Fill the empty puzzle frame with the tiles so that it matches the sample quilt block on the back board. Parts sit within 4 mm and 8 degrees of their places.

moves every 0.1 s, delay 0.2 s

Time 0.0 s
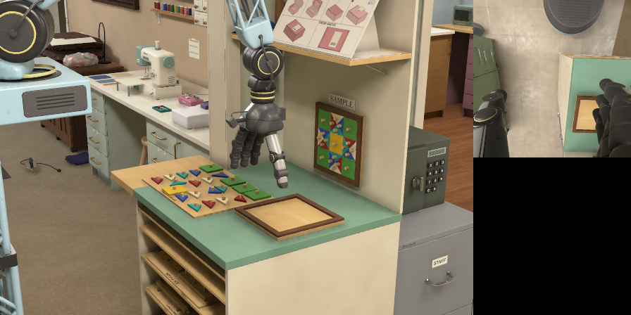C518 R516637652500600500450500587153t500408676i530590678m500590678r470590678e472461640

hold
B505500500
B518500500
B533500500
B545500500
B551500500
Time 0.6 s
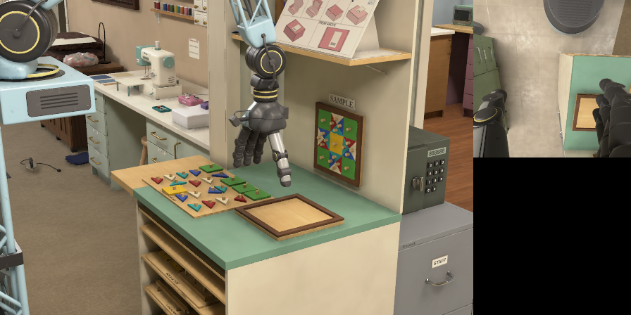C518 R524636657500600500450500587153t500408676i530590678m500590678r470590678e479461643

B549500500
B541500500
B527500500
hold
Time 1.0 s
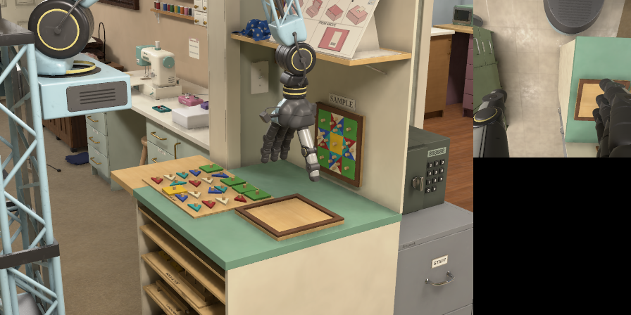C518 R540637666499600500450500587153t500408676i530590678m500590678r470590678e496461653

hold
hold
hold
hold
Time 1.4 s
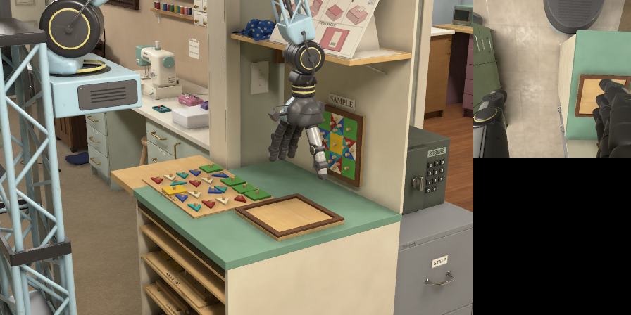C518 R541636667500600500450500587153t500408676i530590678m500590678r470590678e498461655

hold
hold
Ri500501500r500501500
Ri500508497r500508497
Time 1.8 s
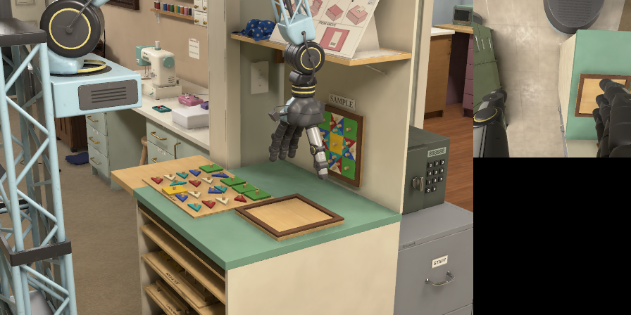C518 R542636667500600500450500587153t500408676i530590678m500590678r470590678e498461655

Ri500517491r500517491
Ri500528483r500528483
Ri500524484r500524484
Ri500518487r500518487
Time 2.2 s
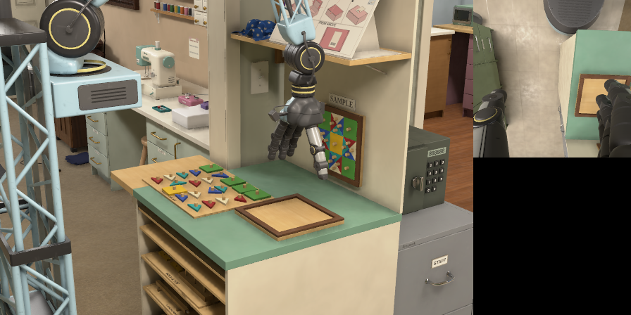C518 R542637667499600500450500587153t500408676i530605671m500590678r470605671e498461654

Ri500510492r500510492
hold
hold
R499503505t500503500m500498500
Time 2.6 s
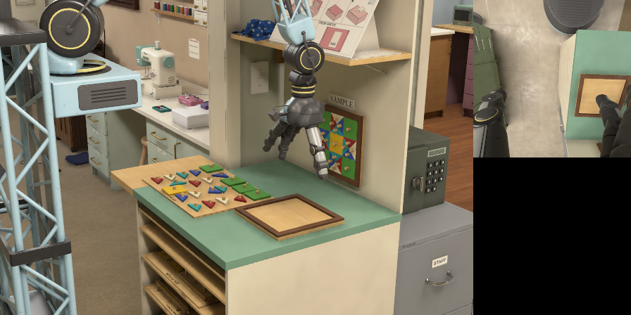C518 R542637667499600500450500587153t500407676i530624657m500590678r470624657e498461654

R498507510t500506500m500494500
R496512519t500509500m500491500
R495517527501500500500t500510500m500490500
R493522535t500510499m500490499
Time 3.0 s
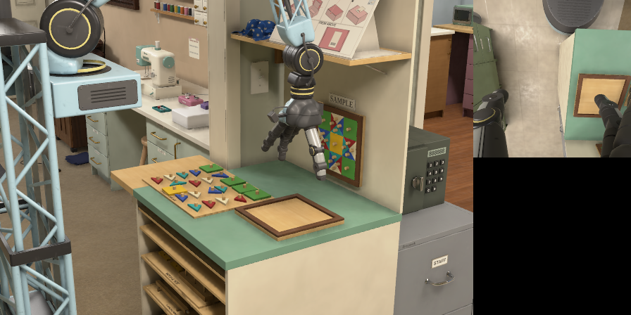C518 R541639671499600500450500587148t500413676i530625657m500584679r470625657e500463658

R492525540t500509499m500490499
R491526543501500501500t500507500m500489500
R492525544t500506500m500489500
R492524543501499500500t500506500m500489500
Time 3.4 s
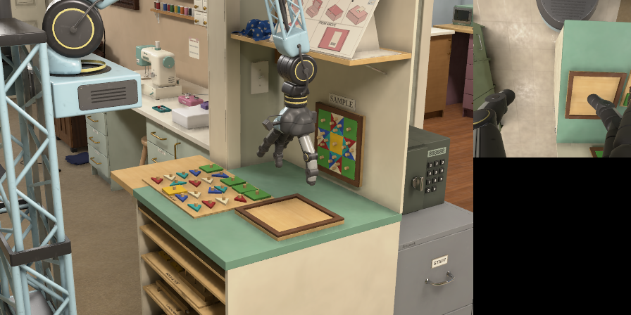C518 R538650688498600501450498587124t500424676i530625657m500571678r470625657e504471670

R491523544t500507500m500489500
R490522544501500500500t500508500m500489500
R491521545502500500500t500508500m500488500
R492521544t500509500m500488500
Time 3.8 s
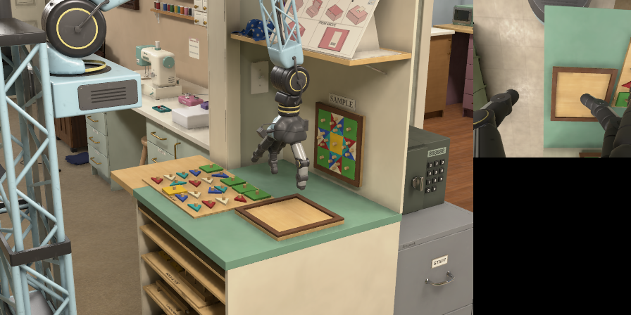C518 R534660707498600502450497586105t500431676i530625657m500558678r470625657e505481685

R491521545t500509500m500488495
R491519547501500500500t500509499m500488489
R490518547502499500500t500509500m500488485e493520532
R491517546t500509500m500490487
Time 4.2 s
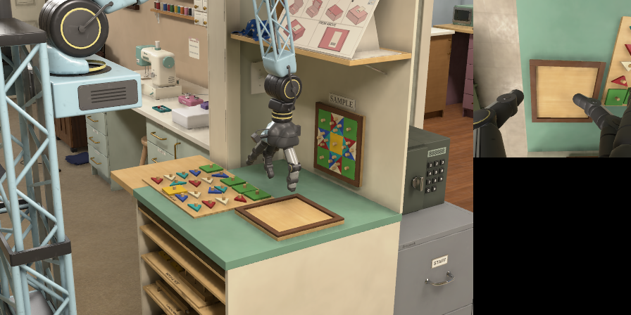C518 R530669726497600503450496586080t500440676i530625657m500543674r470625657e504490699

R491516546501500500500t500510499m500490492
R491515547501500500500t500510494m500490496
R490514547502500500500t500511489m500491499
R491512548502500500500t500511485
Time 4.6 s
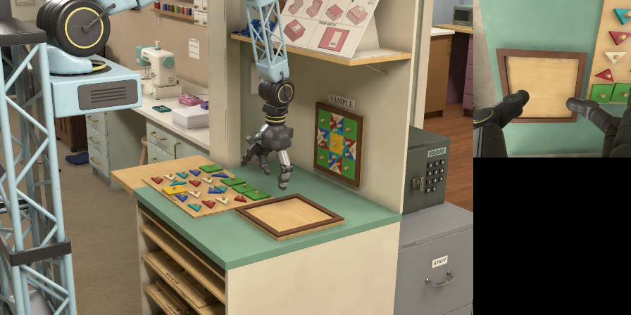C518 R526676747497600504449495586056t500451675i530625657m500530661r470625657e499499713

R490511548t500511486m500495500
R490510549501499501500t500510491m500496500
R490508548502499501500t500508496
R492506542t500507500
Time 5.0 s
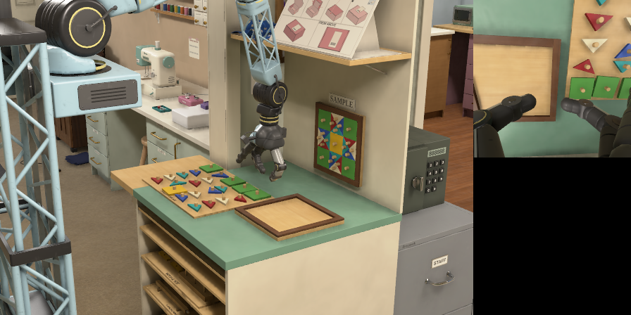C518 R522681767496600506449493586035t500465658i530625657m500523660r470625657e494507724

R493503535t500506501
R494502526t500506501
R496500517t500505500
R499500508t500500499m500499500
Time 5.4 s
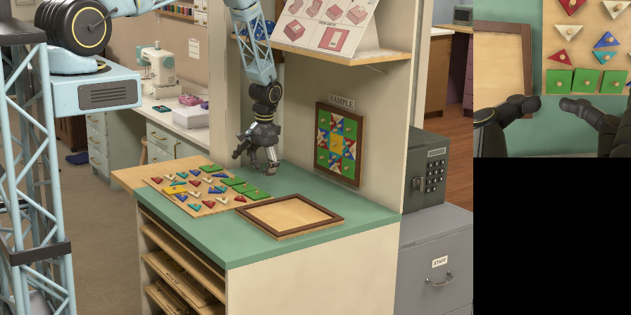C518 R518683784495600507449492586025t500473658i530625657m500521660r470625657e489513732

R500499501501500500500t500502499i500497502m500495498r500497502
R500500499t500501500i500499500m500500499r500499500
Rt500501500m500499499
R499503500t500502500i500502499m500502501r500502499
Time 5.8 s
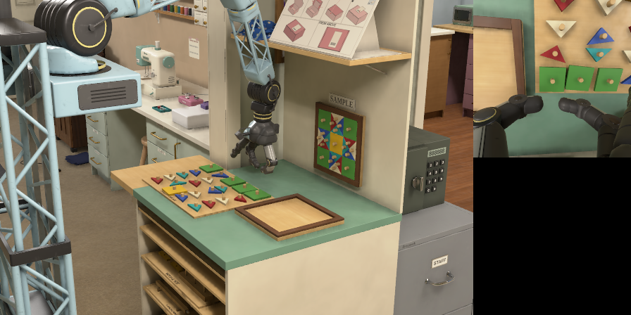C518 R518683785495600508449491586021t500474658i530623658m500519659r470623658e489514732

R497516501t500502500e498515507
R495531503
R493540504
R494537504m500501500
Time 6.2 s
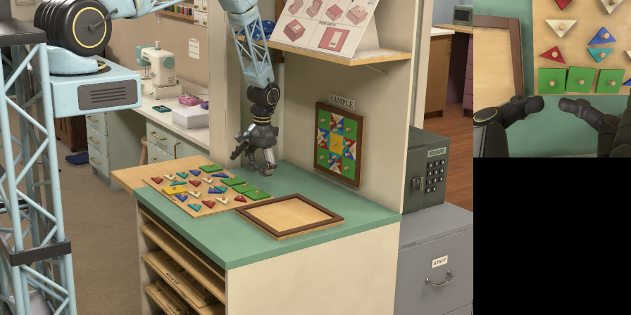C518 R517690785495600507449491586021t500476658i530625656m500520660r470625656e488520734

R496523501
hold
hold
hold
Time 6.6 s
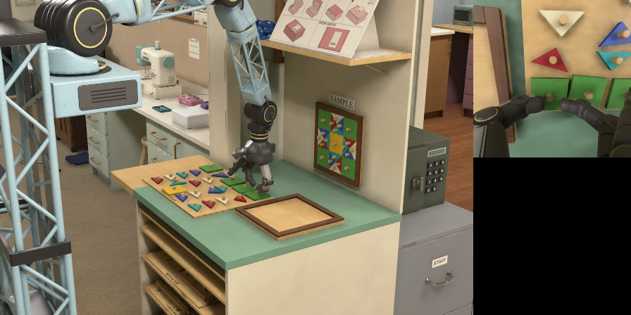C518 R515700786495600507449491586021t500477658i530625657m500521660r470625657e488529736

hold
hold
R500499500500501500500
hold
R501500501
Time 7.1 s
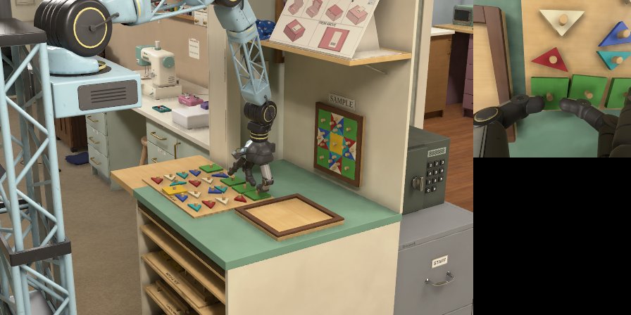C518 R515700786495600508449491586021t500477658i530625657m500521660r470625657e488529736

hold
hold
hold
R499500499
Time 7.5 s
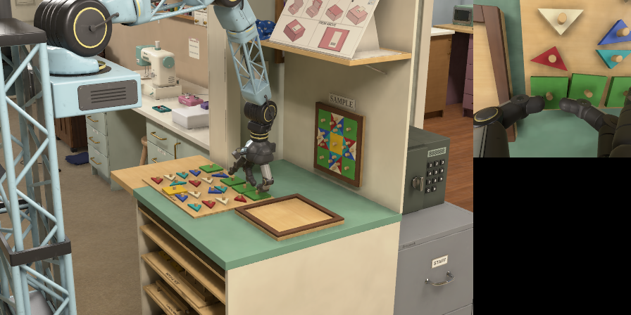C518 R516700787495600508450491586021t500477658i530625657m500521660r470625657e488529736

R498502497
R497504497500499500500
R498505498
R500505500
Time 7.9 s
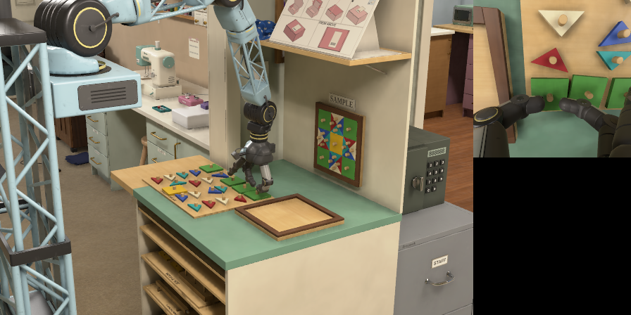C518 R515701786495600508449491586021t500477658i530625657m500521660r470625657e489529736

R501505500
R501504500
R501503500
R501502501
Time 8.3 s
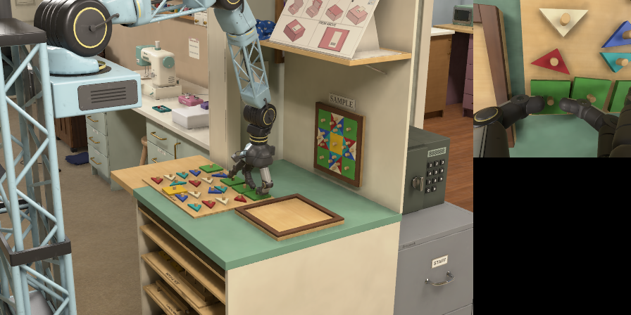C518 R515703786495600508449491586021t500477658i530625657m500521660r470625657e489531737

R501502501
R501502501
R501502500
R501501500
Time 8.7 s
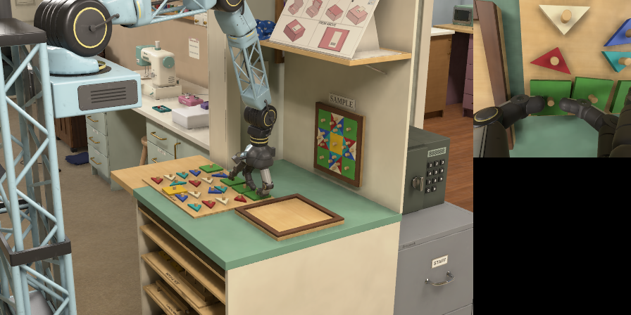C518 R516704786495600507449491586021t500477658i530625657m500521660r470625657e489533737

R502501501
R501501501
R501502500
R501502500
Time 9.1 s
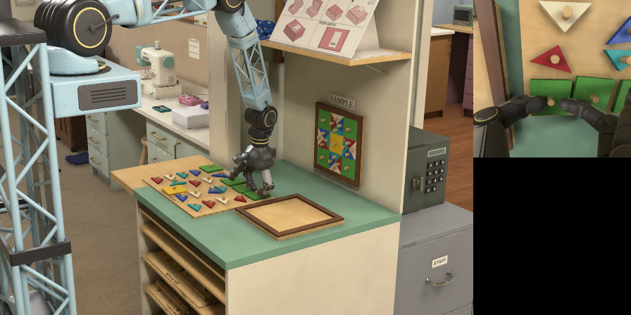C518 R516705787495600508449491586021t500477658i530625657m500521660r470625657e489533737

R500500500
hold
hold
hold
hold
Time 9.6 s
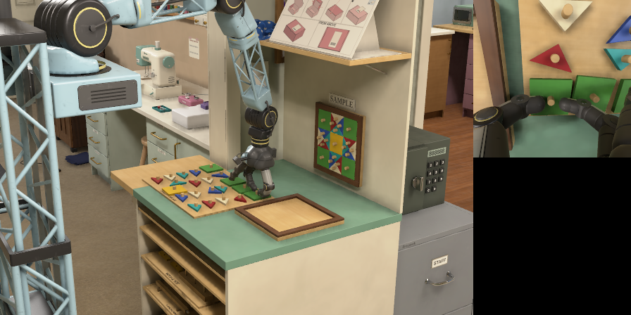C518 R516705787495600508449491586021t500477658i530625657m500521660r470625657e489534737

hold
Rt500501500m500499500
Rt500504500m500496500
Rt500505500m500495500
Rm500495500
Rt500504500m500495500
Rm500495500
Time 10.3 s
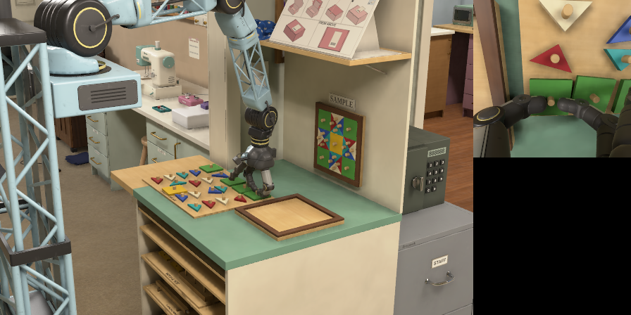C518 R516705787495600508449491586013t500481658i530625657m500517660r470625657e489534737

Rt500503500m500495500
Rt500499500m500499500
Rt500501499i500498502m500497498r500498502
Ri500494505r500494505
R500498499t500503498i500492507m500495497r500492507
R500494499t500503499i500492507r500492507
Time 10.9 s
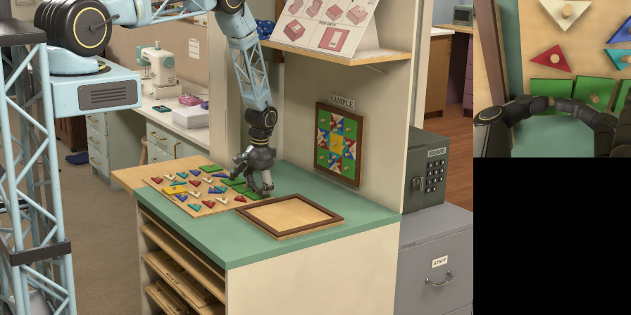C518 R516705787495600508449491586008t500482658i530621660m500513660r470621660e489534737

R500487500i500493506r500493506
R500480499m500496498
R500476491
R499476478
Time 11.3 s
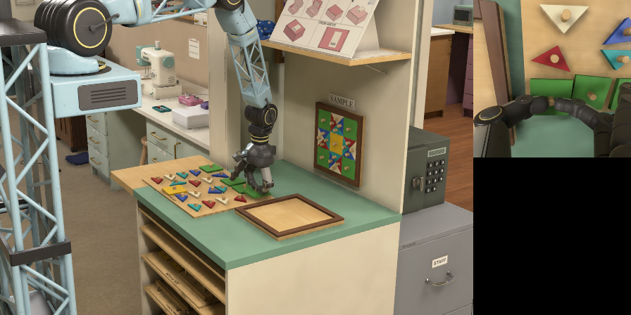C518 R516700787496600508449491586007t500483658i530613666m500513660r470613666e489529736

R500480459
R499487444
R499494437500501501500
R499500439
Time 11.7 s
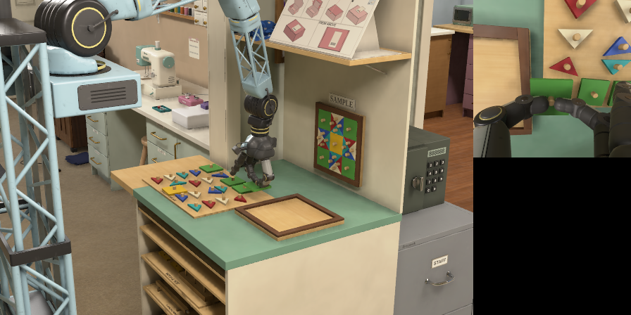C518 R516691767496600508449491586007t500483658i530611668m500513660r470611668e494516728

R499510452
R499516470
R499513486
hold
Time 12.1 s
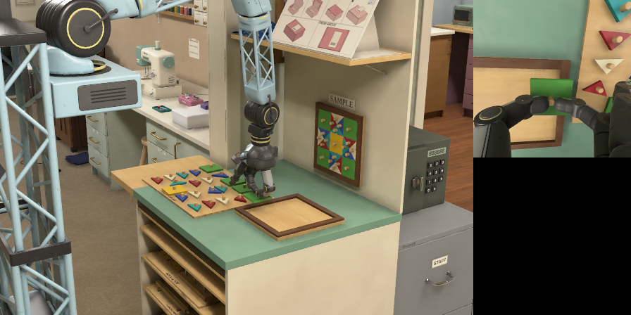C518 R516695750495600508450490586007t500483658i530611668m500513660r470611668e502515717

hold
hold
R501500500
R502501500
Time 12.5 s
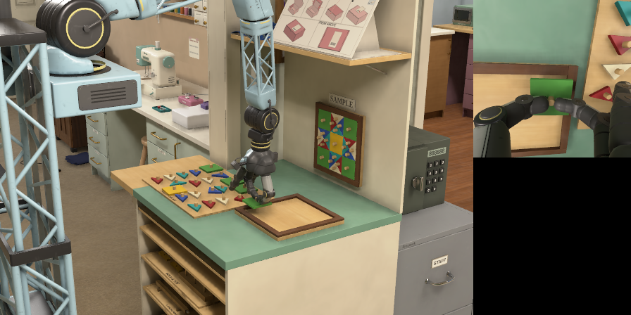C518 R515696749495600508450491586007t500483658i530611668m500513660r470611668e503516717

R503503499
R503504499
R502505500
R500505500
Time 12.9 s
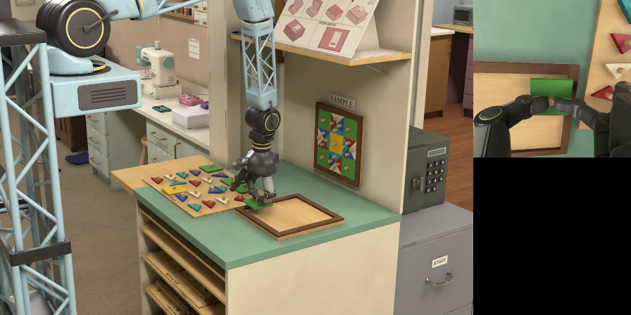C518 R516697749495600508450491586007t500483658i530611668m500513660r470611668e504517717

R499506500
R500506500
R500506500
R500505499
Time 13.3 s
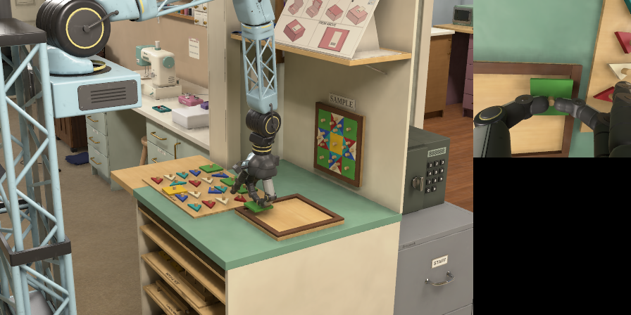C518 R516700749495600508450491586007t500483658i530611668m500513660r470611668e504519717

R500505499
R500505500
R500505500
R499504501
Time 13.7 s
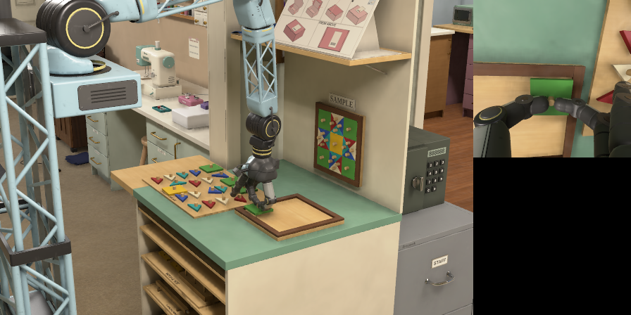C518 R516702749495600508450491586007t500483658i530611668m500513660r470611668e504522717

R498503501
R498502501
R499502500
hold
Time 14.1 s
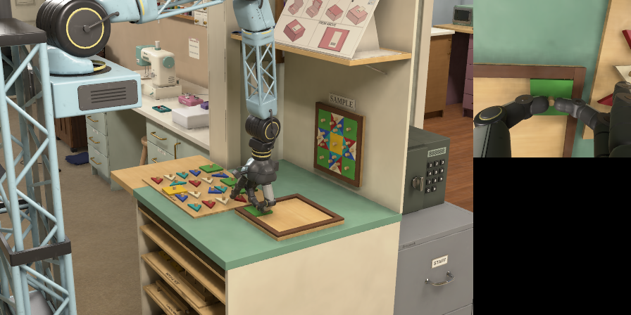C518 R516704749495600508450491586007t500483658i530611668m500513660r470611668e504523718

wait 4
R499500499
hold
hold
Rt500502499i500501499m500497499r500501499
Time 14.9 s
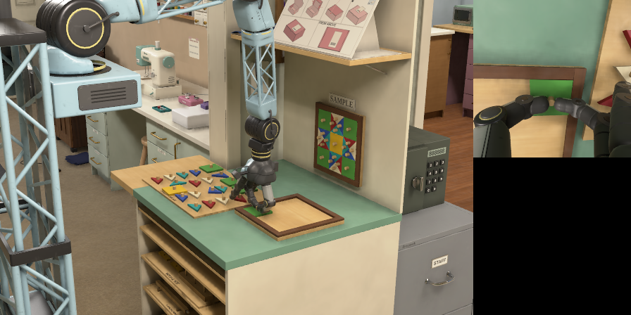C518 R516704749495600508450491586007t500483657i530611668m500513660r470611668e504523718

Rt500501500m500499500
Rt500499500i500501500m500501500r500501500
Ri500502499r500502499
Rt500499500
Rt500498500m500501500
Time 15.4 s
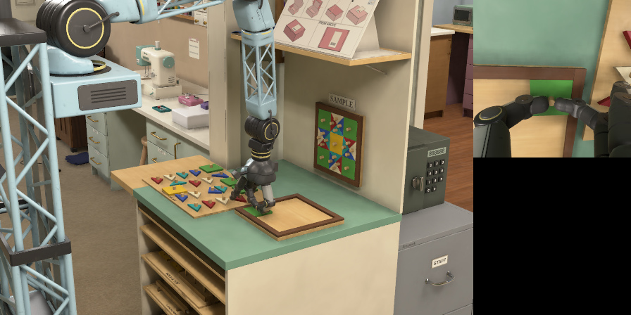C518 R516704749495600508450491586009t500482658i530610669m500514660r470610669e504523718

Rt500497500m500502500
Rt500493500i500503498m500507499r500503498
Rt500493501i500508494m500506500r500508494
Rt500493500i500509493r500509493
Rt500495501i500510492r500510492
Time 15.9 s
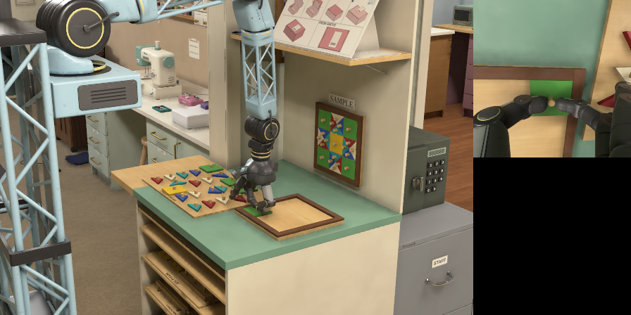C518 R515704749495600508450491586019t500478657i530613666m500519659r470613667e504523718

R500498500t500496501i500506495r500506495
R500494500i500505495r500505495
R500490500t500500501
R500487500t500503500i500503497r500503497
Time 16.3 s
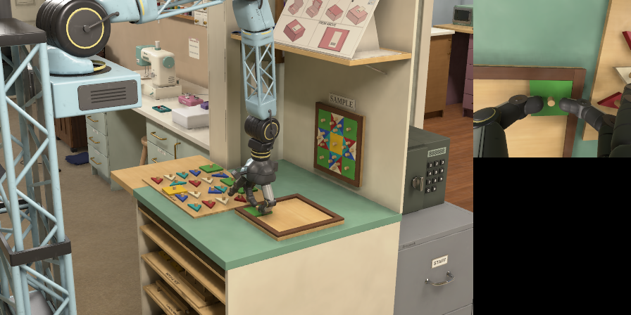C518 R516703749495600508450491586024t500473658i530622660m500521660r470622660e504522718

R499483505t500504500i500503497r500503497
R498480513i500503497r500503497
R495483526500501500500i500503497r500503497
R493489538i500503497r500503497
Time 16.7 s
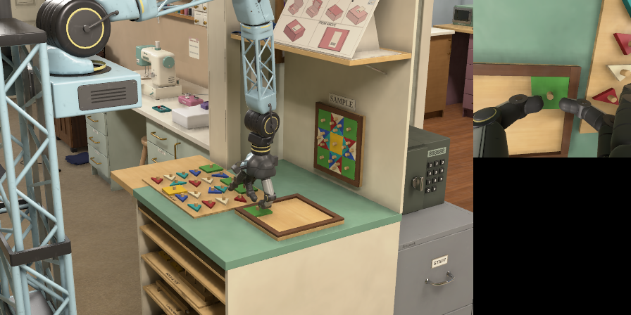C518 R515697751495600508450491586022t500475658i530620661m500521660r470620661e502516718

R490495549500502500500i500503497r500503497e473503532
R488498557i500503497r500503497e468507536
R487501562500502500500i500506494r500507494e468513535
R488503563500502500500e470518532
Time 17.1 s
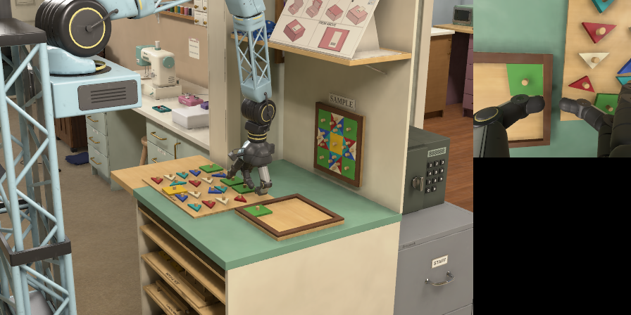C518 R512693768495600508452490587021t500476658i530618663m500521660r470618663e492516730

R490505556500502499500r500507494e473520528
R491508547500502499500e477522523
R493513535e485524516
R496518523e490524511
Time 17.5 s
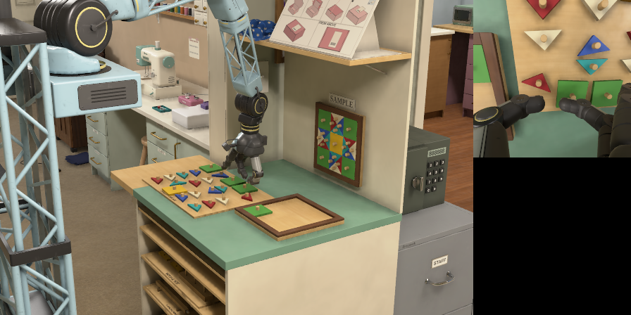C518 R507695793496600507454491588021t500476658i530619662m500521660r470624658e480525743

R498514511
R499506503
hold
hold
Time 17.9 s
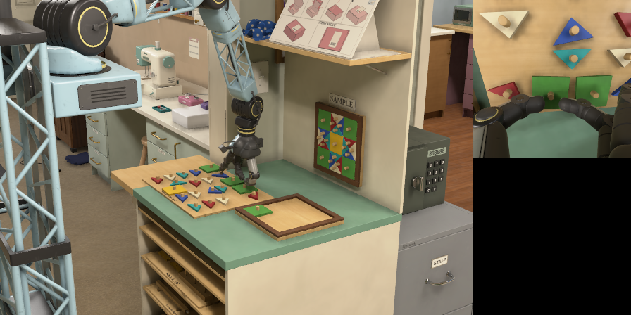C518 R505701802496600508455491589021t500476658i530619662m500521660r470625657e477532746

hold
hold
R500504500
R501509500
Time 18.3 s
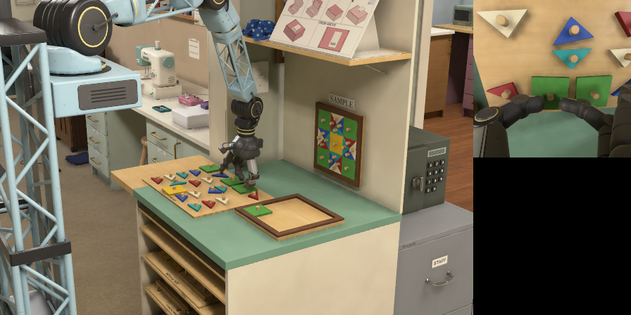C518 R505701802496600508455491589021t500476658i530619662m500521660r470625657e477532746

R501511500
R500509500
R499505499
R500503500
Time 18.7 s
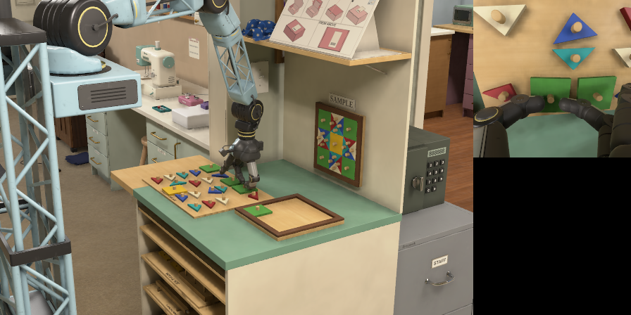C518 R506704802496600508455491589021t500476658i530619662m500521660r470625657e477536746

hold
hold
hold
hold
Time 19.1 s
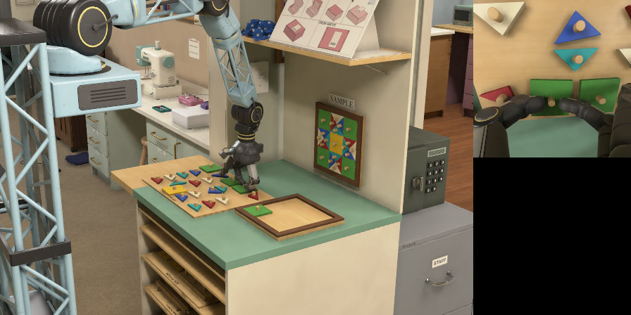C518 R506705802496600508455491589021t500477657i530619662m500521660r470625657e477537746

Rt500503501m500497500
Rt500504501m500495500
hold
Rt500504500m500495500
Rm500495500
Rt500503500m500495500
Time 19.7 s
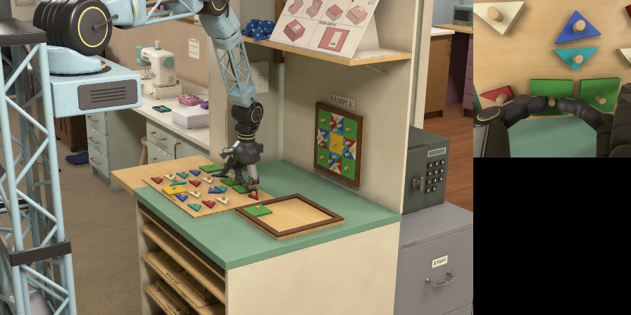C518 R506705802496600508455491589013t500481658i530619662m500517660r470625657e477537746

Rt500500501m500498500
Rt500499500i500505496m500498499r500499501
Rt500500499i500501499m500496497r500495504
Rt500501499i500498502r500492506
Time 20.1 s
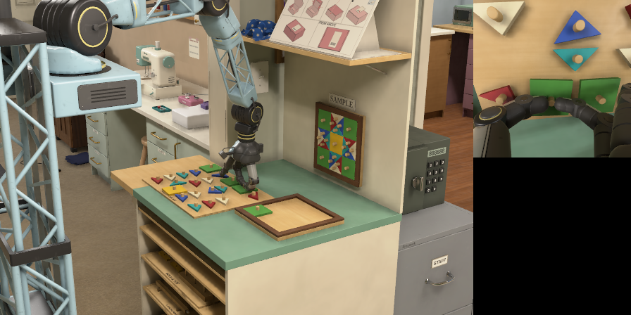C518 R506705802496600508455491589009t500482658i530619662m500514660r470625657e477537746

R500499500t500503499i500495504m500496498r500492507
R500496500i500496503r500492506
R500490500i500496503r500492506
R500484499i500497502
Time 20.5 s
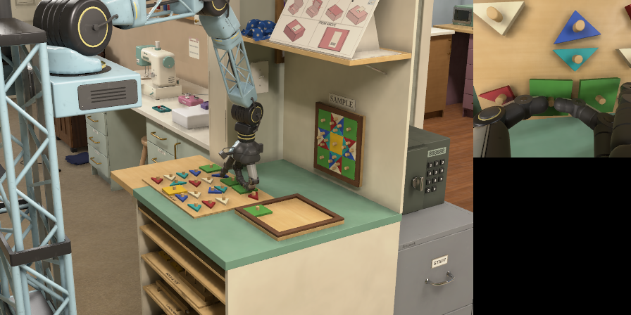C518 R506705802496600508455491589008t500482657i530615665m500513660r470616664e477536746

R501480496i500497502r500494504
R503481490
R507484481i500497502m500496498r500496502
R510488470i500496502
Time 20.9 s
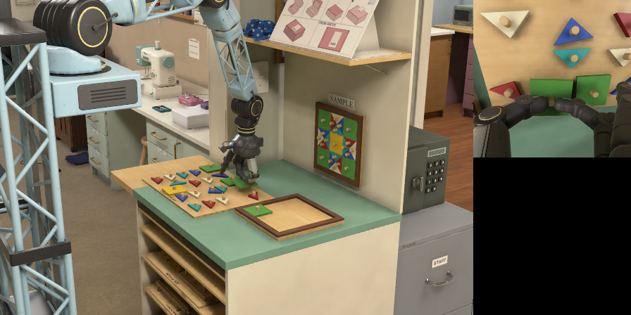C518 R506697800496600508455491589008t500483657i530612668m500513660r470608670e478528745

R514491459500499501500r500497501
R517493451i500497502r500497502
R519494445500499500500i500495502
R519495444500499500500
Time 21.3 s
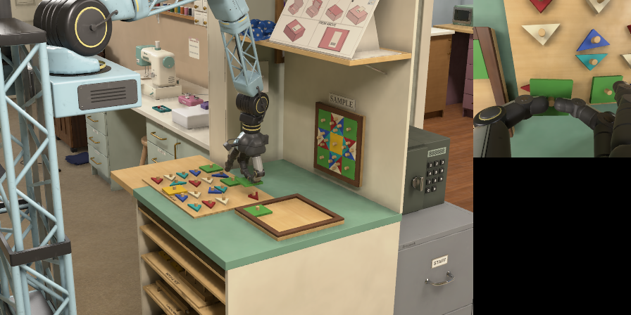C518 R512693784496600508454491588008t500483657i530608670m500513660r470605671e487520736

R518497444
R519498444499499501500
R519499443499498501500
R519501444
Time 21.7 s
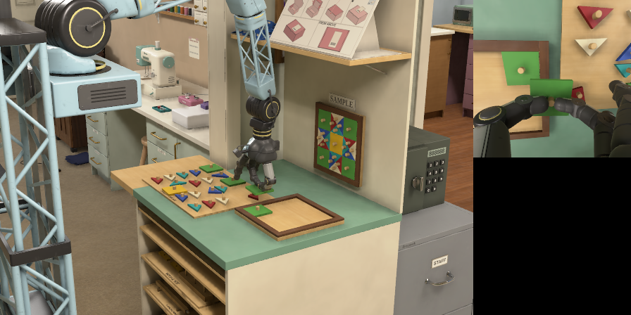C518 R520691760496600509453491588008t500483657i530603672m500513660r470603673e500514721

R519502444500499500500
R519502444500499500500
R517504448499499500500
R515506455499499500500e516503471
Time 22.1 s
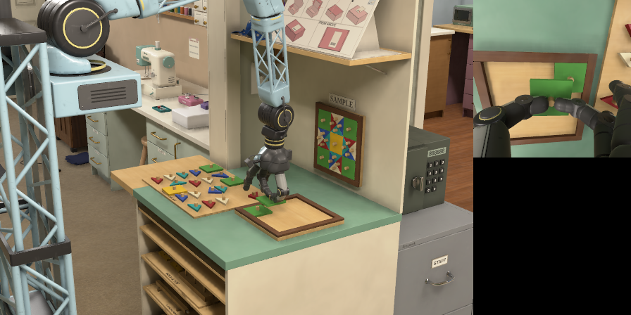C518 R528692736495600509451490586008t500483657i530603672m500513660r470603673e511512703

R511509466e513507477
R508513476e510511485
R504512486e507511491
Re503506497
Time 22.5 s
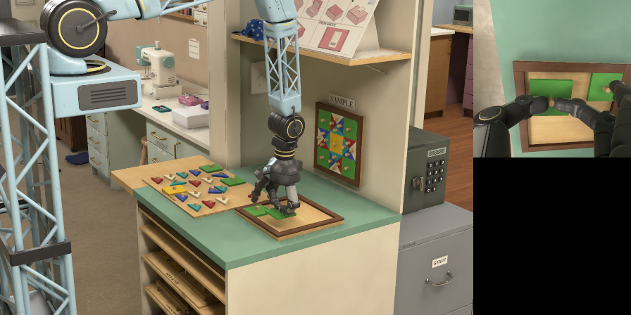C518 R533696721495600508450491586008t500483657i530603672m500513660r470603673e517515693

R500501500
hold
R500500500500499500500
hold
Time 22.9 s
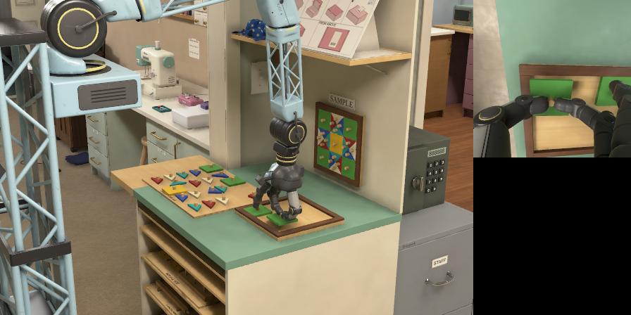C518 R533698719495600508450491586008t500483657i530603672m500513660r470603673e518517692

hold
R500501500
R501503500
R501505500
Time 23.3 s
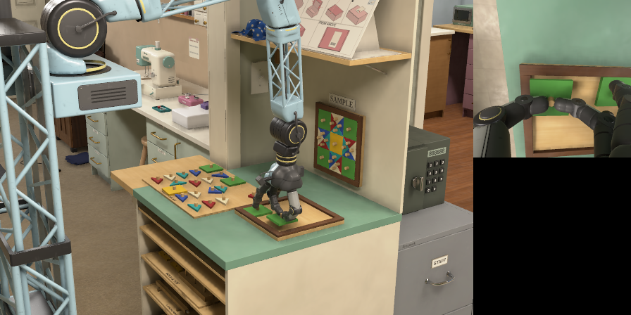C518 R533698719495600508449491586008t500483657i530603672m500513660r470603673e518517692

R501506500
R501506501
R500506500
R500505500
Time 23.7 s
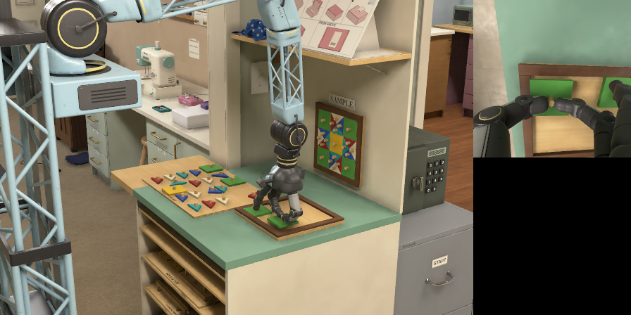C518 R534700720495600508449491586008t500483657i530603672m500513660r470603673e519519692

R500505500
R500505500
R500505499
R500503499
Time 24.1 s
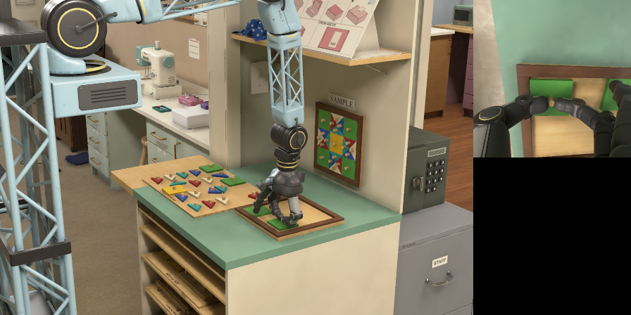C518 R534703720495600508449491586008t500483657i530603672m500513660r470603673e519521692

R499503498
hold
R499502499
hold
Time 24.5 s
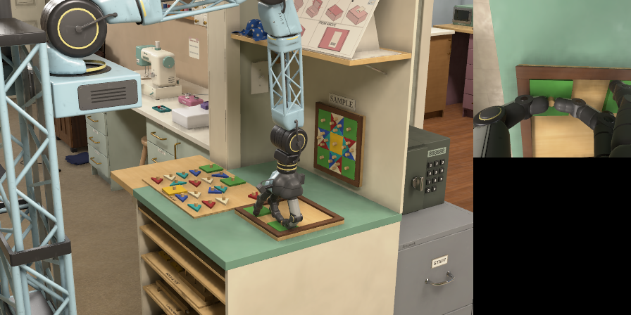C518 R534704719495600508449491586008t500483657i530603672m500513660r470604672e520523692

hold
Ri500499501r500500499
Rt500501500i500500501m500498499r500499500
R500500500t500499500i500500499m500500501r500500501
Ri500500499m500501500r500498501
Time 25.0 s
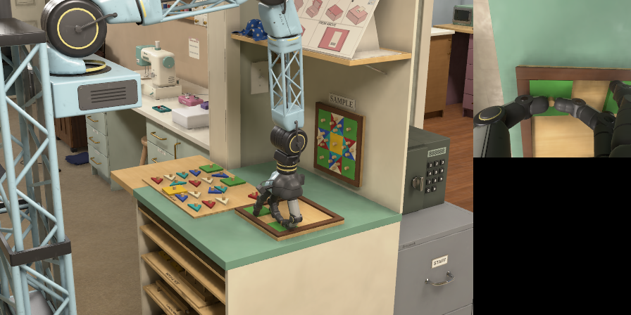C518 R534704719495600508449490586008t500483657i530603672m500513660r470604672e520523691

Rt500499500i500501499r500499500
Rt500499500i500501500m500501499r500502499
Rt500498500m500502500r500501500
Rt500494500i500502499m500507499r500502499
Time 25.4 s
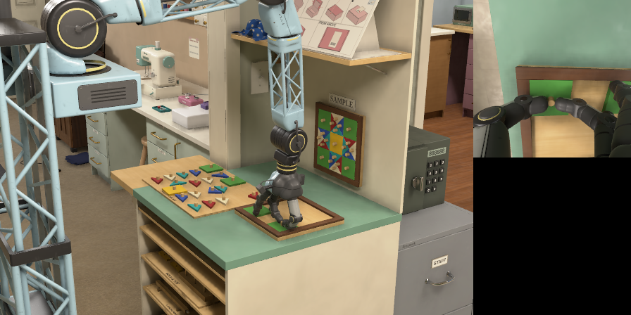C518 R534704719495600508449490586010t500481657i530604671m500515660r470604672e520523691

Rt500493501i500506496m500506500r500508494
Rt500493501i500514491r500514489
Rt500494501i500517489r500514490
R500498500i500514491r500511491
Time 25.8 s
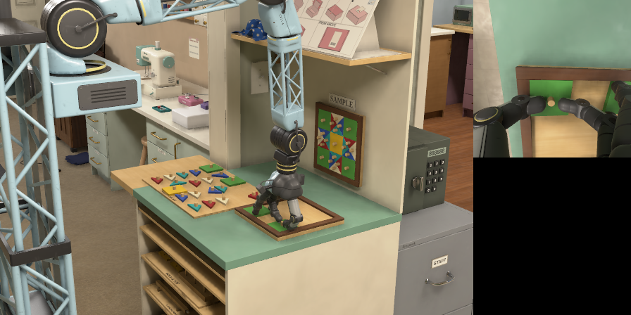C518 R534704719495600508449491586021t500477657i530610668m500520660r470612667e519523692

R500495499i500508494r500507495
R500491499t500500501r500503497
R500488500t500503500i500502498r500504496
R498485505t500504500r500502498
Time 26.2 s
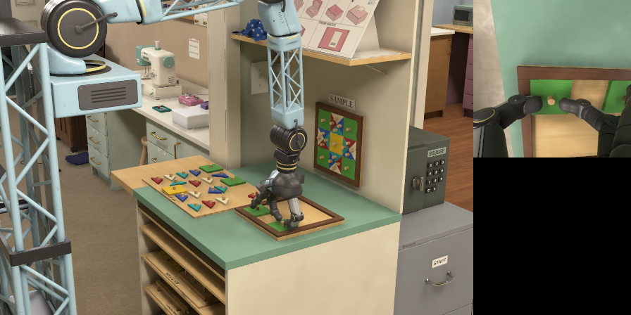C518 R534702719495600508449491586025t500473658i530624658m500521660r470622659e519521692

R496484511
R492486522e488488519
R488490533e484492528
R482493545500499500500e479496538
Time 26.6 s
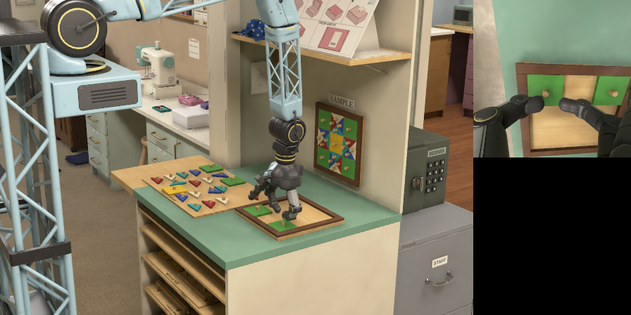C518 R532696724495600508449491586022t500476658i530624657m500521660r470624657e516515695

R479495554e476499542
R478496559e473501544
R477497560
R477498560
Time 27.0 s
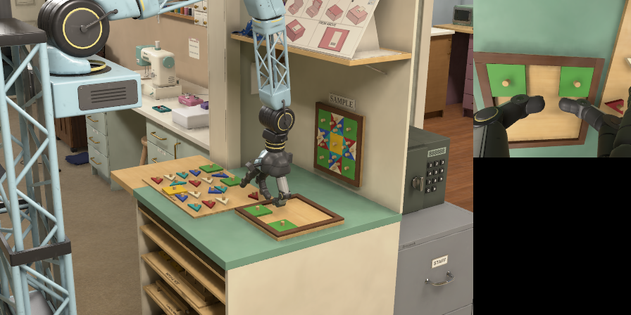C518 R524693745495600508449491585021t500476658i530624657m500521660r470624657e506514712

R477499560
R477500559
R478501560
R478502560
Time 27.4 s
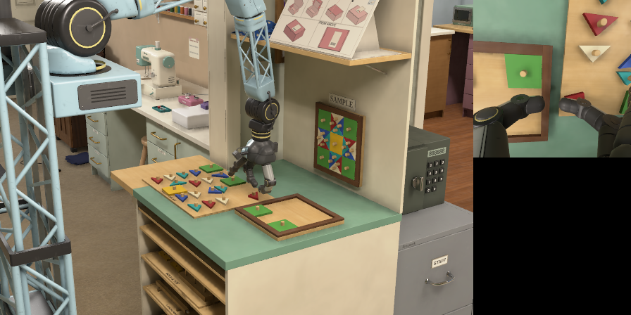C518 R514693771495600507449491585021t500476658i530624657m500521660r470624657e493517729

R477503560
R477504559e466519531
R477505559501499500500
R478506555
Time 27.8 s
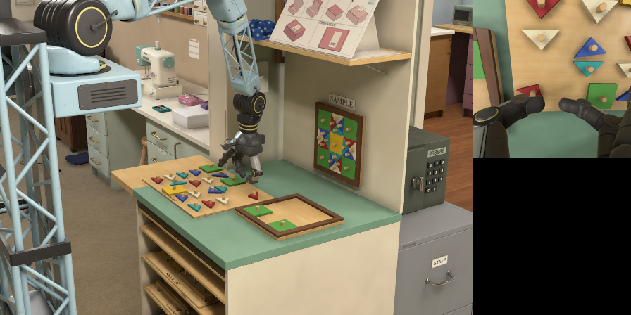C518 R504694797495600507449491585021t500476658i530624657m500521660r470624657e479524743

R482507548
R487509536
R491513523
R495511512
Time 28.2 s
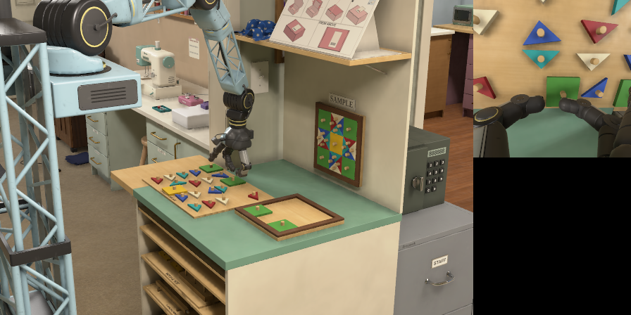C518 R496698819495600507448491585021t500476658i530624657m500521660r470624657e469535752

R498505504
hold
hold
R501500500
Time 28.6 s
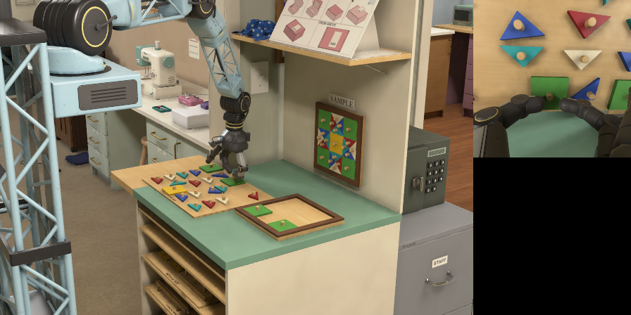C518 R495700821495600508448491585021t500476658i530624657m500521660r470624657e467539753

hold
R500501500
R500504500
R500508500
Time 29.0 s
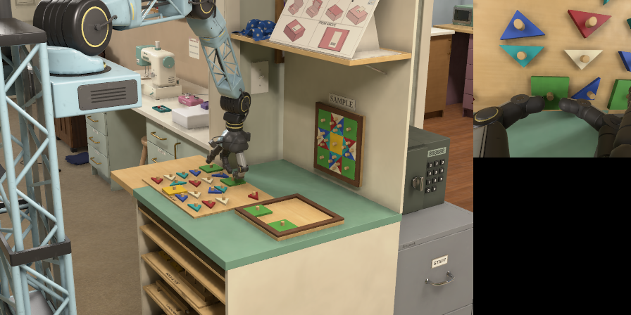C518 R495701821495600508448491585021t500476658i530624657m500521660r470624657e467539753

R500510500
R500509499
R500506499
R500503500
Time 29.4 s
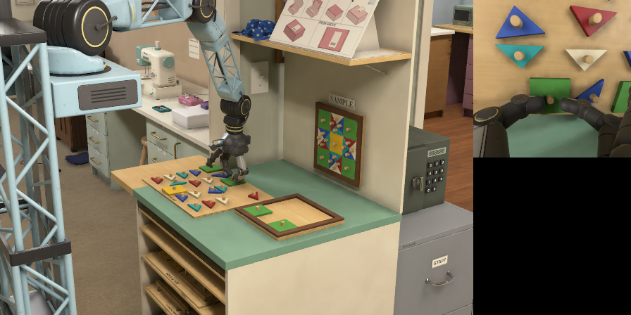C518 R495704821495600508448491585021t500476658i530624657m500521660r470624657e467543753

hold
R500501500
hold
Rt500500501
Rm500498500
Rt500503500m500495500
Rt500504500
Rm500495500
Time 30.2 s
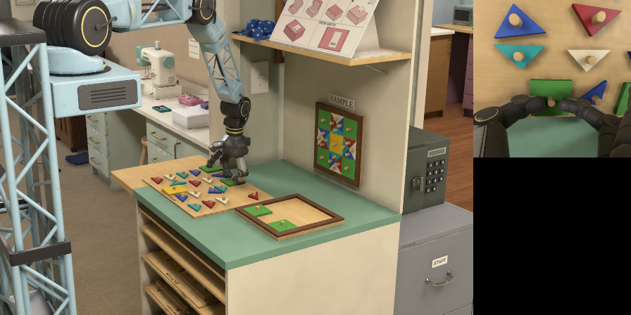C518 R495705821495600508448491585020t500477657i530624657m500520660r470624657e467544753

Rt500503500m500495500
Rt500503500m500495500
Rt500503501m500495500
Rt500503501m500501500
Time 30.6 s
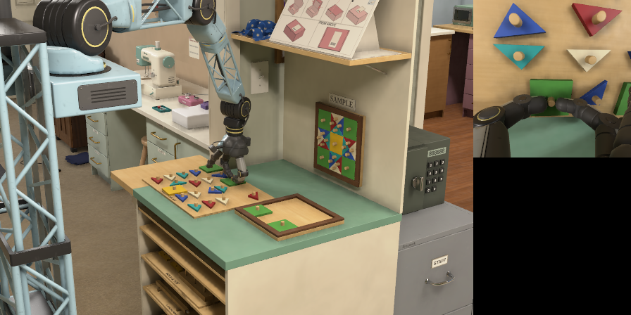C518 R495705821495600508448491585011t500481657i530624657m500514660r470624657e467544753

Rt500499500i500499501m500498499r500499501
Rt500501499i500493506m500495497r500493506
Rt500500499
R500497500t500502500i500492506r500492506
R500493500t500502499i500492506r500492506
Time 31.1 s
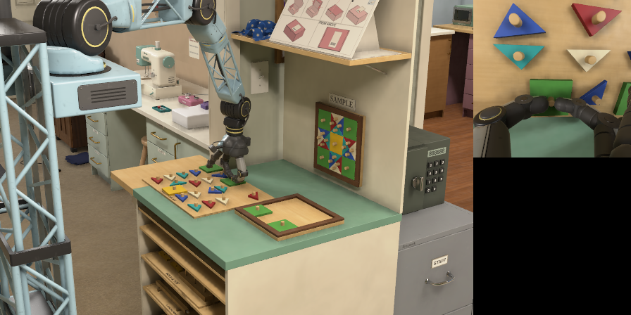C518 R495705821495600508448491585008t500482657i530621660m500513660r470621660e467544753

R500486500i500492506r500492506
R501481498i500492505r500492505
R502480493i500492505r500492505
R505481485
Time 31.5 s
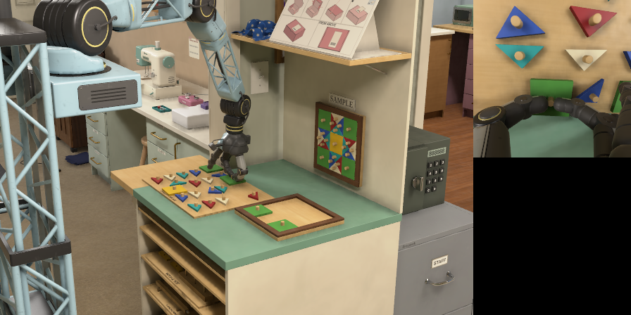C518 R495701821495600508448491585008t500482657i530612667m500512660r470612667e468539752

R510485474i500495503r500495503
R516489464
R523492455e522478482
R529494450499501500500e527480477
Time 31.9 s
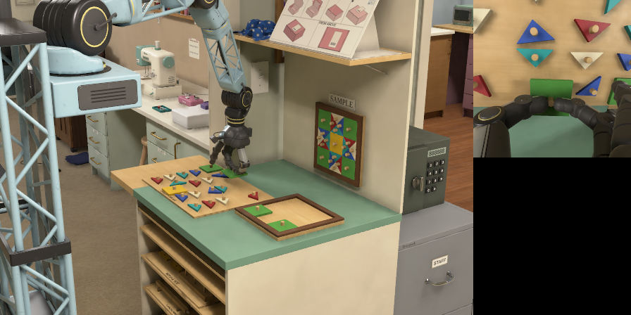C518 R498694813495600508448491585008t500482657i530605671m500512660r470605671e473528748

R534495450e532485473
R538497453e532490472
R542499456e533495470
R545500460e532500470
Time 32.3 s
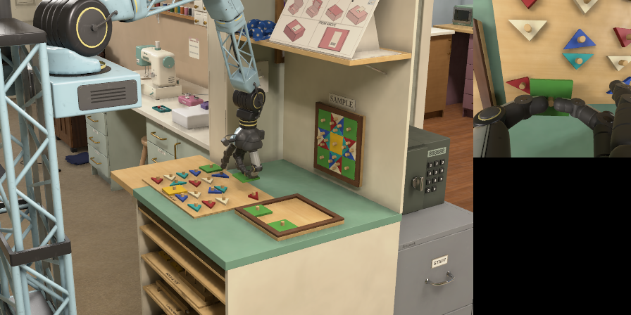C518 R513691790496600508449491585008t500482657i530603672m500512660r470603672e486521737

R548501463e531504470
R547503466e529508471
R544505473500501500500e524511475
R537508479e518514481
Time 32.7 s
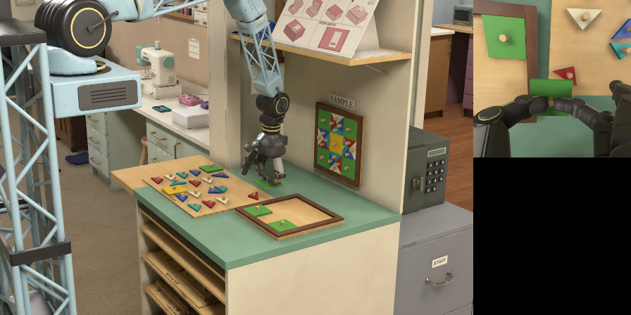C518 R531692775495600508449491585008t500482657i530603672m500512660r470603672e499522724

R527511486e512515488
R516514491
R507510496
hold
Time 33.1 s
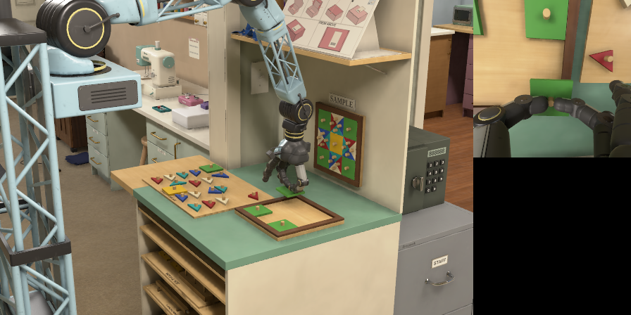C518 R545696767495600508449491586008t500482657i530603672m500512660r470603672e505529718

hold
hold
R500501500
R500503499
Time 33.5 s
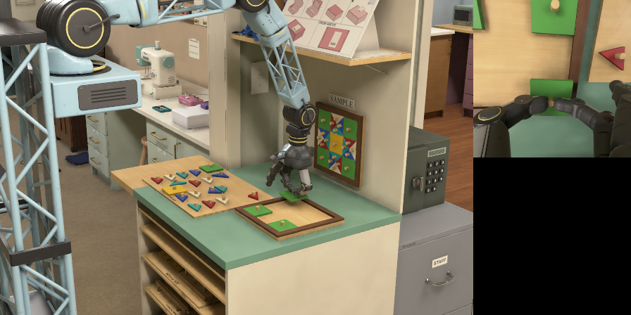C518 R546697767495600508449491586008t500482657i530603672m500512660r470603672e506530718

R500505499
R500505499
R500505499
R500505499
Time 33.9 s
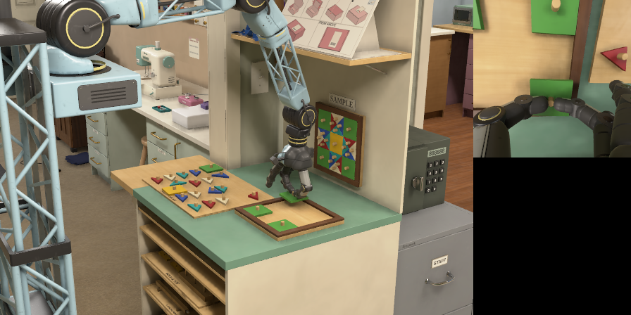C518 R546699767495600508449491586008t500482657i530603672m500512660r470603672e506532718

R500505500
R500505500
R500506500
R499505500
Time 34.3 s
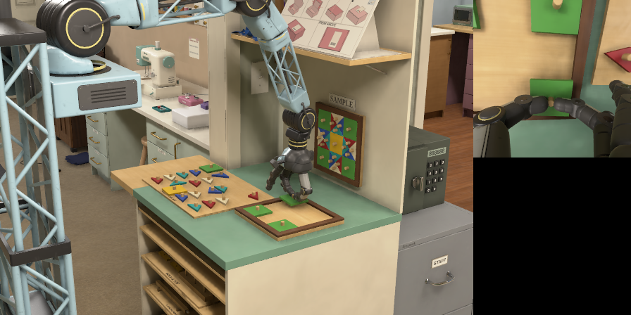C518 R546701766495600508449491586008t500482657i530603672m500512660r470603672e506534718

R500504501
R500503502
R500503502t500503498m500496499
hold
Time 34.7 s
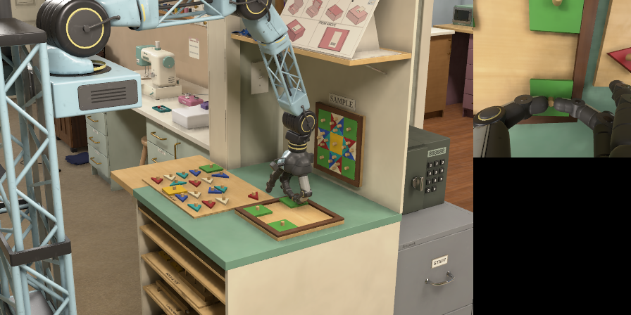C518 R546704767495600508449491586008t500482657i530603672m500512660r470603672e506536718

hold
R500500500t500502499
Rt500501499m500498499
Rt500499500m500500499
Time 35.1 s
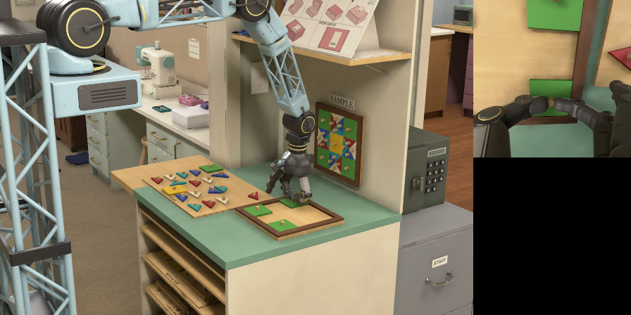C518 R546704767495600508449491586007t500482657i530603672m500512660r470603672e506537719

Rm500501500
Rt500499500m500501500
Rt500499500m500501500
Rt500498500m500502500
Rt500494500i500503499m500507500r500503498
Rt500493501i500512493m500507500r500512493
Ri500516489r500515490
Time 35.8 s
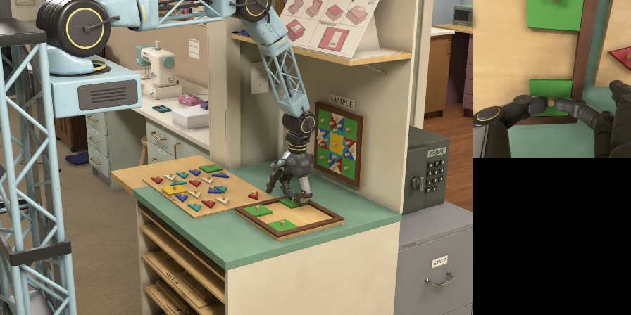C518 R546704767496600508449491586012t500480657i530603672m500515660r470603672e506537719

Ri500512491r500515489
Rt500497501i500509492r500507494
Ri500509492
R500498500i500510492
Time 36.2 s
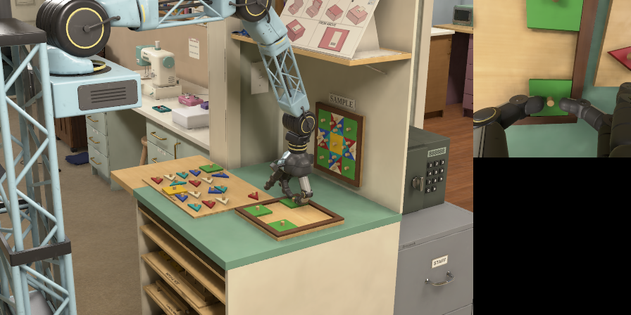C518 R546704767496600508449491586023t500475657i530616665m500521660r470616664e506537719

R500495500i500509492r500505496
R500491500t500500501i500505496
R500487500t500503500r500505496
R497485502r500505496
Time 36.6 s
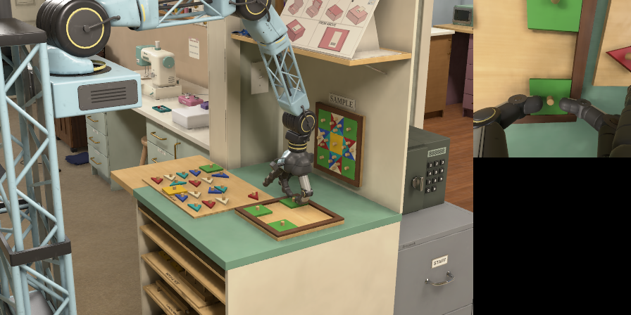C518 R546702767496600508449491586025t500473658i530625656m500521660r470619662e506535719

R491485505t500503500r500504496
R481487512t500502500r500503497
R471490518i500502498r500503497
R462493526r500504496
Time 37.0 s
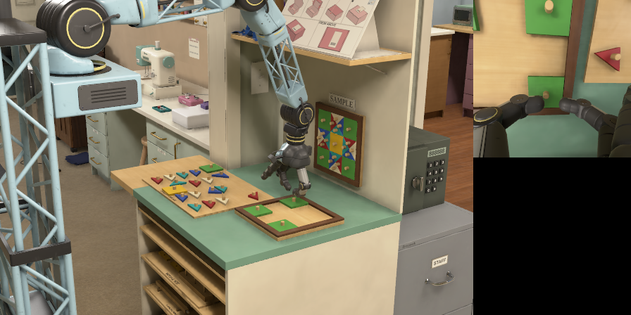C518 R542696770496600508449491586022t500476658i530623658m500521660r470622660e504528720

R455495533
R452497537
R453497540r500505496
R455497542e465499531
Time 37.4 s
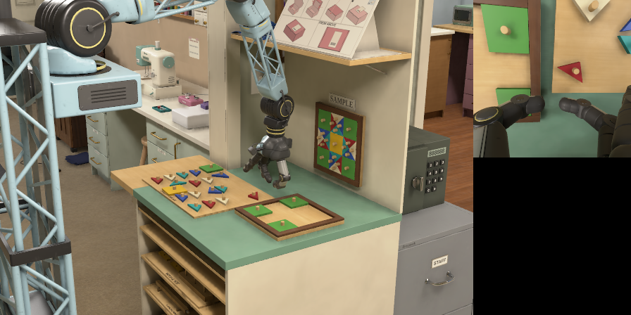C518 R521693785496600508449491586022t500476658i530623659m500521660r470622660e493524731

R456498543r500503497e464502530
R458499545e464505528
R460500546e464509527
R462501548e465513525
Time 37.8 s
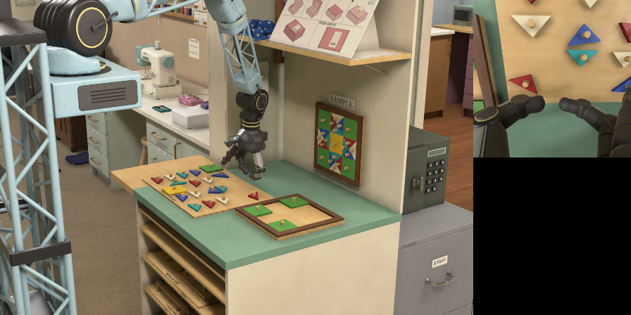C518 R505693801496600508450491586022t500476658i530623659m500521660r470625657e478525744

R463502550e466516522
R466503551e466521521
R469503552501499500500e469526519
R472504553e470531516
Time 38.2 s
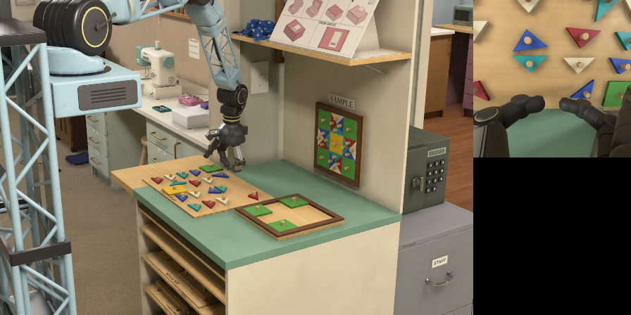C518 R487694825495600507449492586022t500476658i530623659m500521660r470625657e462532755

R474505555
R477506552
R482508546
R488510534
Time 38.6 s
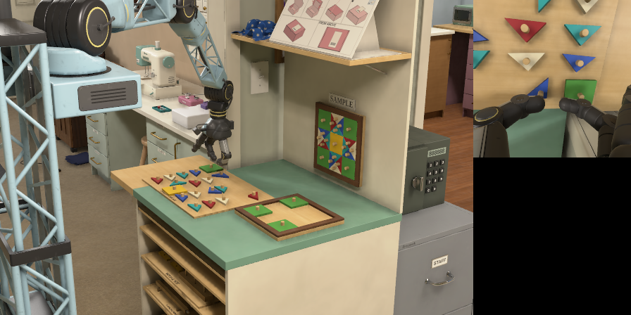C518 R478696846495600507449492586022t500476658i530623659m500521660r470625657e450549761

R493513523
R497511513
hold
hold
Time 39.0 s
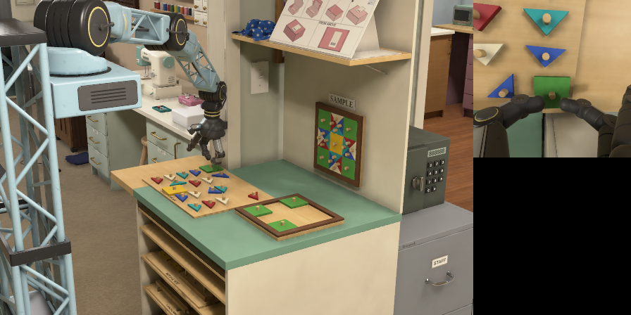C518 R474700857495600507449492586022t500477658i530623659m500521660r470625657e445568760

R500499499
hold
R500502500
R501507499
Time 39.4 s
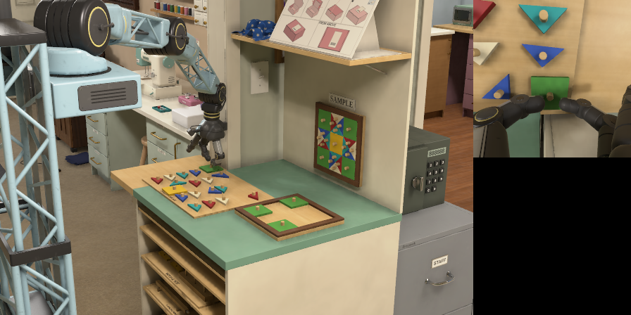C518 R474701857496600508449491585022t500477658i530623659m500521660r470625657e445567760

R501509499
R500509499
R500507500
R500505500
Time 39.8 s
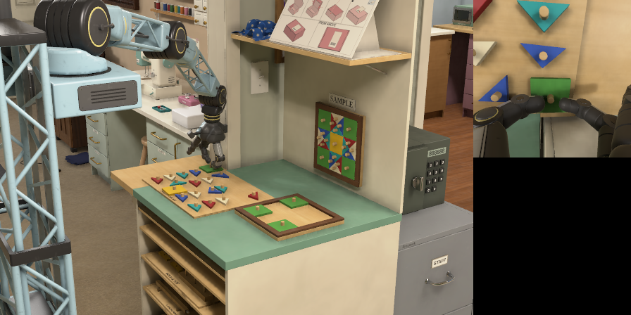C518 R474704857496600508449491585022t500477658i530623659m500521660r470625657e445572759

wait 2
Ri500502498m500499500
Rt500503500m500496500
Rt500504500m500495500
Rt500504500m500495500
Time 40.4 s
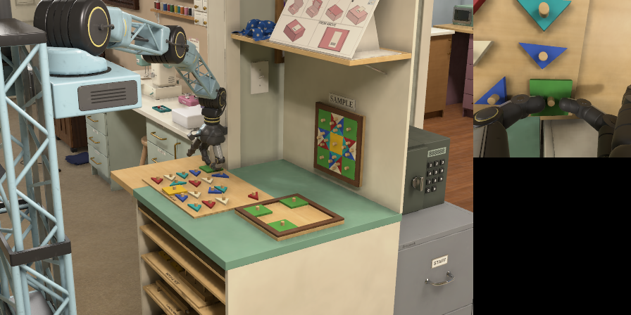C518 R474705857496600508449491585020t500477658i530622659m500520660r470625657e445574759

Rt500504501m500495500
Rm500495500
Rt500503501m500495500
Rt500499500m500499499
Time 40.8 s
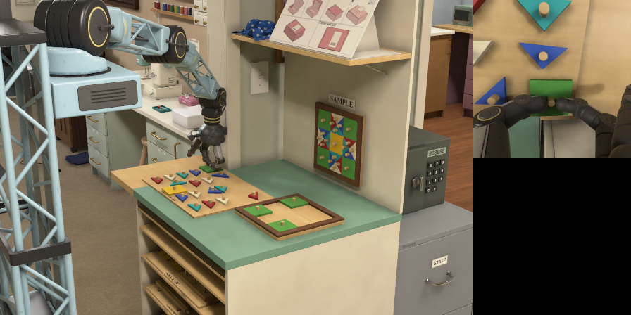C518 R474705857496600508449491585011t500481658i530622659m500515660r470625657e445574759

Rt500500499i500501499m500497498r500498502
Rt500501498i500497502m500496497r500493506
Rt500502499i500495504m500495498
R500499500i500494504r500492506
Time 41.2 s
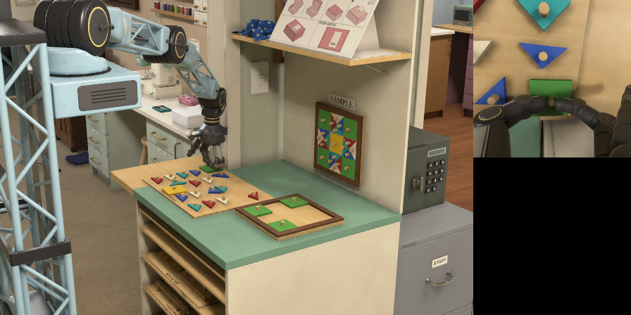C518 R474705857496600508449491585009t500482657i530620661m500513660r470623658e445574759

R500495500i500497502r500492506
R500489499t500503499r500492506
R500482500i500502499r500492505
R502480496r500492505
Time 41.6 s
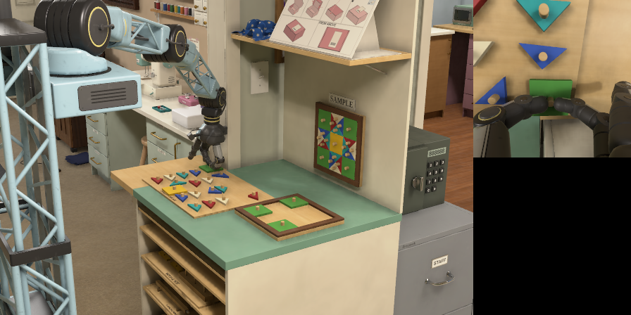C518 R474703856496600508449491585008t500482657i530609669m500513660r470614666e445570760

R505483489r500493504
R509487478r500494503
R513490468
R518492457
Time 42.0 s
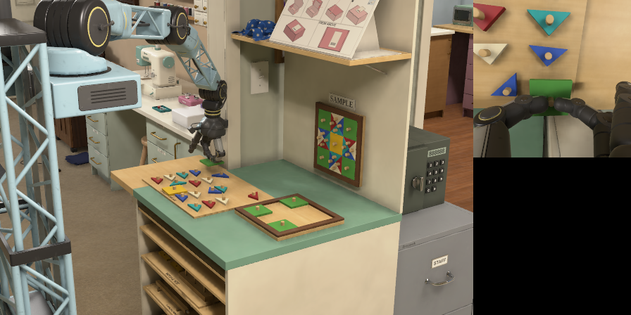C518 R476696852496600508449491585007t500482657i530612667m500513660r470605671e448555761

R524493448
R528494443
R530494442e529467485
R531495443
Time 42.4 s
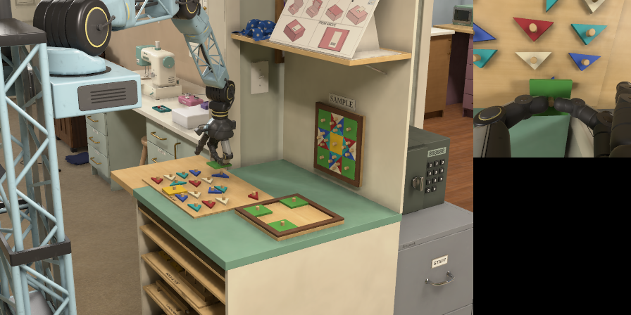C518 R485693831496600509449490585007t500482657i530613667m500513660r470602672e459536757

R533496445
R535498445
R537498446
R537498447
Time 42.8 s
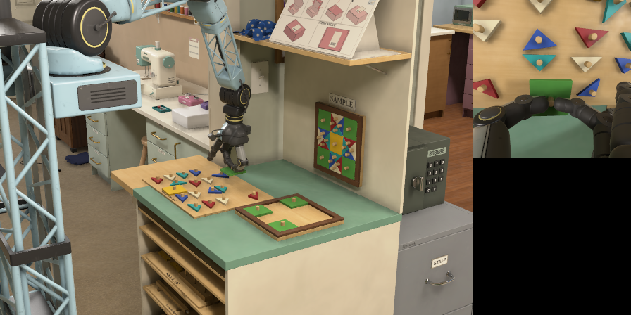C518 R501692804496600509449490585007t500482657i530613667m500513660r470602672e473525747

R538498448
R540499449
R542500451
R542500452e531497468
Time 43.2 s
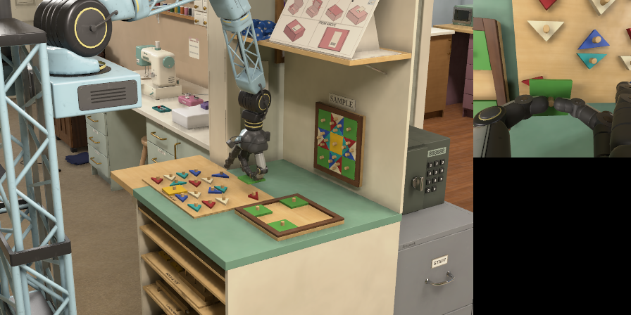C518 R516691785496600508449490585007t500482657i530613667m500513660r470602672e489520734

R542501451499501500500
R544502452
R545503453
R546503454
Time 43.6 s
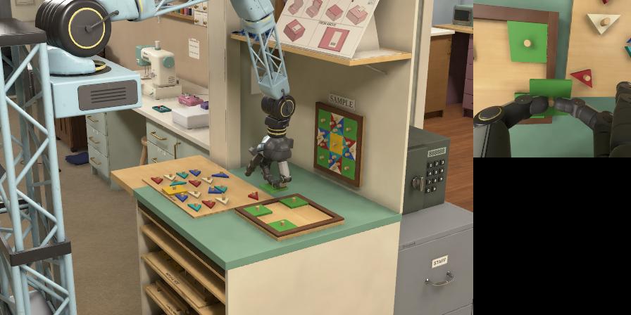C518 R536692762496600508449491586007t500482657i530613667m500513660r470602672e502520720

R547503455
R544504459
R538505465
R529508474e513513480
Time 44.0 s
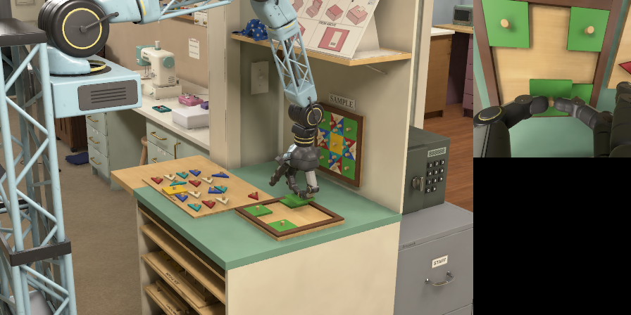C518 R554693746495600508449491586007t500482657i530613667m500513660r470602672e514523703

R520510483e508513488
R510510490e505512494
Re502506499
R501500499
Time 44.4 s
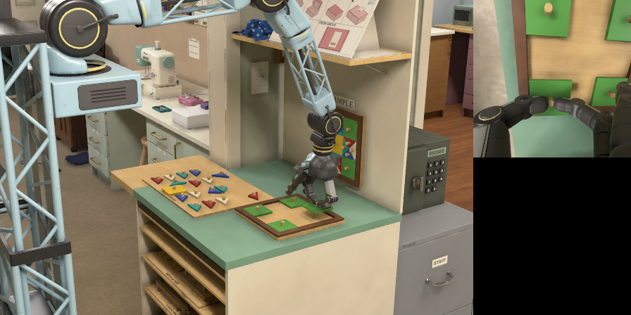C518 R563697737495600508449491586007t500482657i530613667m500513660r470602672e519529696

hold
hold
R500501500
R500503500
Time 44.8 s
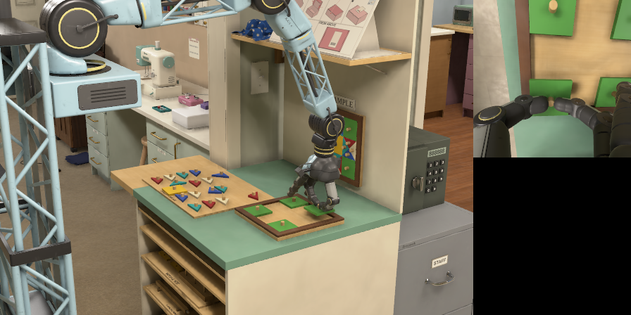C518 R563697737496600508449491586007t500482657i530613667m500513660r470602672e518529696

R500505501
R499506501
R499506500
R500506500
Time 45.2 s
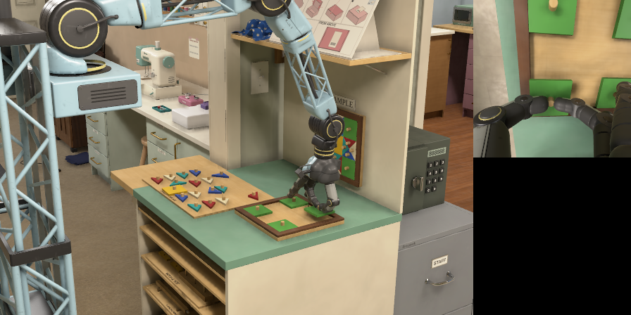C518 R563700737495600508449491586007t500482657i530613667m500513660r470602672e519531697

R500505500
R500505500
R500505500
R500505499
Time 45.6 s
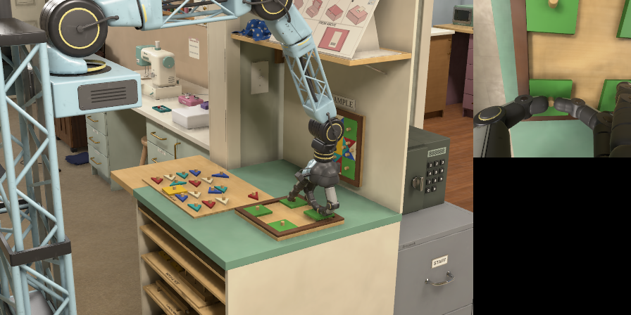C518 R563702737496600508449491586007t500482657i530613667m500513660r470602672e519533697

R501504499
R502503499
R502502500
R501501500
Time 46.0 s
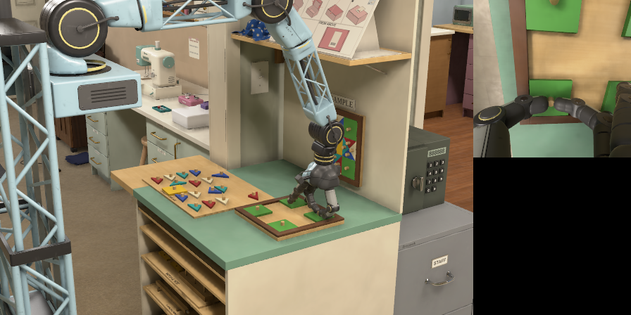C518 R564704737496600508449491586007t500482657i530613667m500513660r470602672e519535697

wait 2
Rt500502499m500497498
Rt500501500m500499500
Rt500499500m500501500
hold
Rt500498500m500501500
Rm500501500
Rt500496500m500504500
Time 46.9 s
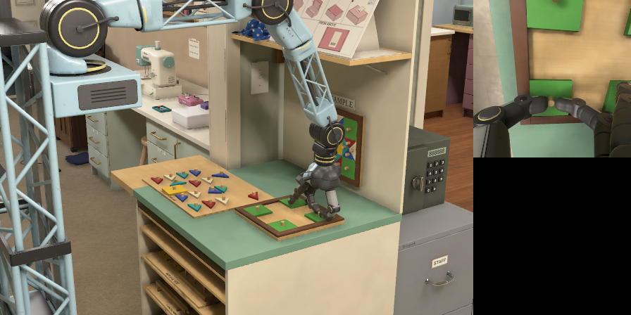C518 R564704737496600508449491586011t500481658i530613667m500514661r470603672e519535696

Rt500493500i500504497m500507499r500506496
Rt500493501i500508493r500514492
Rt500493501m500504500r500516490
Ri500508493r500512492
Ri500506495r500509493
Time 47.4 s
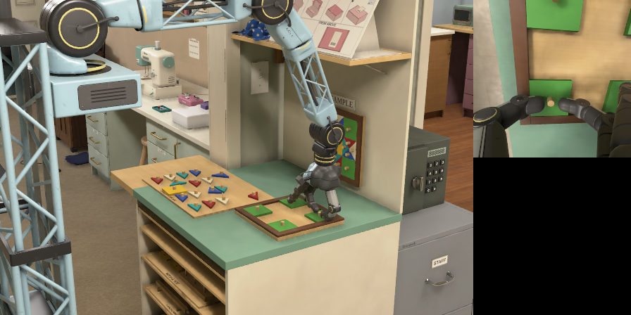C518 R564704737496600508449491586023t500475657i530618663m500521660r470615665e519535697

R500499500r500507495
R500497500i500502498
R500493500t500500501i500501499
R500489500t500503500
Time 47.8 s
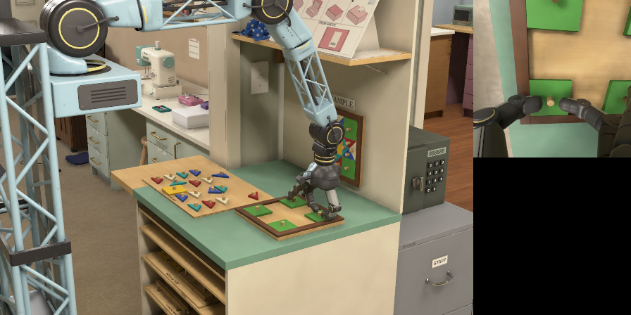C518 R564703737496600508449491586026t500472658i530624658m500521660r470624657e519535697

R499486501t500505500r500501499
R494486504
R487487509
R477490517r500502498
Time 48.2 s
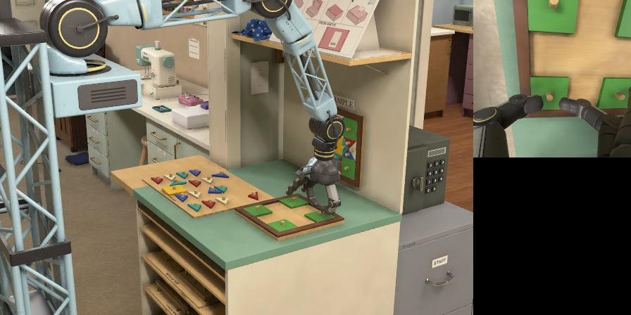C518 R562697738496600508449491586022t500476658i530624657m500521660r470623659e518530697

R468493525500499500500
R459495532
R454496535500498501500
R452495537r500503497
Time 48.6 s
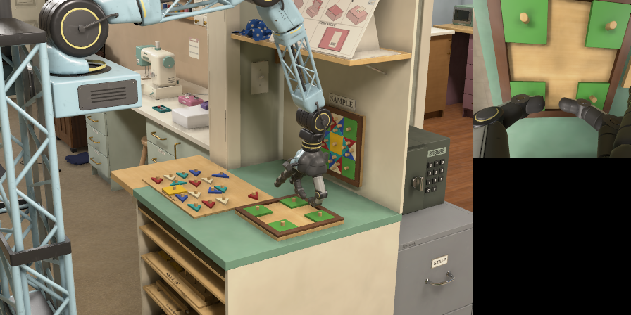C518 R547694750496600508448491585021t500477658i530624657m500521660r470623659e513524705

R451497537500499500500e471490538
R450498538500499500500
R450498538
R452498537500499500500
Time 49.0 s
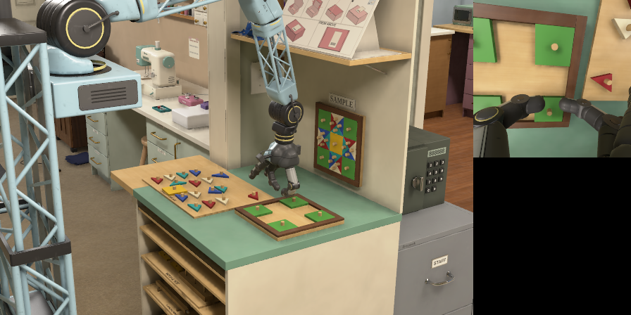C518 R529693764495600508447491584021t500477658i530624657m500521660r470622659e501519721

R451499536500498500500
R451499537
R451500538
R451500537500498500500
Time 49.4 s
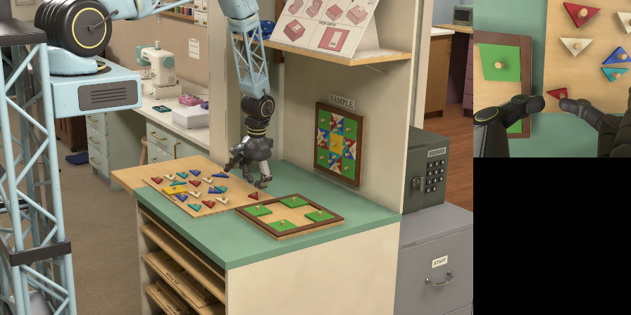C518 R505693781495600508445491583021t500477658i530624657m500521660r470622659e487518735

R451501537
R451501537
R451502537500499501500
R451502537500498501500e458506525
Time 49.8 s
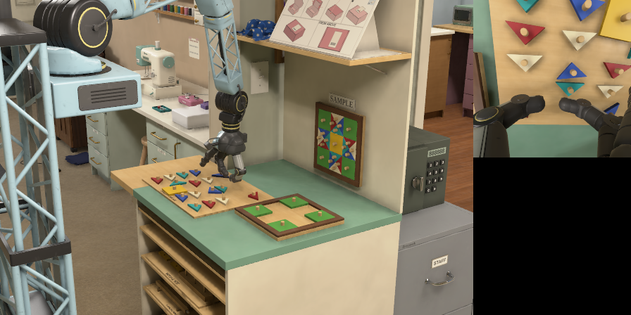C518 R487693796495600508444491583021t500477658i530624657m500521660r470622659e471519747

R451503537e457508524
R450503538501498500500e457510522
R451504537e457510519
R451504537e457513518
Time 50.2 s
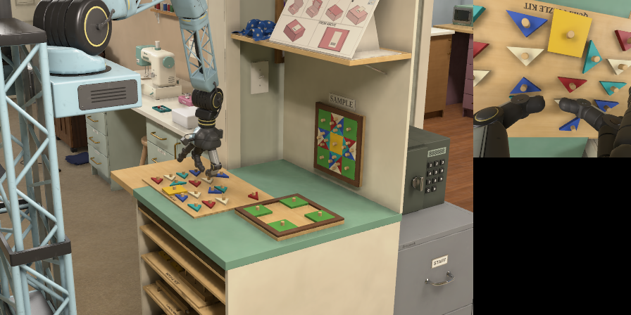C518 R466695812494600507442491581021t500477658i530624657m500521660r470622659e453522757

R452505536500499499500e461515515
R457506532e466516512
R465507525500499500500e470515509
R476509518e479515506
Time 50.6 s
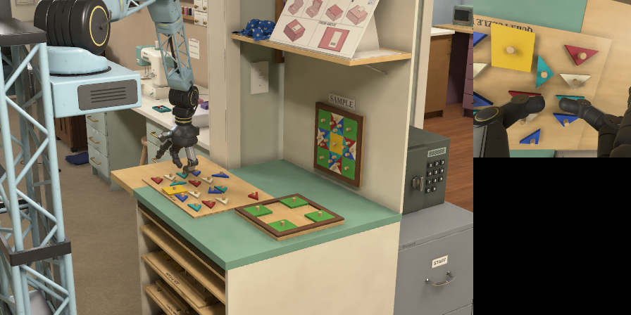C518 R446697827495600507441492581021t500477658i530624657m500521660r470622659e436529764

R485510511501499500500e489514504
R494507505e497509502
Re499501500
hold
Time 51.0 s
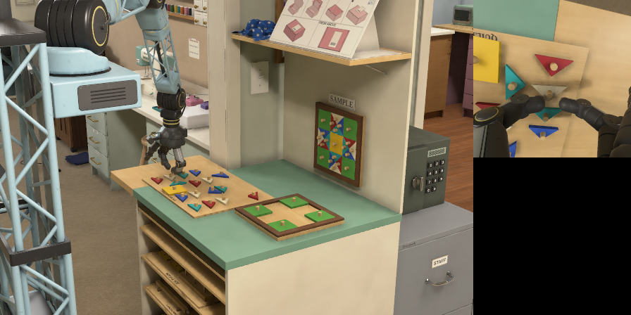C518 R438701832495600507440491580021t500477658i530624657m500521660r470622659e430534766

hold
R500501497500503501500
R500502495500505501500
R501504495500504500500
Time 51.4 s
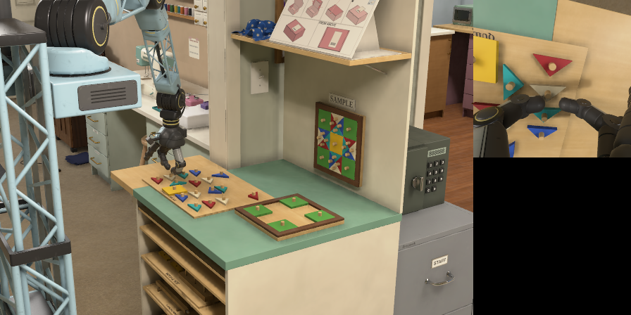C518 R438701832494600508443491581021t500477658i530624657m500521660r470622659e430534766

R500506498
R500508500
R500508500
R500505500
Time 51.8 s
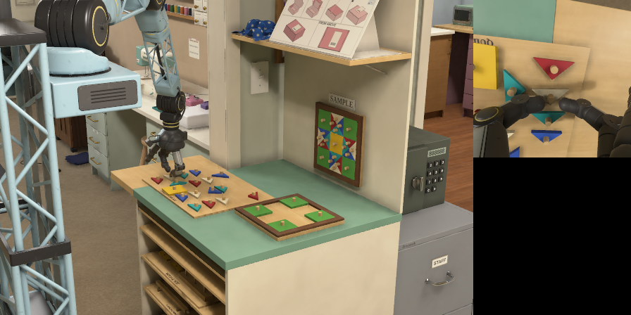C518 R438703831495600508445491583021t500477658i530624657m500521660r470622659e429536766

R500503500
hold
hold
hold
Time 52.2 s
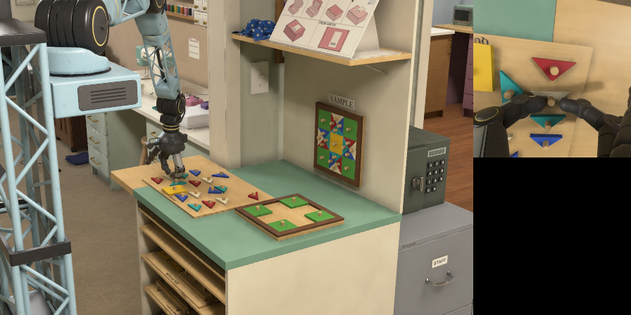C518 R438705831495600508445491583021t500477658i530624657m500521660r470622659e429537766

Rt500503500m500496500r500502498
Rt500505500m500495500
Rm500495500
Rt500504500m500495500r500503497
Rt500503500m500499500
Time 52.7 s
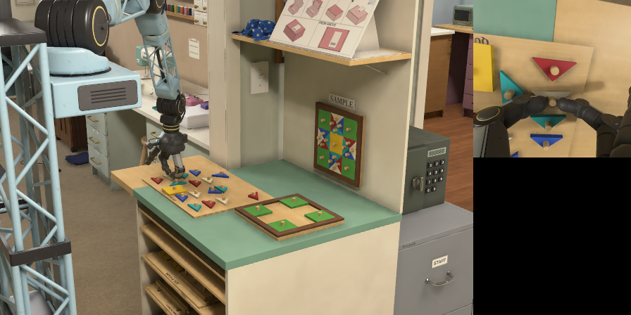C518 R438705831495600508445491583014t500481658i530624657m500517660r470621660e429537766

Rt500503500
Rt500503500
Rt500504500
hold
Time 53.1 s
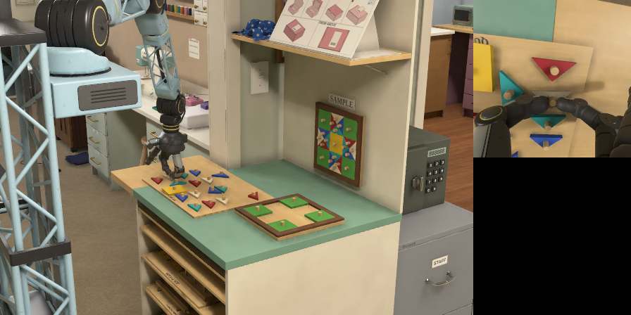C518 R438705831495600508445491583009t500485658i530624657m500517661r470621660e429537766

Rt500500499i500499501m500496498r500503497
Rt500500499i500493506m500494497r500499500
Rr500496503
R500498499t500501499i500492506r500496503
R500495499i500492506r500498502
R500490500i500492506m500496499
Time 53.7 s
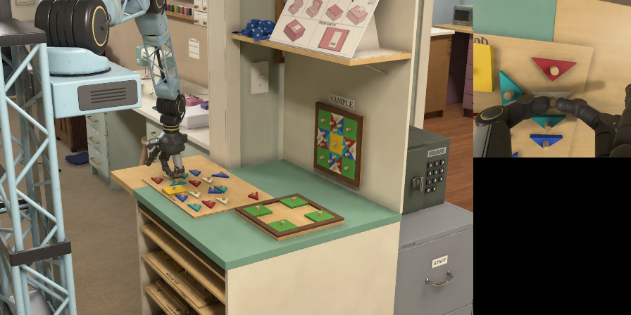C518 R438705831495600508445491583008t500484657i530619662m500515660r470615665e429537766

R500484500t500502499i500492505r500501499
R504481498500502500500i500492505
R509483494500506500500i500494504r500499501
R518486489500513500500i500495503r500496502
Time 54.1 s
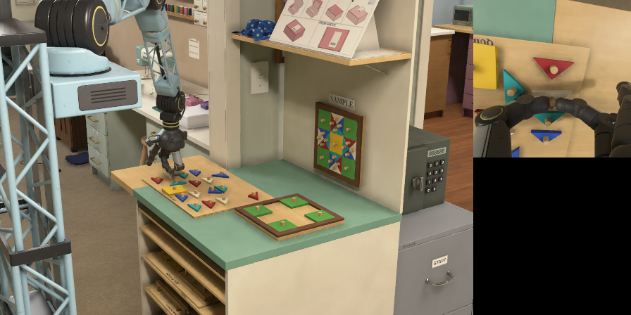C518 R438700831495600508445491583008t500484657i530609668m500515660r470613667e430531766

R528490482500521500500
R537492476500528501500
R546494470500534501500t500503499r500495503
R551494467499538500500i500499500r500494503
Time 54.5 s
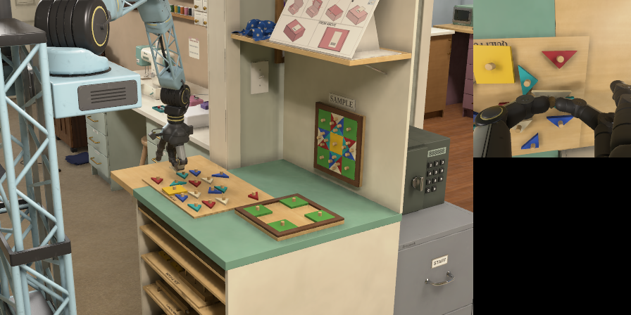C518 R447695825497600509466490594008t500484657i530603672m500515660r470609669e434524764

R552495467499539500500e511490495
R551496467500539500500
R552497467500539500500
R552497466500538500500
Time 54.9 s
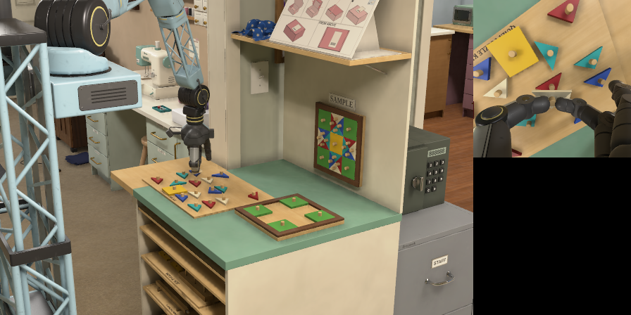C518 R469693811502600509522491597007t500484657i530602672m500515660r470603672e441520761

R552497467499538500500
R551498467499539500500
R551499467500539499500
R551500467500538499500
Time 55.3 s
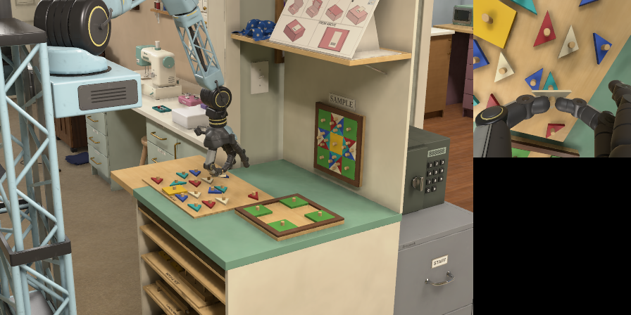C518 R491691797506600506572491569007t500484657i530602672m500515660r470603672e449519758

R551500467500538500500e508512499
R552500468500538500500
R551501468500538499500
R552501468500539499500
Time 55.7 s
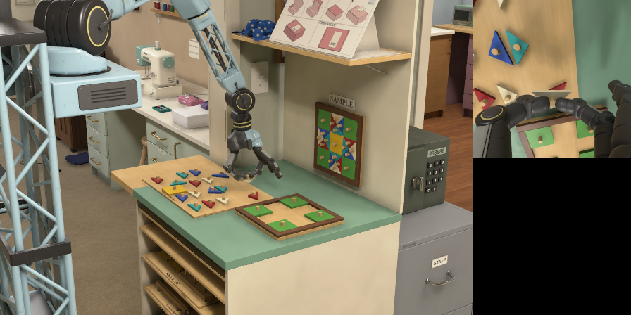C518 R513691783508600502598491517007t500484657i530602672m500515660r470603672e454524757

R552503467500539500500
R552503467500538500500
R552504467500538499500
R548504469500536499500e522529491
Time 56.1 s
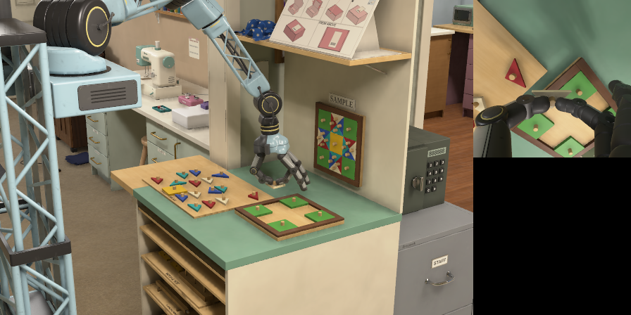C518 R536692769508600497591491460007t500484657i530602672m500515660r470603672e461534755

R542505474500531499500
R533508480500524499500
R522511486500516499500
R512510491500509499500
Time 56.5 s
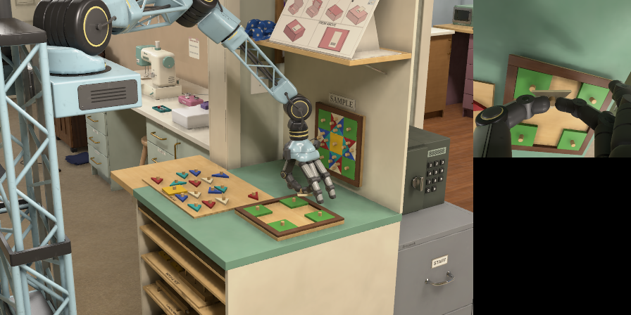C518 R557695756505600492558491419007t500484657i530602672m500515660r470603672e470546751

R504505497
hold
hold
R500500500501500500500
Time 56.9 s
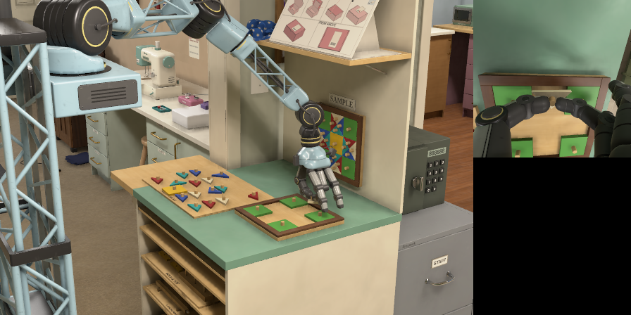C518 R560698754505600492551490414007t500484657i530602672m500515660r470603672e473549750

hold
hold
hold
R499503500
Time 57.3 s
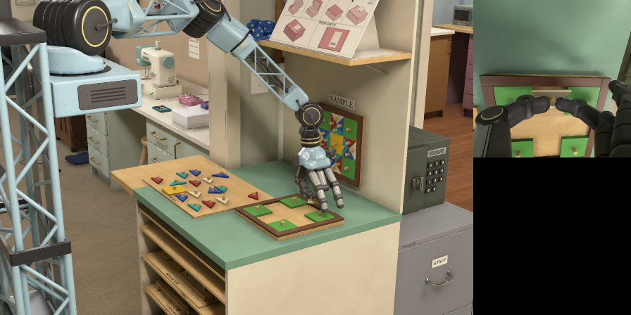C518 R560698754505600492551491414007t500484657i530602672m500515660r470603672e473549749

R499505499500501500500
R498506499
R498505500e497507502
R499506500e498508501
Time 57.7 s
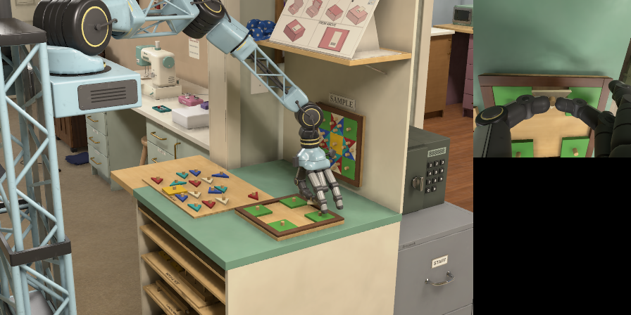C518 R559699754505600492550491414007t500484657i530602672m500515660r470603672e473550749

R499506500
R500505500
R500506499
R500505500
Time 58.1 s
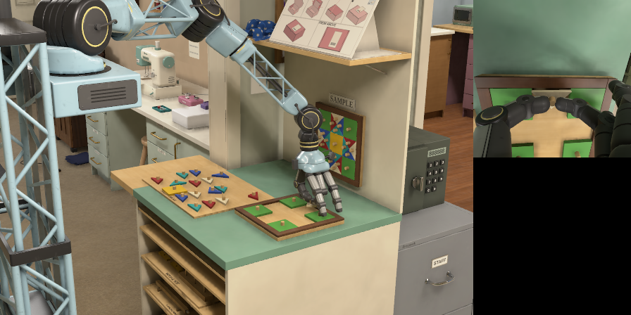C518 R559702754505600492550491414007t500484657i530602672m500515660r470603672e473553749

R500504500
R501503500
R501503500
hold
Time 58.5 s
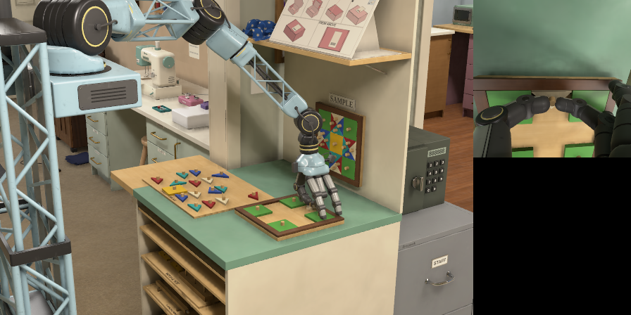C518 R559704754505600492550491414007t500484657i530602672m500515660r470603672e473554749

R500501501
hold
R500501500
hold
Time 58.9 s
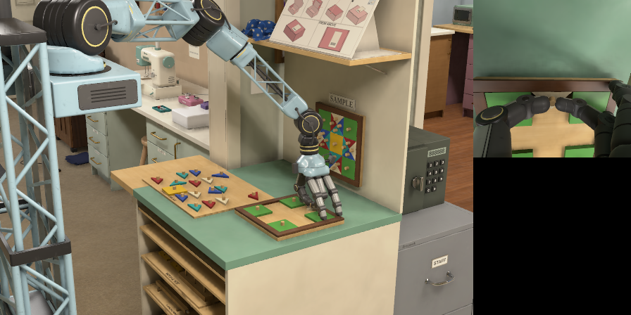C518 R559704754505600492550491414007t500485657i530603672m500515660r470603672e473555749

Rt500502499m500497498
Rt500501500m500499500
R500500500t500499500m500501500
hold
Rt500498500m500501500
Rm500501500
Rt500496500m500503500
Rt500493500i500507496m500505499r500506497
Rt500492500i500516490r500508495
Rt500493501i500518488r500518488
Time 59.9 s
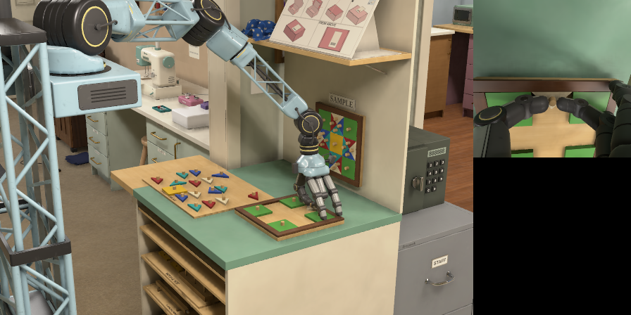C518 R559704754505600492550491414015t500481657i530603672m500519660r470604671e473555749

Rt500495500i500514490m500501500
Ri500508494r500511492
Rt500498500i500505496r500506495
R500497500t500501501
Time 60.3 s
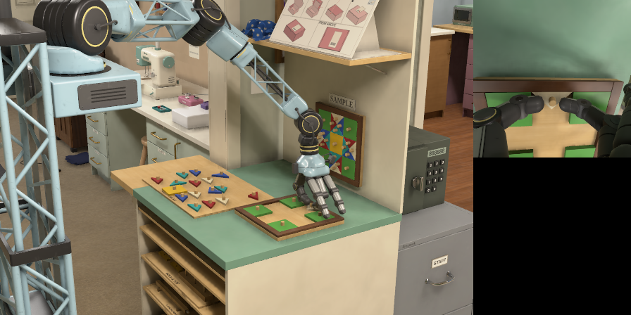C518 R559704754505600492550491414024t500474657i530622659m500521660r470621660e473555749

R500493499t500502501
R500489500t500503500i500501498
R499486501t500502500
R495484504i500503497
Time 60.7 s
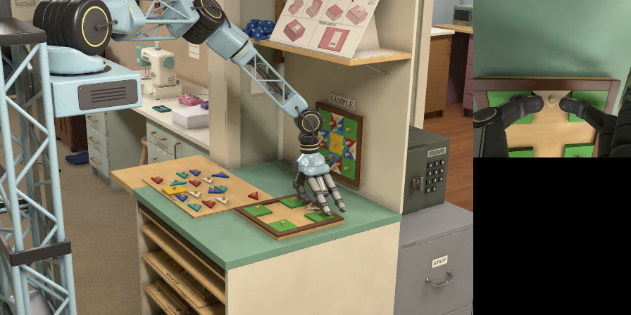C518 R559702754505600492550491414023t500475658i530622659m500521660r470624658e473553749

R489485508499498501500
R479488516499495501500
R470492523500494500500e474488515
R462494529500492500500i500505496e468488518
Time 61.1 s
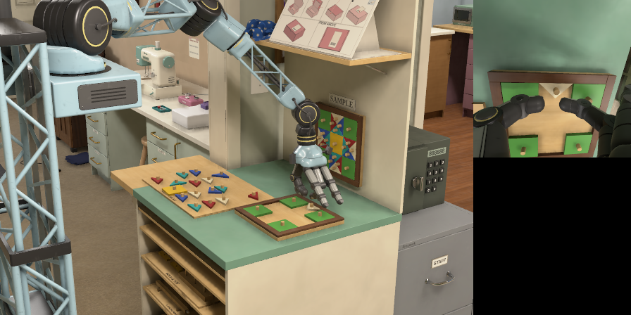C518 R553695759505600492554491416022t500476658i530622660m500521660r470624657e469546752

R456495534500490500500
R454496537500490500500i500503497
R454498537499490500500
R456498538499490500500i500499500e461497514
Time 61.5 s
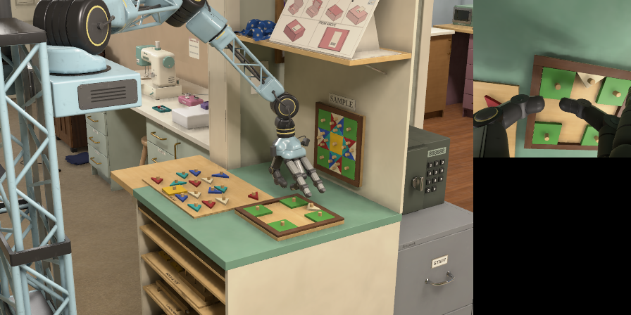C518 R534693774506600494565491425022t500476658i530625656m500521660r470624657e454541759

R455499539500490500500e463500513
R456500540500490501500e465500510
R458500541500490501500i500501500e468501508
R460501542500489500500i500500501e470506508
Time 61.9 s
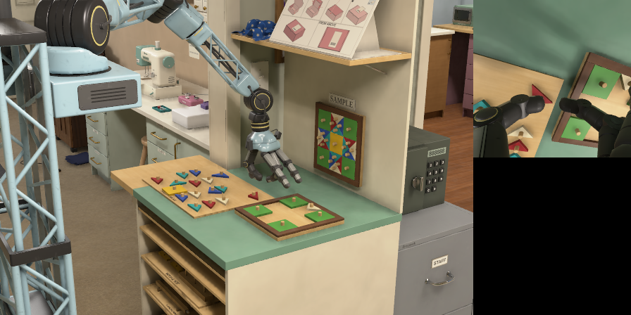C518 R518693788507600494575491434022t500476658i530624657m500521660r470624657e438540764

R462502544500489500500i500500501e470508506
R463503546500489500500i500499501
R465504547500489500500
R468504549501490500500
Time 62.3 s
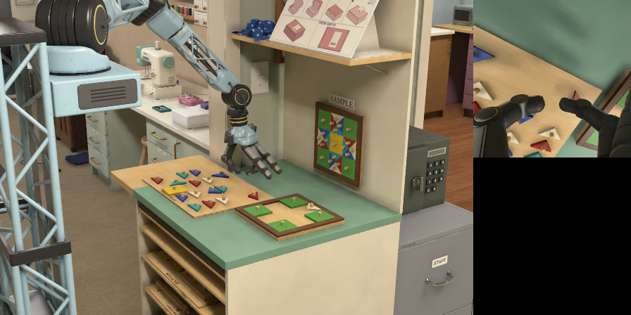C518 R501694807508600494584490447022t500476658i530624657m500521660r470624657e426544767

R471505549501490501500e486524501
R476506545501490501500
R482508538501492500500
R489511528501495500500
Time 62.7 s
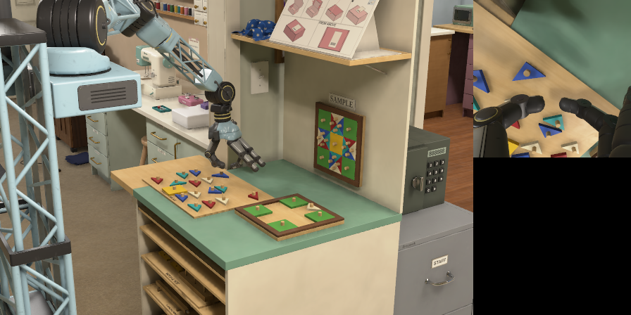C518 R487697830509600496592490462022t500476658i530624658m500521660r470624657e419554768

R494513517501497500500
R498509508501498500500
hold
hold
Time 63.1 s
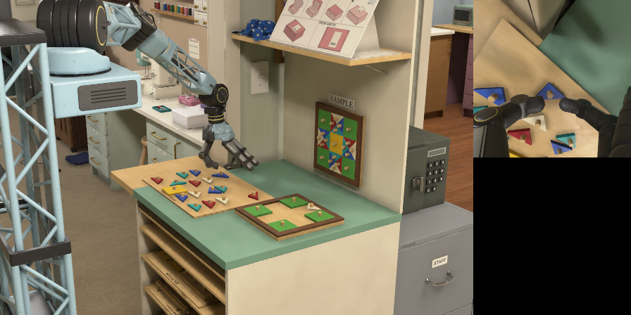C518 R485701837509600496594490466022t500476658i530624658m500521660r470624657e420562767

hold
hold
hold
hold
R501499500
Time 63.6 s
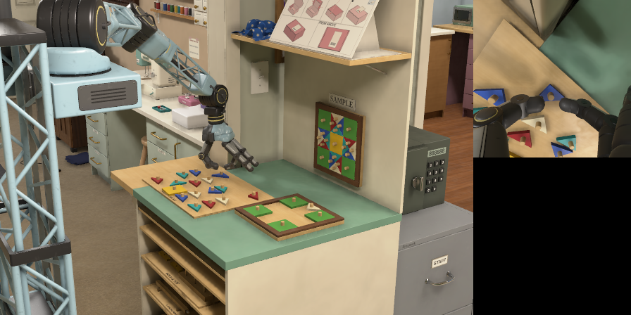C518 R485701836509600497594490466022t500476658i530624658m500521660r470624657e421562767

hold
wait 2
R500504499
R501508499
R501510499
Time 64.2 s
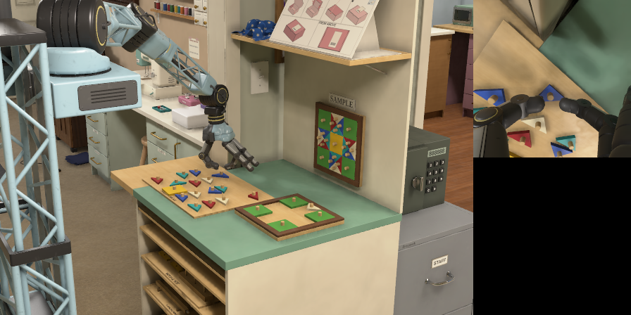C518 R485701836509600497594490466022t500476658i530624658m500521660r470624657e421562767

R500508499
R500506499
R500503500
hold
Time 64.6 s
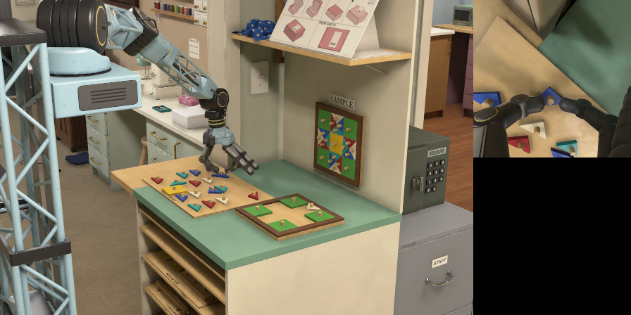C518 R485704836509600497594490466022t500476658i530624658m500521660r470624657e422566766

hold
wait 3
R499501499
hold
Rt500500501
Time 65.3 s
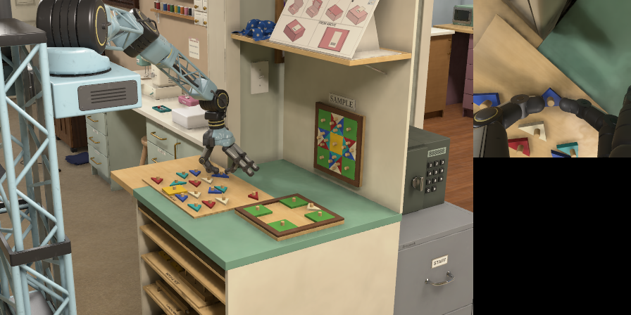C518 R485705836509600497594491466022t500477658i530624658m500521660r470624657e422566766

Rt500500501
hold
Rt500503500m500497500
Rt500504500m500495500
hold
R501500500t500503500m500495500
Rt500503500m500495500
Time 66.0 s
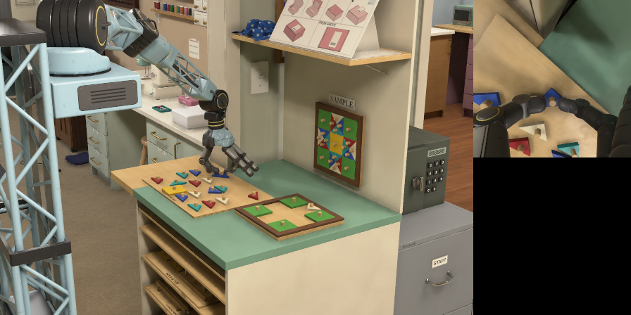C518 R485705836509600497594491466015t500480657i530624658m500518660r470624657e422566766

Rt500503501m500501500
Rt500503500m500502500
Rt500504500
Rt500504500
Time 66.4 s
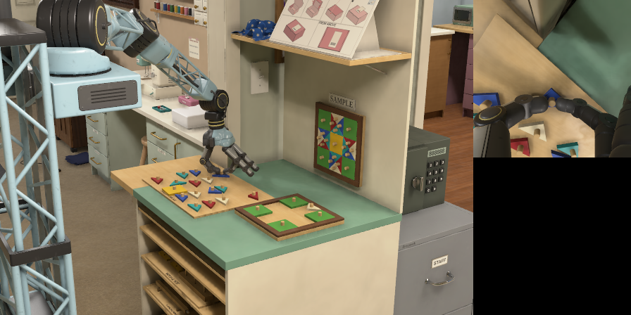C518 R485705836509600497594491466011t500483658i530624658m500517660r470624657e422566766

Rt500504500
Rt500499500m500498499
Rt500500499i500498502m500494498r500496503
R500498499i500494505r500493506
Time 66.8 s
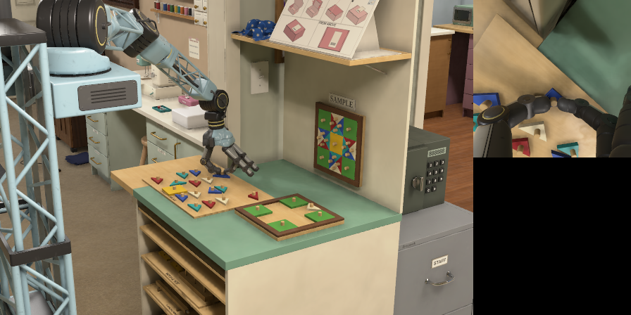C518 R485705836509600497594491466009t500486658i530624658m500518660r470624657e422566766

R500495499i500492506r500493506
R500490500t500502499i500492506r500492506
R500484500i500493505r500492506
R501481496i500492505r500492505
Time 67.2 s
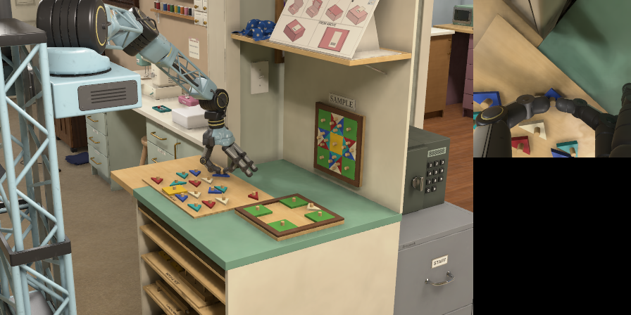C518 R485703836509600497594491466008t500485657i530616664m500515660r470617664e421564766

R504482490500498500500i500492505r500492505
R509485481500496500500i500493505e497476503
R514489471499493500500i500494504r500494504e501475502
R519492460499491500500
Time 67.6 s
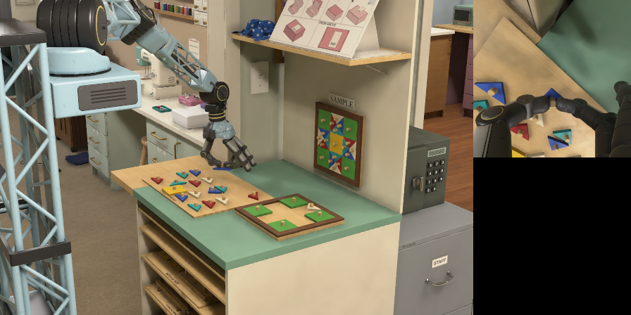C518 R488695830509600498595491470008t500485657i530607670m500515660r470607670e420554768

R525493451499489500500i500498501r500496502
R529494447499488500500e523467496
R531494447500488500500i500499500e531470494
R532496448499488500500e538471490
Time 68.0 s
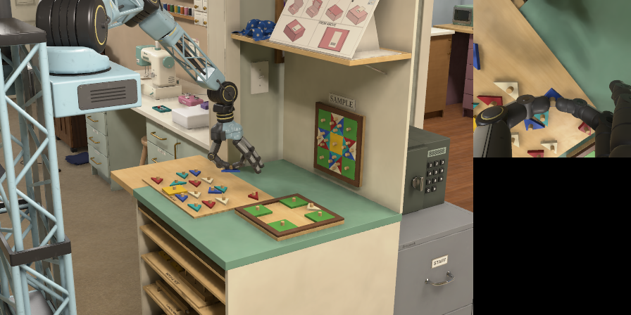C518 R497693813510600499598490484008t500485657i530604672m500515660r470602673e426540767

R535496449499488500500e544475487
R537498450499487501500e546480484
R538498451499487501500
R539499452499488500500
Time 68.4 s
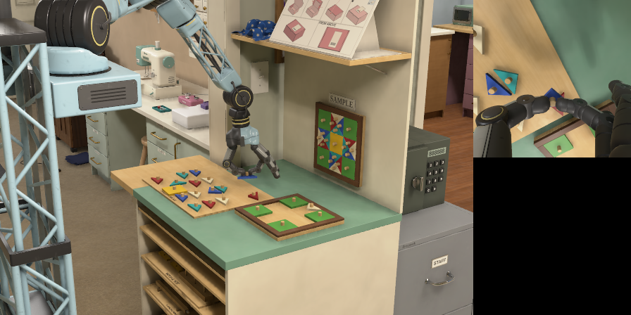C518 R513692788509600501599491506008t500485657i530603672m500515660r470602672e445528761

R541500454500488500500
R542501455500488500500
R544501457500489500500
R544502458500489500500e547499469
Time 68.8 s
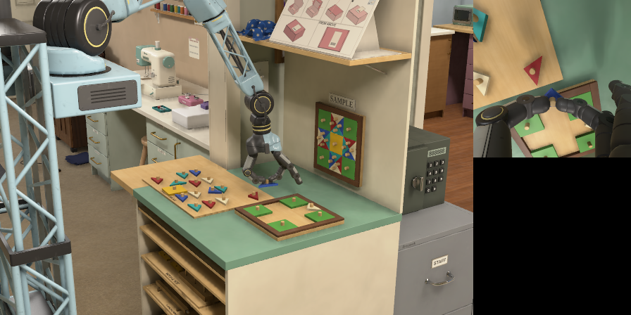C518 R529692771509600502597490522008t500485657i530603672m500515660r470602672e468523750

R545503460500488501500
R543505463500489501500
R539506468500491500500
R530508477500493499500
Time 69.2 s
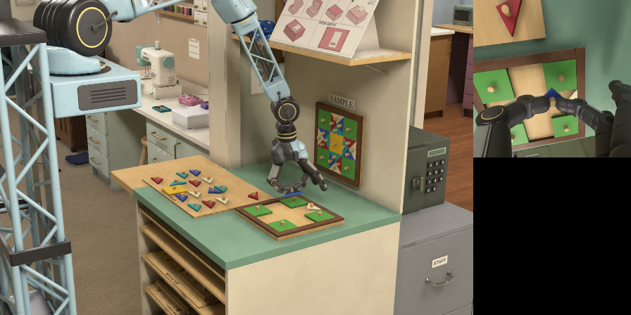C518 R547693755508600504592491539008t500485657i530603672m500515660r470602672e487523736

R520511485500495500500
R511511492
hold
R501500499
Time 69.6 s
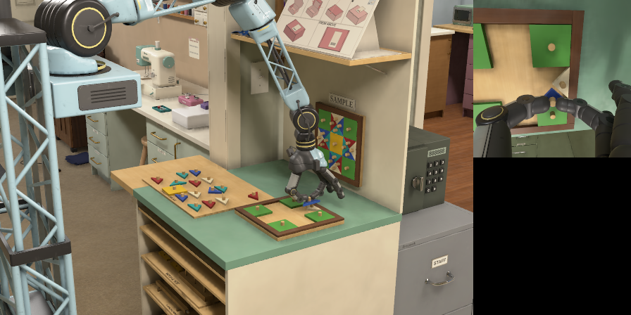C518 R557698747507600504589492546008t500485657i530603672m500515660r470602672e496528729

R500499500500500499500
hold
R500500500
R499501499
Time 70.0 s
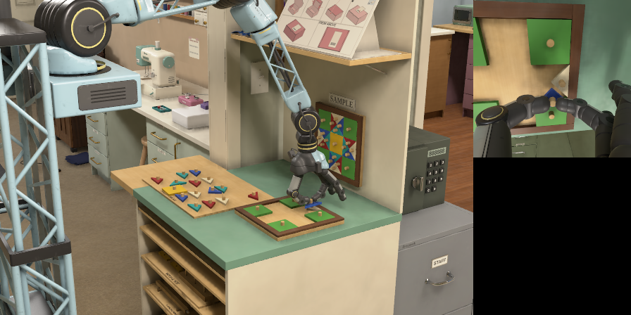C518 R558698747508600504588491546008t500485657i530603672m500515660r470602672e496529729

R499503499
R499505500
R498505500
R498505500
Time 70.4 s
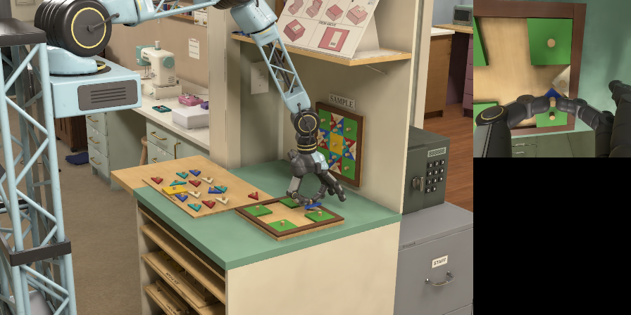C518 R557699747508600504589491546008t500485657i530603672m500515660r470602672e496529729

R499506499
R500506499
R500506500
R500505500
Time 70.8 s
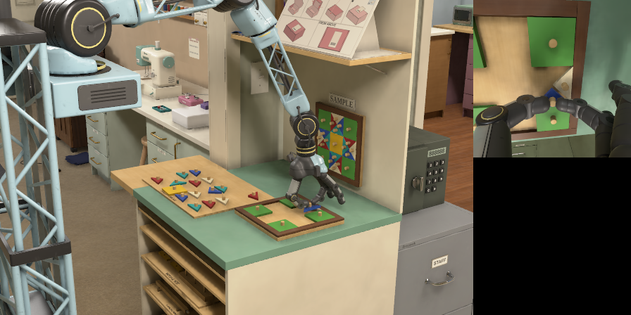C518 R557701747508600504589491546008t500485657i530603672m500515660r470602672e496532729

R500504500
R502503500
R502503500
R502503500
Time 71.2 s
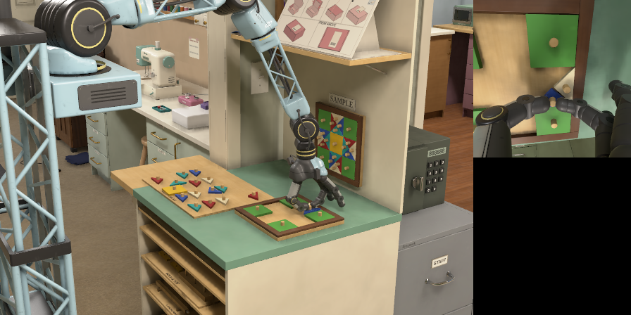C518 R557703747508600504589491546008t500485657i530603672m500515660r470602672e497533729

R501503500
hold
hold
Rm500498499
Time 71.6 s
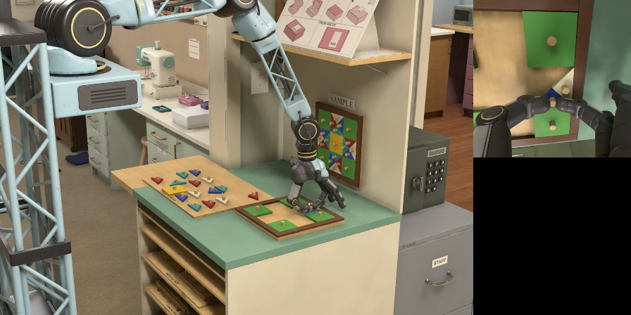C518 R558704747508600504589491546008t500485657i530603672m500516660r470602672e497535729

R500500500t500501500m500499500
Rt500499500m500501500
hold
Rt500498500m500501500
Rt500498500m500501500
Rt500495500m500504500
Rt500494500m500505500
Rt500494501m500503500
Rt500495501
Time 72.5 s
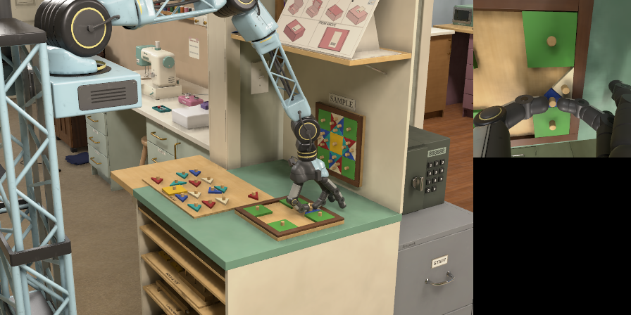C518 R558704747508600504589491546016t500481657i530603672m500520660r470602672e497535729

R500499500
R500496500
R500492500t500499500i500505497r500505497
R500488499i500513492r500513492
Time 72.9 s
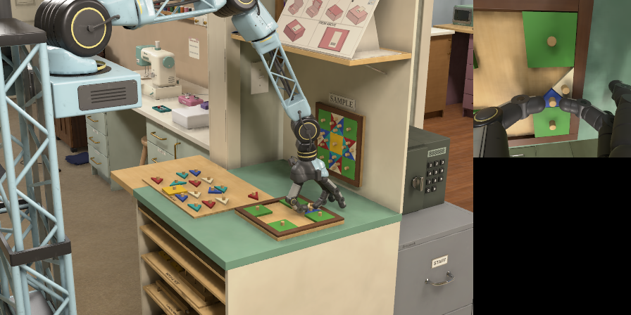C518 R558704747508600504589491546021t500477657i530603672m500521660r470602672e497534729

R498486500500499500500i500517489r500515490
R494485505500496500500t500500501i500515489r500514490
R486486510500493500500i500510492r500511492
R476489518500488500500i500506495r500508494
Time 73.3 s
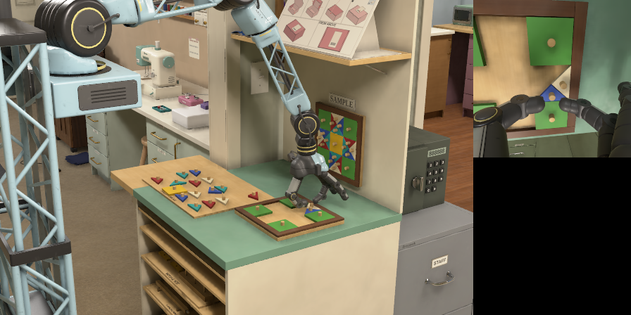C518 R557698748508600505587490548021t500476657i530618662m500521660r470616664e496528729

R467492524500484500500e485486512
R458494530500479500500r500501499e482488515
R452495535499476501500r500501499e480487515
R450497536499476501500e480490515
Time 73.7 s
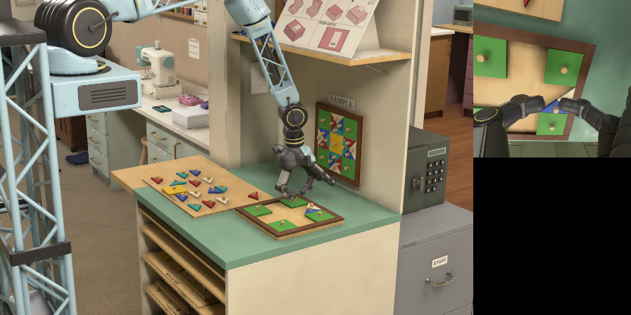C518 R543694758507599507574490567021t500476658i530624657m500521660r470623658e491521733

R451497537500476500500e479492516
R450498536500475500500
R450499536500475500500
R450500536500476501500i500500499
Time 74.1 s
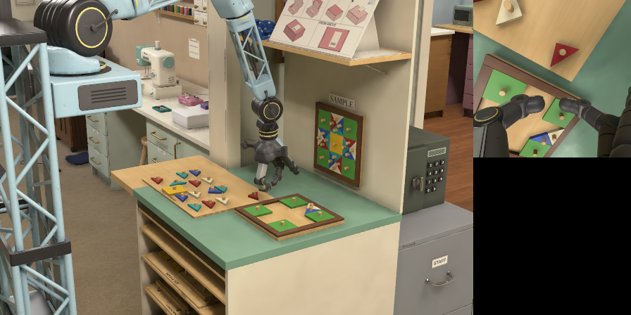C518 R522693773505600508544490589021t500476658i530624657m500521660r470623659e482518740

R451501536500476501500
R451501536500475500500i500501499
R450502536500475500500
R450503536500476500500
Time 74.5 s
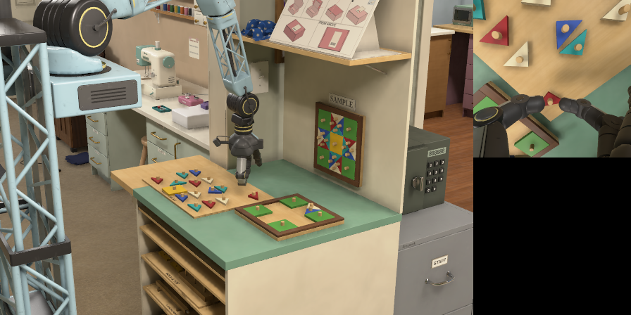C518 R500693789501600509509491599021t500476658i530624657m500521660r470623659e471518747

R451504536500476500500
R450505536500476500500e470509517
R452505535500477500500e471511516
R457506531500479500500e473512514
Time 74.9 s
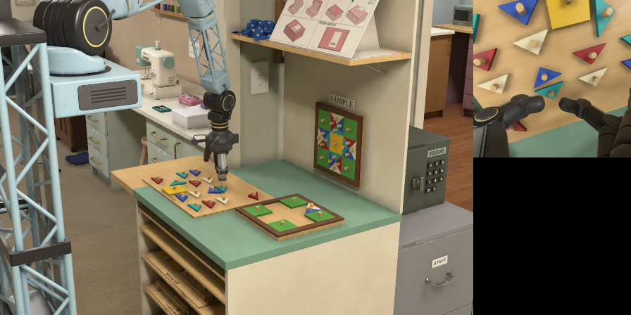C518 R479695804498600509473491596021t500476658i530625656m500521660r470623659e458521755

R466508525500483500500e481513510
R477511517501489501500e489515507
R487511510501493501500r500502498e492513505
R493508504e497508502
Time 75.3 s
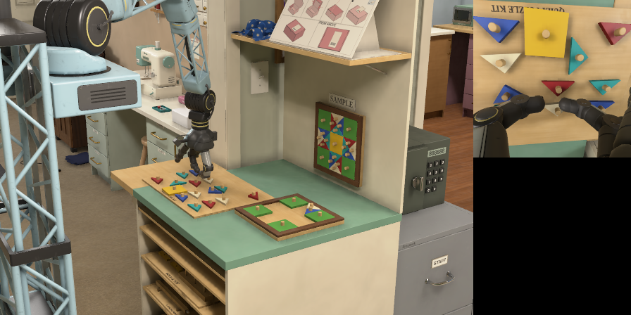C518 R463699816495600508448491585021t500476658i530625657m500521660r470623659e449527760

Re503502499
Rr500503497
hold
R500501500
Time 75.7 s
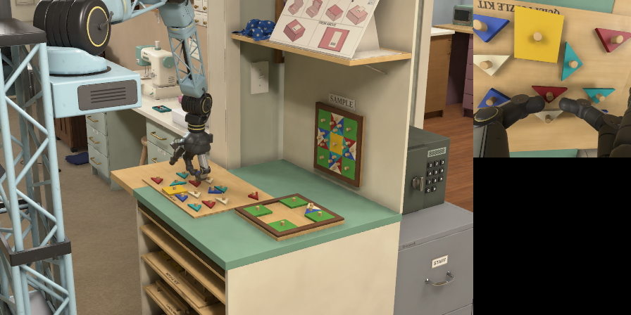C518 R462701816495600508447491584021t500476658i530625657m500521660r470622659e449529760

R500504500
R501508499
R501509499
R500508499
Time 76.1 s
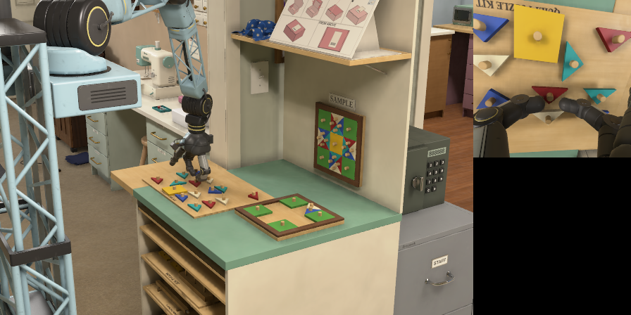C518 R462702816495600508447491584021t500476658i530625657m500521660r470623659e449531760

R499505500
R500502500
R500501500
hold
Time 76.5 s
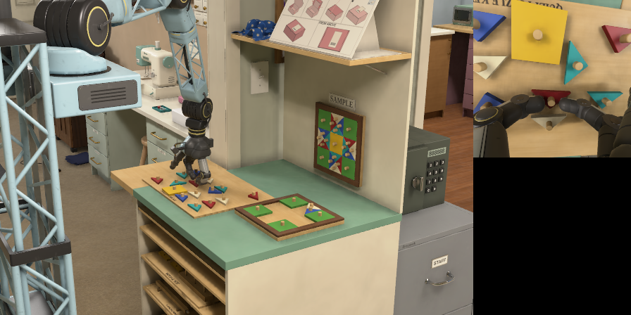C518 R462705816495600508447491584021t500477658i530625657m500521660r470623659e449533760

R500500500
hold
Rt500502500m500498500r500502498
Rt500505500m500495500
hold
Rt500504500m500495500
Rt500504500m500495500
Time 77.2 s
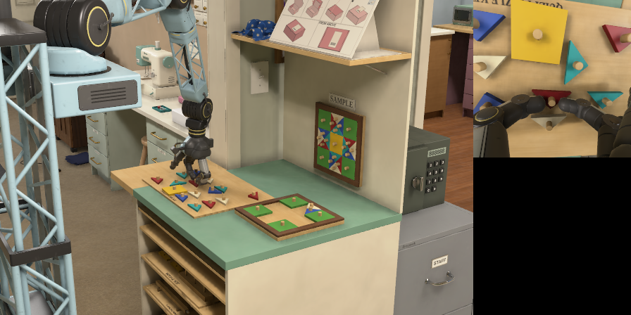C518 R462705816495600508447491584015t500480658i530625657m500518660r470622660e449533760

Rm500501500
Rt500503500m500501500
Rt500499500m500499500
Rt500500499i500497502m500495498r500502498
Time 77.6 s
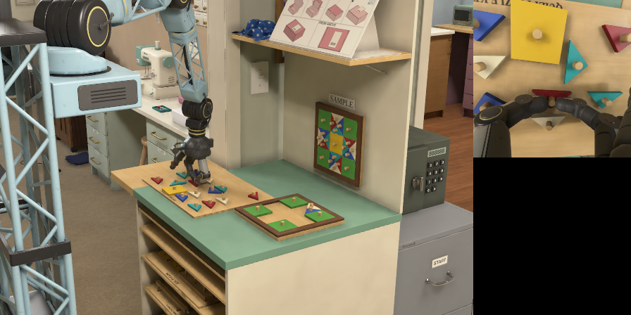C518 R462705816495600508447491584010t500483658i530625657m500516660r470622660e449533760

Rt500501498i500493506m500493497r500498502
R500499500i500493506r500495504
R500496500t500502499i500492506m500496499r500494505
R500492500i500492506r500495504
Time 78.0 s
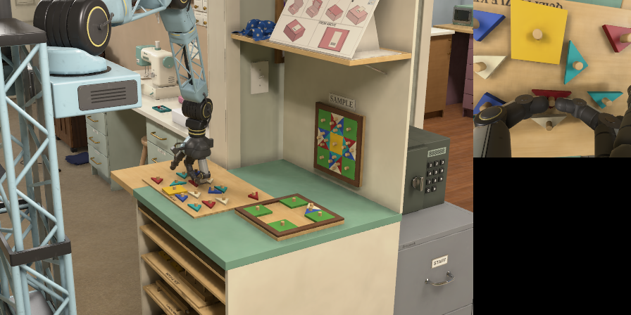C518 R462705816495600508447491584008t500483657i530621660m500514660r470620661e449533760

R500486500i500492506r500495503
R502481498500501500500t500503499i500492505r500497502
R507481494500503500500i500492505m500496498
R515484490500507500500i500493504r500495503
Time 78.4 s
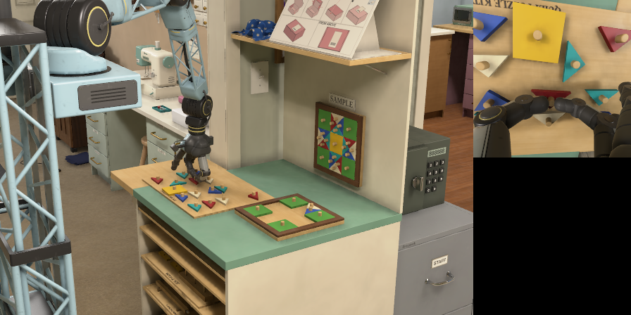C518 R462700816495600508447490584008t500483657i530612667m500513660r470613667e449528760

R525488482499513500500
R536490476500518500500i500497502
R545493469500522500500r500495503
R551494464500524501500
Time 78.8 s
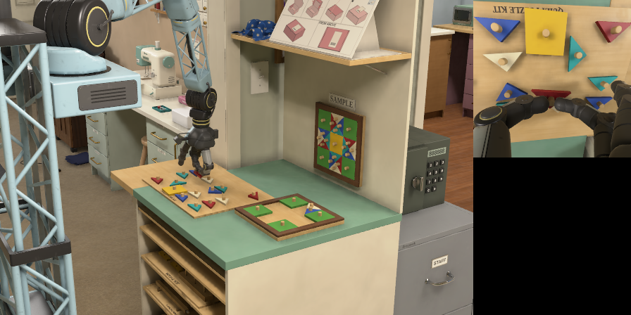C518 R470694811497600509460491591007t500483657i530605671m500513660r470608669e454521756

R553495463500525501500
R553497463499526500500i500499500r500497501e526494484
R553497464499526500500e521497487
R553498464500526500500
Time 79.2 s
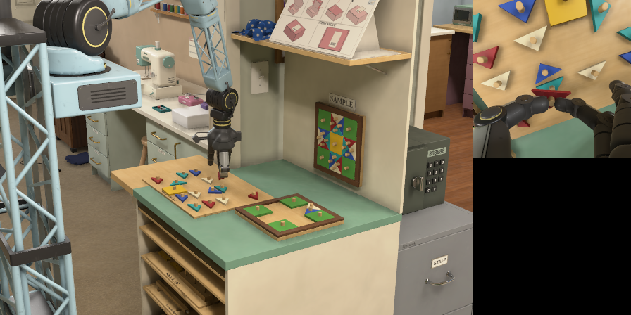C518 R492692796499600510495490599007t500483657i530603672m500513660r470605672e468517749

R553499464500526500500
R553500463500526499500
R552500464500525499500
R552502464500525500500
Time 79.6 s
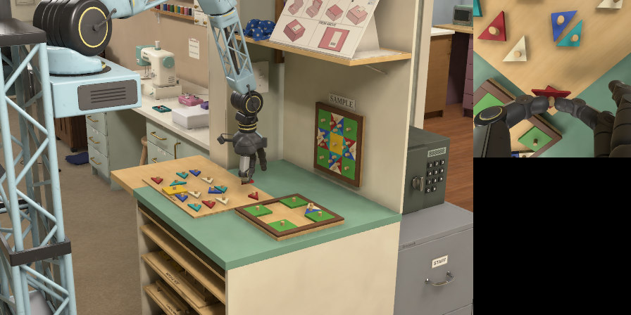C518 R515691781502600509534491594007t500483657i530602672m500513660r470603672e478517742

R553503464500526500500
R551505465500525500500
R544505470500522499500
R536507475500517499500
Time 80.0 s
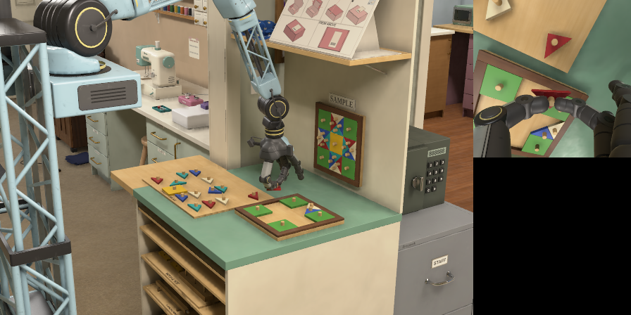C518 R537692765506600507567491574007t500483657i530602672m500513660r470603672e488521735

R525511482500512499500e509517496
R515513490500508500500e505517499
R506508496e501510501
hold
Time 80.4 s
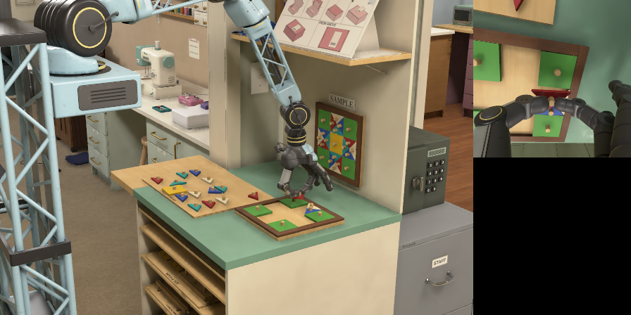C518 R552697755507600505583491555007t500483657i530602672m500513660r470603672e492528733

R500499500
hold
hold
R500503500
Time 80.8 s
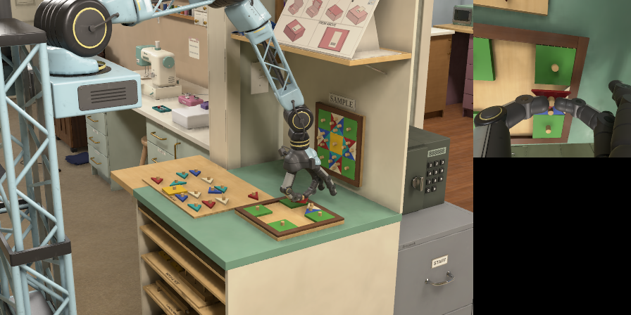C518 R552698755507600505583491555007t500483657i530602672m500513660r470603672e492528733

R500505500
R499506499
R500505500
R500505500
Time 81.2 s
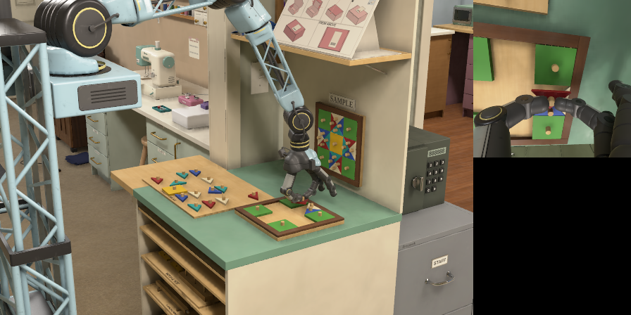C518 R552699755508600505583491555007t500483657i530602672m500513660r470603672e493530733

R500506500
R500506500
R500505500
R500504501
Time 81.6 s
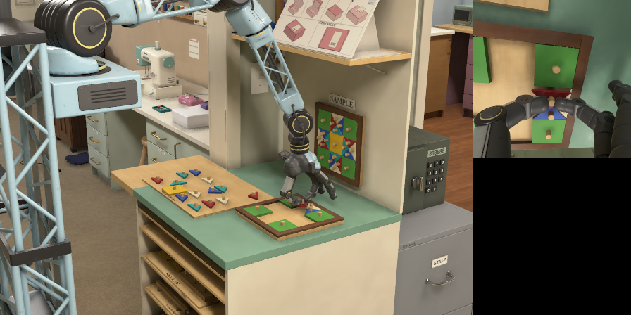C518 R552702755507600505583491555007t500483657i530602672m500513660r470603672e493532733

R501504502
R501503503
R501502502
R501501502
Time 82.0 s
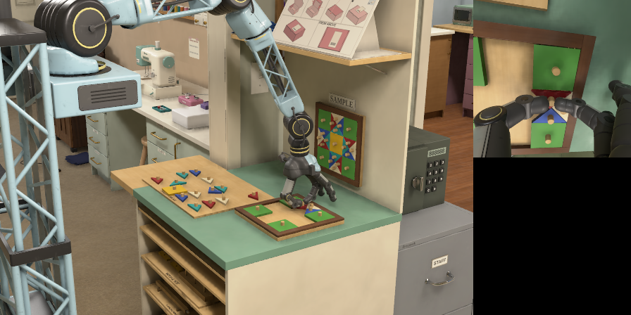C518 R552703756507600505583491555007t500483657i530602672m500513660r470603672e493534733

hold
R500500500
hold
hold
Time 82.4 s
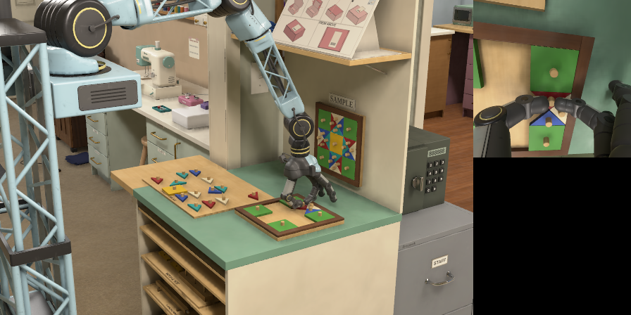C518 R553704756508600505583491555007t500483657i530602672m500513660r470603672e493535733

Rt500501500m500498499
Rt500499500m500499500
Rm500501500
hold
Rt500499500m500502500
Rt500498500
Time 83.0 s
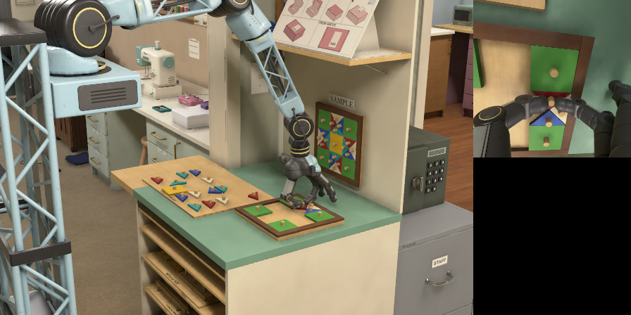C518 R553704756508600505583491555011t500482658i530602672m500515660r470603672e493535733

Rt500494500i500501499m500506500r500501499
Rt500493500i500511493r500511493
Rt500495500i500517490r500516490
Ri500516489r500516489
Rt500501500i500511492r500512491
Ri500505495r500508494
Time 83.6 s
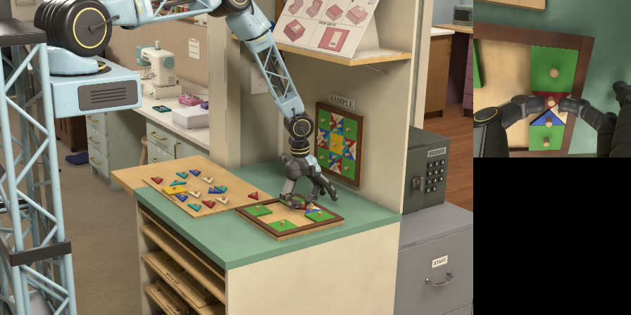C518 R553704756508600505583491555022t500476658i530616664m500520660r470614665e493535733

R500498500i500503497
R500495500i500503497
R500491500
R500488500i500504497
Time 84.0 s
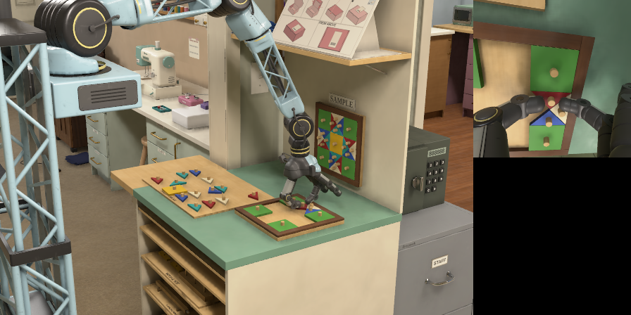C518 R553703756508600505583491555021t500477658i530617663m500521660r470625657e493534733

R497485502500498500500i500505496
R492482505500494500500
R482484512500488500500i500505496
R472488519500482500500i500505496
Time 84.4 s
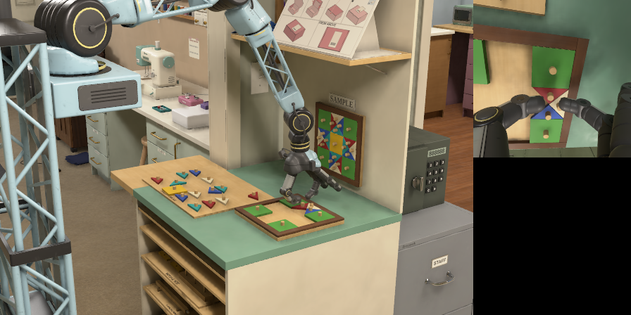C518 R552698757508600505582491557021t500477658i530619662m500521660r470624657e492528733

R462493525499476500500
R454495532499470500500
R448497535500467501500
R448498536500466501500e482493513
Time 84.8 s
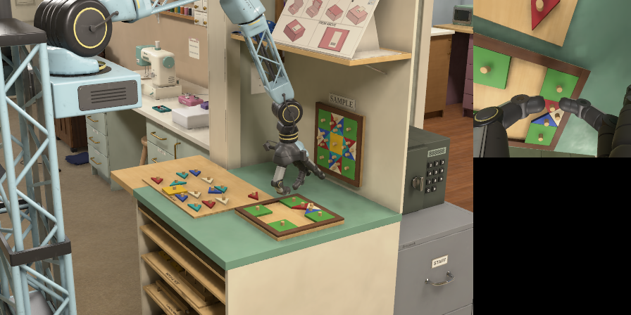C518 R539693766506600507561490579021t500477658i530624658m500521660r470624657e487521736

R448500535500466500500
R447502535500466500500
R448503535500467500500
R449504535500467500500
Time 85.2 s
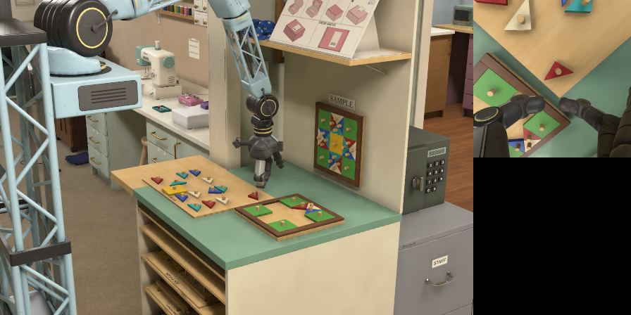C518 R516693781502600509514490599021t500477658i530625657m500521660r470624657e479519742

R452506533500469500500
R457508530500473501500
R467511522500479501500
R478514515500486500500
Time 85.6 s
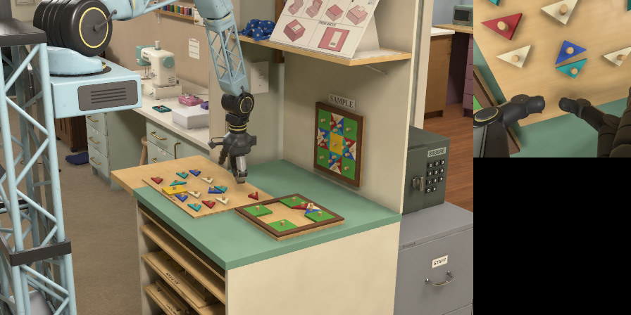C518 R494695796498600509467491594021t500477658i530625657m500521660r470624657e471522748

R488513507500492500500
R496507503
hold
hold
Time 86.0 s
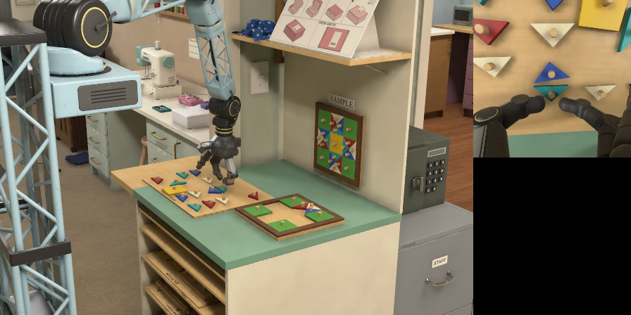C518 R486700802496600508449491586021t500477658i530625657m500521660r470624657e468527751

hold
R499504500
R499508500
R500509499
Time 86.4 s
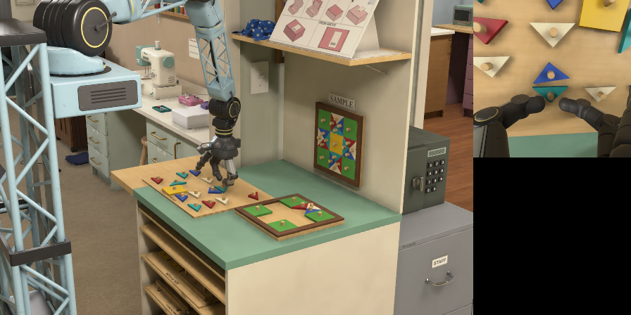C518 R486701802496600508450491586021t500477658i530625657m500521660r470624657e468528751

R500507500
R500505500
R500504500
hold
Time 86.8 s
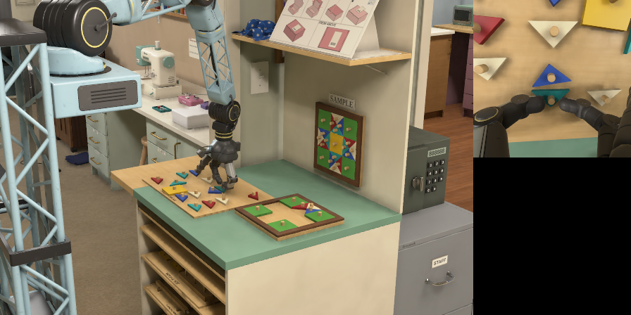C518 R486704801495600508450491586021t500477658i530625657m500521660r470624657e468531751

hold
hold
Rt500501501m500498500
Rt500505501m500495500
Rt500505500
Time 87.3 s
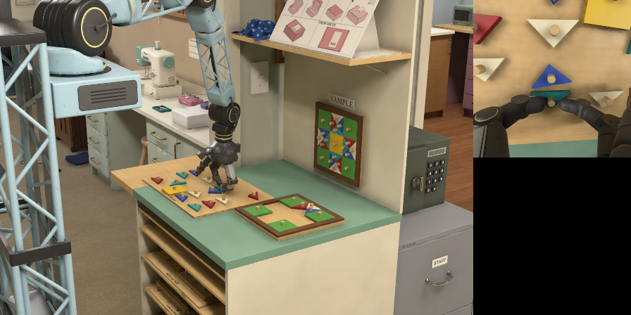C518 R486705801495600508450491586020t500477658i530625657m500521660r470624657e468531751

Rm500495500
Rt500504500m500494500
Rm500500499
Rt500503500
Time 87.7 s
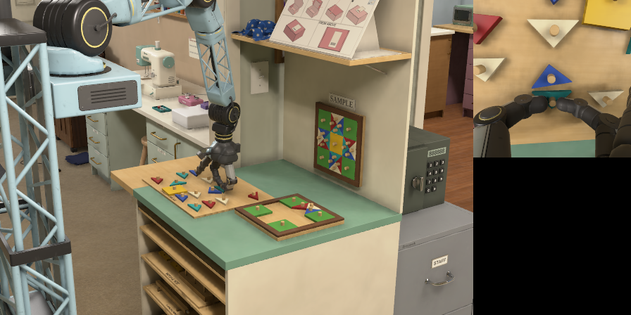C518 R486705802495600508450491586010t500482658i530625657m500515661r470624657e468531751

Rt500499499i500499500m500497498
Rt500500498i500495504m500493497r500497502
Rt500500499i500493506r500493506
Ri500492506m500495499r500492507
R500500500t500502499i500492506r500492506
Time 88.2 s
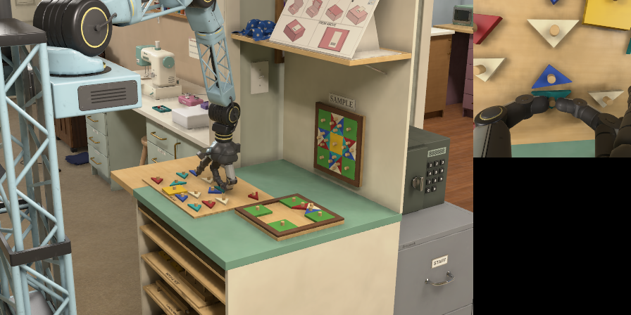C518 R486705801495600508450491586008t500482657i530622659m500513659r470622659e468531751

Ri500492506r500492506
Rt500503499i500492505
Ri500492505r500494504
Ri500492505
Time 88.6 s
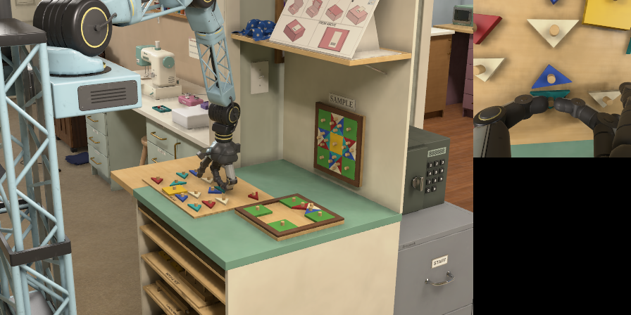C518 R486705801495600508450491586008t500482657i530613666m500513660r470613666e468531751

hold
Ri500496503r500497502
hold
R500497500
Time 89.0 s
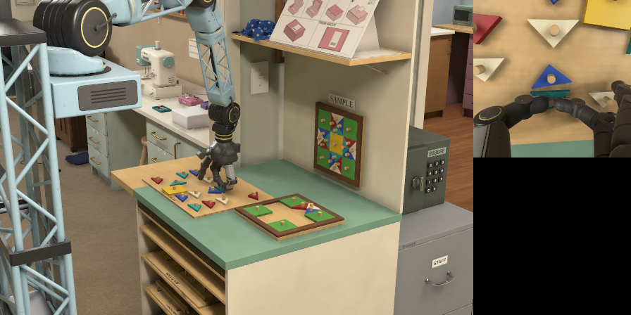C518 R486705801495600508450491586007t500482657i530604672m500513660r470608670e468531751

R500493500
R500487500
R501482499
R506479495
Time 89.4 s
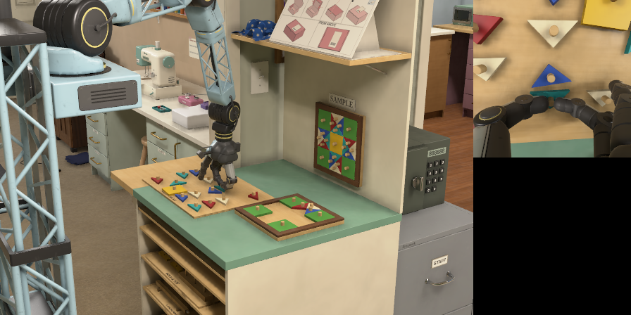C518 R486703801495600508450491586007t500482658i530603673m500513660r470606671e468529751

R512481489e507481492
R523485482e516485487
R532489474500501500500e523489483
R542492466
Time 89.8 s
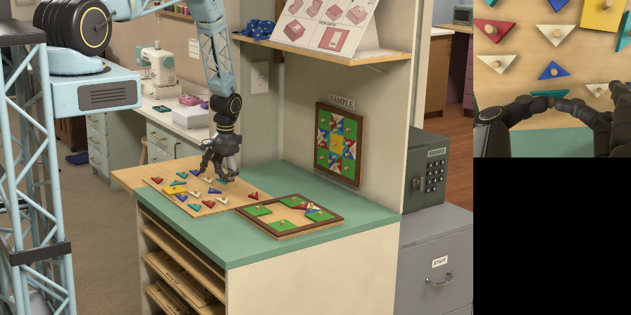C518 R489695799496600508450491586007t500482658i530603673m500513660r470606671e472521747

R548494461
R551496458499501501500
R551497458
R550498458
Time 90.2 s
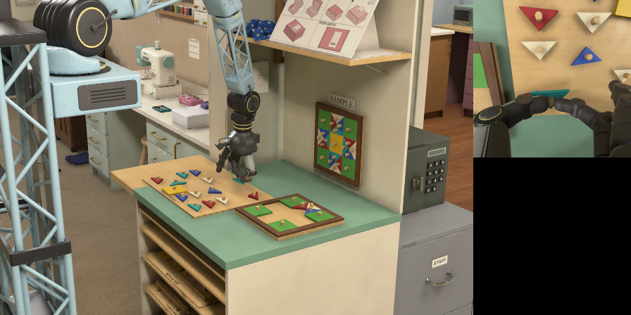C518 R511692782496600508451491587007t500482658i530603673m500513660r470606671e487518735

R550499458500501500500
R551501459
R550503460e528507467
R543506463
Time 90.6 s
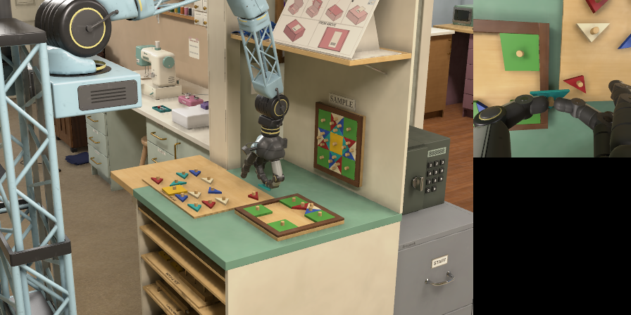C518 R529691766495600508452491587007t500482658i530603673m500513660r470606671e502518720

R536508470500501499500
R526511479
R517514487
R507511493
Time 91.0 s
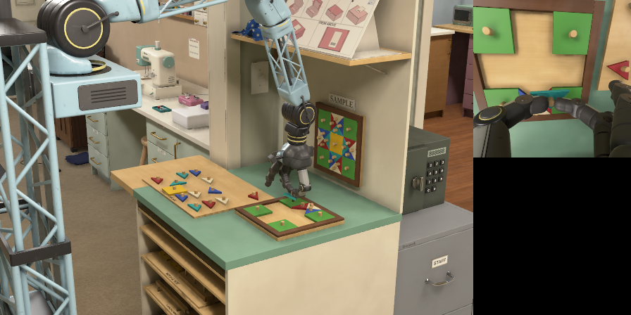C518 R547694752496600508452491587007t500482658i530603673m500513660r470606671e511523709

hold
R500500500500500500500
hold
R500500500
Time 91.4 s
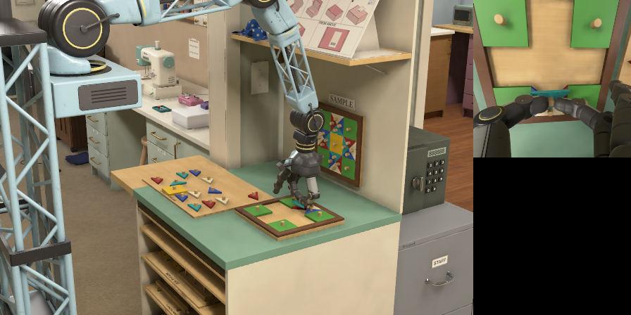C518 R550697749496600508452491588007t500482658i530603673m500513660r470606671e512526708

hold
R499502500
R500504500
R500506500
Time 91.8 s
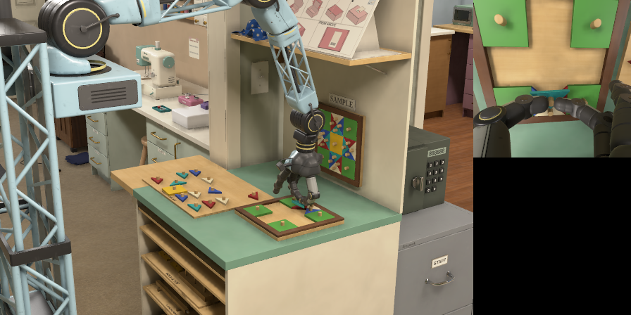C518 R550697749496600508453491588007t500482658i530603673m500513660r470606671e512527708

R500505501500501500500
R500505501
R500505500
R500506499
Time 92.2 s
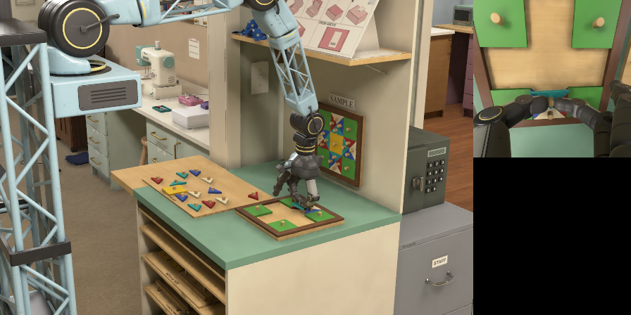C518 R550700750495600508453491588007t500482658i530603673m500513660r470606671e512529708

R500506500
R500505500
R500504500
R501503500
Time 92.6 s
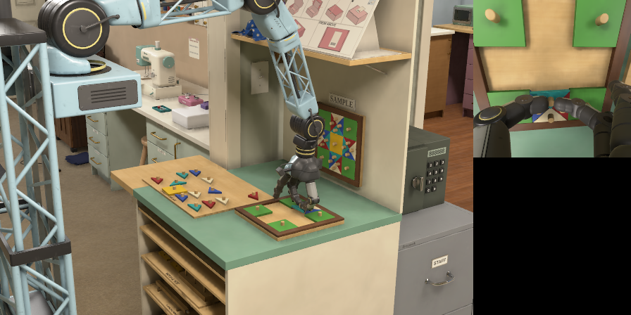C518 R550702750495600508453491588007t500482658i530603673m500513660r470606671e512531708

R501503501
R501502501
hold
hold
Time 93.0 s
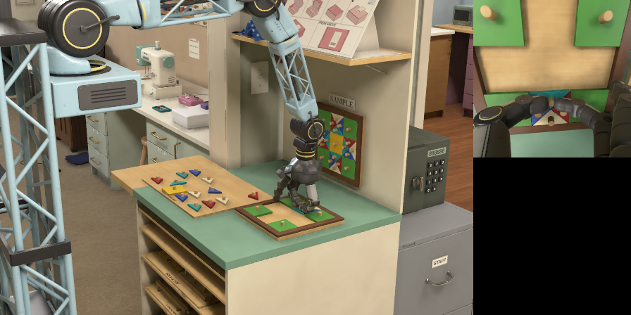C518 R550704750495600508453491588007t500482658i530603673m500513660r470606671e513533708

Rt500502499m500497499
Rt500501500m500499500
Rt500499500m500501500
hold
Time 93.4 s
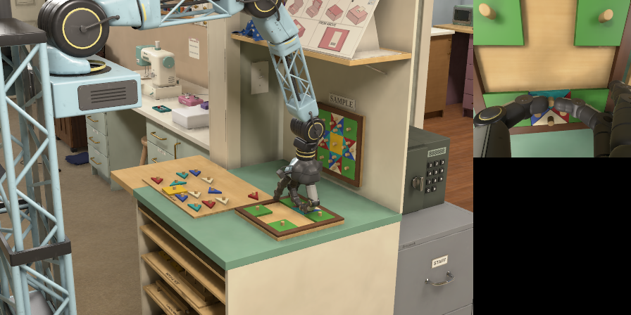C518 R550704750495600508453490588007t500482658i530603672m500513660r470606671e513533708

Rt500499500m500501500
Rt500499500m500501500
Rt500497500m500503500
Rt500493500i500506496m500507500r500505497
Rt500492500i500510494r500511492
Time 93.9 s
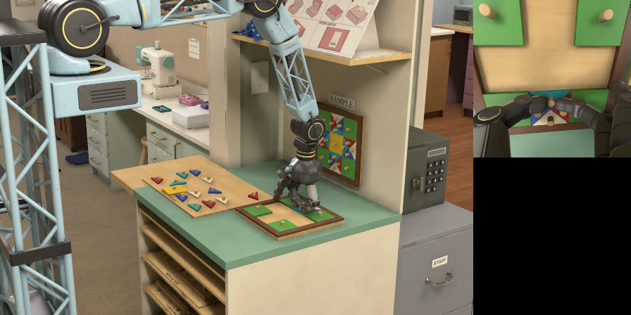C518 R550704750495600508453490588011t500481658i530603672m500515660r470606671e513533708

Rt500493500i500520486r500512491
Ri500516488r500511492
Rt500497501r500509493
Rr500506495
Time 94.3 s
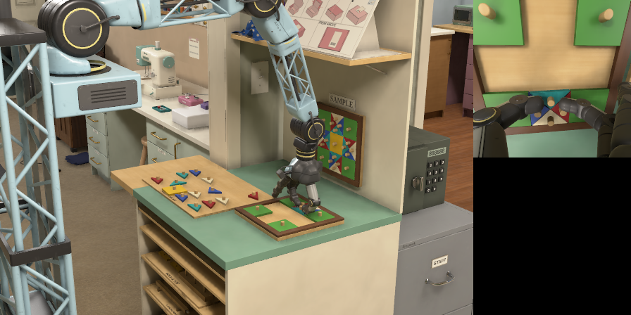C518 R550704750495600508453491588024t500474657i530620661m500521660r470618663e513533708

R500497500i500505496r500504497
R500494500
R500490500t500502501r500502498
R500486500t500504500i500501499
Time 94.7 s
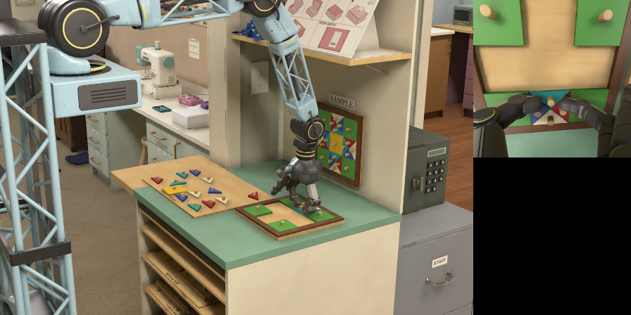C518 R550703750496600508453491588026t500472658i530623658m500521660r470623658e512532708

R495484502
R487484505
R475486511500499500500
R463491516500498500500t500501500
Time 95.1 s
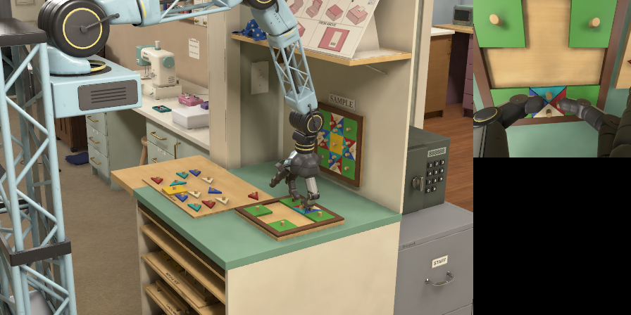C518 R547696751496600508453491588022t500476658i530625657m500521660r470625657e511525709

R453494521500498500500
R445496525
R442496526500498500500
R441498526
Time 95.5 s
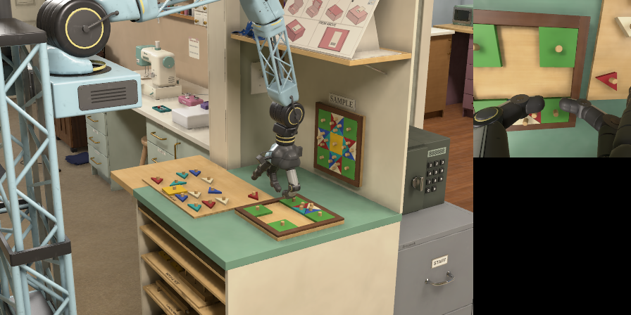C518 R529693759496600509451490587022t500476658i530625657m500521660r470625657e503518718

R442499526500498500500
R442500526500498501500
R442502526500498501500
R441503526500498500500
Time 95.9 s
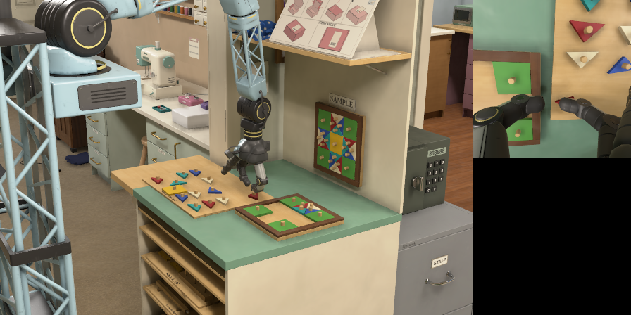C518 R504693770495600508449490585022t500476658i530625657m500521660r470625657e489514732

R441504526500498500500
R442505526500498500500
R449507523500498500500
R456508519500498500500
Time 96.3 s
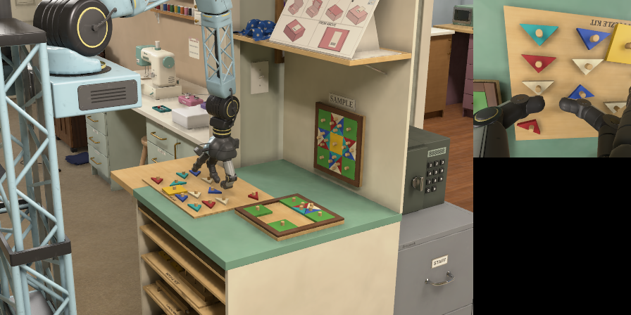C518 R479695782495600508447491584022t500476658i530625657m500521660r470625657e472514745

R468511514
R480514509
R491510504
hold
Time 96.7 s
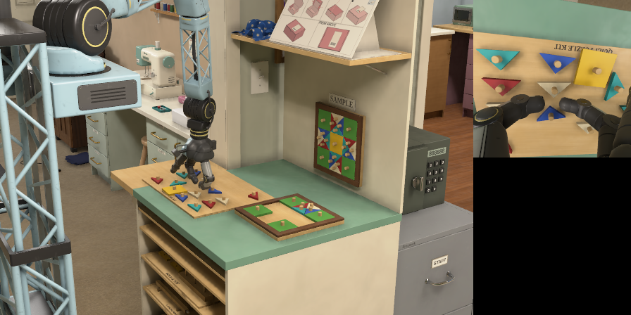C518 R464700788495600508445491583022t500476658i530625657m500521660r470625657e461519753

R500500500
hold
hold
R500503499500499500500
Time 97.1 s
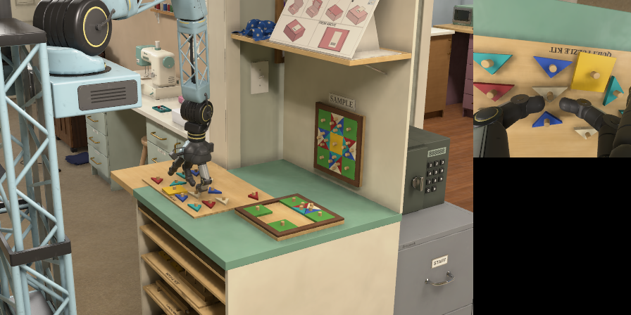C518 R464700788495600508445491583022t500476658i530625657m500521660r470625657e461520753

R500507499
R500509500
R501508501
R500506500
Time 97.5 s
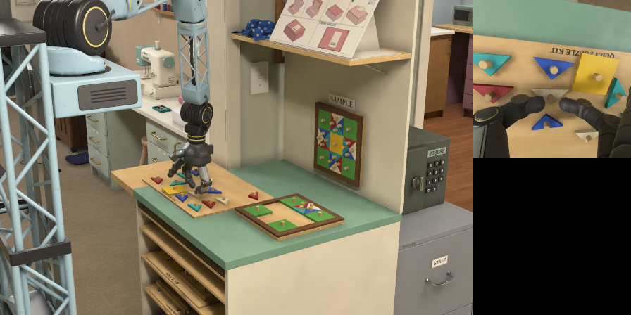C518 R464703788495600508445491583022t500476658i530625657m500521660r470625657e461522754

R500504499
hold
hold
hold
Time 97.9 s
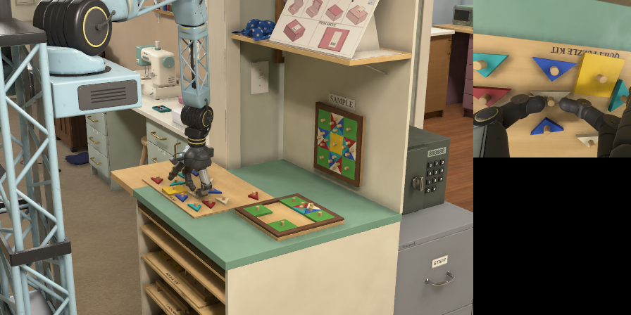C518 R464705788495600508444491583022t500477658i530625657m500521660r470625657e461524754

Rt500503500m500496500
Rt500504500m500494500
Rt500504500
Rt500504500m500494500
Rt500503500m500494499
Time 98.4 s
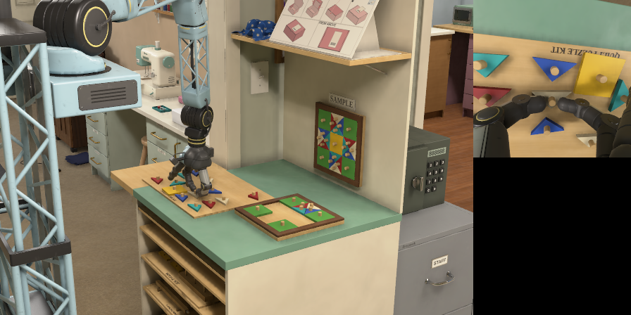C518 R464705788495600508444491583014t500480658i530625657m500517661r470625657e461524754

Rt500503500m500500499
Rt500504500
Rt500500499i500499501m500497498r500499501
Rt500500499i500495504m500493498r500494505
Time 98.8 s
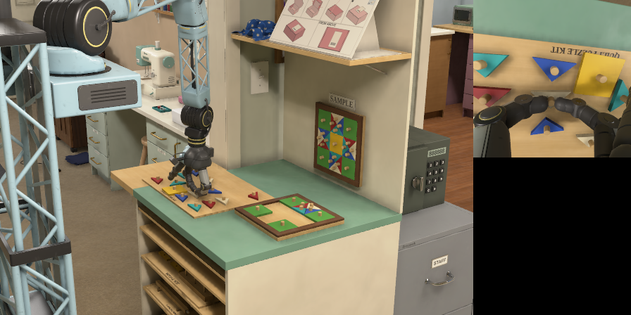C518 R464705788495600508444491583010t500482658i530625657m500515660r470625657e461524754

Ri500493506r500493506
R500499500t500501499i500493506r500493506
R500496500t500503499i500492506r500492506
R500491500i500492506r500492506
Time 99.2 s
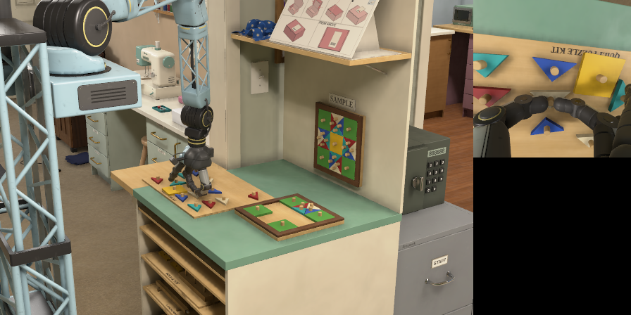C518 R464705788495600508444491583008t500481658i530619662m500512660r470619662e461524754

R500484500i500493505r500492505
R502481498500502500500i500493505r500493505e497481497
R508480496500506500500e500480495
R516483493500511501500r500494503e506484493
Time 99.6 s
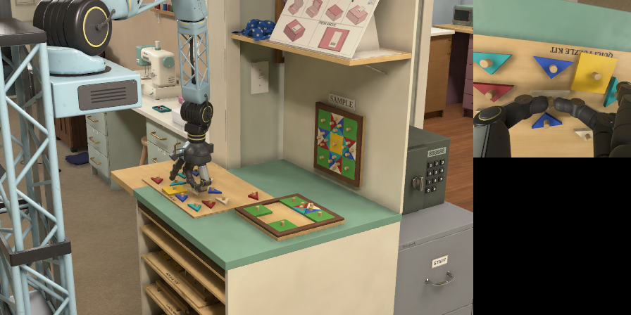C518 R464699788495600508445491583007t500482658i530610668m500512660r470610668e461518753

R527487490500518501500r500497501e512487490
R537491484500526500500e518492488
R545493481500532500500r500498501
R550494480500535500500
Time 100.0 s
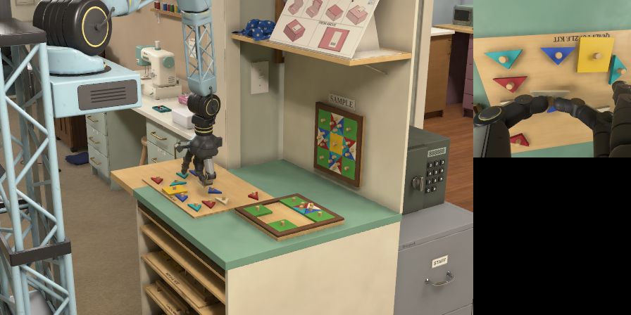C518 R475693784497600509469490595007t500482658i530607671m500512660r470605671e465513749

R551496479500537500500
R551498479500537500500
R551499479500536500500
R550501479500536500500
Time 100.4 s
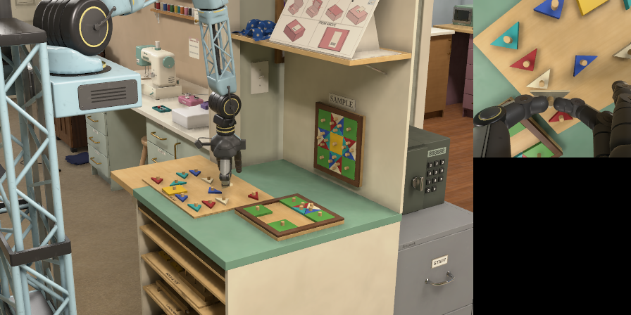C518 R496691775502600509523490597007t500482658i530607671m500512660r470603672e474511743

R551502479500536500500
R548504481500534500500
R542505483500530500500
R533509486500523499500
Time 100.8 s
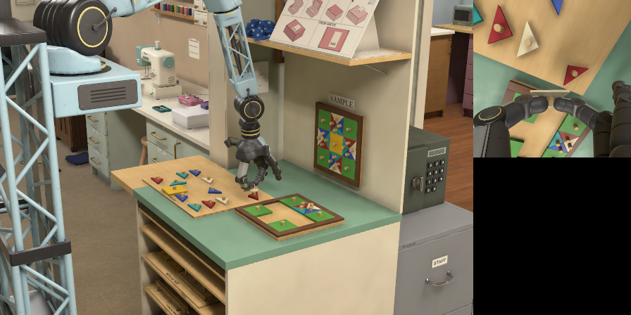C518 R518692766506600507569491572007t500482658i530607671m500512660r470603672e479515741

R523513491500516499500e500517504
R513513495500509499500e500517504
R504507498e500508502
hold
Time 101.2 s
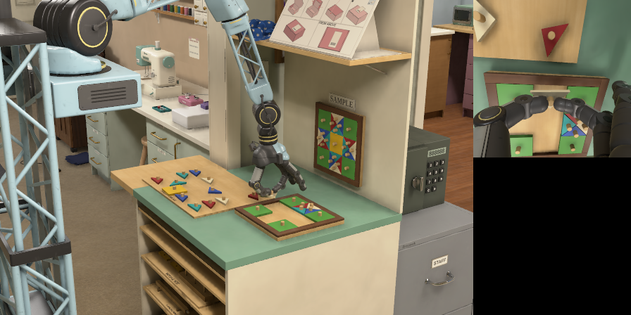C518 R529697762507600505586491551007t500482658i530607671m500512660r470603672e480522742

R499500499500500500500
hold
hold
R500501500
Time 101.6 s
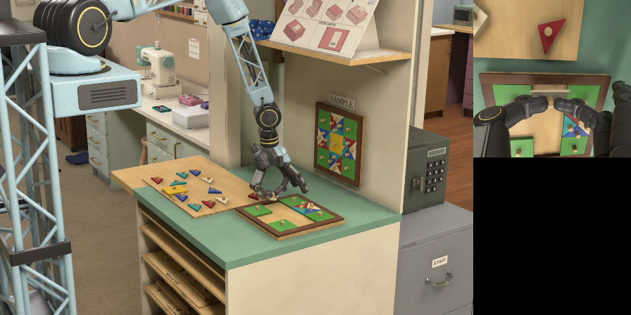C518 R529698762508600505586491551007t500482658i530607671m500512660r470603672e480523742

R500503500
R500505500
R501505500
R501505500
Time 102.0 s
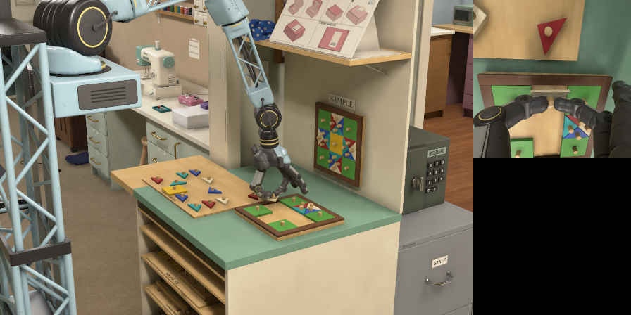C518 R529699762508600505586491551007t500482658i530607671m500512660r470603672e480524742

R500505500
R500506500
R500506500
R500505499
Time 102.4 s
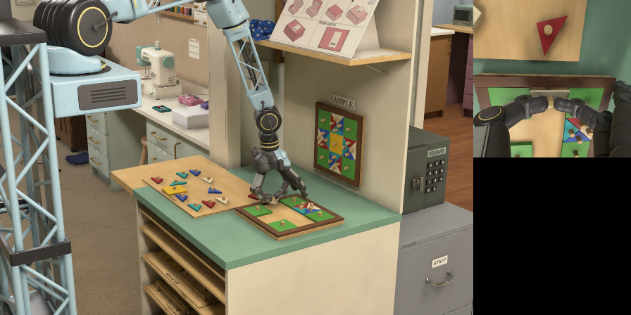C518 R529702762508600505586491551007t500482658i530607671m500512660r470603672e481526742

R500504499
R499504500
R499503501
R499502501
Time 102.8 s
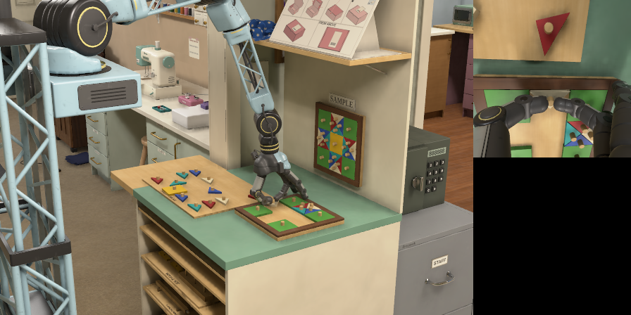C518 R529703762508600505586491551007t500482658i530607671m500512660r470603672e481528742

R500501501
R500501500
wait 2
Rt500501499m500498499
Rt500500501m500499500
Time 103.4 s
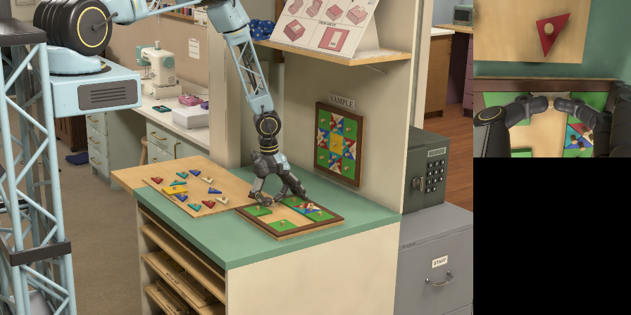C518 R529704762508600505586491551009t500481658i530607671m500514660r470603672e481529743

R500500500t500499500m500501500
Rt500499500
Rt500498500m500501500
Rt500498500m500502500
Rt500494500i500501499m500506500r500501499
Rt500493501i500509494m500508500r500507496
Rt500493501i500512491m500506500r500517489
Rt500494500i500512491
Rr500514490
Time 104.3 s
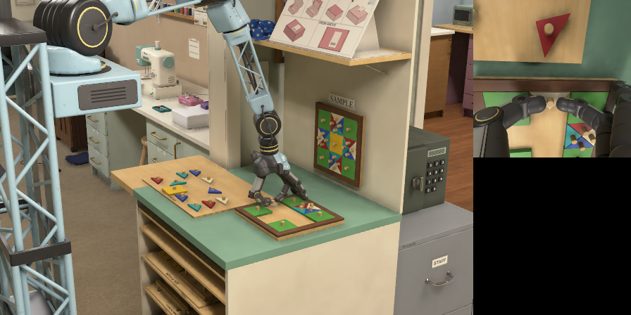C518 R529704762508600505586491551020t500477658i530612668m500519660r470606670e481529743

Ri500509492r500508494
R500499500t500501501i500509492r500505496
R500495500t500502501r500502498
R500491500t500503501i500505496
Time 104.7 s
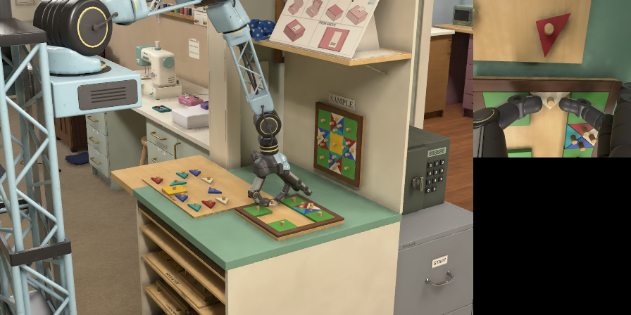C518 R529704762508600505586491551026t500472657i530619662m500521660r470623658e481529743

R500487500t500504500i500504496
R497485502500499500500i500503497
R494485507500497500500i500501499
R487486516500493500500
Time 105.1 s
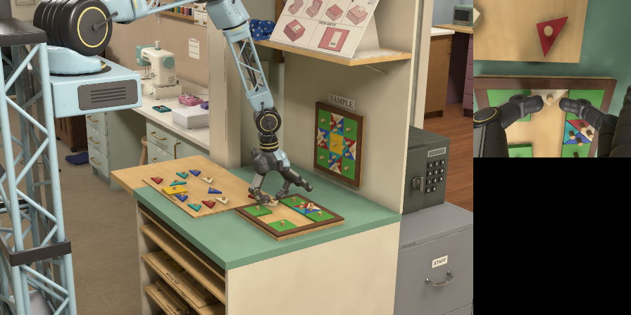C518 R529700762508600505586491551023t500475658i530624658m500521660r470624657e480524742

R478490526500488500500
R470493536500483500500
R465494544500479500500
R461496547499477500500e465501521
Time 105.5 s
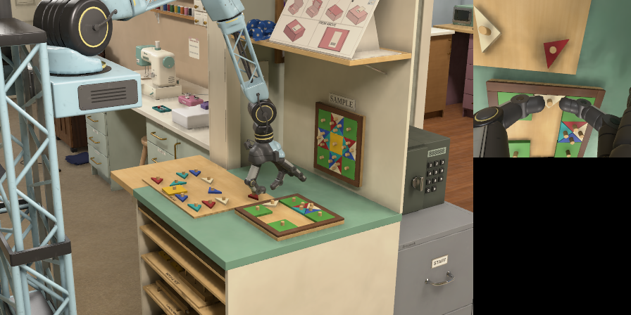C518 R520694773507600507576490565022t500477658i530625657m500521660r470624657e474520746

R460497548499477500500e464504521
R460498549500477500500e468506518
R461499548501477500500e471506515
R460500547500477500500e472509514
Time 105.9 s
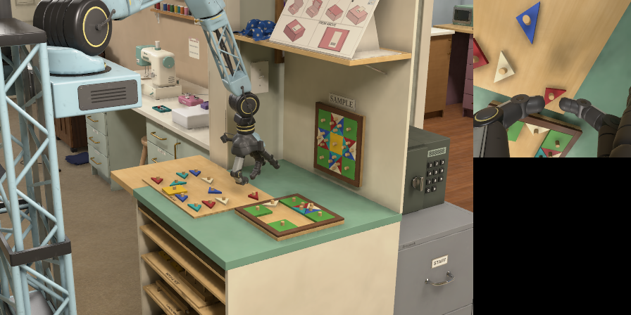C518 R503693794505600508549491587022t500477658i530625657m500521660r470624657e459521754

R460501548500477500500e473511513
R460502549500477500500e473515513
R460502549501477500500e474515511
R460504547501477500500
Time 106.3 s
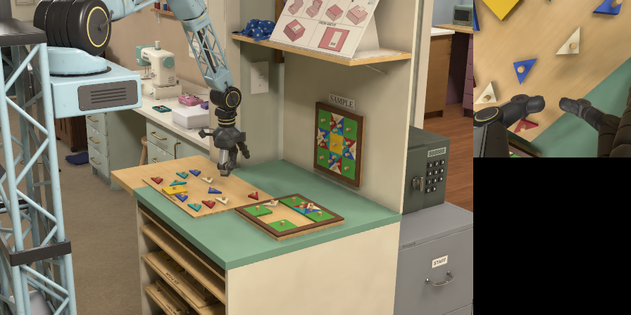C518 R488693812502600508521491597022t500477658i530625657m500521660r470624657e447526760

R461505548501477500500
R463506545501478500500
R468507539501481500500
R475509529501486500500
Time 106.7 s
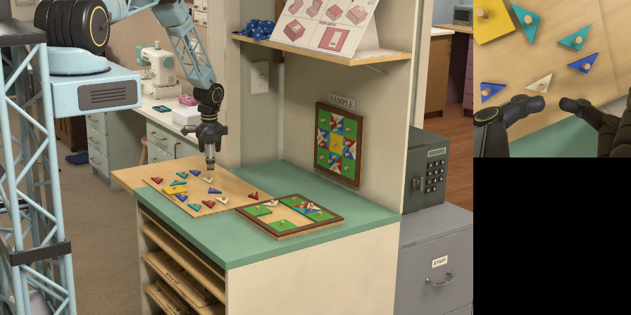C518 R469695835499600509482491598022t500477658i530625657m500521660r470624657e437536764

R484513520501490500500
R491512511501495500500
hold
R499500501
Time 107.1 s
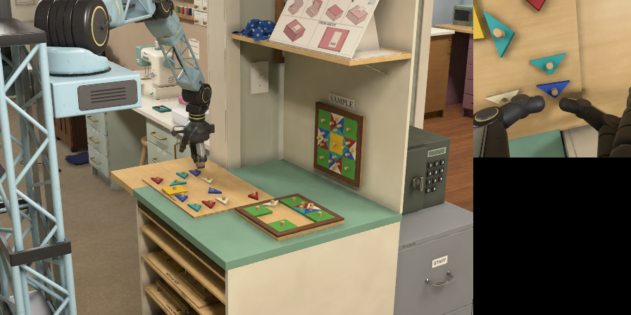C518 R461700844497600508467491594022t500477658i530625657m500521660r470624657e433546766

R500499499500500501500
hold
hold
R500504500
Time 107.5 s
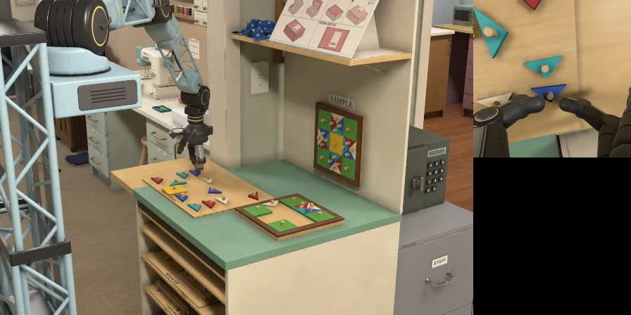C518 R461700844497600509466491594021t500477658i530625657m500521660r470624657e434546766

R500508500
R500510499
R500508500
R500506499
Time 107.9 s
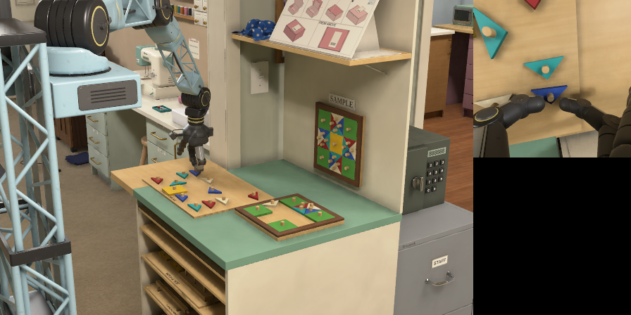C518 R461703844497600508467491594022t500477658i530625657m500521660r470624657e434549765

R500504499
hold
hold
hold
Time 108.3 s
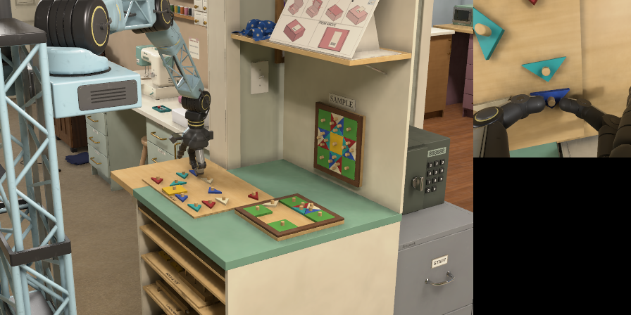C518 R461705844497600508467491594021t500477657i530625657m500521660r470624657e434551765

Rt500502501m500496500
Rt500504501m500495500
R500500500m500495500
Rt500504500m500495500
Rt500504500m500495500
Rm500495500
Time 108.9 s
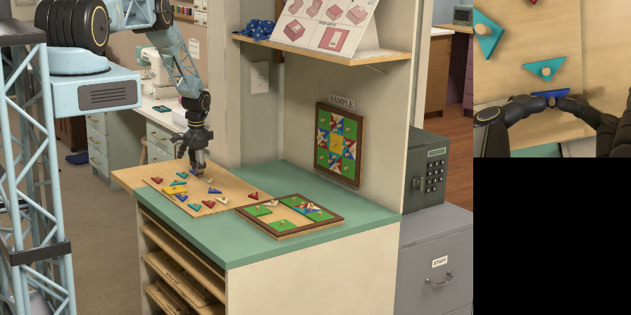C518 R461705844497600508467491594013t500480658i530625657m500517660r470624657e434551765

Rt500504500m500499500
Rt500500499i500499501m500497498r500499501
Rt500501498i500494505m500495497r500494505
Ri500493506r500493506
Rt500502499i500493506m500494498r500493506
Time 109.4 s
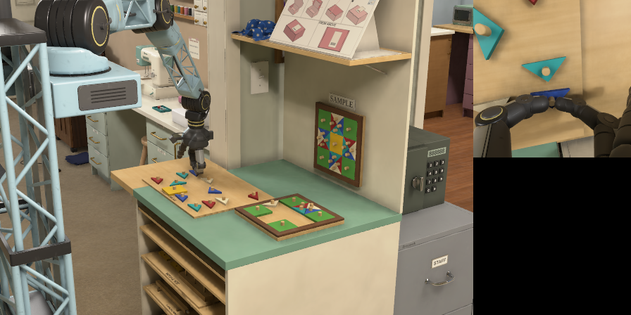C518 R461705844497600509467491594008t500483658i530624657m500514661r470624657e434551765

Ri500492506m500495498r500492506
Ri500492506r500492506
Ri500493505r500493505
Ri500494504r500494504
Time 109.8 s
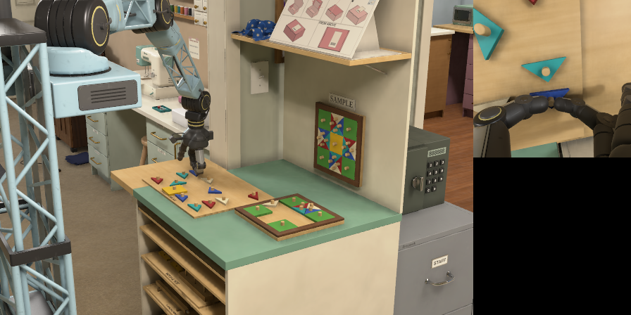C518 R461705844497600509467491594007t500482657i530614666m500513660r470614666e434551765

hold
Ri500496502r500496502
Ri500496502r500497502
R500498500i500496502r500496502
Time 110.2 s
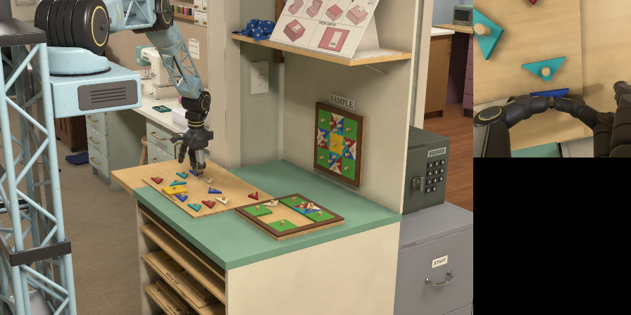C518 R461705844497600509467491594007t500482658i530606670m500513660r470607670e434551765

R500495500i500496502r500496502
R500490500
R500484499e496484501
R502482497500502500500
R505483494500506500500
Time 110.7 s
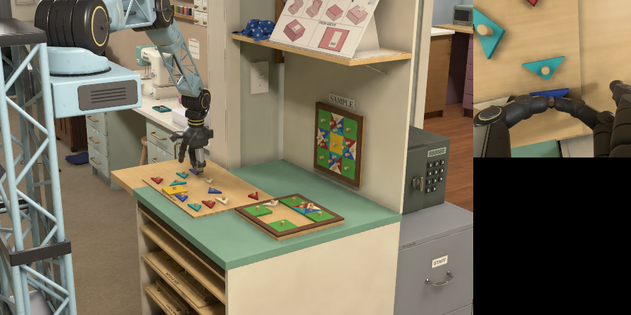C518 R461702844497600509467491594007t500482658i530603672m500513660r470603672e434547766

R510488487500512500500
R516490480500520500500
R520492471499527500500
R525493465499533500500
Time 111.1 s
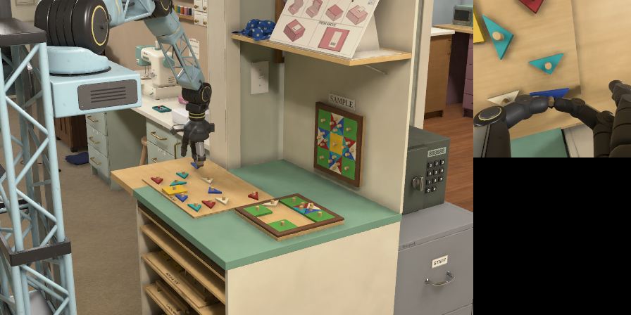C518 R465695839498600510484490598007t500482658i530603672m500513660r470603672e434538765

R528494462500536500500
R529495461500538500500e499483498
R530496462500538500500e497488499
R529497463499537500500
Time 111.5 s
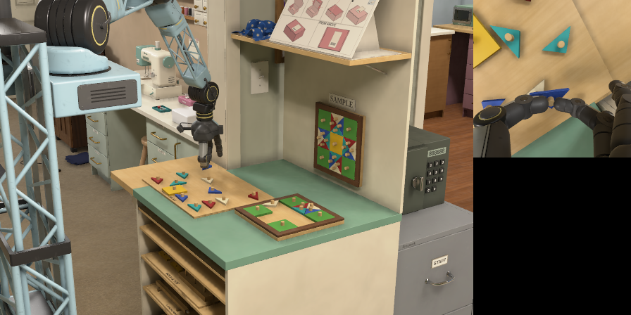C518 R474693826502600509529490595007t500482658i530603672m500512660r470603672e435529764

R530497463499537500500
R531497463499537500500
R532498463500538500500
R531499464500538500500
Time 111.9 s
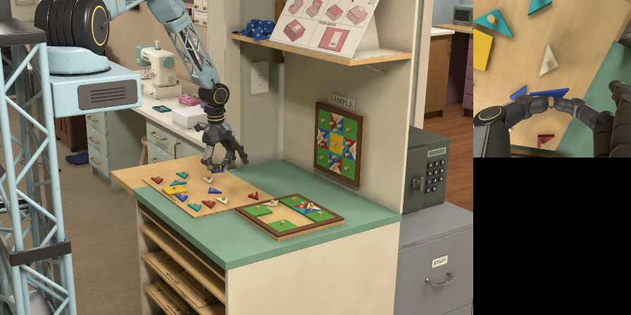C518 R488692810507600506576491565007t500482658i530603672m500512660r470603672e436525764

R532500463499537500500
R533500463499537500500e501509501
R533501464500537500500
R533501465500537499500
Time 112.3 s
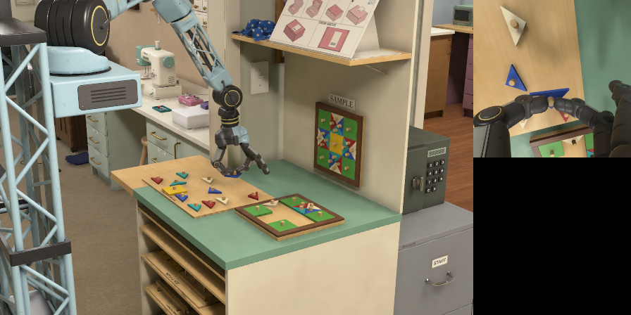C518 R501691794509600501599491514007t500482658i530603672m500512660r470603672e438527763

R534502464499537499500
R534503465500537500500
R534503466500537500500e515516497
R535503465500537500500e517517496
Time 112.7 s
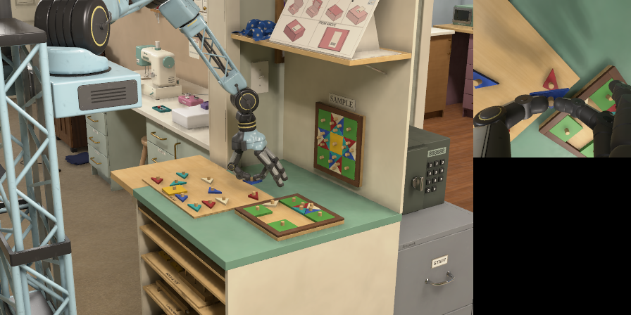C518 R516692778508600496591491459007t500482658i530603672m500512660r470603672e443532762

R532505467500535500500e517517495
R529505472500530499500e517517495
R522508479500523499500e513517496
R515510486500515499500
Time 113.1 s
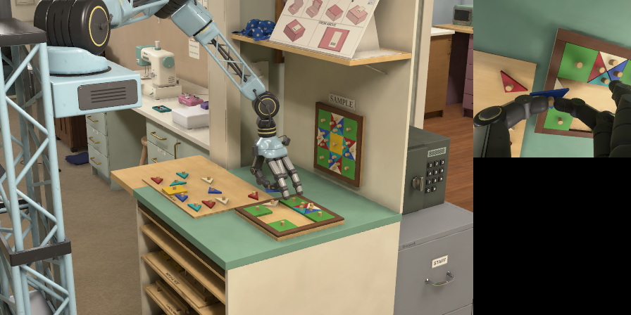C518 R530694764505600492556491418007t500482658i530603672m500512660r470603672e451539760

R508510492500509500500
R504505496
hold
hold
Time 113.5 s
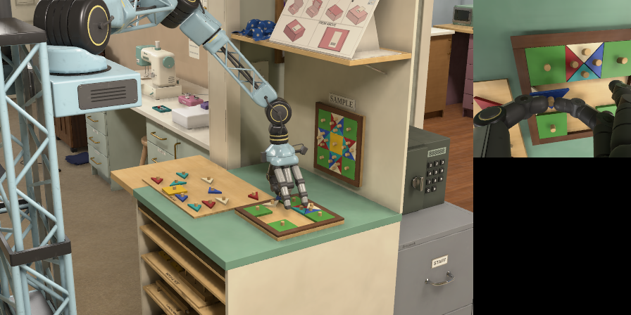C518 R535698759503600491538491408007t500482658i530603672m500512660r470603672e454544759

hold
R500501500
R500503500
R500505500500501500500
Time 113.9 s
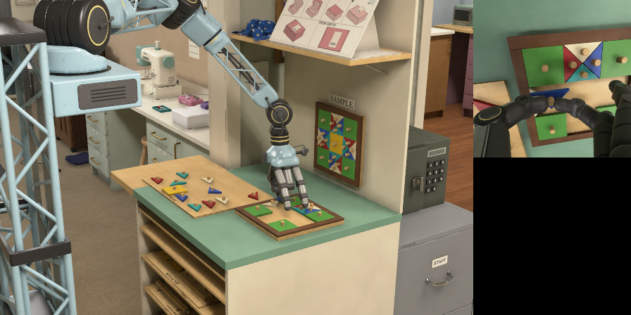C518 R535698759504600491538491408007t500482658i530603672m500512660r470603672e454544759

R500506500
R500506500
R500506499
R500506499
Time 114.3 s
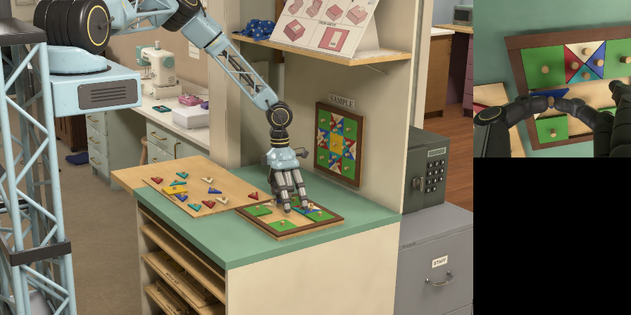C518 R535701759504600491537491408007t500482658i530603672m500512660r470603672e455546759

R500505499
R500505500
R500504501
R500503502
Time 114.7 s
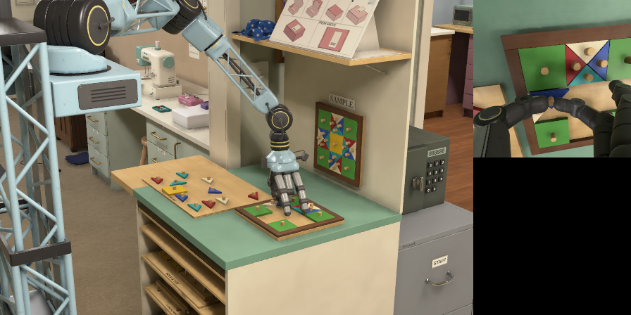C518 R535703759504600491537491408007t500482658i530603672m500512660r470603672e456548758

R500502503
R500502503
R500502501
R500501500
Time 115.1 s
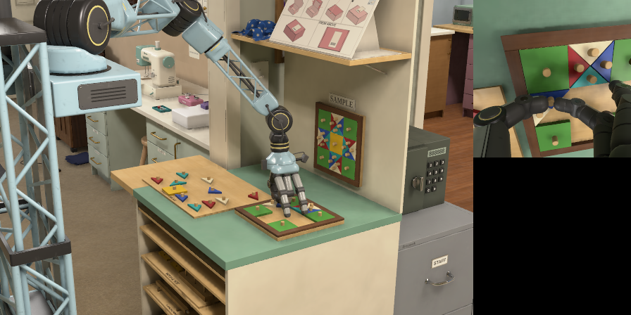C518 R535704760504600491537491408007t500482658i530603672m500512660r470603672e456549758

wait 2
Rt500502499m500498499
Rt500501500m500499500
R500500499t500499500m500501500
hold
R500500500t500498500m500501500
Rt500498500m500501500
Rt500494500m500505500
Rt500493500i500511494m500508499r500511494
Rt500492501i500507496m500506500r500515490
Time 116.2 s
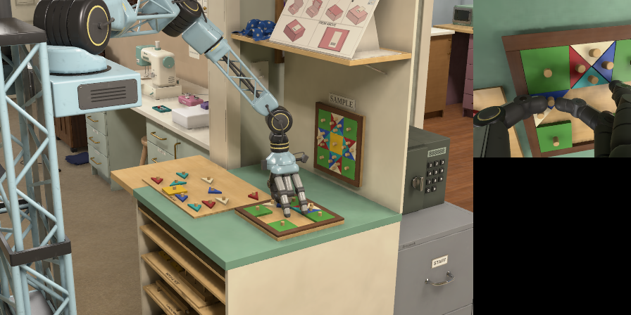C518 R535704760504600491537491408011t500480658i530603672m500514661r470603672e455549758

Rt500494501i500516489r500516489
Ri500511491m500501500r500511491
Ri500512490r500510491
R500499500i500507494r500508493
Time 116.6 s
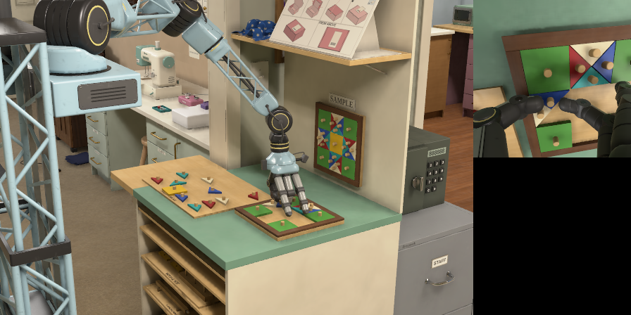C518 R535704760504600491537491408024t500474657i530614665m500521660r470615665e456549758

R500496500t500499501
R500492500t500500501r500503497
R500487500t500503500i500501499r500503497
R498485501t500505500r500503497e493489503
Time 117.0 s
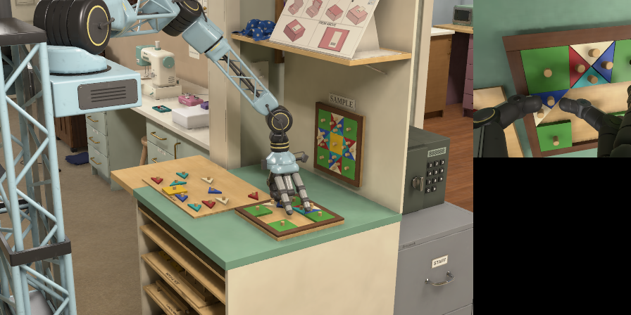C518 R535703760504600491537491408026t500472658i530624657m500521660r470622659e455548759

R492485504
R484487509500499500500
R474490516500498500500r500505496
R464494520500497500500
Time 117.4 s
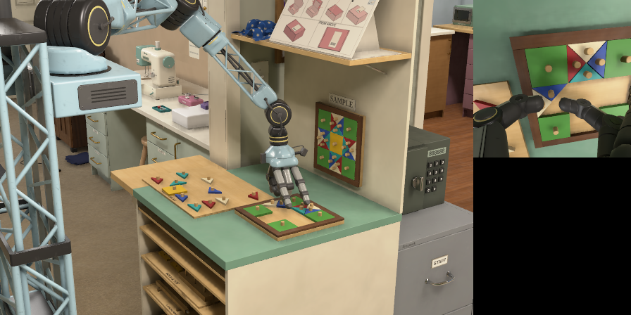C518 R533697761504600492538491408022t500476658i530624657m500521660r470622660e451542760

R455495527500497500500r500503497e461491512
R450496529499497500500e457494512
R449496530499496500500r500499500e457493510
R450497530500496501500e457494508
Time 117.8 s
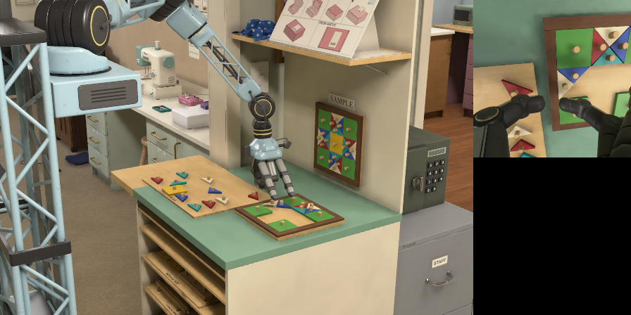C518 R517694771504600492541491409021t500477658i530625657m500521660r470625656e436538765

R450498529500496501500
R449499529500497500500r500501500
R449499530500497500500r500500501
R449500530500496500500r500500501e459503503
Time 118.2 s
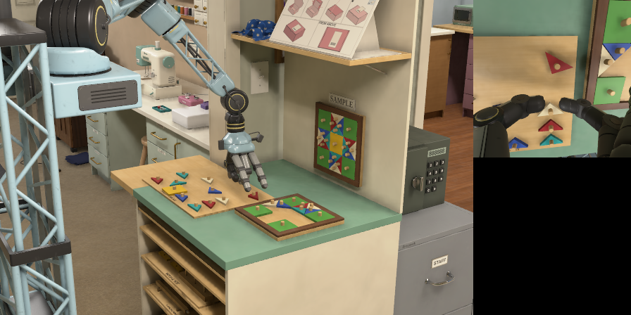C518 R492693785505600492547491412021t500477658i530625657m500521660r470625656e418535768

R449501530500496501500r500499501e457504501
R449502529500496500500
R450502529500496500500
R450503530500496500500
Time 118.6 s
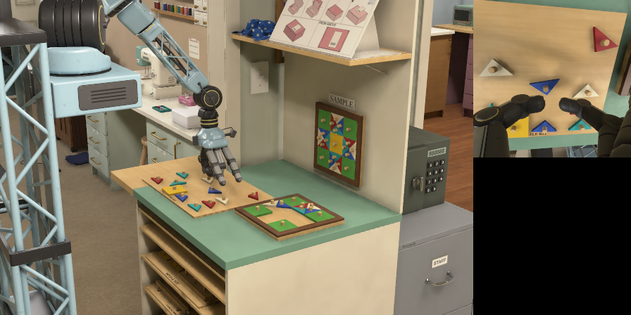C518 R473693796505600492551491414021t500477658i530625657m500521660r470624658e400536768

R449504530500497501500e465508496
R449504530500497501500e464512495
R449504529500496500500
R453506527501496500500
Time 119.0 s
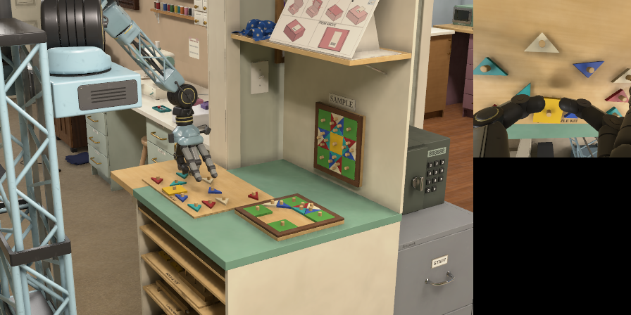C518 R451694809505600492555490417021t500477658i530625657m500521660r470624658e384540767

R458507524501497501500
R468509519
R478511513500498500500
R487510507
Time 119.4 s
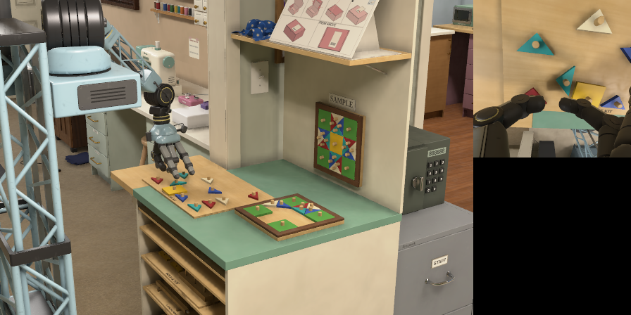C518 R431698821506600492559490420021t500477658i530625657m500521660r470624658e375546765

R495506503
hold
hold
hold
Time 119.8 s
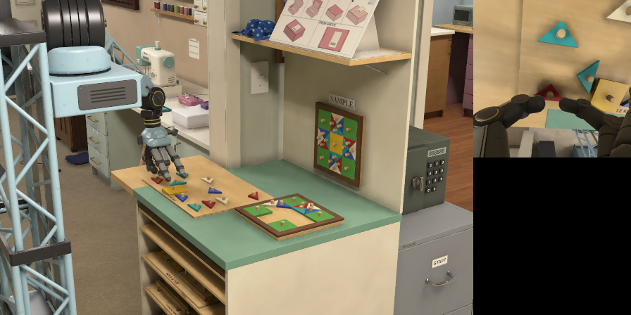C518 R428701823506599492560490421021t500477658i530625657m500521660r470624658e374549764

R500504499
R501508499
R501509499
R500507499e501506500
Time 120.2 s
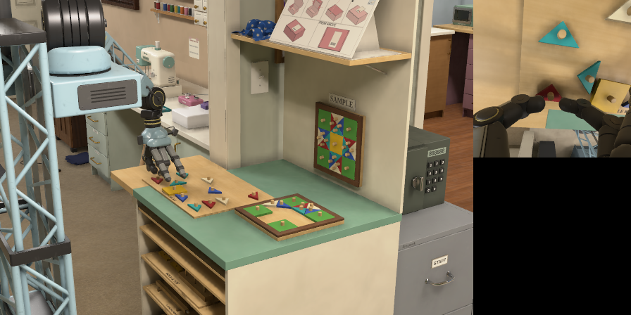C518 R427702823506600492560490421021t500477658i530625657m500521660r470624658e374551764

R500506499e499506499
R500504499e499503499
Re500501500
hold
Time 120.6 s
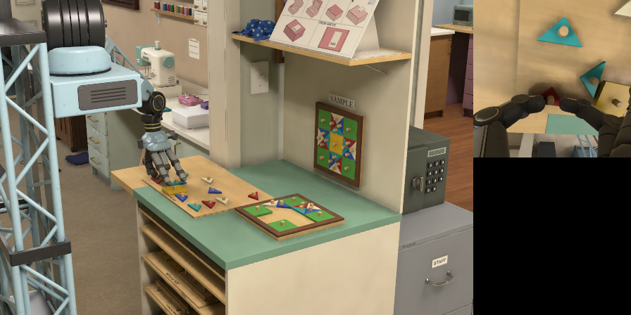C518 R428705823506600492560490421021t500477658i530625657m500521660r470624658e374553764

Rt500499500
hold
Rt500501500m500498500
Rt500505500m500495500
hold
R501500500m500495500
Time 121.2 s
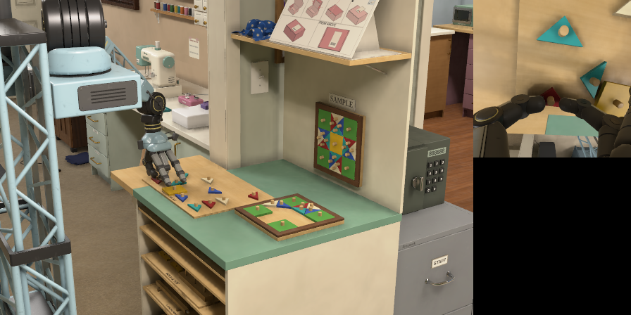C518 R427705823506600492560490421020t500477658i530625657m500520660r470624658e374553764

Rt500503500m500495500
Rt500503500m500495500
Rt500503500m500495500
Rt500499500i500500501m500499499
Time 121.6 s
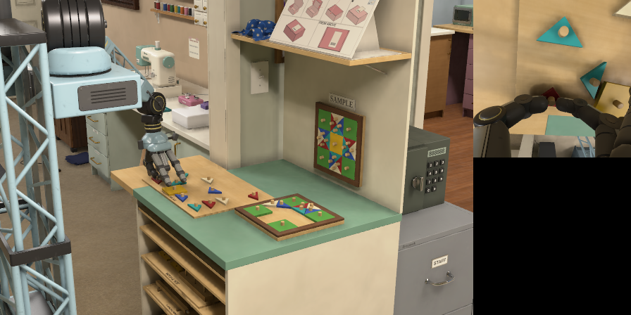C518 R428705823506600492560490421008t500482658i530625657m500514660r470624658e374553764

Rt500501498i500496504m500496497r500498502
Ri500493506r500494505
Rt500503499i500493506m500495498r500492506
R500497500i500492506r500492506
R500493499i500492506r500493505
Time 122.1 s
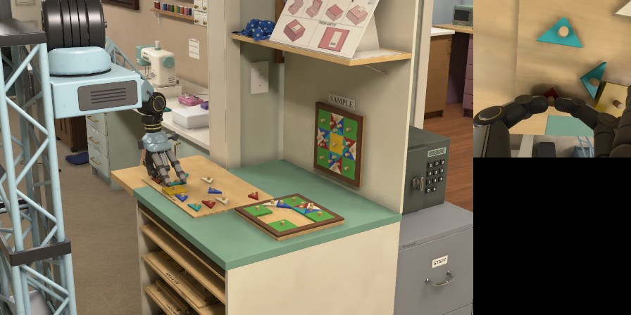C518 R428705823506600492560490421008t500482657i530619662m500513659r470618662e374553764

R500486499i500492506r500492505
R501482499i500492505r500492505
R506481497i500493504r500493505
R513484491i500495503r500494504e500485500
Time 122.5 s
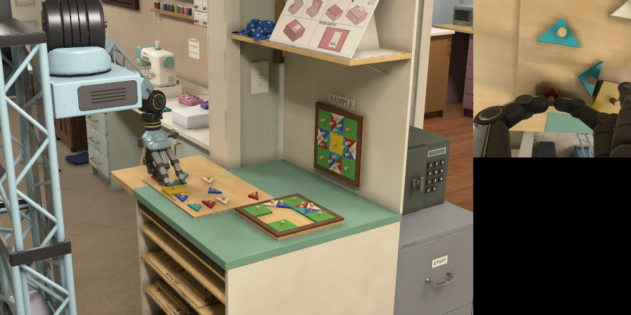C518 R428701823506600493560491421007t500483658i530612667m500513660r470611668e374548764

R523487484i500495503
R533490477r500498501
R543493470
R549494465r500499500e531481505
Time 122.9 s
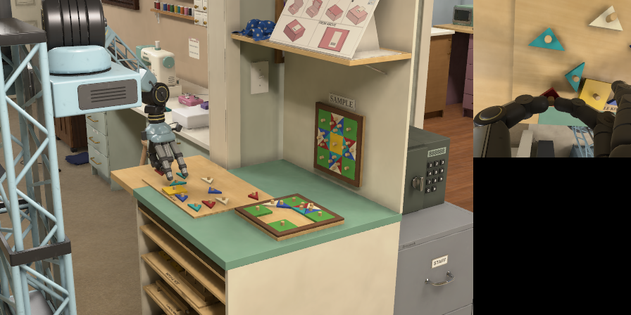C518 R435695818506600493560491421007t500483658i530605671m500513660r470604672e377541765

R553494463e534486505
R552495463e536487504
R552496463e539488503
R553497464e543490502
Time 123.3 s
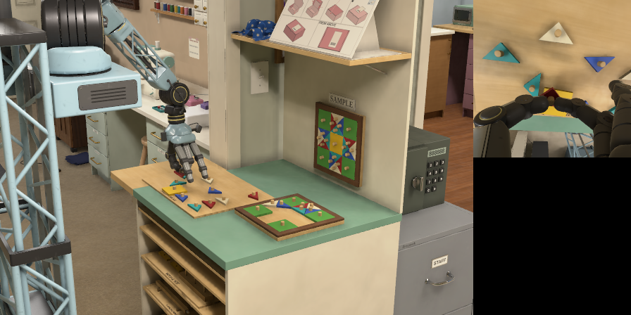C518 R456692803506600493560491421007t500483658i530603672m500513660r470603672e392534767

R553498463499499500500e544491500
R552499463e545494499
R552500463e547495497
R553500464e548496495
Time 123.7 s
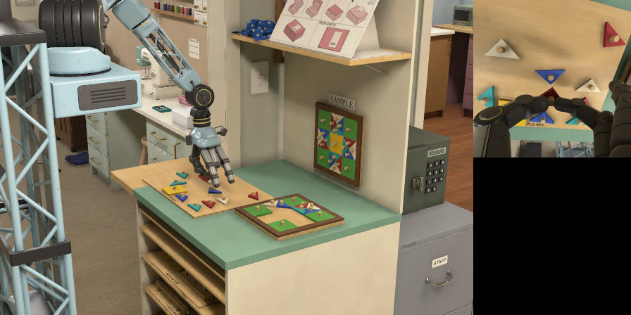C518 R478691788506600492561491422007t500483658i530603672m500513660r470603672e411530768

R552501463e546501494
R552502463e546502492
R552503463e547503490
R551504464e547504488
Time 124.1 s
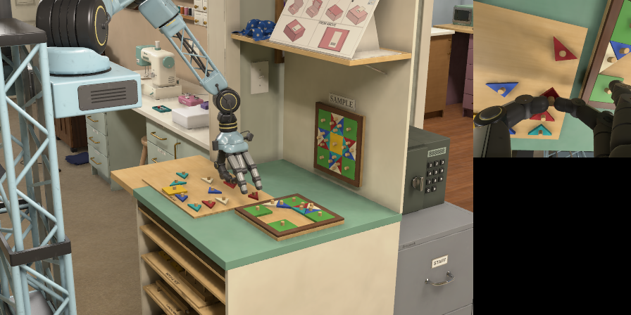C518 R503692770505600492561491422007t500483658i530603672m500513660r470603672e432530765

R546505468e541506488
R538506473e534508489
R526509481500499499500e524510492
R516512488e516512495
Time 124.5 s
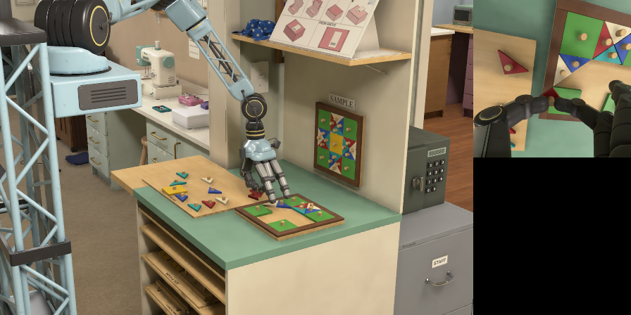C518 R523694757505600492561491422007t500483658i530603672m500513660r470603672e450532760

R508509494e509507497
Re503502499
hold
hold
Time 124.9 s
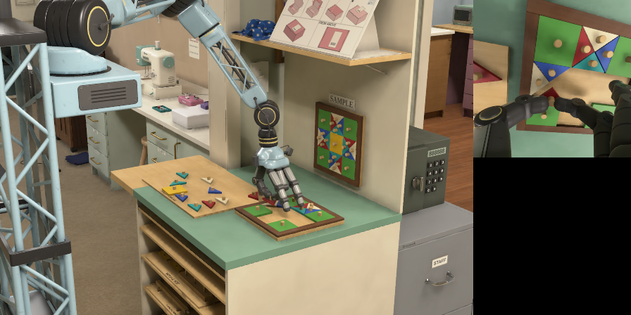C518 R527698754506600492562490422007t500483658i530603672m500513660r470603672e455535758

hold
hold
R500502500
R499504500
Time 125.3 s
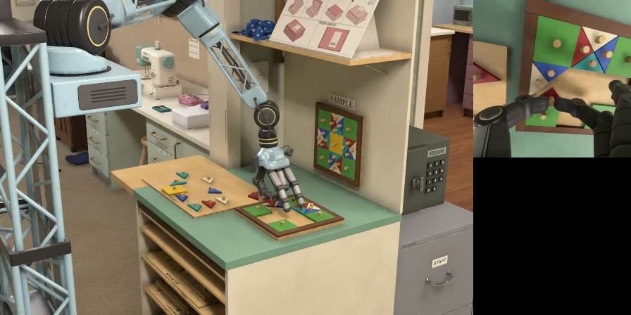C518 R527698753506600492562490422007t500483658i530603672m500513660r470603672e455535758

R499506500
R499506500
R500506500
R500505501
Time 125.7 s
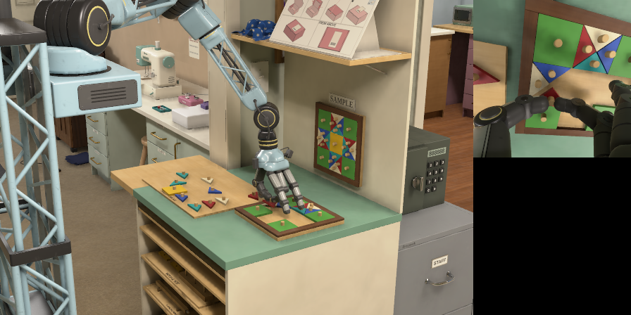C518 R527700754506600492562490422007t500483658i530603672m500513660r470603672e455537758

R500505501
R500505500501500500500
R500505500
R500504501
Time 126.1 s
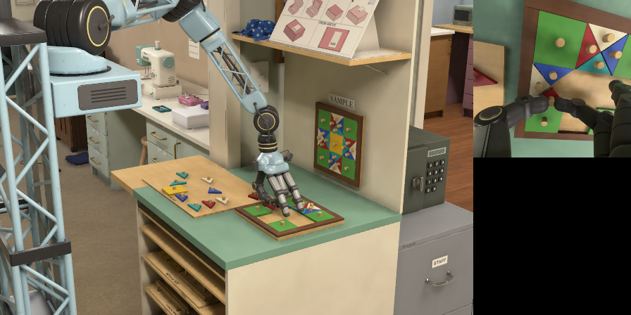C518 R527703754506600493562491422007t500483658i530603672m500513660r470603672e456539758

R498503501
R497502501e496504502
R498502501
hold
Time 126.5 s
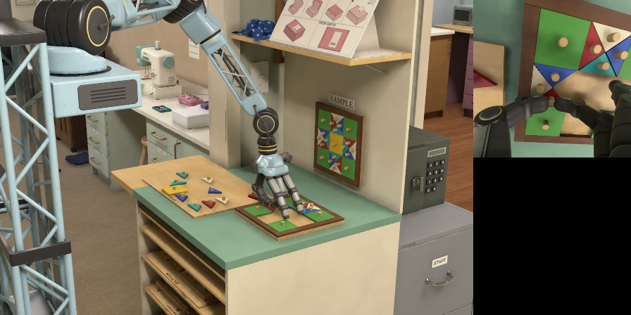C518 R526704754506600493562491422007t500483658i530603672m500513660r470603672e456540758

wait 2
Rt500501499m500498499
Rt500499500m500500501
Rm500501500
Rt500499500
Rt500499500m500501499
Rt500498500m500502500
Rt500493500i500503498m500507499r500503499
Rt500492501i500512492m500507500r500510494
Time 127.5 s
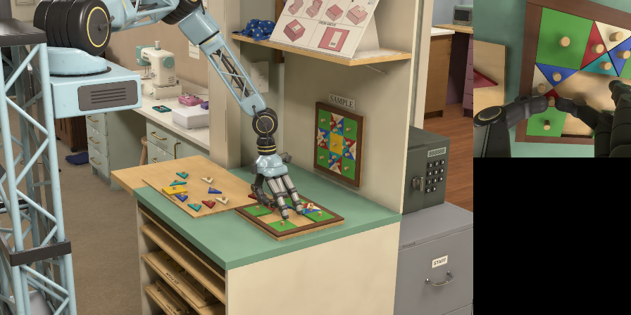C518 R526704755506600493562491422010t500482657i530603672m500515660r470603672e455541759

Rt500492501i500516489m500505500r500516489
Rt500494501i500515490r500516489
R500498500i500511492r500512491
R500495500i500507495r500507494
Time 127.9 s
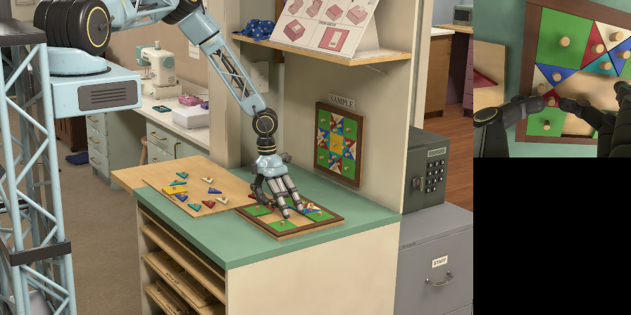C518 R526704755506600493562491422022t500475657i530615665m500521660r470614665e455540759

R500491500t500500501
R500487500t500503500i500502498
R498485502500498500500t500504500r500504496
R495486506500494500500r500505496
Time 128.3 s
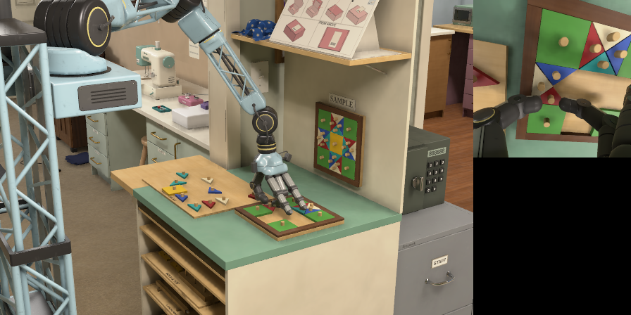C518 R526701754506600493562491422025t500473658i530623658m500521660r470621660e455537759

R488488512499487500500
R482491520499480500500
R475494526500473500500e483487505
R470495531500467500500e484485504
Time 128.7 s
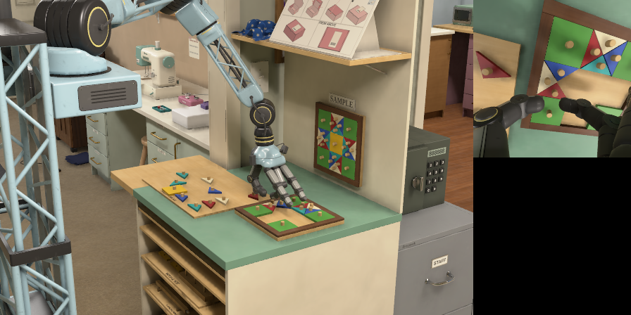C518 R523696758507600494572491431022t500476658i530624657m500521660r470624658e451531760

R468495534499464500500
R467497536499464500500
R467497536500464500500
R467498535500464501500
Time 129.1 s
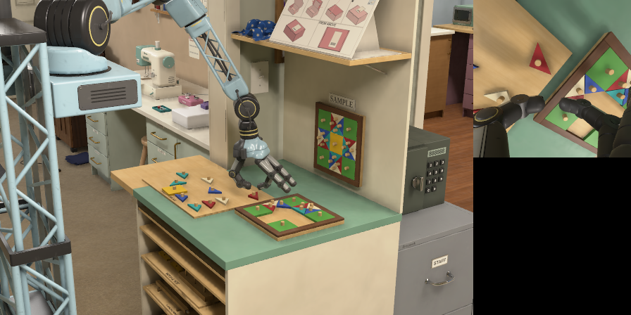C518 R510694772509600497596490474022t500476658i530624657m500521660r470625657e444525761

R468498535500464501500
R468498535500464500500e493494501
R467499535500464500500e491496502
R467500535500464500500e492499502
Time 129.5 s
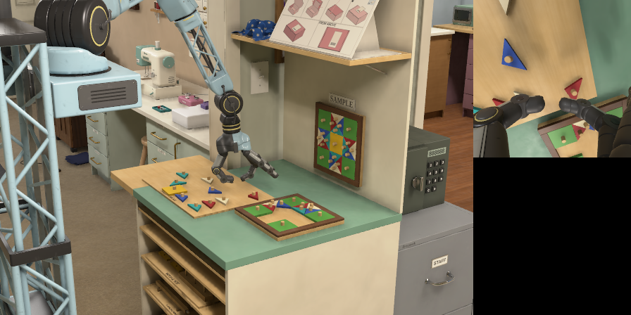C518 R496693787509600502595491528022t500476658i530624657m500521660r470625657e441521761

R468501535500464501500e493501502
R468501534500464501500e495503502
R468501535501464500500e495503502
R467503535501464500500
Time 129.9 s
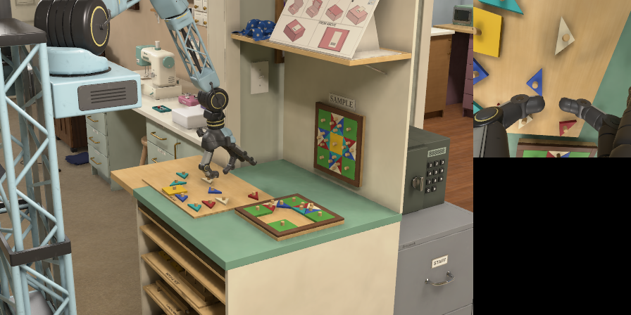C518 R482693803506600506567491574022t500476658i530624657m500521660r470625657e437522763

R468503535500464500500
R468504535500464501500
R467504535500464501500
R468505535501464500500
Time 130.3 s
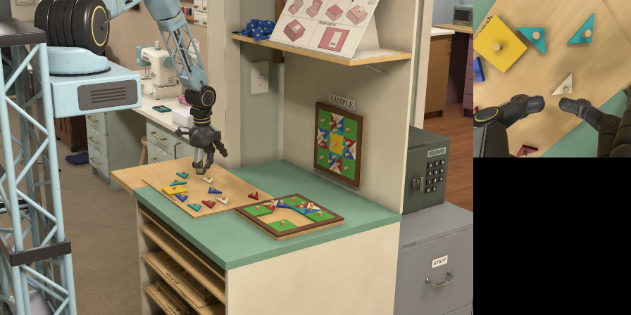C518 R468694818502600508518491598022t500476658i530624657m500521660r470625657e434526764

R470505533501467500500
R474506528500472500500
R481509521500479500500
R487511514501486501500
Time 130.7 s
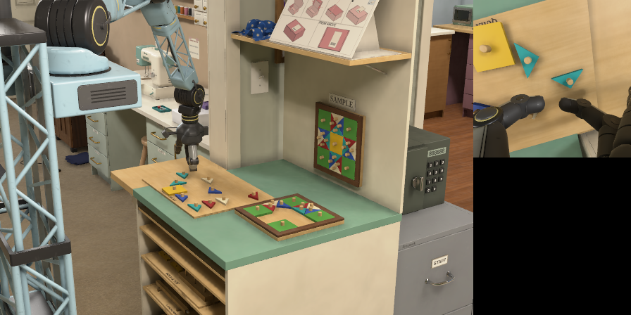C518 R454696832497600508467491594022t500476658i530624657m500521660r470625657e431533766

R494509507501492501500
hold
R500501500
hold
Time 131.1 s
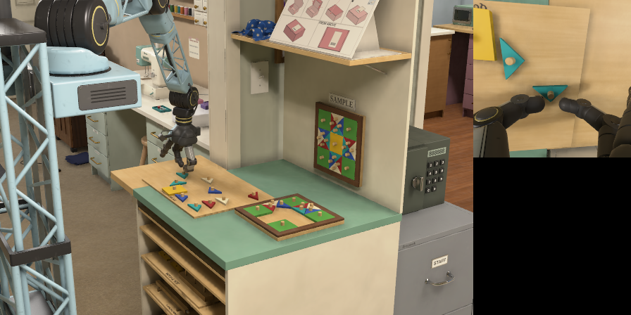C518 R450700838495600508449491586022t500476658i530624657m500521660r470625657e432539766

hold
R500502500
R499506499
R499509499
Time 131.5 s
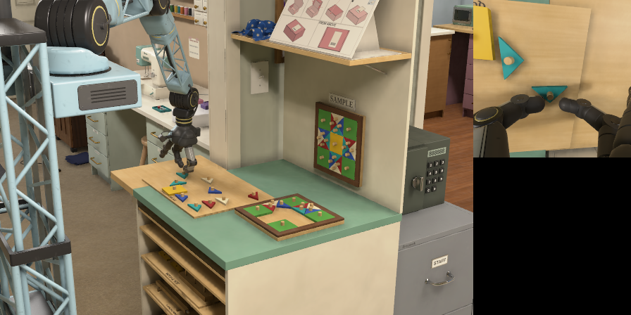C518 R450701838495600508450491586022t500476658i530624657m500521660r470625657e432539766

R499508500
R500506500
R500504499
R500503499
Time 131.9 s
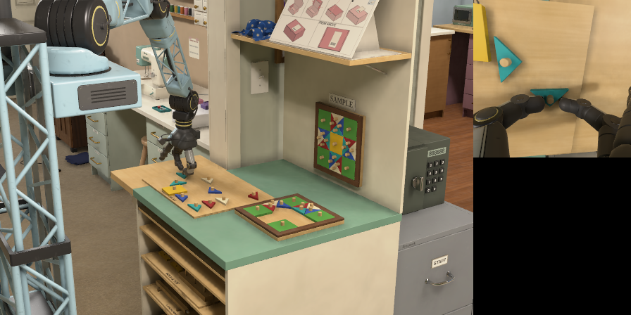C518 R449704838495600508450491586022t500476658i530624657m500521660r470625657e432543766

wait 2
R500500500t500501500m500498500
Rt500504500m500495500
hold
Rt500504500m500495500
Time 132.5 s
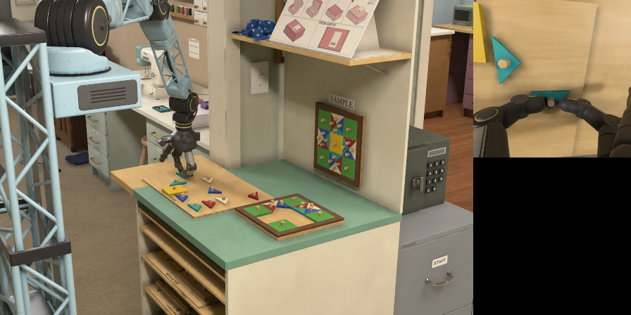C518 R449705838495600508450491586021t500477658i530624657m500520660r470625657e432543766

Rt500504500m500495500
Rm500495500
Rt500503500m500501500
Rt500501500m500502500
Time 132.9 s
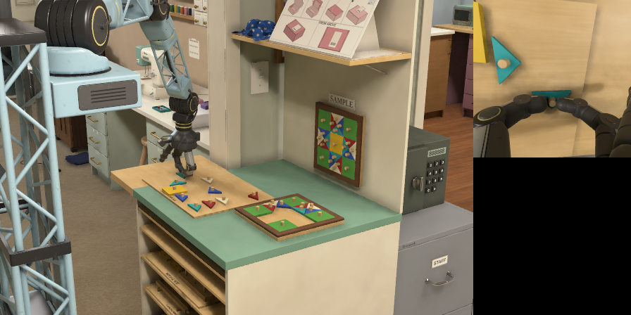C518 R449705838495600508450491586010t500482658i530624657m500514660r470625657e432543766

Rt500500499i500499501m500497498r500498502
Rt500501499i500493506m500494498r500494505
Rr500493506e495500502
R500497500t500502499i500493506r500492506
R500492500i500492506r500492506
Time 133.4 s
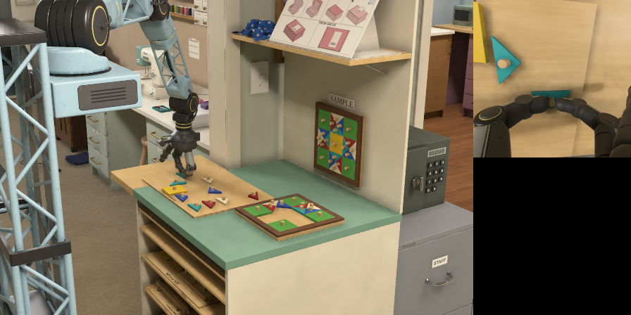C518 R449705838495600508450491586008t500482657i530621660m500513660r470622660e431543766

R501486500i500492506m500496498r500492506
R502482498r500492505
R505481494500497500500i500495503r500492505
R511483488500494500500
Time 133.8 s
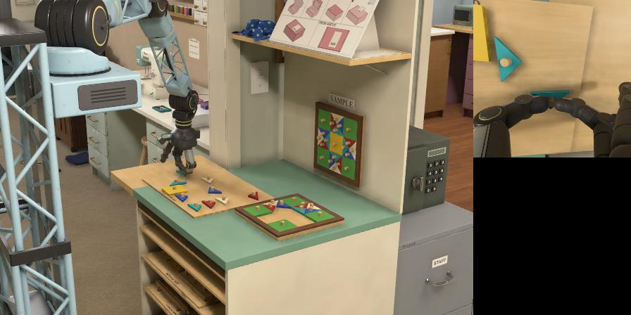C518 R449700838495600508450491586008t500482657i530611668m500513660r470611667e431538766

R521488479500490500500i500497502r500494503
R529491471499485500500i500496502
R537493463499481500500
R542494458500478500500
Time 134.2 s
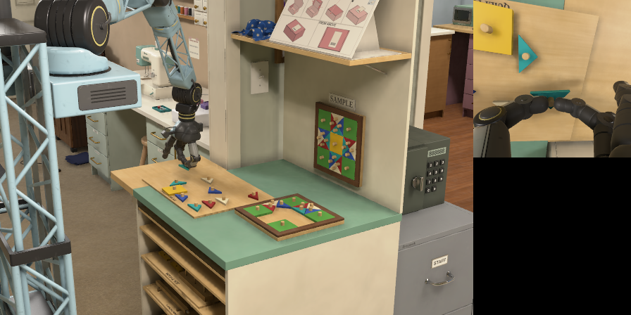C518 R456695831495600508440491580008t500482657i530608670m500513660r470605671e440529763

R544495455500477501500i500497501
R545496454499477501500
R544496455499478500500e545490475
R544497456499478500500e542492474
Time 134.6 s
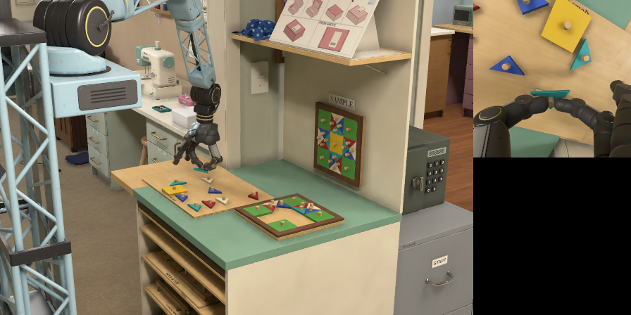C518 R473692813492600506417490556008t500482657i530603672m500513660r470602672e462522753

R544498456499477500500e543494471
R545499455500477500500e543496469
R544500455500478500500
R543501455499478500500
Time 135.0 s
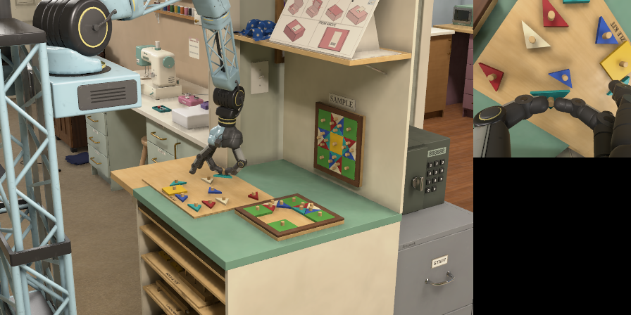C518 R492691794491600503403491524008t500482657i530602672m500513660r470602672e481519741

R543502456499478500500
R544503455499477500500
R544503455500477500500
R542503456500478500500
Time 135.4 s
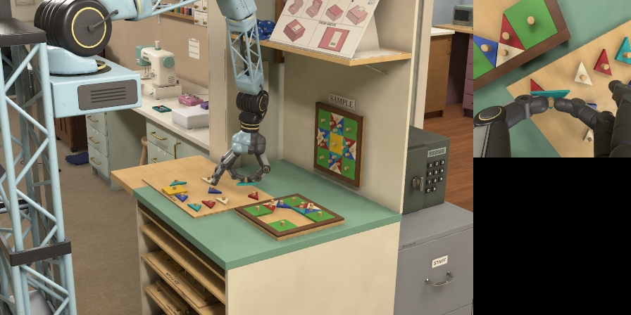C518 R511692775491600499401491491008t500482657i530602672m500513660r470602672e497520726

R537505461500481500500e524507471
R531507469500485500500e518508477
R521511479499489500500e513513485
R513512486499493500500
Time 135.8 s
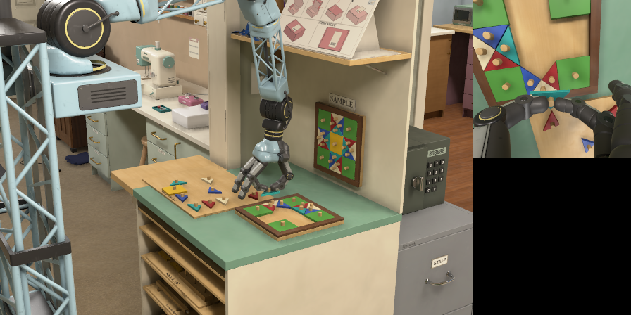C518 R528694757491600497409491460008t500482657i530602672m500513660r470602672e508523712

R506508493
hold
hold
hold
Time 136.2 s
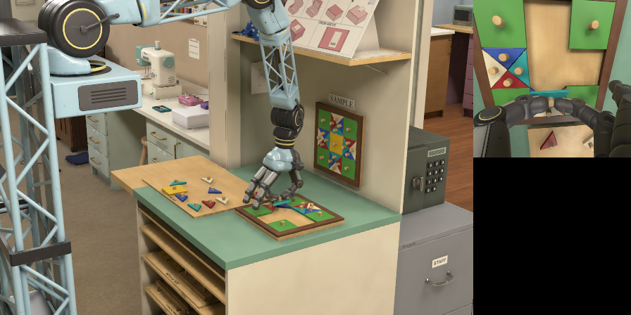C518 R533697752491600495413490452008t500482657i530602672m500513660r470602672e511526709

hold
R500501500
R500503500
R500505500
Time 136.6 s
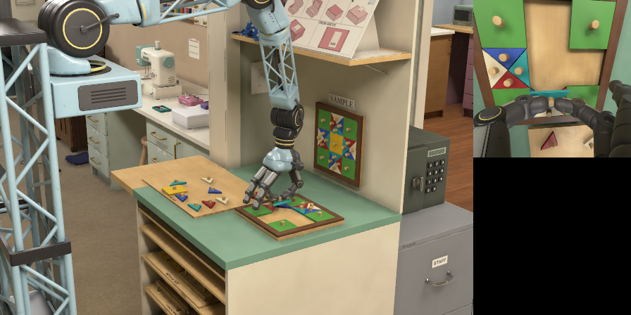C518 R533697752492600495412490453008t500482657i530602672m500513660r470602672e511526710

R500505500
R500505500
R500505500
R500506500
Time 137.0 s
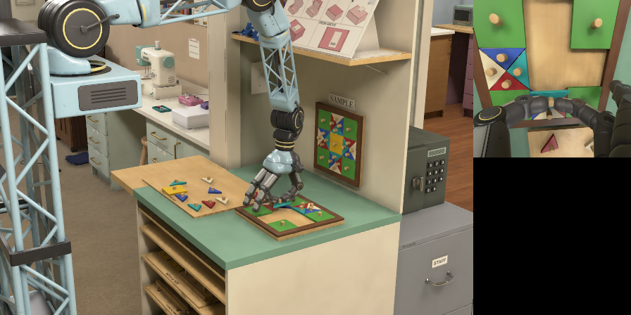C518 R533700752491600495412490453008t500482657i530602672m500513660r470602672e511528710

R500506500
R500506500
R500505500
R500504501
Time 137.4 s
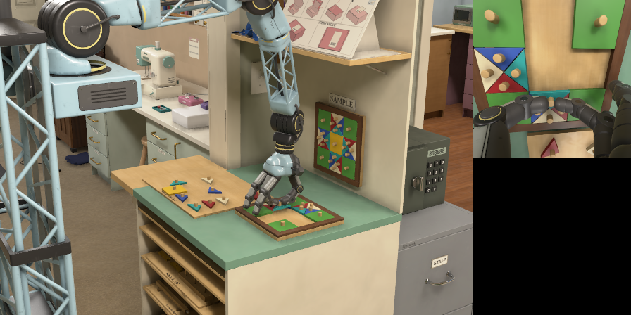C518 R533702753491600495412490453008t500482657i530602672m500513660r470602672e511531710

R500502502501500499500
R500502502
R500502501
hold
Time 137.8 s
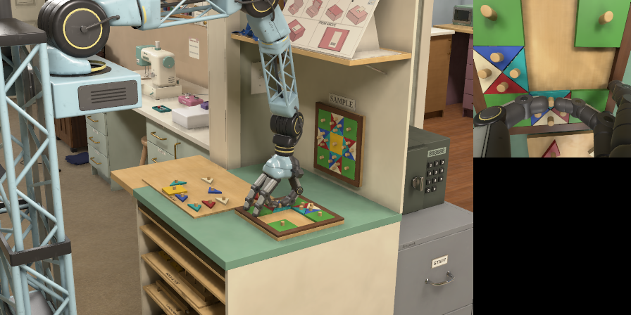C518 R533704753492600496412491453008t500482657i530603672m500513660r470603672e511532711

hold
Rm500496499
R499500500t500501500m500498500
Rt500499500i500501500m500501500
Ri500501500
Rt500499500i500499500
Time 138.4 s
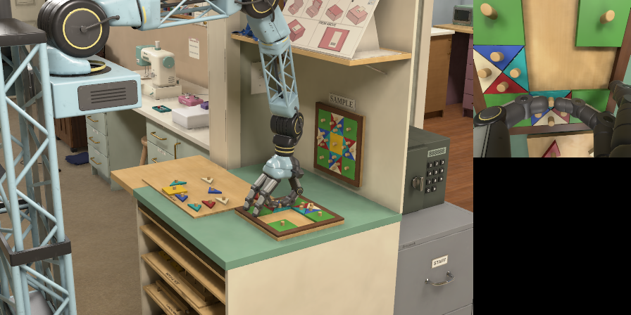C518 R533704753492600496412491453008t500482658i530603672m500513660r470603672e511532711

Rt500499500i500499500m500501500
Rt500497500m500503500
R500500500500500500500t500493500i500504498m500508500r500505497
Rt500494500i500511494m500506500r500507496
Rt500496500i500514491r500518488
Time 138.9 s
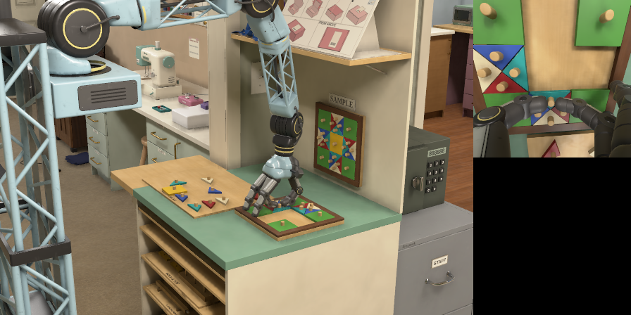C518 R533704753492600496412491453013t500480658i530604671m500515660r470603672e511532710

Ri500513491r500513491
Ri500511492r500511492
Rt500499501i500508494r500507495
R500498500r500505496
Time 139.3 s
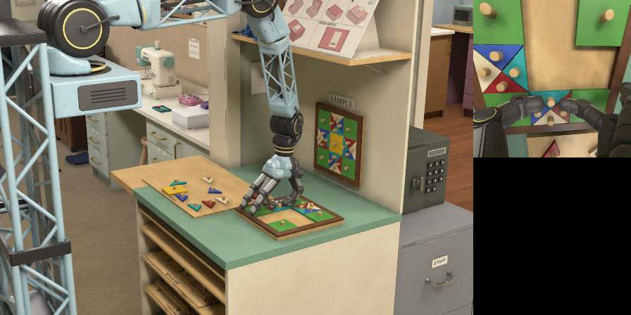C518 R533704753492600496412491453022t500476657i530618662m500521660r470618662e511532711

R500494500
R500490500t500501501r500501499
R500487500t500502500
R497485504500503500500
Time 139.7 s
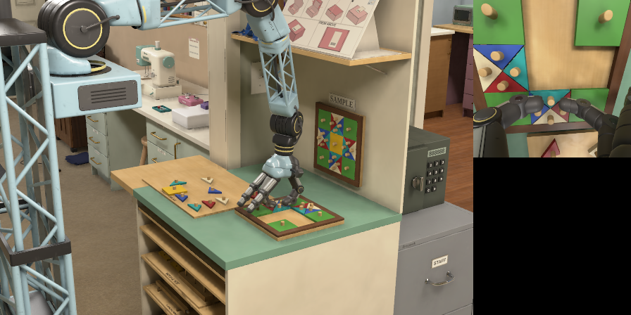C518 R533702753492600496412491453023t500475658i530624658m500521660r470624658e511530710

R492484509500506500500i500501499
R484486519500511500500
R476490528500517500500
R468493537500522500500
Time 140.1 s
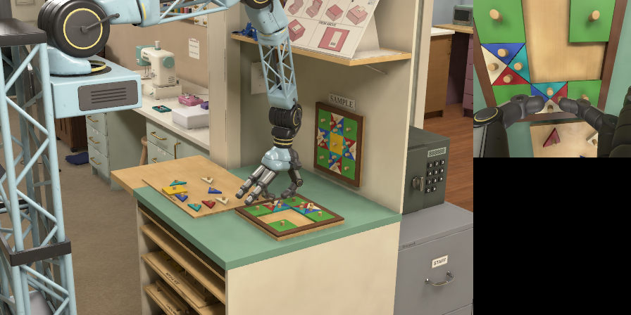C518 R529695758492600497408491461021t500476658i530624658m500521660r470625657e508524713

R463495543500526501500
R460497546500528501500e467498538
R460498547500528500500
R460499547500528500500
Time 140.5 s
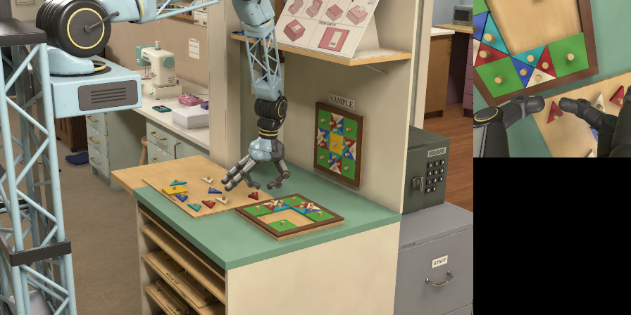C518 R517693773491600500401491492021t500476658i530624658m500521660r470625657e496522727

R460500546500528500500
R460501546500527500500
R459503546501527500500
R459504547501528500500
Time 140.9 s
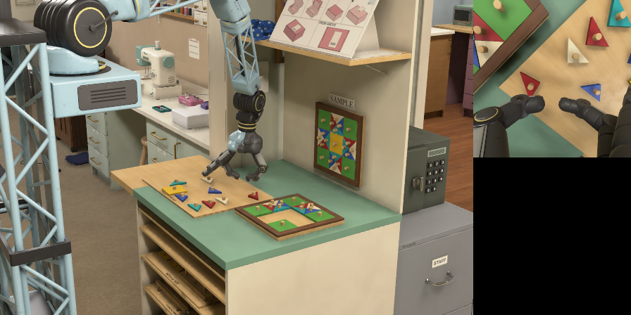C518 R499693793491600503406491534021t500476658i530624658m500521660r470625657e480523742

R460505546500528500500e451511531
R464505542501525500500e453513528
R469508536501521500500e461515521
R478511525501515500500
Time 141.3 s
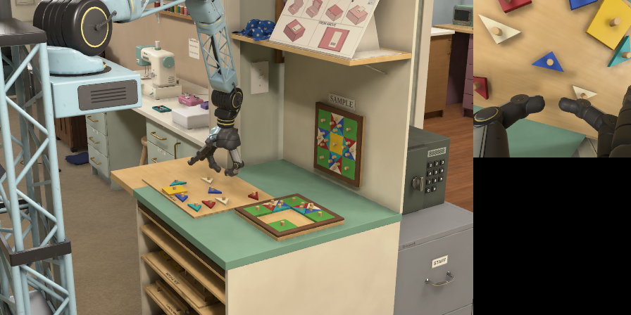C518 R482695813493600506428491569021t500476658i530623658m500521660r470625657e460528755

R486514516500510499500
R493511508
R498504503501501500500
hold
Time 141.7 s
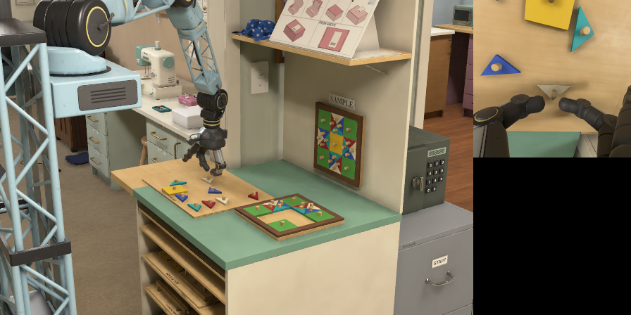C518 R473700823495600507445492583021t500476658i530623658m500521660r470625657e450535760

hold
R499504500
R499509500
R500510499
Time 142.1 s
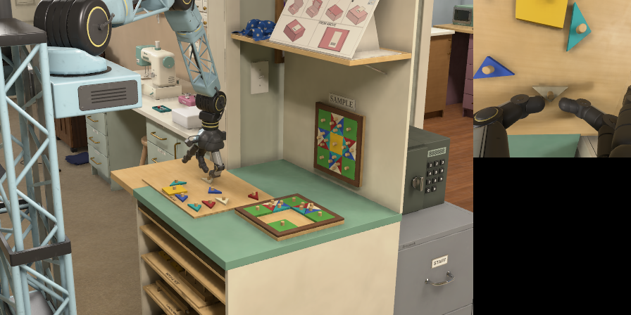C518 R473700823495600508444490583021t500476658i530623658m500521660r470625657e451535760

R501507500
R500505500
R500504500
hold
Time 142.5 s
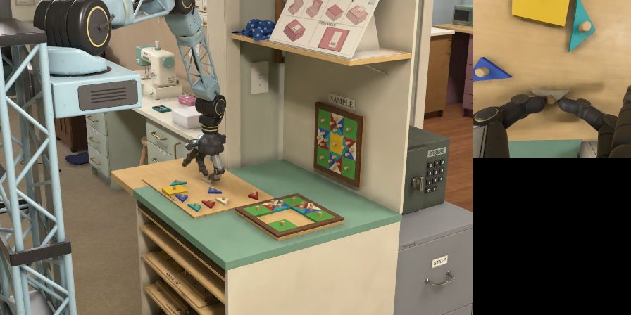C518 R473704823495600508444491583021t500476658i530623658m500521660r470625657e451538760

hold
hold
Rt500503500m500496500
R500500499t500505500m500495500
Rm500495500
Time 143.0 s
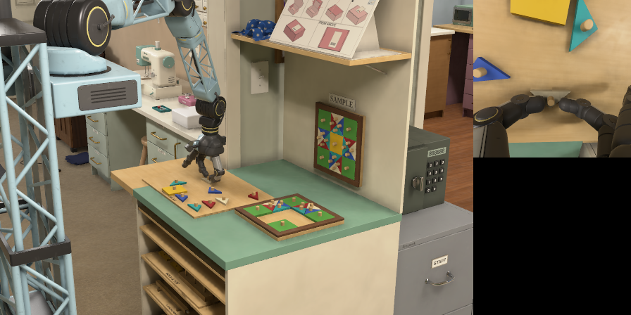C518 R473705823495600508444491583021t500477658i530623658m500521660r470625657e451539760

Rt500504500m500495500
Rt500503500m500495500
Rt500503500m500500499
Rt500504500
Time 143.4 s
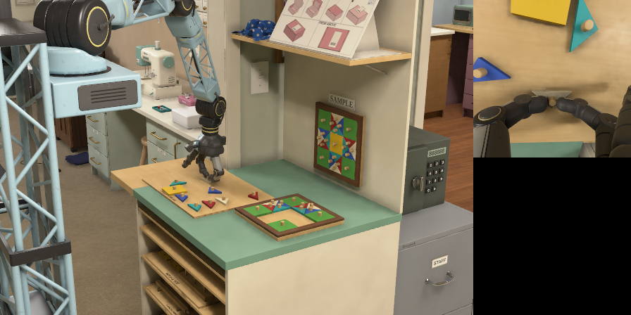C518 R473705823495600508444490583011t500481658i530623658m500515661r470625657e451539760

Rt500500499i500501499m500497498
Rt500500499i500498502m500493498r500494505
Ri500494505r500493506
R500498500t500501499i500493506r500493506
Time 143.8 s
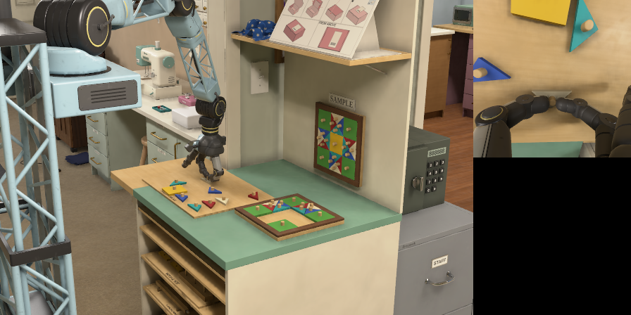C518 R473705823495600508444491583009t500483658i530623658m500515660r470624657e451539760

R500496500t500502499i500493505r500492506
R500490500t500503499i500496503r500492506
R500484499i500497502r500492506
R502481497500499500500i500495503r500492505
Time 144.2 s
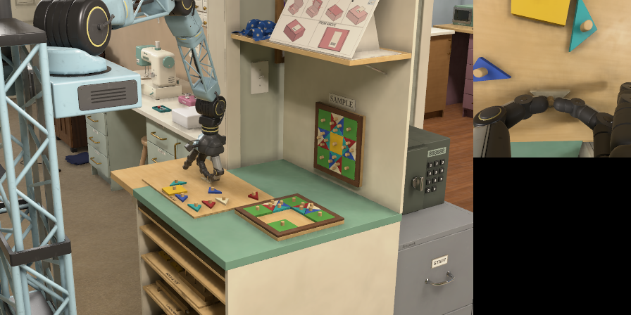C518 R473704823495600508444491583007t500482658i530614666m500512660r470615664e451537760

R506482493500497500500
R513486484500493500500i500495503
R520489475499489500500i500495503r500496502
R527493465499485500500
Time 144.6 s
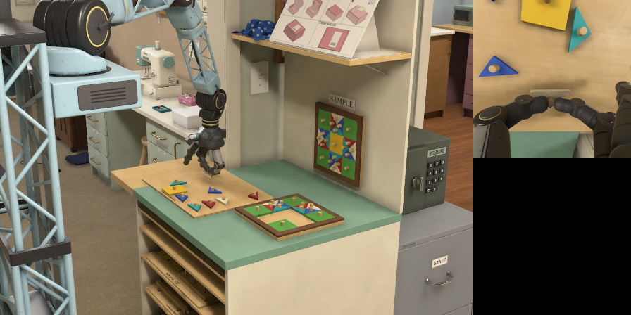C518 R475696821495600508442490581007t500482658i530609669m500512660r470606670e455529758

R533494458500482500500i500495502
R536495454500481501500
R538494453500480501500e541488472
R537496452499480500500e538491472
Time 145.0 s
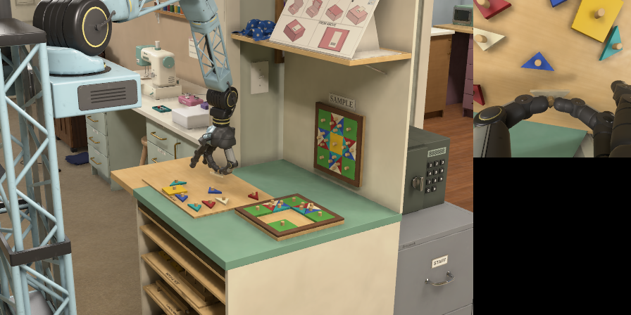C518 R487693805494600507424491565007t500482658i530604672m500512660r470603672e471522748

R535497453499480500500e538492469
R537497453499480500500
R538498453500480500500
R536499453500480500500
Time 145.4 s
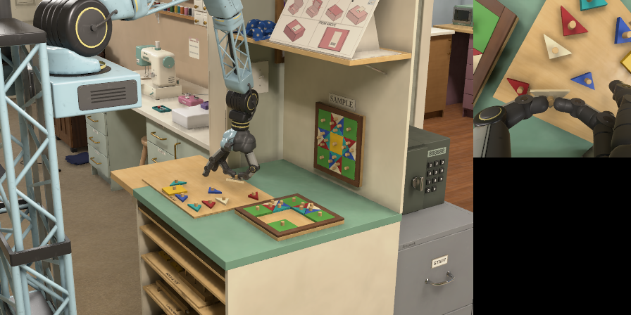C518 R503692785492600504408491539007t500482658i530603672m500512660r470603672e487518735

R536500453499480500500
R536500453499481500500
R537501453500481500500e528501465
R536501454500480500500e526502465
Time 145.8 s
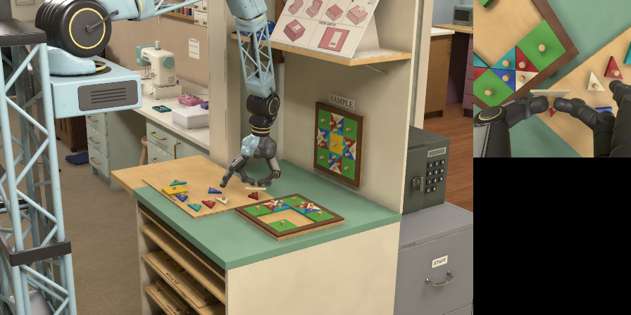C518 R518691765491600501401491509007t500482658i530603672m500512660r470603672e502518719

R536502454499480500500
R536503453499480500500
R536504452500481500500
R534505456500482500500
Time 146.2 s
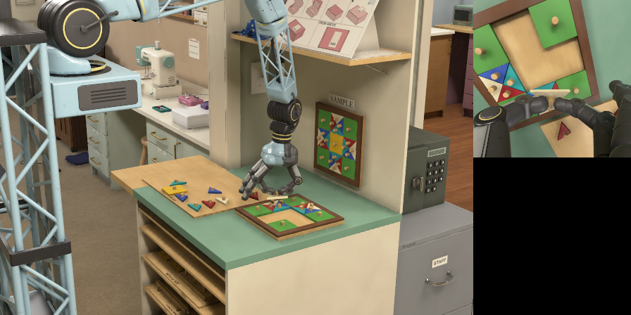C518 R534692745491600498403491479007t500482658i530603672m500512660r470603672e513519703

R529505462500484500500
R522508472500488500500
R515511481500492500500e510513480
R508511489499496499500e507512486
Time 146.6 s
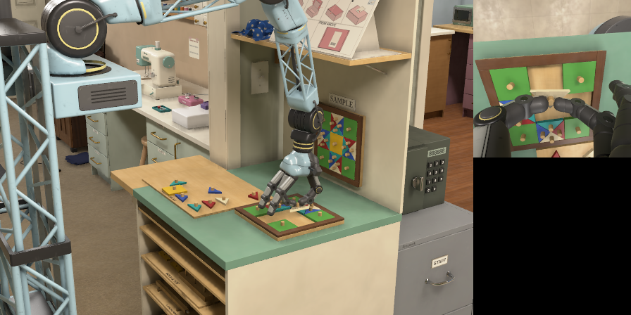C518 R548694727491600496411491455007t500482658i530603672m500512660r470603672e521523687

R504505495500498499500e503506495
Re500500500
hold
hold
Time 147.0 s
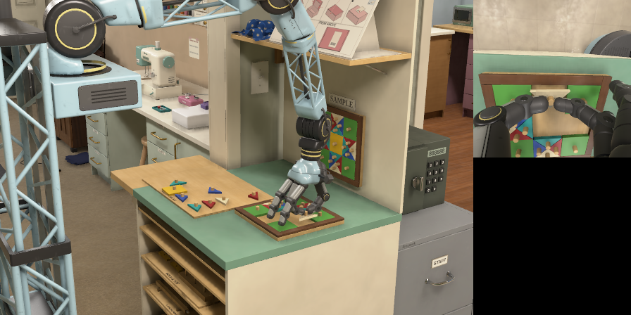C518 R551697723492600496414491449007t500482658i530603672m500512660r470603672e523526684

R500501500
R499504501
R499505502
R499506502
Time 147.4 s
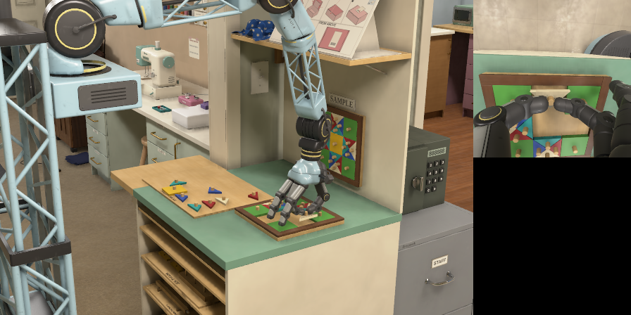C518 R551698723492600496414491449007t500482658i530603672m500512660r470603672e523527684

R500505501
R500505500
R500505500
R499506500
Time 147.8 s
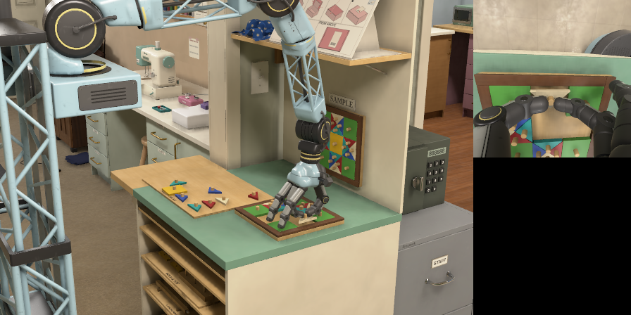C518 R551700724492600496414491450007t500482658i530603672m500512660r470603672e523529685

R500506500t500503498i500500501m500497499
R500504499
R501503499
R501503499
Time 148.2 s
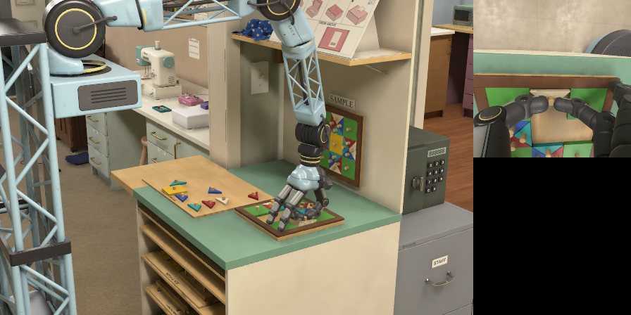C518 R551703724492600496414491449007t500482658i530603672m500513660r470603672e523531685

R501503499
hold
hold
R500501499500499500500
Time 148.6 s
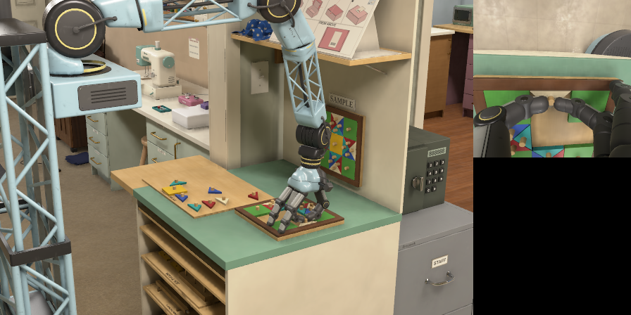C518 R551704723492600495414491450007t500483657i530604672m500513660r470603672e524532685

Rt500501499m500498499
Rt500499500i500501500m500500501
R499500500i500501500m500501500
Rt500499500i500499500m500501500
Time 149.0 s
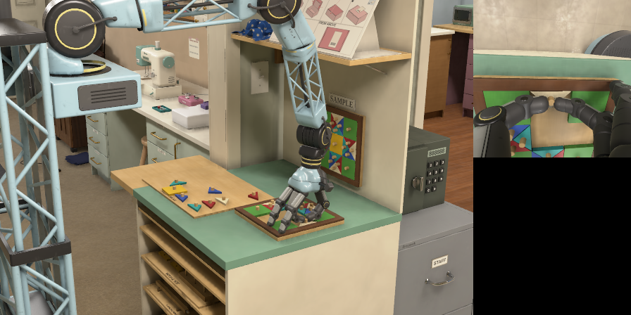C518 R551704723492600495415490449009t500482657i530605672m500513661r470603672e524532685

Rt500499500i500499500m500501500
Rt500498500m500502500
Rt500493500i500504498m500508499r500504498
Ri500510493r500510493
Rt500496501i500516488m500505500r500518488
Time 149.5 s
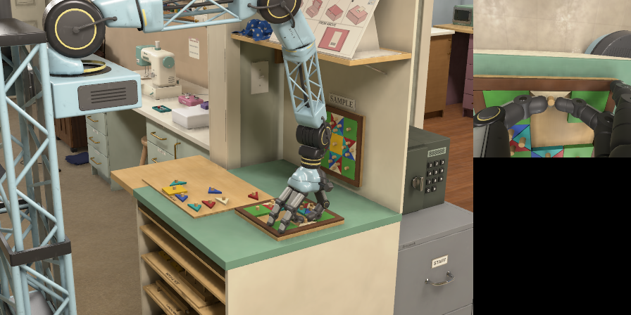C518 R551704723492600495415490449013t500479657i530605671m500516660r470604672e524532685

Ri500514489r500515489
R500498500i500511492r500511492
R500495500r500504496
R501490500t500501500i500503498r500505496
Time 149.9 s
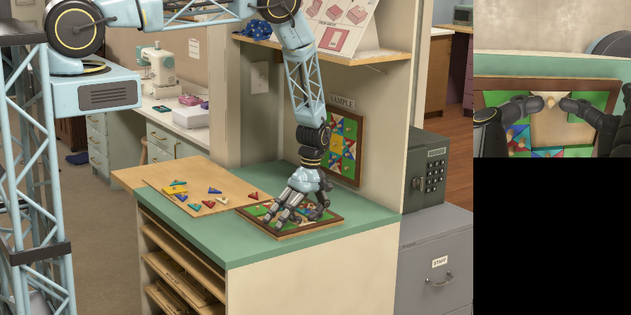C518 R551704723492600495415491449023t500475658i530621660m500521660r470620661e524532685

R500486500i500501499
R496485502500503500500r500504496
R491484505500506500500r500502498
R481486511500511500500i500502498
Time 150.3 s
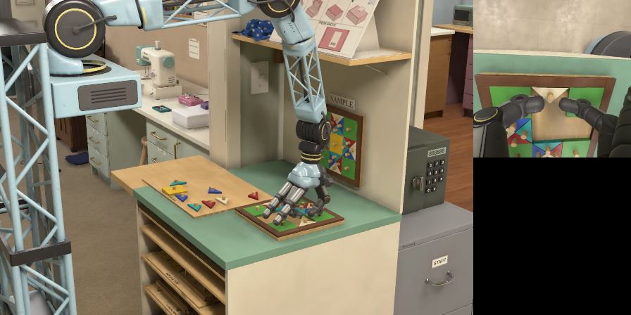C518 R550698724492600496414491450022t500476658i530623658m500521660r470624658e523527684

R471490517500517500500
R461493523500522500500
R455495527500527501500i500503497
R451496529500529501500
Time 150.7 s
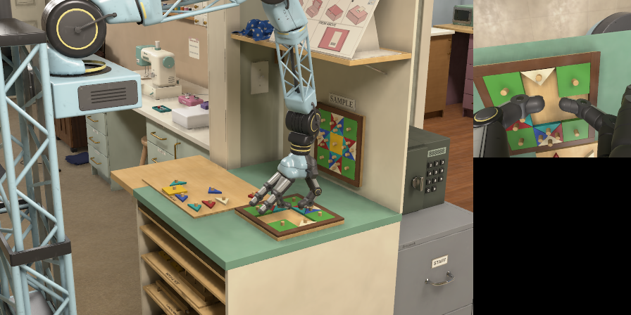C518 R539694730492600498404491472022t500476658i530622659m500521660r470625656e518519693

R450498528500529500500
R450499529500529500500
R450500529500529501500
R450501529500529501500
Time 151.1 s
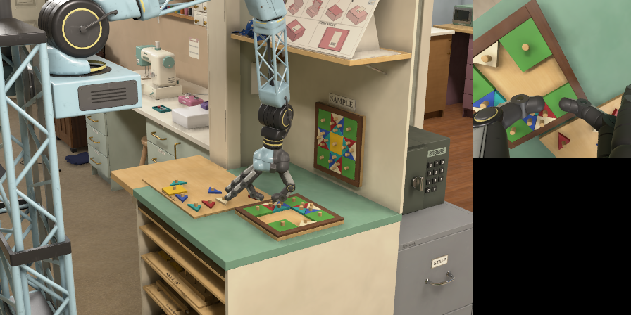C518 R517693743491600502402491516022t500476658i530622659m500521660r470625656e507514710

R450502529500529500500
R450504530500529500500
R450505529500529500500
R454506526500526500500
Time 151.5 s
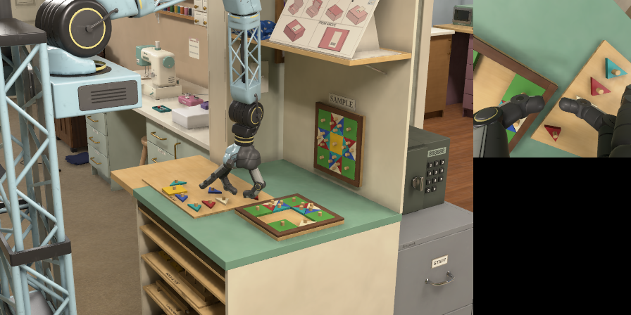C518 R496694756493600505418491557022t500476658i530622659m500521660r470625656e493512728

R461507522500523500500
R471511517501517500500
R481514511501511501500
R490512505500505501500
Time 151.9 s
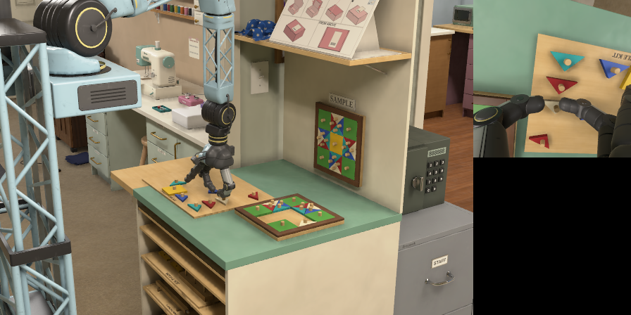C518 R478698766495600508444491583022t500476658i530622659m500521660r470625656e479514740

hold
hold
hold
R500504500
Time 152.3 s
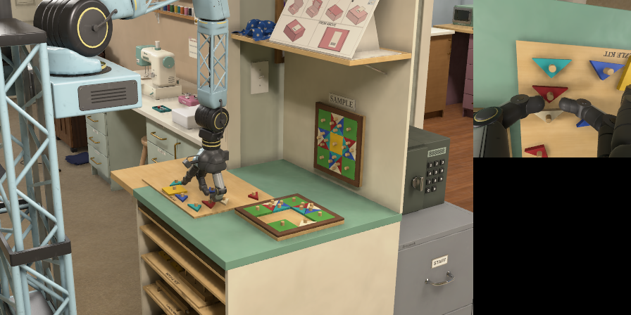C518 R476700767495600507447491584022t500476658i530622659m500521660r470625656e478517742

R500508500
R500509500
R500508500
R500506500
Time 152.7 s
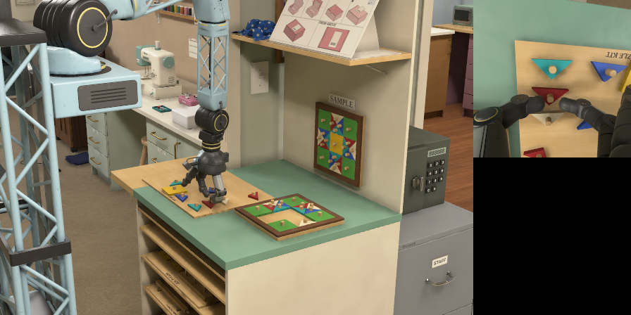C518 R476703767495600507446491584022t500476658i530622659m500521660r470625656e478520743

R500503500
R500501500
hold
Rt500501500
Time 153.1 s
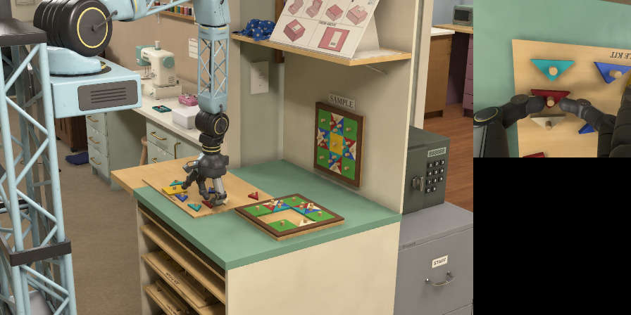C518 R476705767495600508446491584021t500477658i530622659m500521660r470625656e478522743

hold
Rt500502500i500503497m500498500
Rt500505500m500495500
Rm500495500
Rt500504500i500503497m500495500
Rt500504500m500495500
Rm500499500
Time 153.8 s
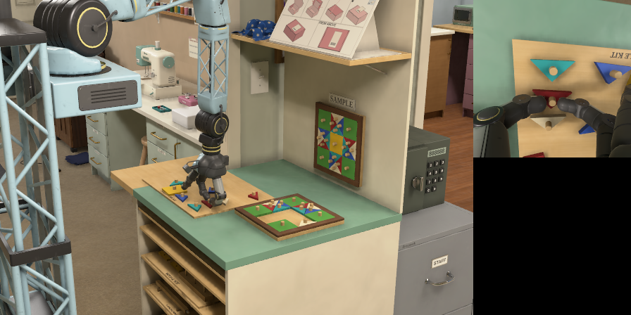C518 R476705767495600508446491584013t500480658i530622660m500517660r470625656e478522743

Rt500504500
Rt500499500m500498499
Rt500500498i500501499m500494497r500496504
Ri500498502m500493497r500493506
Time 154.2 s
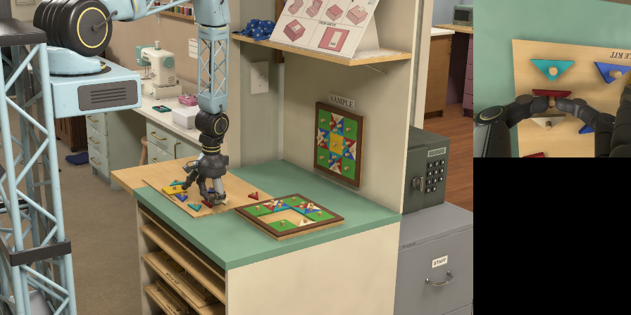C518 R476705767495600508446491584009t500483658i530621660m500516661r470625656e478522743

Rt500502499i500495504r500493506
R500497500i500495504r500492506
R500493500t500503499i500495504m500497499r500492506
R500487500i500496503r500492506
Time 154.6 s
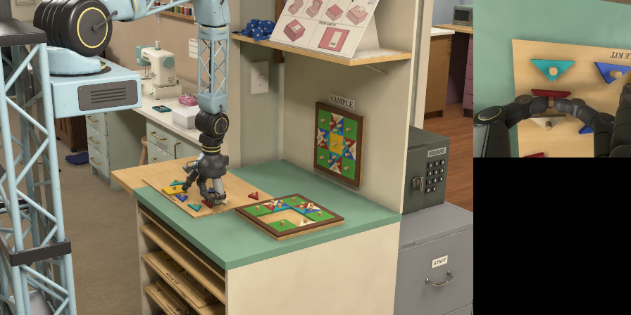C518 R476705767495600508446491584008t500482657i530617664m500513660r470619662e478521743

R501482499500501500500r500492505
R504482498500504500500r500494504
R508485496500509500500
R514489493500517500500i500499501m500496498r500495503
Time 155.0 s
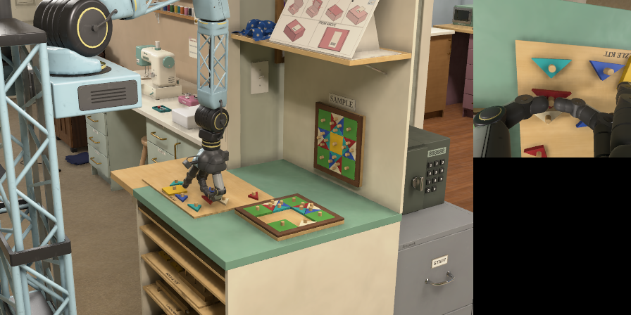C518 R477699767495600508447491585008t500482658i530612667m500513660r470609669e478515742

R520492490500524500500
R526493486500531500500
R531494484500536500500i500500499r500498501
R532495484500537500500
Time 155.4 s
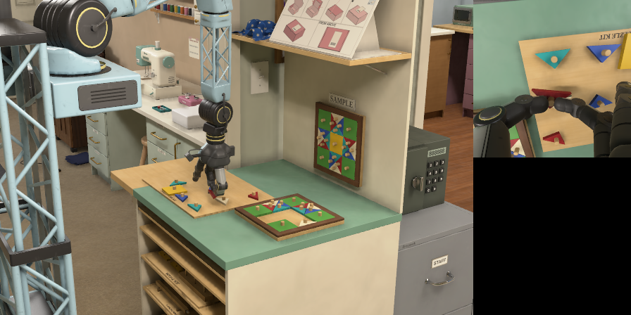C518 R484694764498600509474491596008t500482658i530612668m500513660r470604672e481511737

R532496484500537500500
R532496484500538500500i500495503
R532497484500538500500i500492505
R532497484501538500500
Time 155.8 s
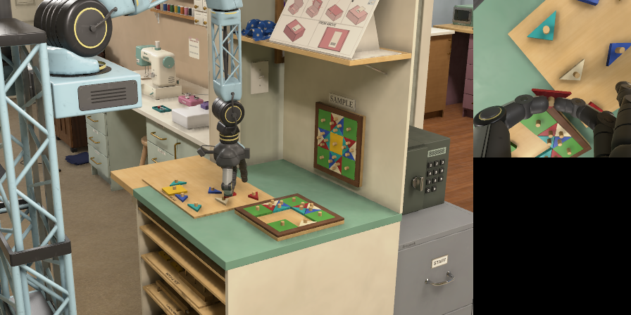C518 R499692756503600508536491593008t500482658i530611667m500513660r470603672e486509733

R532498484500537500500
R532498484500537499500
R532499486500537499500e490504511
R532500485500538500500e484509518
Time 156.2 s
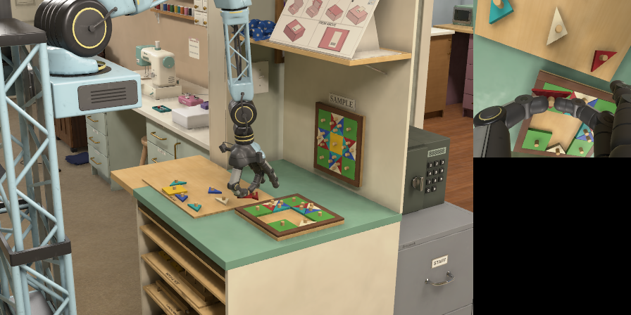C518 R511691750506600506576491564008t500482658i530604672m500513660r470603672e488509731

R533500485500539500500e478513524
R533501485500538499500e475517526
R532501485500537499500e476522525
R532502485500537499500e481526521
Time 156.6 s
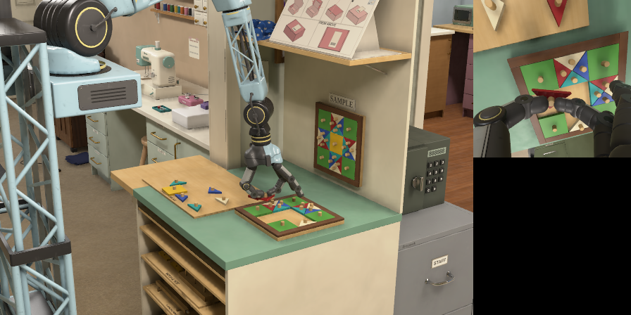C518 R525691743508600501599492512008t500482658i530604672m500513660r470603672e480514740

R533503485500537499500
R533504485500538499500
R532504485500537500500
R528505487500533500500
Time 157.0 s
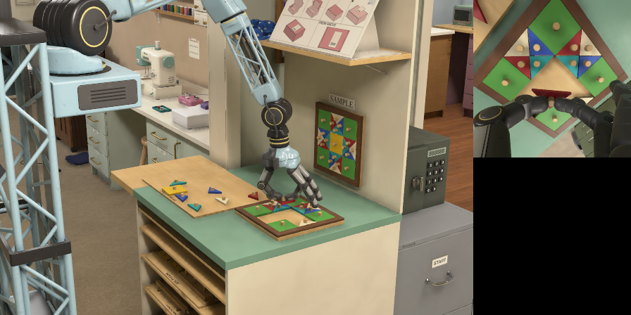C518 R539693737508600496590491457008t500482658i530604672m500513660r470603672e474526747

R524507488500527499500e502527502
R517509491500519499500
R510511495500512499500
R505508497500506499500
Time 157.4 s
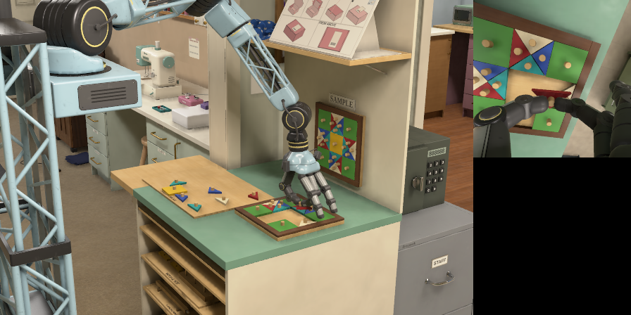C518 R551695731505600493562491422008t500482658i530604672m500513660r470603672e475537748

hold
hold
hold
R500500500500500500500
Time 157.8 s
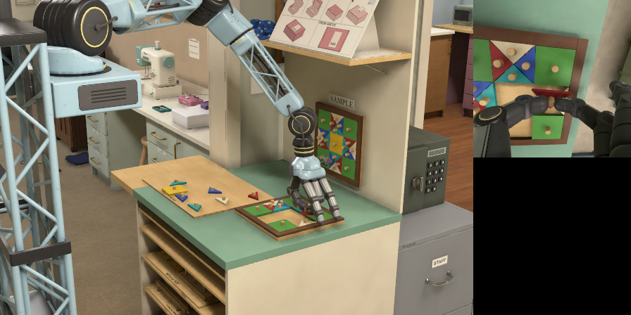C518 R553698730505600492555491417008t500482658i530604672m500513660r470603672e476540747

R500502500
R499505500
R499506501
R499505501500499500500
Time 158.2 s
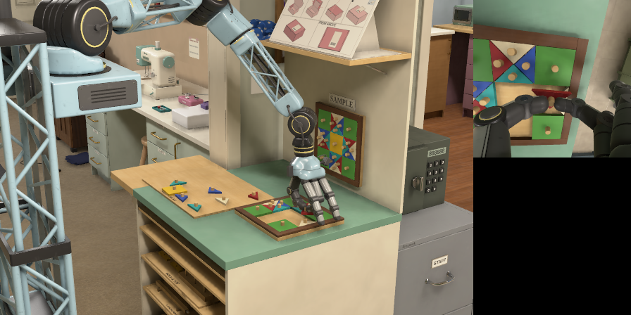C518 R553698730505600492555491417008t500482658i530604672m500513660r470603672e476541747

R500505500
R500506500
R501506500
R500505500
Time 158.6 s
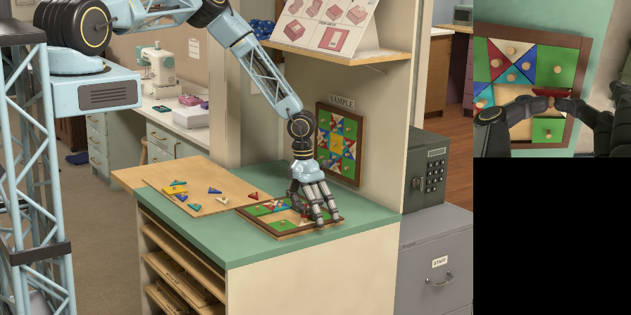C518 R552701730505600492556491418008t500482658i530604672m500513660r470603672e476543747

R500504499
R502504498
R503503497
R503503497
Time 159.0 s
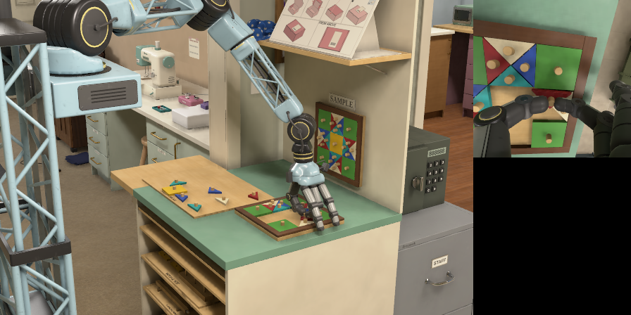C518 R552703730505600492556491418008t500482658i530604672m500513660r470603672e477544747

R502502499
hold
hold
Rt500502499i500499500m500497499
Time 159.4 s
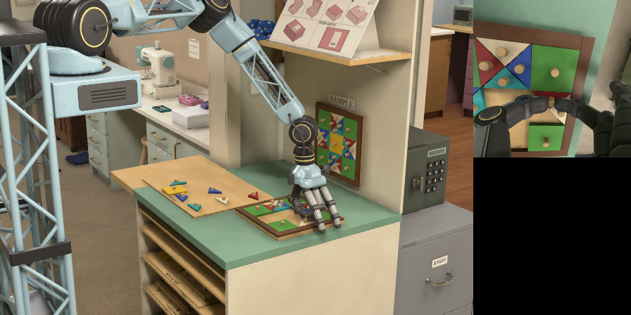C518 R553704730505600492556491418007t500483657i530604672m500513660r470603672e478545746

Rt500501500m500499500
Rt500499500i500501500m500501500
Ri500501500
hold
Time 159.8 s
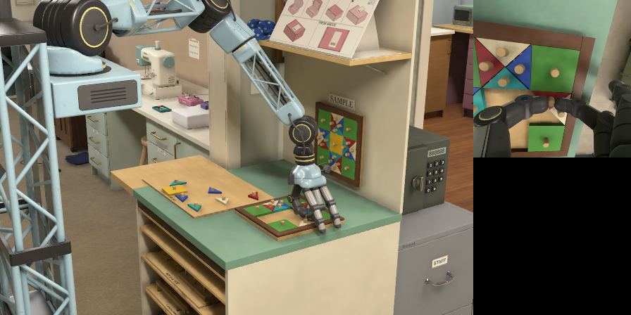C518 R554704730505600492556491418009t500482657i530604672m500514660r470603672e478545746

Rt500498500m500501500
Rt500497500m500502500
Rt500493501i500504498m500507500r500504498
Rt500493501i500512492r500512492
Rt500493501i500515490r500516489
Rt500494501i500513490m500502500r500515489
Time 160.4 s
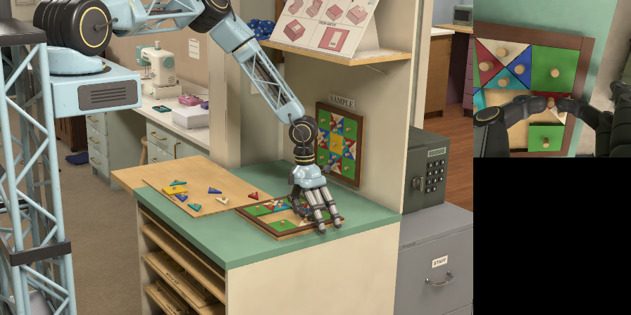C518 R554704730505600492556491418019t500478657i530608670m500519660r470607670e478545746

Ri500510492r500511492
Rt500498501i500505495r500507495
R500497500i500505496
R500494500t500500501i500505496r500501499
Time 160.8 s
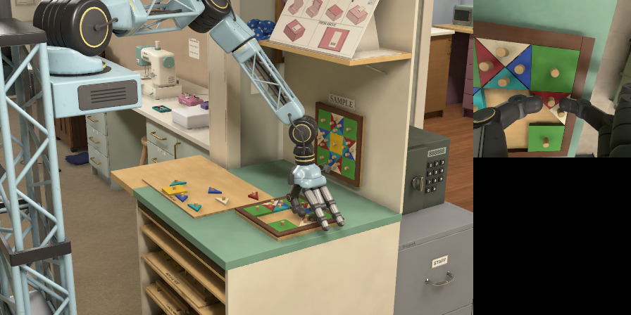C518 R554704730505600492556491418025t500473657i530619662m500521660r470623658e478545746

R500490500t500502500i500503497r500501499
R499488499t500504500i500504496r500502498
R497486501500497500500r500503497e496490503
R494486505500493500500
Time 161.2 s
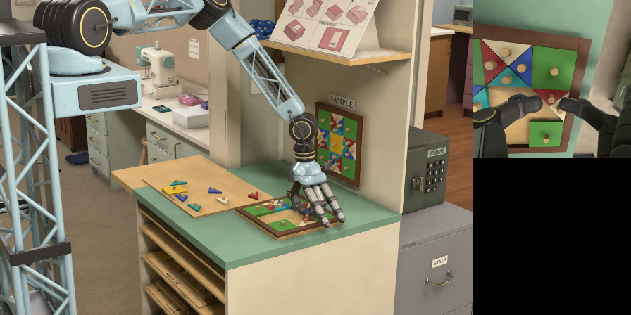C518 R553700730506600493556491418024t500474658i530622659m500521660r470622659e477542746

R488488511500486500500
R481491516499478500500
R475493521499470501500
R470495525500464501500e492476502
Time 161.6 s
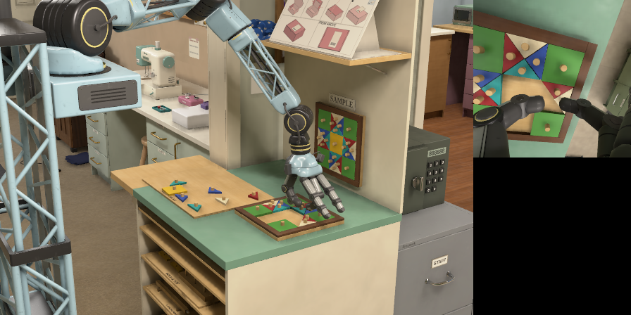C518 R549695734507600494572490431022t500476658i530625657m500521660r470622659e474534748

R468496527500462500500e494476500
R467497528500461500500
R467497528499461500500
R468497528499461501500
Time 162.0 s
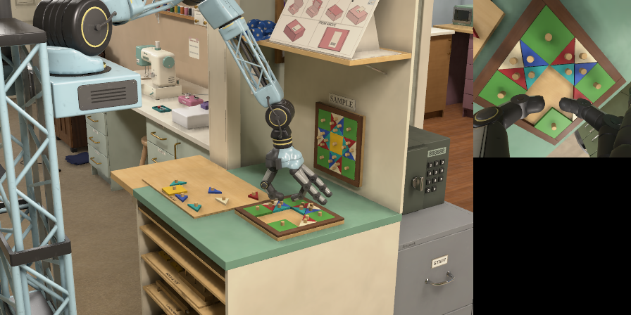C518 R535694745510600498597490480022t500476658i530625657m500521660r470622659e472524748

R468499528500462501500
R468499527500462501500
R468500527500461500500
R468500528500461500500
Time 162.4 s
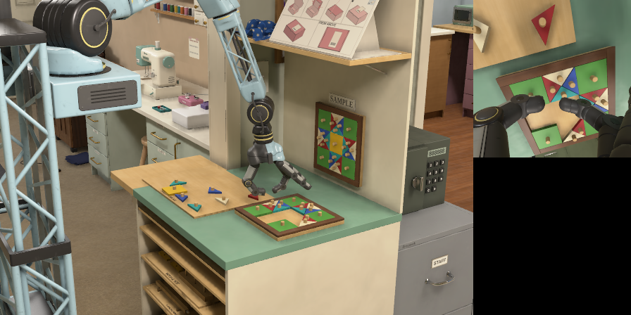C518 R521693758509600503592491537022t500476658i530625657m500521660r470622659e474516745

R468501528500462501500
R468501528500462501500
R468502528500462501500e494500504
R468502528500461501500e491502507
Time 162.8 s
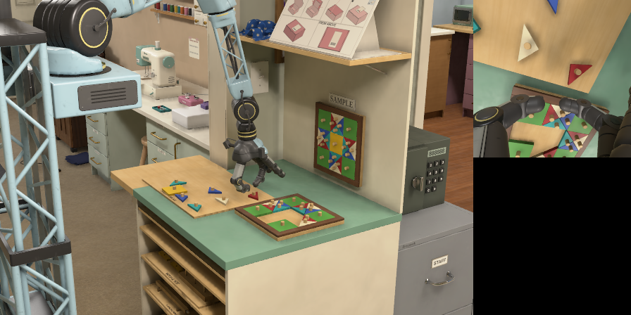C518 R507693770506600507556491582022t500476658i530625657m500521660r470622659e474514744

R467503528500461500500
R468504528500462500500
R468505529500462500500
R469505529500462500500
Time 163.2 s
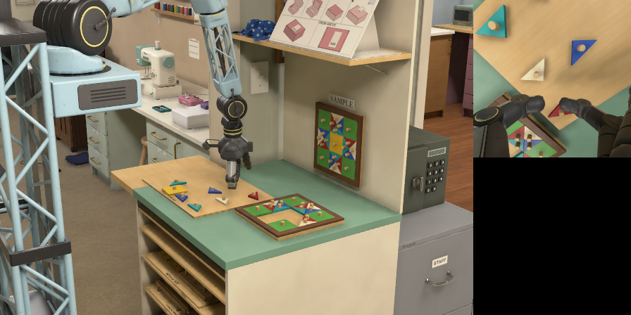C518 R493694782500600509501491600022t500476658i530625657m500521660r470622659e469516748

R471505526500465501500
R475506522500470501500
R482509516501478500500
R488512511501486500500
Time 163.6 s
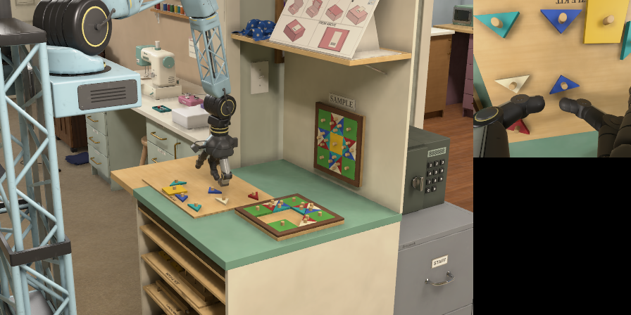C518 R480697794495600507447491584022t500476658i530625657m500521660r470622659e464520752

R493509505500493500500
R498504502500497500500
R500500500
hold
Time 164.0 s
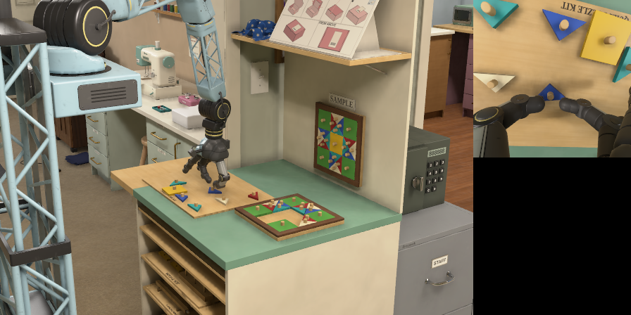C518 R478701796495600507439491579022t500476658i530625657m500521660r470622659e463524753

hold
R500502500
R500506500
R500509500
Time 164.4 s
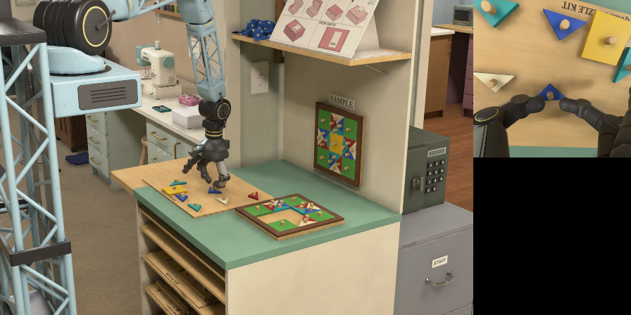C518 R478701796495600507439491579022t500476658i530625657m500521660r470622659e463524753

R500509500
R500507500
R500504499
hold
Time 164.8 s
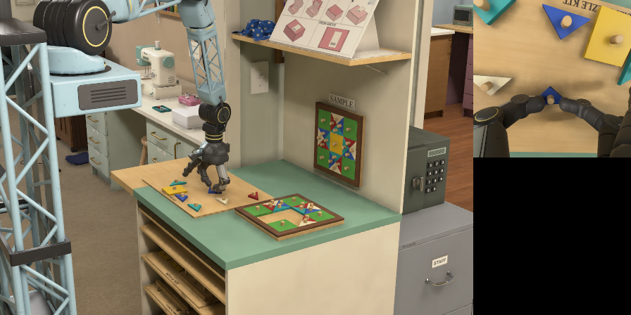C518 R477704796495600507439491579022t500476658i530625657m500521660r470622659e463528754

hold
hold
hold
R500500500t500501500m500497500r500502498
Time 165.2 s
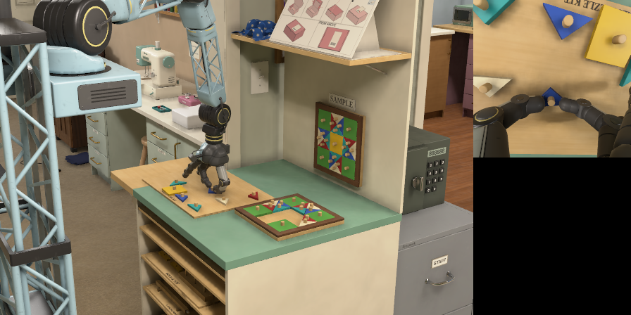C518 R478705796495600507439491579022t500477658i530625657m500521660r470622659e463528754

R500501500t500504500m500495500
Rm500495500
Rt500504500m500495500r500503497
Rt500504500m500495500
Rm500499500
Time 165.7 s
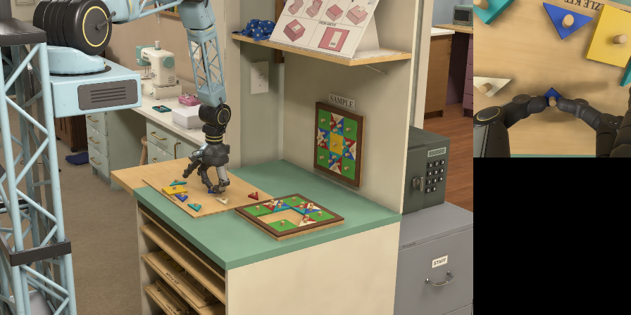C518 R478705796495600507439491579013t500480658i530625657m500516661r470621660e463528754

Rt500504500
Rt500504500
Rt500504500
Rt500499500m500498499
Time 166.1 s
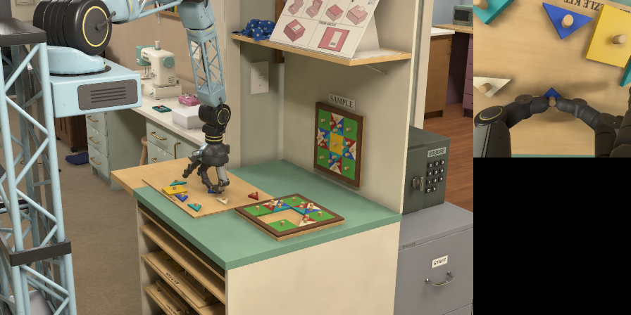C518 R478705796495600507439491579010t500483658i530625657m500516661r470621661e463528754

Rt500500499i500496504m500494497r500502498
Ri500493506m500493497r500498502
Rt500501499i500493506r500496504
Rt500502499i500492506r500495504
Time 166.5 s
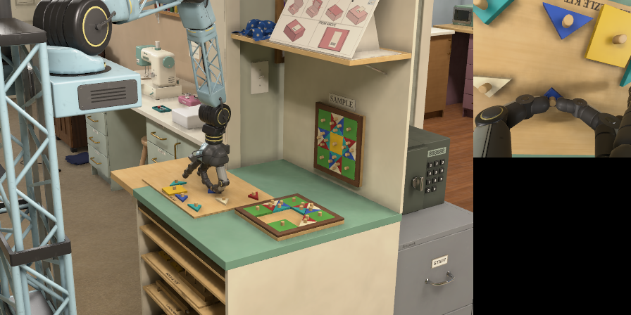C518 R477705796495600507439491579008t500483657i530620661m500514660r470619662e463528754

Ri500492506m500496498r500495504
Ri500492506
Ri500492505r500498501
Ri500494504
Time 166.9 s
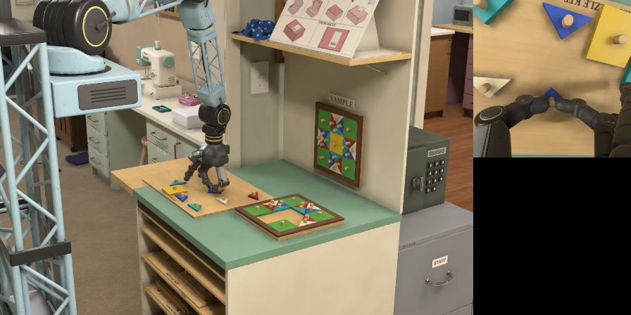C518 R477705796495600507439491579008t500483657i530613667m500514660r470614666e463528754

hold
Ri500495503r500497502
R500499500i500496502r500495503
R500497500
R500492500
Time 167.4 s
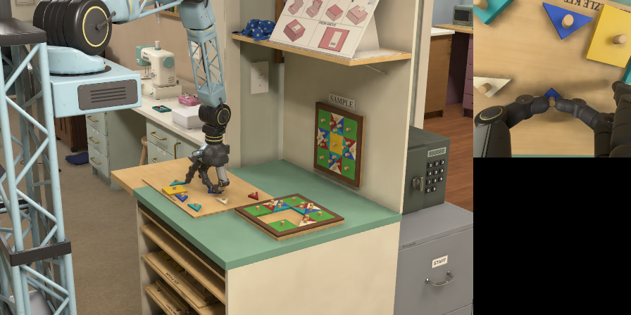C518 R477705796495600507439491579008t500483657i530604672m500514660r470610669e463528754

R500485500i500499500r500496502
R501482499500502500500
R503483496500505501500r500496502
R507485492500510501500
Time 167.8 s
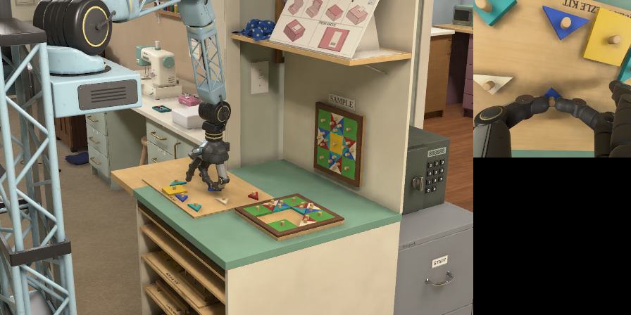C518 R478701796495600507439491579008t500483657i530603672m500514660r470606671e463523753

R513489486500518500500
R517492481500525500500e503488495
R521494476500531500500
R525495473500535500500
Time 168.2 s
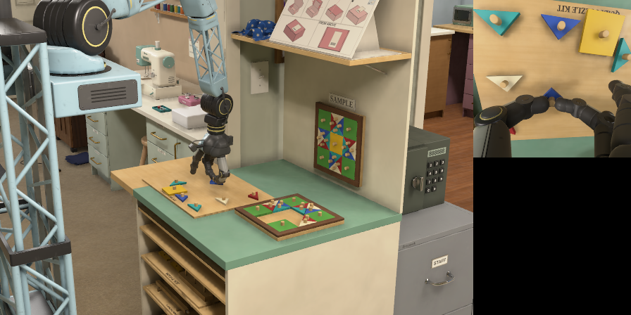C518 R481695792496600509457491590008t500483657i530602672m500514660r470603672e465517750

R527495471500536500500
R526496471500536500500
R526496472500537500500
R525497472500537500500
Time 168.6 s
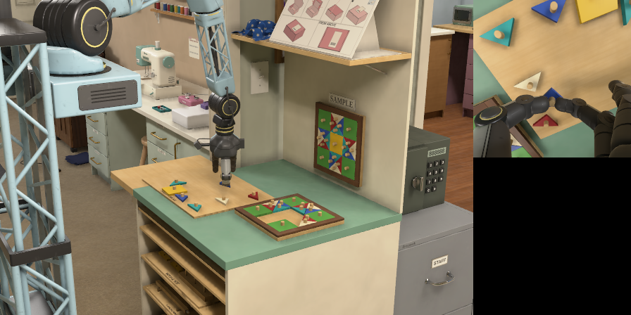C518 R492693780501600510507490599008t500483657i530602672m500514660r470603672e470513746

R526497472500536500500
R526498472499536500500
R525499473500537500500
R525499473500537500500e501502500
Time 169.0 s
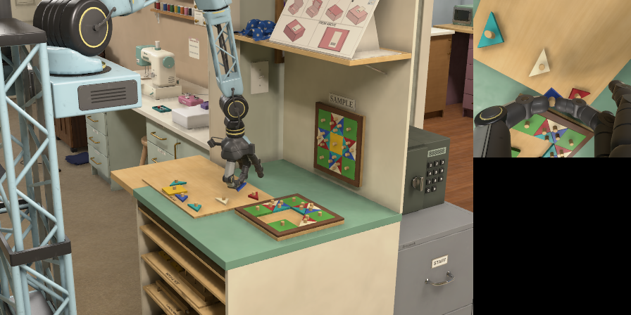C518 R505691767506600507564491576008t500483657i530602672m500514660r470603672e474511743

R526499472500536500500e496504504
R526500472500536500500
R525501473500536500500
R526501473500537500500
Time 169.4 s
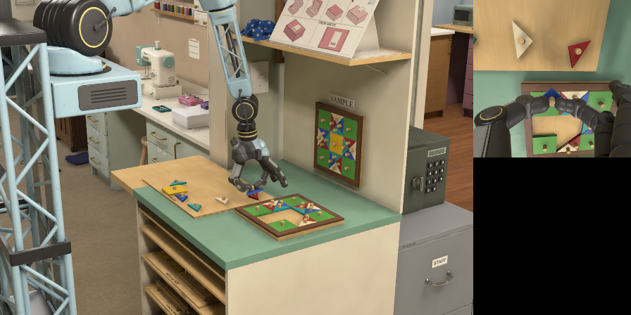C518 R514691757508600504592491537008t500483657i530602672m500514660r470603672e474513744

R526501472499537500500
R526501473499536499500
R526502474500536499500
R526504472500537499500e498521506
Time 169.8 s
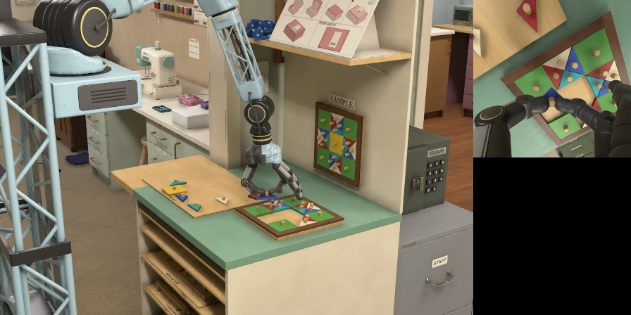C518 R526692745508600498598492483008t500483657i530602672m500514660r470603672e470519748

R527504472500537499500e500524505
R525504474500535500500e503522502
R522505477500531500500e507521499
R518507480500525499500e508520498
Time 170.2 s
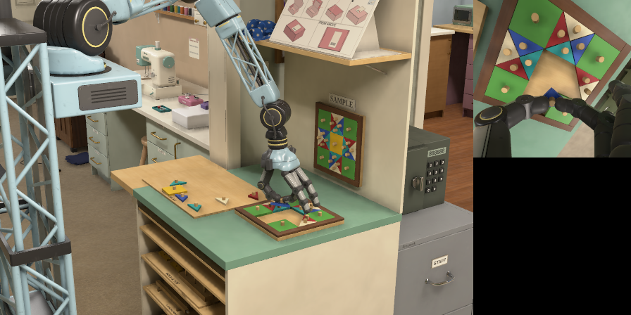C518 R538693732506600493570491429008t500483657i530602672m500514660r470603672e471528749

R512510486500517499500e507518498
R507510492500510499500e504514499
R503506497500505499500
hold
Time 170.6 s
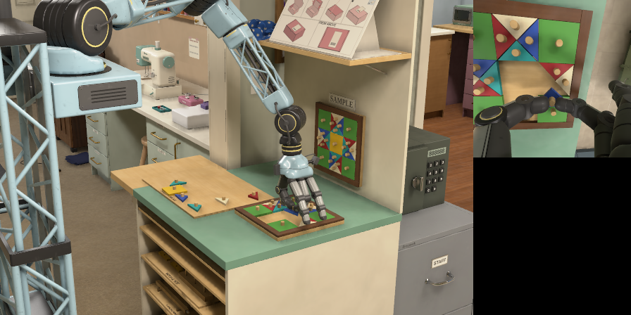C518 R543697726504600492549491413008t500483657i530602672m500514660r470603672e474536749

Rm500497499
hold
R500501500
R500503500
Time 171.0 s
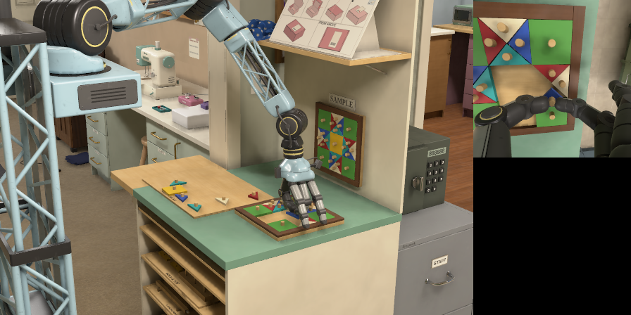C518 R544698725505600492546490412008t500483657i530602672m500514660r470603672e474536749

R500504501500501501500
R499505501
R499505501
R499506501
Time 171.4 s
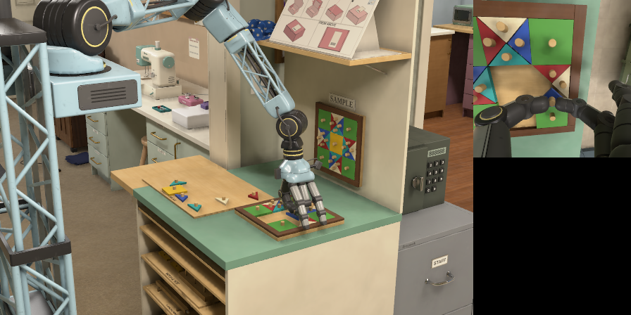C518 R544699726504600492545491411008t500483657i530602672m500514660r470603672e474538749

R500506500
R500506500
R500505500
R500504499
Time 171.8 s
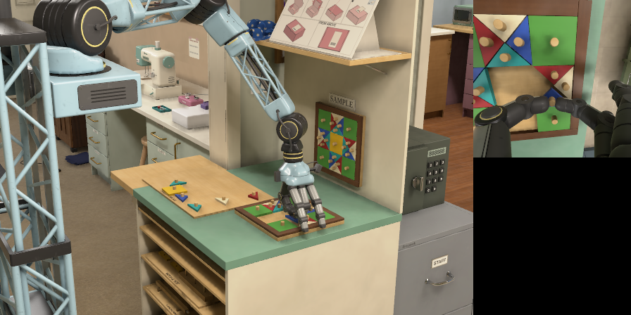C518 R544702726504600492545491411008t500483657i530602672m500514660r470603672e474540748

R501504497
R502503496
R501503496
R501502497
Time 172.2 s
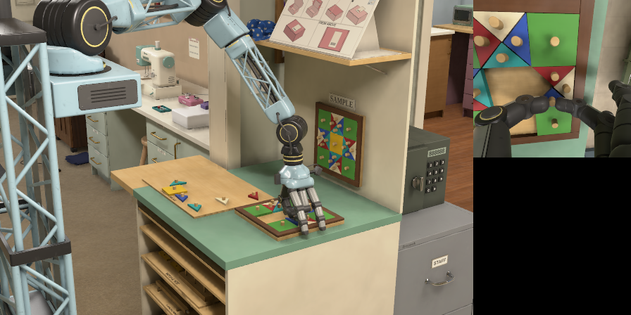C518 R544704725504600492545491411008t500483657i530602672m500514660r470603672e475541748

hold
hold
hold
Rt500501499m500498499
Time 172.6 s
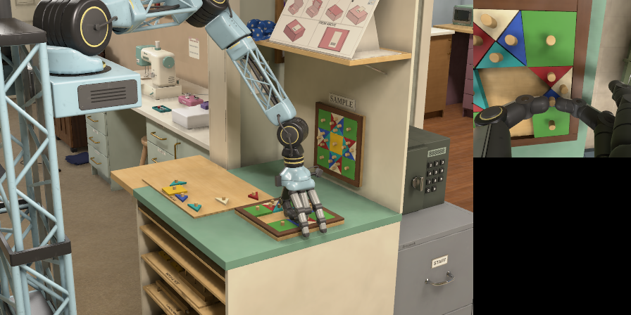C518 R544704724504600492545491411008t500484657i530602672m500514660r470603672e476541747

Rt500499500m500500501
Rm500501500
Rt500499500m500501500
Rt500499500m500502499
R500500500t500498500
Rt500493501i500503499m500506500r500503498
Rt500492501i500512493m500505500r500512493
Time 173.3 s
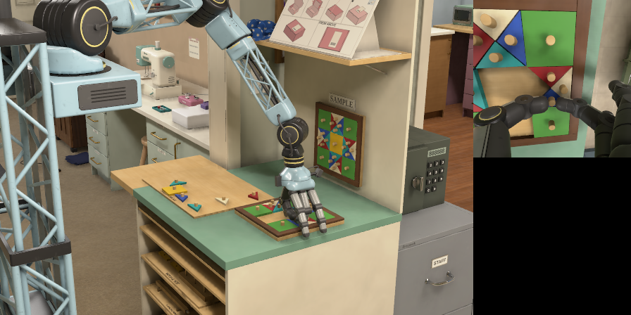C518 R544704724504600492545491411010t500482657i530602672m500516660r470603672e476541747

Rt500492501i500514491r500515490
Rt500494501i500515489r500516489
Ri500512491r500511491
Rr500508494
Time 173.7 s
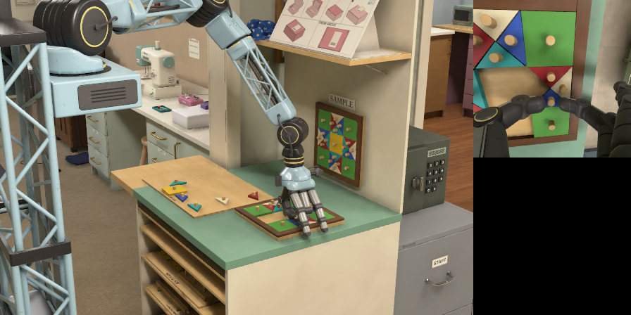C518 R544704724504600492545491411022t500476657i530613666m500521660r470614665e476541747

R500498500i500505496
R500495500t500499501
R500491500t500502501r500501499
R500487500t500503500
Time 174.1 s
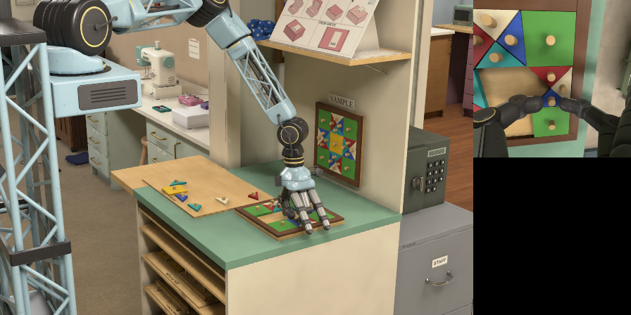C518 R544704724504600492545491411025t500473658i530624658m500521660r470624657e476540747

R498486501500497500500e494488503
R494486502500493500500
R487488505500486500500t500502500
R481491508500479500500t500501500
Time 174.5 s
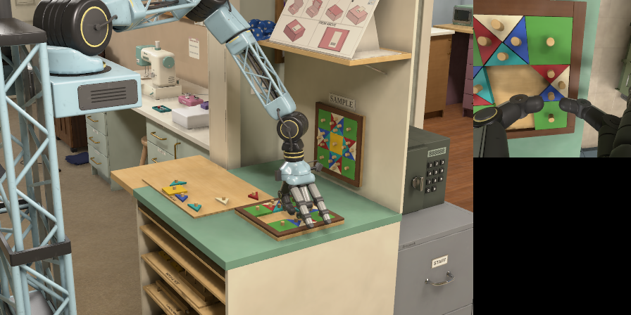C518 R544698725504600492548491413023t500475658i530624657m500521660r470625657e474535748

R476494510499472500500e505471492
R472495512499468500500e513467485
R470495513500466500500e517468481
R469496513500465501500e520473478
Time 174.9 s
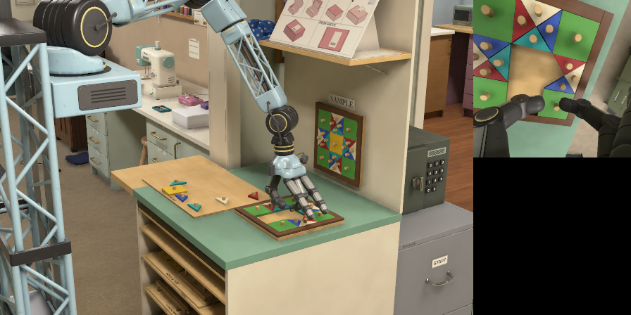C518 R535695729507600494575490434022t500476658i530624657m500521660r470625657e476523745

R468498513500464501500e525476473
R468498514500463501500e531480467
R467498514500461501500e532484466
R467498515500461501500e525491472
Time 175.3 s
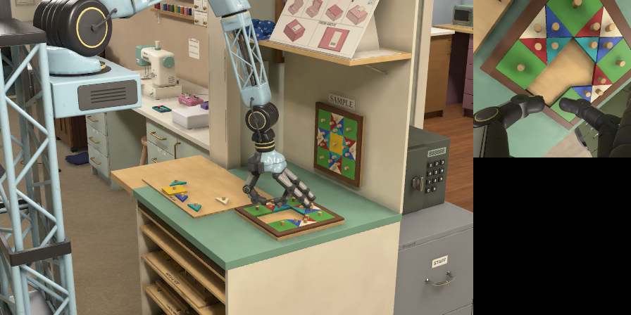C518 R522693735510600498598490481022t500476658i530624657m500521660r470625657e487512733

R466500515500461501500e515496483
R466500516500462501500e507499492
R466501515500462501500e501500499
R467501514500462501500e497502504
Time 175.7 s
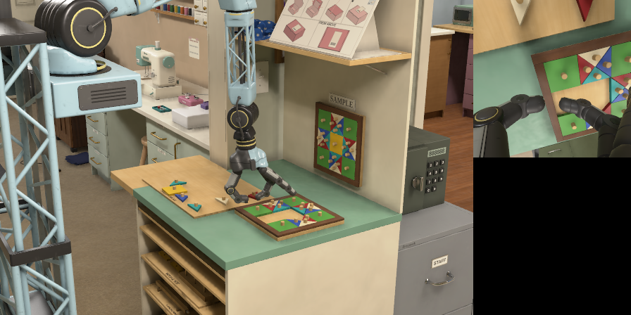C518 R507693741509600503591491540022t500476658i530624657m500521660r470625657e494509726

R467502515501461500500e493502508
R467502515500461500500e490502511
R466503515500462501500e488504513
R467503516500462501500e485503515
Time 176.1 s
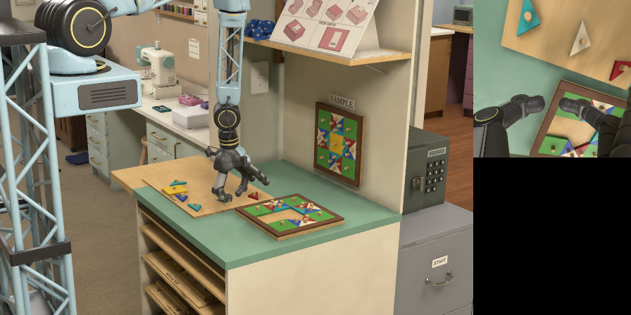C518 R493693748506600508554490584022t500476658i530624657m500521660r470625657e490510729

R466504515500462500500
R466504515500462500500
R468505515500463500500
R472506513500467500500
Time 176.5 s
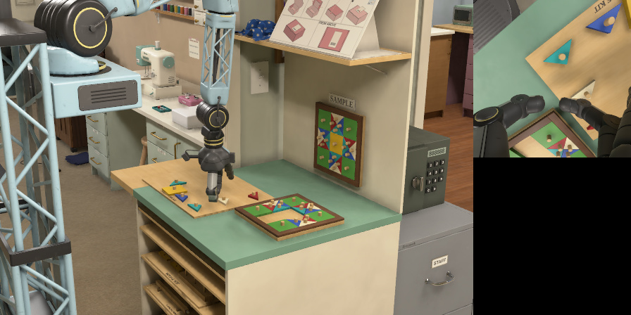C518 R478695754500600509499491600022t500476658i530624657m500521660r470625657e482511737

R478508511500474500500
R485510508500482501500
R491511504500489501500
R495507501500495500500
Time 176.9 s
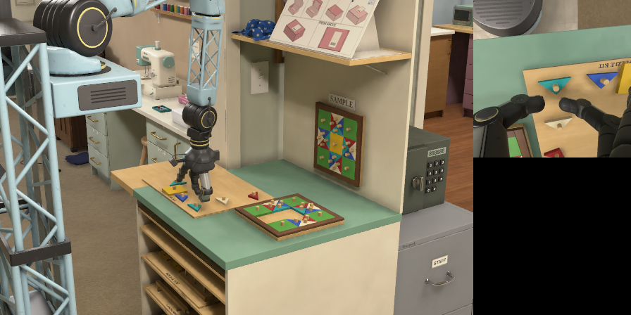C518 R467698760496600508456491589022t500476658i530624657m500521660r470625657e476515743

hold
hold
hold
hold
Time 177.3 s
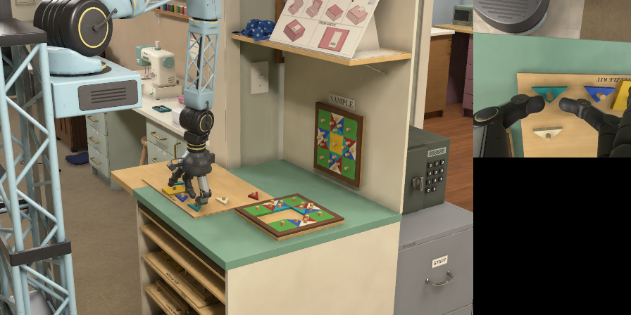C518 R465700760496600508449491586022t500476658i530624657m500521660r470625657e475516744

R500504500
R500508500
R500510499
R500508499
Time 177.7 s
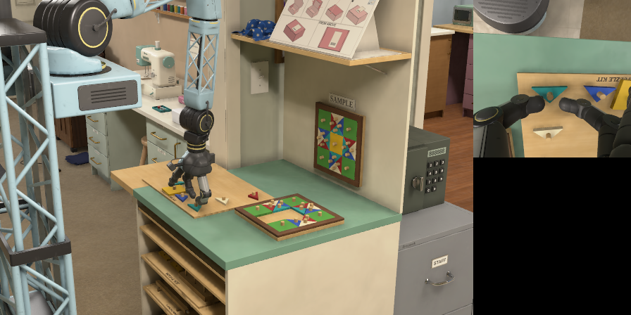C518 R465702760495600508450491586022t500476658i530624657m500521660r470625657e475518744

R500506499
R500503500
R500502500
hold
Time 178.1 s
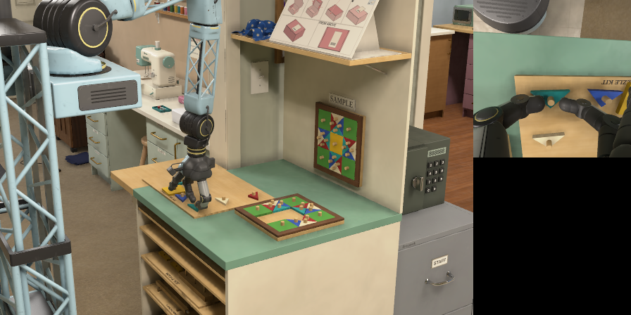C518 R465705760495600508450491586021t500477658i530624657m500521660r470625657e475521745

hold
R500500500t500501500m500498500
Rt500504500m500495500
Rm500495500
Rt500504500m500495500
Rt500504500m500495500
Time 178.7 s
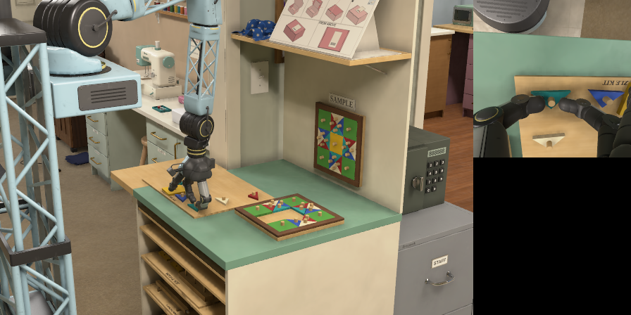C518 R465705760496600508450491586017t500478658i530624657m500519660r470625657e475521745

R500499500m500499500
Rt500503500
R500500500t500499500m500498499
Rt500500499i500497503m500495498r500497503
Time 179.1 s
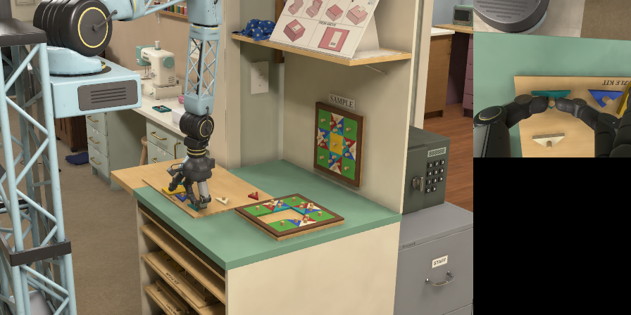C518 R465705760496600508450491586010t500482658i530624657m500515661r470625657e475521745

Rt500500499i500493506m500494497r500493506
R500497500t500502499
R500493500i500492506r500492506
R500487500i500492506m500497499r500492506
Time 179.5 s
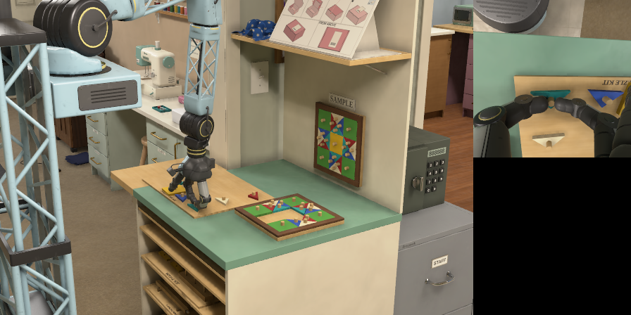C518 R465704760495600508450491586008t500482658i530619662m500513659r470620661e475520745

R501482499500501500500i500492506r500492506
R506481497500503500500i500492505r500492505
R513483495500507500500t500503499m500496499r500493504
R523487491500514501500
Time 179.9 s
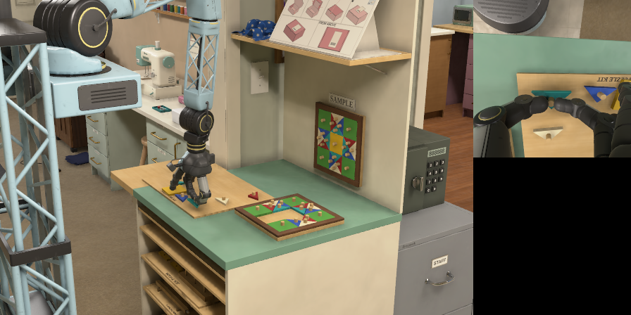C518 R466698760496600508451491586008t500482658i530612668m500513660r470612667e475514743

R534490488500520501500i500495502r500495503
R545493484500525500500
R552494482500529500500
R555495481500530500500
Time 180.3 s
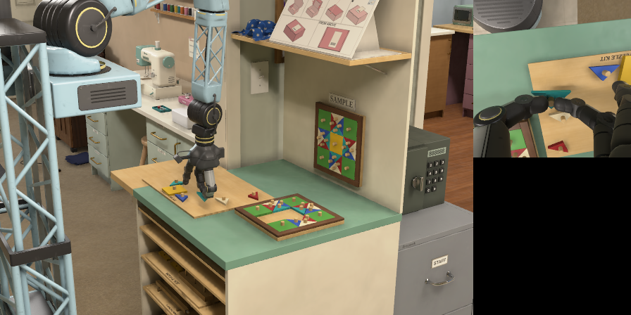C518 R477693756497600509472491596007t500482658i530605671m500513660r470605671e484509735

R555496480500530500500
R554497481500531500500
R554499481500531500500
R554500481500530500500
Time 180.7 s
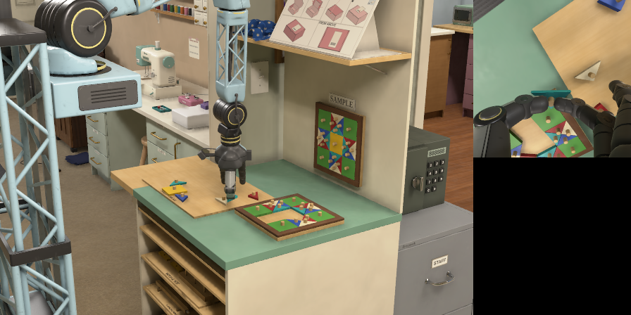C518 R501691748501600509517491598007t500482658i530603672m500513660r470603672e495508724

R554501480500530500500
R554502481500530499500
R553503482500530499500
R547505484500527499500e502513503
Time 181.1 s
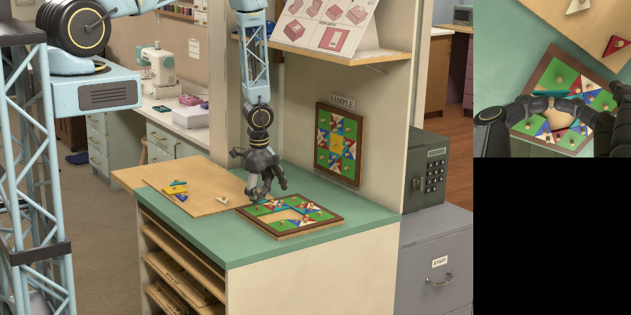C518 R524692740505600507559491580007t500482658i530603672m500513660r470603672e500511718

R539507487500522499500e501516506
R527511491500515499500e502518505
R517514494500510500500e503518503
R509510496500505499500e502511501
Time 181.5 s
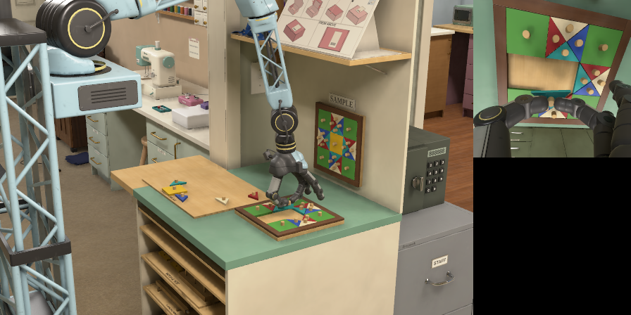C518 R543694734507600505584491553007t500482658i530603672m500513660r470603672e501517720

hold
hold
hold
hold
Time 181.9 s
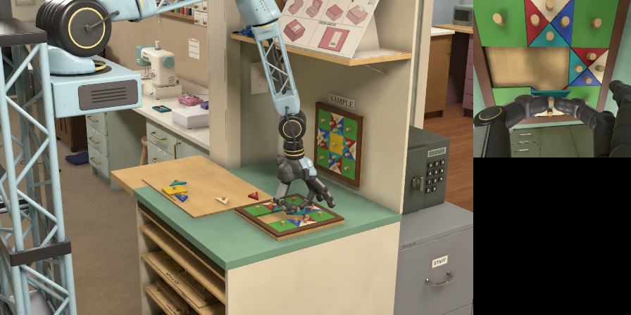C518 R546698732508600504587491548007t500482658i530603672m500513660r470603672e502520720

R500502500
R499504500
R499506500
R500506500
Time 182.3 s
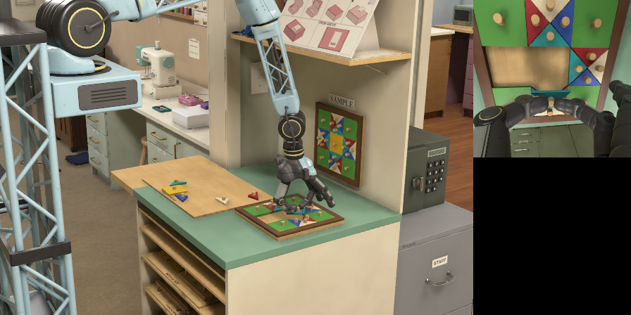C518 R546698732508600504587490548007t500482658i530603672m500513660r470603672e502521720

R500506500
R500506500
R500506500
R500505500
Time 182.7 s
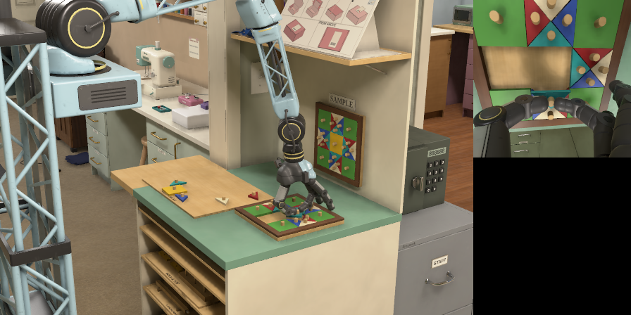C518 R546701732508600504587491548007t500482658i530603672m500513660r470603672e503523720

R500504500
R501503499
R501503499
R501503499
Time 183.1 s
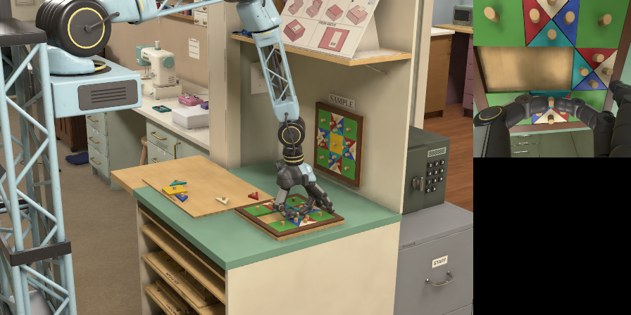C518 R546703732508600504587491548007t500482658i530603672m500513660r470603672e503525720

hold
hold
Ri500500501m500497499
Rt500501500i500500501m500499500
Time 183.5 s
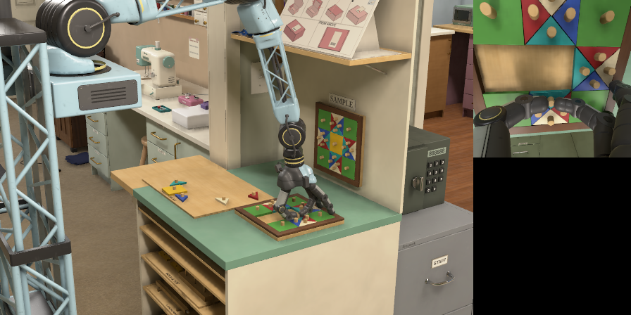C518 R547704732508600504587490548007t500482658i530603672m500513660r470603672e504526720

Rt500499500i500499500m500501500
Ri500499500
Rt500498500
Rm500501500
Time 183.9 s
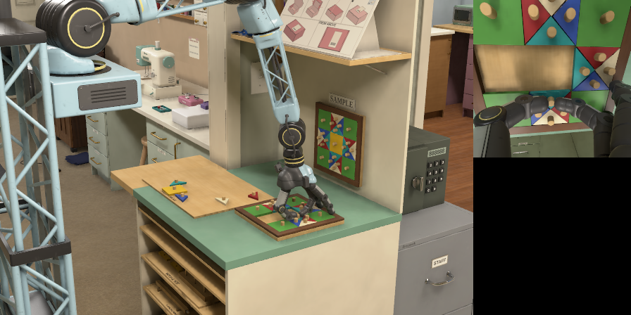C518 R547704732509600504587490548010t500481658i530602672m500514661r470603672e504526720

Rt500497500m500503500
Rt500493500i500507496m500508499r500506496
Rt500492500i500513492m500506499r500514491
Rt500493500i500514491r500516489
Rt500495500i500512492r500513490
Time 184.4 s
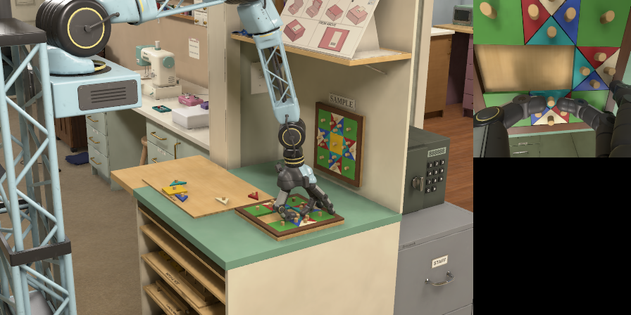C518 R547704732509600504587490548020t500477657i530608669m500520660r470608669e504526720

Rt500497501i500509493r500509493
Ri500508494r500506495
R500497500r500504497
R500494500t500500501i500504497
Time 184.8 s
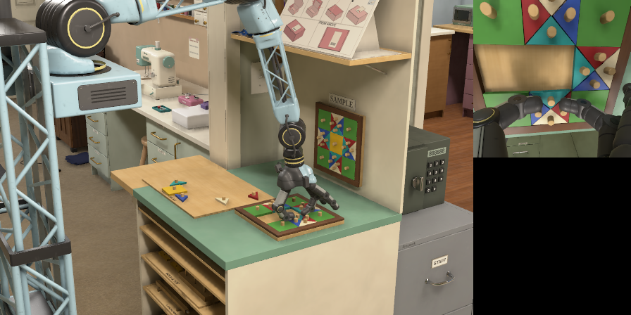C518 R547704732508600504587490548025t500473657i530621660m500521660r470623659e504526720

R500490500t500502500r500501499
R500486500t500504500
R496483503500497501500t500504500
R490483507500492501500
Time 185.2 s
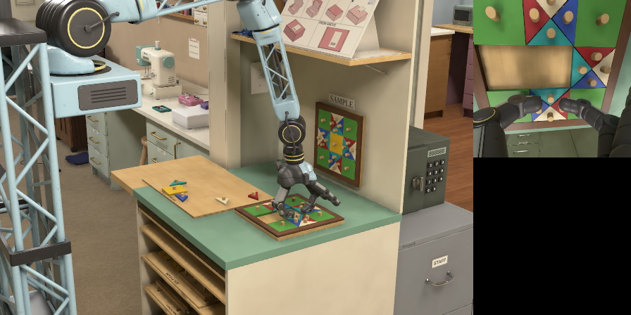C518 R547700732509600504587490548024t500474658i530625657m500521660r470624657e503522719

R480486514500485500500
R471491519500477500500
R463494526500470500500
R458496530499465500500
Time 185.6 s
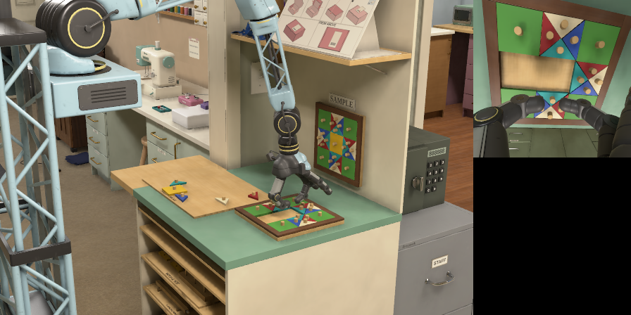C518 R539694738507600506575490566022t500476658i530625657m500521660r470624657e501515719

R454498532499463500500
R453498533500463500500
R454500533500463501500
R455502533500463501500
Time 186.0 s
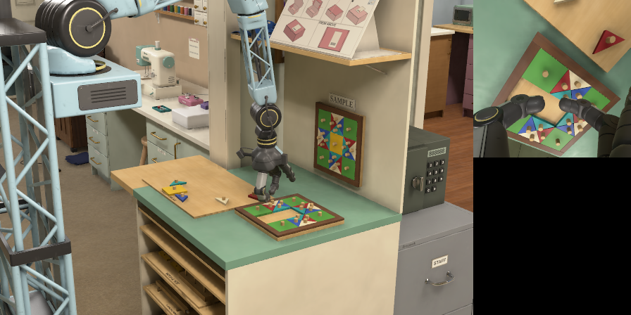C518 R519693751504600509530491595021t500476658i530625657m500521660r470624657e496512725

R453504533500463501500
R454505532500464500500
R459507529500467500500
R466509524500472500500
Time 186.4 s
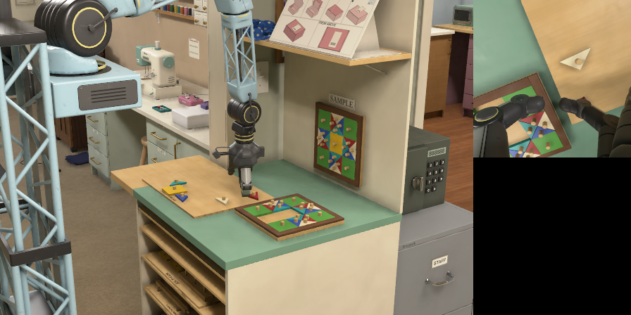C518 R500694765498600509475491596021t500476658i530625657m500521660r470624657e487513733

R476512518500480500500
R484515512500488500500
R491511505500494501500
hold
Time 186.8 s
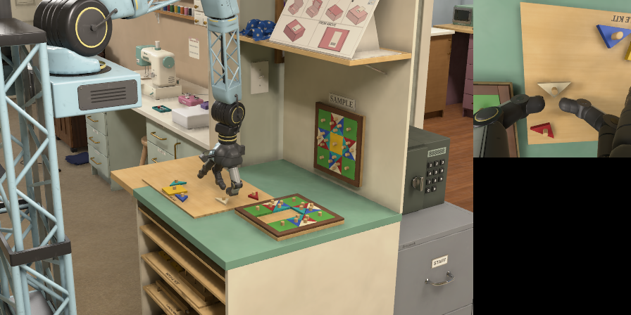C518 R488699773496600507446491584021t500476658i530625657m500521660r470624657e481518740

hold
hold
R501504500
R501508500
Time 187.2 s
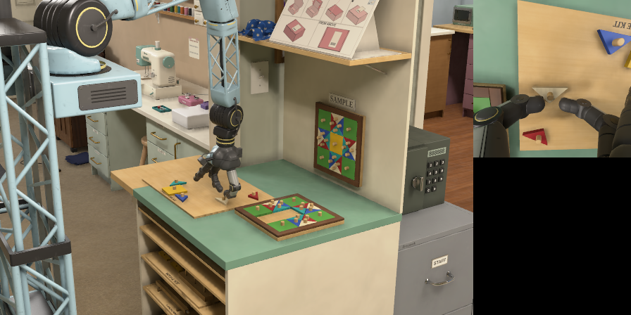C518 R488700773495600507444491583021t500476658i530625657m500521660r470624657e482520740

R501509500
R500508500
R500506500
R500504500
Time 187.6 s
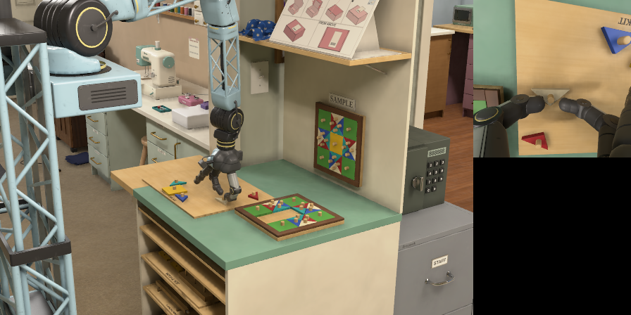C518 R488704774494600507444491583021t500476658i530625657m500521660r470624657e482523740

hold
hold
hold
Rt500501500m500499500
Rt500504500m500495500
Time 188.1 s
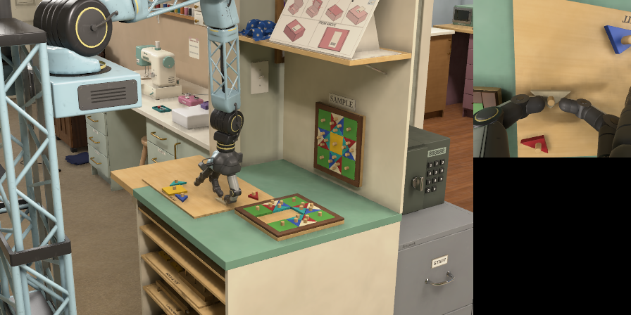C518 R488705774495600507444491583021t500477658i530625657m500521660r470624657e482524741

hold
Rt500504500
R500501500t500504500m500495500
Rm500495500
Rt500503500m500501500
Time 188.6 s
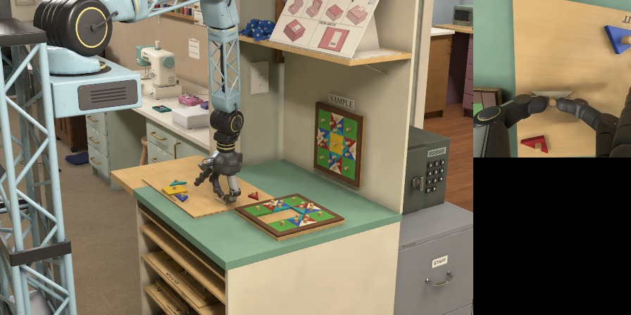C518 R488705774495600508444491583013t500481658i530625657m500516660r470624657e482524741

Rt500504500m500501500
Rt500504500m500502500
Rt500500499i500499501m500496499r500499501
Rt500500499i500495504m500493498r500494505
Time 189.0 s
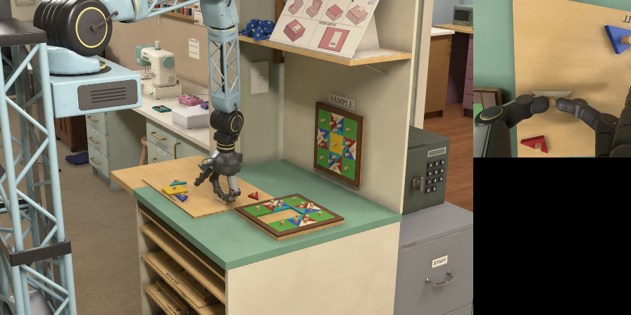C518 R488705774495600507444491583009t500485658i530625657m500517660r470624657e482524741

Rt500499499i500492507r500493506
Ri500492507m500495498r500492506
R500500499i500493506m500498499r500492506
Ri500497502m500498499r500492506
hold
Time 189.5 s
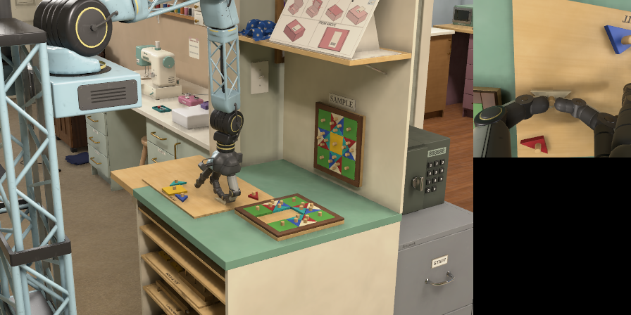C518 R488705774495600507444491583008t500483657i530618663m500514660r470617663e482524741

Ri500501499
hold
R500499500
R500497500
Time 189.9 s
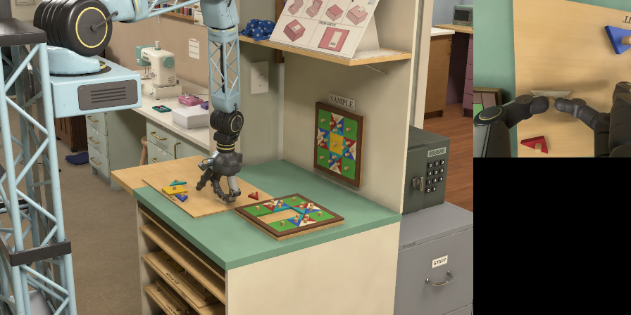C518 R488705774495600507444491583008t500483657i530612668m500514660r470610668e482524741

R500493500
R500487500
R501482499
R504479494
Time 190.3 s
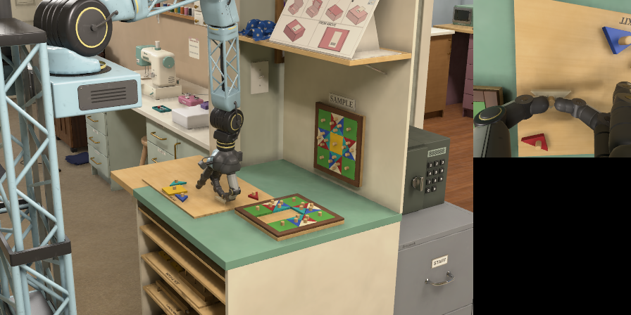C518 R488701774495600508444491583008t500483657i530612667m500514660r470610668e482521740

R509478488500501500500
R517482478e512482484
R525488468500501500500
R532493459500502500500
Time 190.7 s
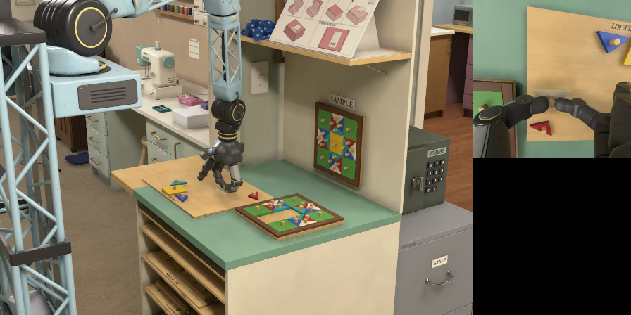C518 R492693769495600508445491583008t500483657i530612667m500514660r470610668e484512736

R538495453
R539498449500502500500
R538500450500502500500
R533504456499502501500
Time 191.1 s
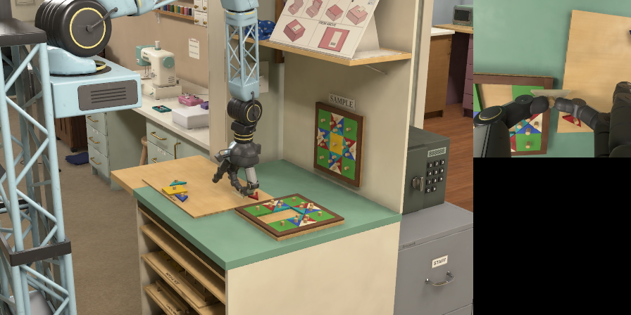C518 R507691750496600508447491584008t500483657i530612667m500514660r470610668e498509720

R528507464
R520513475500501500500t500502500m500497499r500499500
R512517484r500499501
R506512492r500499500
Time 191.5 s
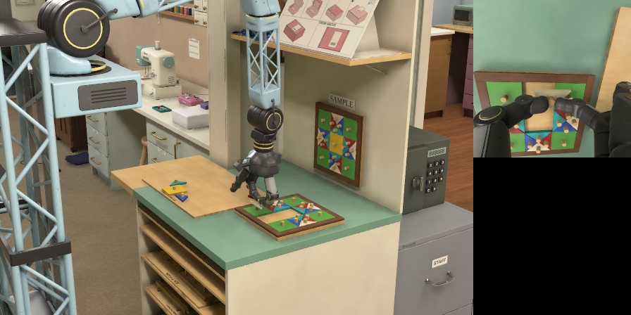C518 R519694734495600508449490585008t500483657i530612667m500514660r470610668e509512706

hold
Rr500500499
hold
R500501500
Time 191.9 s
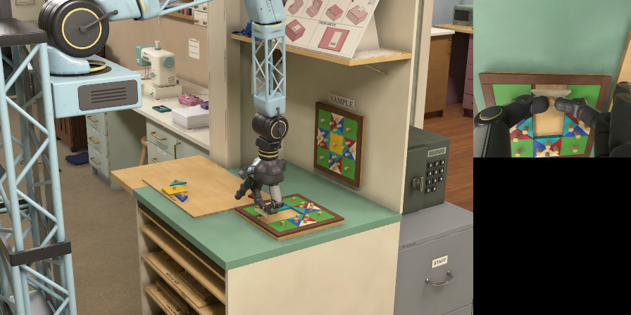C518 R520697732495600508449490586008t500483658i530612667m500514660r470608669e511515705

R500503500
R500504500
R501505500
R501506500
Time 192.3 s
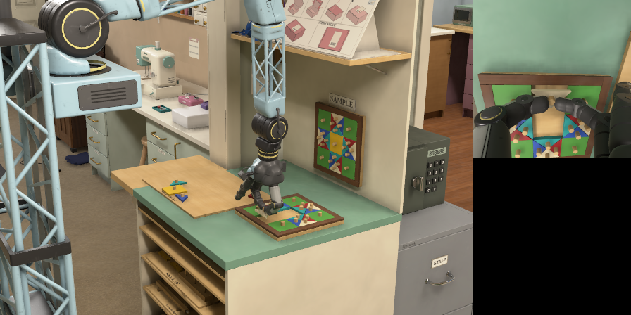C518 R520698732495600508449490586008t500483658i530612667m500514660r470609668e511516705

R501506499
R500505500
R500505500
R500505500
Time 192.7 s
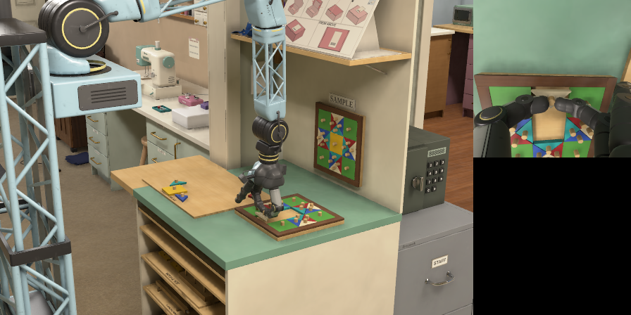C518 R521701732495600508449490586008t500483658i530612667m500514660r470609668e512519705

R500505500
R499504500
R499503499
R499503499
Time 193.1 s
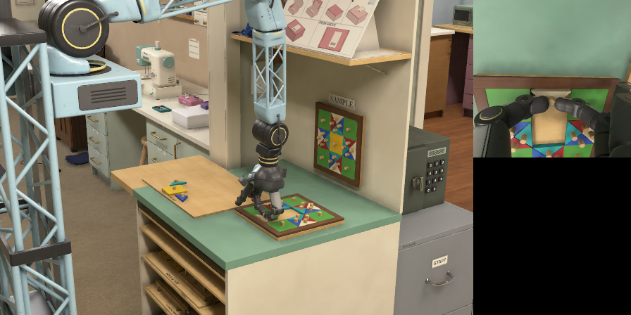C518 R521703732495600508449490586008t500483658i530612667m500514660r470609668e512521705

hold
R499501500
hold
hold
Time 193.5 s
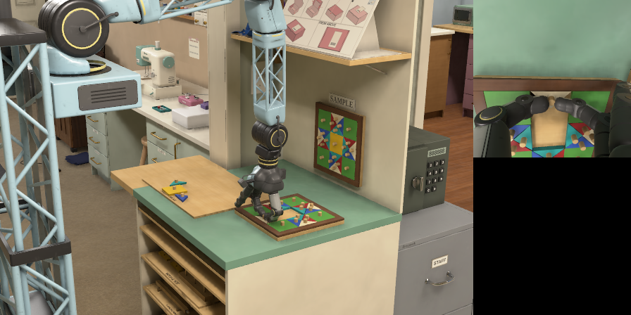C518 R520704732495600508449491586008t500483658i530612667m500514660r470609668e512522705

Rt500501499i500505496r500501500
Rt500501500i500502498m500499500
R500500500t500499500i500501500m500500501r500499500
Rm500501500r500499500
Rt500499500
Rt500499500i500501500m500501499
Rt500498500i500498502m500502500
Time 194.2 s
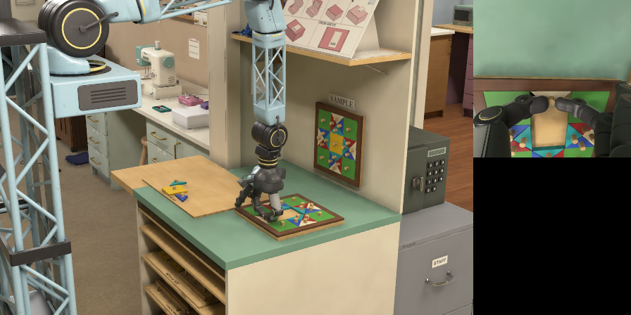C518 R520704732495600508449490586010t500482658i530612667m500515661r470609668e512522705

Rt500493501i500501500m500506500r500502499
Rt500492501i500506495r500508495
Rt500492500i500508494r500509494
Rt500494500i500506496r500509494
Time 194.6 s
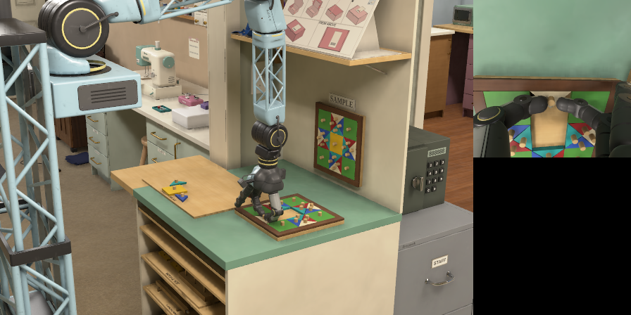C518 R520704732495600508449490586018t500478658i530613667m500519660r470611666e512521706

Ri500505496r500508494
Ri500506495r500507495
R500498500t500501501i500507494
R500495500t500503501
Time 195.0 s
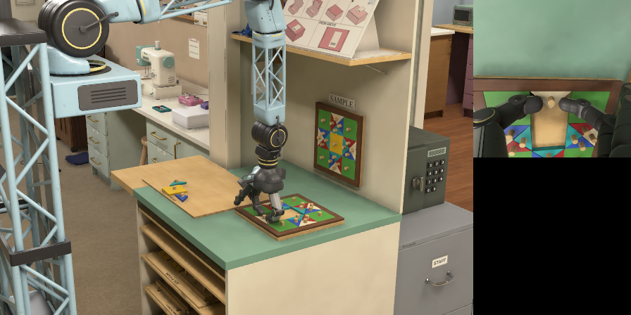C518 R520704732495600508449491586025t500473657i530619662m500521660r470622659e512522706

R500491500t500504500
R500487500
R499483504
R498481511500498500500
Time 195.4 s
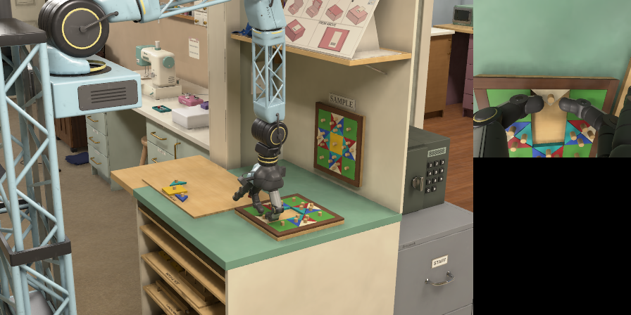C518 R520700732495600508449490586022t500476658i530624658m500521660r470625657e512518705

R496483523500496500500
R495488535499494500500
R493493547499492500500e478499532
R492497557500490500500e475504536
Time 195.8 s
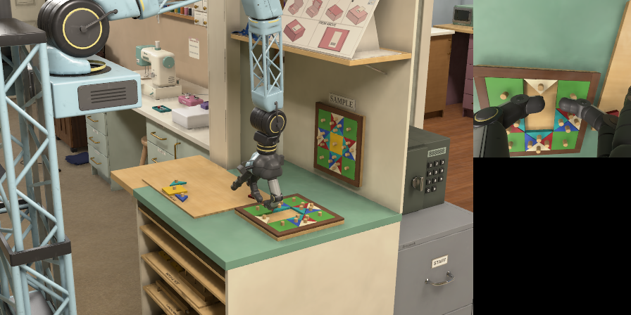C518 R519693741495600508445491583021t500476658i530624657m500521660r470625657e507513710

R490500562500489500500e476511535
R490503563500489500500e477515533
R491506557500490500500e480519529
R492508550501492500500e483520524
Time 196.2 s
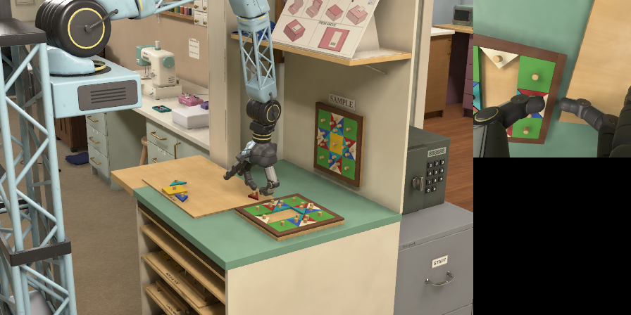C518 R515693766493600506432491573021t500477658i530624657m500521660r470625657e497517725

R494512537501494500500e488522518
R497517525501495499500e493523512
R498515513
R499507505
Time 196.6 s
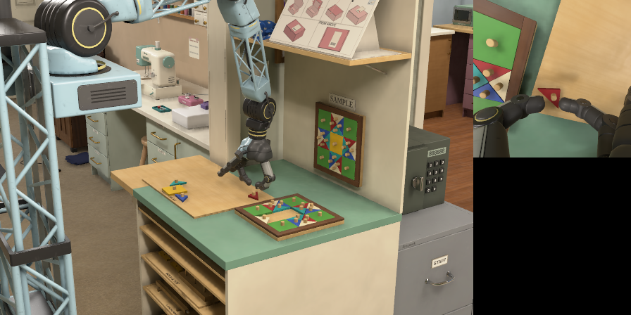C518 R513699783493600506425491566021t500477658i530624657m500521660r470625657e491526733

hold
R500500498500500500500
R500500499
hold
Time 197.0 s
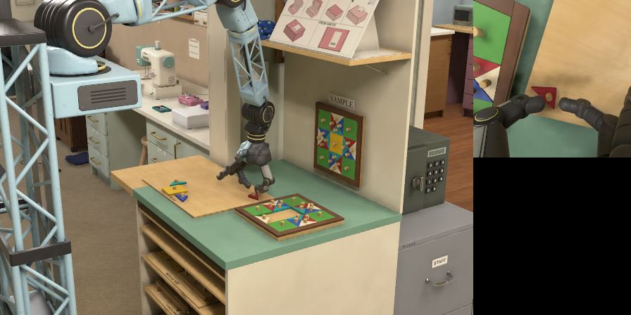C518 R512701784493600506425491565021t500477658i530624657m500521660r470625657e491528734

R501502500
R502506500
R502509501
R501509501
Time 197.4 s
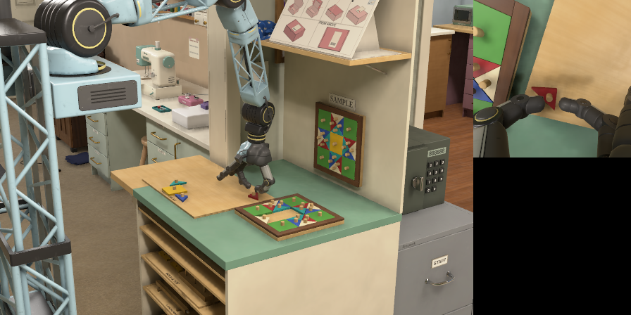C518 R513702784493600506425491565021t500477658i530624657m500521660r470625657e491530734

R500507500
R500504499
hold
hold
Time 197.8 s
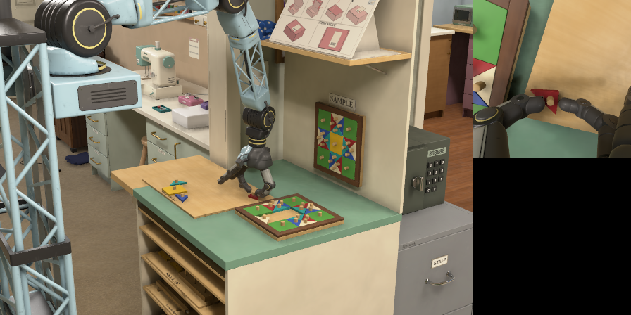C518 R513705784493600506425491565021t500477658i530624657m500521660r470625657e491533734

R500500500
Rt500499500m500499499
Rt500503500m500496499
R500501500t500504500m500495500
Rm500495500
Rt500504500m500495500
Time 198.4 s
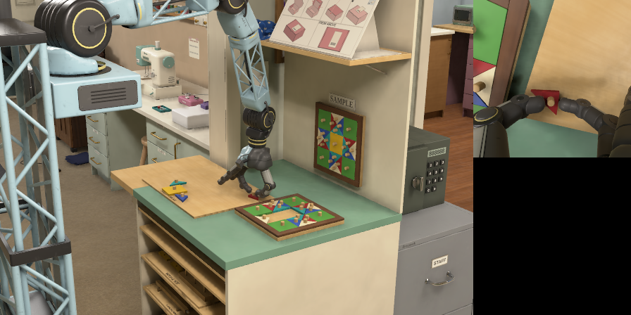C518 R513705784493600506425491565019t500477658i530624657m500519660r470625657e491533734

Rt500503500m500495500
Rt500503500m500501500
Rt500504500m500501500
hold
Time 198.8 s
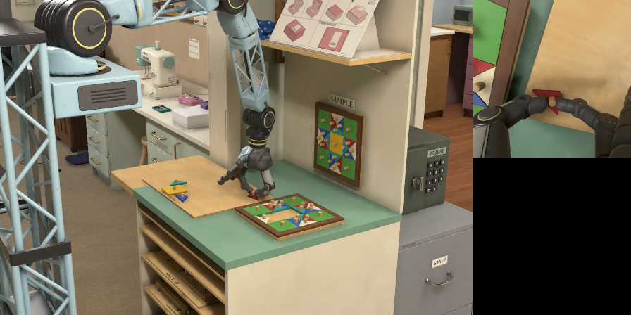C518 R513705784493600506425491565010t500481658i530624657m500514660r470625657e491533735

Rt500504501
Rt500499500m500497499
Rt500500499i500497503m500494497r500496503
Ri500493506r500493506
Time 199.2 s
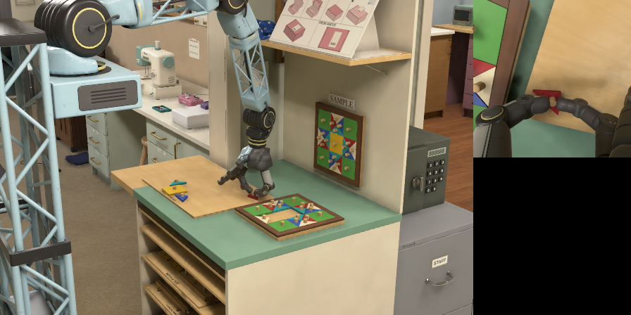C518 R513705784493600506425491565009t500485658i530624657m500517661r470625657e491533734

Rt500501499i500491507r500493506
Ri500492506r500492506
Ri500493505m500496499r500492506
Ri500492505
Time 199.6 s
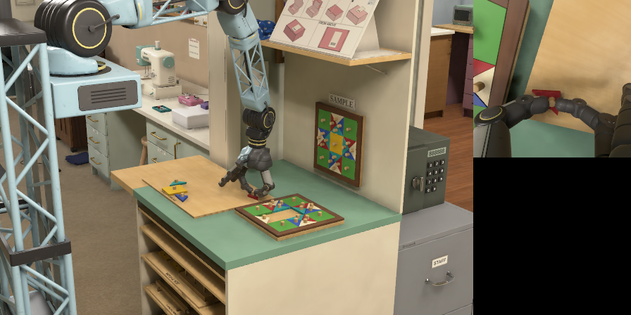C518 R513705784493600506425491565008t500483657i530616664m500514660r470617663e491533735

Ri500492505r500493505
hold
Ri500494504
hold
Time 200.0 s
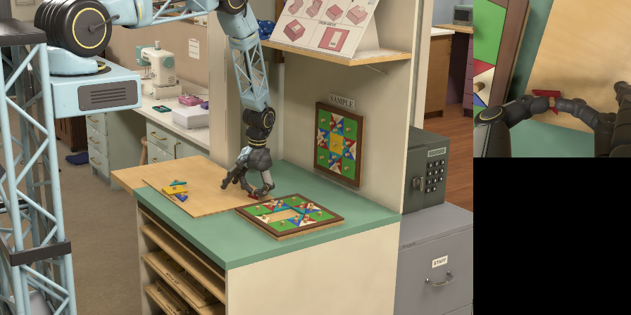C518 R513705784493600506425491565008t500483657i530607670m500514660r470609669e491533735

R500498500
R500495500
R500490500
R500483499
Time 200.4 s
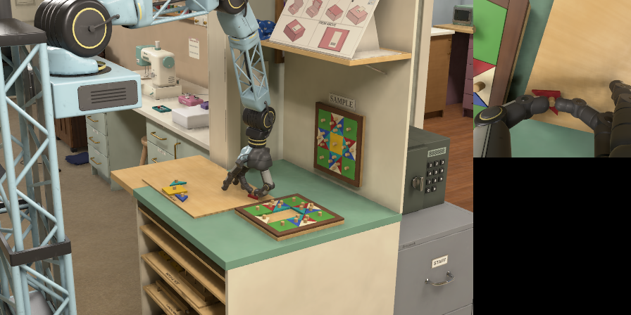C518 R513704784493600506425491565008t500483657i530603672m500514660r470607670e491532734

R501479496500497500500
R503479491500494500500
R505482482500488500500
R508487471500481501500
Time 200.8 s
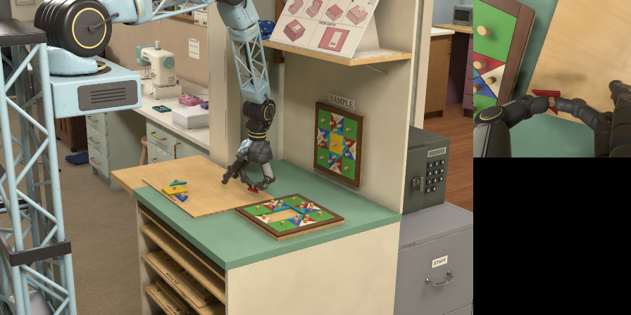C518 R513696783493600506422491562008t500483657i530603673m500514660r470607670e492525732

R511491461500474501500
R513494453500468500500
R513495449499465500500
R513497448499465500500e523493467
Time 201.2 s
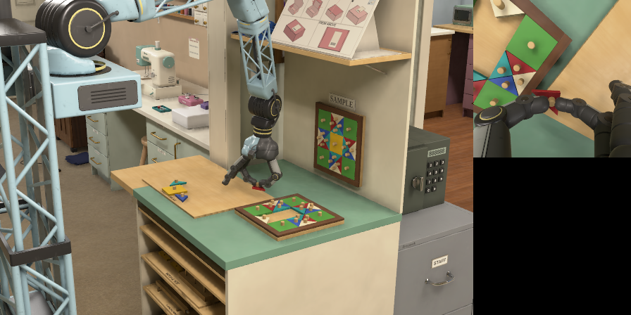C518 R518692764491600503403491523008t500483657i530603673m500514660r470607670e501518720

R514499449499465500500e521495468
R514502449500466501500e520496467
R512504452500468501500e518499469
R510506458499472500500e515502474
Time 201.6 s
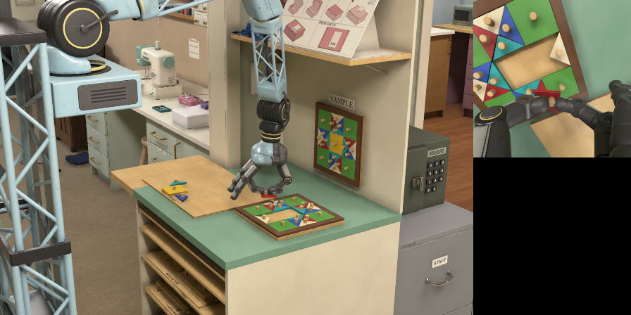C518 R524692742491600498405491471008t500483657i530603673m500514660r470607670e511516706

R508510469499479500500e511506482
R505515480500487500500e508513491
R503514490500493500500e504511497
R501507496e501505500
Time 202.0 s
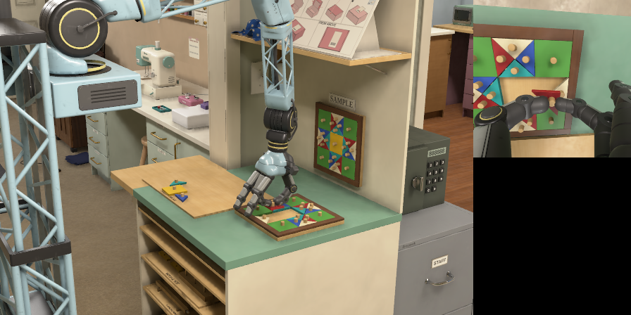C518 R527697730492600495416491446008t500483657i530603673m500514660r470607670e516518697

Re500501501
hold
hold
R501501500
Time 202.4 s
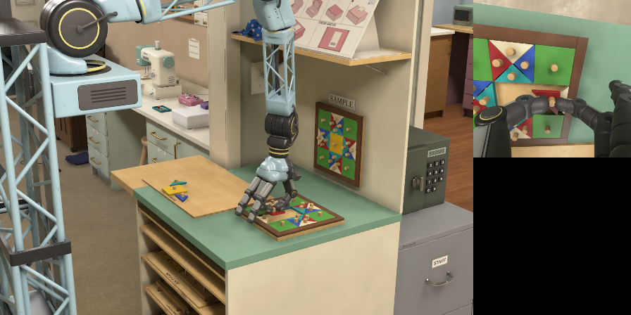C518 R527697730492600495417491445008t500483657i530603673m500514660r470607670e516520697

R501503500
R501505500
R501506500
R501506500
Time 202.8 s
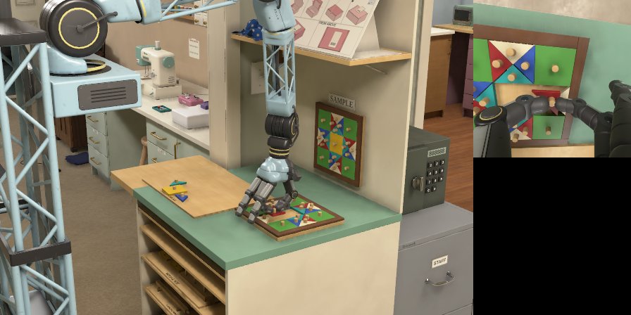C518 R528699730492600495417491445008t500483657i530603673m500514660r470607670e517521697

R500506500
R500506500
R500505500
R500505499
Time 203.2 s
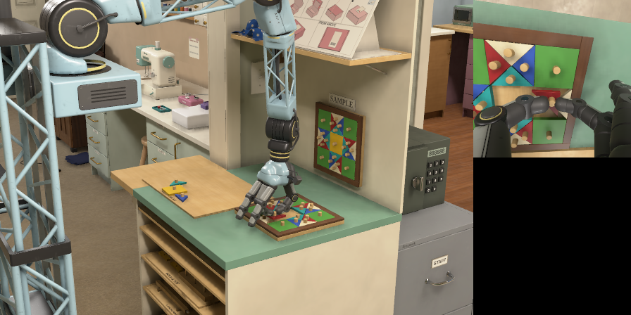C518 R528701730492600495417490445008t500483657i530603673m500514660r470607670e517524698

R499504499
R498504498
R497503498
R497504498
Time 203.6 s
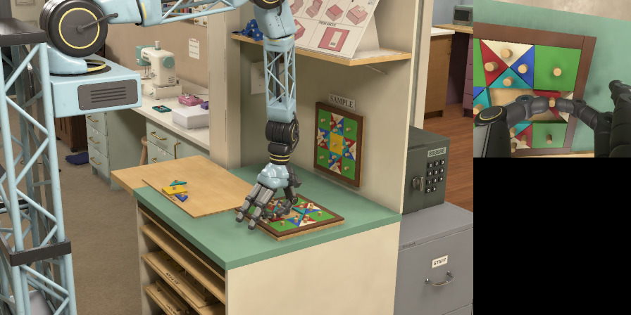C518 R528703730492600495417491445007t500483657i530603673m500514659r470607670e517525698

R500500500
hold
Rt500503499
hold
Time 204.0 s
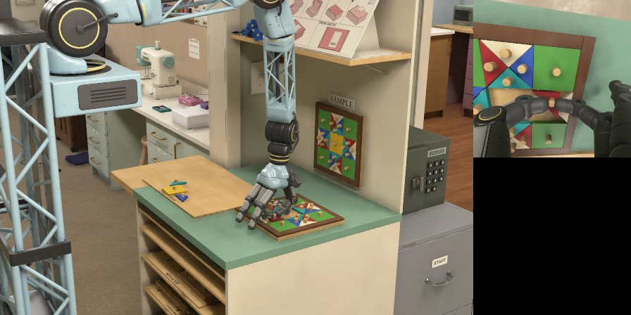C518 R528703730492600495417491445008t500483657i530603673m500514660r470607670e517525698

R500500500
hold
R500499500500500499500
R499496500
R499493500
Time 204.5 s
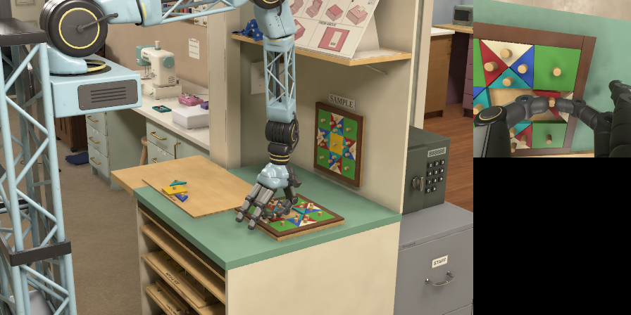C518 R528703730492600495417491445007t500483657i530603673m500514660r470607670e517525698

R500490500
R500490500
R500491500
R500494500
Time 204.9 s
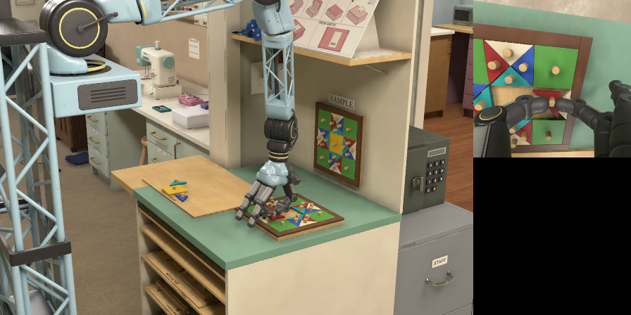C518 R528700730493600495417492445007t500483657i530603673m500514660r470607670e516521698

hold
R500499500
hold
hold
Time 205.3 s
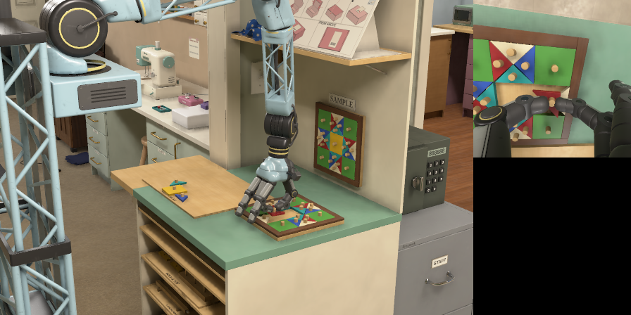C518 R528697730493600495417491445007t500483657i530603673m500514660r470607670e516520698

R501501499
R501503499
R501505499499499500500
R501506500
R501506500500499500500
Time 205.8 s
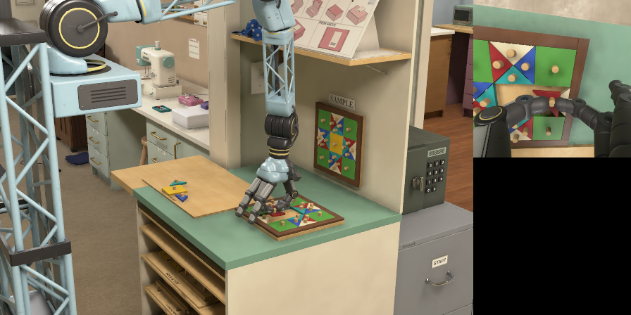C518 R528699729493600495417491445007t500483657i530603673m500514660r470607670e516521698

R501506500
R501506499
R500505500
R500505500
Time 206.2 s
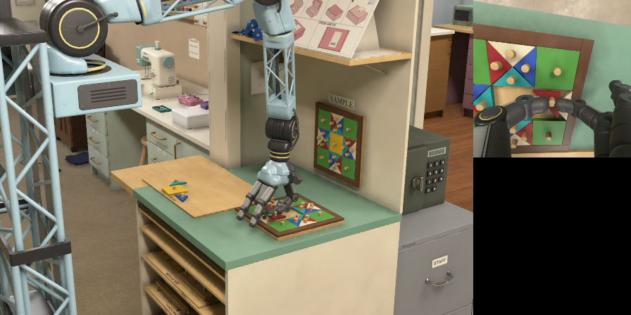C518 R528701729493600494418491444007t500483657i530603673m500514660r470607670e517523698

R499504500
R498503499
R497503499
R497504499
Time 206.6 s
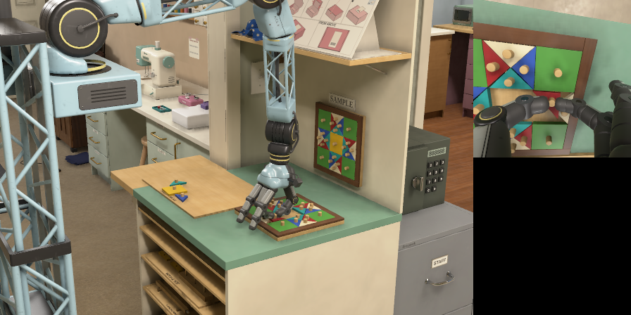C518 R528703729493600495418491444007t500483657i530603673m500514660r470607670e517525698

R500500500
hold
hold
hold
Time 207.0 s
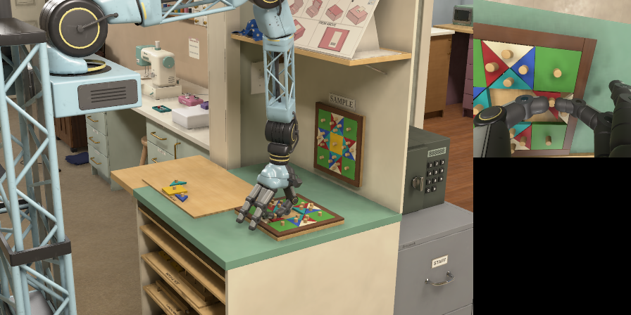C518 R528703729493600495418491444007t500483657i530603673m500514660r470607670e517525698

hold
hold
R499497500
R499495500
R500492500
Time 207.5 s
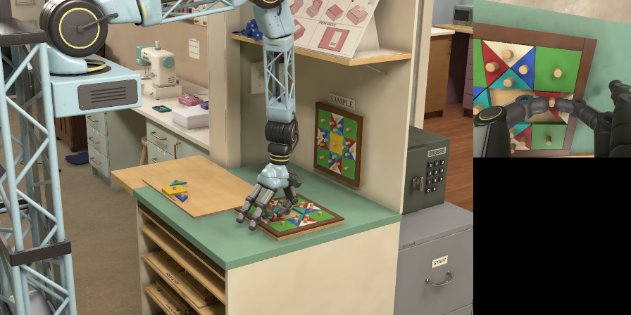C518 R528703729493600495418491444007t500483657i530603673m500514660r470607670e517524698

R501489500
R501489500
R500492499500500501500
hold
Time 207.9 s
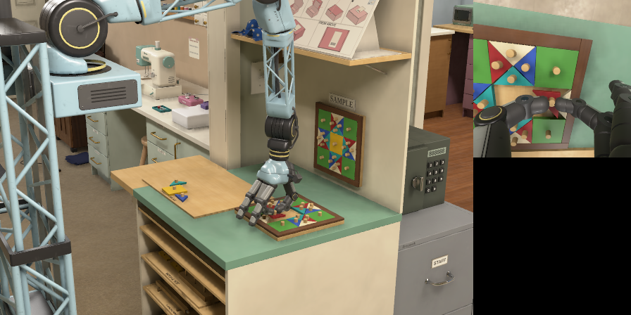C518 R528698729493600495418491444007t500483657i530603673m500514660r470607670e516521698

R500499500
hold
hold
hold
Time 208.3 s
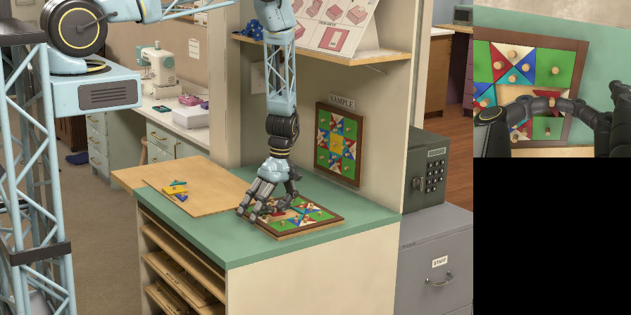C518 R528698729492600495418490444007t500483657i530603673m500514660r470607670e517520696

hold
R500502500
R500504500
R500505500
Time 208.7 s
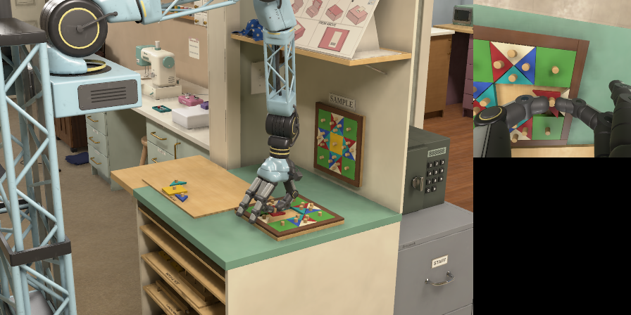C518 R528698729492600495418490444007t500483657i530603673m500514660r470607670e517520697

R500506500
R500506500
R500506500
R500505500
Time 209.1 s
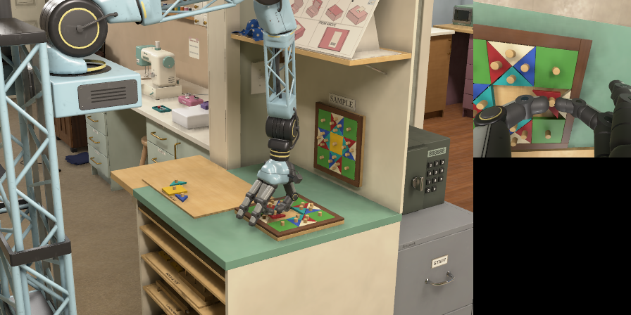C518 R528700729492600495418490444007t500483657i530603673m500514660r470607670e517523697

R500505500
R500505500
R499504499
R498503499
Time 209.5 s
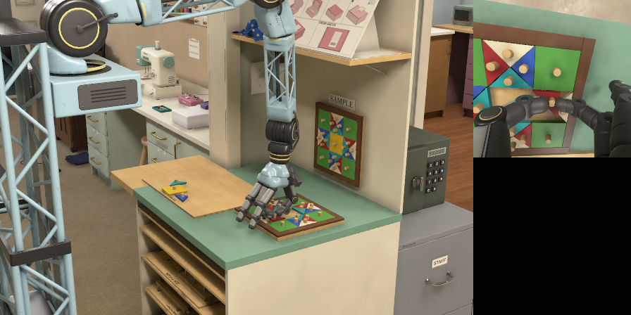C518 R528703729492600495418490444007t500483657i530603673m500514660r470607670e517525697

R497504499
R497504499
R500500500
hold
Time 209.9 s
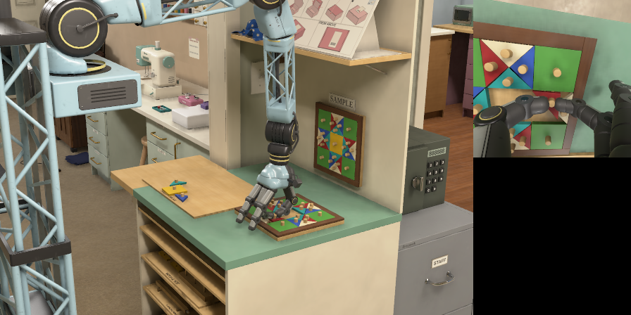C518 R528703729492600495418491444007t500483656i530603673m500513659r470607670e517525698

hold
hold
hold
hold
R499497499500500499500
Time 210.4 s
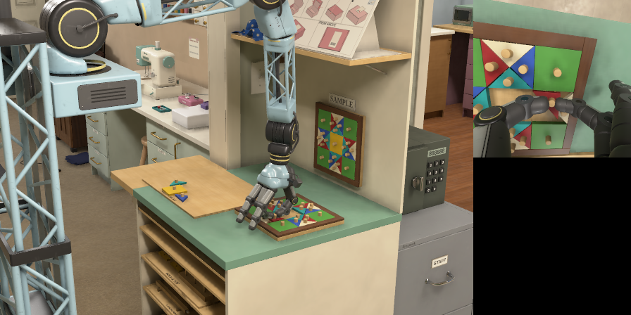C518 R528703729492600495418490444007t500483657i530603673m500514659r470607670e517525697

R499495499
R500491500
R501489500
R501490499
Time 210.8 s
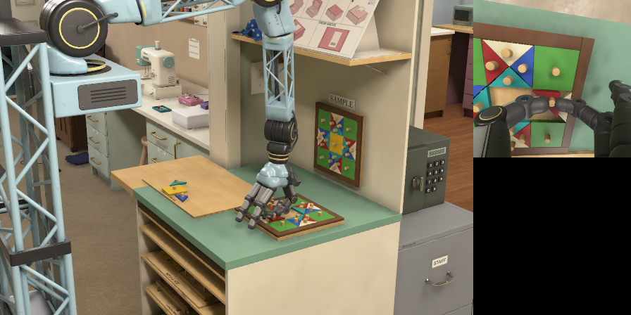C518 R528701729493600495418491444007t500483657i530603673m500514660r470607670e517523698

R499492499
hold
hold
hold
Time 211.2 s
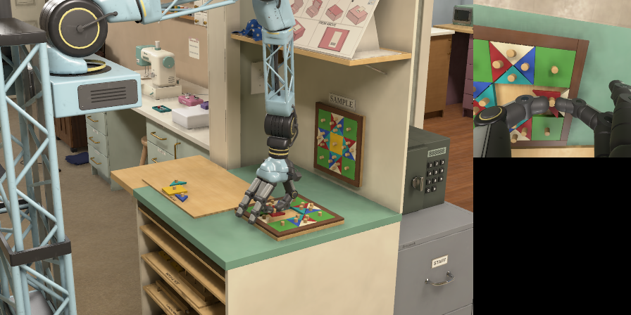C518 R528697729493600495418491444007t500483657i530603673m500514660r470607670e516520697

hold
R501501500
R501503500
R501505500
R500506500500499500500
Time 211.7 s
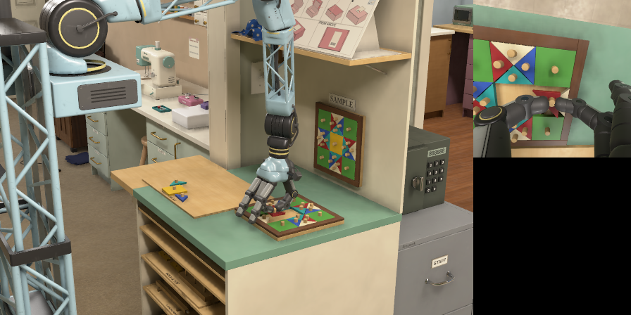C518 R528698729493600495418491444007t500483657i530603673m500514660r470607670e517520697

R500506500
R500506500
R500506500
R500505500
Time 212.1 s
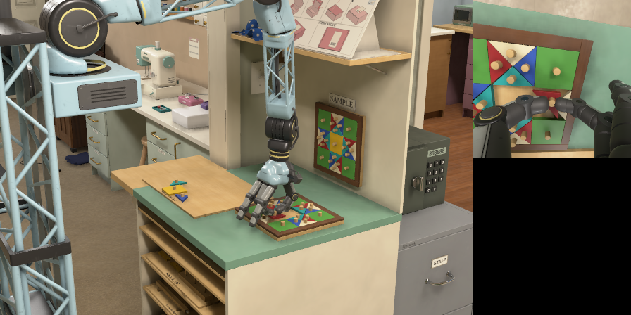C518 R528701729493600495418491443007t500483657i530603673m500514660r470607670e517523698

R500504500
R499504500
R498504499
R498503499
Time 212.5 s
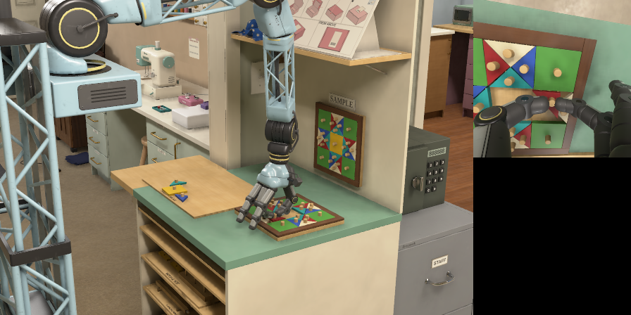C518 R528703729493600495418491443007t500483657i530603673m500514660r470607670e517525698

R497504499
hold
R500499500
hold
hold
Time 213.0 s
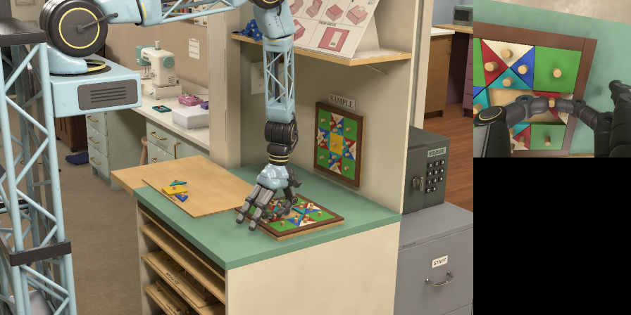C518 R528703729493600495418491443007t500483657i530603673m500513659r470607670e517525698

hold
hold
hold
R500498499
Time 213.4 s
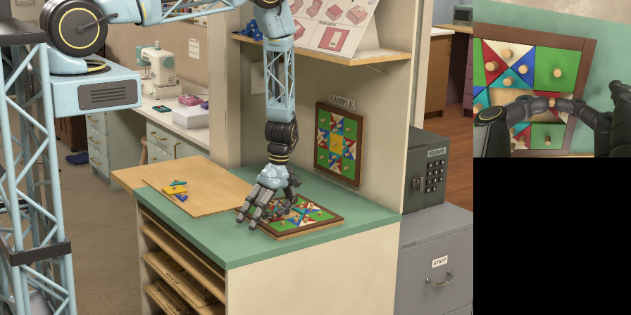C518 R528703729493600495418491443007t500483657i530603673m500514660r470607670e517525698

R500495499500500501500
R500492500
R500490500
R500490501
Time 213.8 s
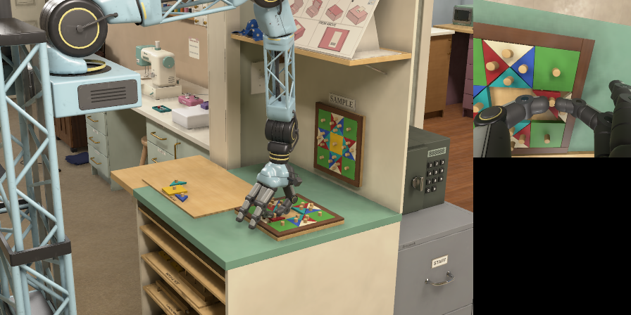C518 R528701729492600494418490443007t500483657i530603673m500514660r470607670e517523697

R500492501
R499495500
hold
R500500500
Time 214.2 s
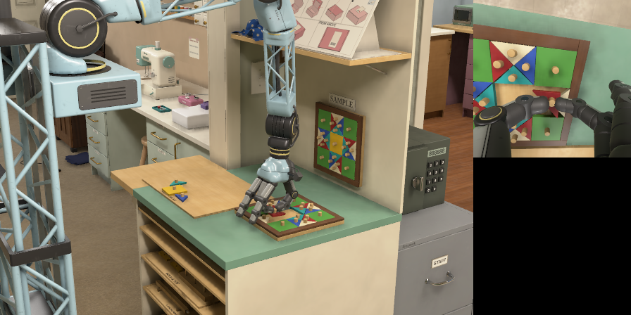C518 R528698729492600495418490443007t500483657i530603673m500514660r470607670e517520696

hold
hold
hold
R500497500
R500495500
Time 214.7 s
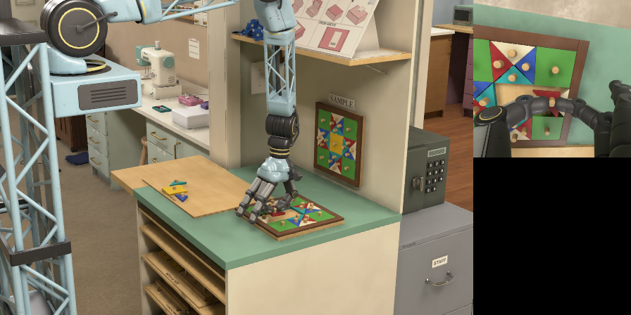C518 R528698729492600495418490443007t500483657i530603673m500514660r470607670e517520696

R500496501500504500500
R501499501500509500500
R502500502500517500500
R502500504500524500500
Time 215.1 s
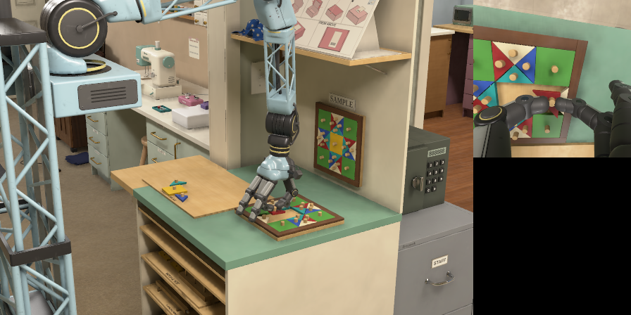C518 R528696729492600495416490447007t500483657i530603673m500514660r470607670e517519696

R502500505500530500500
R503500506501535500500
R504500505500537500500
R504500505500538500500
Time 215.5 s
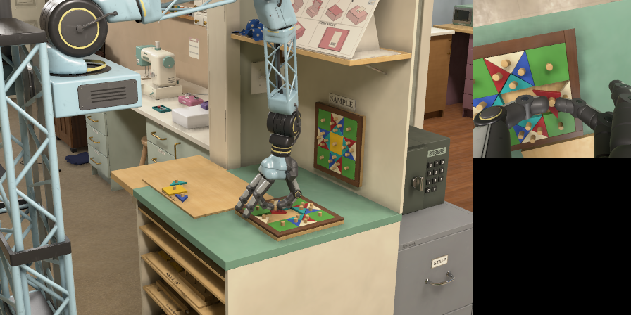C518 R529696731491600498402490483007t500483657i530603673m500514660r470607670e516519697

R503500506500538500500
R502500506500537500500
R503500506501537500500
R503500506501537500500
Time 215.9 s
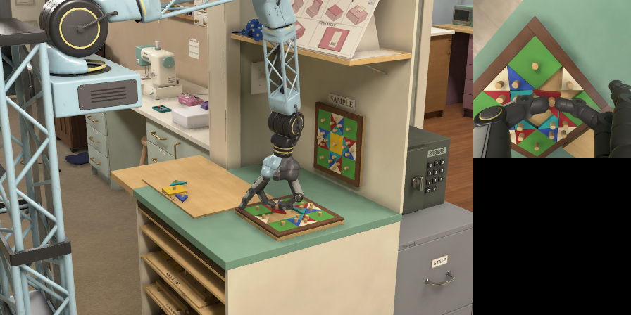C518 R530696734491600503408491539007t500483657i530603673m500514660r470607670e515518700

R503500505500537500500
R502500506500537500500
R502500506500537500500
R503500506500537500500
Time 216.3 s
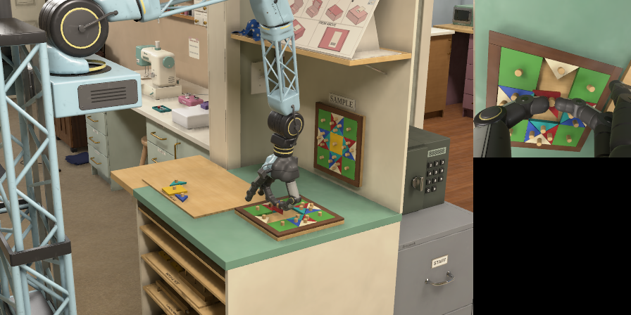C518 R532697737495600508449490586007t500483657i530603673m500514660r470607670e512518704

R503500506500537500500
R503500506500537500500e487499520
R502500506500533500500
R502499505500527500500
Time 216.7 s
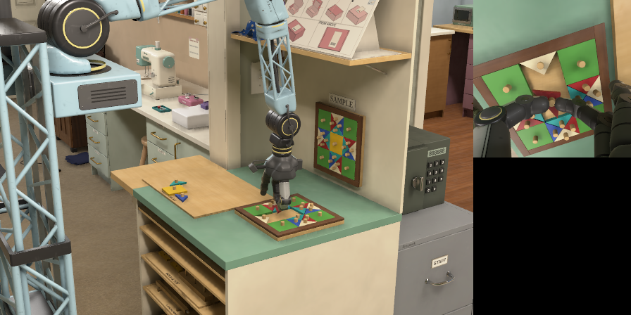C518 R533697739499600510496490599007t500483657i530603673m500514660r470607670e508517711

R502500503500519499500
R501500502500511499500
R500500501500505500500
hold
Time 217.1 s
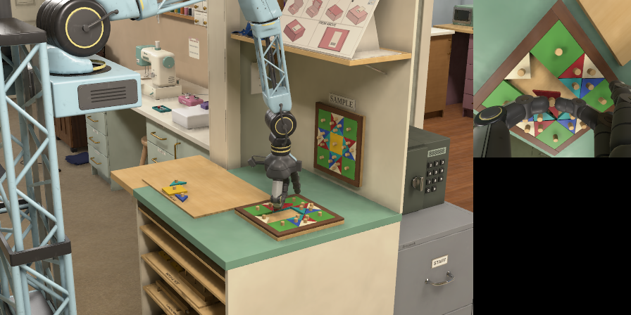C518 R534697741503600509533491594007t500483657i530603673m500514660r470607670e505517716

R500500499500500500500
hold
hold
R500502500
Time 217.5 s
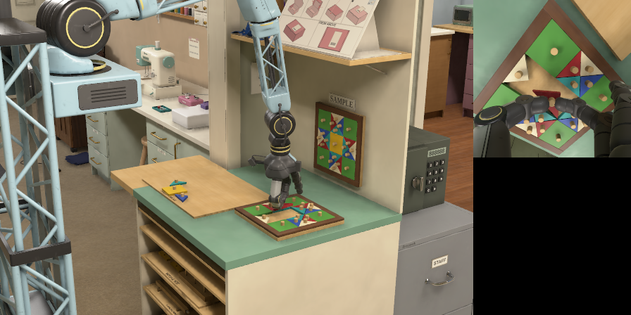C518 R534697741503600509535491593007t500483657i530603673m500514660r470607670e504517716

R500504500
R500506500
R500506500
R500506500
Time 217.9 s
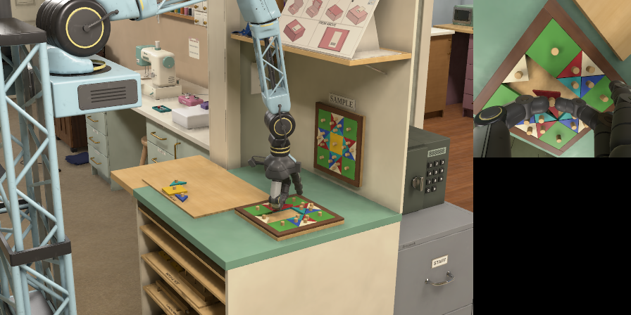C518 R534698741503600509535491593007t500483657i530603673m500514660r470607670e505519716

R500505500
R500505500
R501505500
R501506500
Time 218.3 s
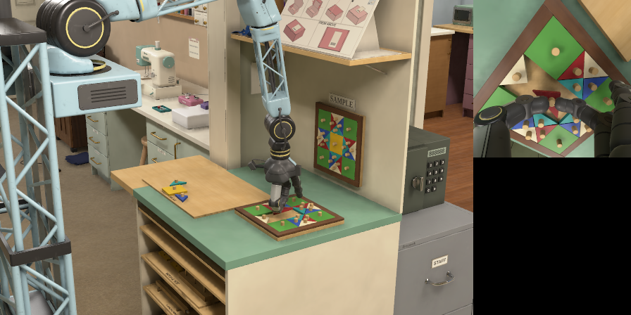C518 R534701741503600509535491593007t500483657i530603673m500514660r470607670e505521716

R500506499
R500505499
R501503500
R501502500
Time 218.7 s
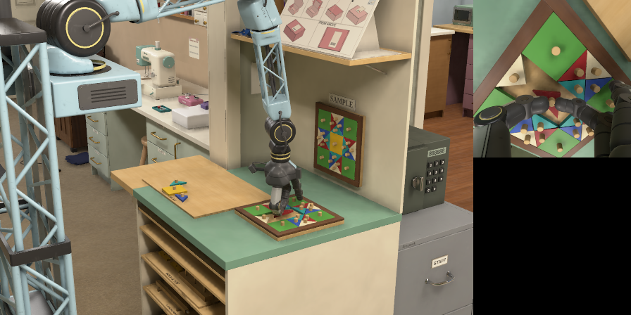C518 R534703741503600509535491593007t500483657i530603673m500514660r470607670e506523716

R501502500
hold
hold
R500501500t500502500
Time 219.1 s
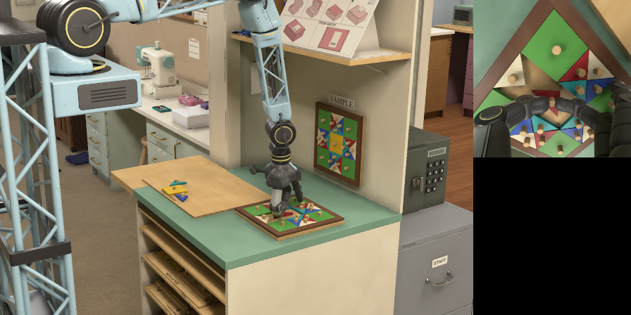C518 R534704741503600509535490593007t500484657i530603672m500514660r470607670e506524716

Rt500501500m500499500
Rt500499500m500501500
R500500500
Rt500498500
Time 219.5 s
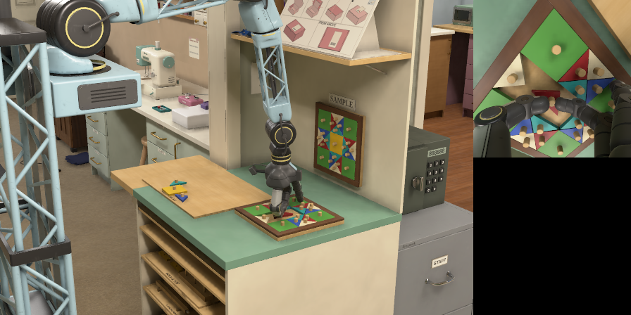C518 R534704741503600509535490593008t500484657i530604672m500514661r470607670e506524716

Rm500501500
Rt500497500m500502500
Rt500494500i500505497m500506499r500504497
Ri500512492r500510492
Rt500495501i500514491r500512491
Ri500515489r500512490
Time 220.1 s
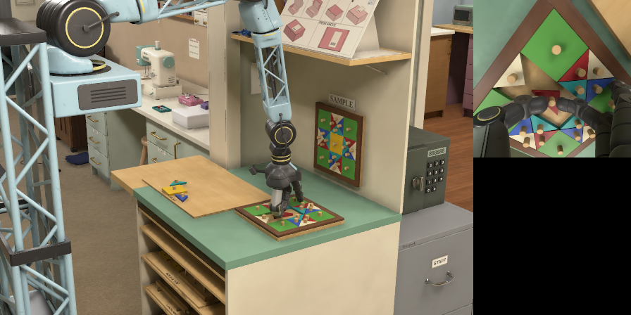C518 R534704741503600509535490593016t500479657i530606671m500519660r470609669e506524716

Rt500497501i500511491r500509493
Rt500498501r500506495
R500498499
R500494499t500499501i500502498
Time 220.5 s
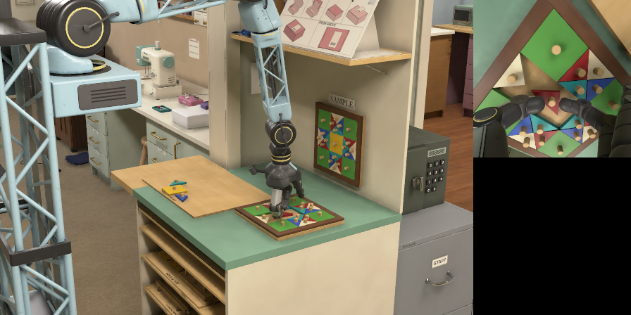C518 R534704742503600509535491593022t500476657i530622660m500521660r470622659e506524716

R500490500t500500501r500501499
R500487500t500501500
R500490500500497500500t500502500
R500494500500493500500
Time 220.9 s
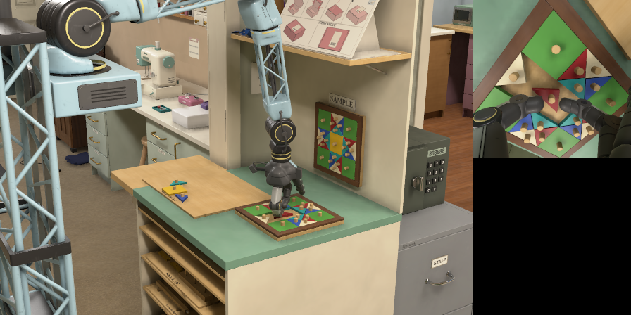C518 R534701741503600509535490593023t500475658i530624657m500521660r470624657e505520716

R500496499500487500500
R500497500500480500500
R500497500500472500500
R500497500499467500500
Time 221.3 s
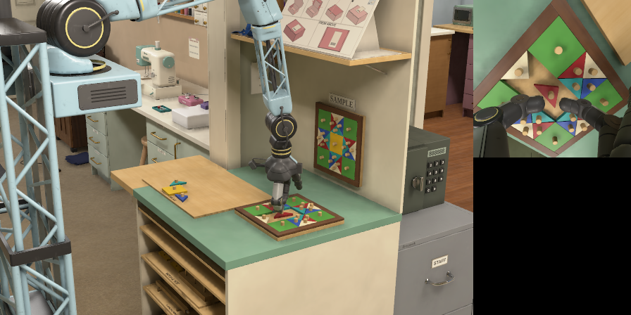C518 R535698741502600509521490597022t500477658i530624657m500521660r470625657e507519713

R500496499499465500500
R499496500500465500500
R500496500500465500500
R501497500500466500500
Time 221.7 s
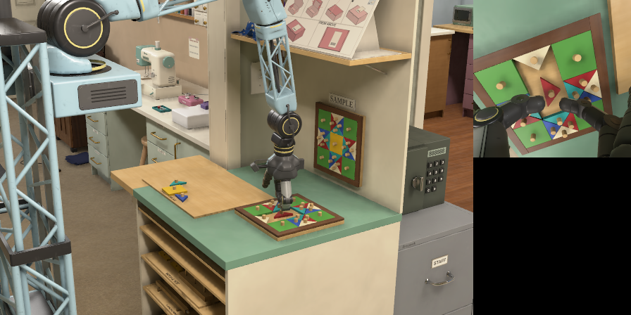C518 R534697741498600509472491595022t500477658i530624657m500521660r470625657e510518709

R499497500500466501500e506502491
R499497500500465501500
R500497500500465500500
R500497500500465500500
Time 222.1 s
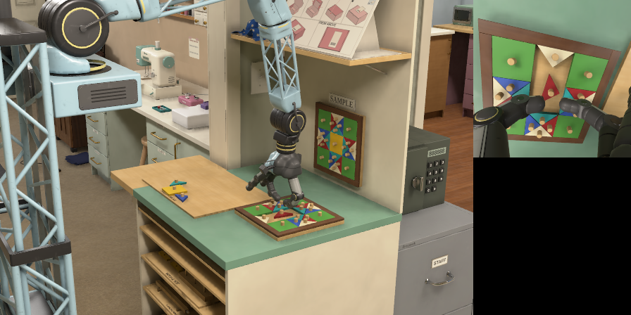C518 R534695741493600506423491563022t500477658i530624657m500521660r470625657e512518704

R500497500500465500500
R500497500500466500500
R499498500500466500500
R499498500500466500500
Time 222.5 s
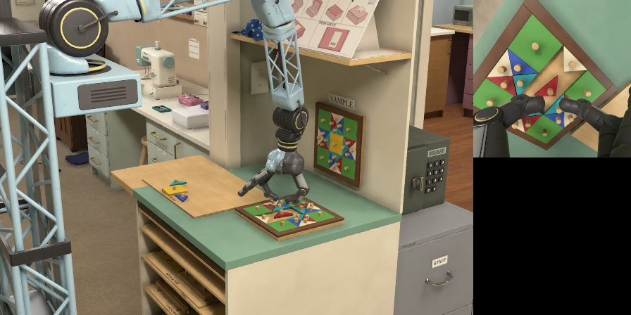C518 R534694741491600502403491521022t500477658i530624657m500521660r470625657e515519700

R499498500500469500500
R499498501499473500500
R500499500500481500500e499500502
R500501500500488500500
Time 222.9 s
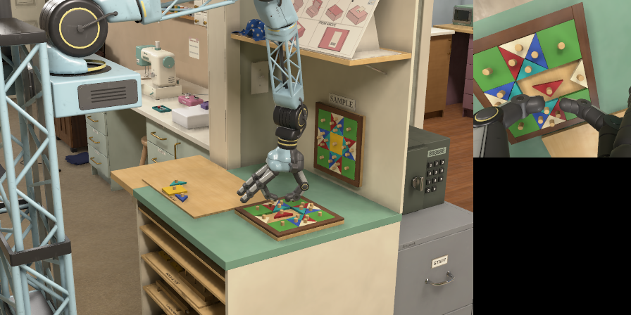C518 R534693741491600498404491473022t500477658i530624657m500521660r470625657e516520698

R500508500500494500500
R499516500
R500516500
R500510500
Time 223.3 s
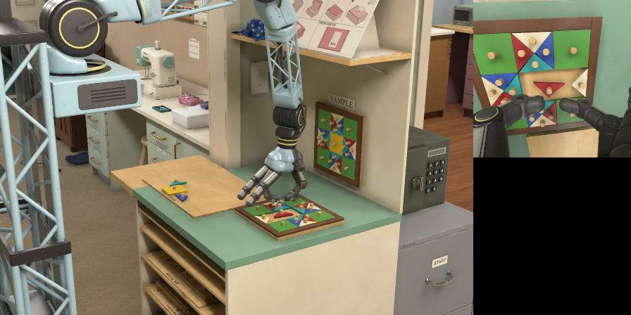C518 R534697741491600496410490458022t500477658i530624657m500521660r470625657e516523699

R500504500500500499500
hold
hold
hold
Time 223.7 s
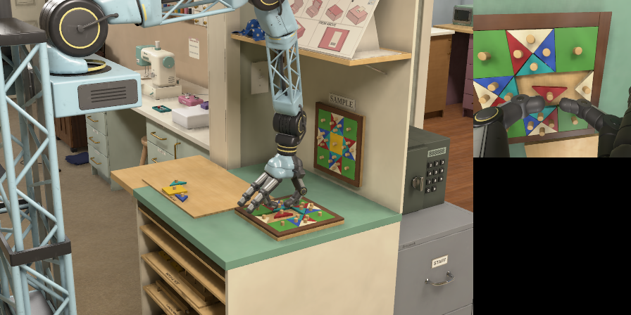C518 R534699741492600496410491458022t500477658i530624657m500521660r470625657e516526700

R500504500500499500500
R499509500
R499510500500499500500
R501508500
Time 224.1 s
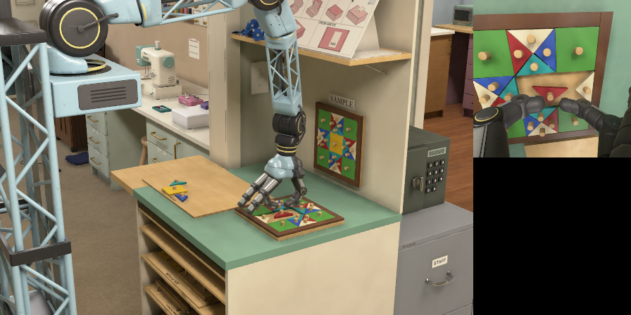C518 R534701741492600496410491457022t500477658i530624657m500521660r470625657e516528700

R501505500
R500504500
hold
hold
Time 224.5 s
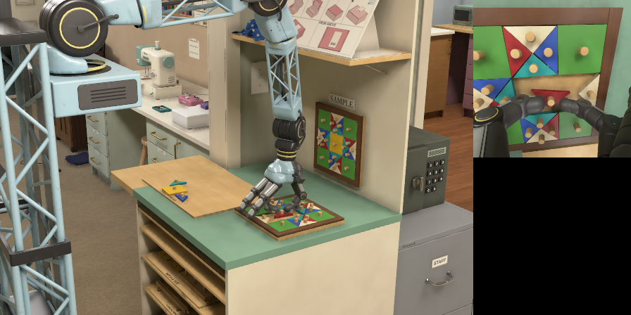C518 R534704741492600496410491457022t500477658i530624657m500521660r470625657e517530701

Rt500501500m500499500
Rt500504500m500495500
hold
hold
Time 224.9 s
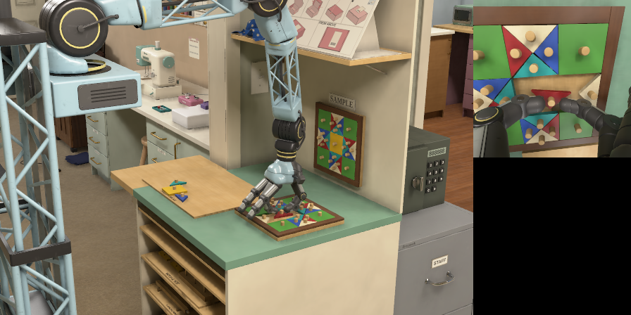C518 R534704741492600496410491457020t500478658i530624657m500520660r470625657e516530701

Rt500503500m500495500
Rt500503500
Rm500495500
Rt500499500m500495500
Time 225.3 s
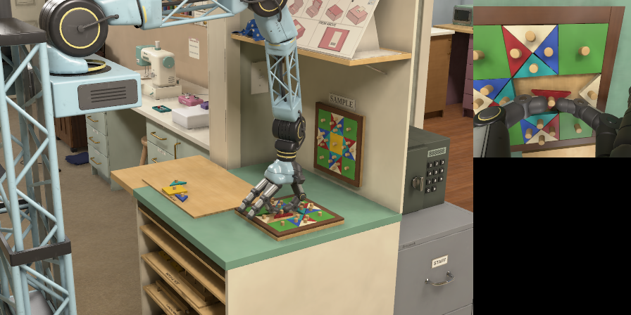C518 R534704741492600496410491457010t500481657i530624657m500515660r470625657e516530701

Rt500499500i500499501m500498499r500499501
Rt500501499i500493506m500497498r500494505
R500500500r500493506
R500498500t500503499i500492506m500496498r500492506
R500494500i500492506r500492506
R500487500i500492506r500492506
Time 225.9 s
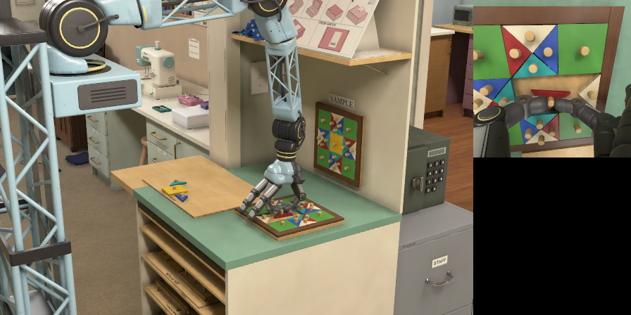C518 R534704741492600496410491457008t500481657i530618662m500513660r470618662e516530701

R498482496500499500500i500492505r500492505
R488486478500492500500i500492505r500492505
R477493461500487501500i500494504r500492505
R482498469500490501500i500495503
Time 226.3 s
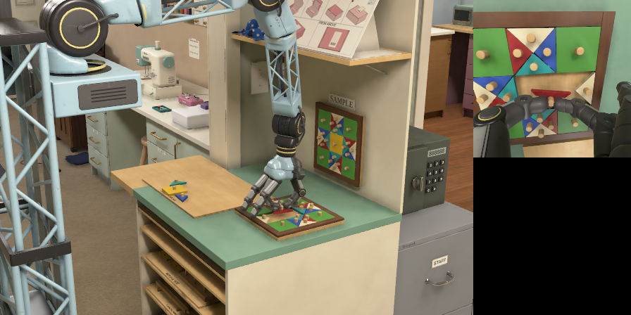C518 R533698740492600496411491455008t500482657i530609668m500513660r470610668e516523699

R493499488
hold
hold
hold
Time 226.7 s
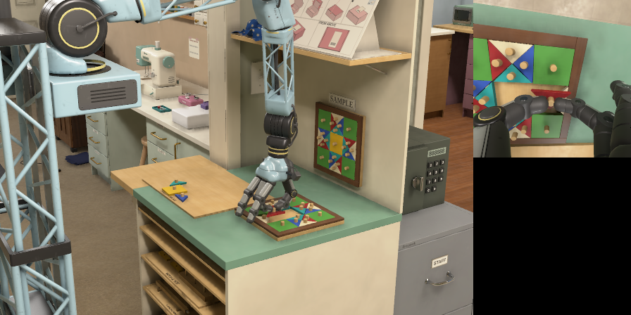C518 R527697730492600495417491445008t500482657i530603672m500513660r470604672e516520697

hold
R500503500
R500505500
R501506499500499500500
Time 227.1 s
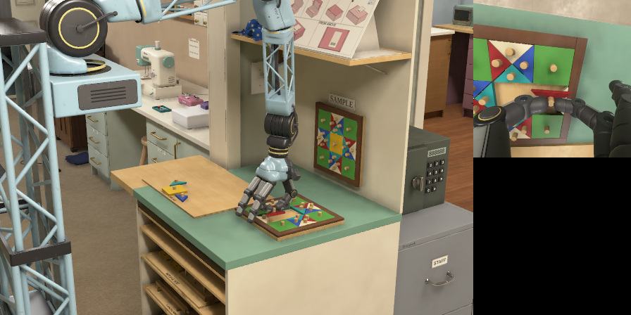C518 R527697730492600495417491445008t500482657i530603672m500513660r470603672e517520697

R501505499
R500506500
R499506500
R499506500
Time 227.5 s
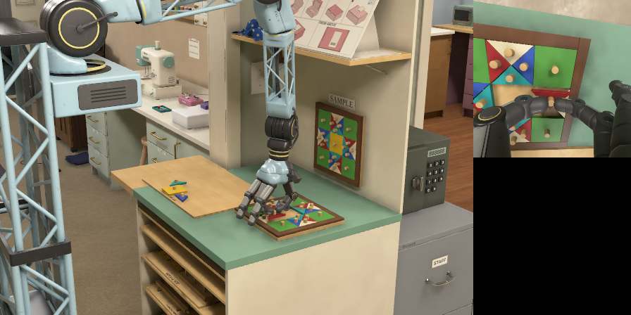C518 R527700729492600495418490444008t500482657i530603672m500513660r470603672e517522697

R500505500
R501504500
R500504499
R499503498
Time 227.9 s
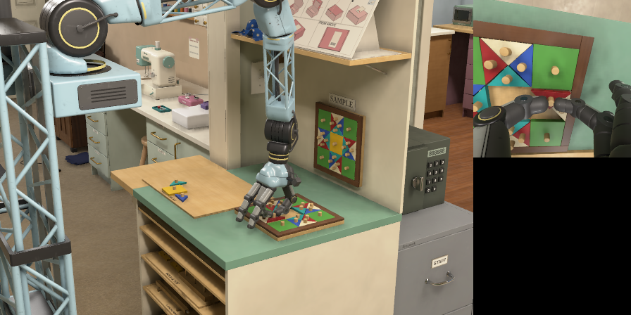C518 R527702729492600495418490444008t500482657i530603672m500513660r470603672e517525698

R498503498
R498502499
R499502500
hold
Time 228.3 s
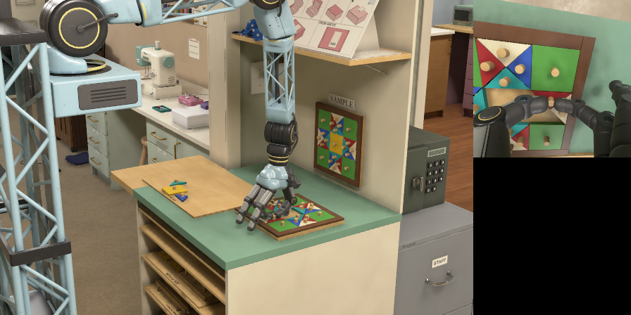C518 R527704729492600495418491444008t500482657i530603672m500513660r470603672e517526698

hold
Rt500502500m500497499r500499500
Rt500501500m500499500
R500500500t500499500m500501500r500501500
Rr500501500
Rt500498500
Rm500501500
Rt500496500m500503500
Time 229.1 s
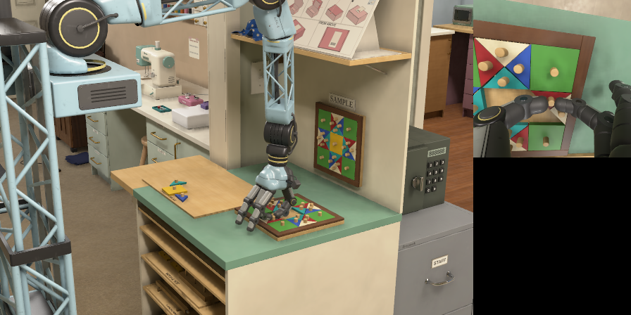C518 R527704729492600495418491444010t500481657i530603672m500514660r470604672e517526698

Rt500494501i500506496m500508500r500506496
Rt500493501i500514491m500506500r500513491
Rt500493501i500515490r500516489
R500500499i500513491r500513490
R500497499t500496501i500509493r500509493
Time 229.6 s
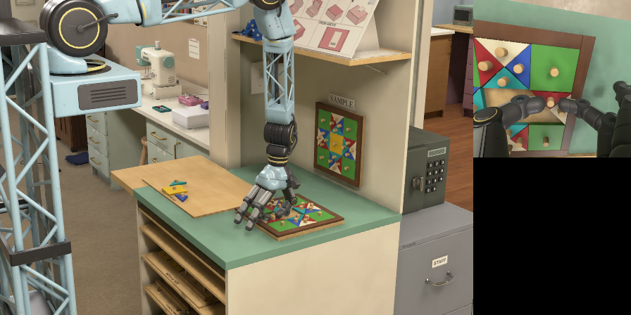C518 R527704729492600495418491444022t500475657i530614665m500520660r470614665e517526698

R500494500i500506495r500506495
R500490500t500502501i500504496
R499486500t500504500
R495484504500503500500t500505500
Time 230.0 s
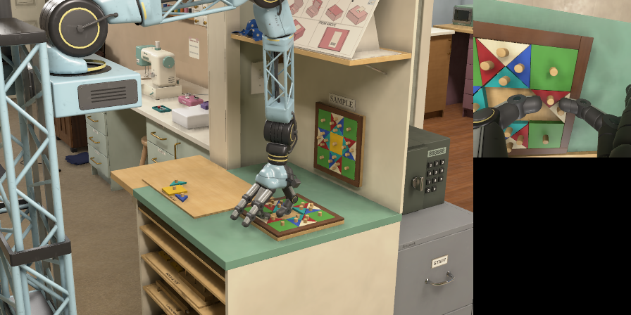C518 R527702729492600495418491444026t500472658i530623658m500521660r470624658e517523698

R489484508500508500500i500501499
R480487515500515500500
R470490522500521500500i500501500
R460493529500527500500
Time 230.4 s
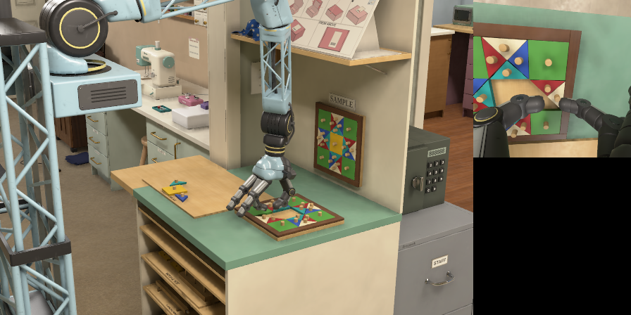C518 R522695732492600496411491455021t500477658i530624657m500521660r470624657e514516701

R453495534500532500500
R450497534500535501500
R450498535500535501500
R451499535500534500500
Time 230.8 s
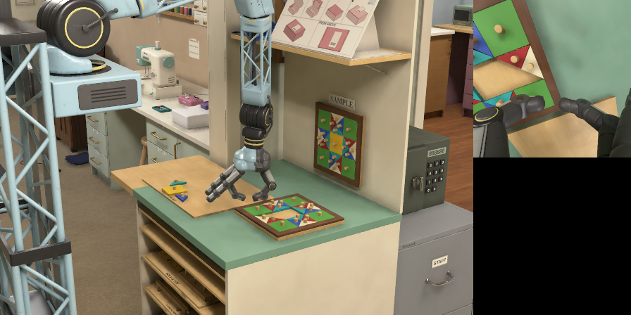C518 R503693746491600500400491499021t500477658i530625657m500521660r470624657e501512718

R450500535500534500500
R449502535500534500500
R450503535500534500500
R450504535500534501500
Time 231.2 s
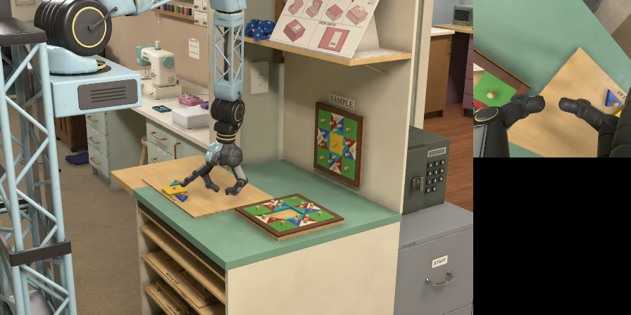C518 R482693761492600504413491549021t500477658i530625657m500521660r470624657e484511736

R451505534501534500500
R456506530501531500500
R462507526500526500500
R473511519500518500500
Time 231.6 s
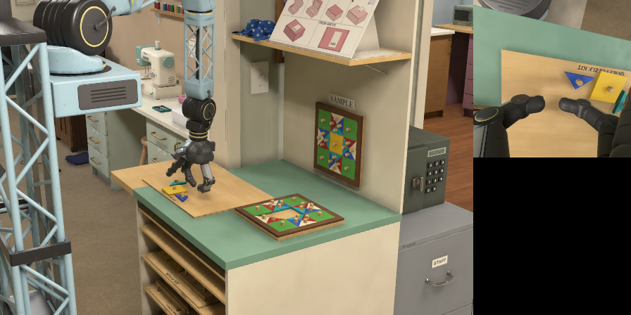C518 R461695775495600508448491585021t500477658i530625657m500521660r470624657e464513750

R483514513501511500500
R492511505501505500500
hold
R500500500
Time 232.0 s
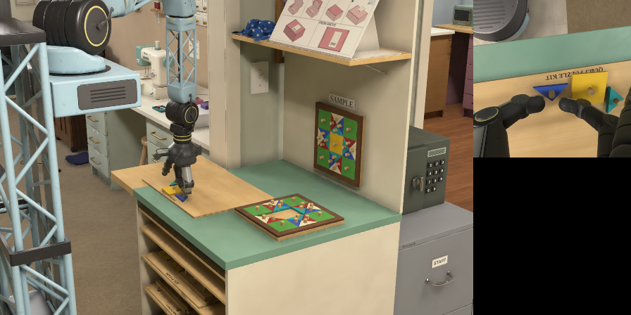C518 R453700781497600508466491594021t500477658i530625657m500521660r470624657e454517756

hold
R500500500500500500500
R500503500
R500507500
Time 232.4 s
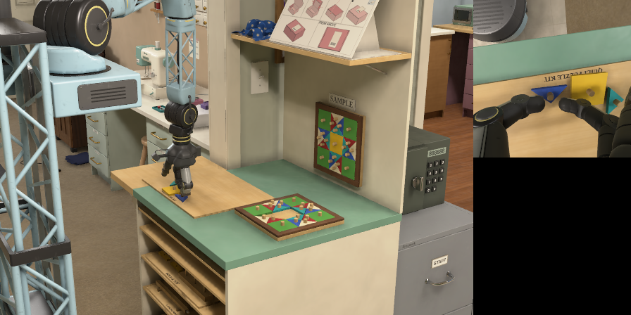C518 R453701782497600509466491594021t500477658i530625657m500521660r470624657e454518756

R500509500
R500508500
R500505500
R500503500
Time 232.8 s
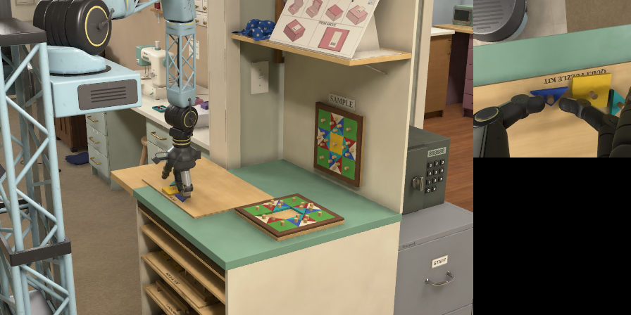C518 R453704782497600509466491594021t500477658i530625657m500521660r470624657e455521756

hold
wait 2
Rt500503500m500497500
Rt500505500m500495500
hold
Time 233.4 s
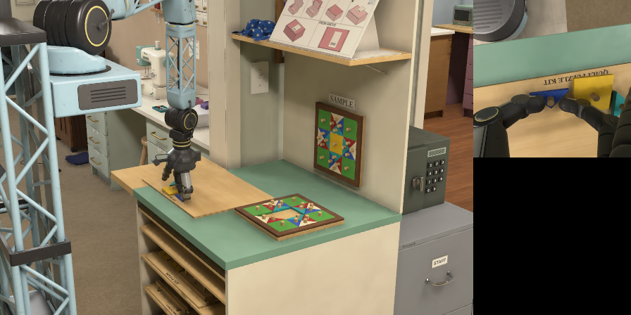C518 R453705782497600509466491594020t500477658i530625657m500520660r470624657e455522757

Rt500504500m500495500
Rt500503500m500495500
Rt500503500m500495500
Rt500504500m500499500
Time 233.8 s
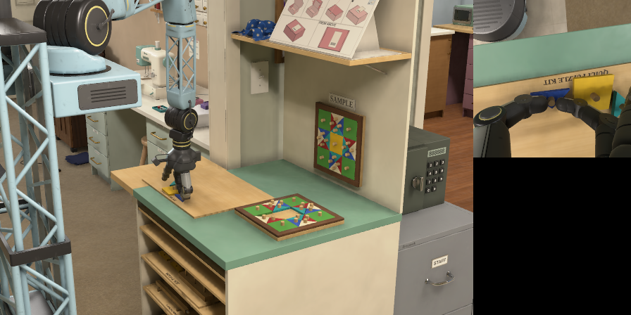C518 R453705782497600509466491594010t500482658i530625657m500515660r470624657e455522757

Rt500500499i500499501m500498498r500499501
R500501499t500501498i500495504m500496497r500493506
Ri500492507
R500499500t500502499i500492507m500494498r500492506
R500496500i500492506r500492506
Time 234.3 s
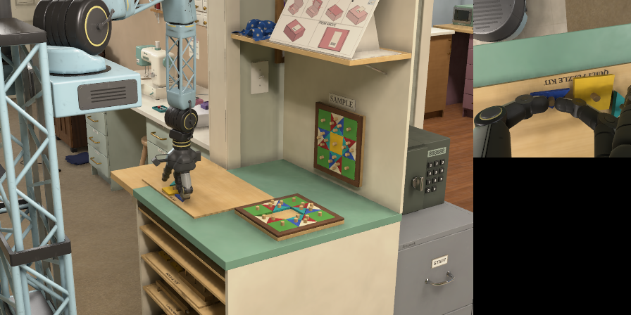C518 R453705782497600509466491594008t500483657i530620661m500513659r470619662e455522756

R500491500m500496499r500492506
R500484500r500492505
R503480498500502500500i500495503r500493505
R508481495500505500500i500494504m500496498r500495503
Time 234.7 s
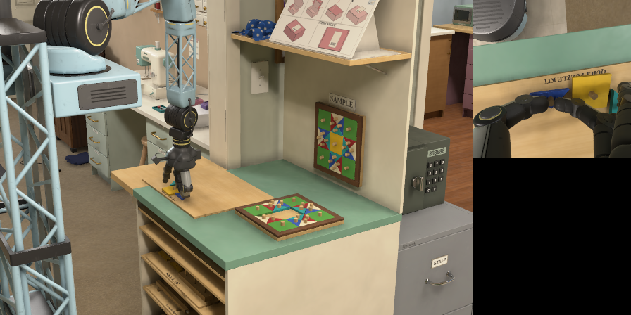C518 R453701782497600509466491594007t500482658i530613667m500513660r470611668e454518756

R516484490500509500500i500494504r500495503
R524488484500515501500i500494503r500497501
R534491479500521501500r500497501
R542493474500526500500
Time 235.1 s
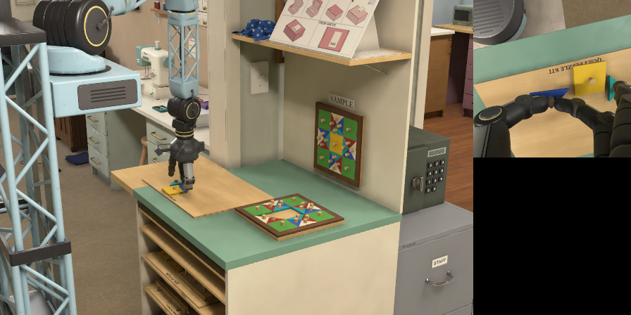C518 R459694778498600509479490597007t500482658i530606671m500513660r470604672e459511752

R546495471500528500500i500498501
R547496470499529500500
R548497470500529500500
R548497471500529500500
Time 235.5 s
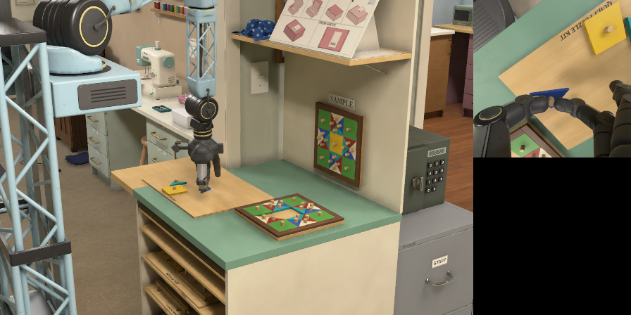C518 R478692766502600509520491598007t500482658i530603672m500513660r470603672e473508743

R548499470500529500500
R548500471500529500500
R547502471500529500500
R547503471500529500500
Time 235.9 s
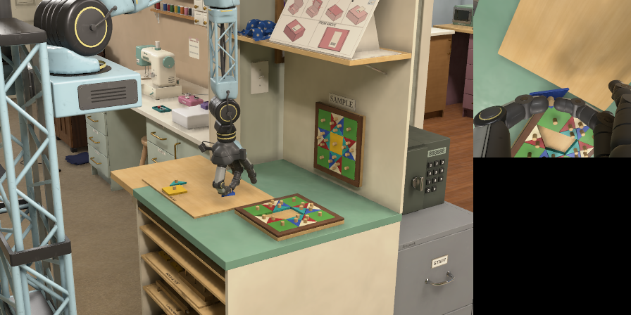C518 R498691754505600508559491580007t500482658i530602672m500513660r470603672e486508733

R544504472500527500500
R539505476500524499500
R530509481500519499500
R520513488500513500500
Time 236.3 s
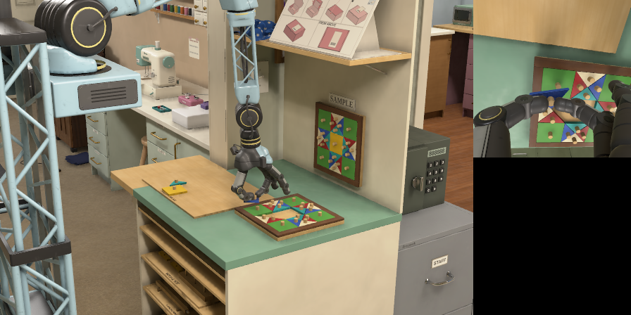C518 R517693742508600505586491550007t500482658i530602672m500513660r470603672e494511726

R512513492500507500500
R505506497
hold
R500499500500500499500
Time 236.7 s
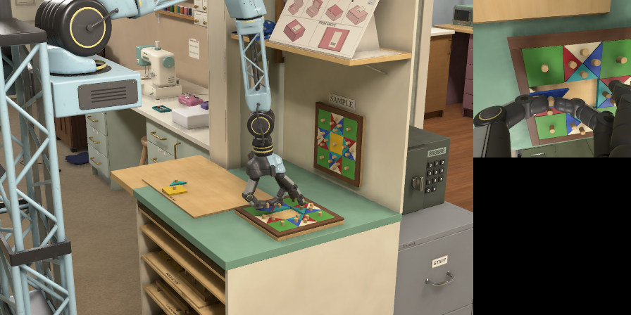C518 R524698738508600504592491538007t500482658i530602672m500513660r470603672e497515724

R500500500
hold
R500501500
R500503500
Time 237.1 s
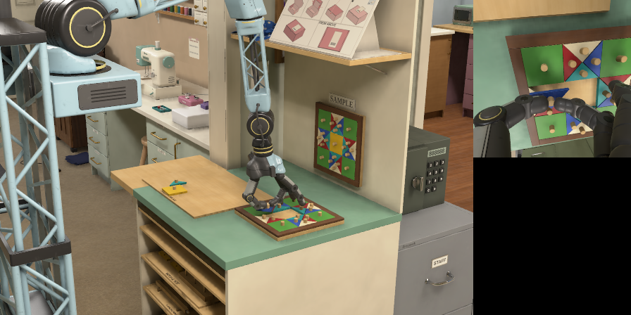C518 R524698738509600504592491538007t500482658i530602672m500513660r470603672e497515724

R500505501
R500506501
R500506501
R500505500
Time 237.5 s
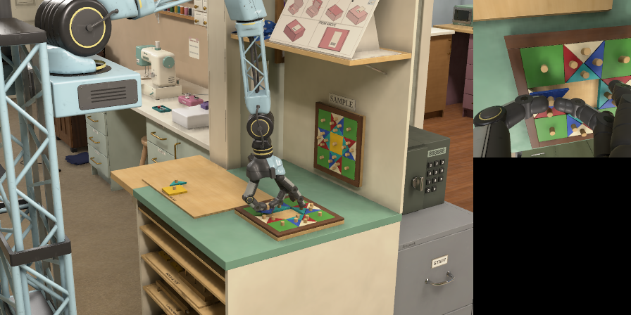C518 R524700739509600504592491538007t500482658i530602672m500513660r470603672e497517725

R500505499
R500506499
R500506500
R499504500
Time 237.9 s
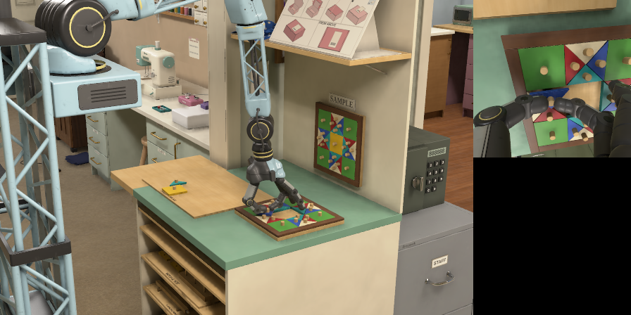C518 R524702739509600504592491538007t500482658i530602672m500513660r470603672e498520725

R497503500
R497503499
R497502499
hold
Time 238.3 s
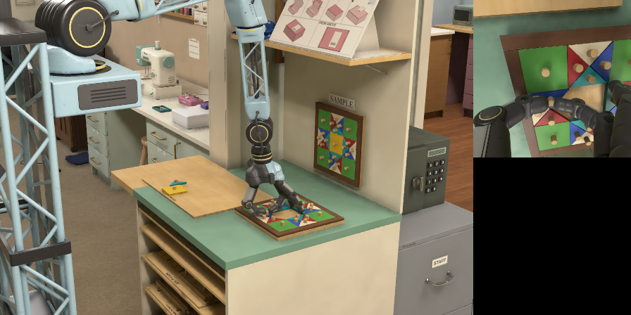C518 R523704739509600504592490538007t500482658i530602672m500513660r470603672e499521725

R499501500
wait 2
Rm500497499
Rt500501500m500499500
Rt500499500m500501500
hold
Rt500498500m500501500
R500500500t500498500m500501500
Rt500495500m500504500
Rt500492501i500509494m500508500r500509495
Rt500492501i500514491m500506500r500515490
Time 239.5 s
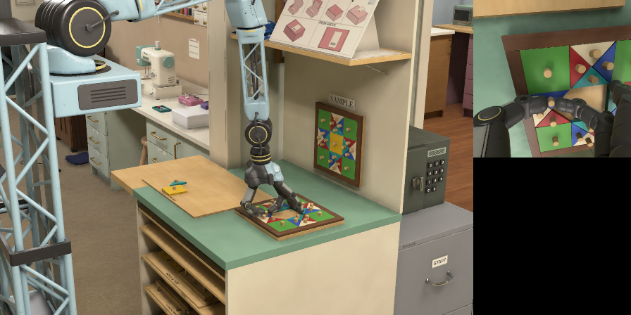C518 R522704739509600504592490538011t500481657i530602672m500515660r470603672e499521724

Ri500518488r500517489
Rt500495501i500514490r500513491
Ri500509493r500508493
Ri500505496r500504496
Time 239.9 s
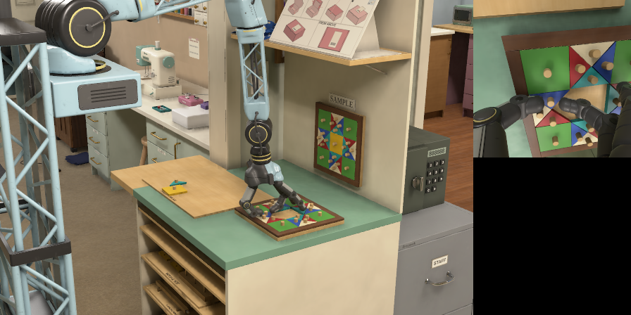C518 R522704739509600504592490538023t500475657i530617663m500521660r470618662e499521724

R500497499t500498501r500502498
R500493499t500499501r500503497
R500488500t500502501r500503497
R498485502t500504500r500505496
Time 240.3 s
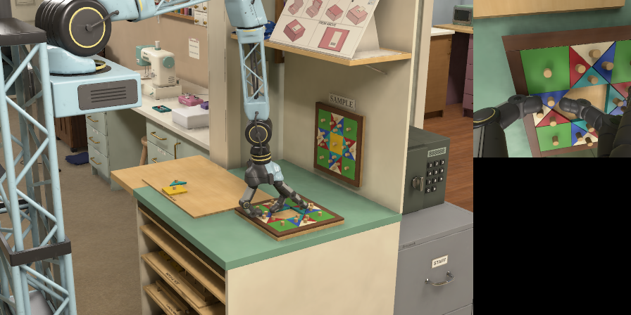C518 R522703738509600504592491538026t500472658i530624657m500521660r470620661e499520724

R494485506r500503497
R488486512
R479488522499499500500t500502500r500505496
R470492531499498500500r500505496
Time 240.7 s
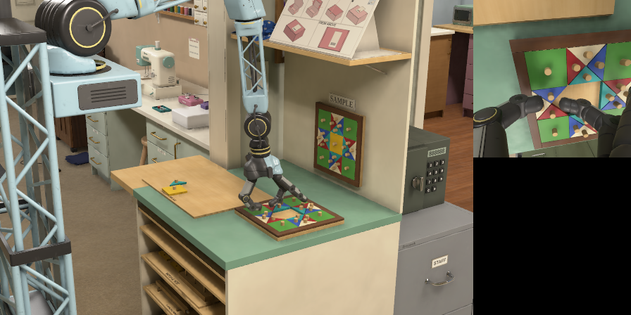C518 R520696741509600504592490538022t500476658i530624657m500521660r470620662e495514726

R461494540500497500500
R456496544500497500500r500504497
R455497545500497500500
R454498545500497500500
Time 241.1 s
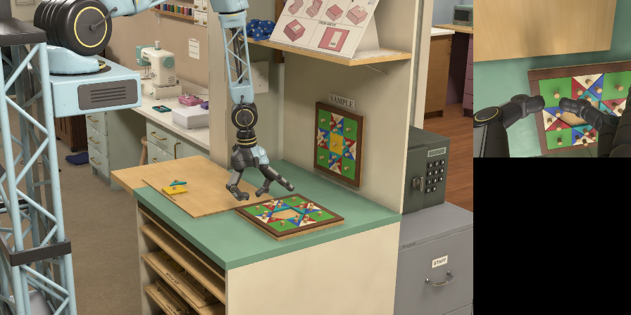C518 R507694754509600504591491541022t500476658i530624657m500521660r470624658e478511740

R455499545500497500500
R457499543500497500500
R457500543500497500500
R456501544500497500500e433511526
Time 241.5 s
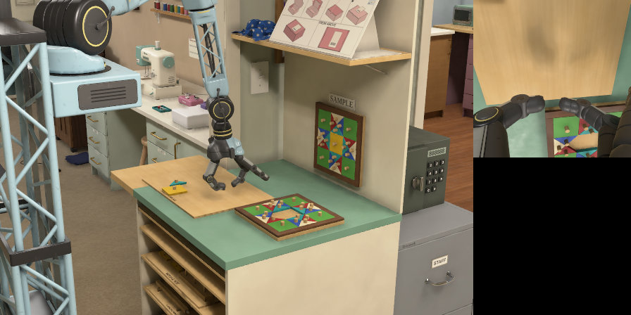C518 R487693773508600504589491545021t500477658i530624657m500521660r470624658e453513755

R455503544500497500500e430515523
R455504545500496500500
R455504546500496499500
R456505544501497499500
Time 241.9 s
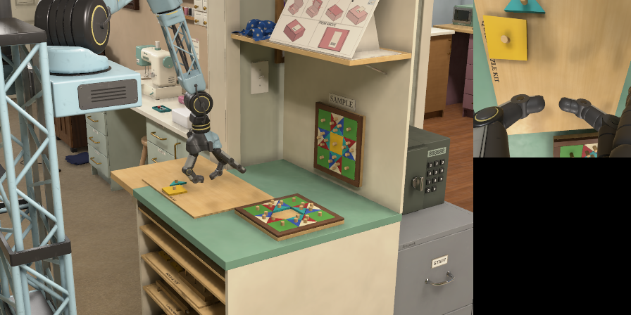C518 R468694792507600504587492549021t500477658i530624657m500521660r470624658e425518764

R459506539501497500500
R467508532
R477511524
R485514515501499500500
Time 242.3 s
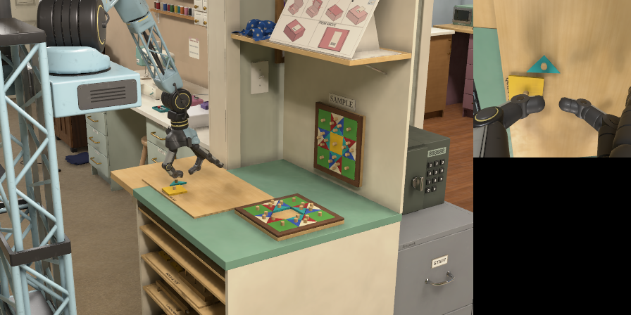C518 R451696810508600504585491552021t500477658i530624657m500521660r470624658e404527767

R493510507
hold
hold
hold
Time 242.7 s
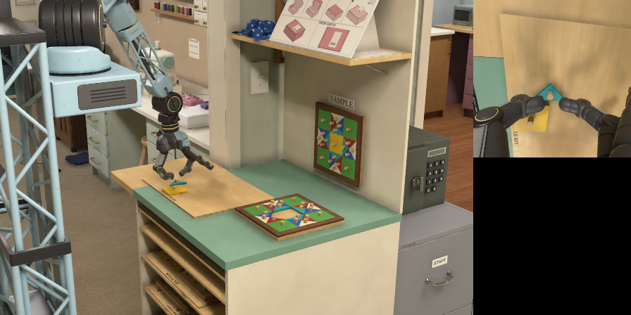C518 R445701816508600505584491553021t500477658i530624657m500521660r470624658e400532768

R501504499
R501508499500499500500
R500509499
R500508499
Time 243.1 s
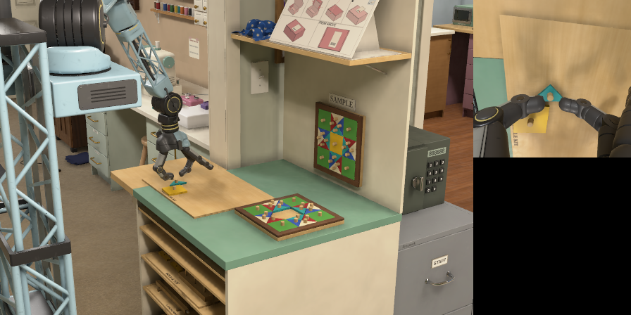C518 R445702815507600505584491554021t500477658i530624657m500521660r470624658e401534768

R500506499
hold
R500501500
hold
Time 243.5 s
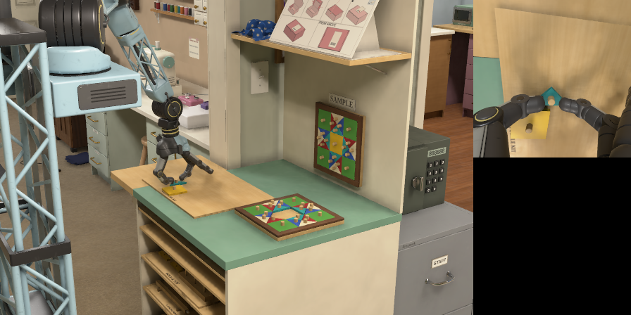C518 R445705815507600505584491554021t500477658i530624657m500521660r470624658e401536768

hold
Rt500501500m500498500
Rt500504500m500495500
R501500500m500495500
Rt500504500m500495500
Rt500504500m500495499
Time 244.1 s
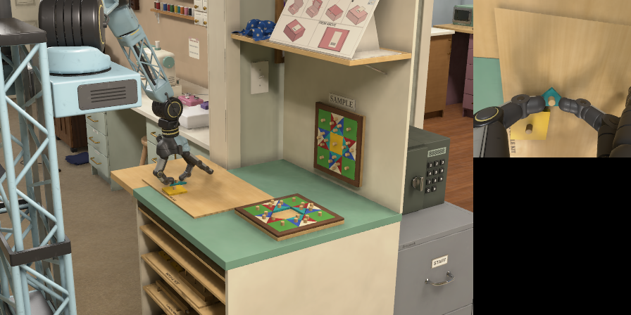C518 R445705815507600505584491554017t500479658i530624657m500518660r470624658e402536768

Rm500495500
Rt500503500m500495500
Rt500499499m500499499
Rt500501498i500498502m500496497r500499501
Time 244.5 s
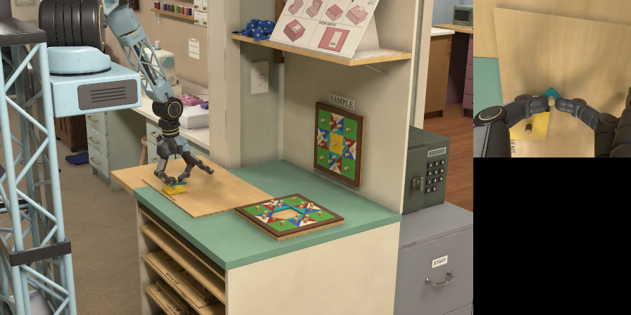C518 R445705815507600505584491554008t500482658i530624657m500514661r470624658e402536768

Ri500494505r500495505
Rt500503499i500493506m500495498r500492506
Ri500492506r500492506
Ri500492506m500496499r500492506
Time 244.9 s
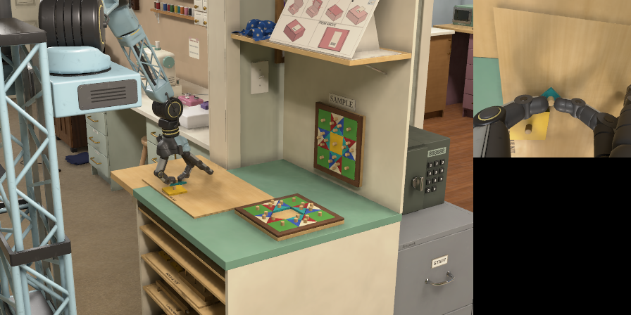C518 R445705815507600505584491554008t500482657i530620661m500513659r470619662e402536768

Ri500492506r500492505
Ri500492505m500496498r500492505
Ri500494504r500493504
Rr500494504
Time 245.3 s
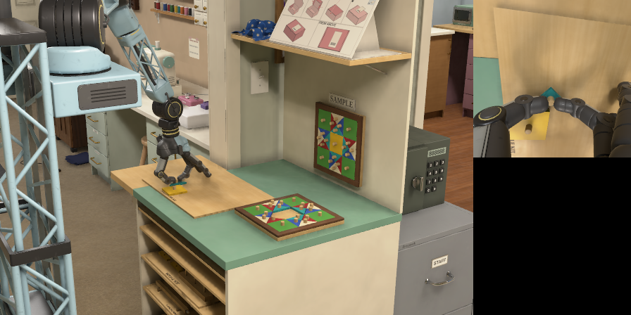C518 R445705815507600505584491554007t500482657i530609669m500513660r470608669e402536768

Ri500496502
hold
R500497499e495500500
R500493499i500498501r500499500e493495499
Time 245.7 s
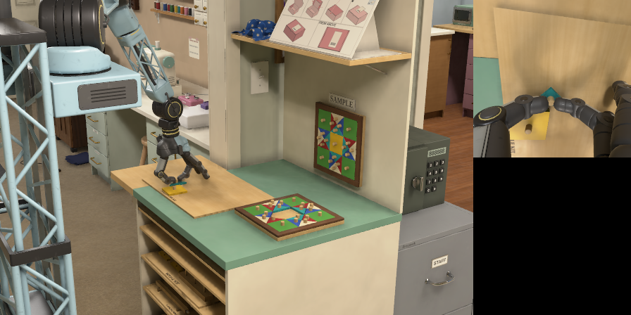C518 R445705815507600505584491554007t500482657i530605671m500513660r470604672e402536768

R499486500e495489499
R501482499e497483498
R505482496500498500500e505481498
R511485489499494500500
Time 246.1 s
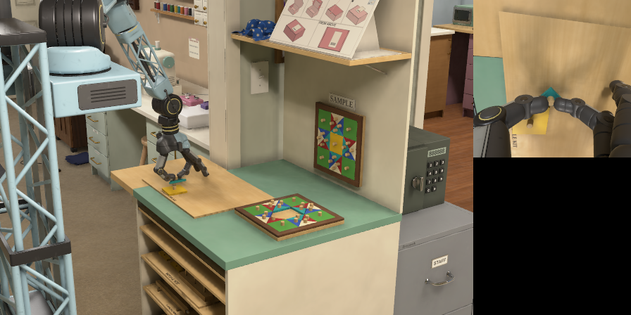C518 R445700815508600506584491554007t500482657i530603672m500513660r470602672e400531768

R520487482499490500500
R528491474500486500500
R533493469500483500500
R536494467500482500500
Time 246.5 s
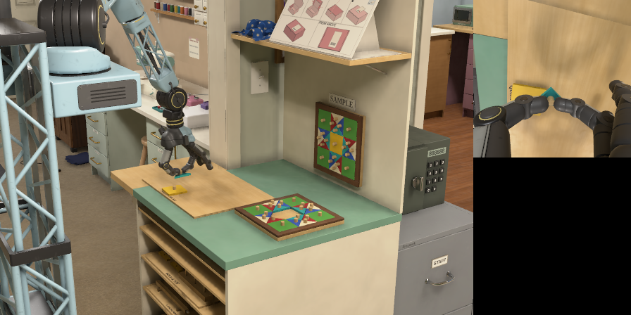C518 R453695808507600506575490565007t500482657i530603672m500513660r470603672e412522766

R535495467499482500500
R535496466499481501500
R536497466499481501500
R538498465500481500500
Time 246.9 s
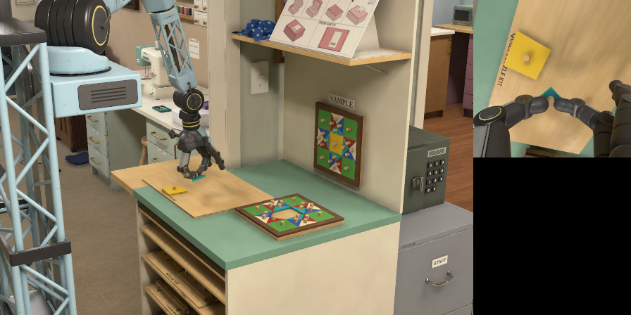C518 R467692794505600508554491584007t500482657i530603672m500513660r470603672e439514760

R538498465500481500500
R539497463500480501500
R541498461499479501500
R543500459499478500500
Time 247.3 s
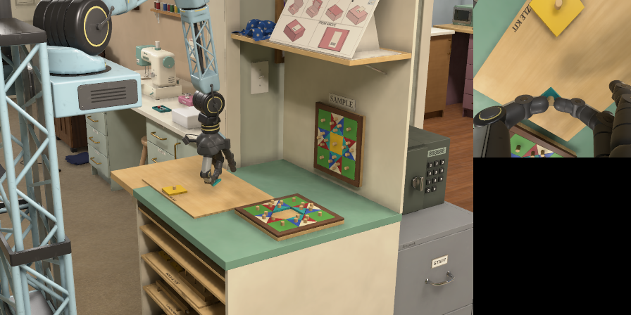C518 R484691779503600509527490596007t500482657i530603672m500513660r470603672e465510748

R544501460500477500500
R544501459500477501500
R545502458500477501500
R544503459500477500500
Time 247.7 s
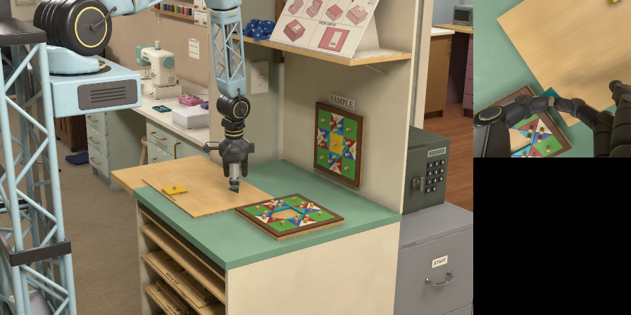C518 R502691762500600509493491599007t500482657i530603672m500513660r470603672e488510732

R543503459500477500500
R540504462500480500500e533507461
R535506466500483500500
R527509476500487500500
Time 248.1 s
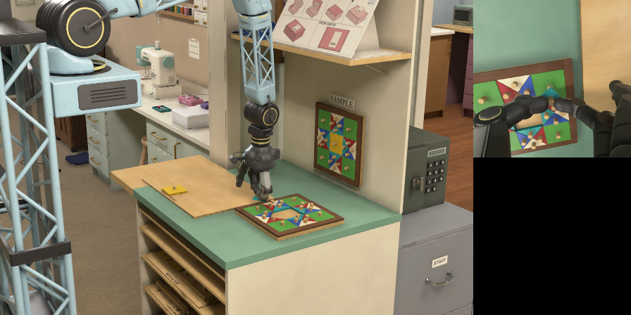C518 R521693745496600509460491591007t500482657i530603672m500513660r470603672e505513713

R517512484500491500500
R509510491500495500500
hold
hold
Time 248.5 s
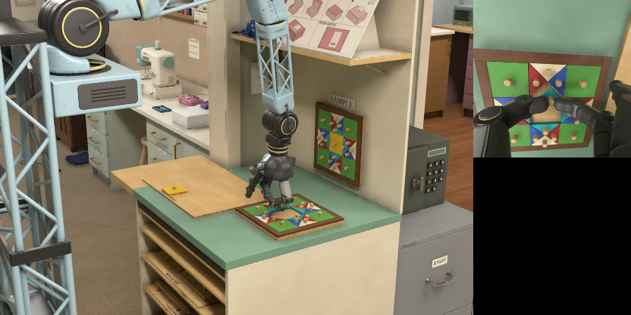C518 R529697737495600508447490584007t500482657i530603672m500513660r470603672e512518705

R500500500
hold
hold
R500500500
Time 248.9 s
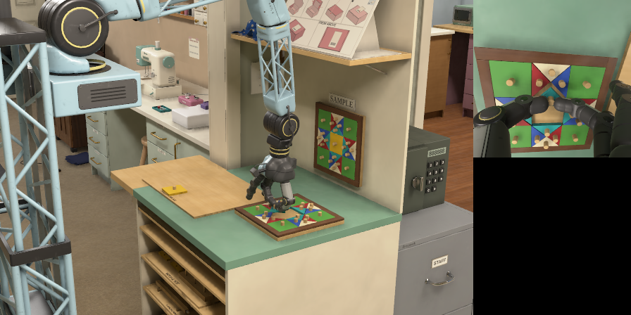C518 R529697737495600508447490584007t500482657i530603672m500513660r470603672e512518705

R500500501
hold
hold
hold
R500501500500499500500
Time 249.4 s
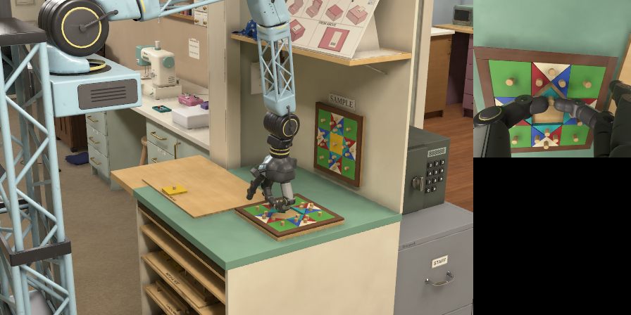C518 R529697737495600508447490584007t500482657i530603672m500513660r470603672e512518705

R500504500
R501506500
R501506500
R500505500
R500505500
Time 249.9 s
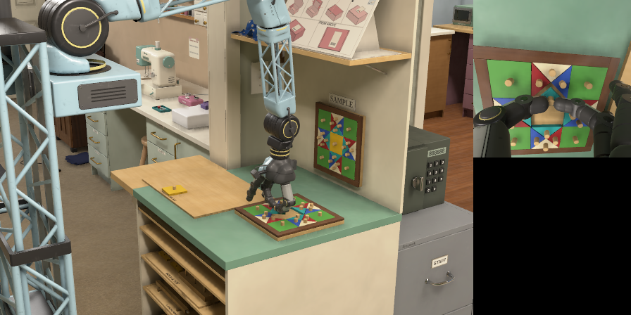C518 R530699737495600508446490584007t500482657i530603672m500513660r470603672e513520705

R500505500
R500506499
R500505499
R499504499
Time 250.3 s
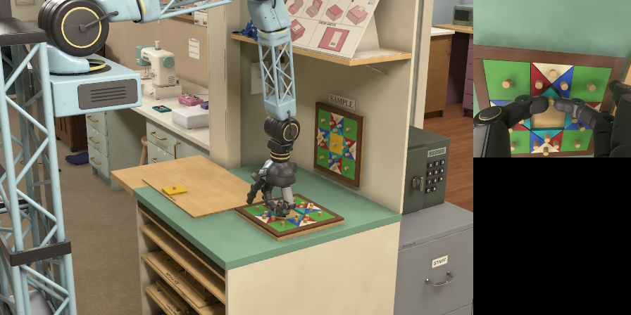C518 R530702737495600508446490584007t500482657i530603672m500513660r470603672e513522705

R498503500
R498503500
R499502500
hold
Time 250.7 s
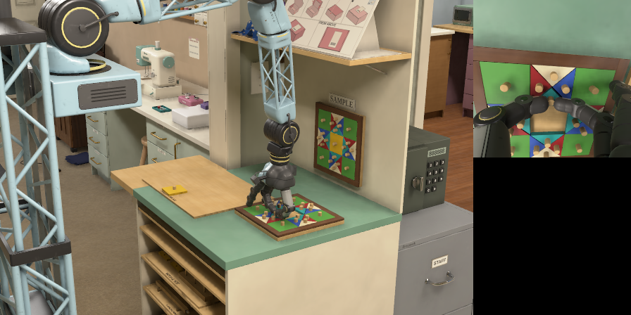C518 R529703737495600508446490584007t500482657i530603672m500513660r470603672e513524705

R500501499
hold
hold
Rt500501500m500497499
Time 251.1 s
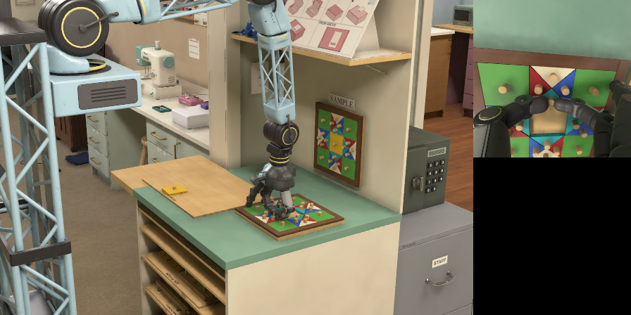C518 R529704737495600508446490584008t500482658i530603672m500513660r470603672e513524705

Rt500501500m500499500
R499500500t500499500m500501500
hold
Rt500498500m500501500
Rt500498500m500501500
Rt500495500m500505500
Rt500493501i500509495m500508500r500507496
Rt500493501i500516489m500506500r500508495
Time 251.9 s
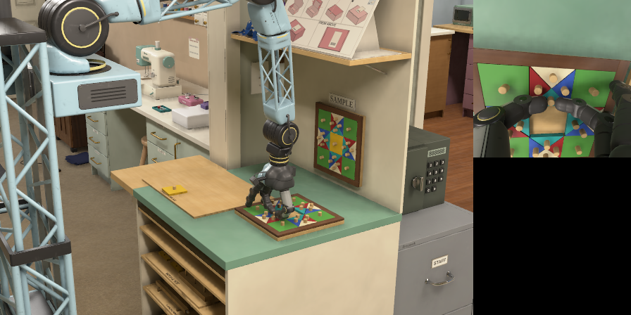C518 R529704737495600508446490584012t500480657i530603672m500515660r470603672e513524705

Rt500494501i500518487r500520486
Rt500495501i500513490
Ri500508494r500511492
R501499500r500505496
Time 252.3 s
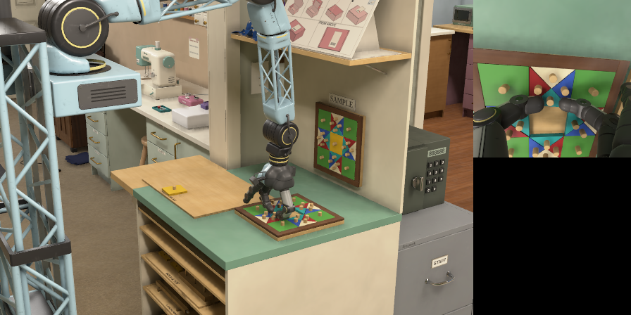C518 R529704737495600508446490584023t500474657i530620660m500521660r470619661e513524705

R501496500
R500493500t500499501
R500489500t500503500
R497486501t500504500
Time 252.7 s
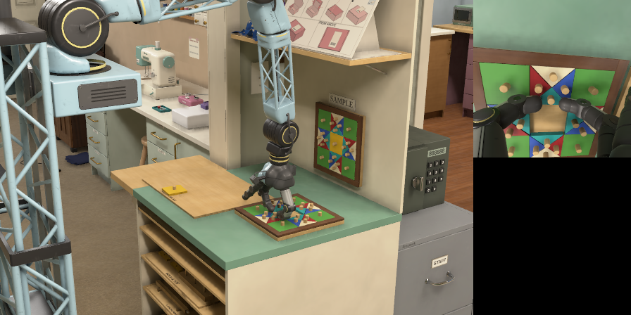C518 R529702737495600508446490584026t500472658i530624657m500521660r470624657e513522705

R492484504500498500500i500500499
R485485511500496500500t500503500
R475489518499494500500i500501499
R466492525499492500500
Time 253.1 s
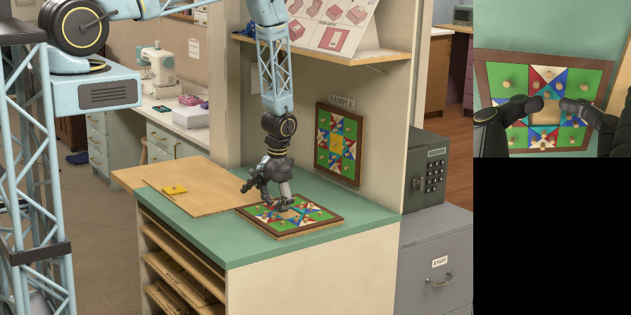C518 R526696739495600508444490582022t500476658i530623658m500521660r470624657e510516707

R457495532500490500500
R452496535500489500500
R450497536500489500500
R450498537500489500500
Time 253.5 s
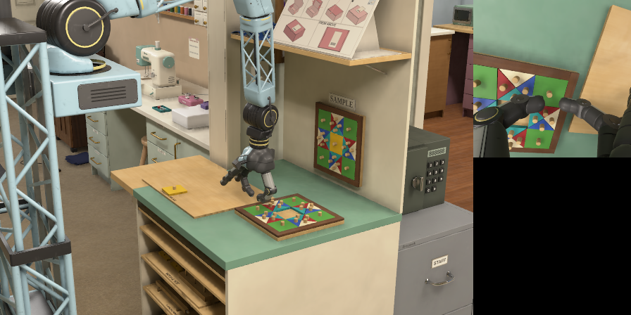C518 R508693752494600507433491574021t500476658i530625657m500521660r470624657e500513720

R451499537500488500500
R451499537500488500500
R450500537500488500500
R450502536500488500500
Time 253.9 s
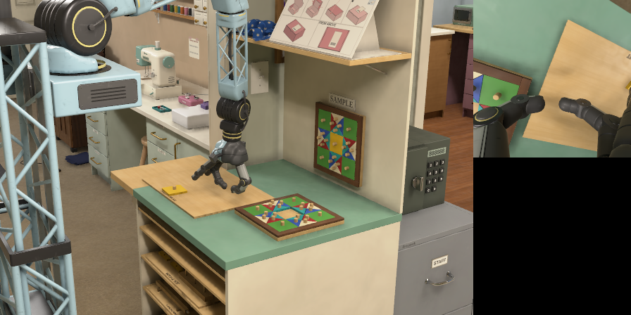C518 R487693767493600506421491561021t500476658i530625657m500521660r470624657e485512735

R450503536500489500500
R451503536500489501500e459506528
R450504536500488501500e459508526
R452506535500489500500e462511523
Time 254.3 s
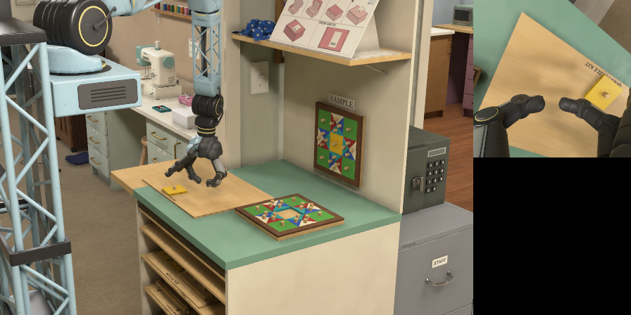C518 R466694783492600504412491547021t500477658i530625657m500521660r470624657e468514748

R458508530500490500500e467511519
R467509524501492500500e473512515
R478512516501495500500e483513510
R487512509500497500500e490514507
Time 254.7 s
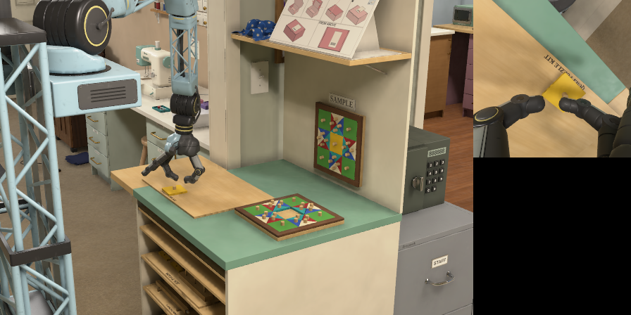C518 R448697796491600503406491533021t500477658i530625657m500521660r470624657e453519757

R495507504e498507502
R499502501e501502500
hold
hold
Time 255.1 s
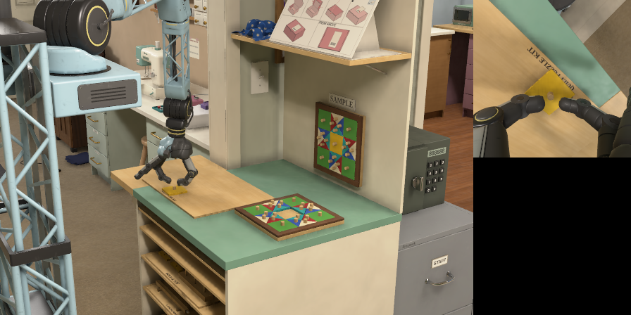C518 R444701798491600502405491530021t500477658i530625657m500521660r470624657e450522758

hold
hold
R500499500
hold
hold
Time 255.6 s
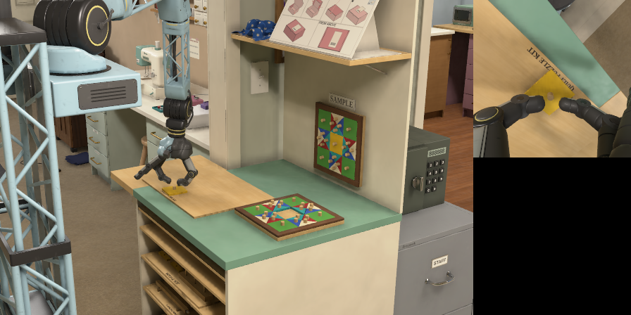C518 R444701798491600503405491530021t500477658i530625657m500521660r470624657e451522758

hold
R500504500
R500508500
R500510499
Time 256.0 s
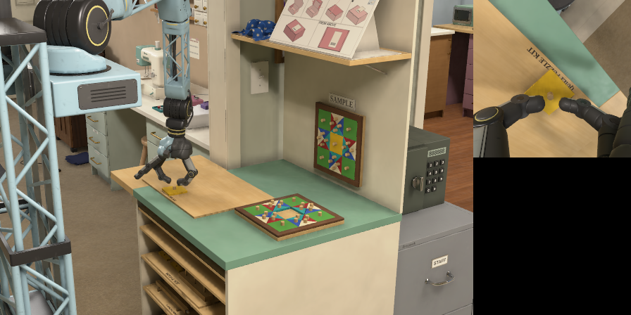C518 R444701799491600503405491530021t500477658i530625657m500521660r470624657e451523759

R500508500
R500505500
R500503500
hold
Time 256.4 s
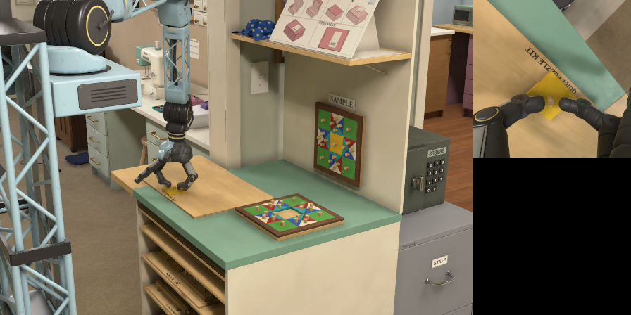C518 R444705799491600502405491530021t500477658i530625657m500521660r470624657e451526759

hold
Rt500501500m500498500
Rt500504500m500495500
Rm500495500
Rt500504500m500495500
Rt500504500m500494500
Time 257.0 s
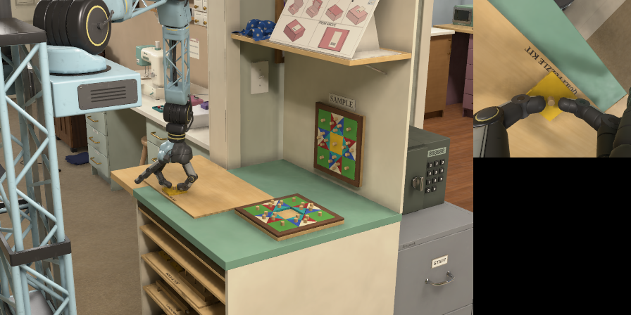C518 R444705799491600503405491530015t500479658i530625657m500517660r470624657e450526759

Rm500495500
Rt500504500m500494500
Rt500500499i500499501m500498498
Rt500501499i500495505m500496497r500495504
Rt500501498i500493506r500493506
Rt500503499i500492507m500494498r500493506
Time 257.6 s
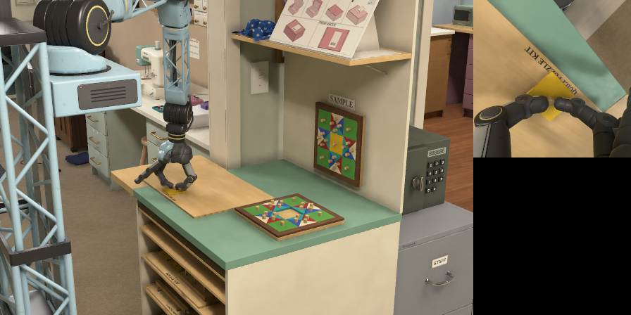C518 R444705799491600503405491530008t500482658i530625657m500513661r470624657e451526759

R500497500i500493505r500492506
R500493500i500496503m500495498r500492506
R500487500r500492505
R501482499i500495503r500492505
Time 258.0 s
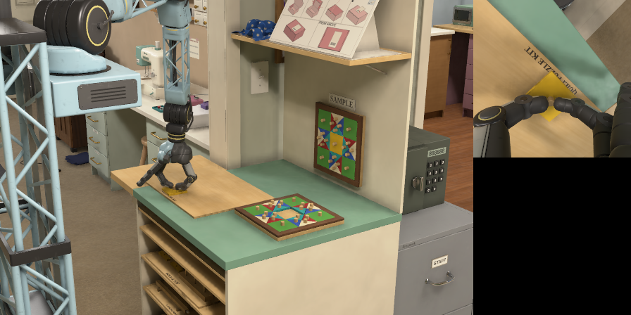C518 R444704799491600503405491530007t500482658i530614666m500512661r470615665e450525759

R506480496
R514483491r500494504
R525487485i500495503r500495503
R535490479
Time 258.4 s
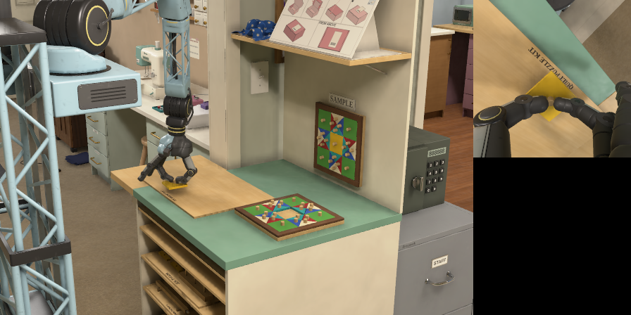C518 R446697797491600503405491530007t500482658i530609669m500512661r470607670e453518757

R546492473500499500500i500495503
R553494469
R556495467500499500500
R556496467
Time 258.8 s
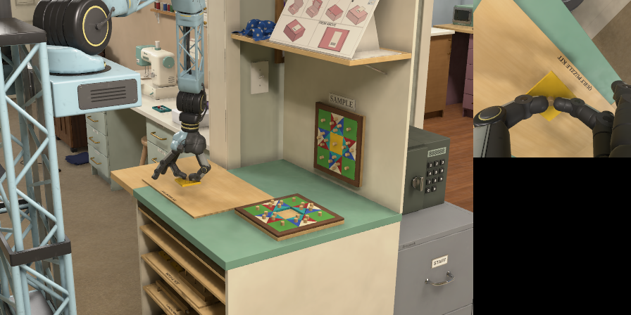C518 R462693788492600503405491529007t500482658i530605671m500512661r470603672e468514748

R556497467499499500500
R557498467e540500467
R557499467500499500500e539501465
R556499467e538503463
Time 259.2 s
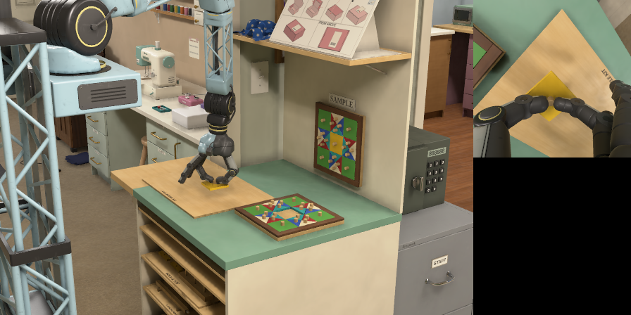C518 R486691774491600502404491528007t500482658i530604672m500512661r470603672e487513734

R556500467500499500500e536504462
R556502467e534507462
R556503467500499500500e532510462
R554504467
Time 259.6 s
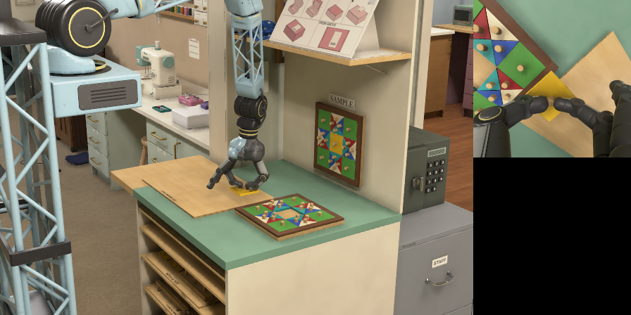C518 R510691760491600502404491526007t500482658i530604672m500512661r470603672e503515717

R549504471
R540506476
R528511483500499499500
R519513489
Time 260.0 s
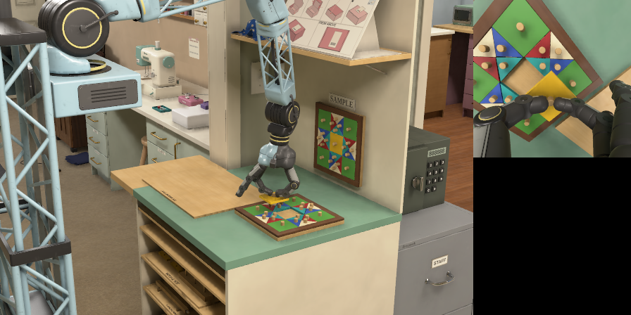C518 R533693747491600502404490526007t500482658i530604672m500512661r470603672e514520702

R509509495
hold
R499500500
R499500500
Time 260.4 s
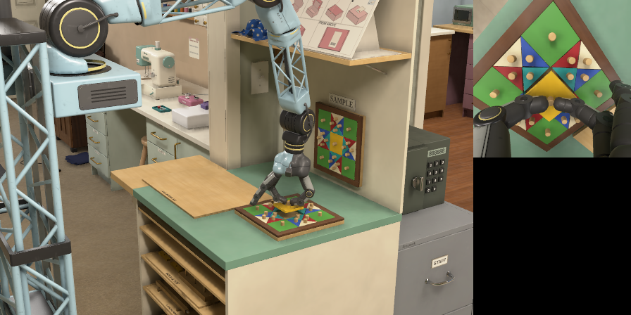C518 R540697743491600502404491525007t500482658i530604672m500512661r470603672e516524700

hold
hold
R500501500
R500503500
R500505501
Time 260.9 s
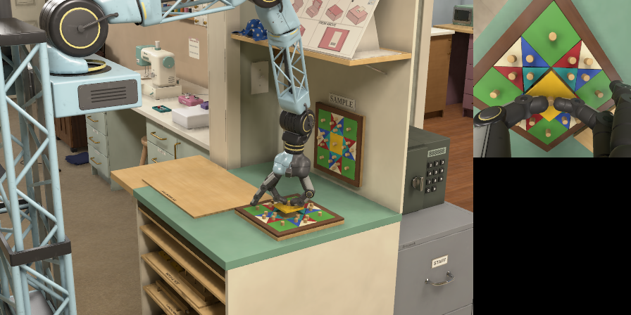C518 R539697743491600502404491525007t500482658i530604672m500512661r470603672e516525700

R500506501
R500506501
R500505500500499500500
R500505500
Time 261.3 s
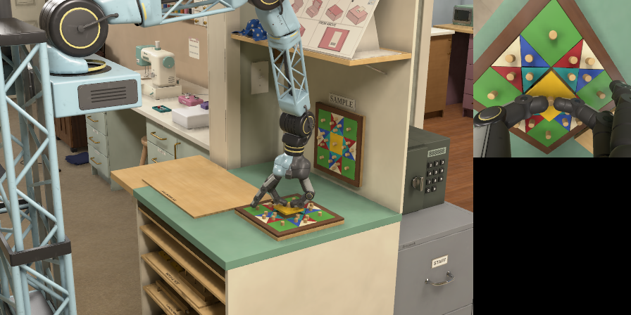C518 R539700743491600502404491525007t500482658i530604672m500512661r470603672e516527700

R500505500
R500505500
R500505499
R500504499
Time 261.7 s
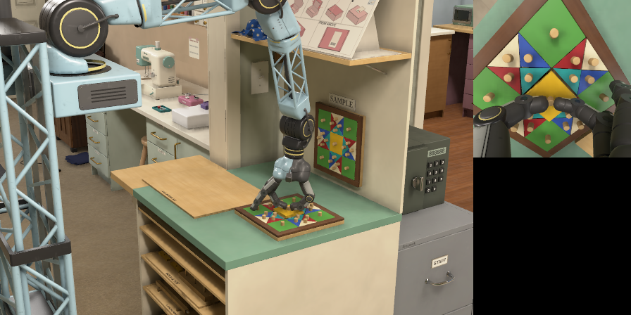C518 R539702743491600502403491524007t500482658i530604672m500512661r470603672e516529701

R500503500
R500503500
hold
hold
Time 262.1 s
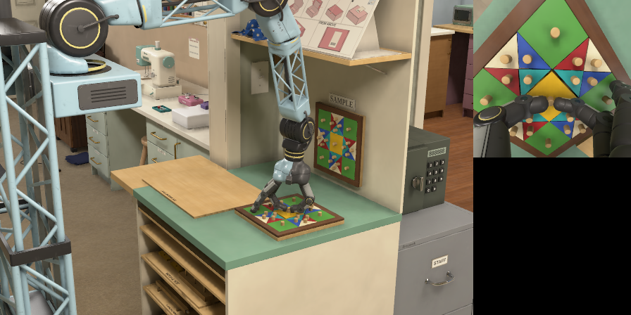C518 R539704743491600502403491524007t500482658i530604672m500512661r470603672e517531701

Rt500502499i500499500m500496498
Rt500501499m500498499
Rt500499500i500500501m500501500
Ri500500501
Rt500499500i500500501m500501500
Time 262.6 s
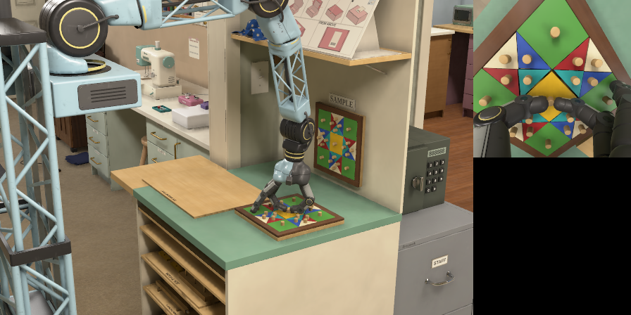C518 R539704743491600502403491524008t500482658i530604672m500513661r470603672e517531700

Rt500498500m500501500
Rt500496500i500498501m500503500
Rt500492500i500499500m500509499r500506496
Rt500492501i500512491m500507500r500508495
Rt500493501i500513490m500505500r500510494
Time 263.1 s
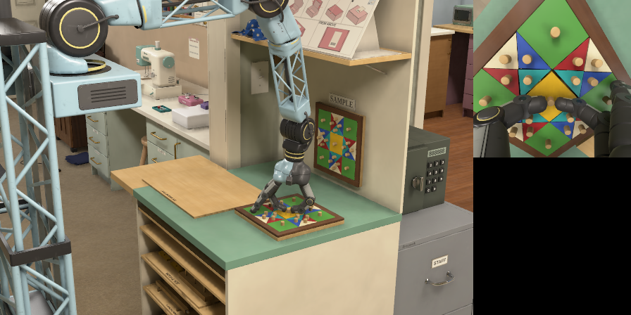C518 R539704743491600502403490524015t500478657i530605672m500516661r470604672e517531700

R500500500500500500500t500495501i500518487m500501500r500515490
Rt500496501i500512490r500513490
Rr500510492
R500498500
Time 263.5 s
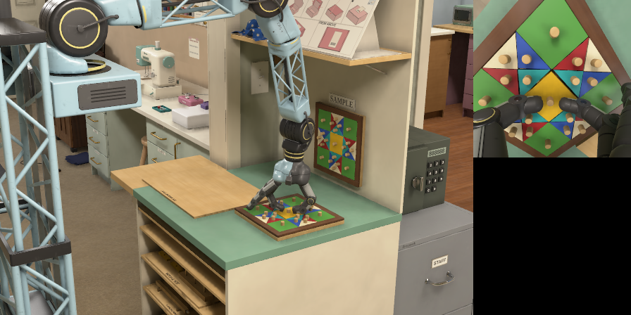C518 R539704743491600502403491524025t500473657i530623659m500521660r470620661e517531700

R500494500t500499501i500503497r500505496
R500490500t500501501i500503497
R500486500t500504500i500503497
R498485499t500505500
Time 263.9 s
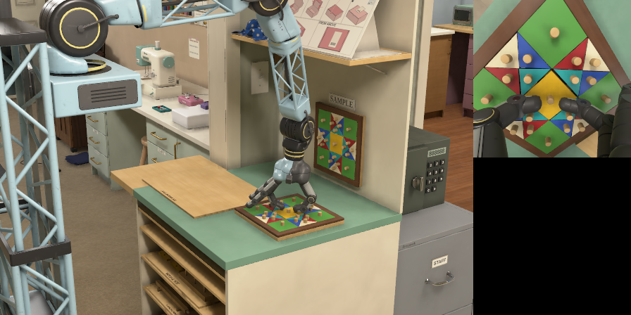C518 R539701743491600502403491524026t500472658i530619662m500521660r470624658e517529700

R497483497i500503497
R495474494i500503497
R494463491i500503497
R493458490i500504496
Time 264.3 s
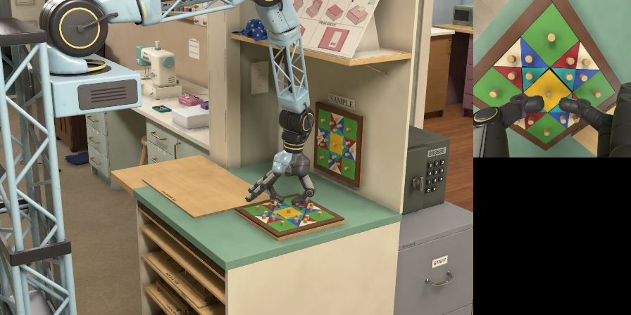C518 R538693742491600502403491524022t500476658i530617664m500521660r470623658e516520698

R492459490e491460492
R494468493i500506495
R496479496
R499490498
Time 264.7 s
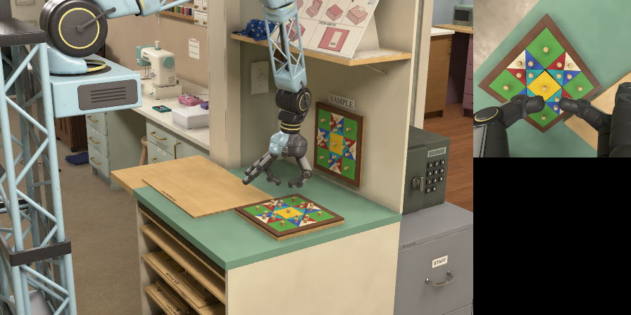C518 R535676738491600503403491524021t500476658i530616664m500521660r470623658e512504695

R500497499i500505496
Ri500505496
Ri500505496
Rt500499500i500505496m500502500
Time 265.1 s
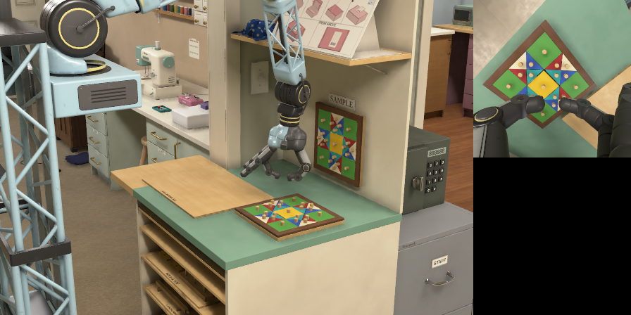C518 R535674738491600502403491524021t500476658i530621661m500521660r470623658e512501694

Rt500496500m500505500
Rt500492500m500508500
Rt500489500i500502498m500511500
Rt500488502m500512502
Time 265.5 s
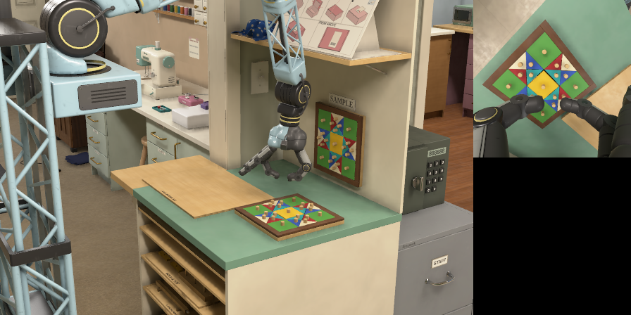C518 R535674738491600502403491524028t500473658i530623659m500525660r470623658e512501694

Rt500488508m500512508
Rt500488513m500512513
Rt500489515m500510514
Rt500489511m500511510
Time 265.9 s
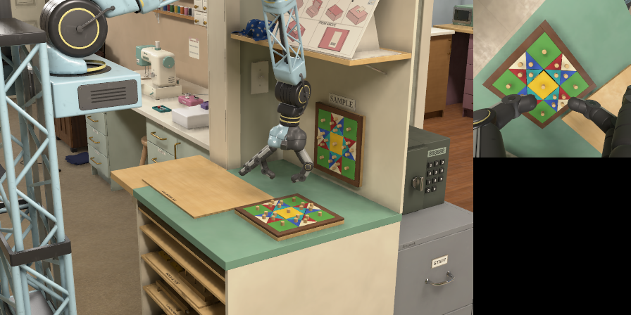C518 R535674738491600502403491524061t500458667i530623659m500542670r470623658e512501694

Rt500489506m500510505
Rt500489502m500511502
Rt500489500m500511501
Rt500489499m500512500
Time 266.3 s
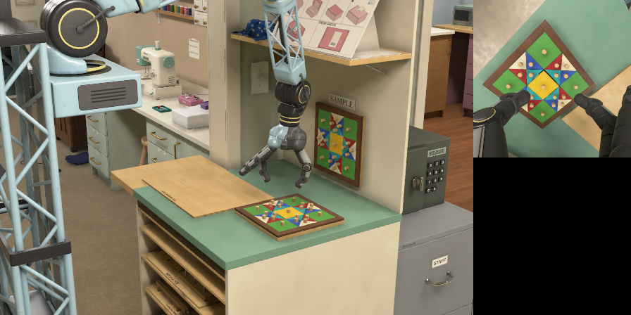C518 R535674738491600502403491524084t500446676i530623659m500553678r470623658e512501694

Rt500487499m500512500
Rt500487500m500512500
Rt500487500m500512500
Rt500487500m500512500
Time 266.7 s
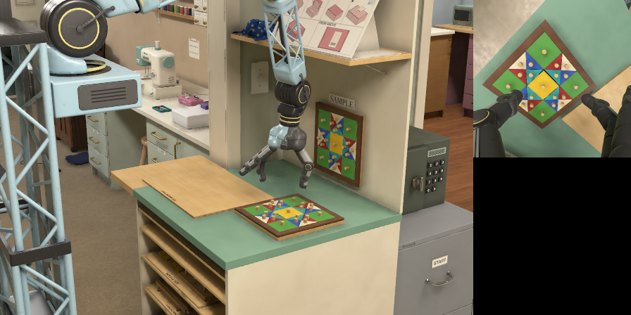C518 R535674738491600502403491524112t500432676i530623659m500567678r470623658e512501694

Rt500488500m500512500
Rt500488500m500511500
Rt500487500m500511500
Rt500493502m500509500
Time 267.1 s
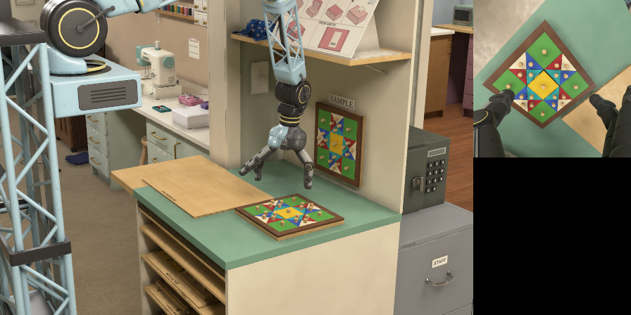C518 R535674738491600502403491524144t500416676i530623659m500584678r470623658e512501694

Rt500497501
Rt500497500
Rt500497499
hold
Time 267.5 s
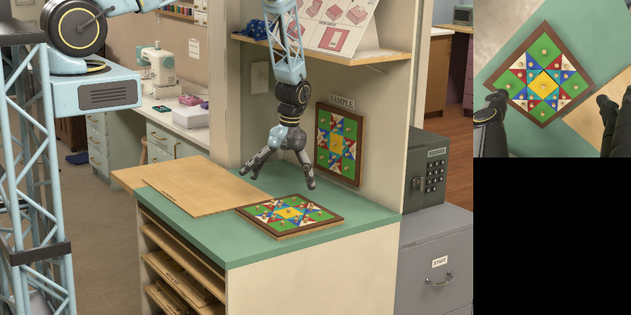C518 R535674738491600502403491524153t500410677i530623659m500591678r470623658e512501694

hold
hold
hold
hold
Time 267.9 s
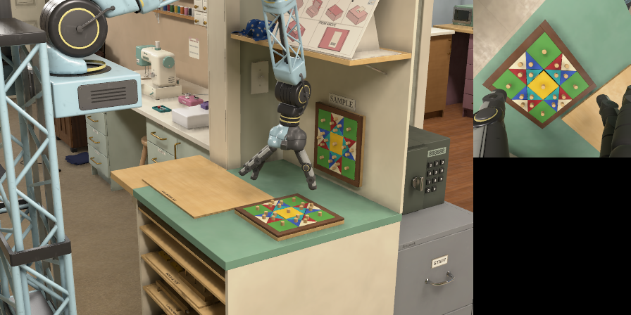C518 R535674738491600502403491524153t500407676i530623659m500591678r470623658e512501694

hold
hold
hold
hold
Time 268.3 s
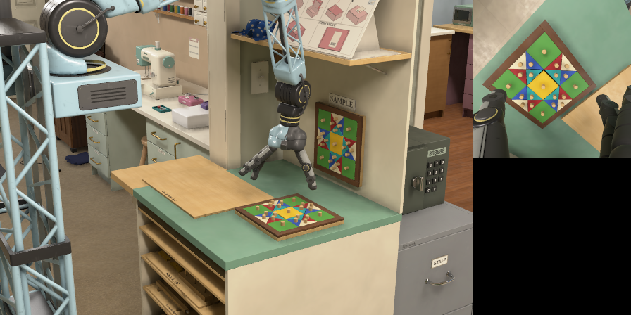C518 R535674738491600502403491524153t500407676i530623659m500591678r470623658e512501694

done
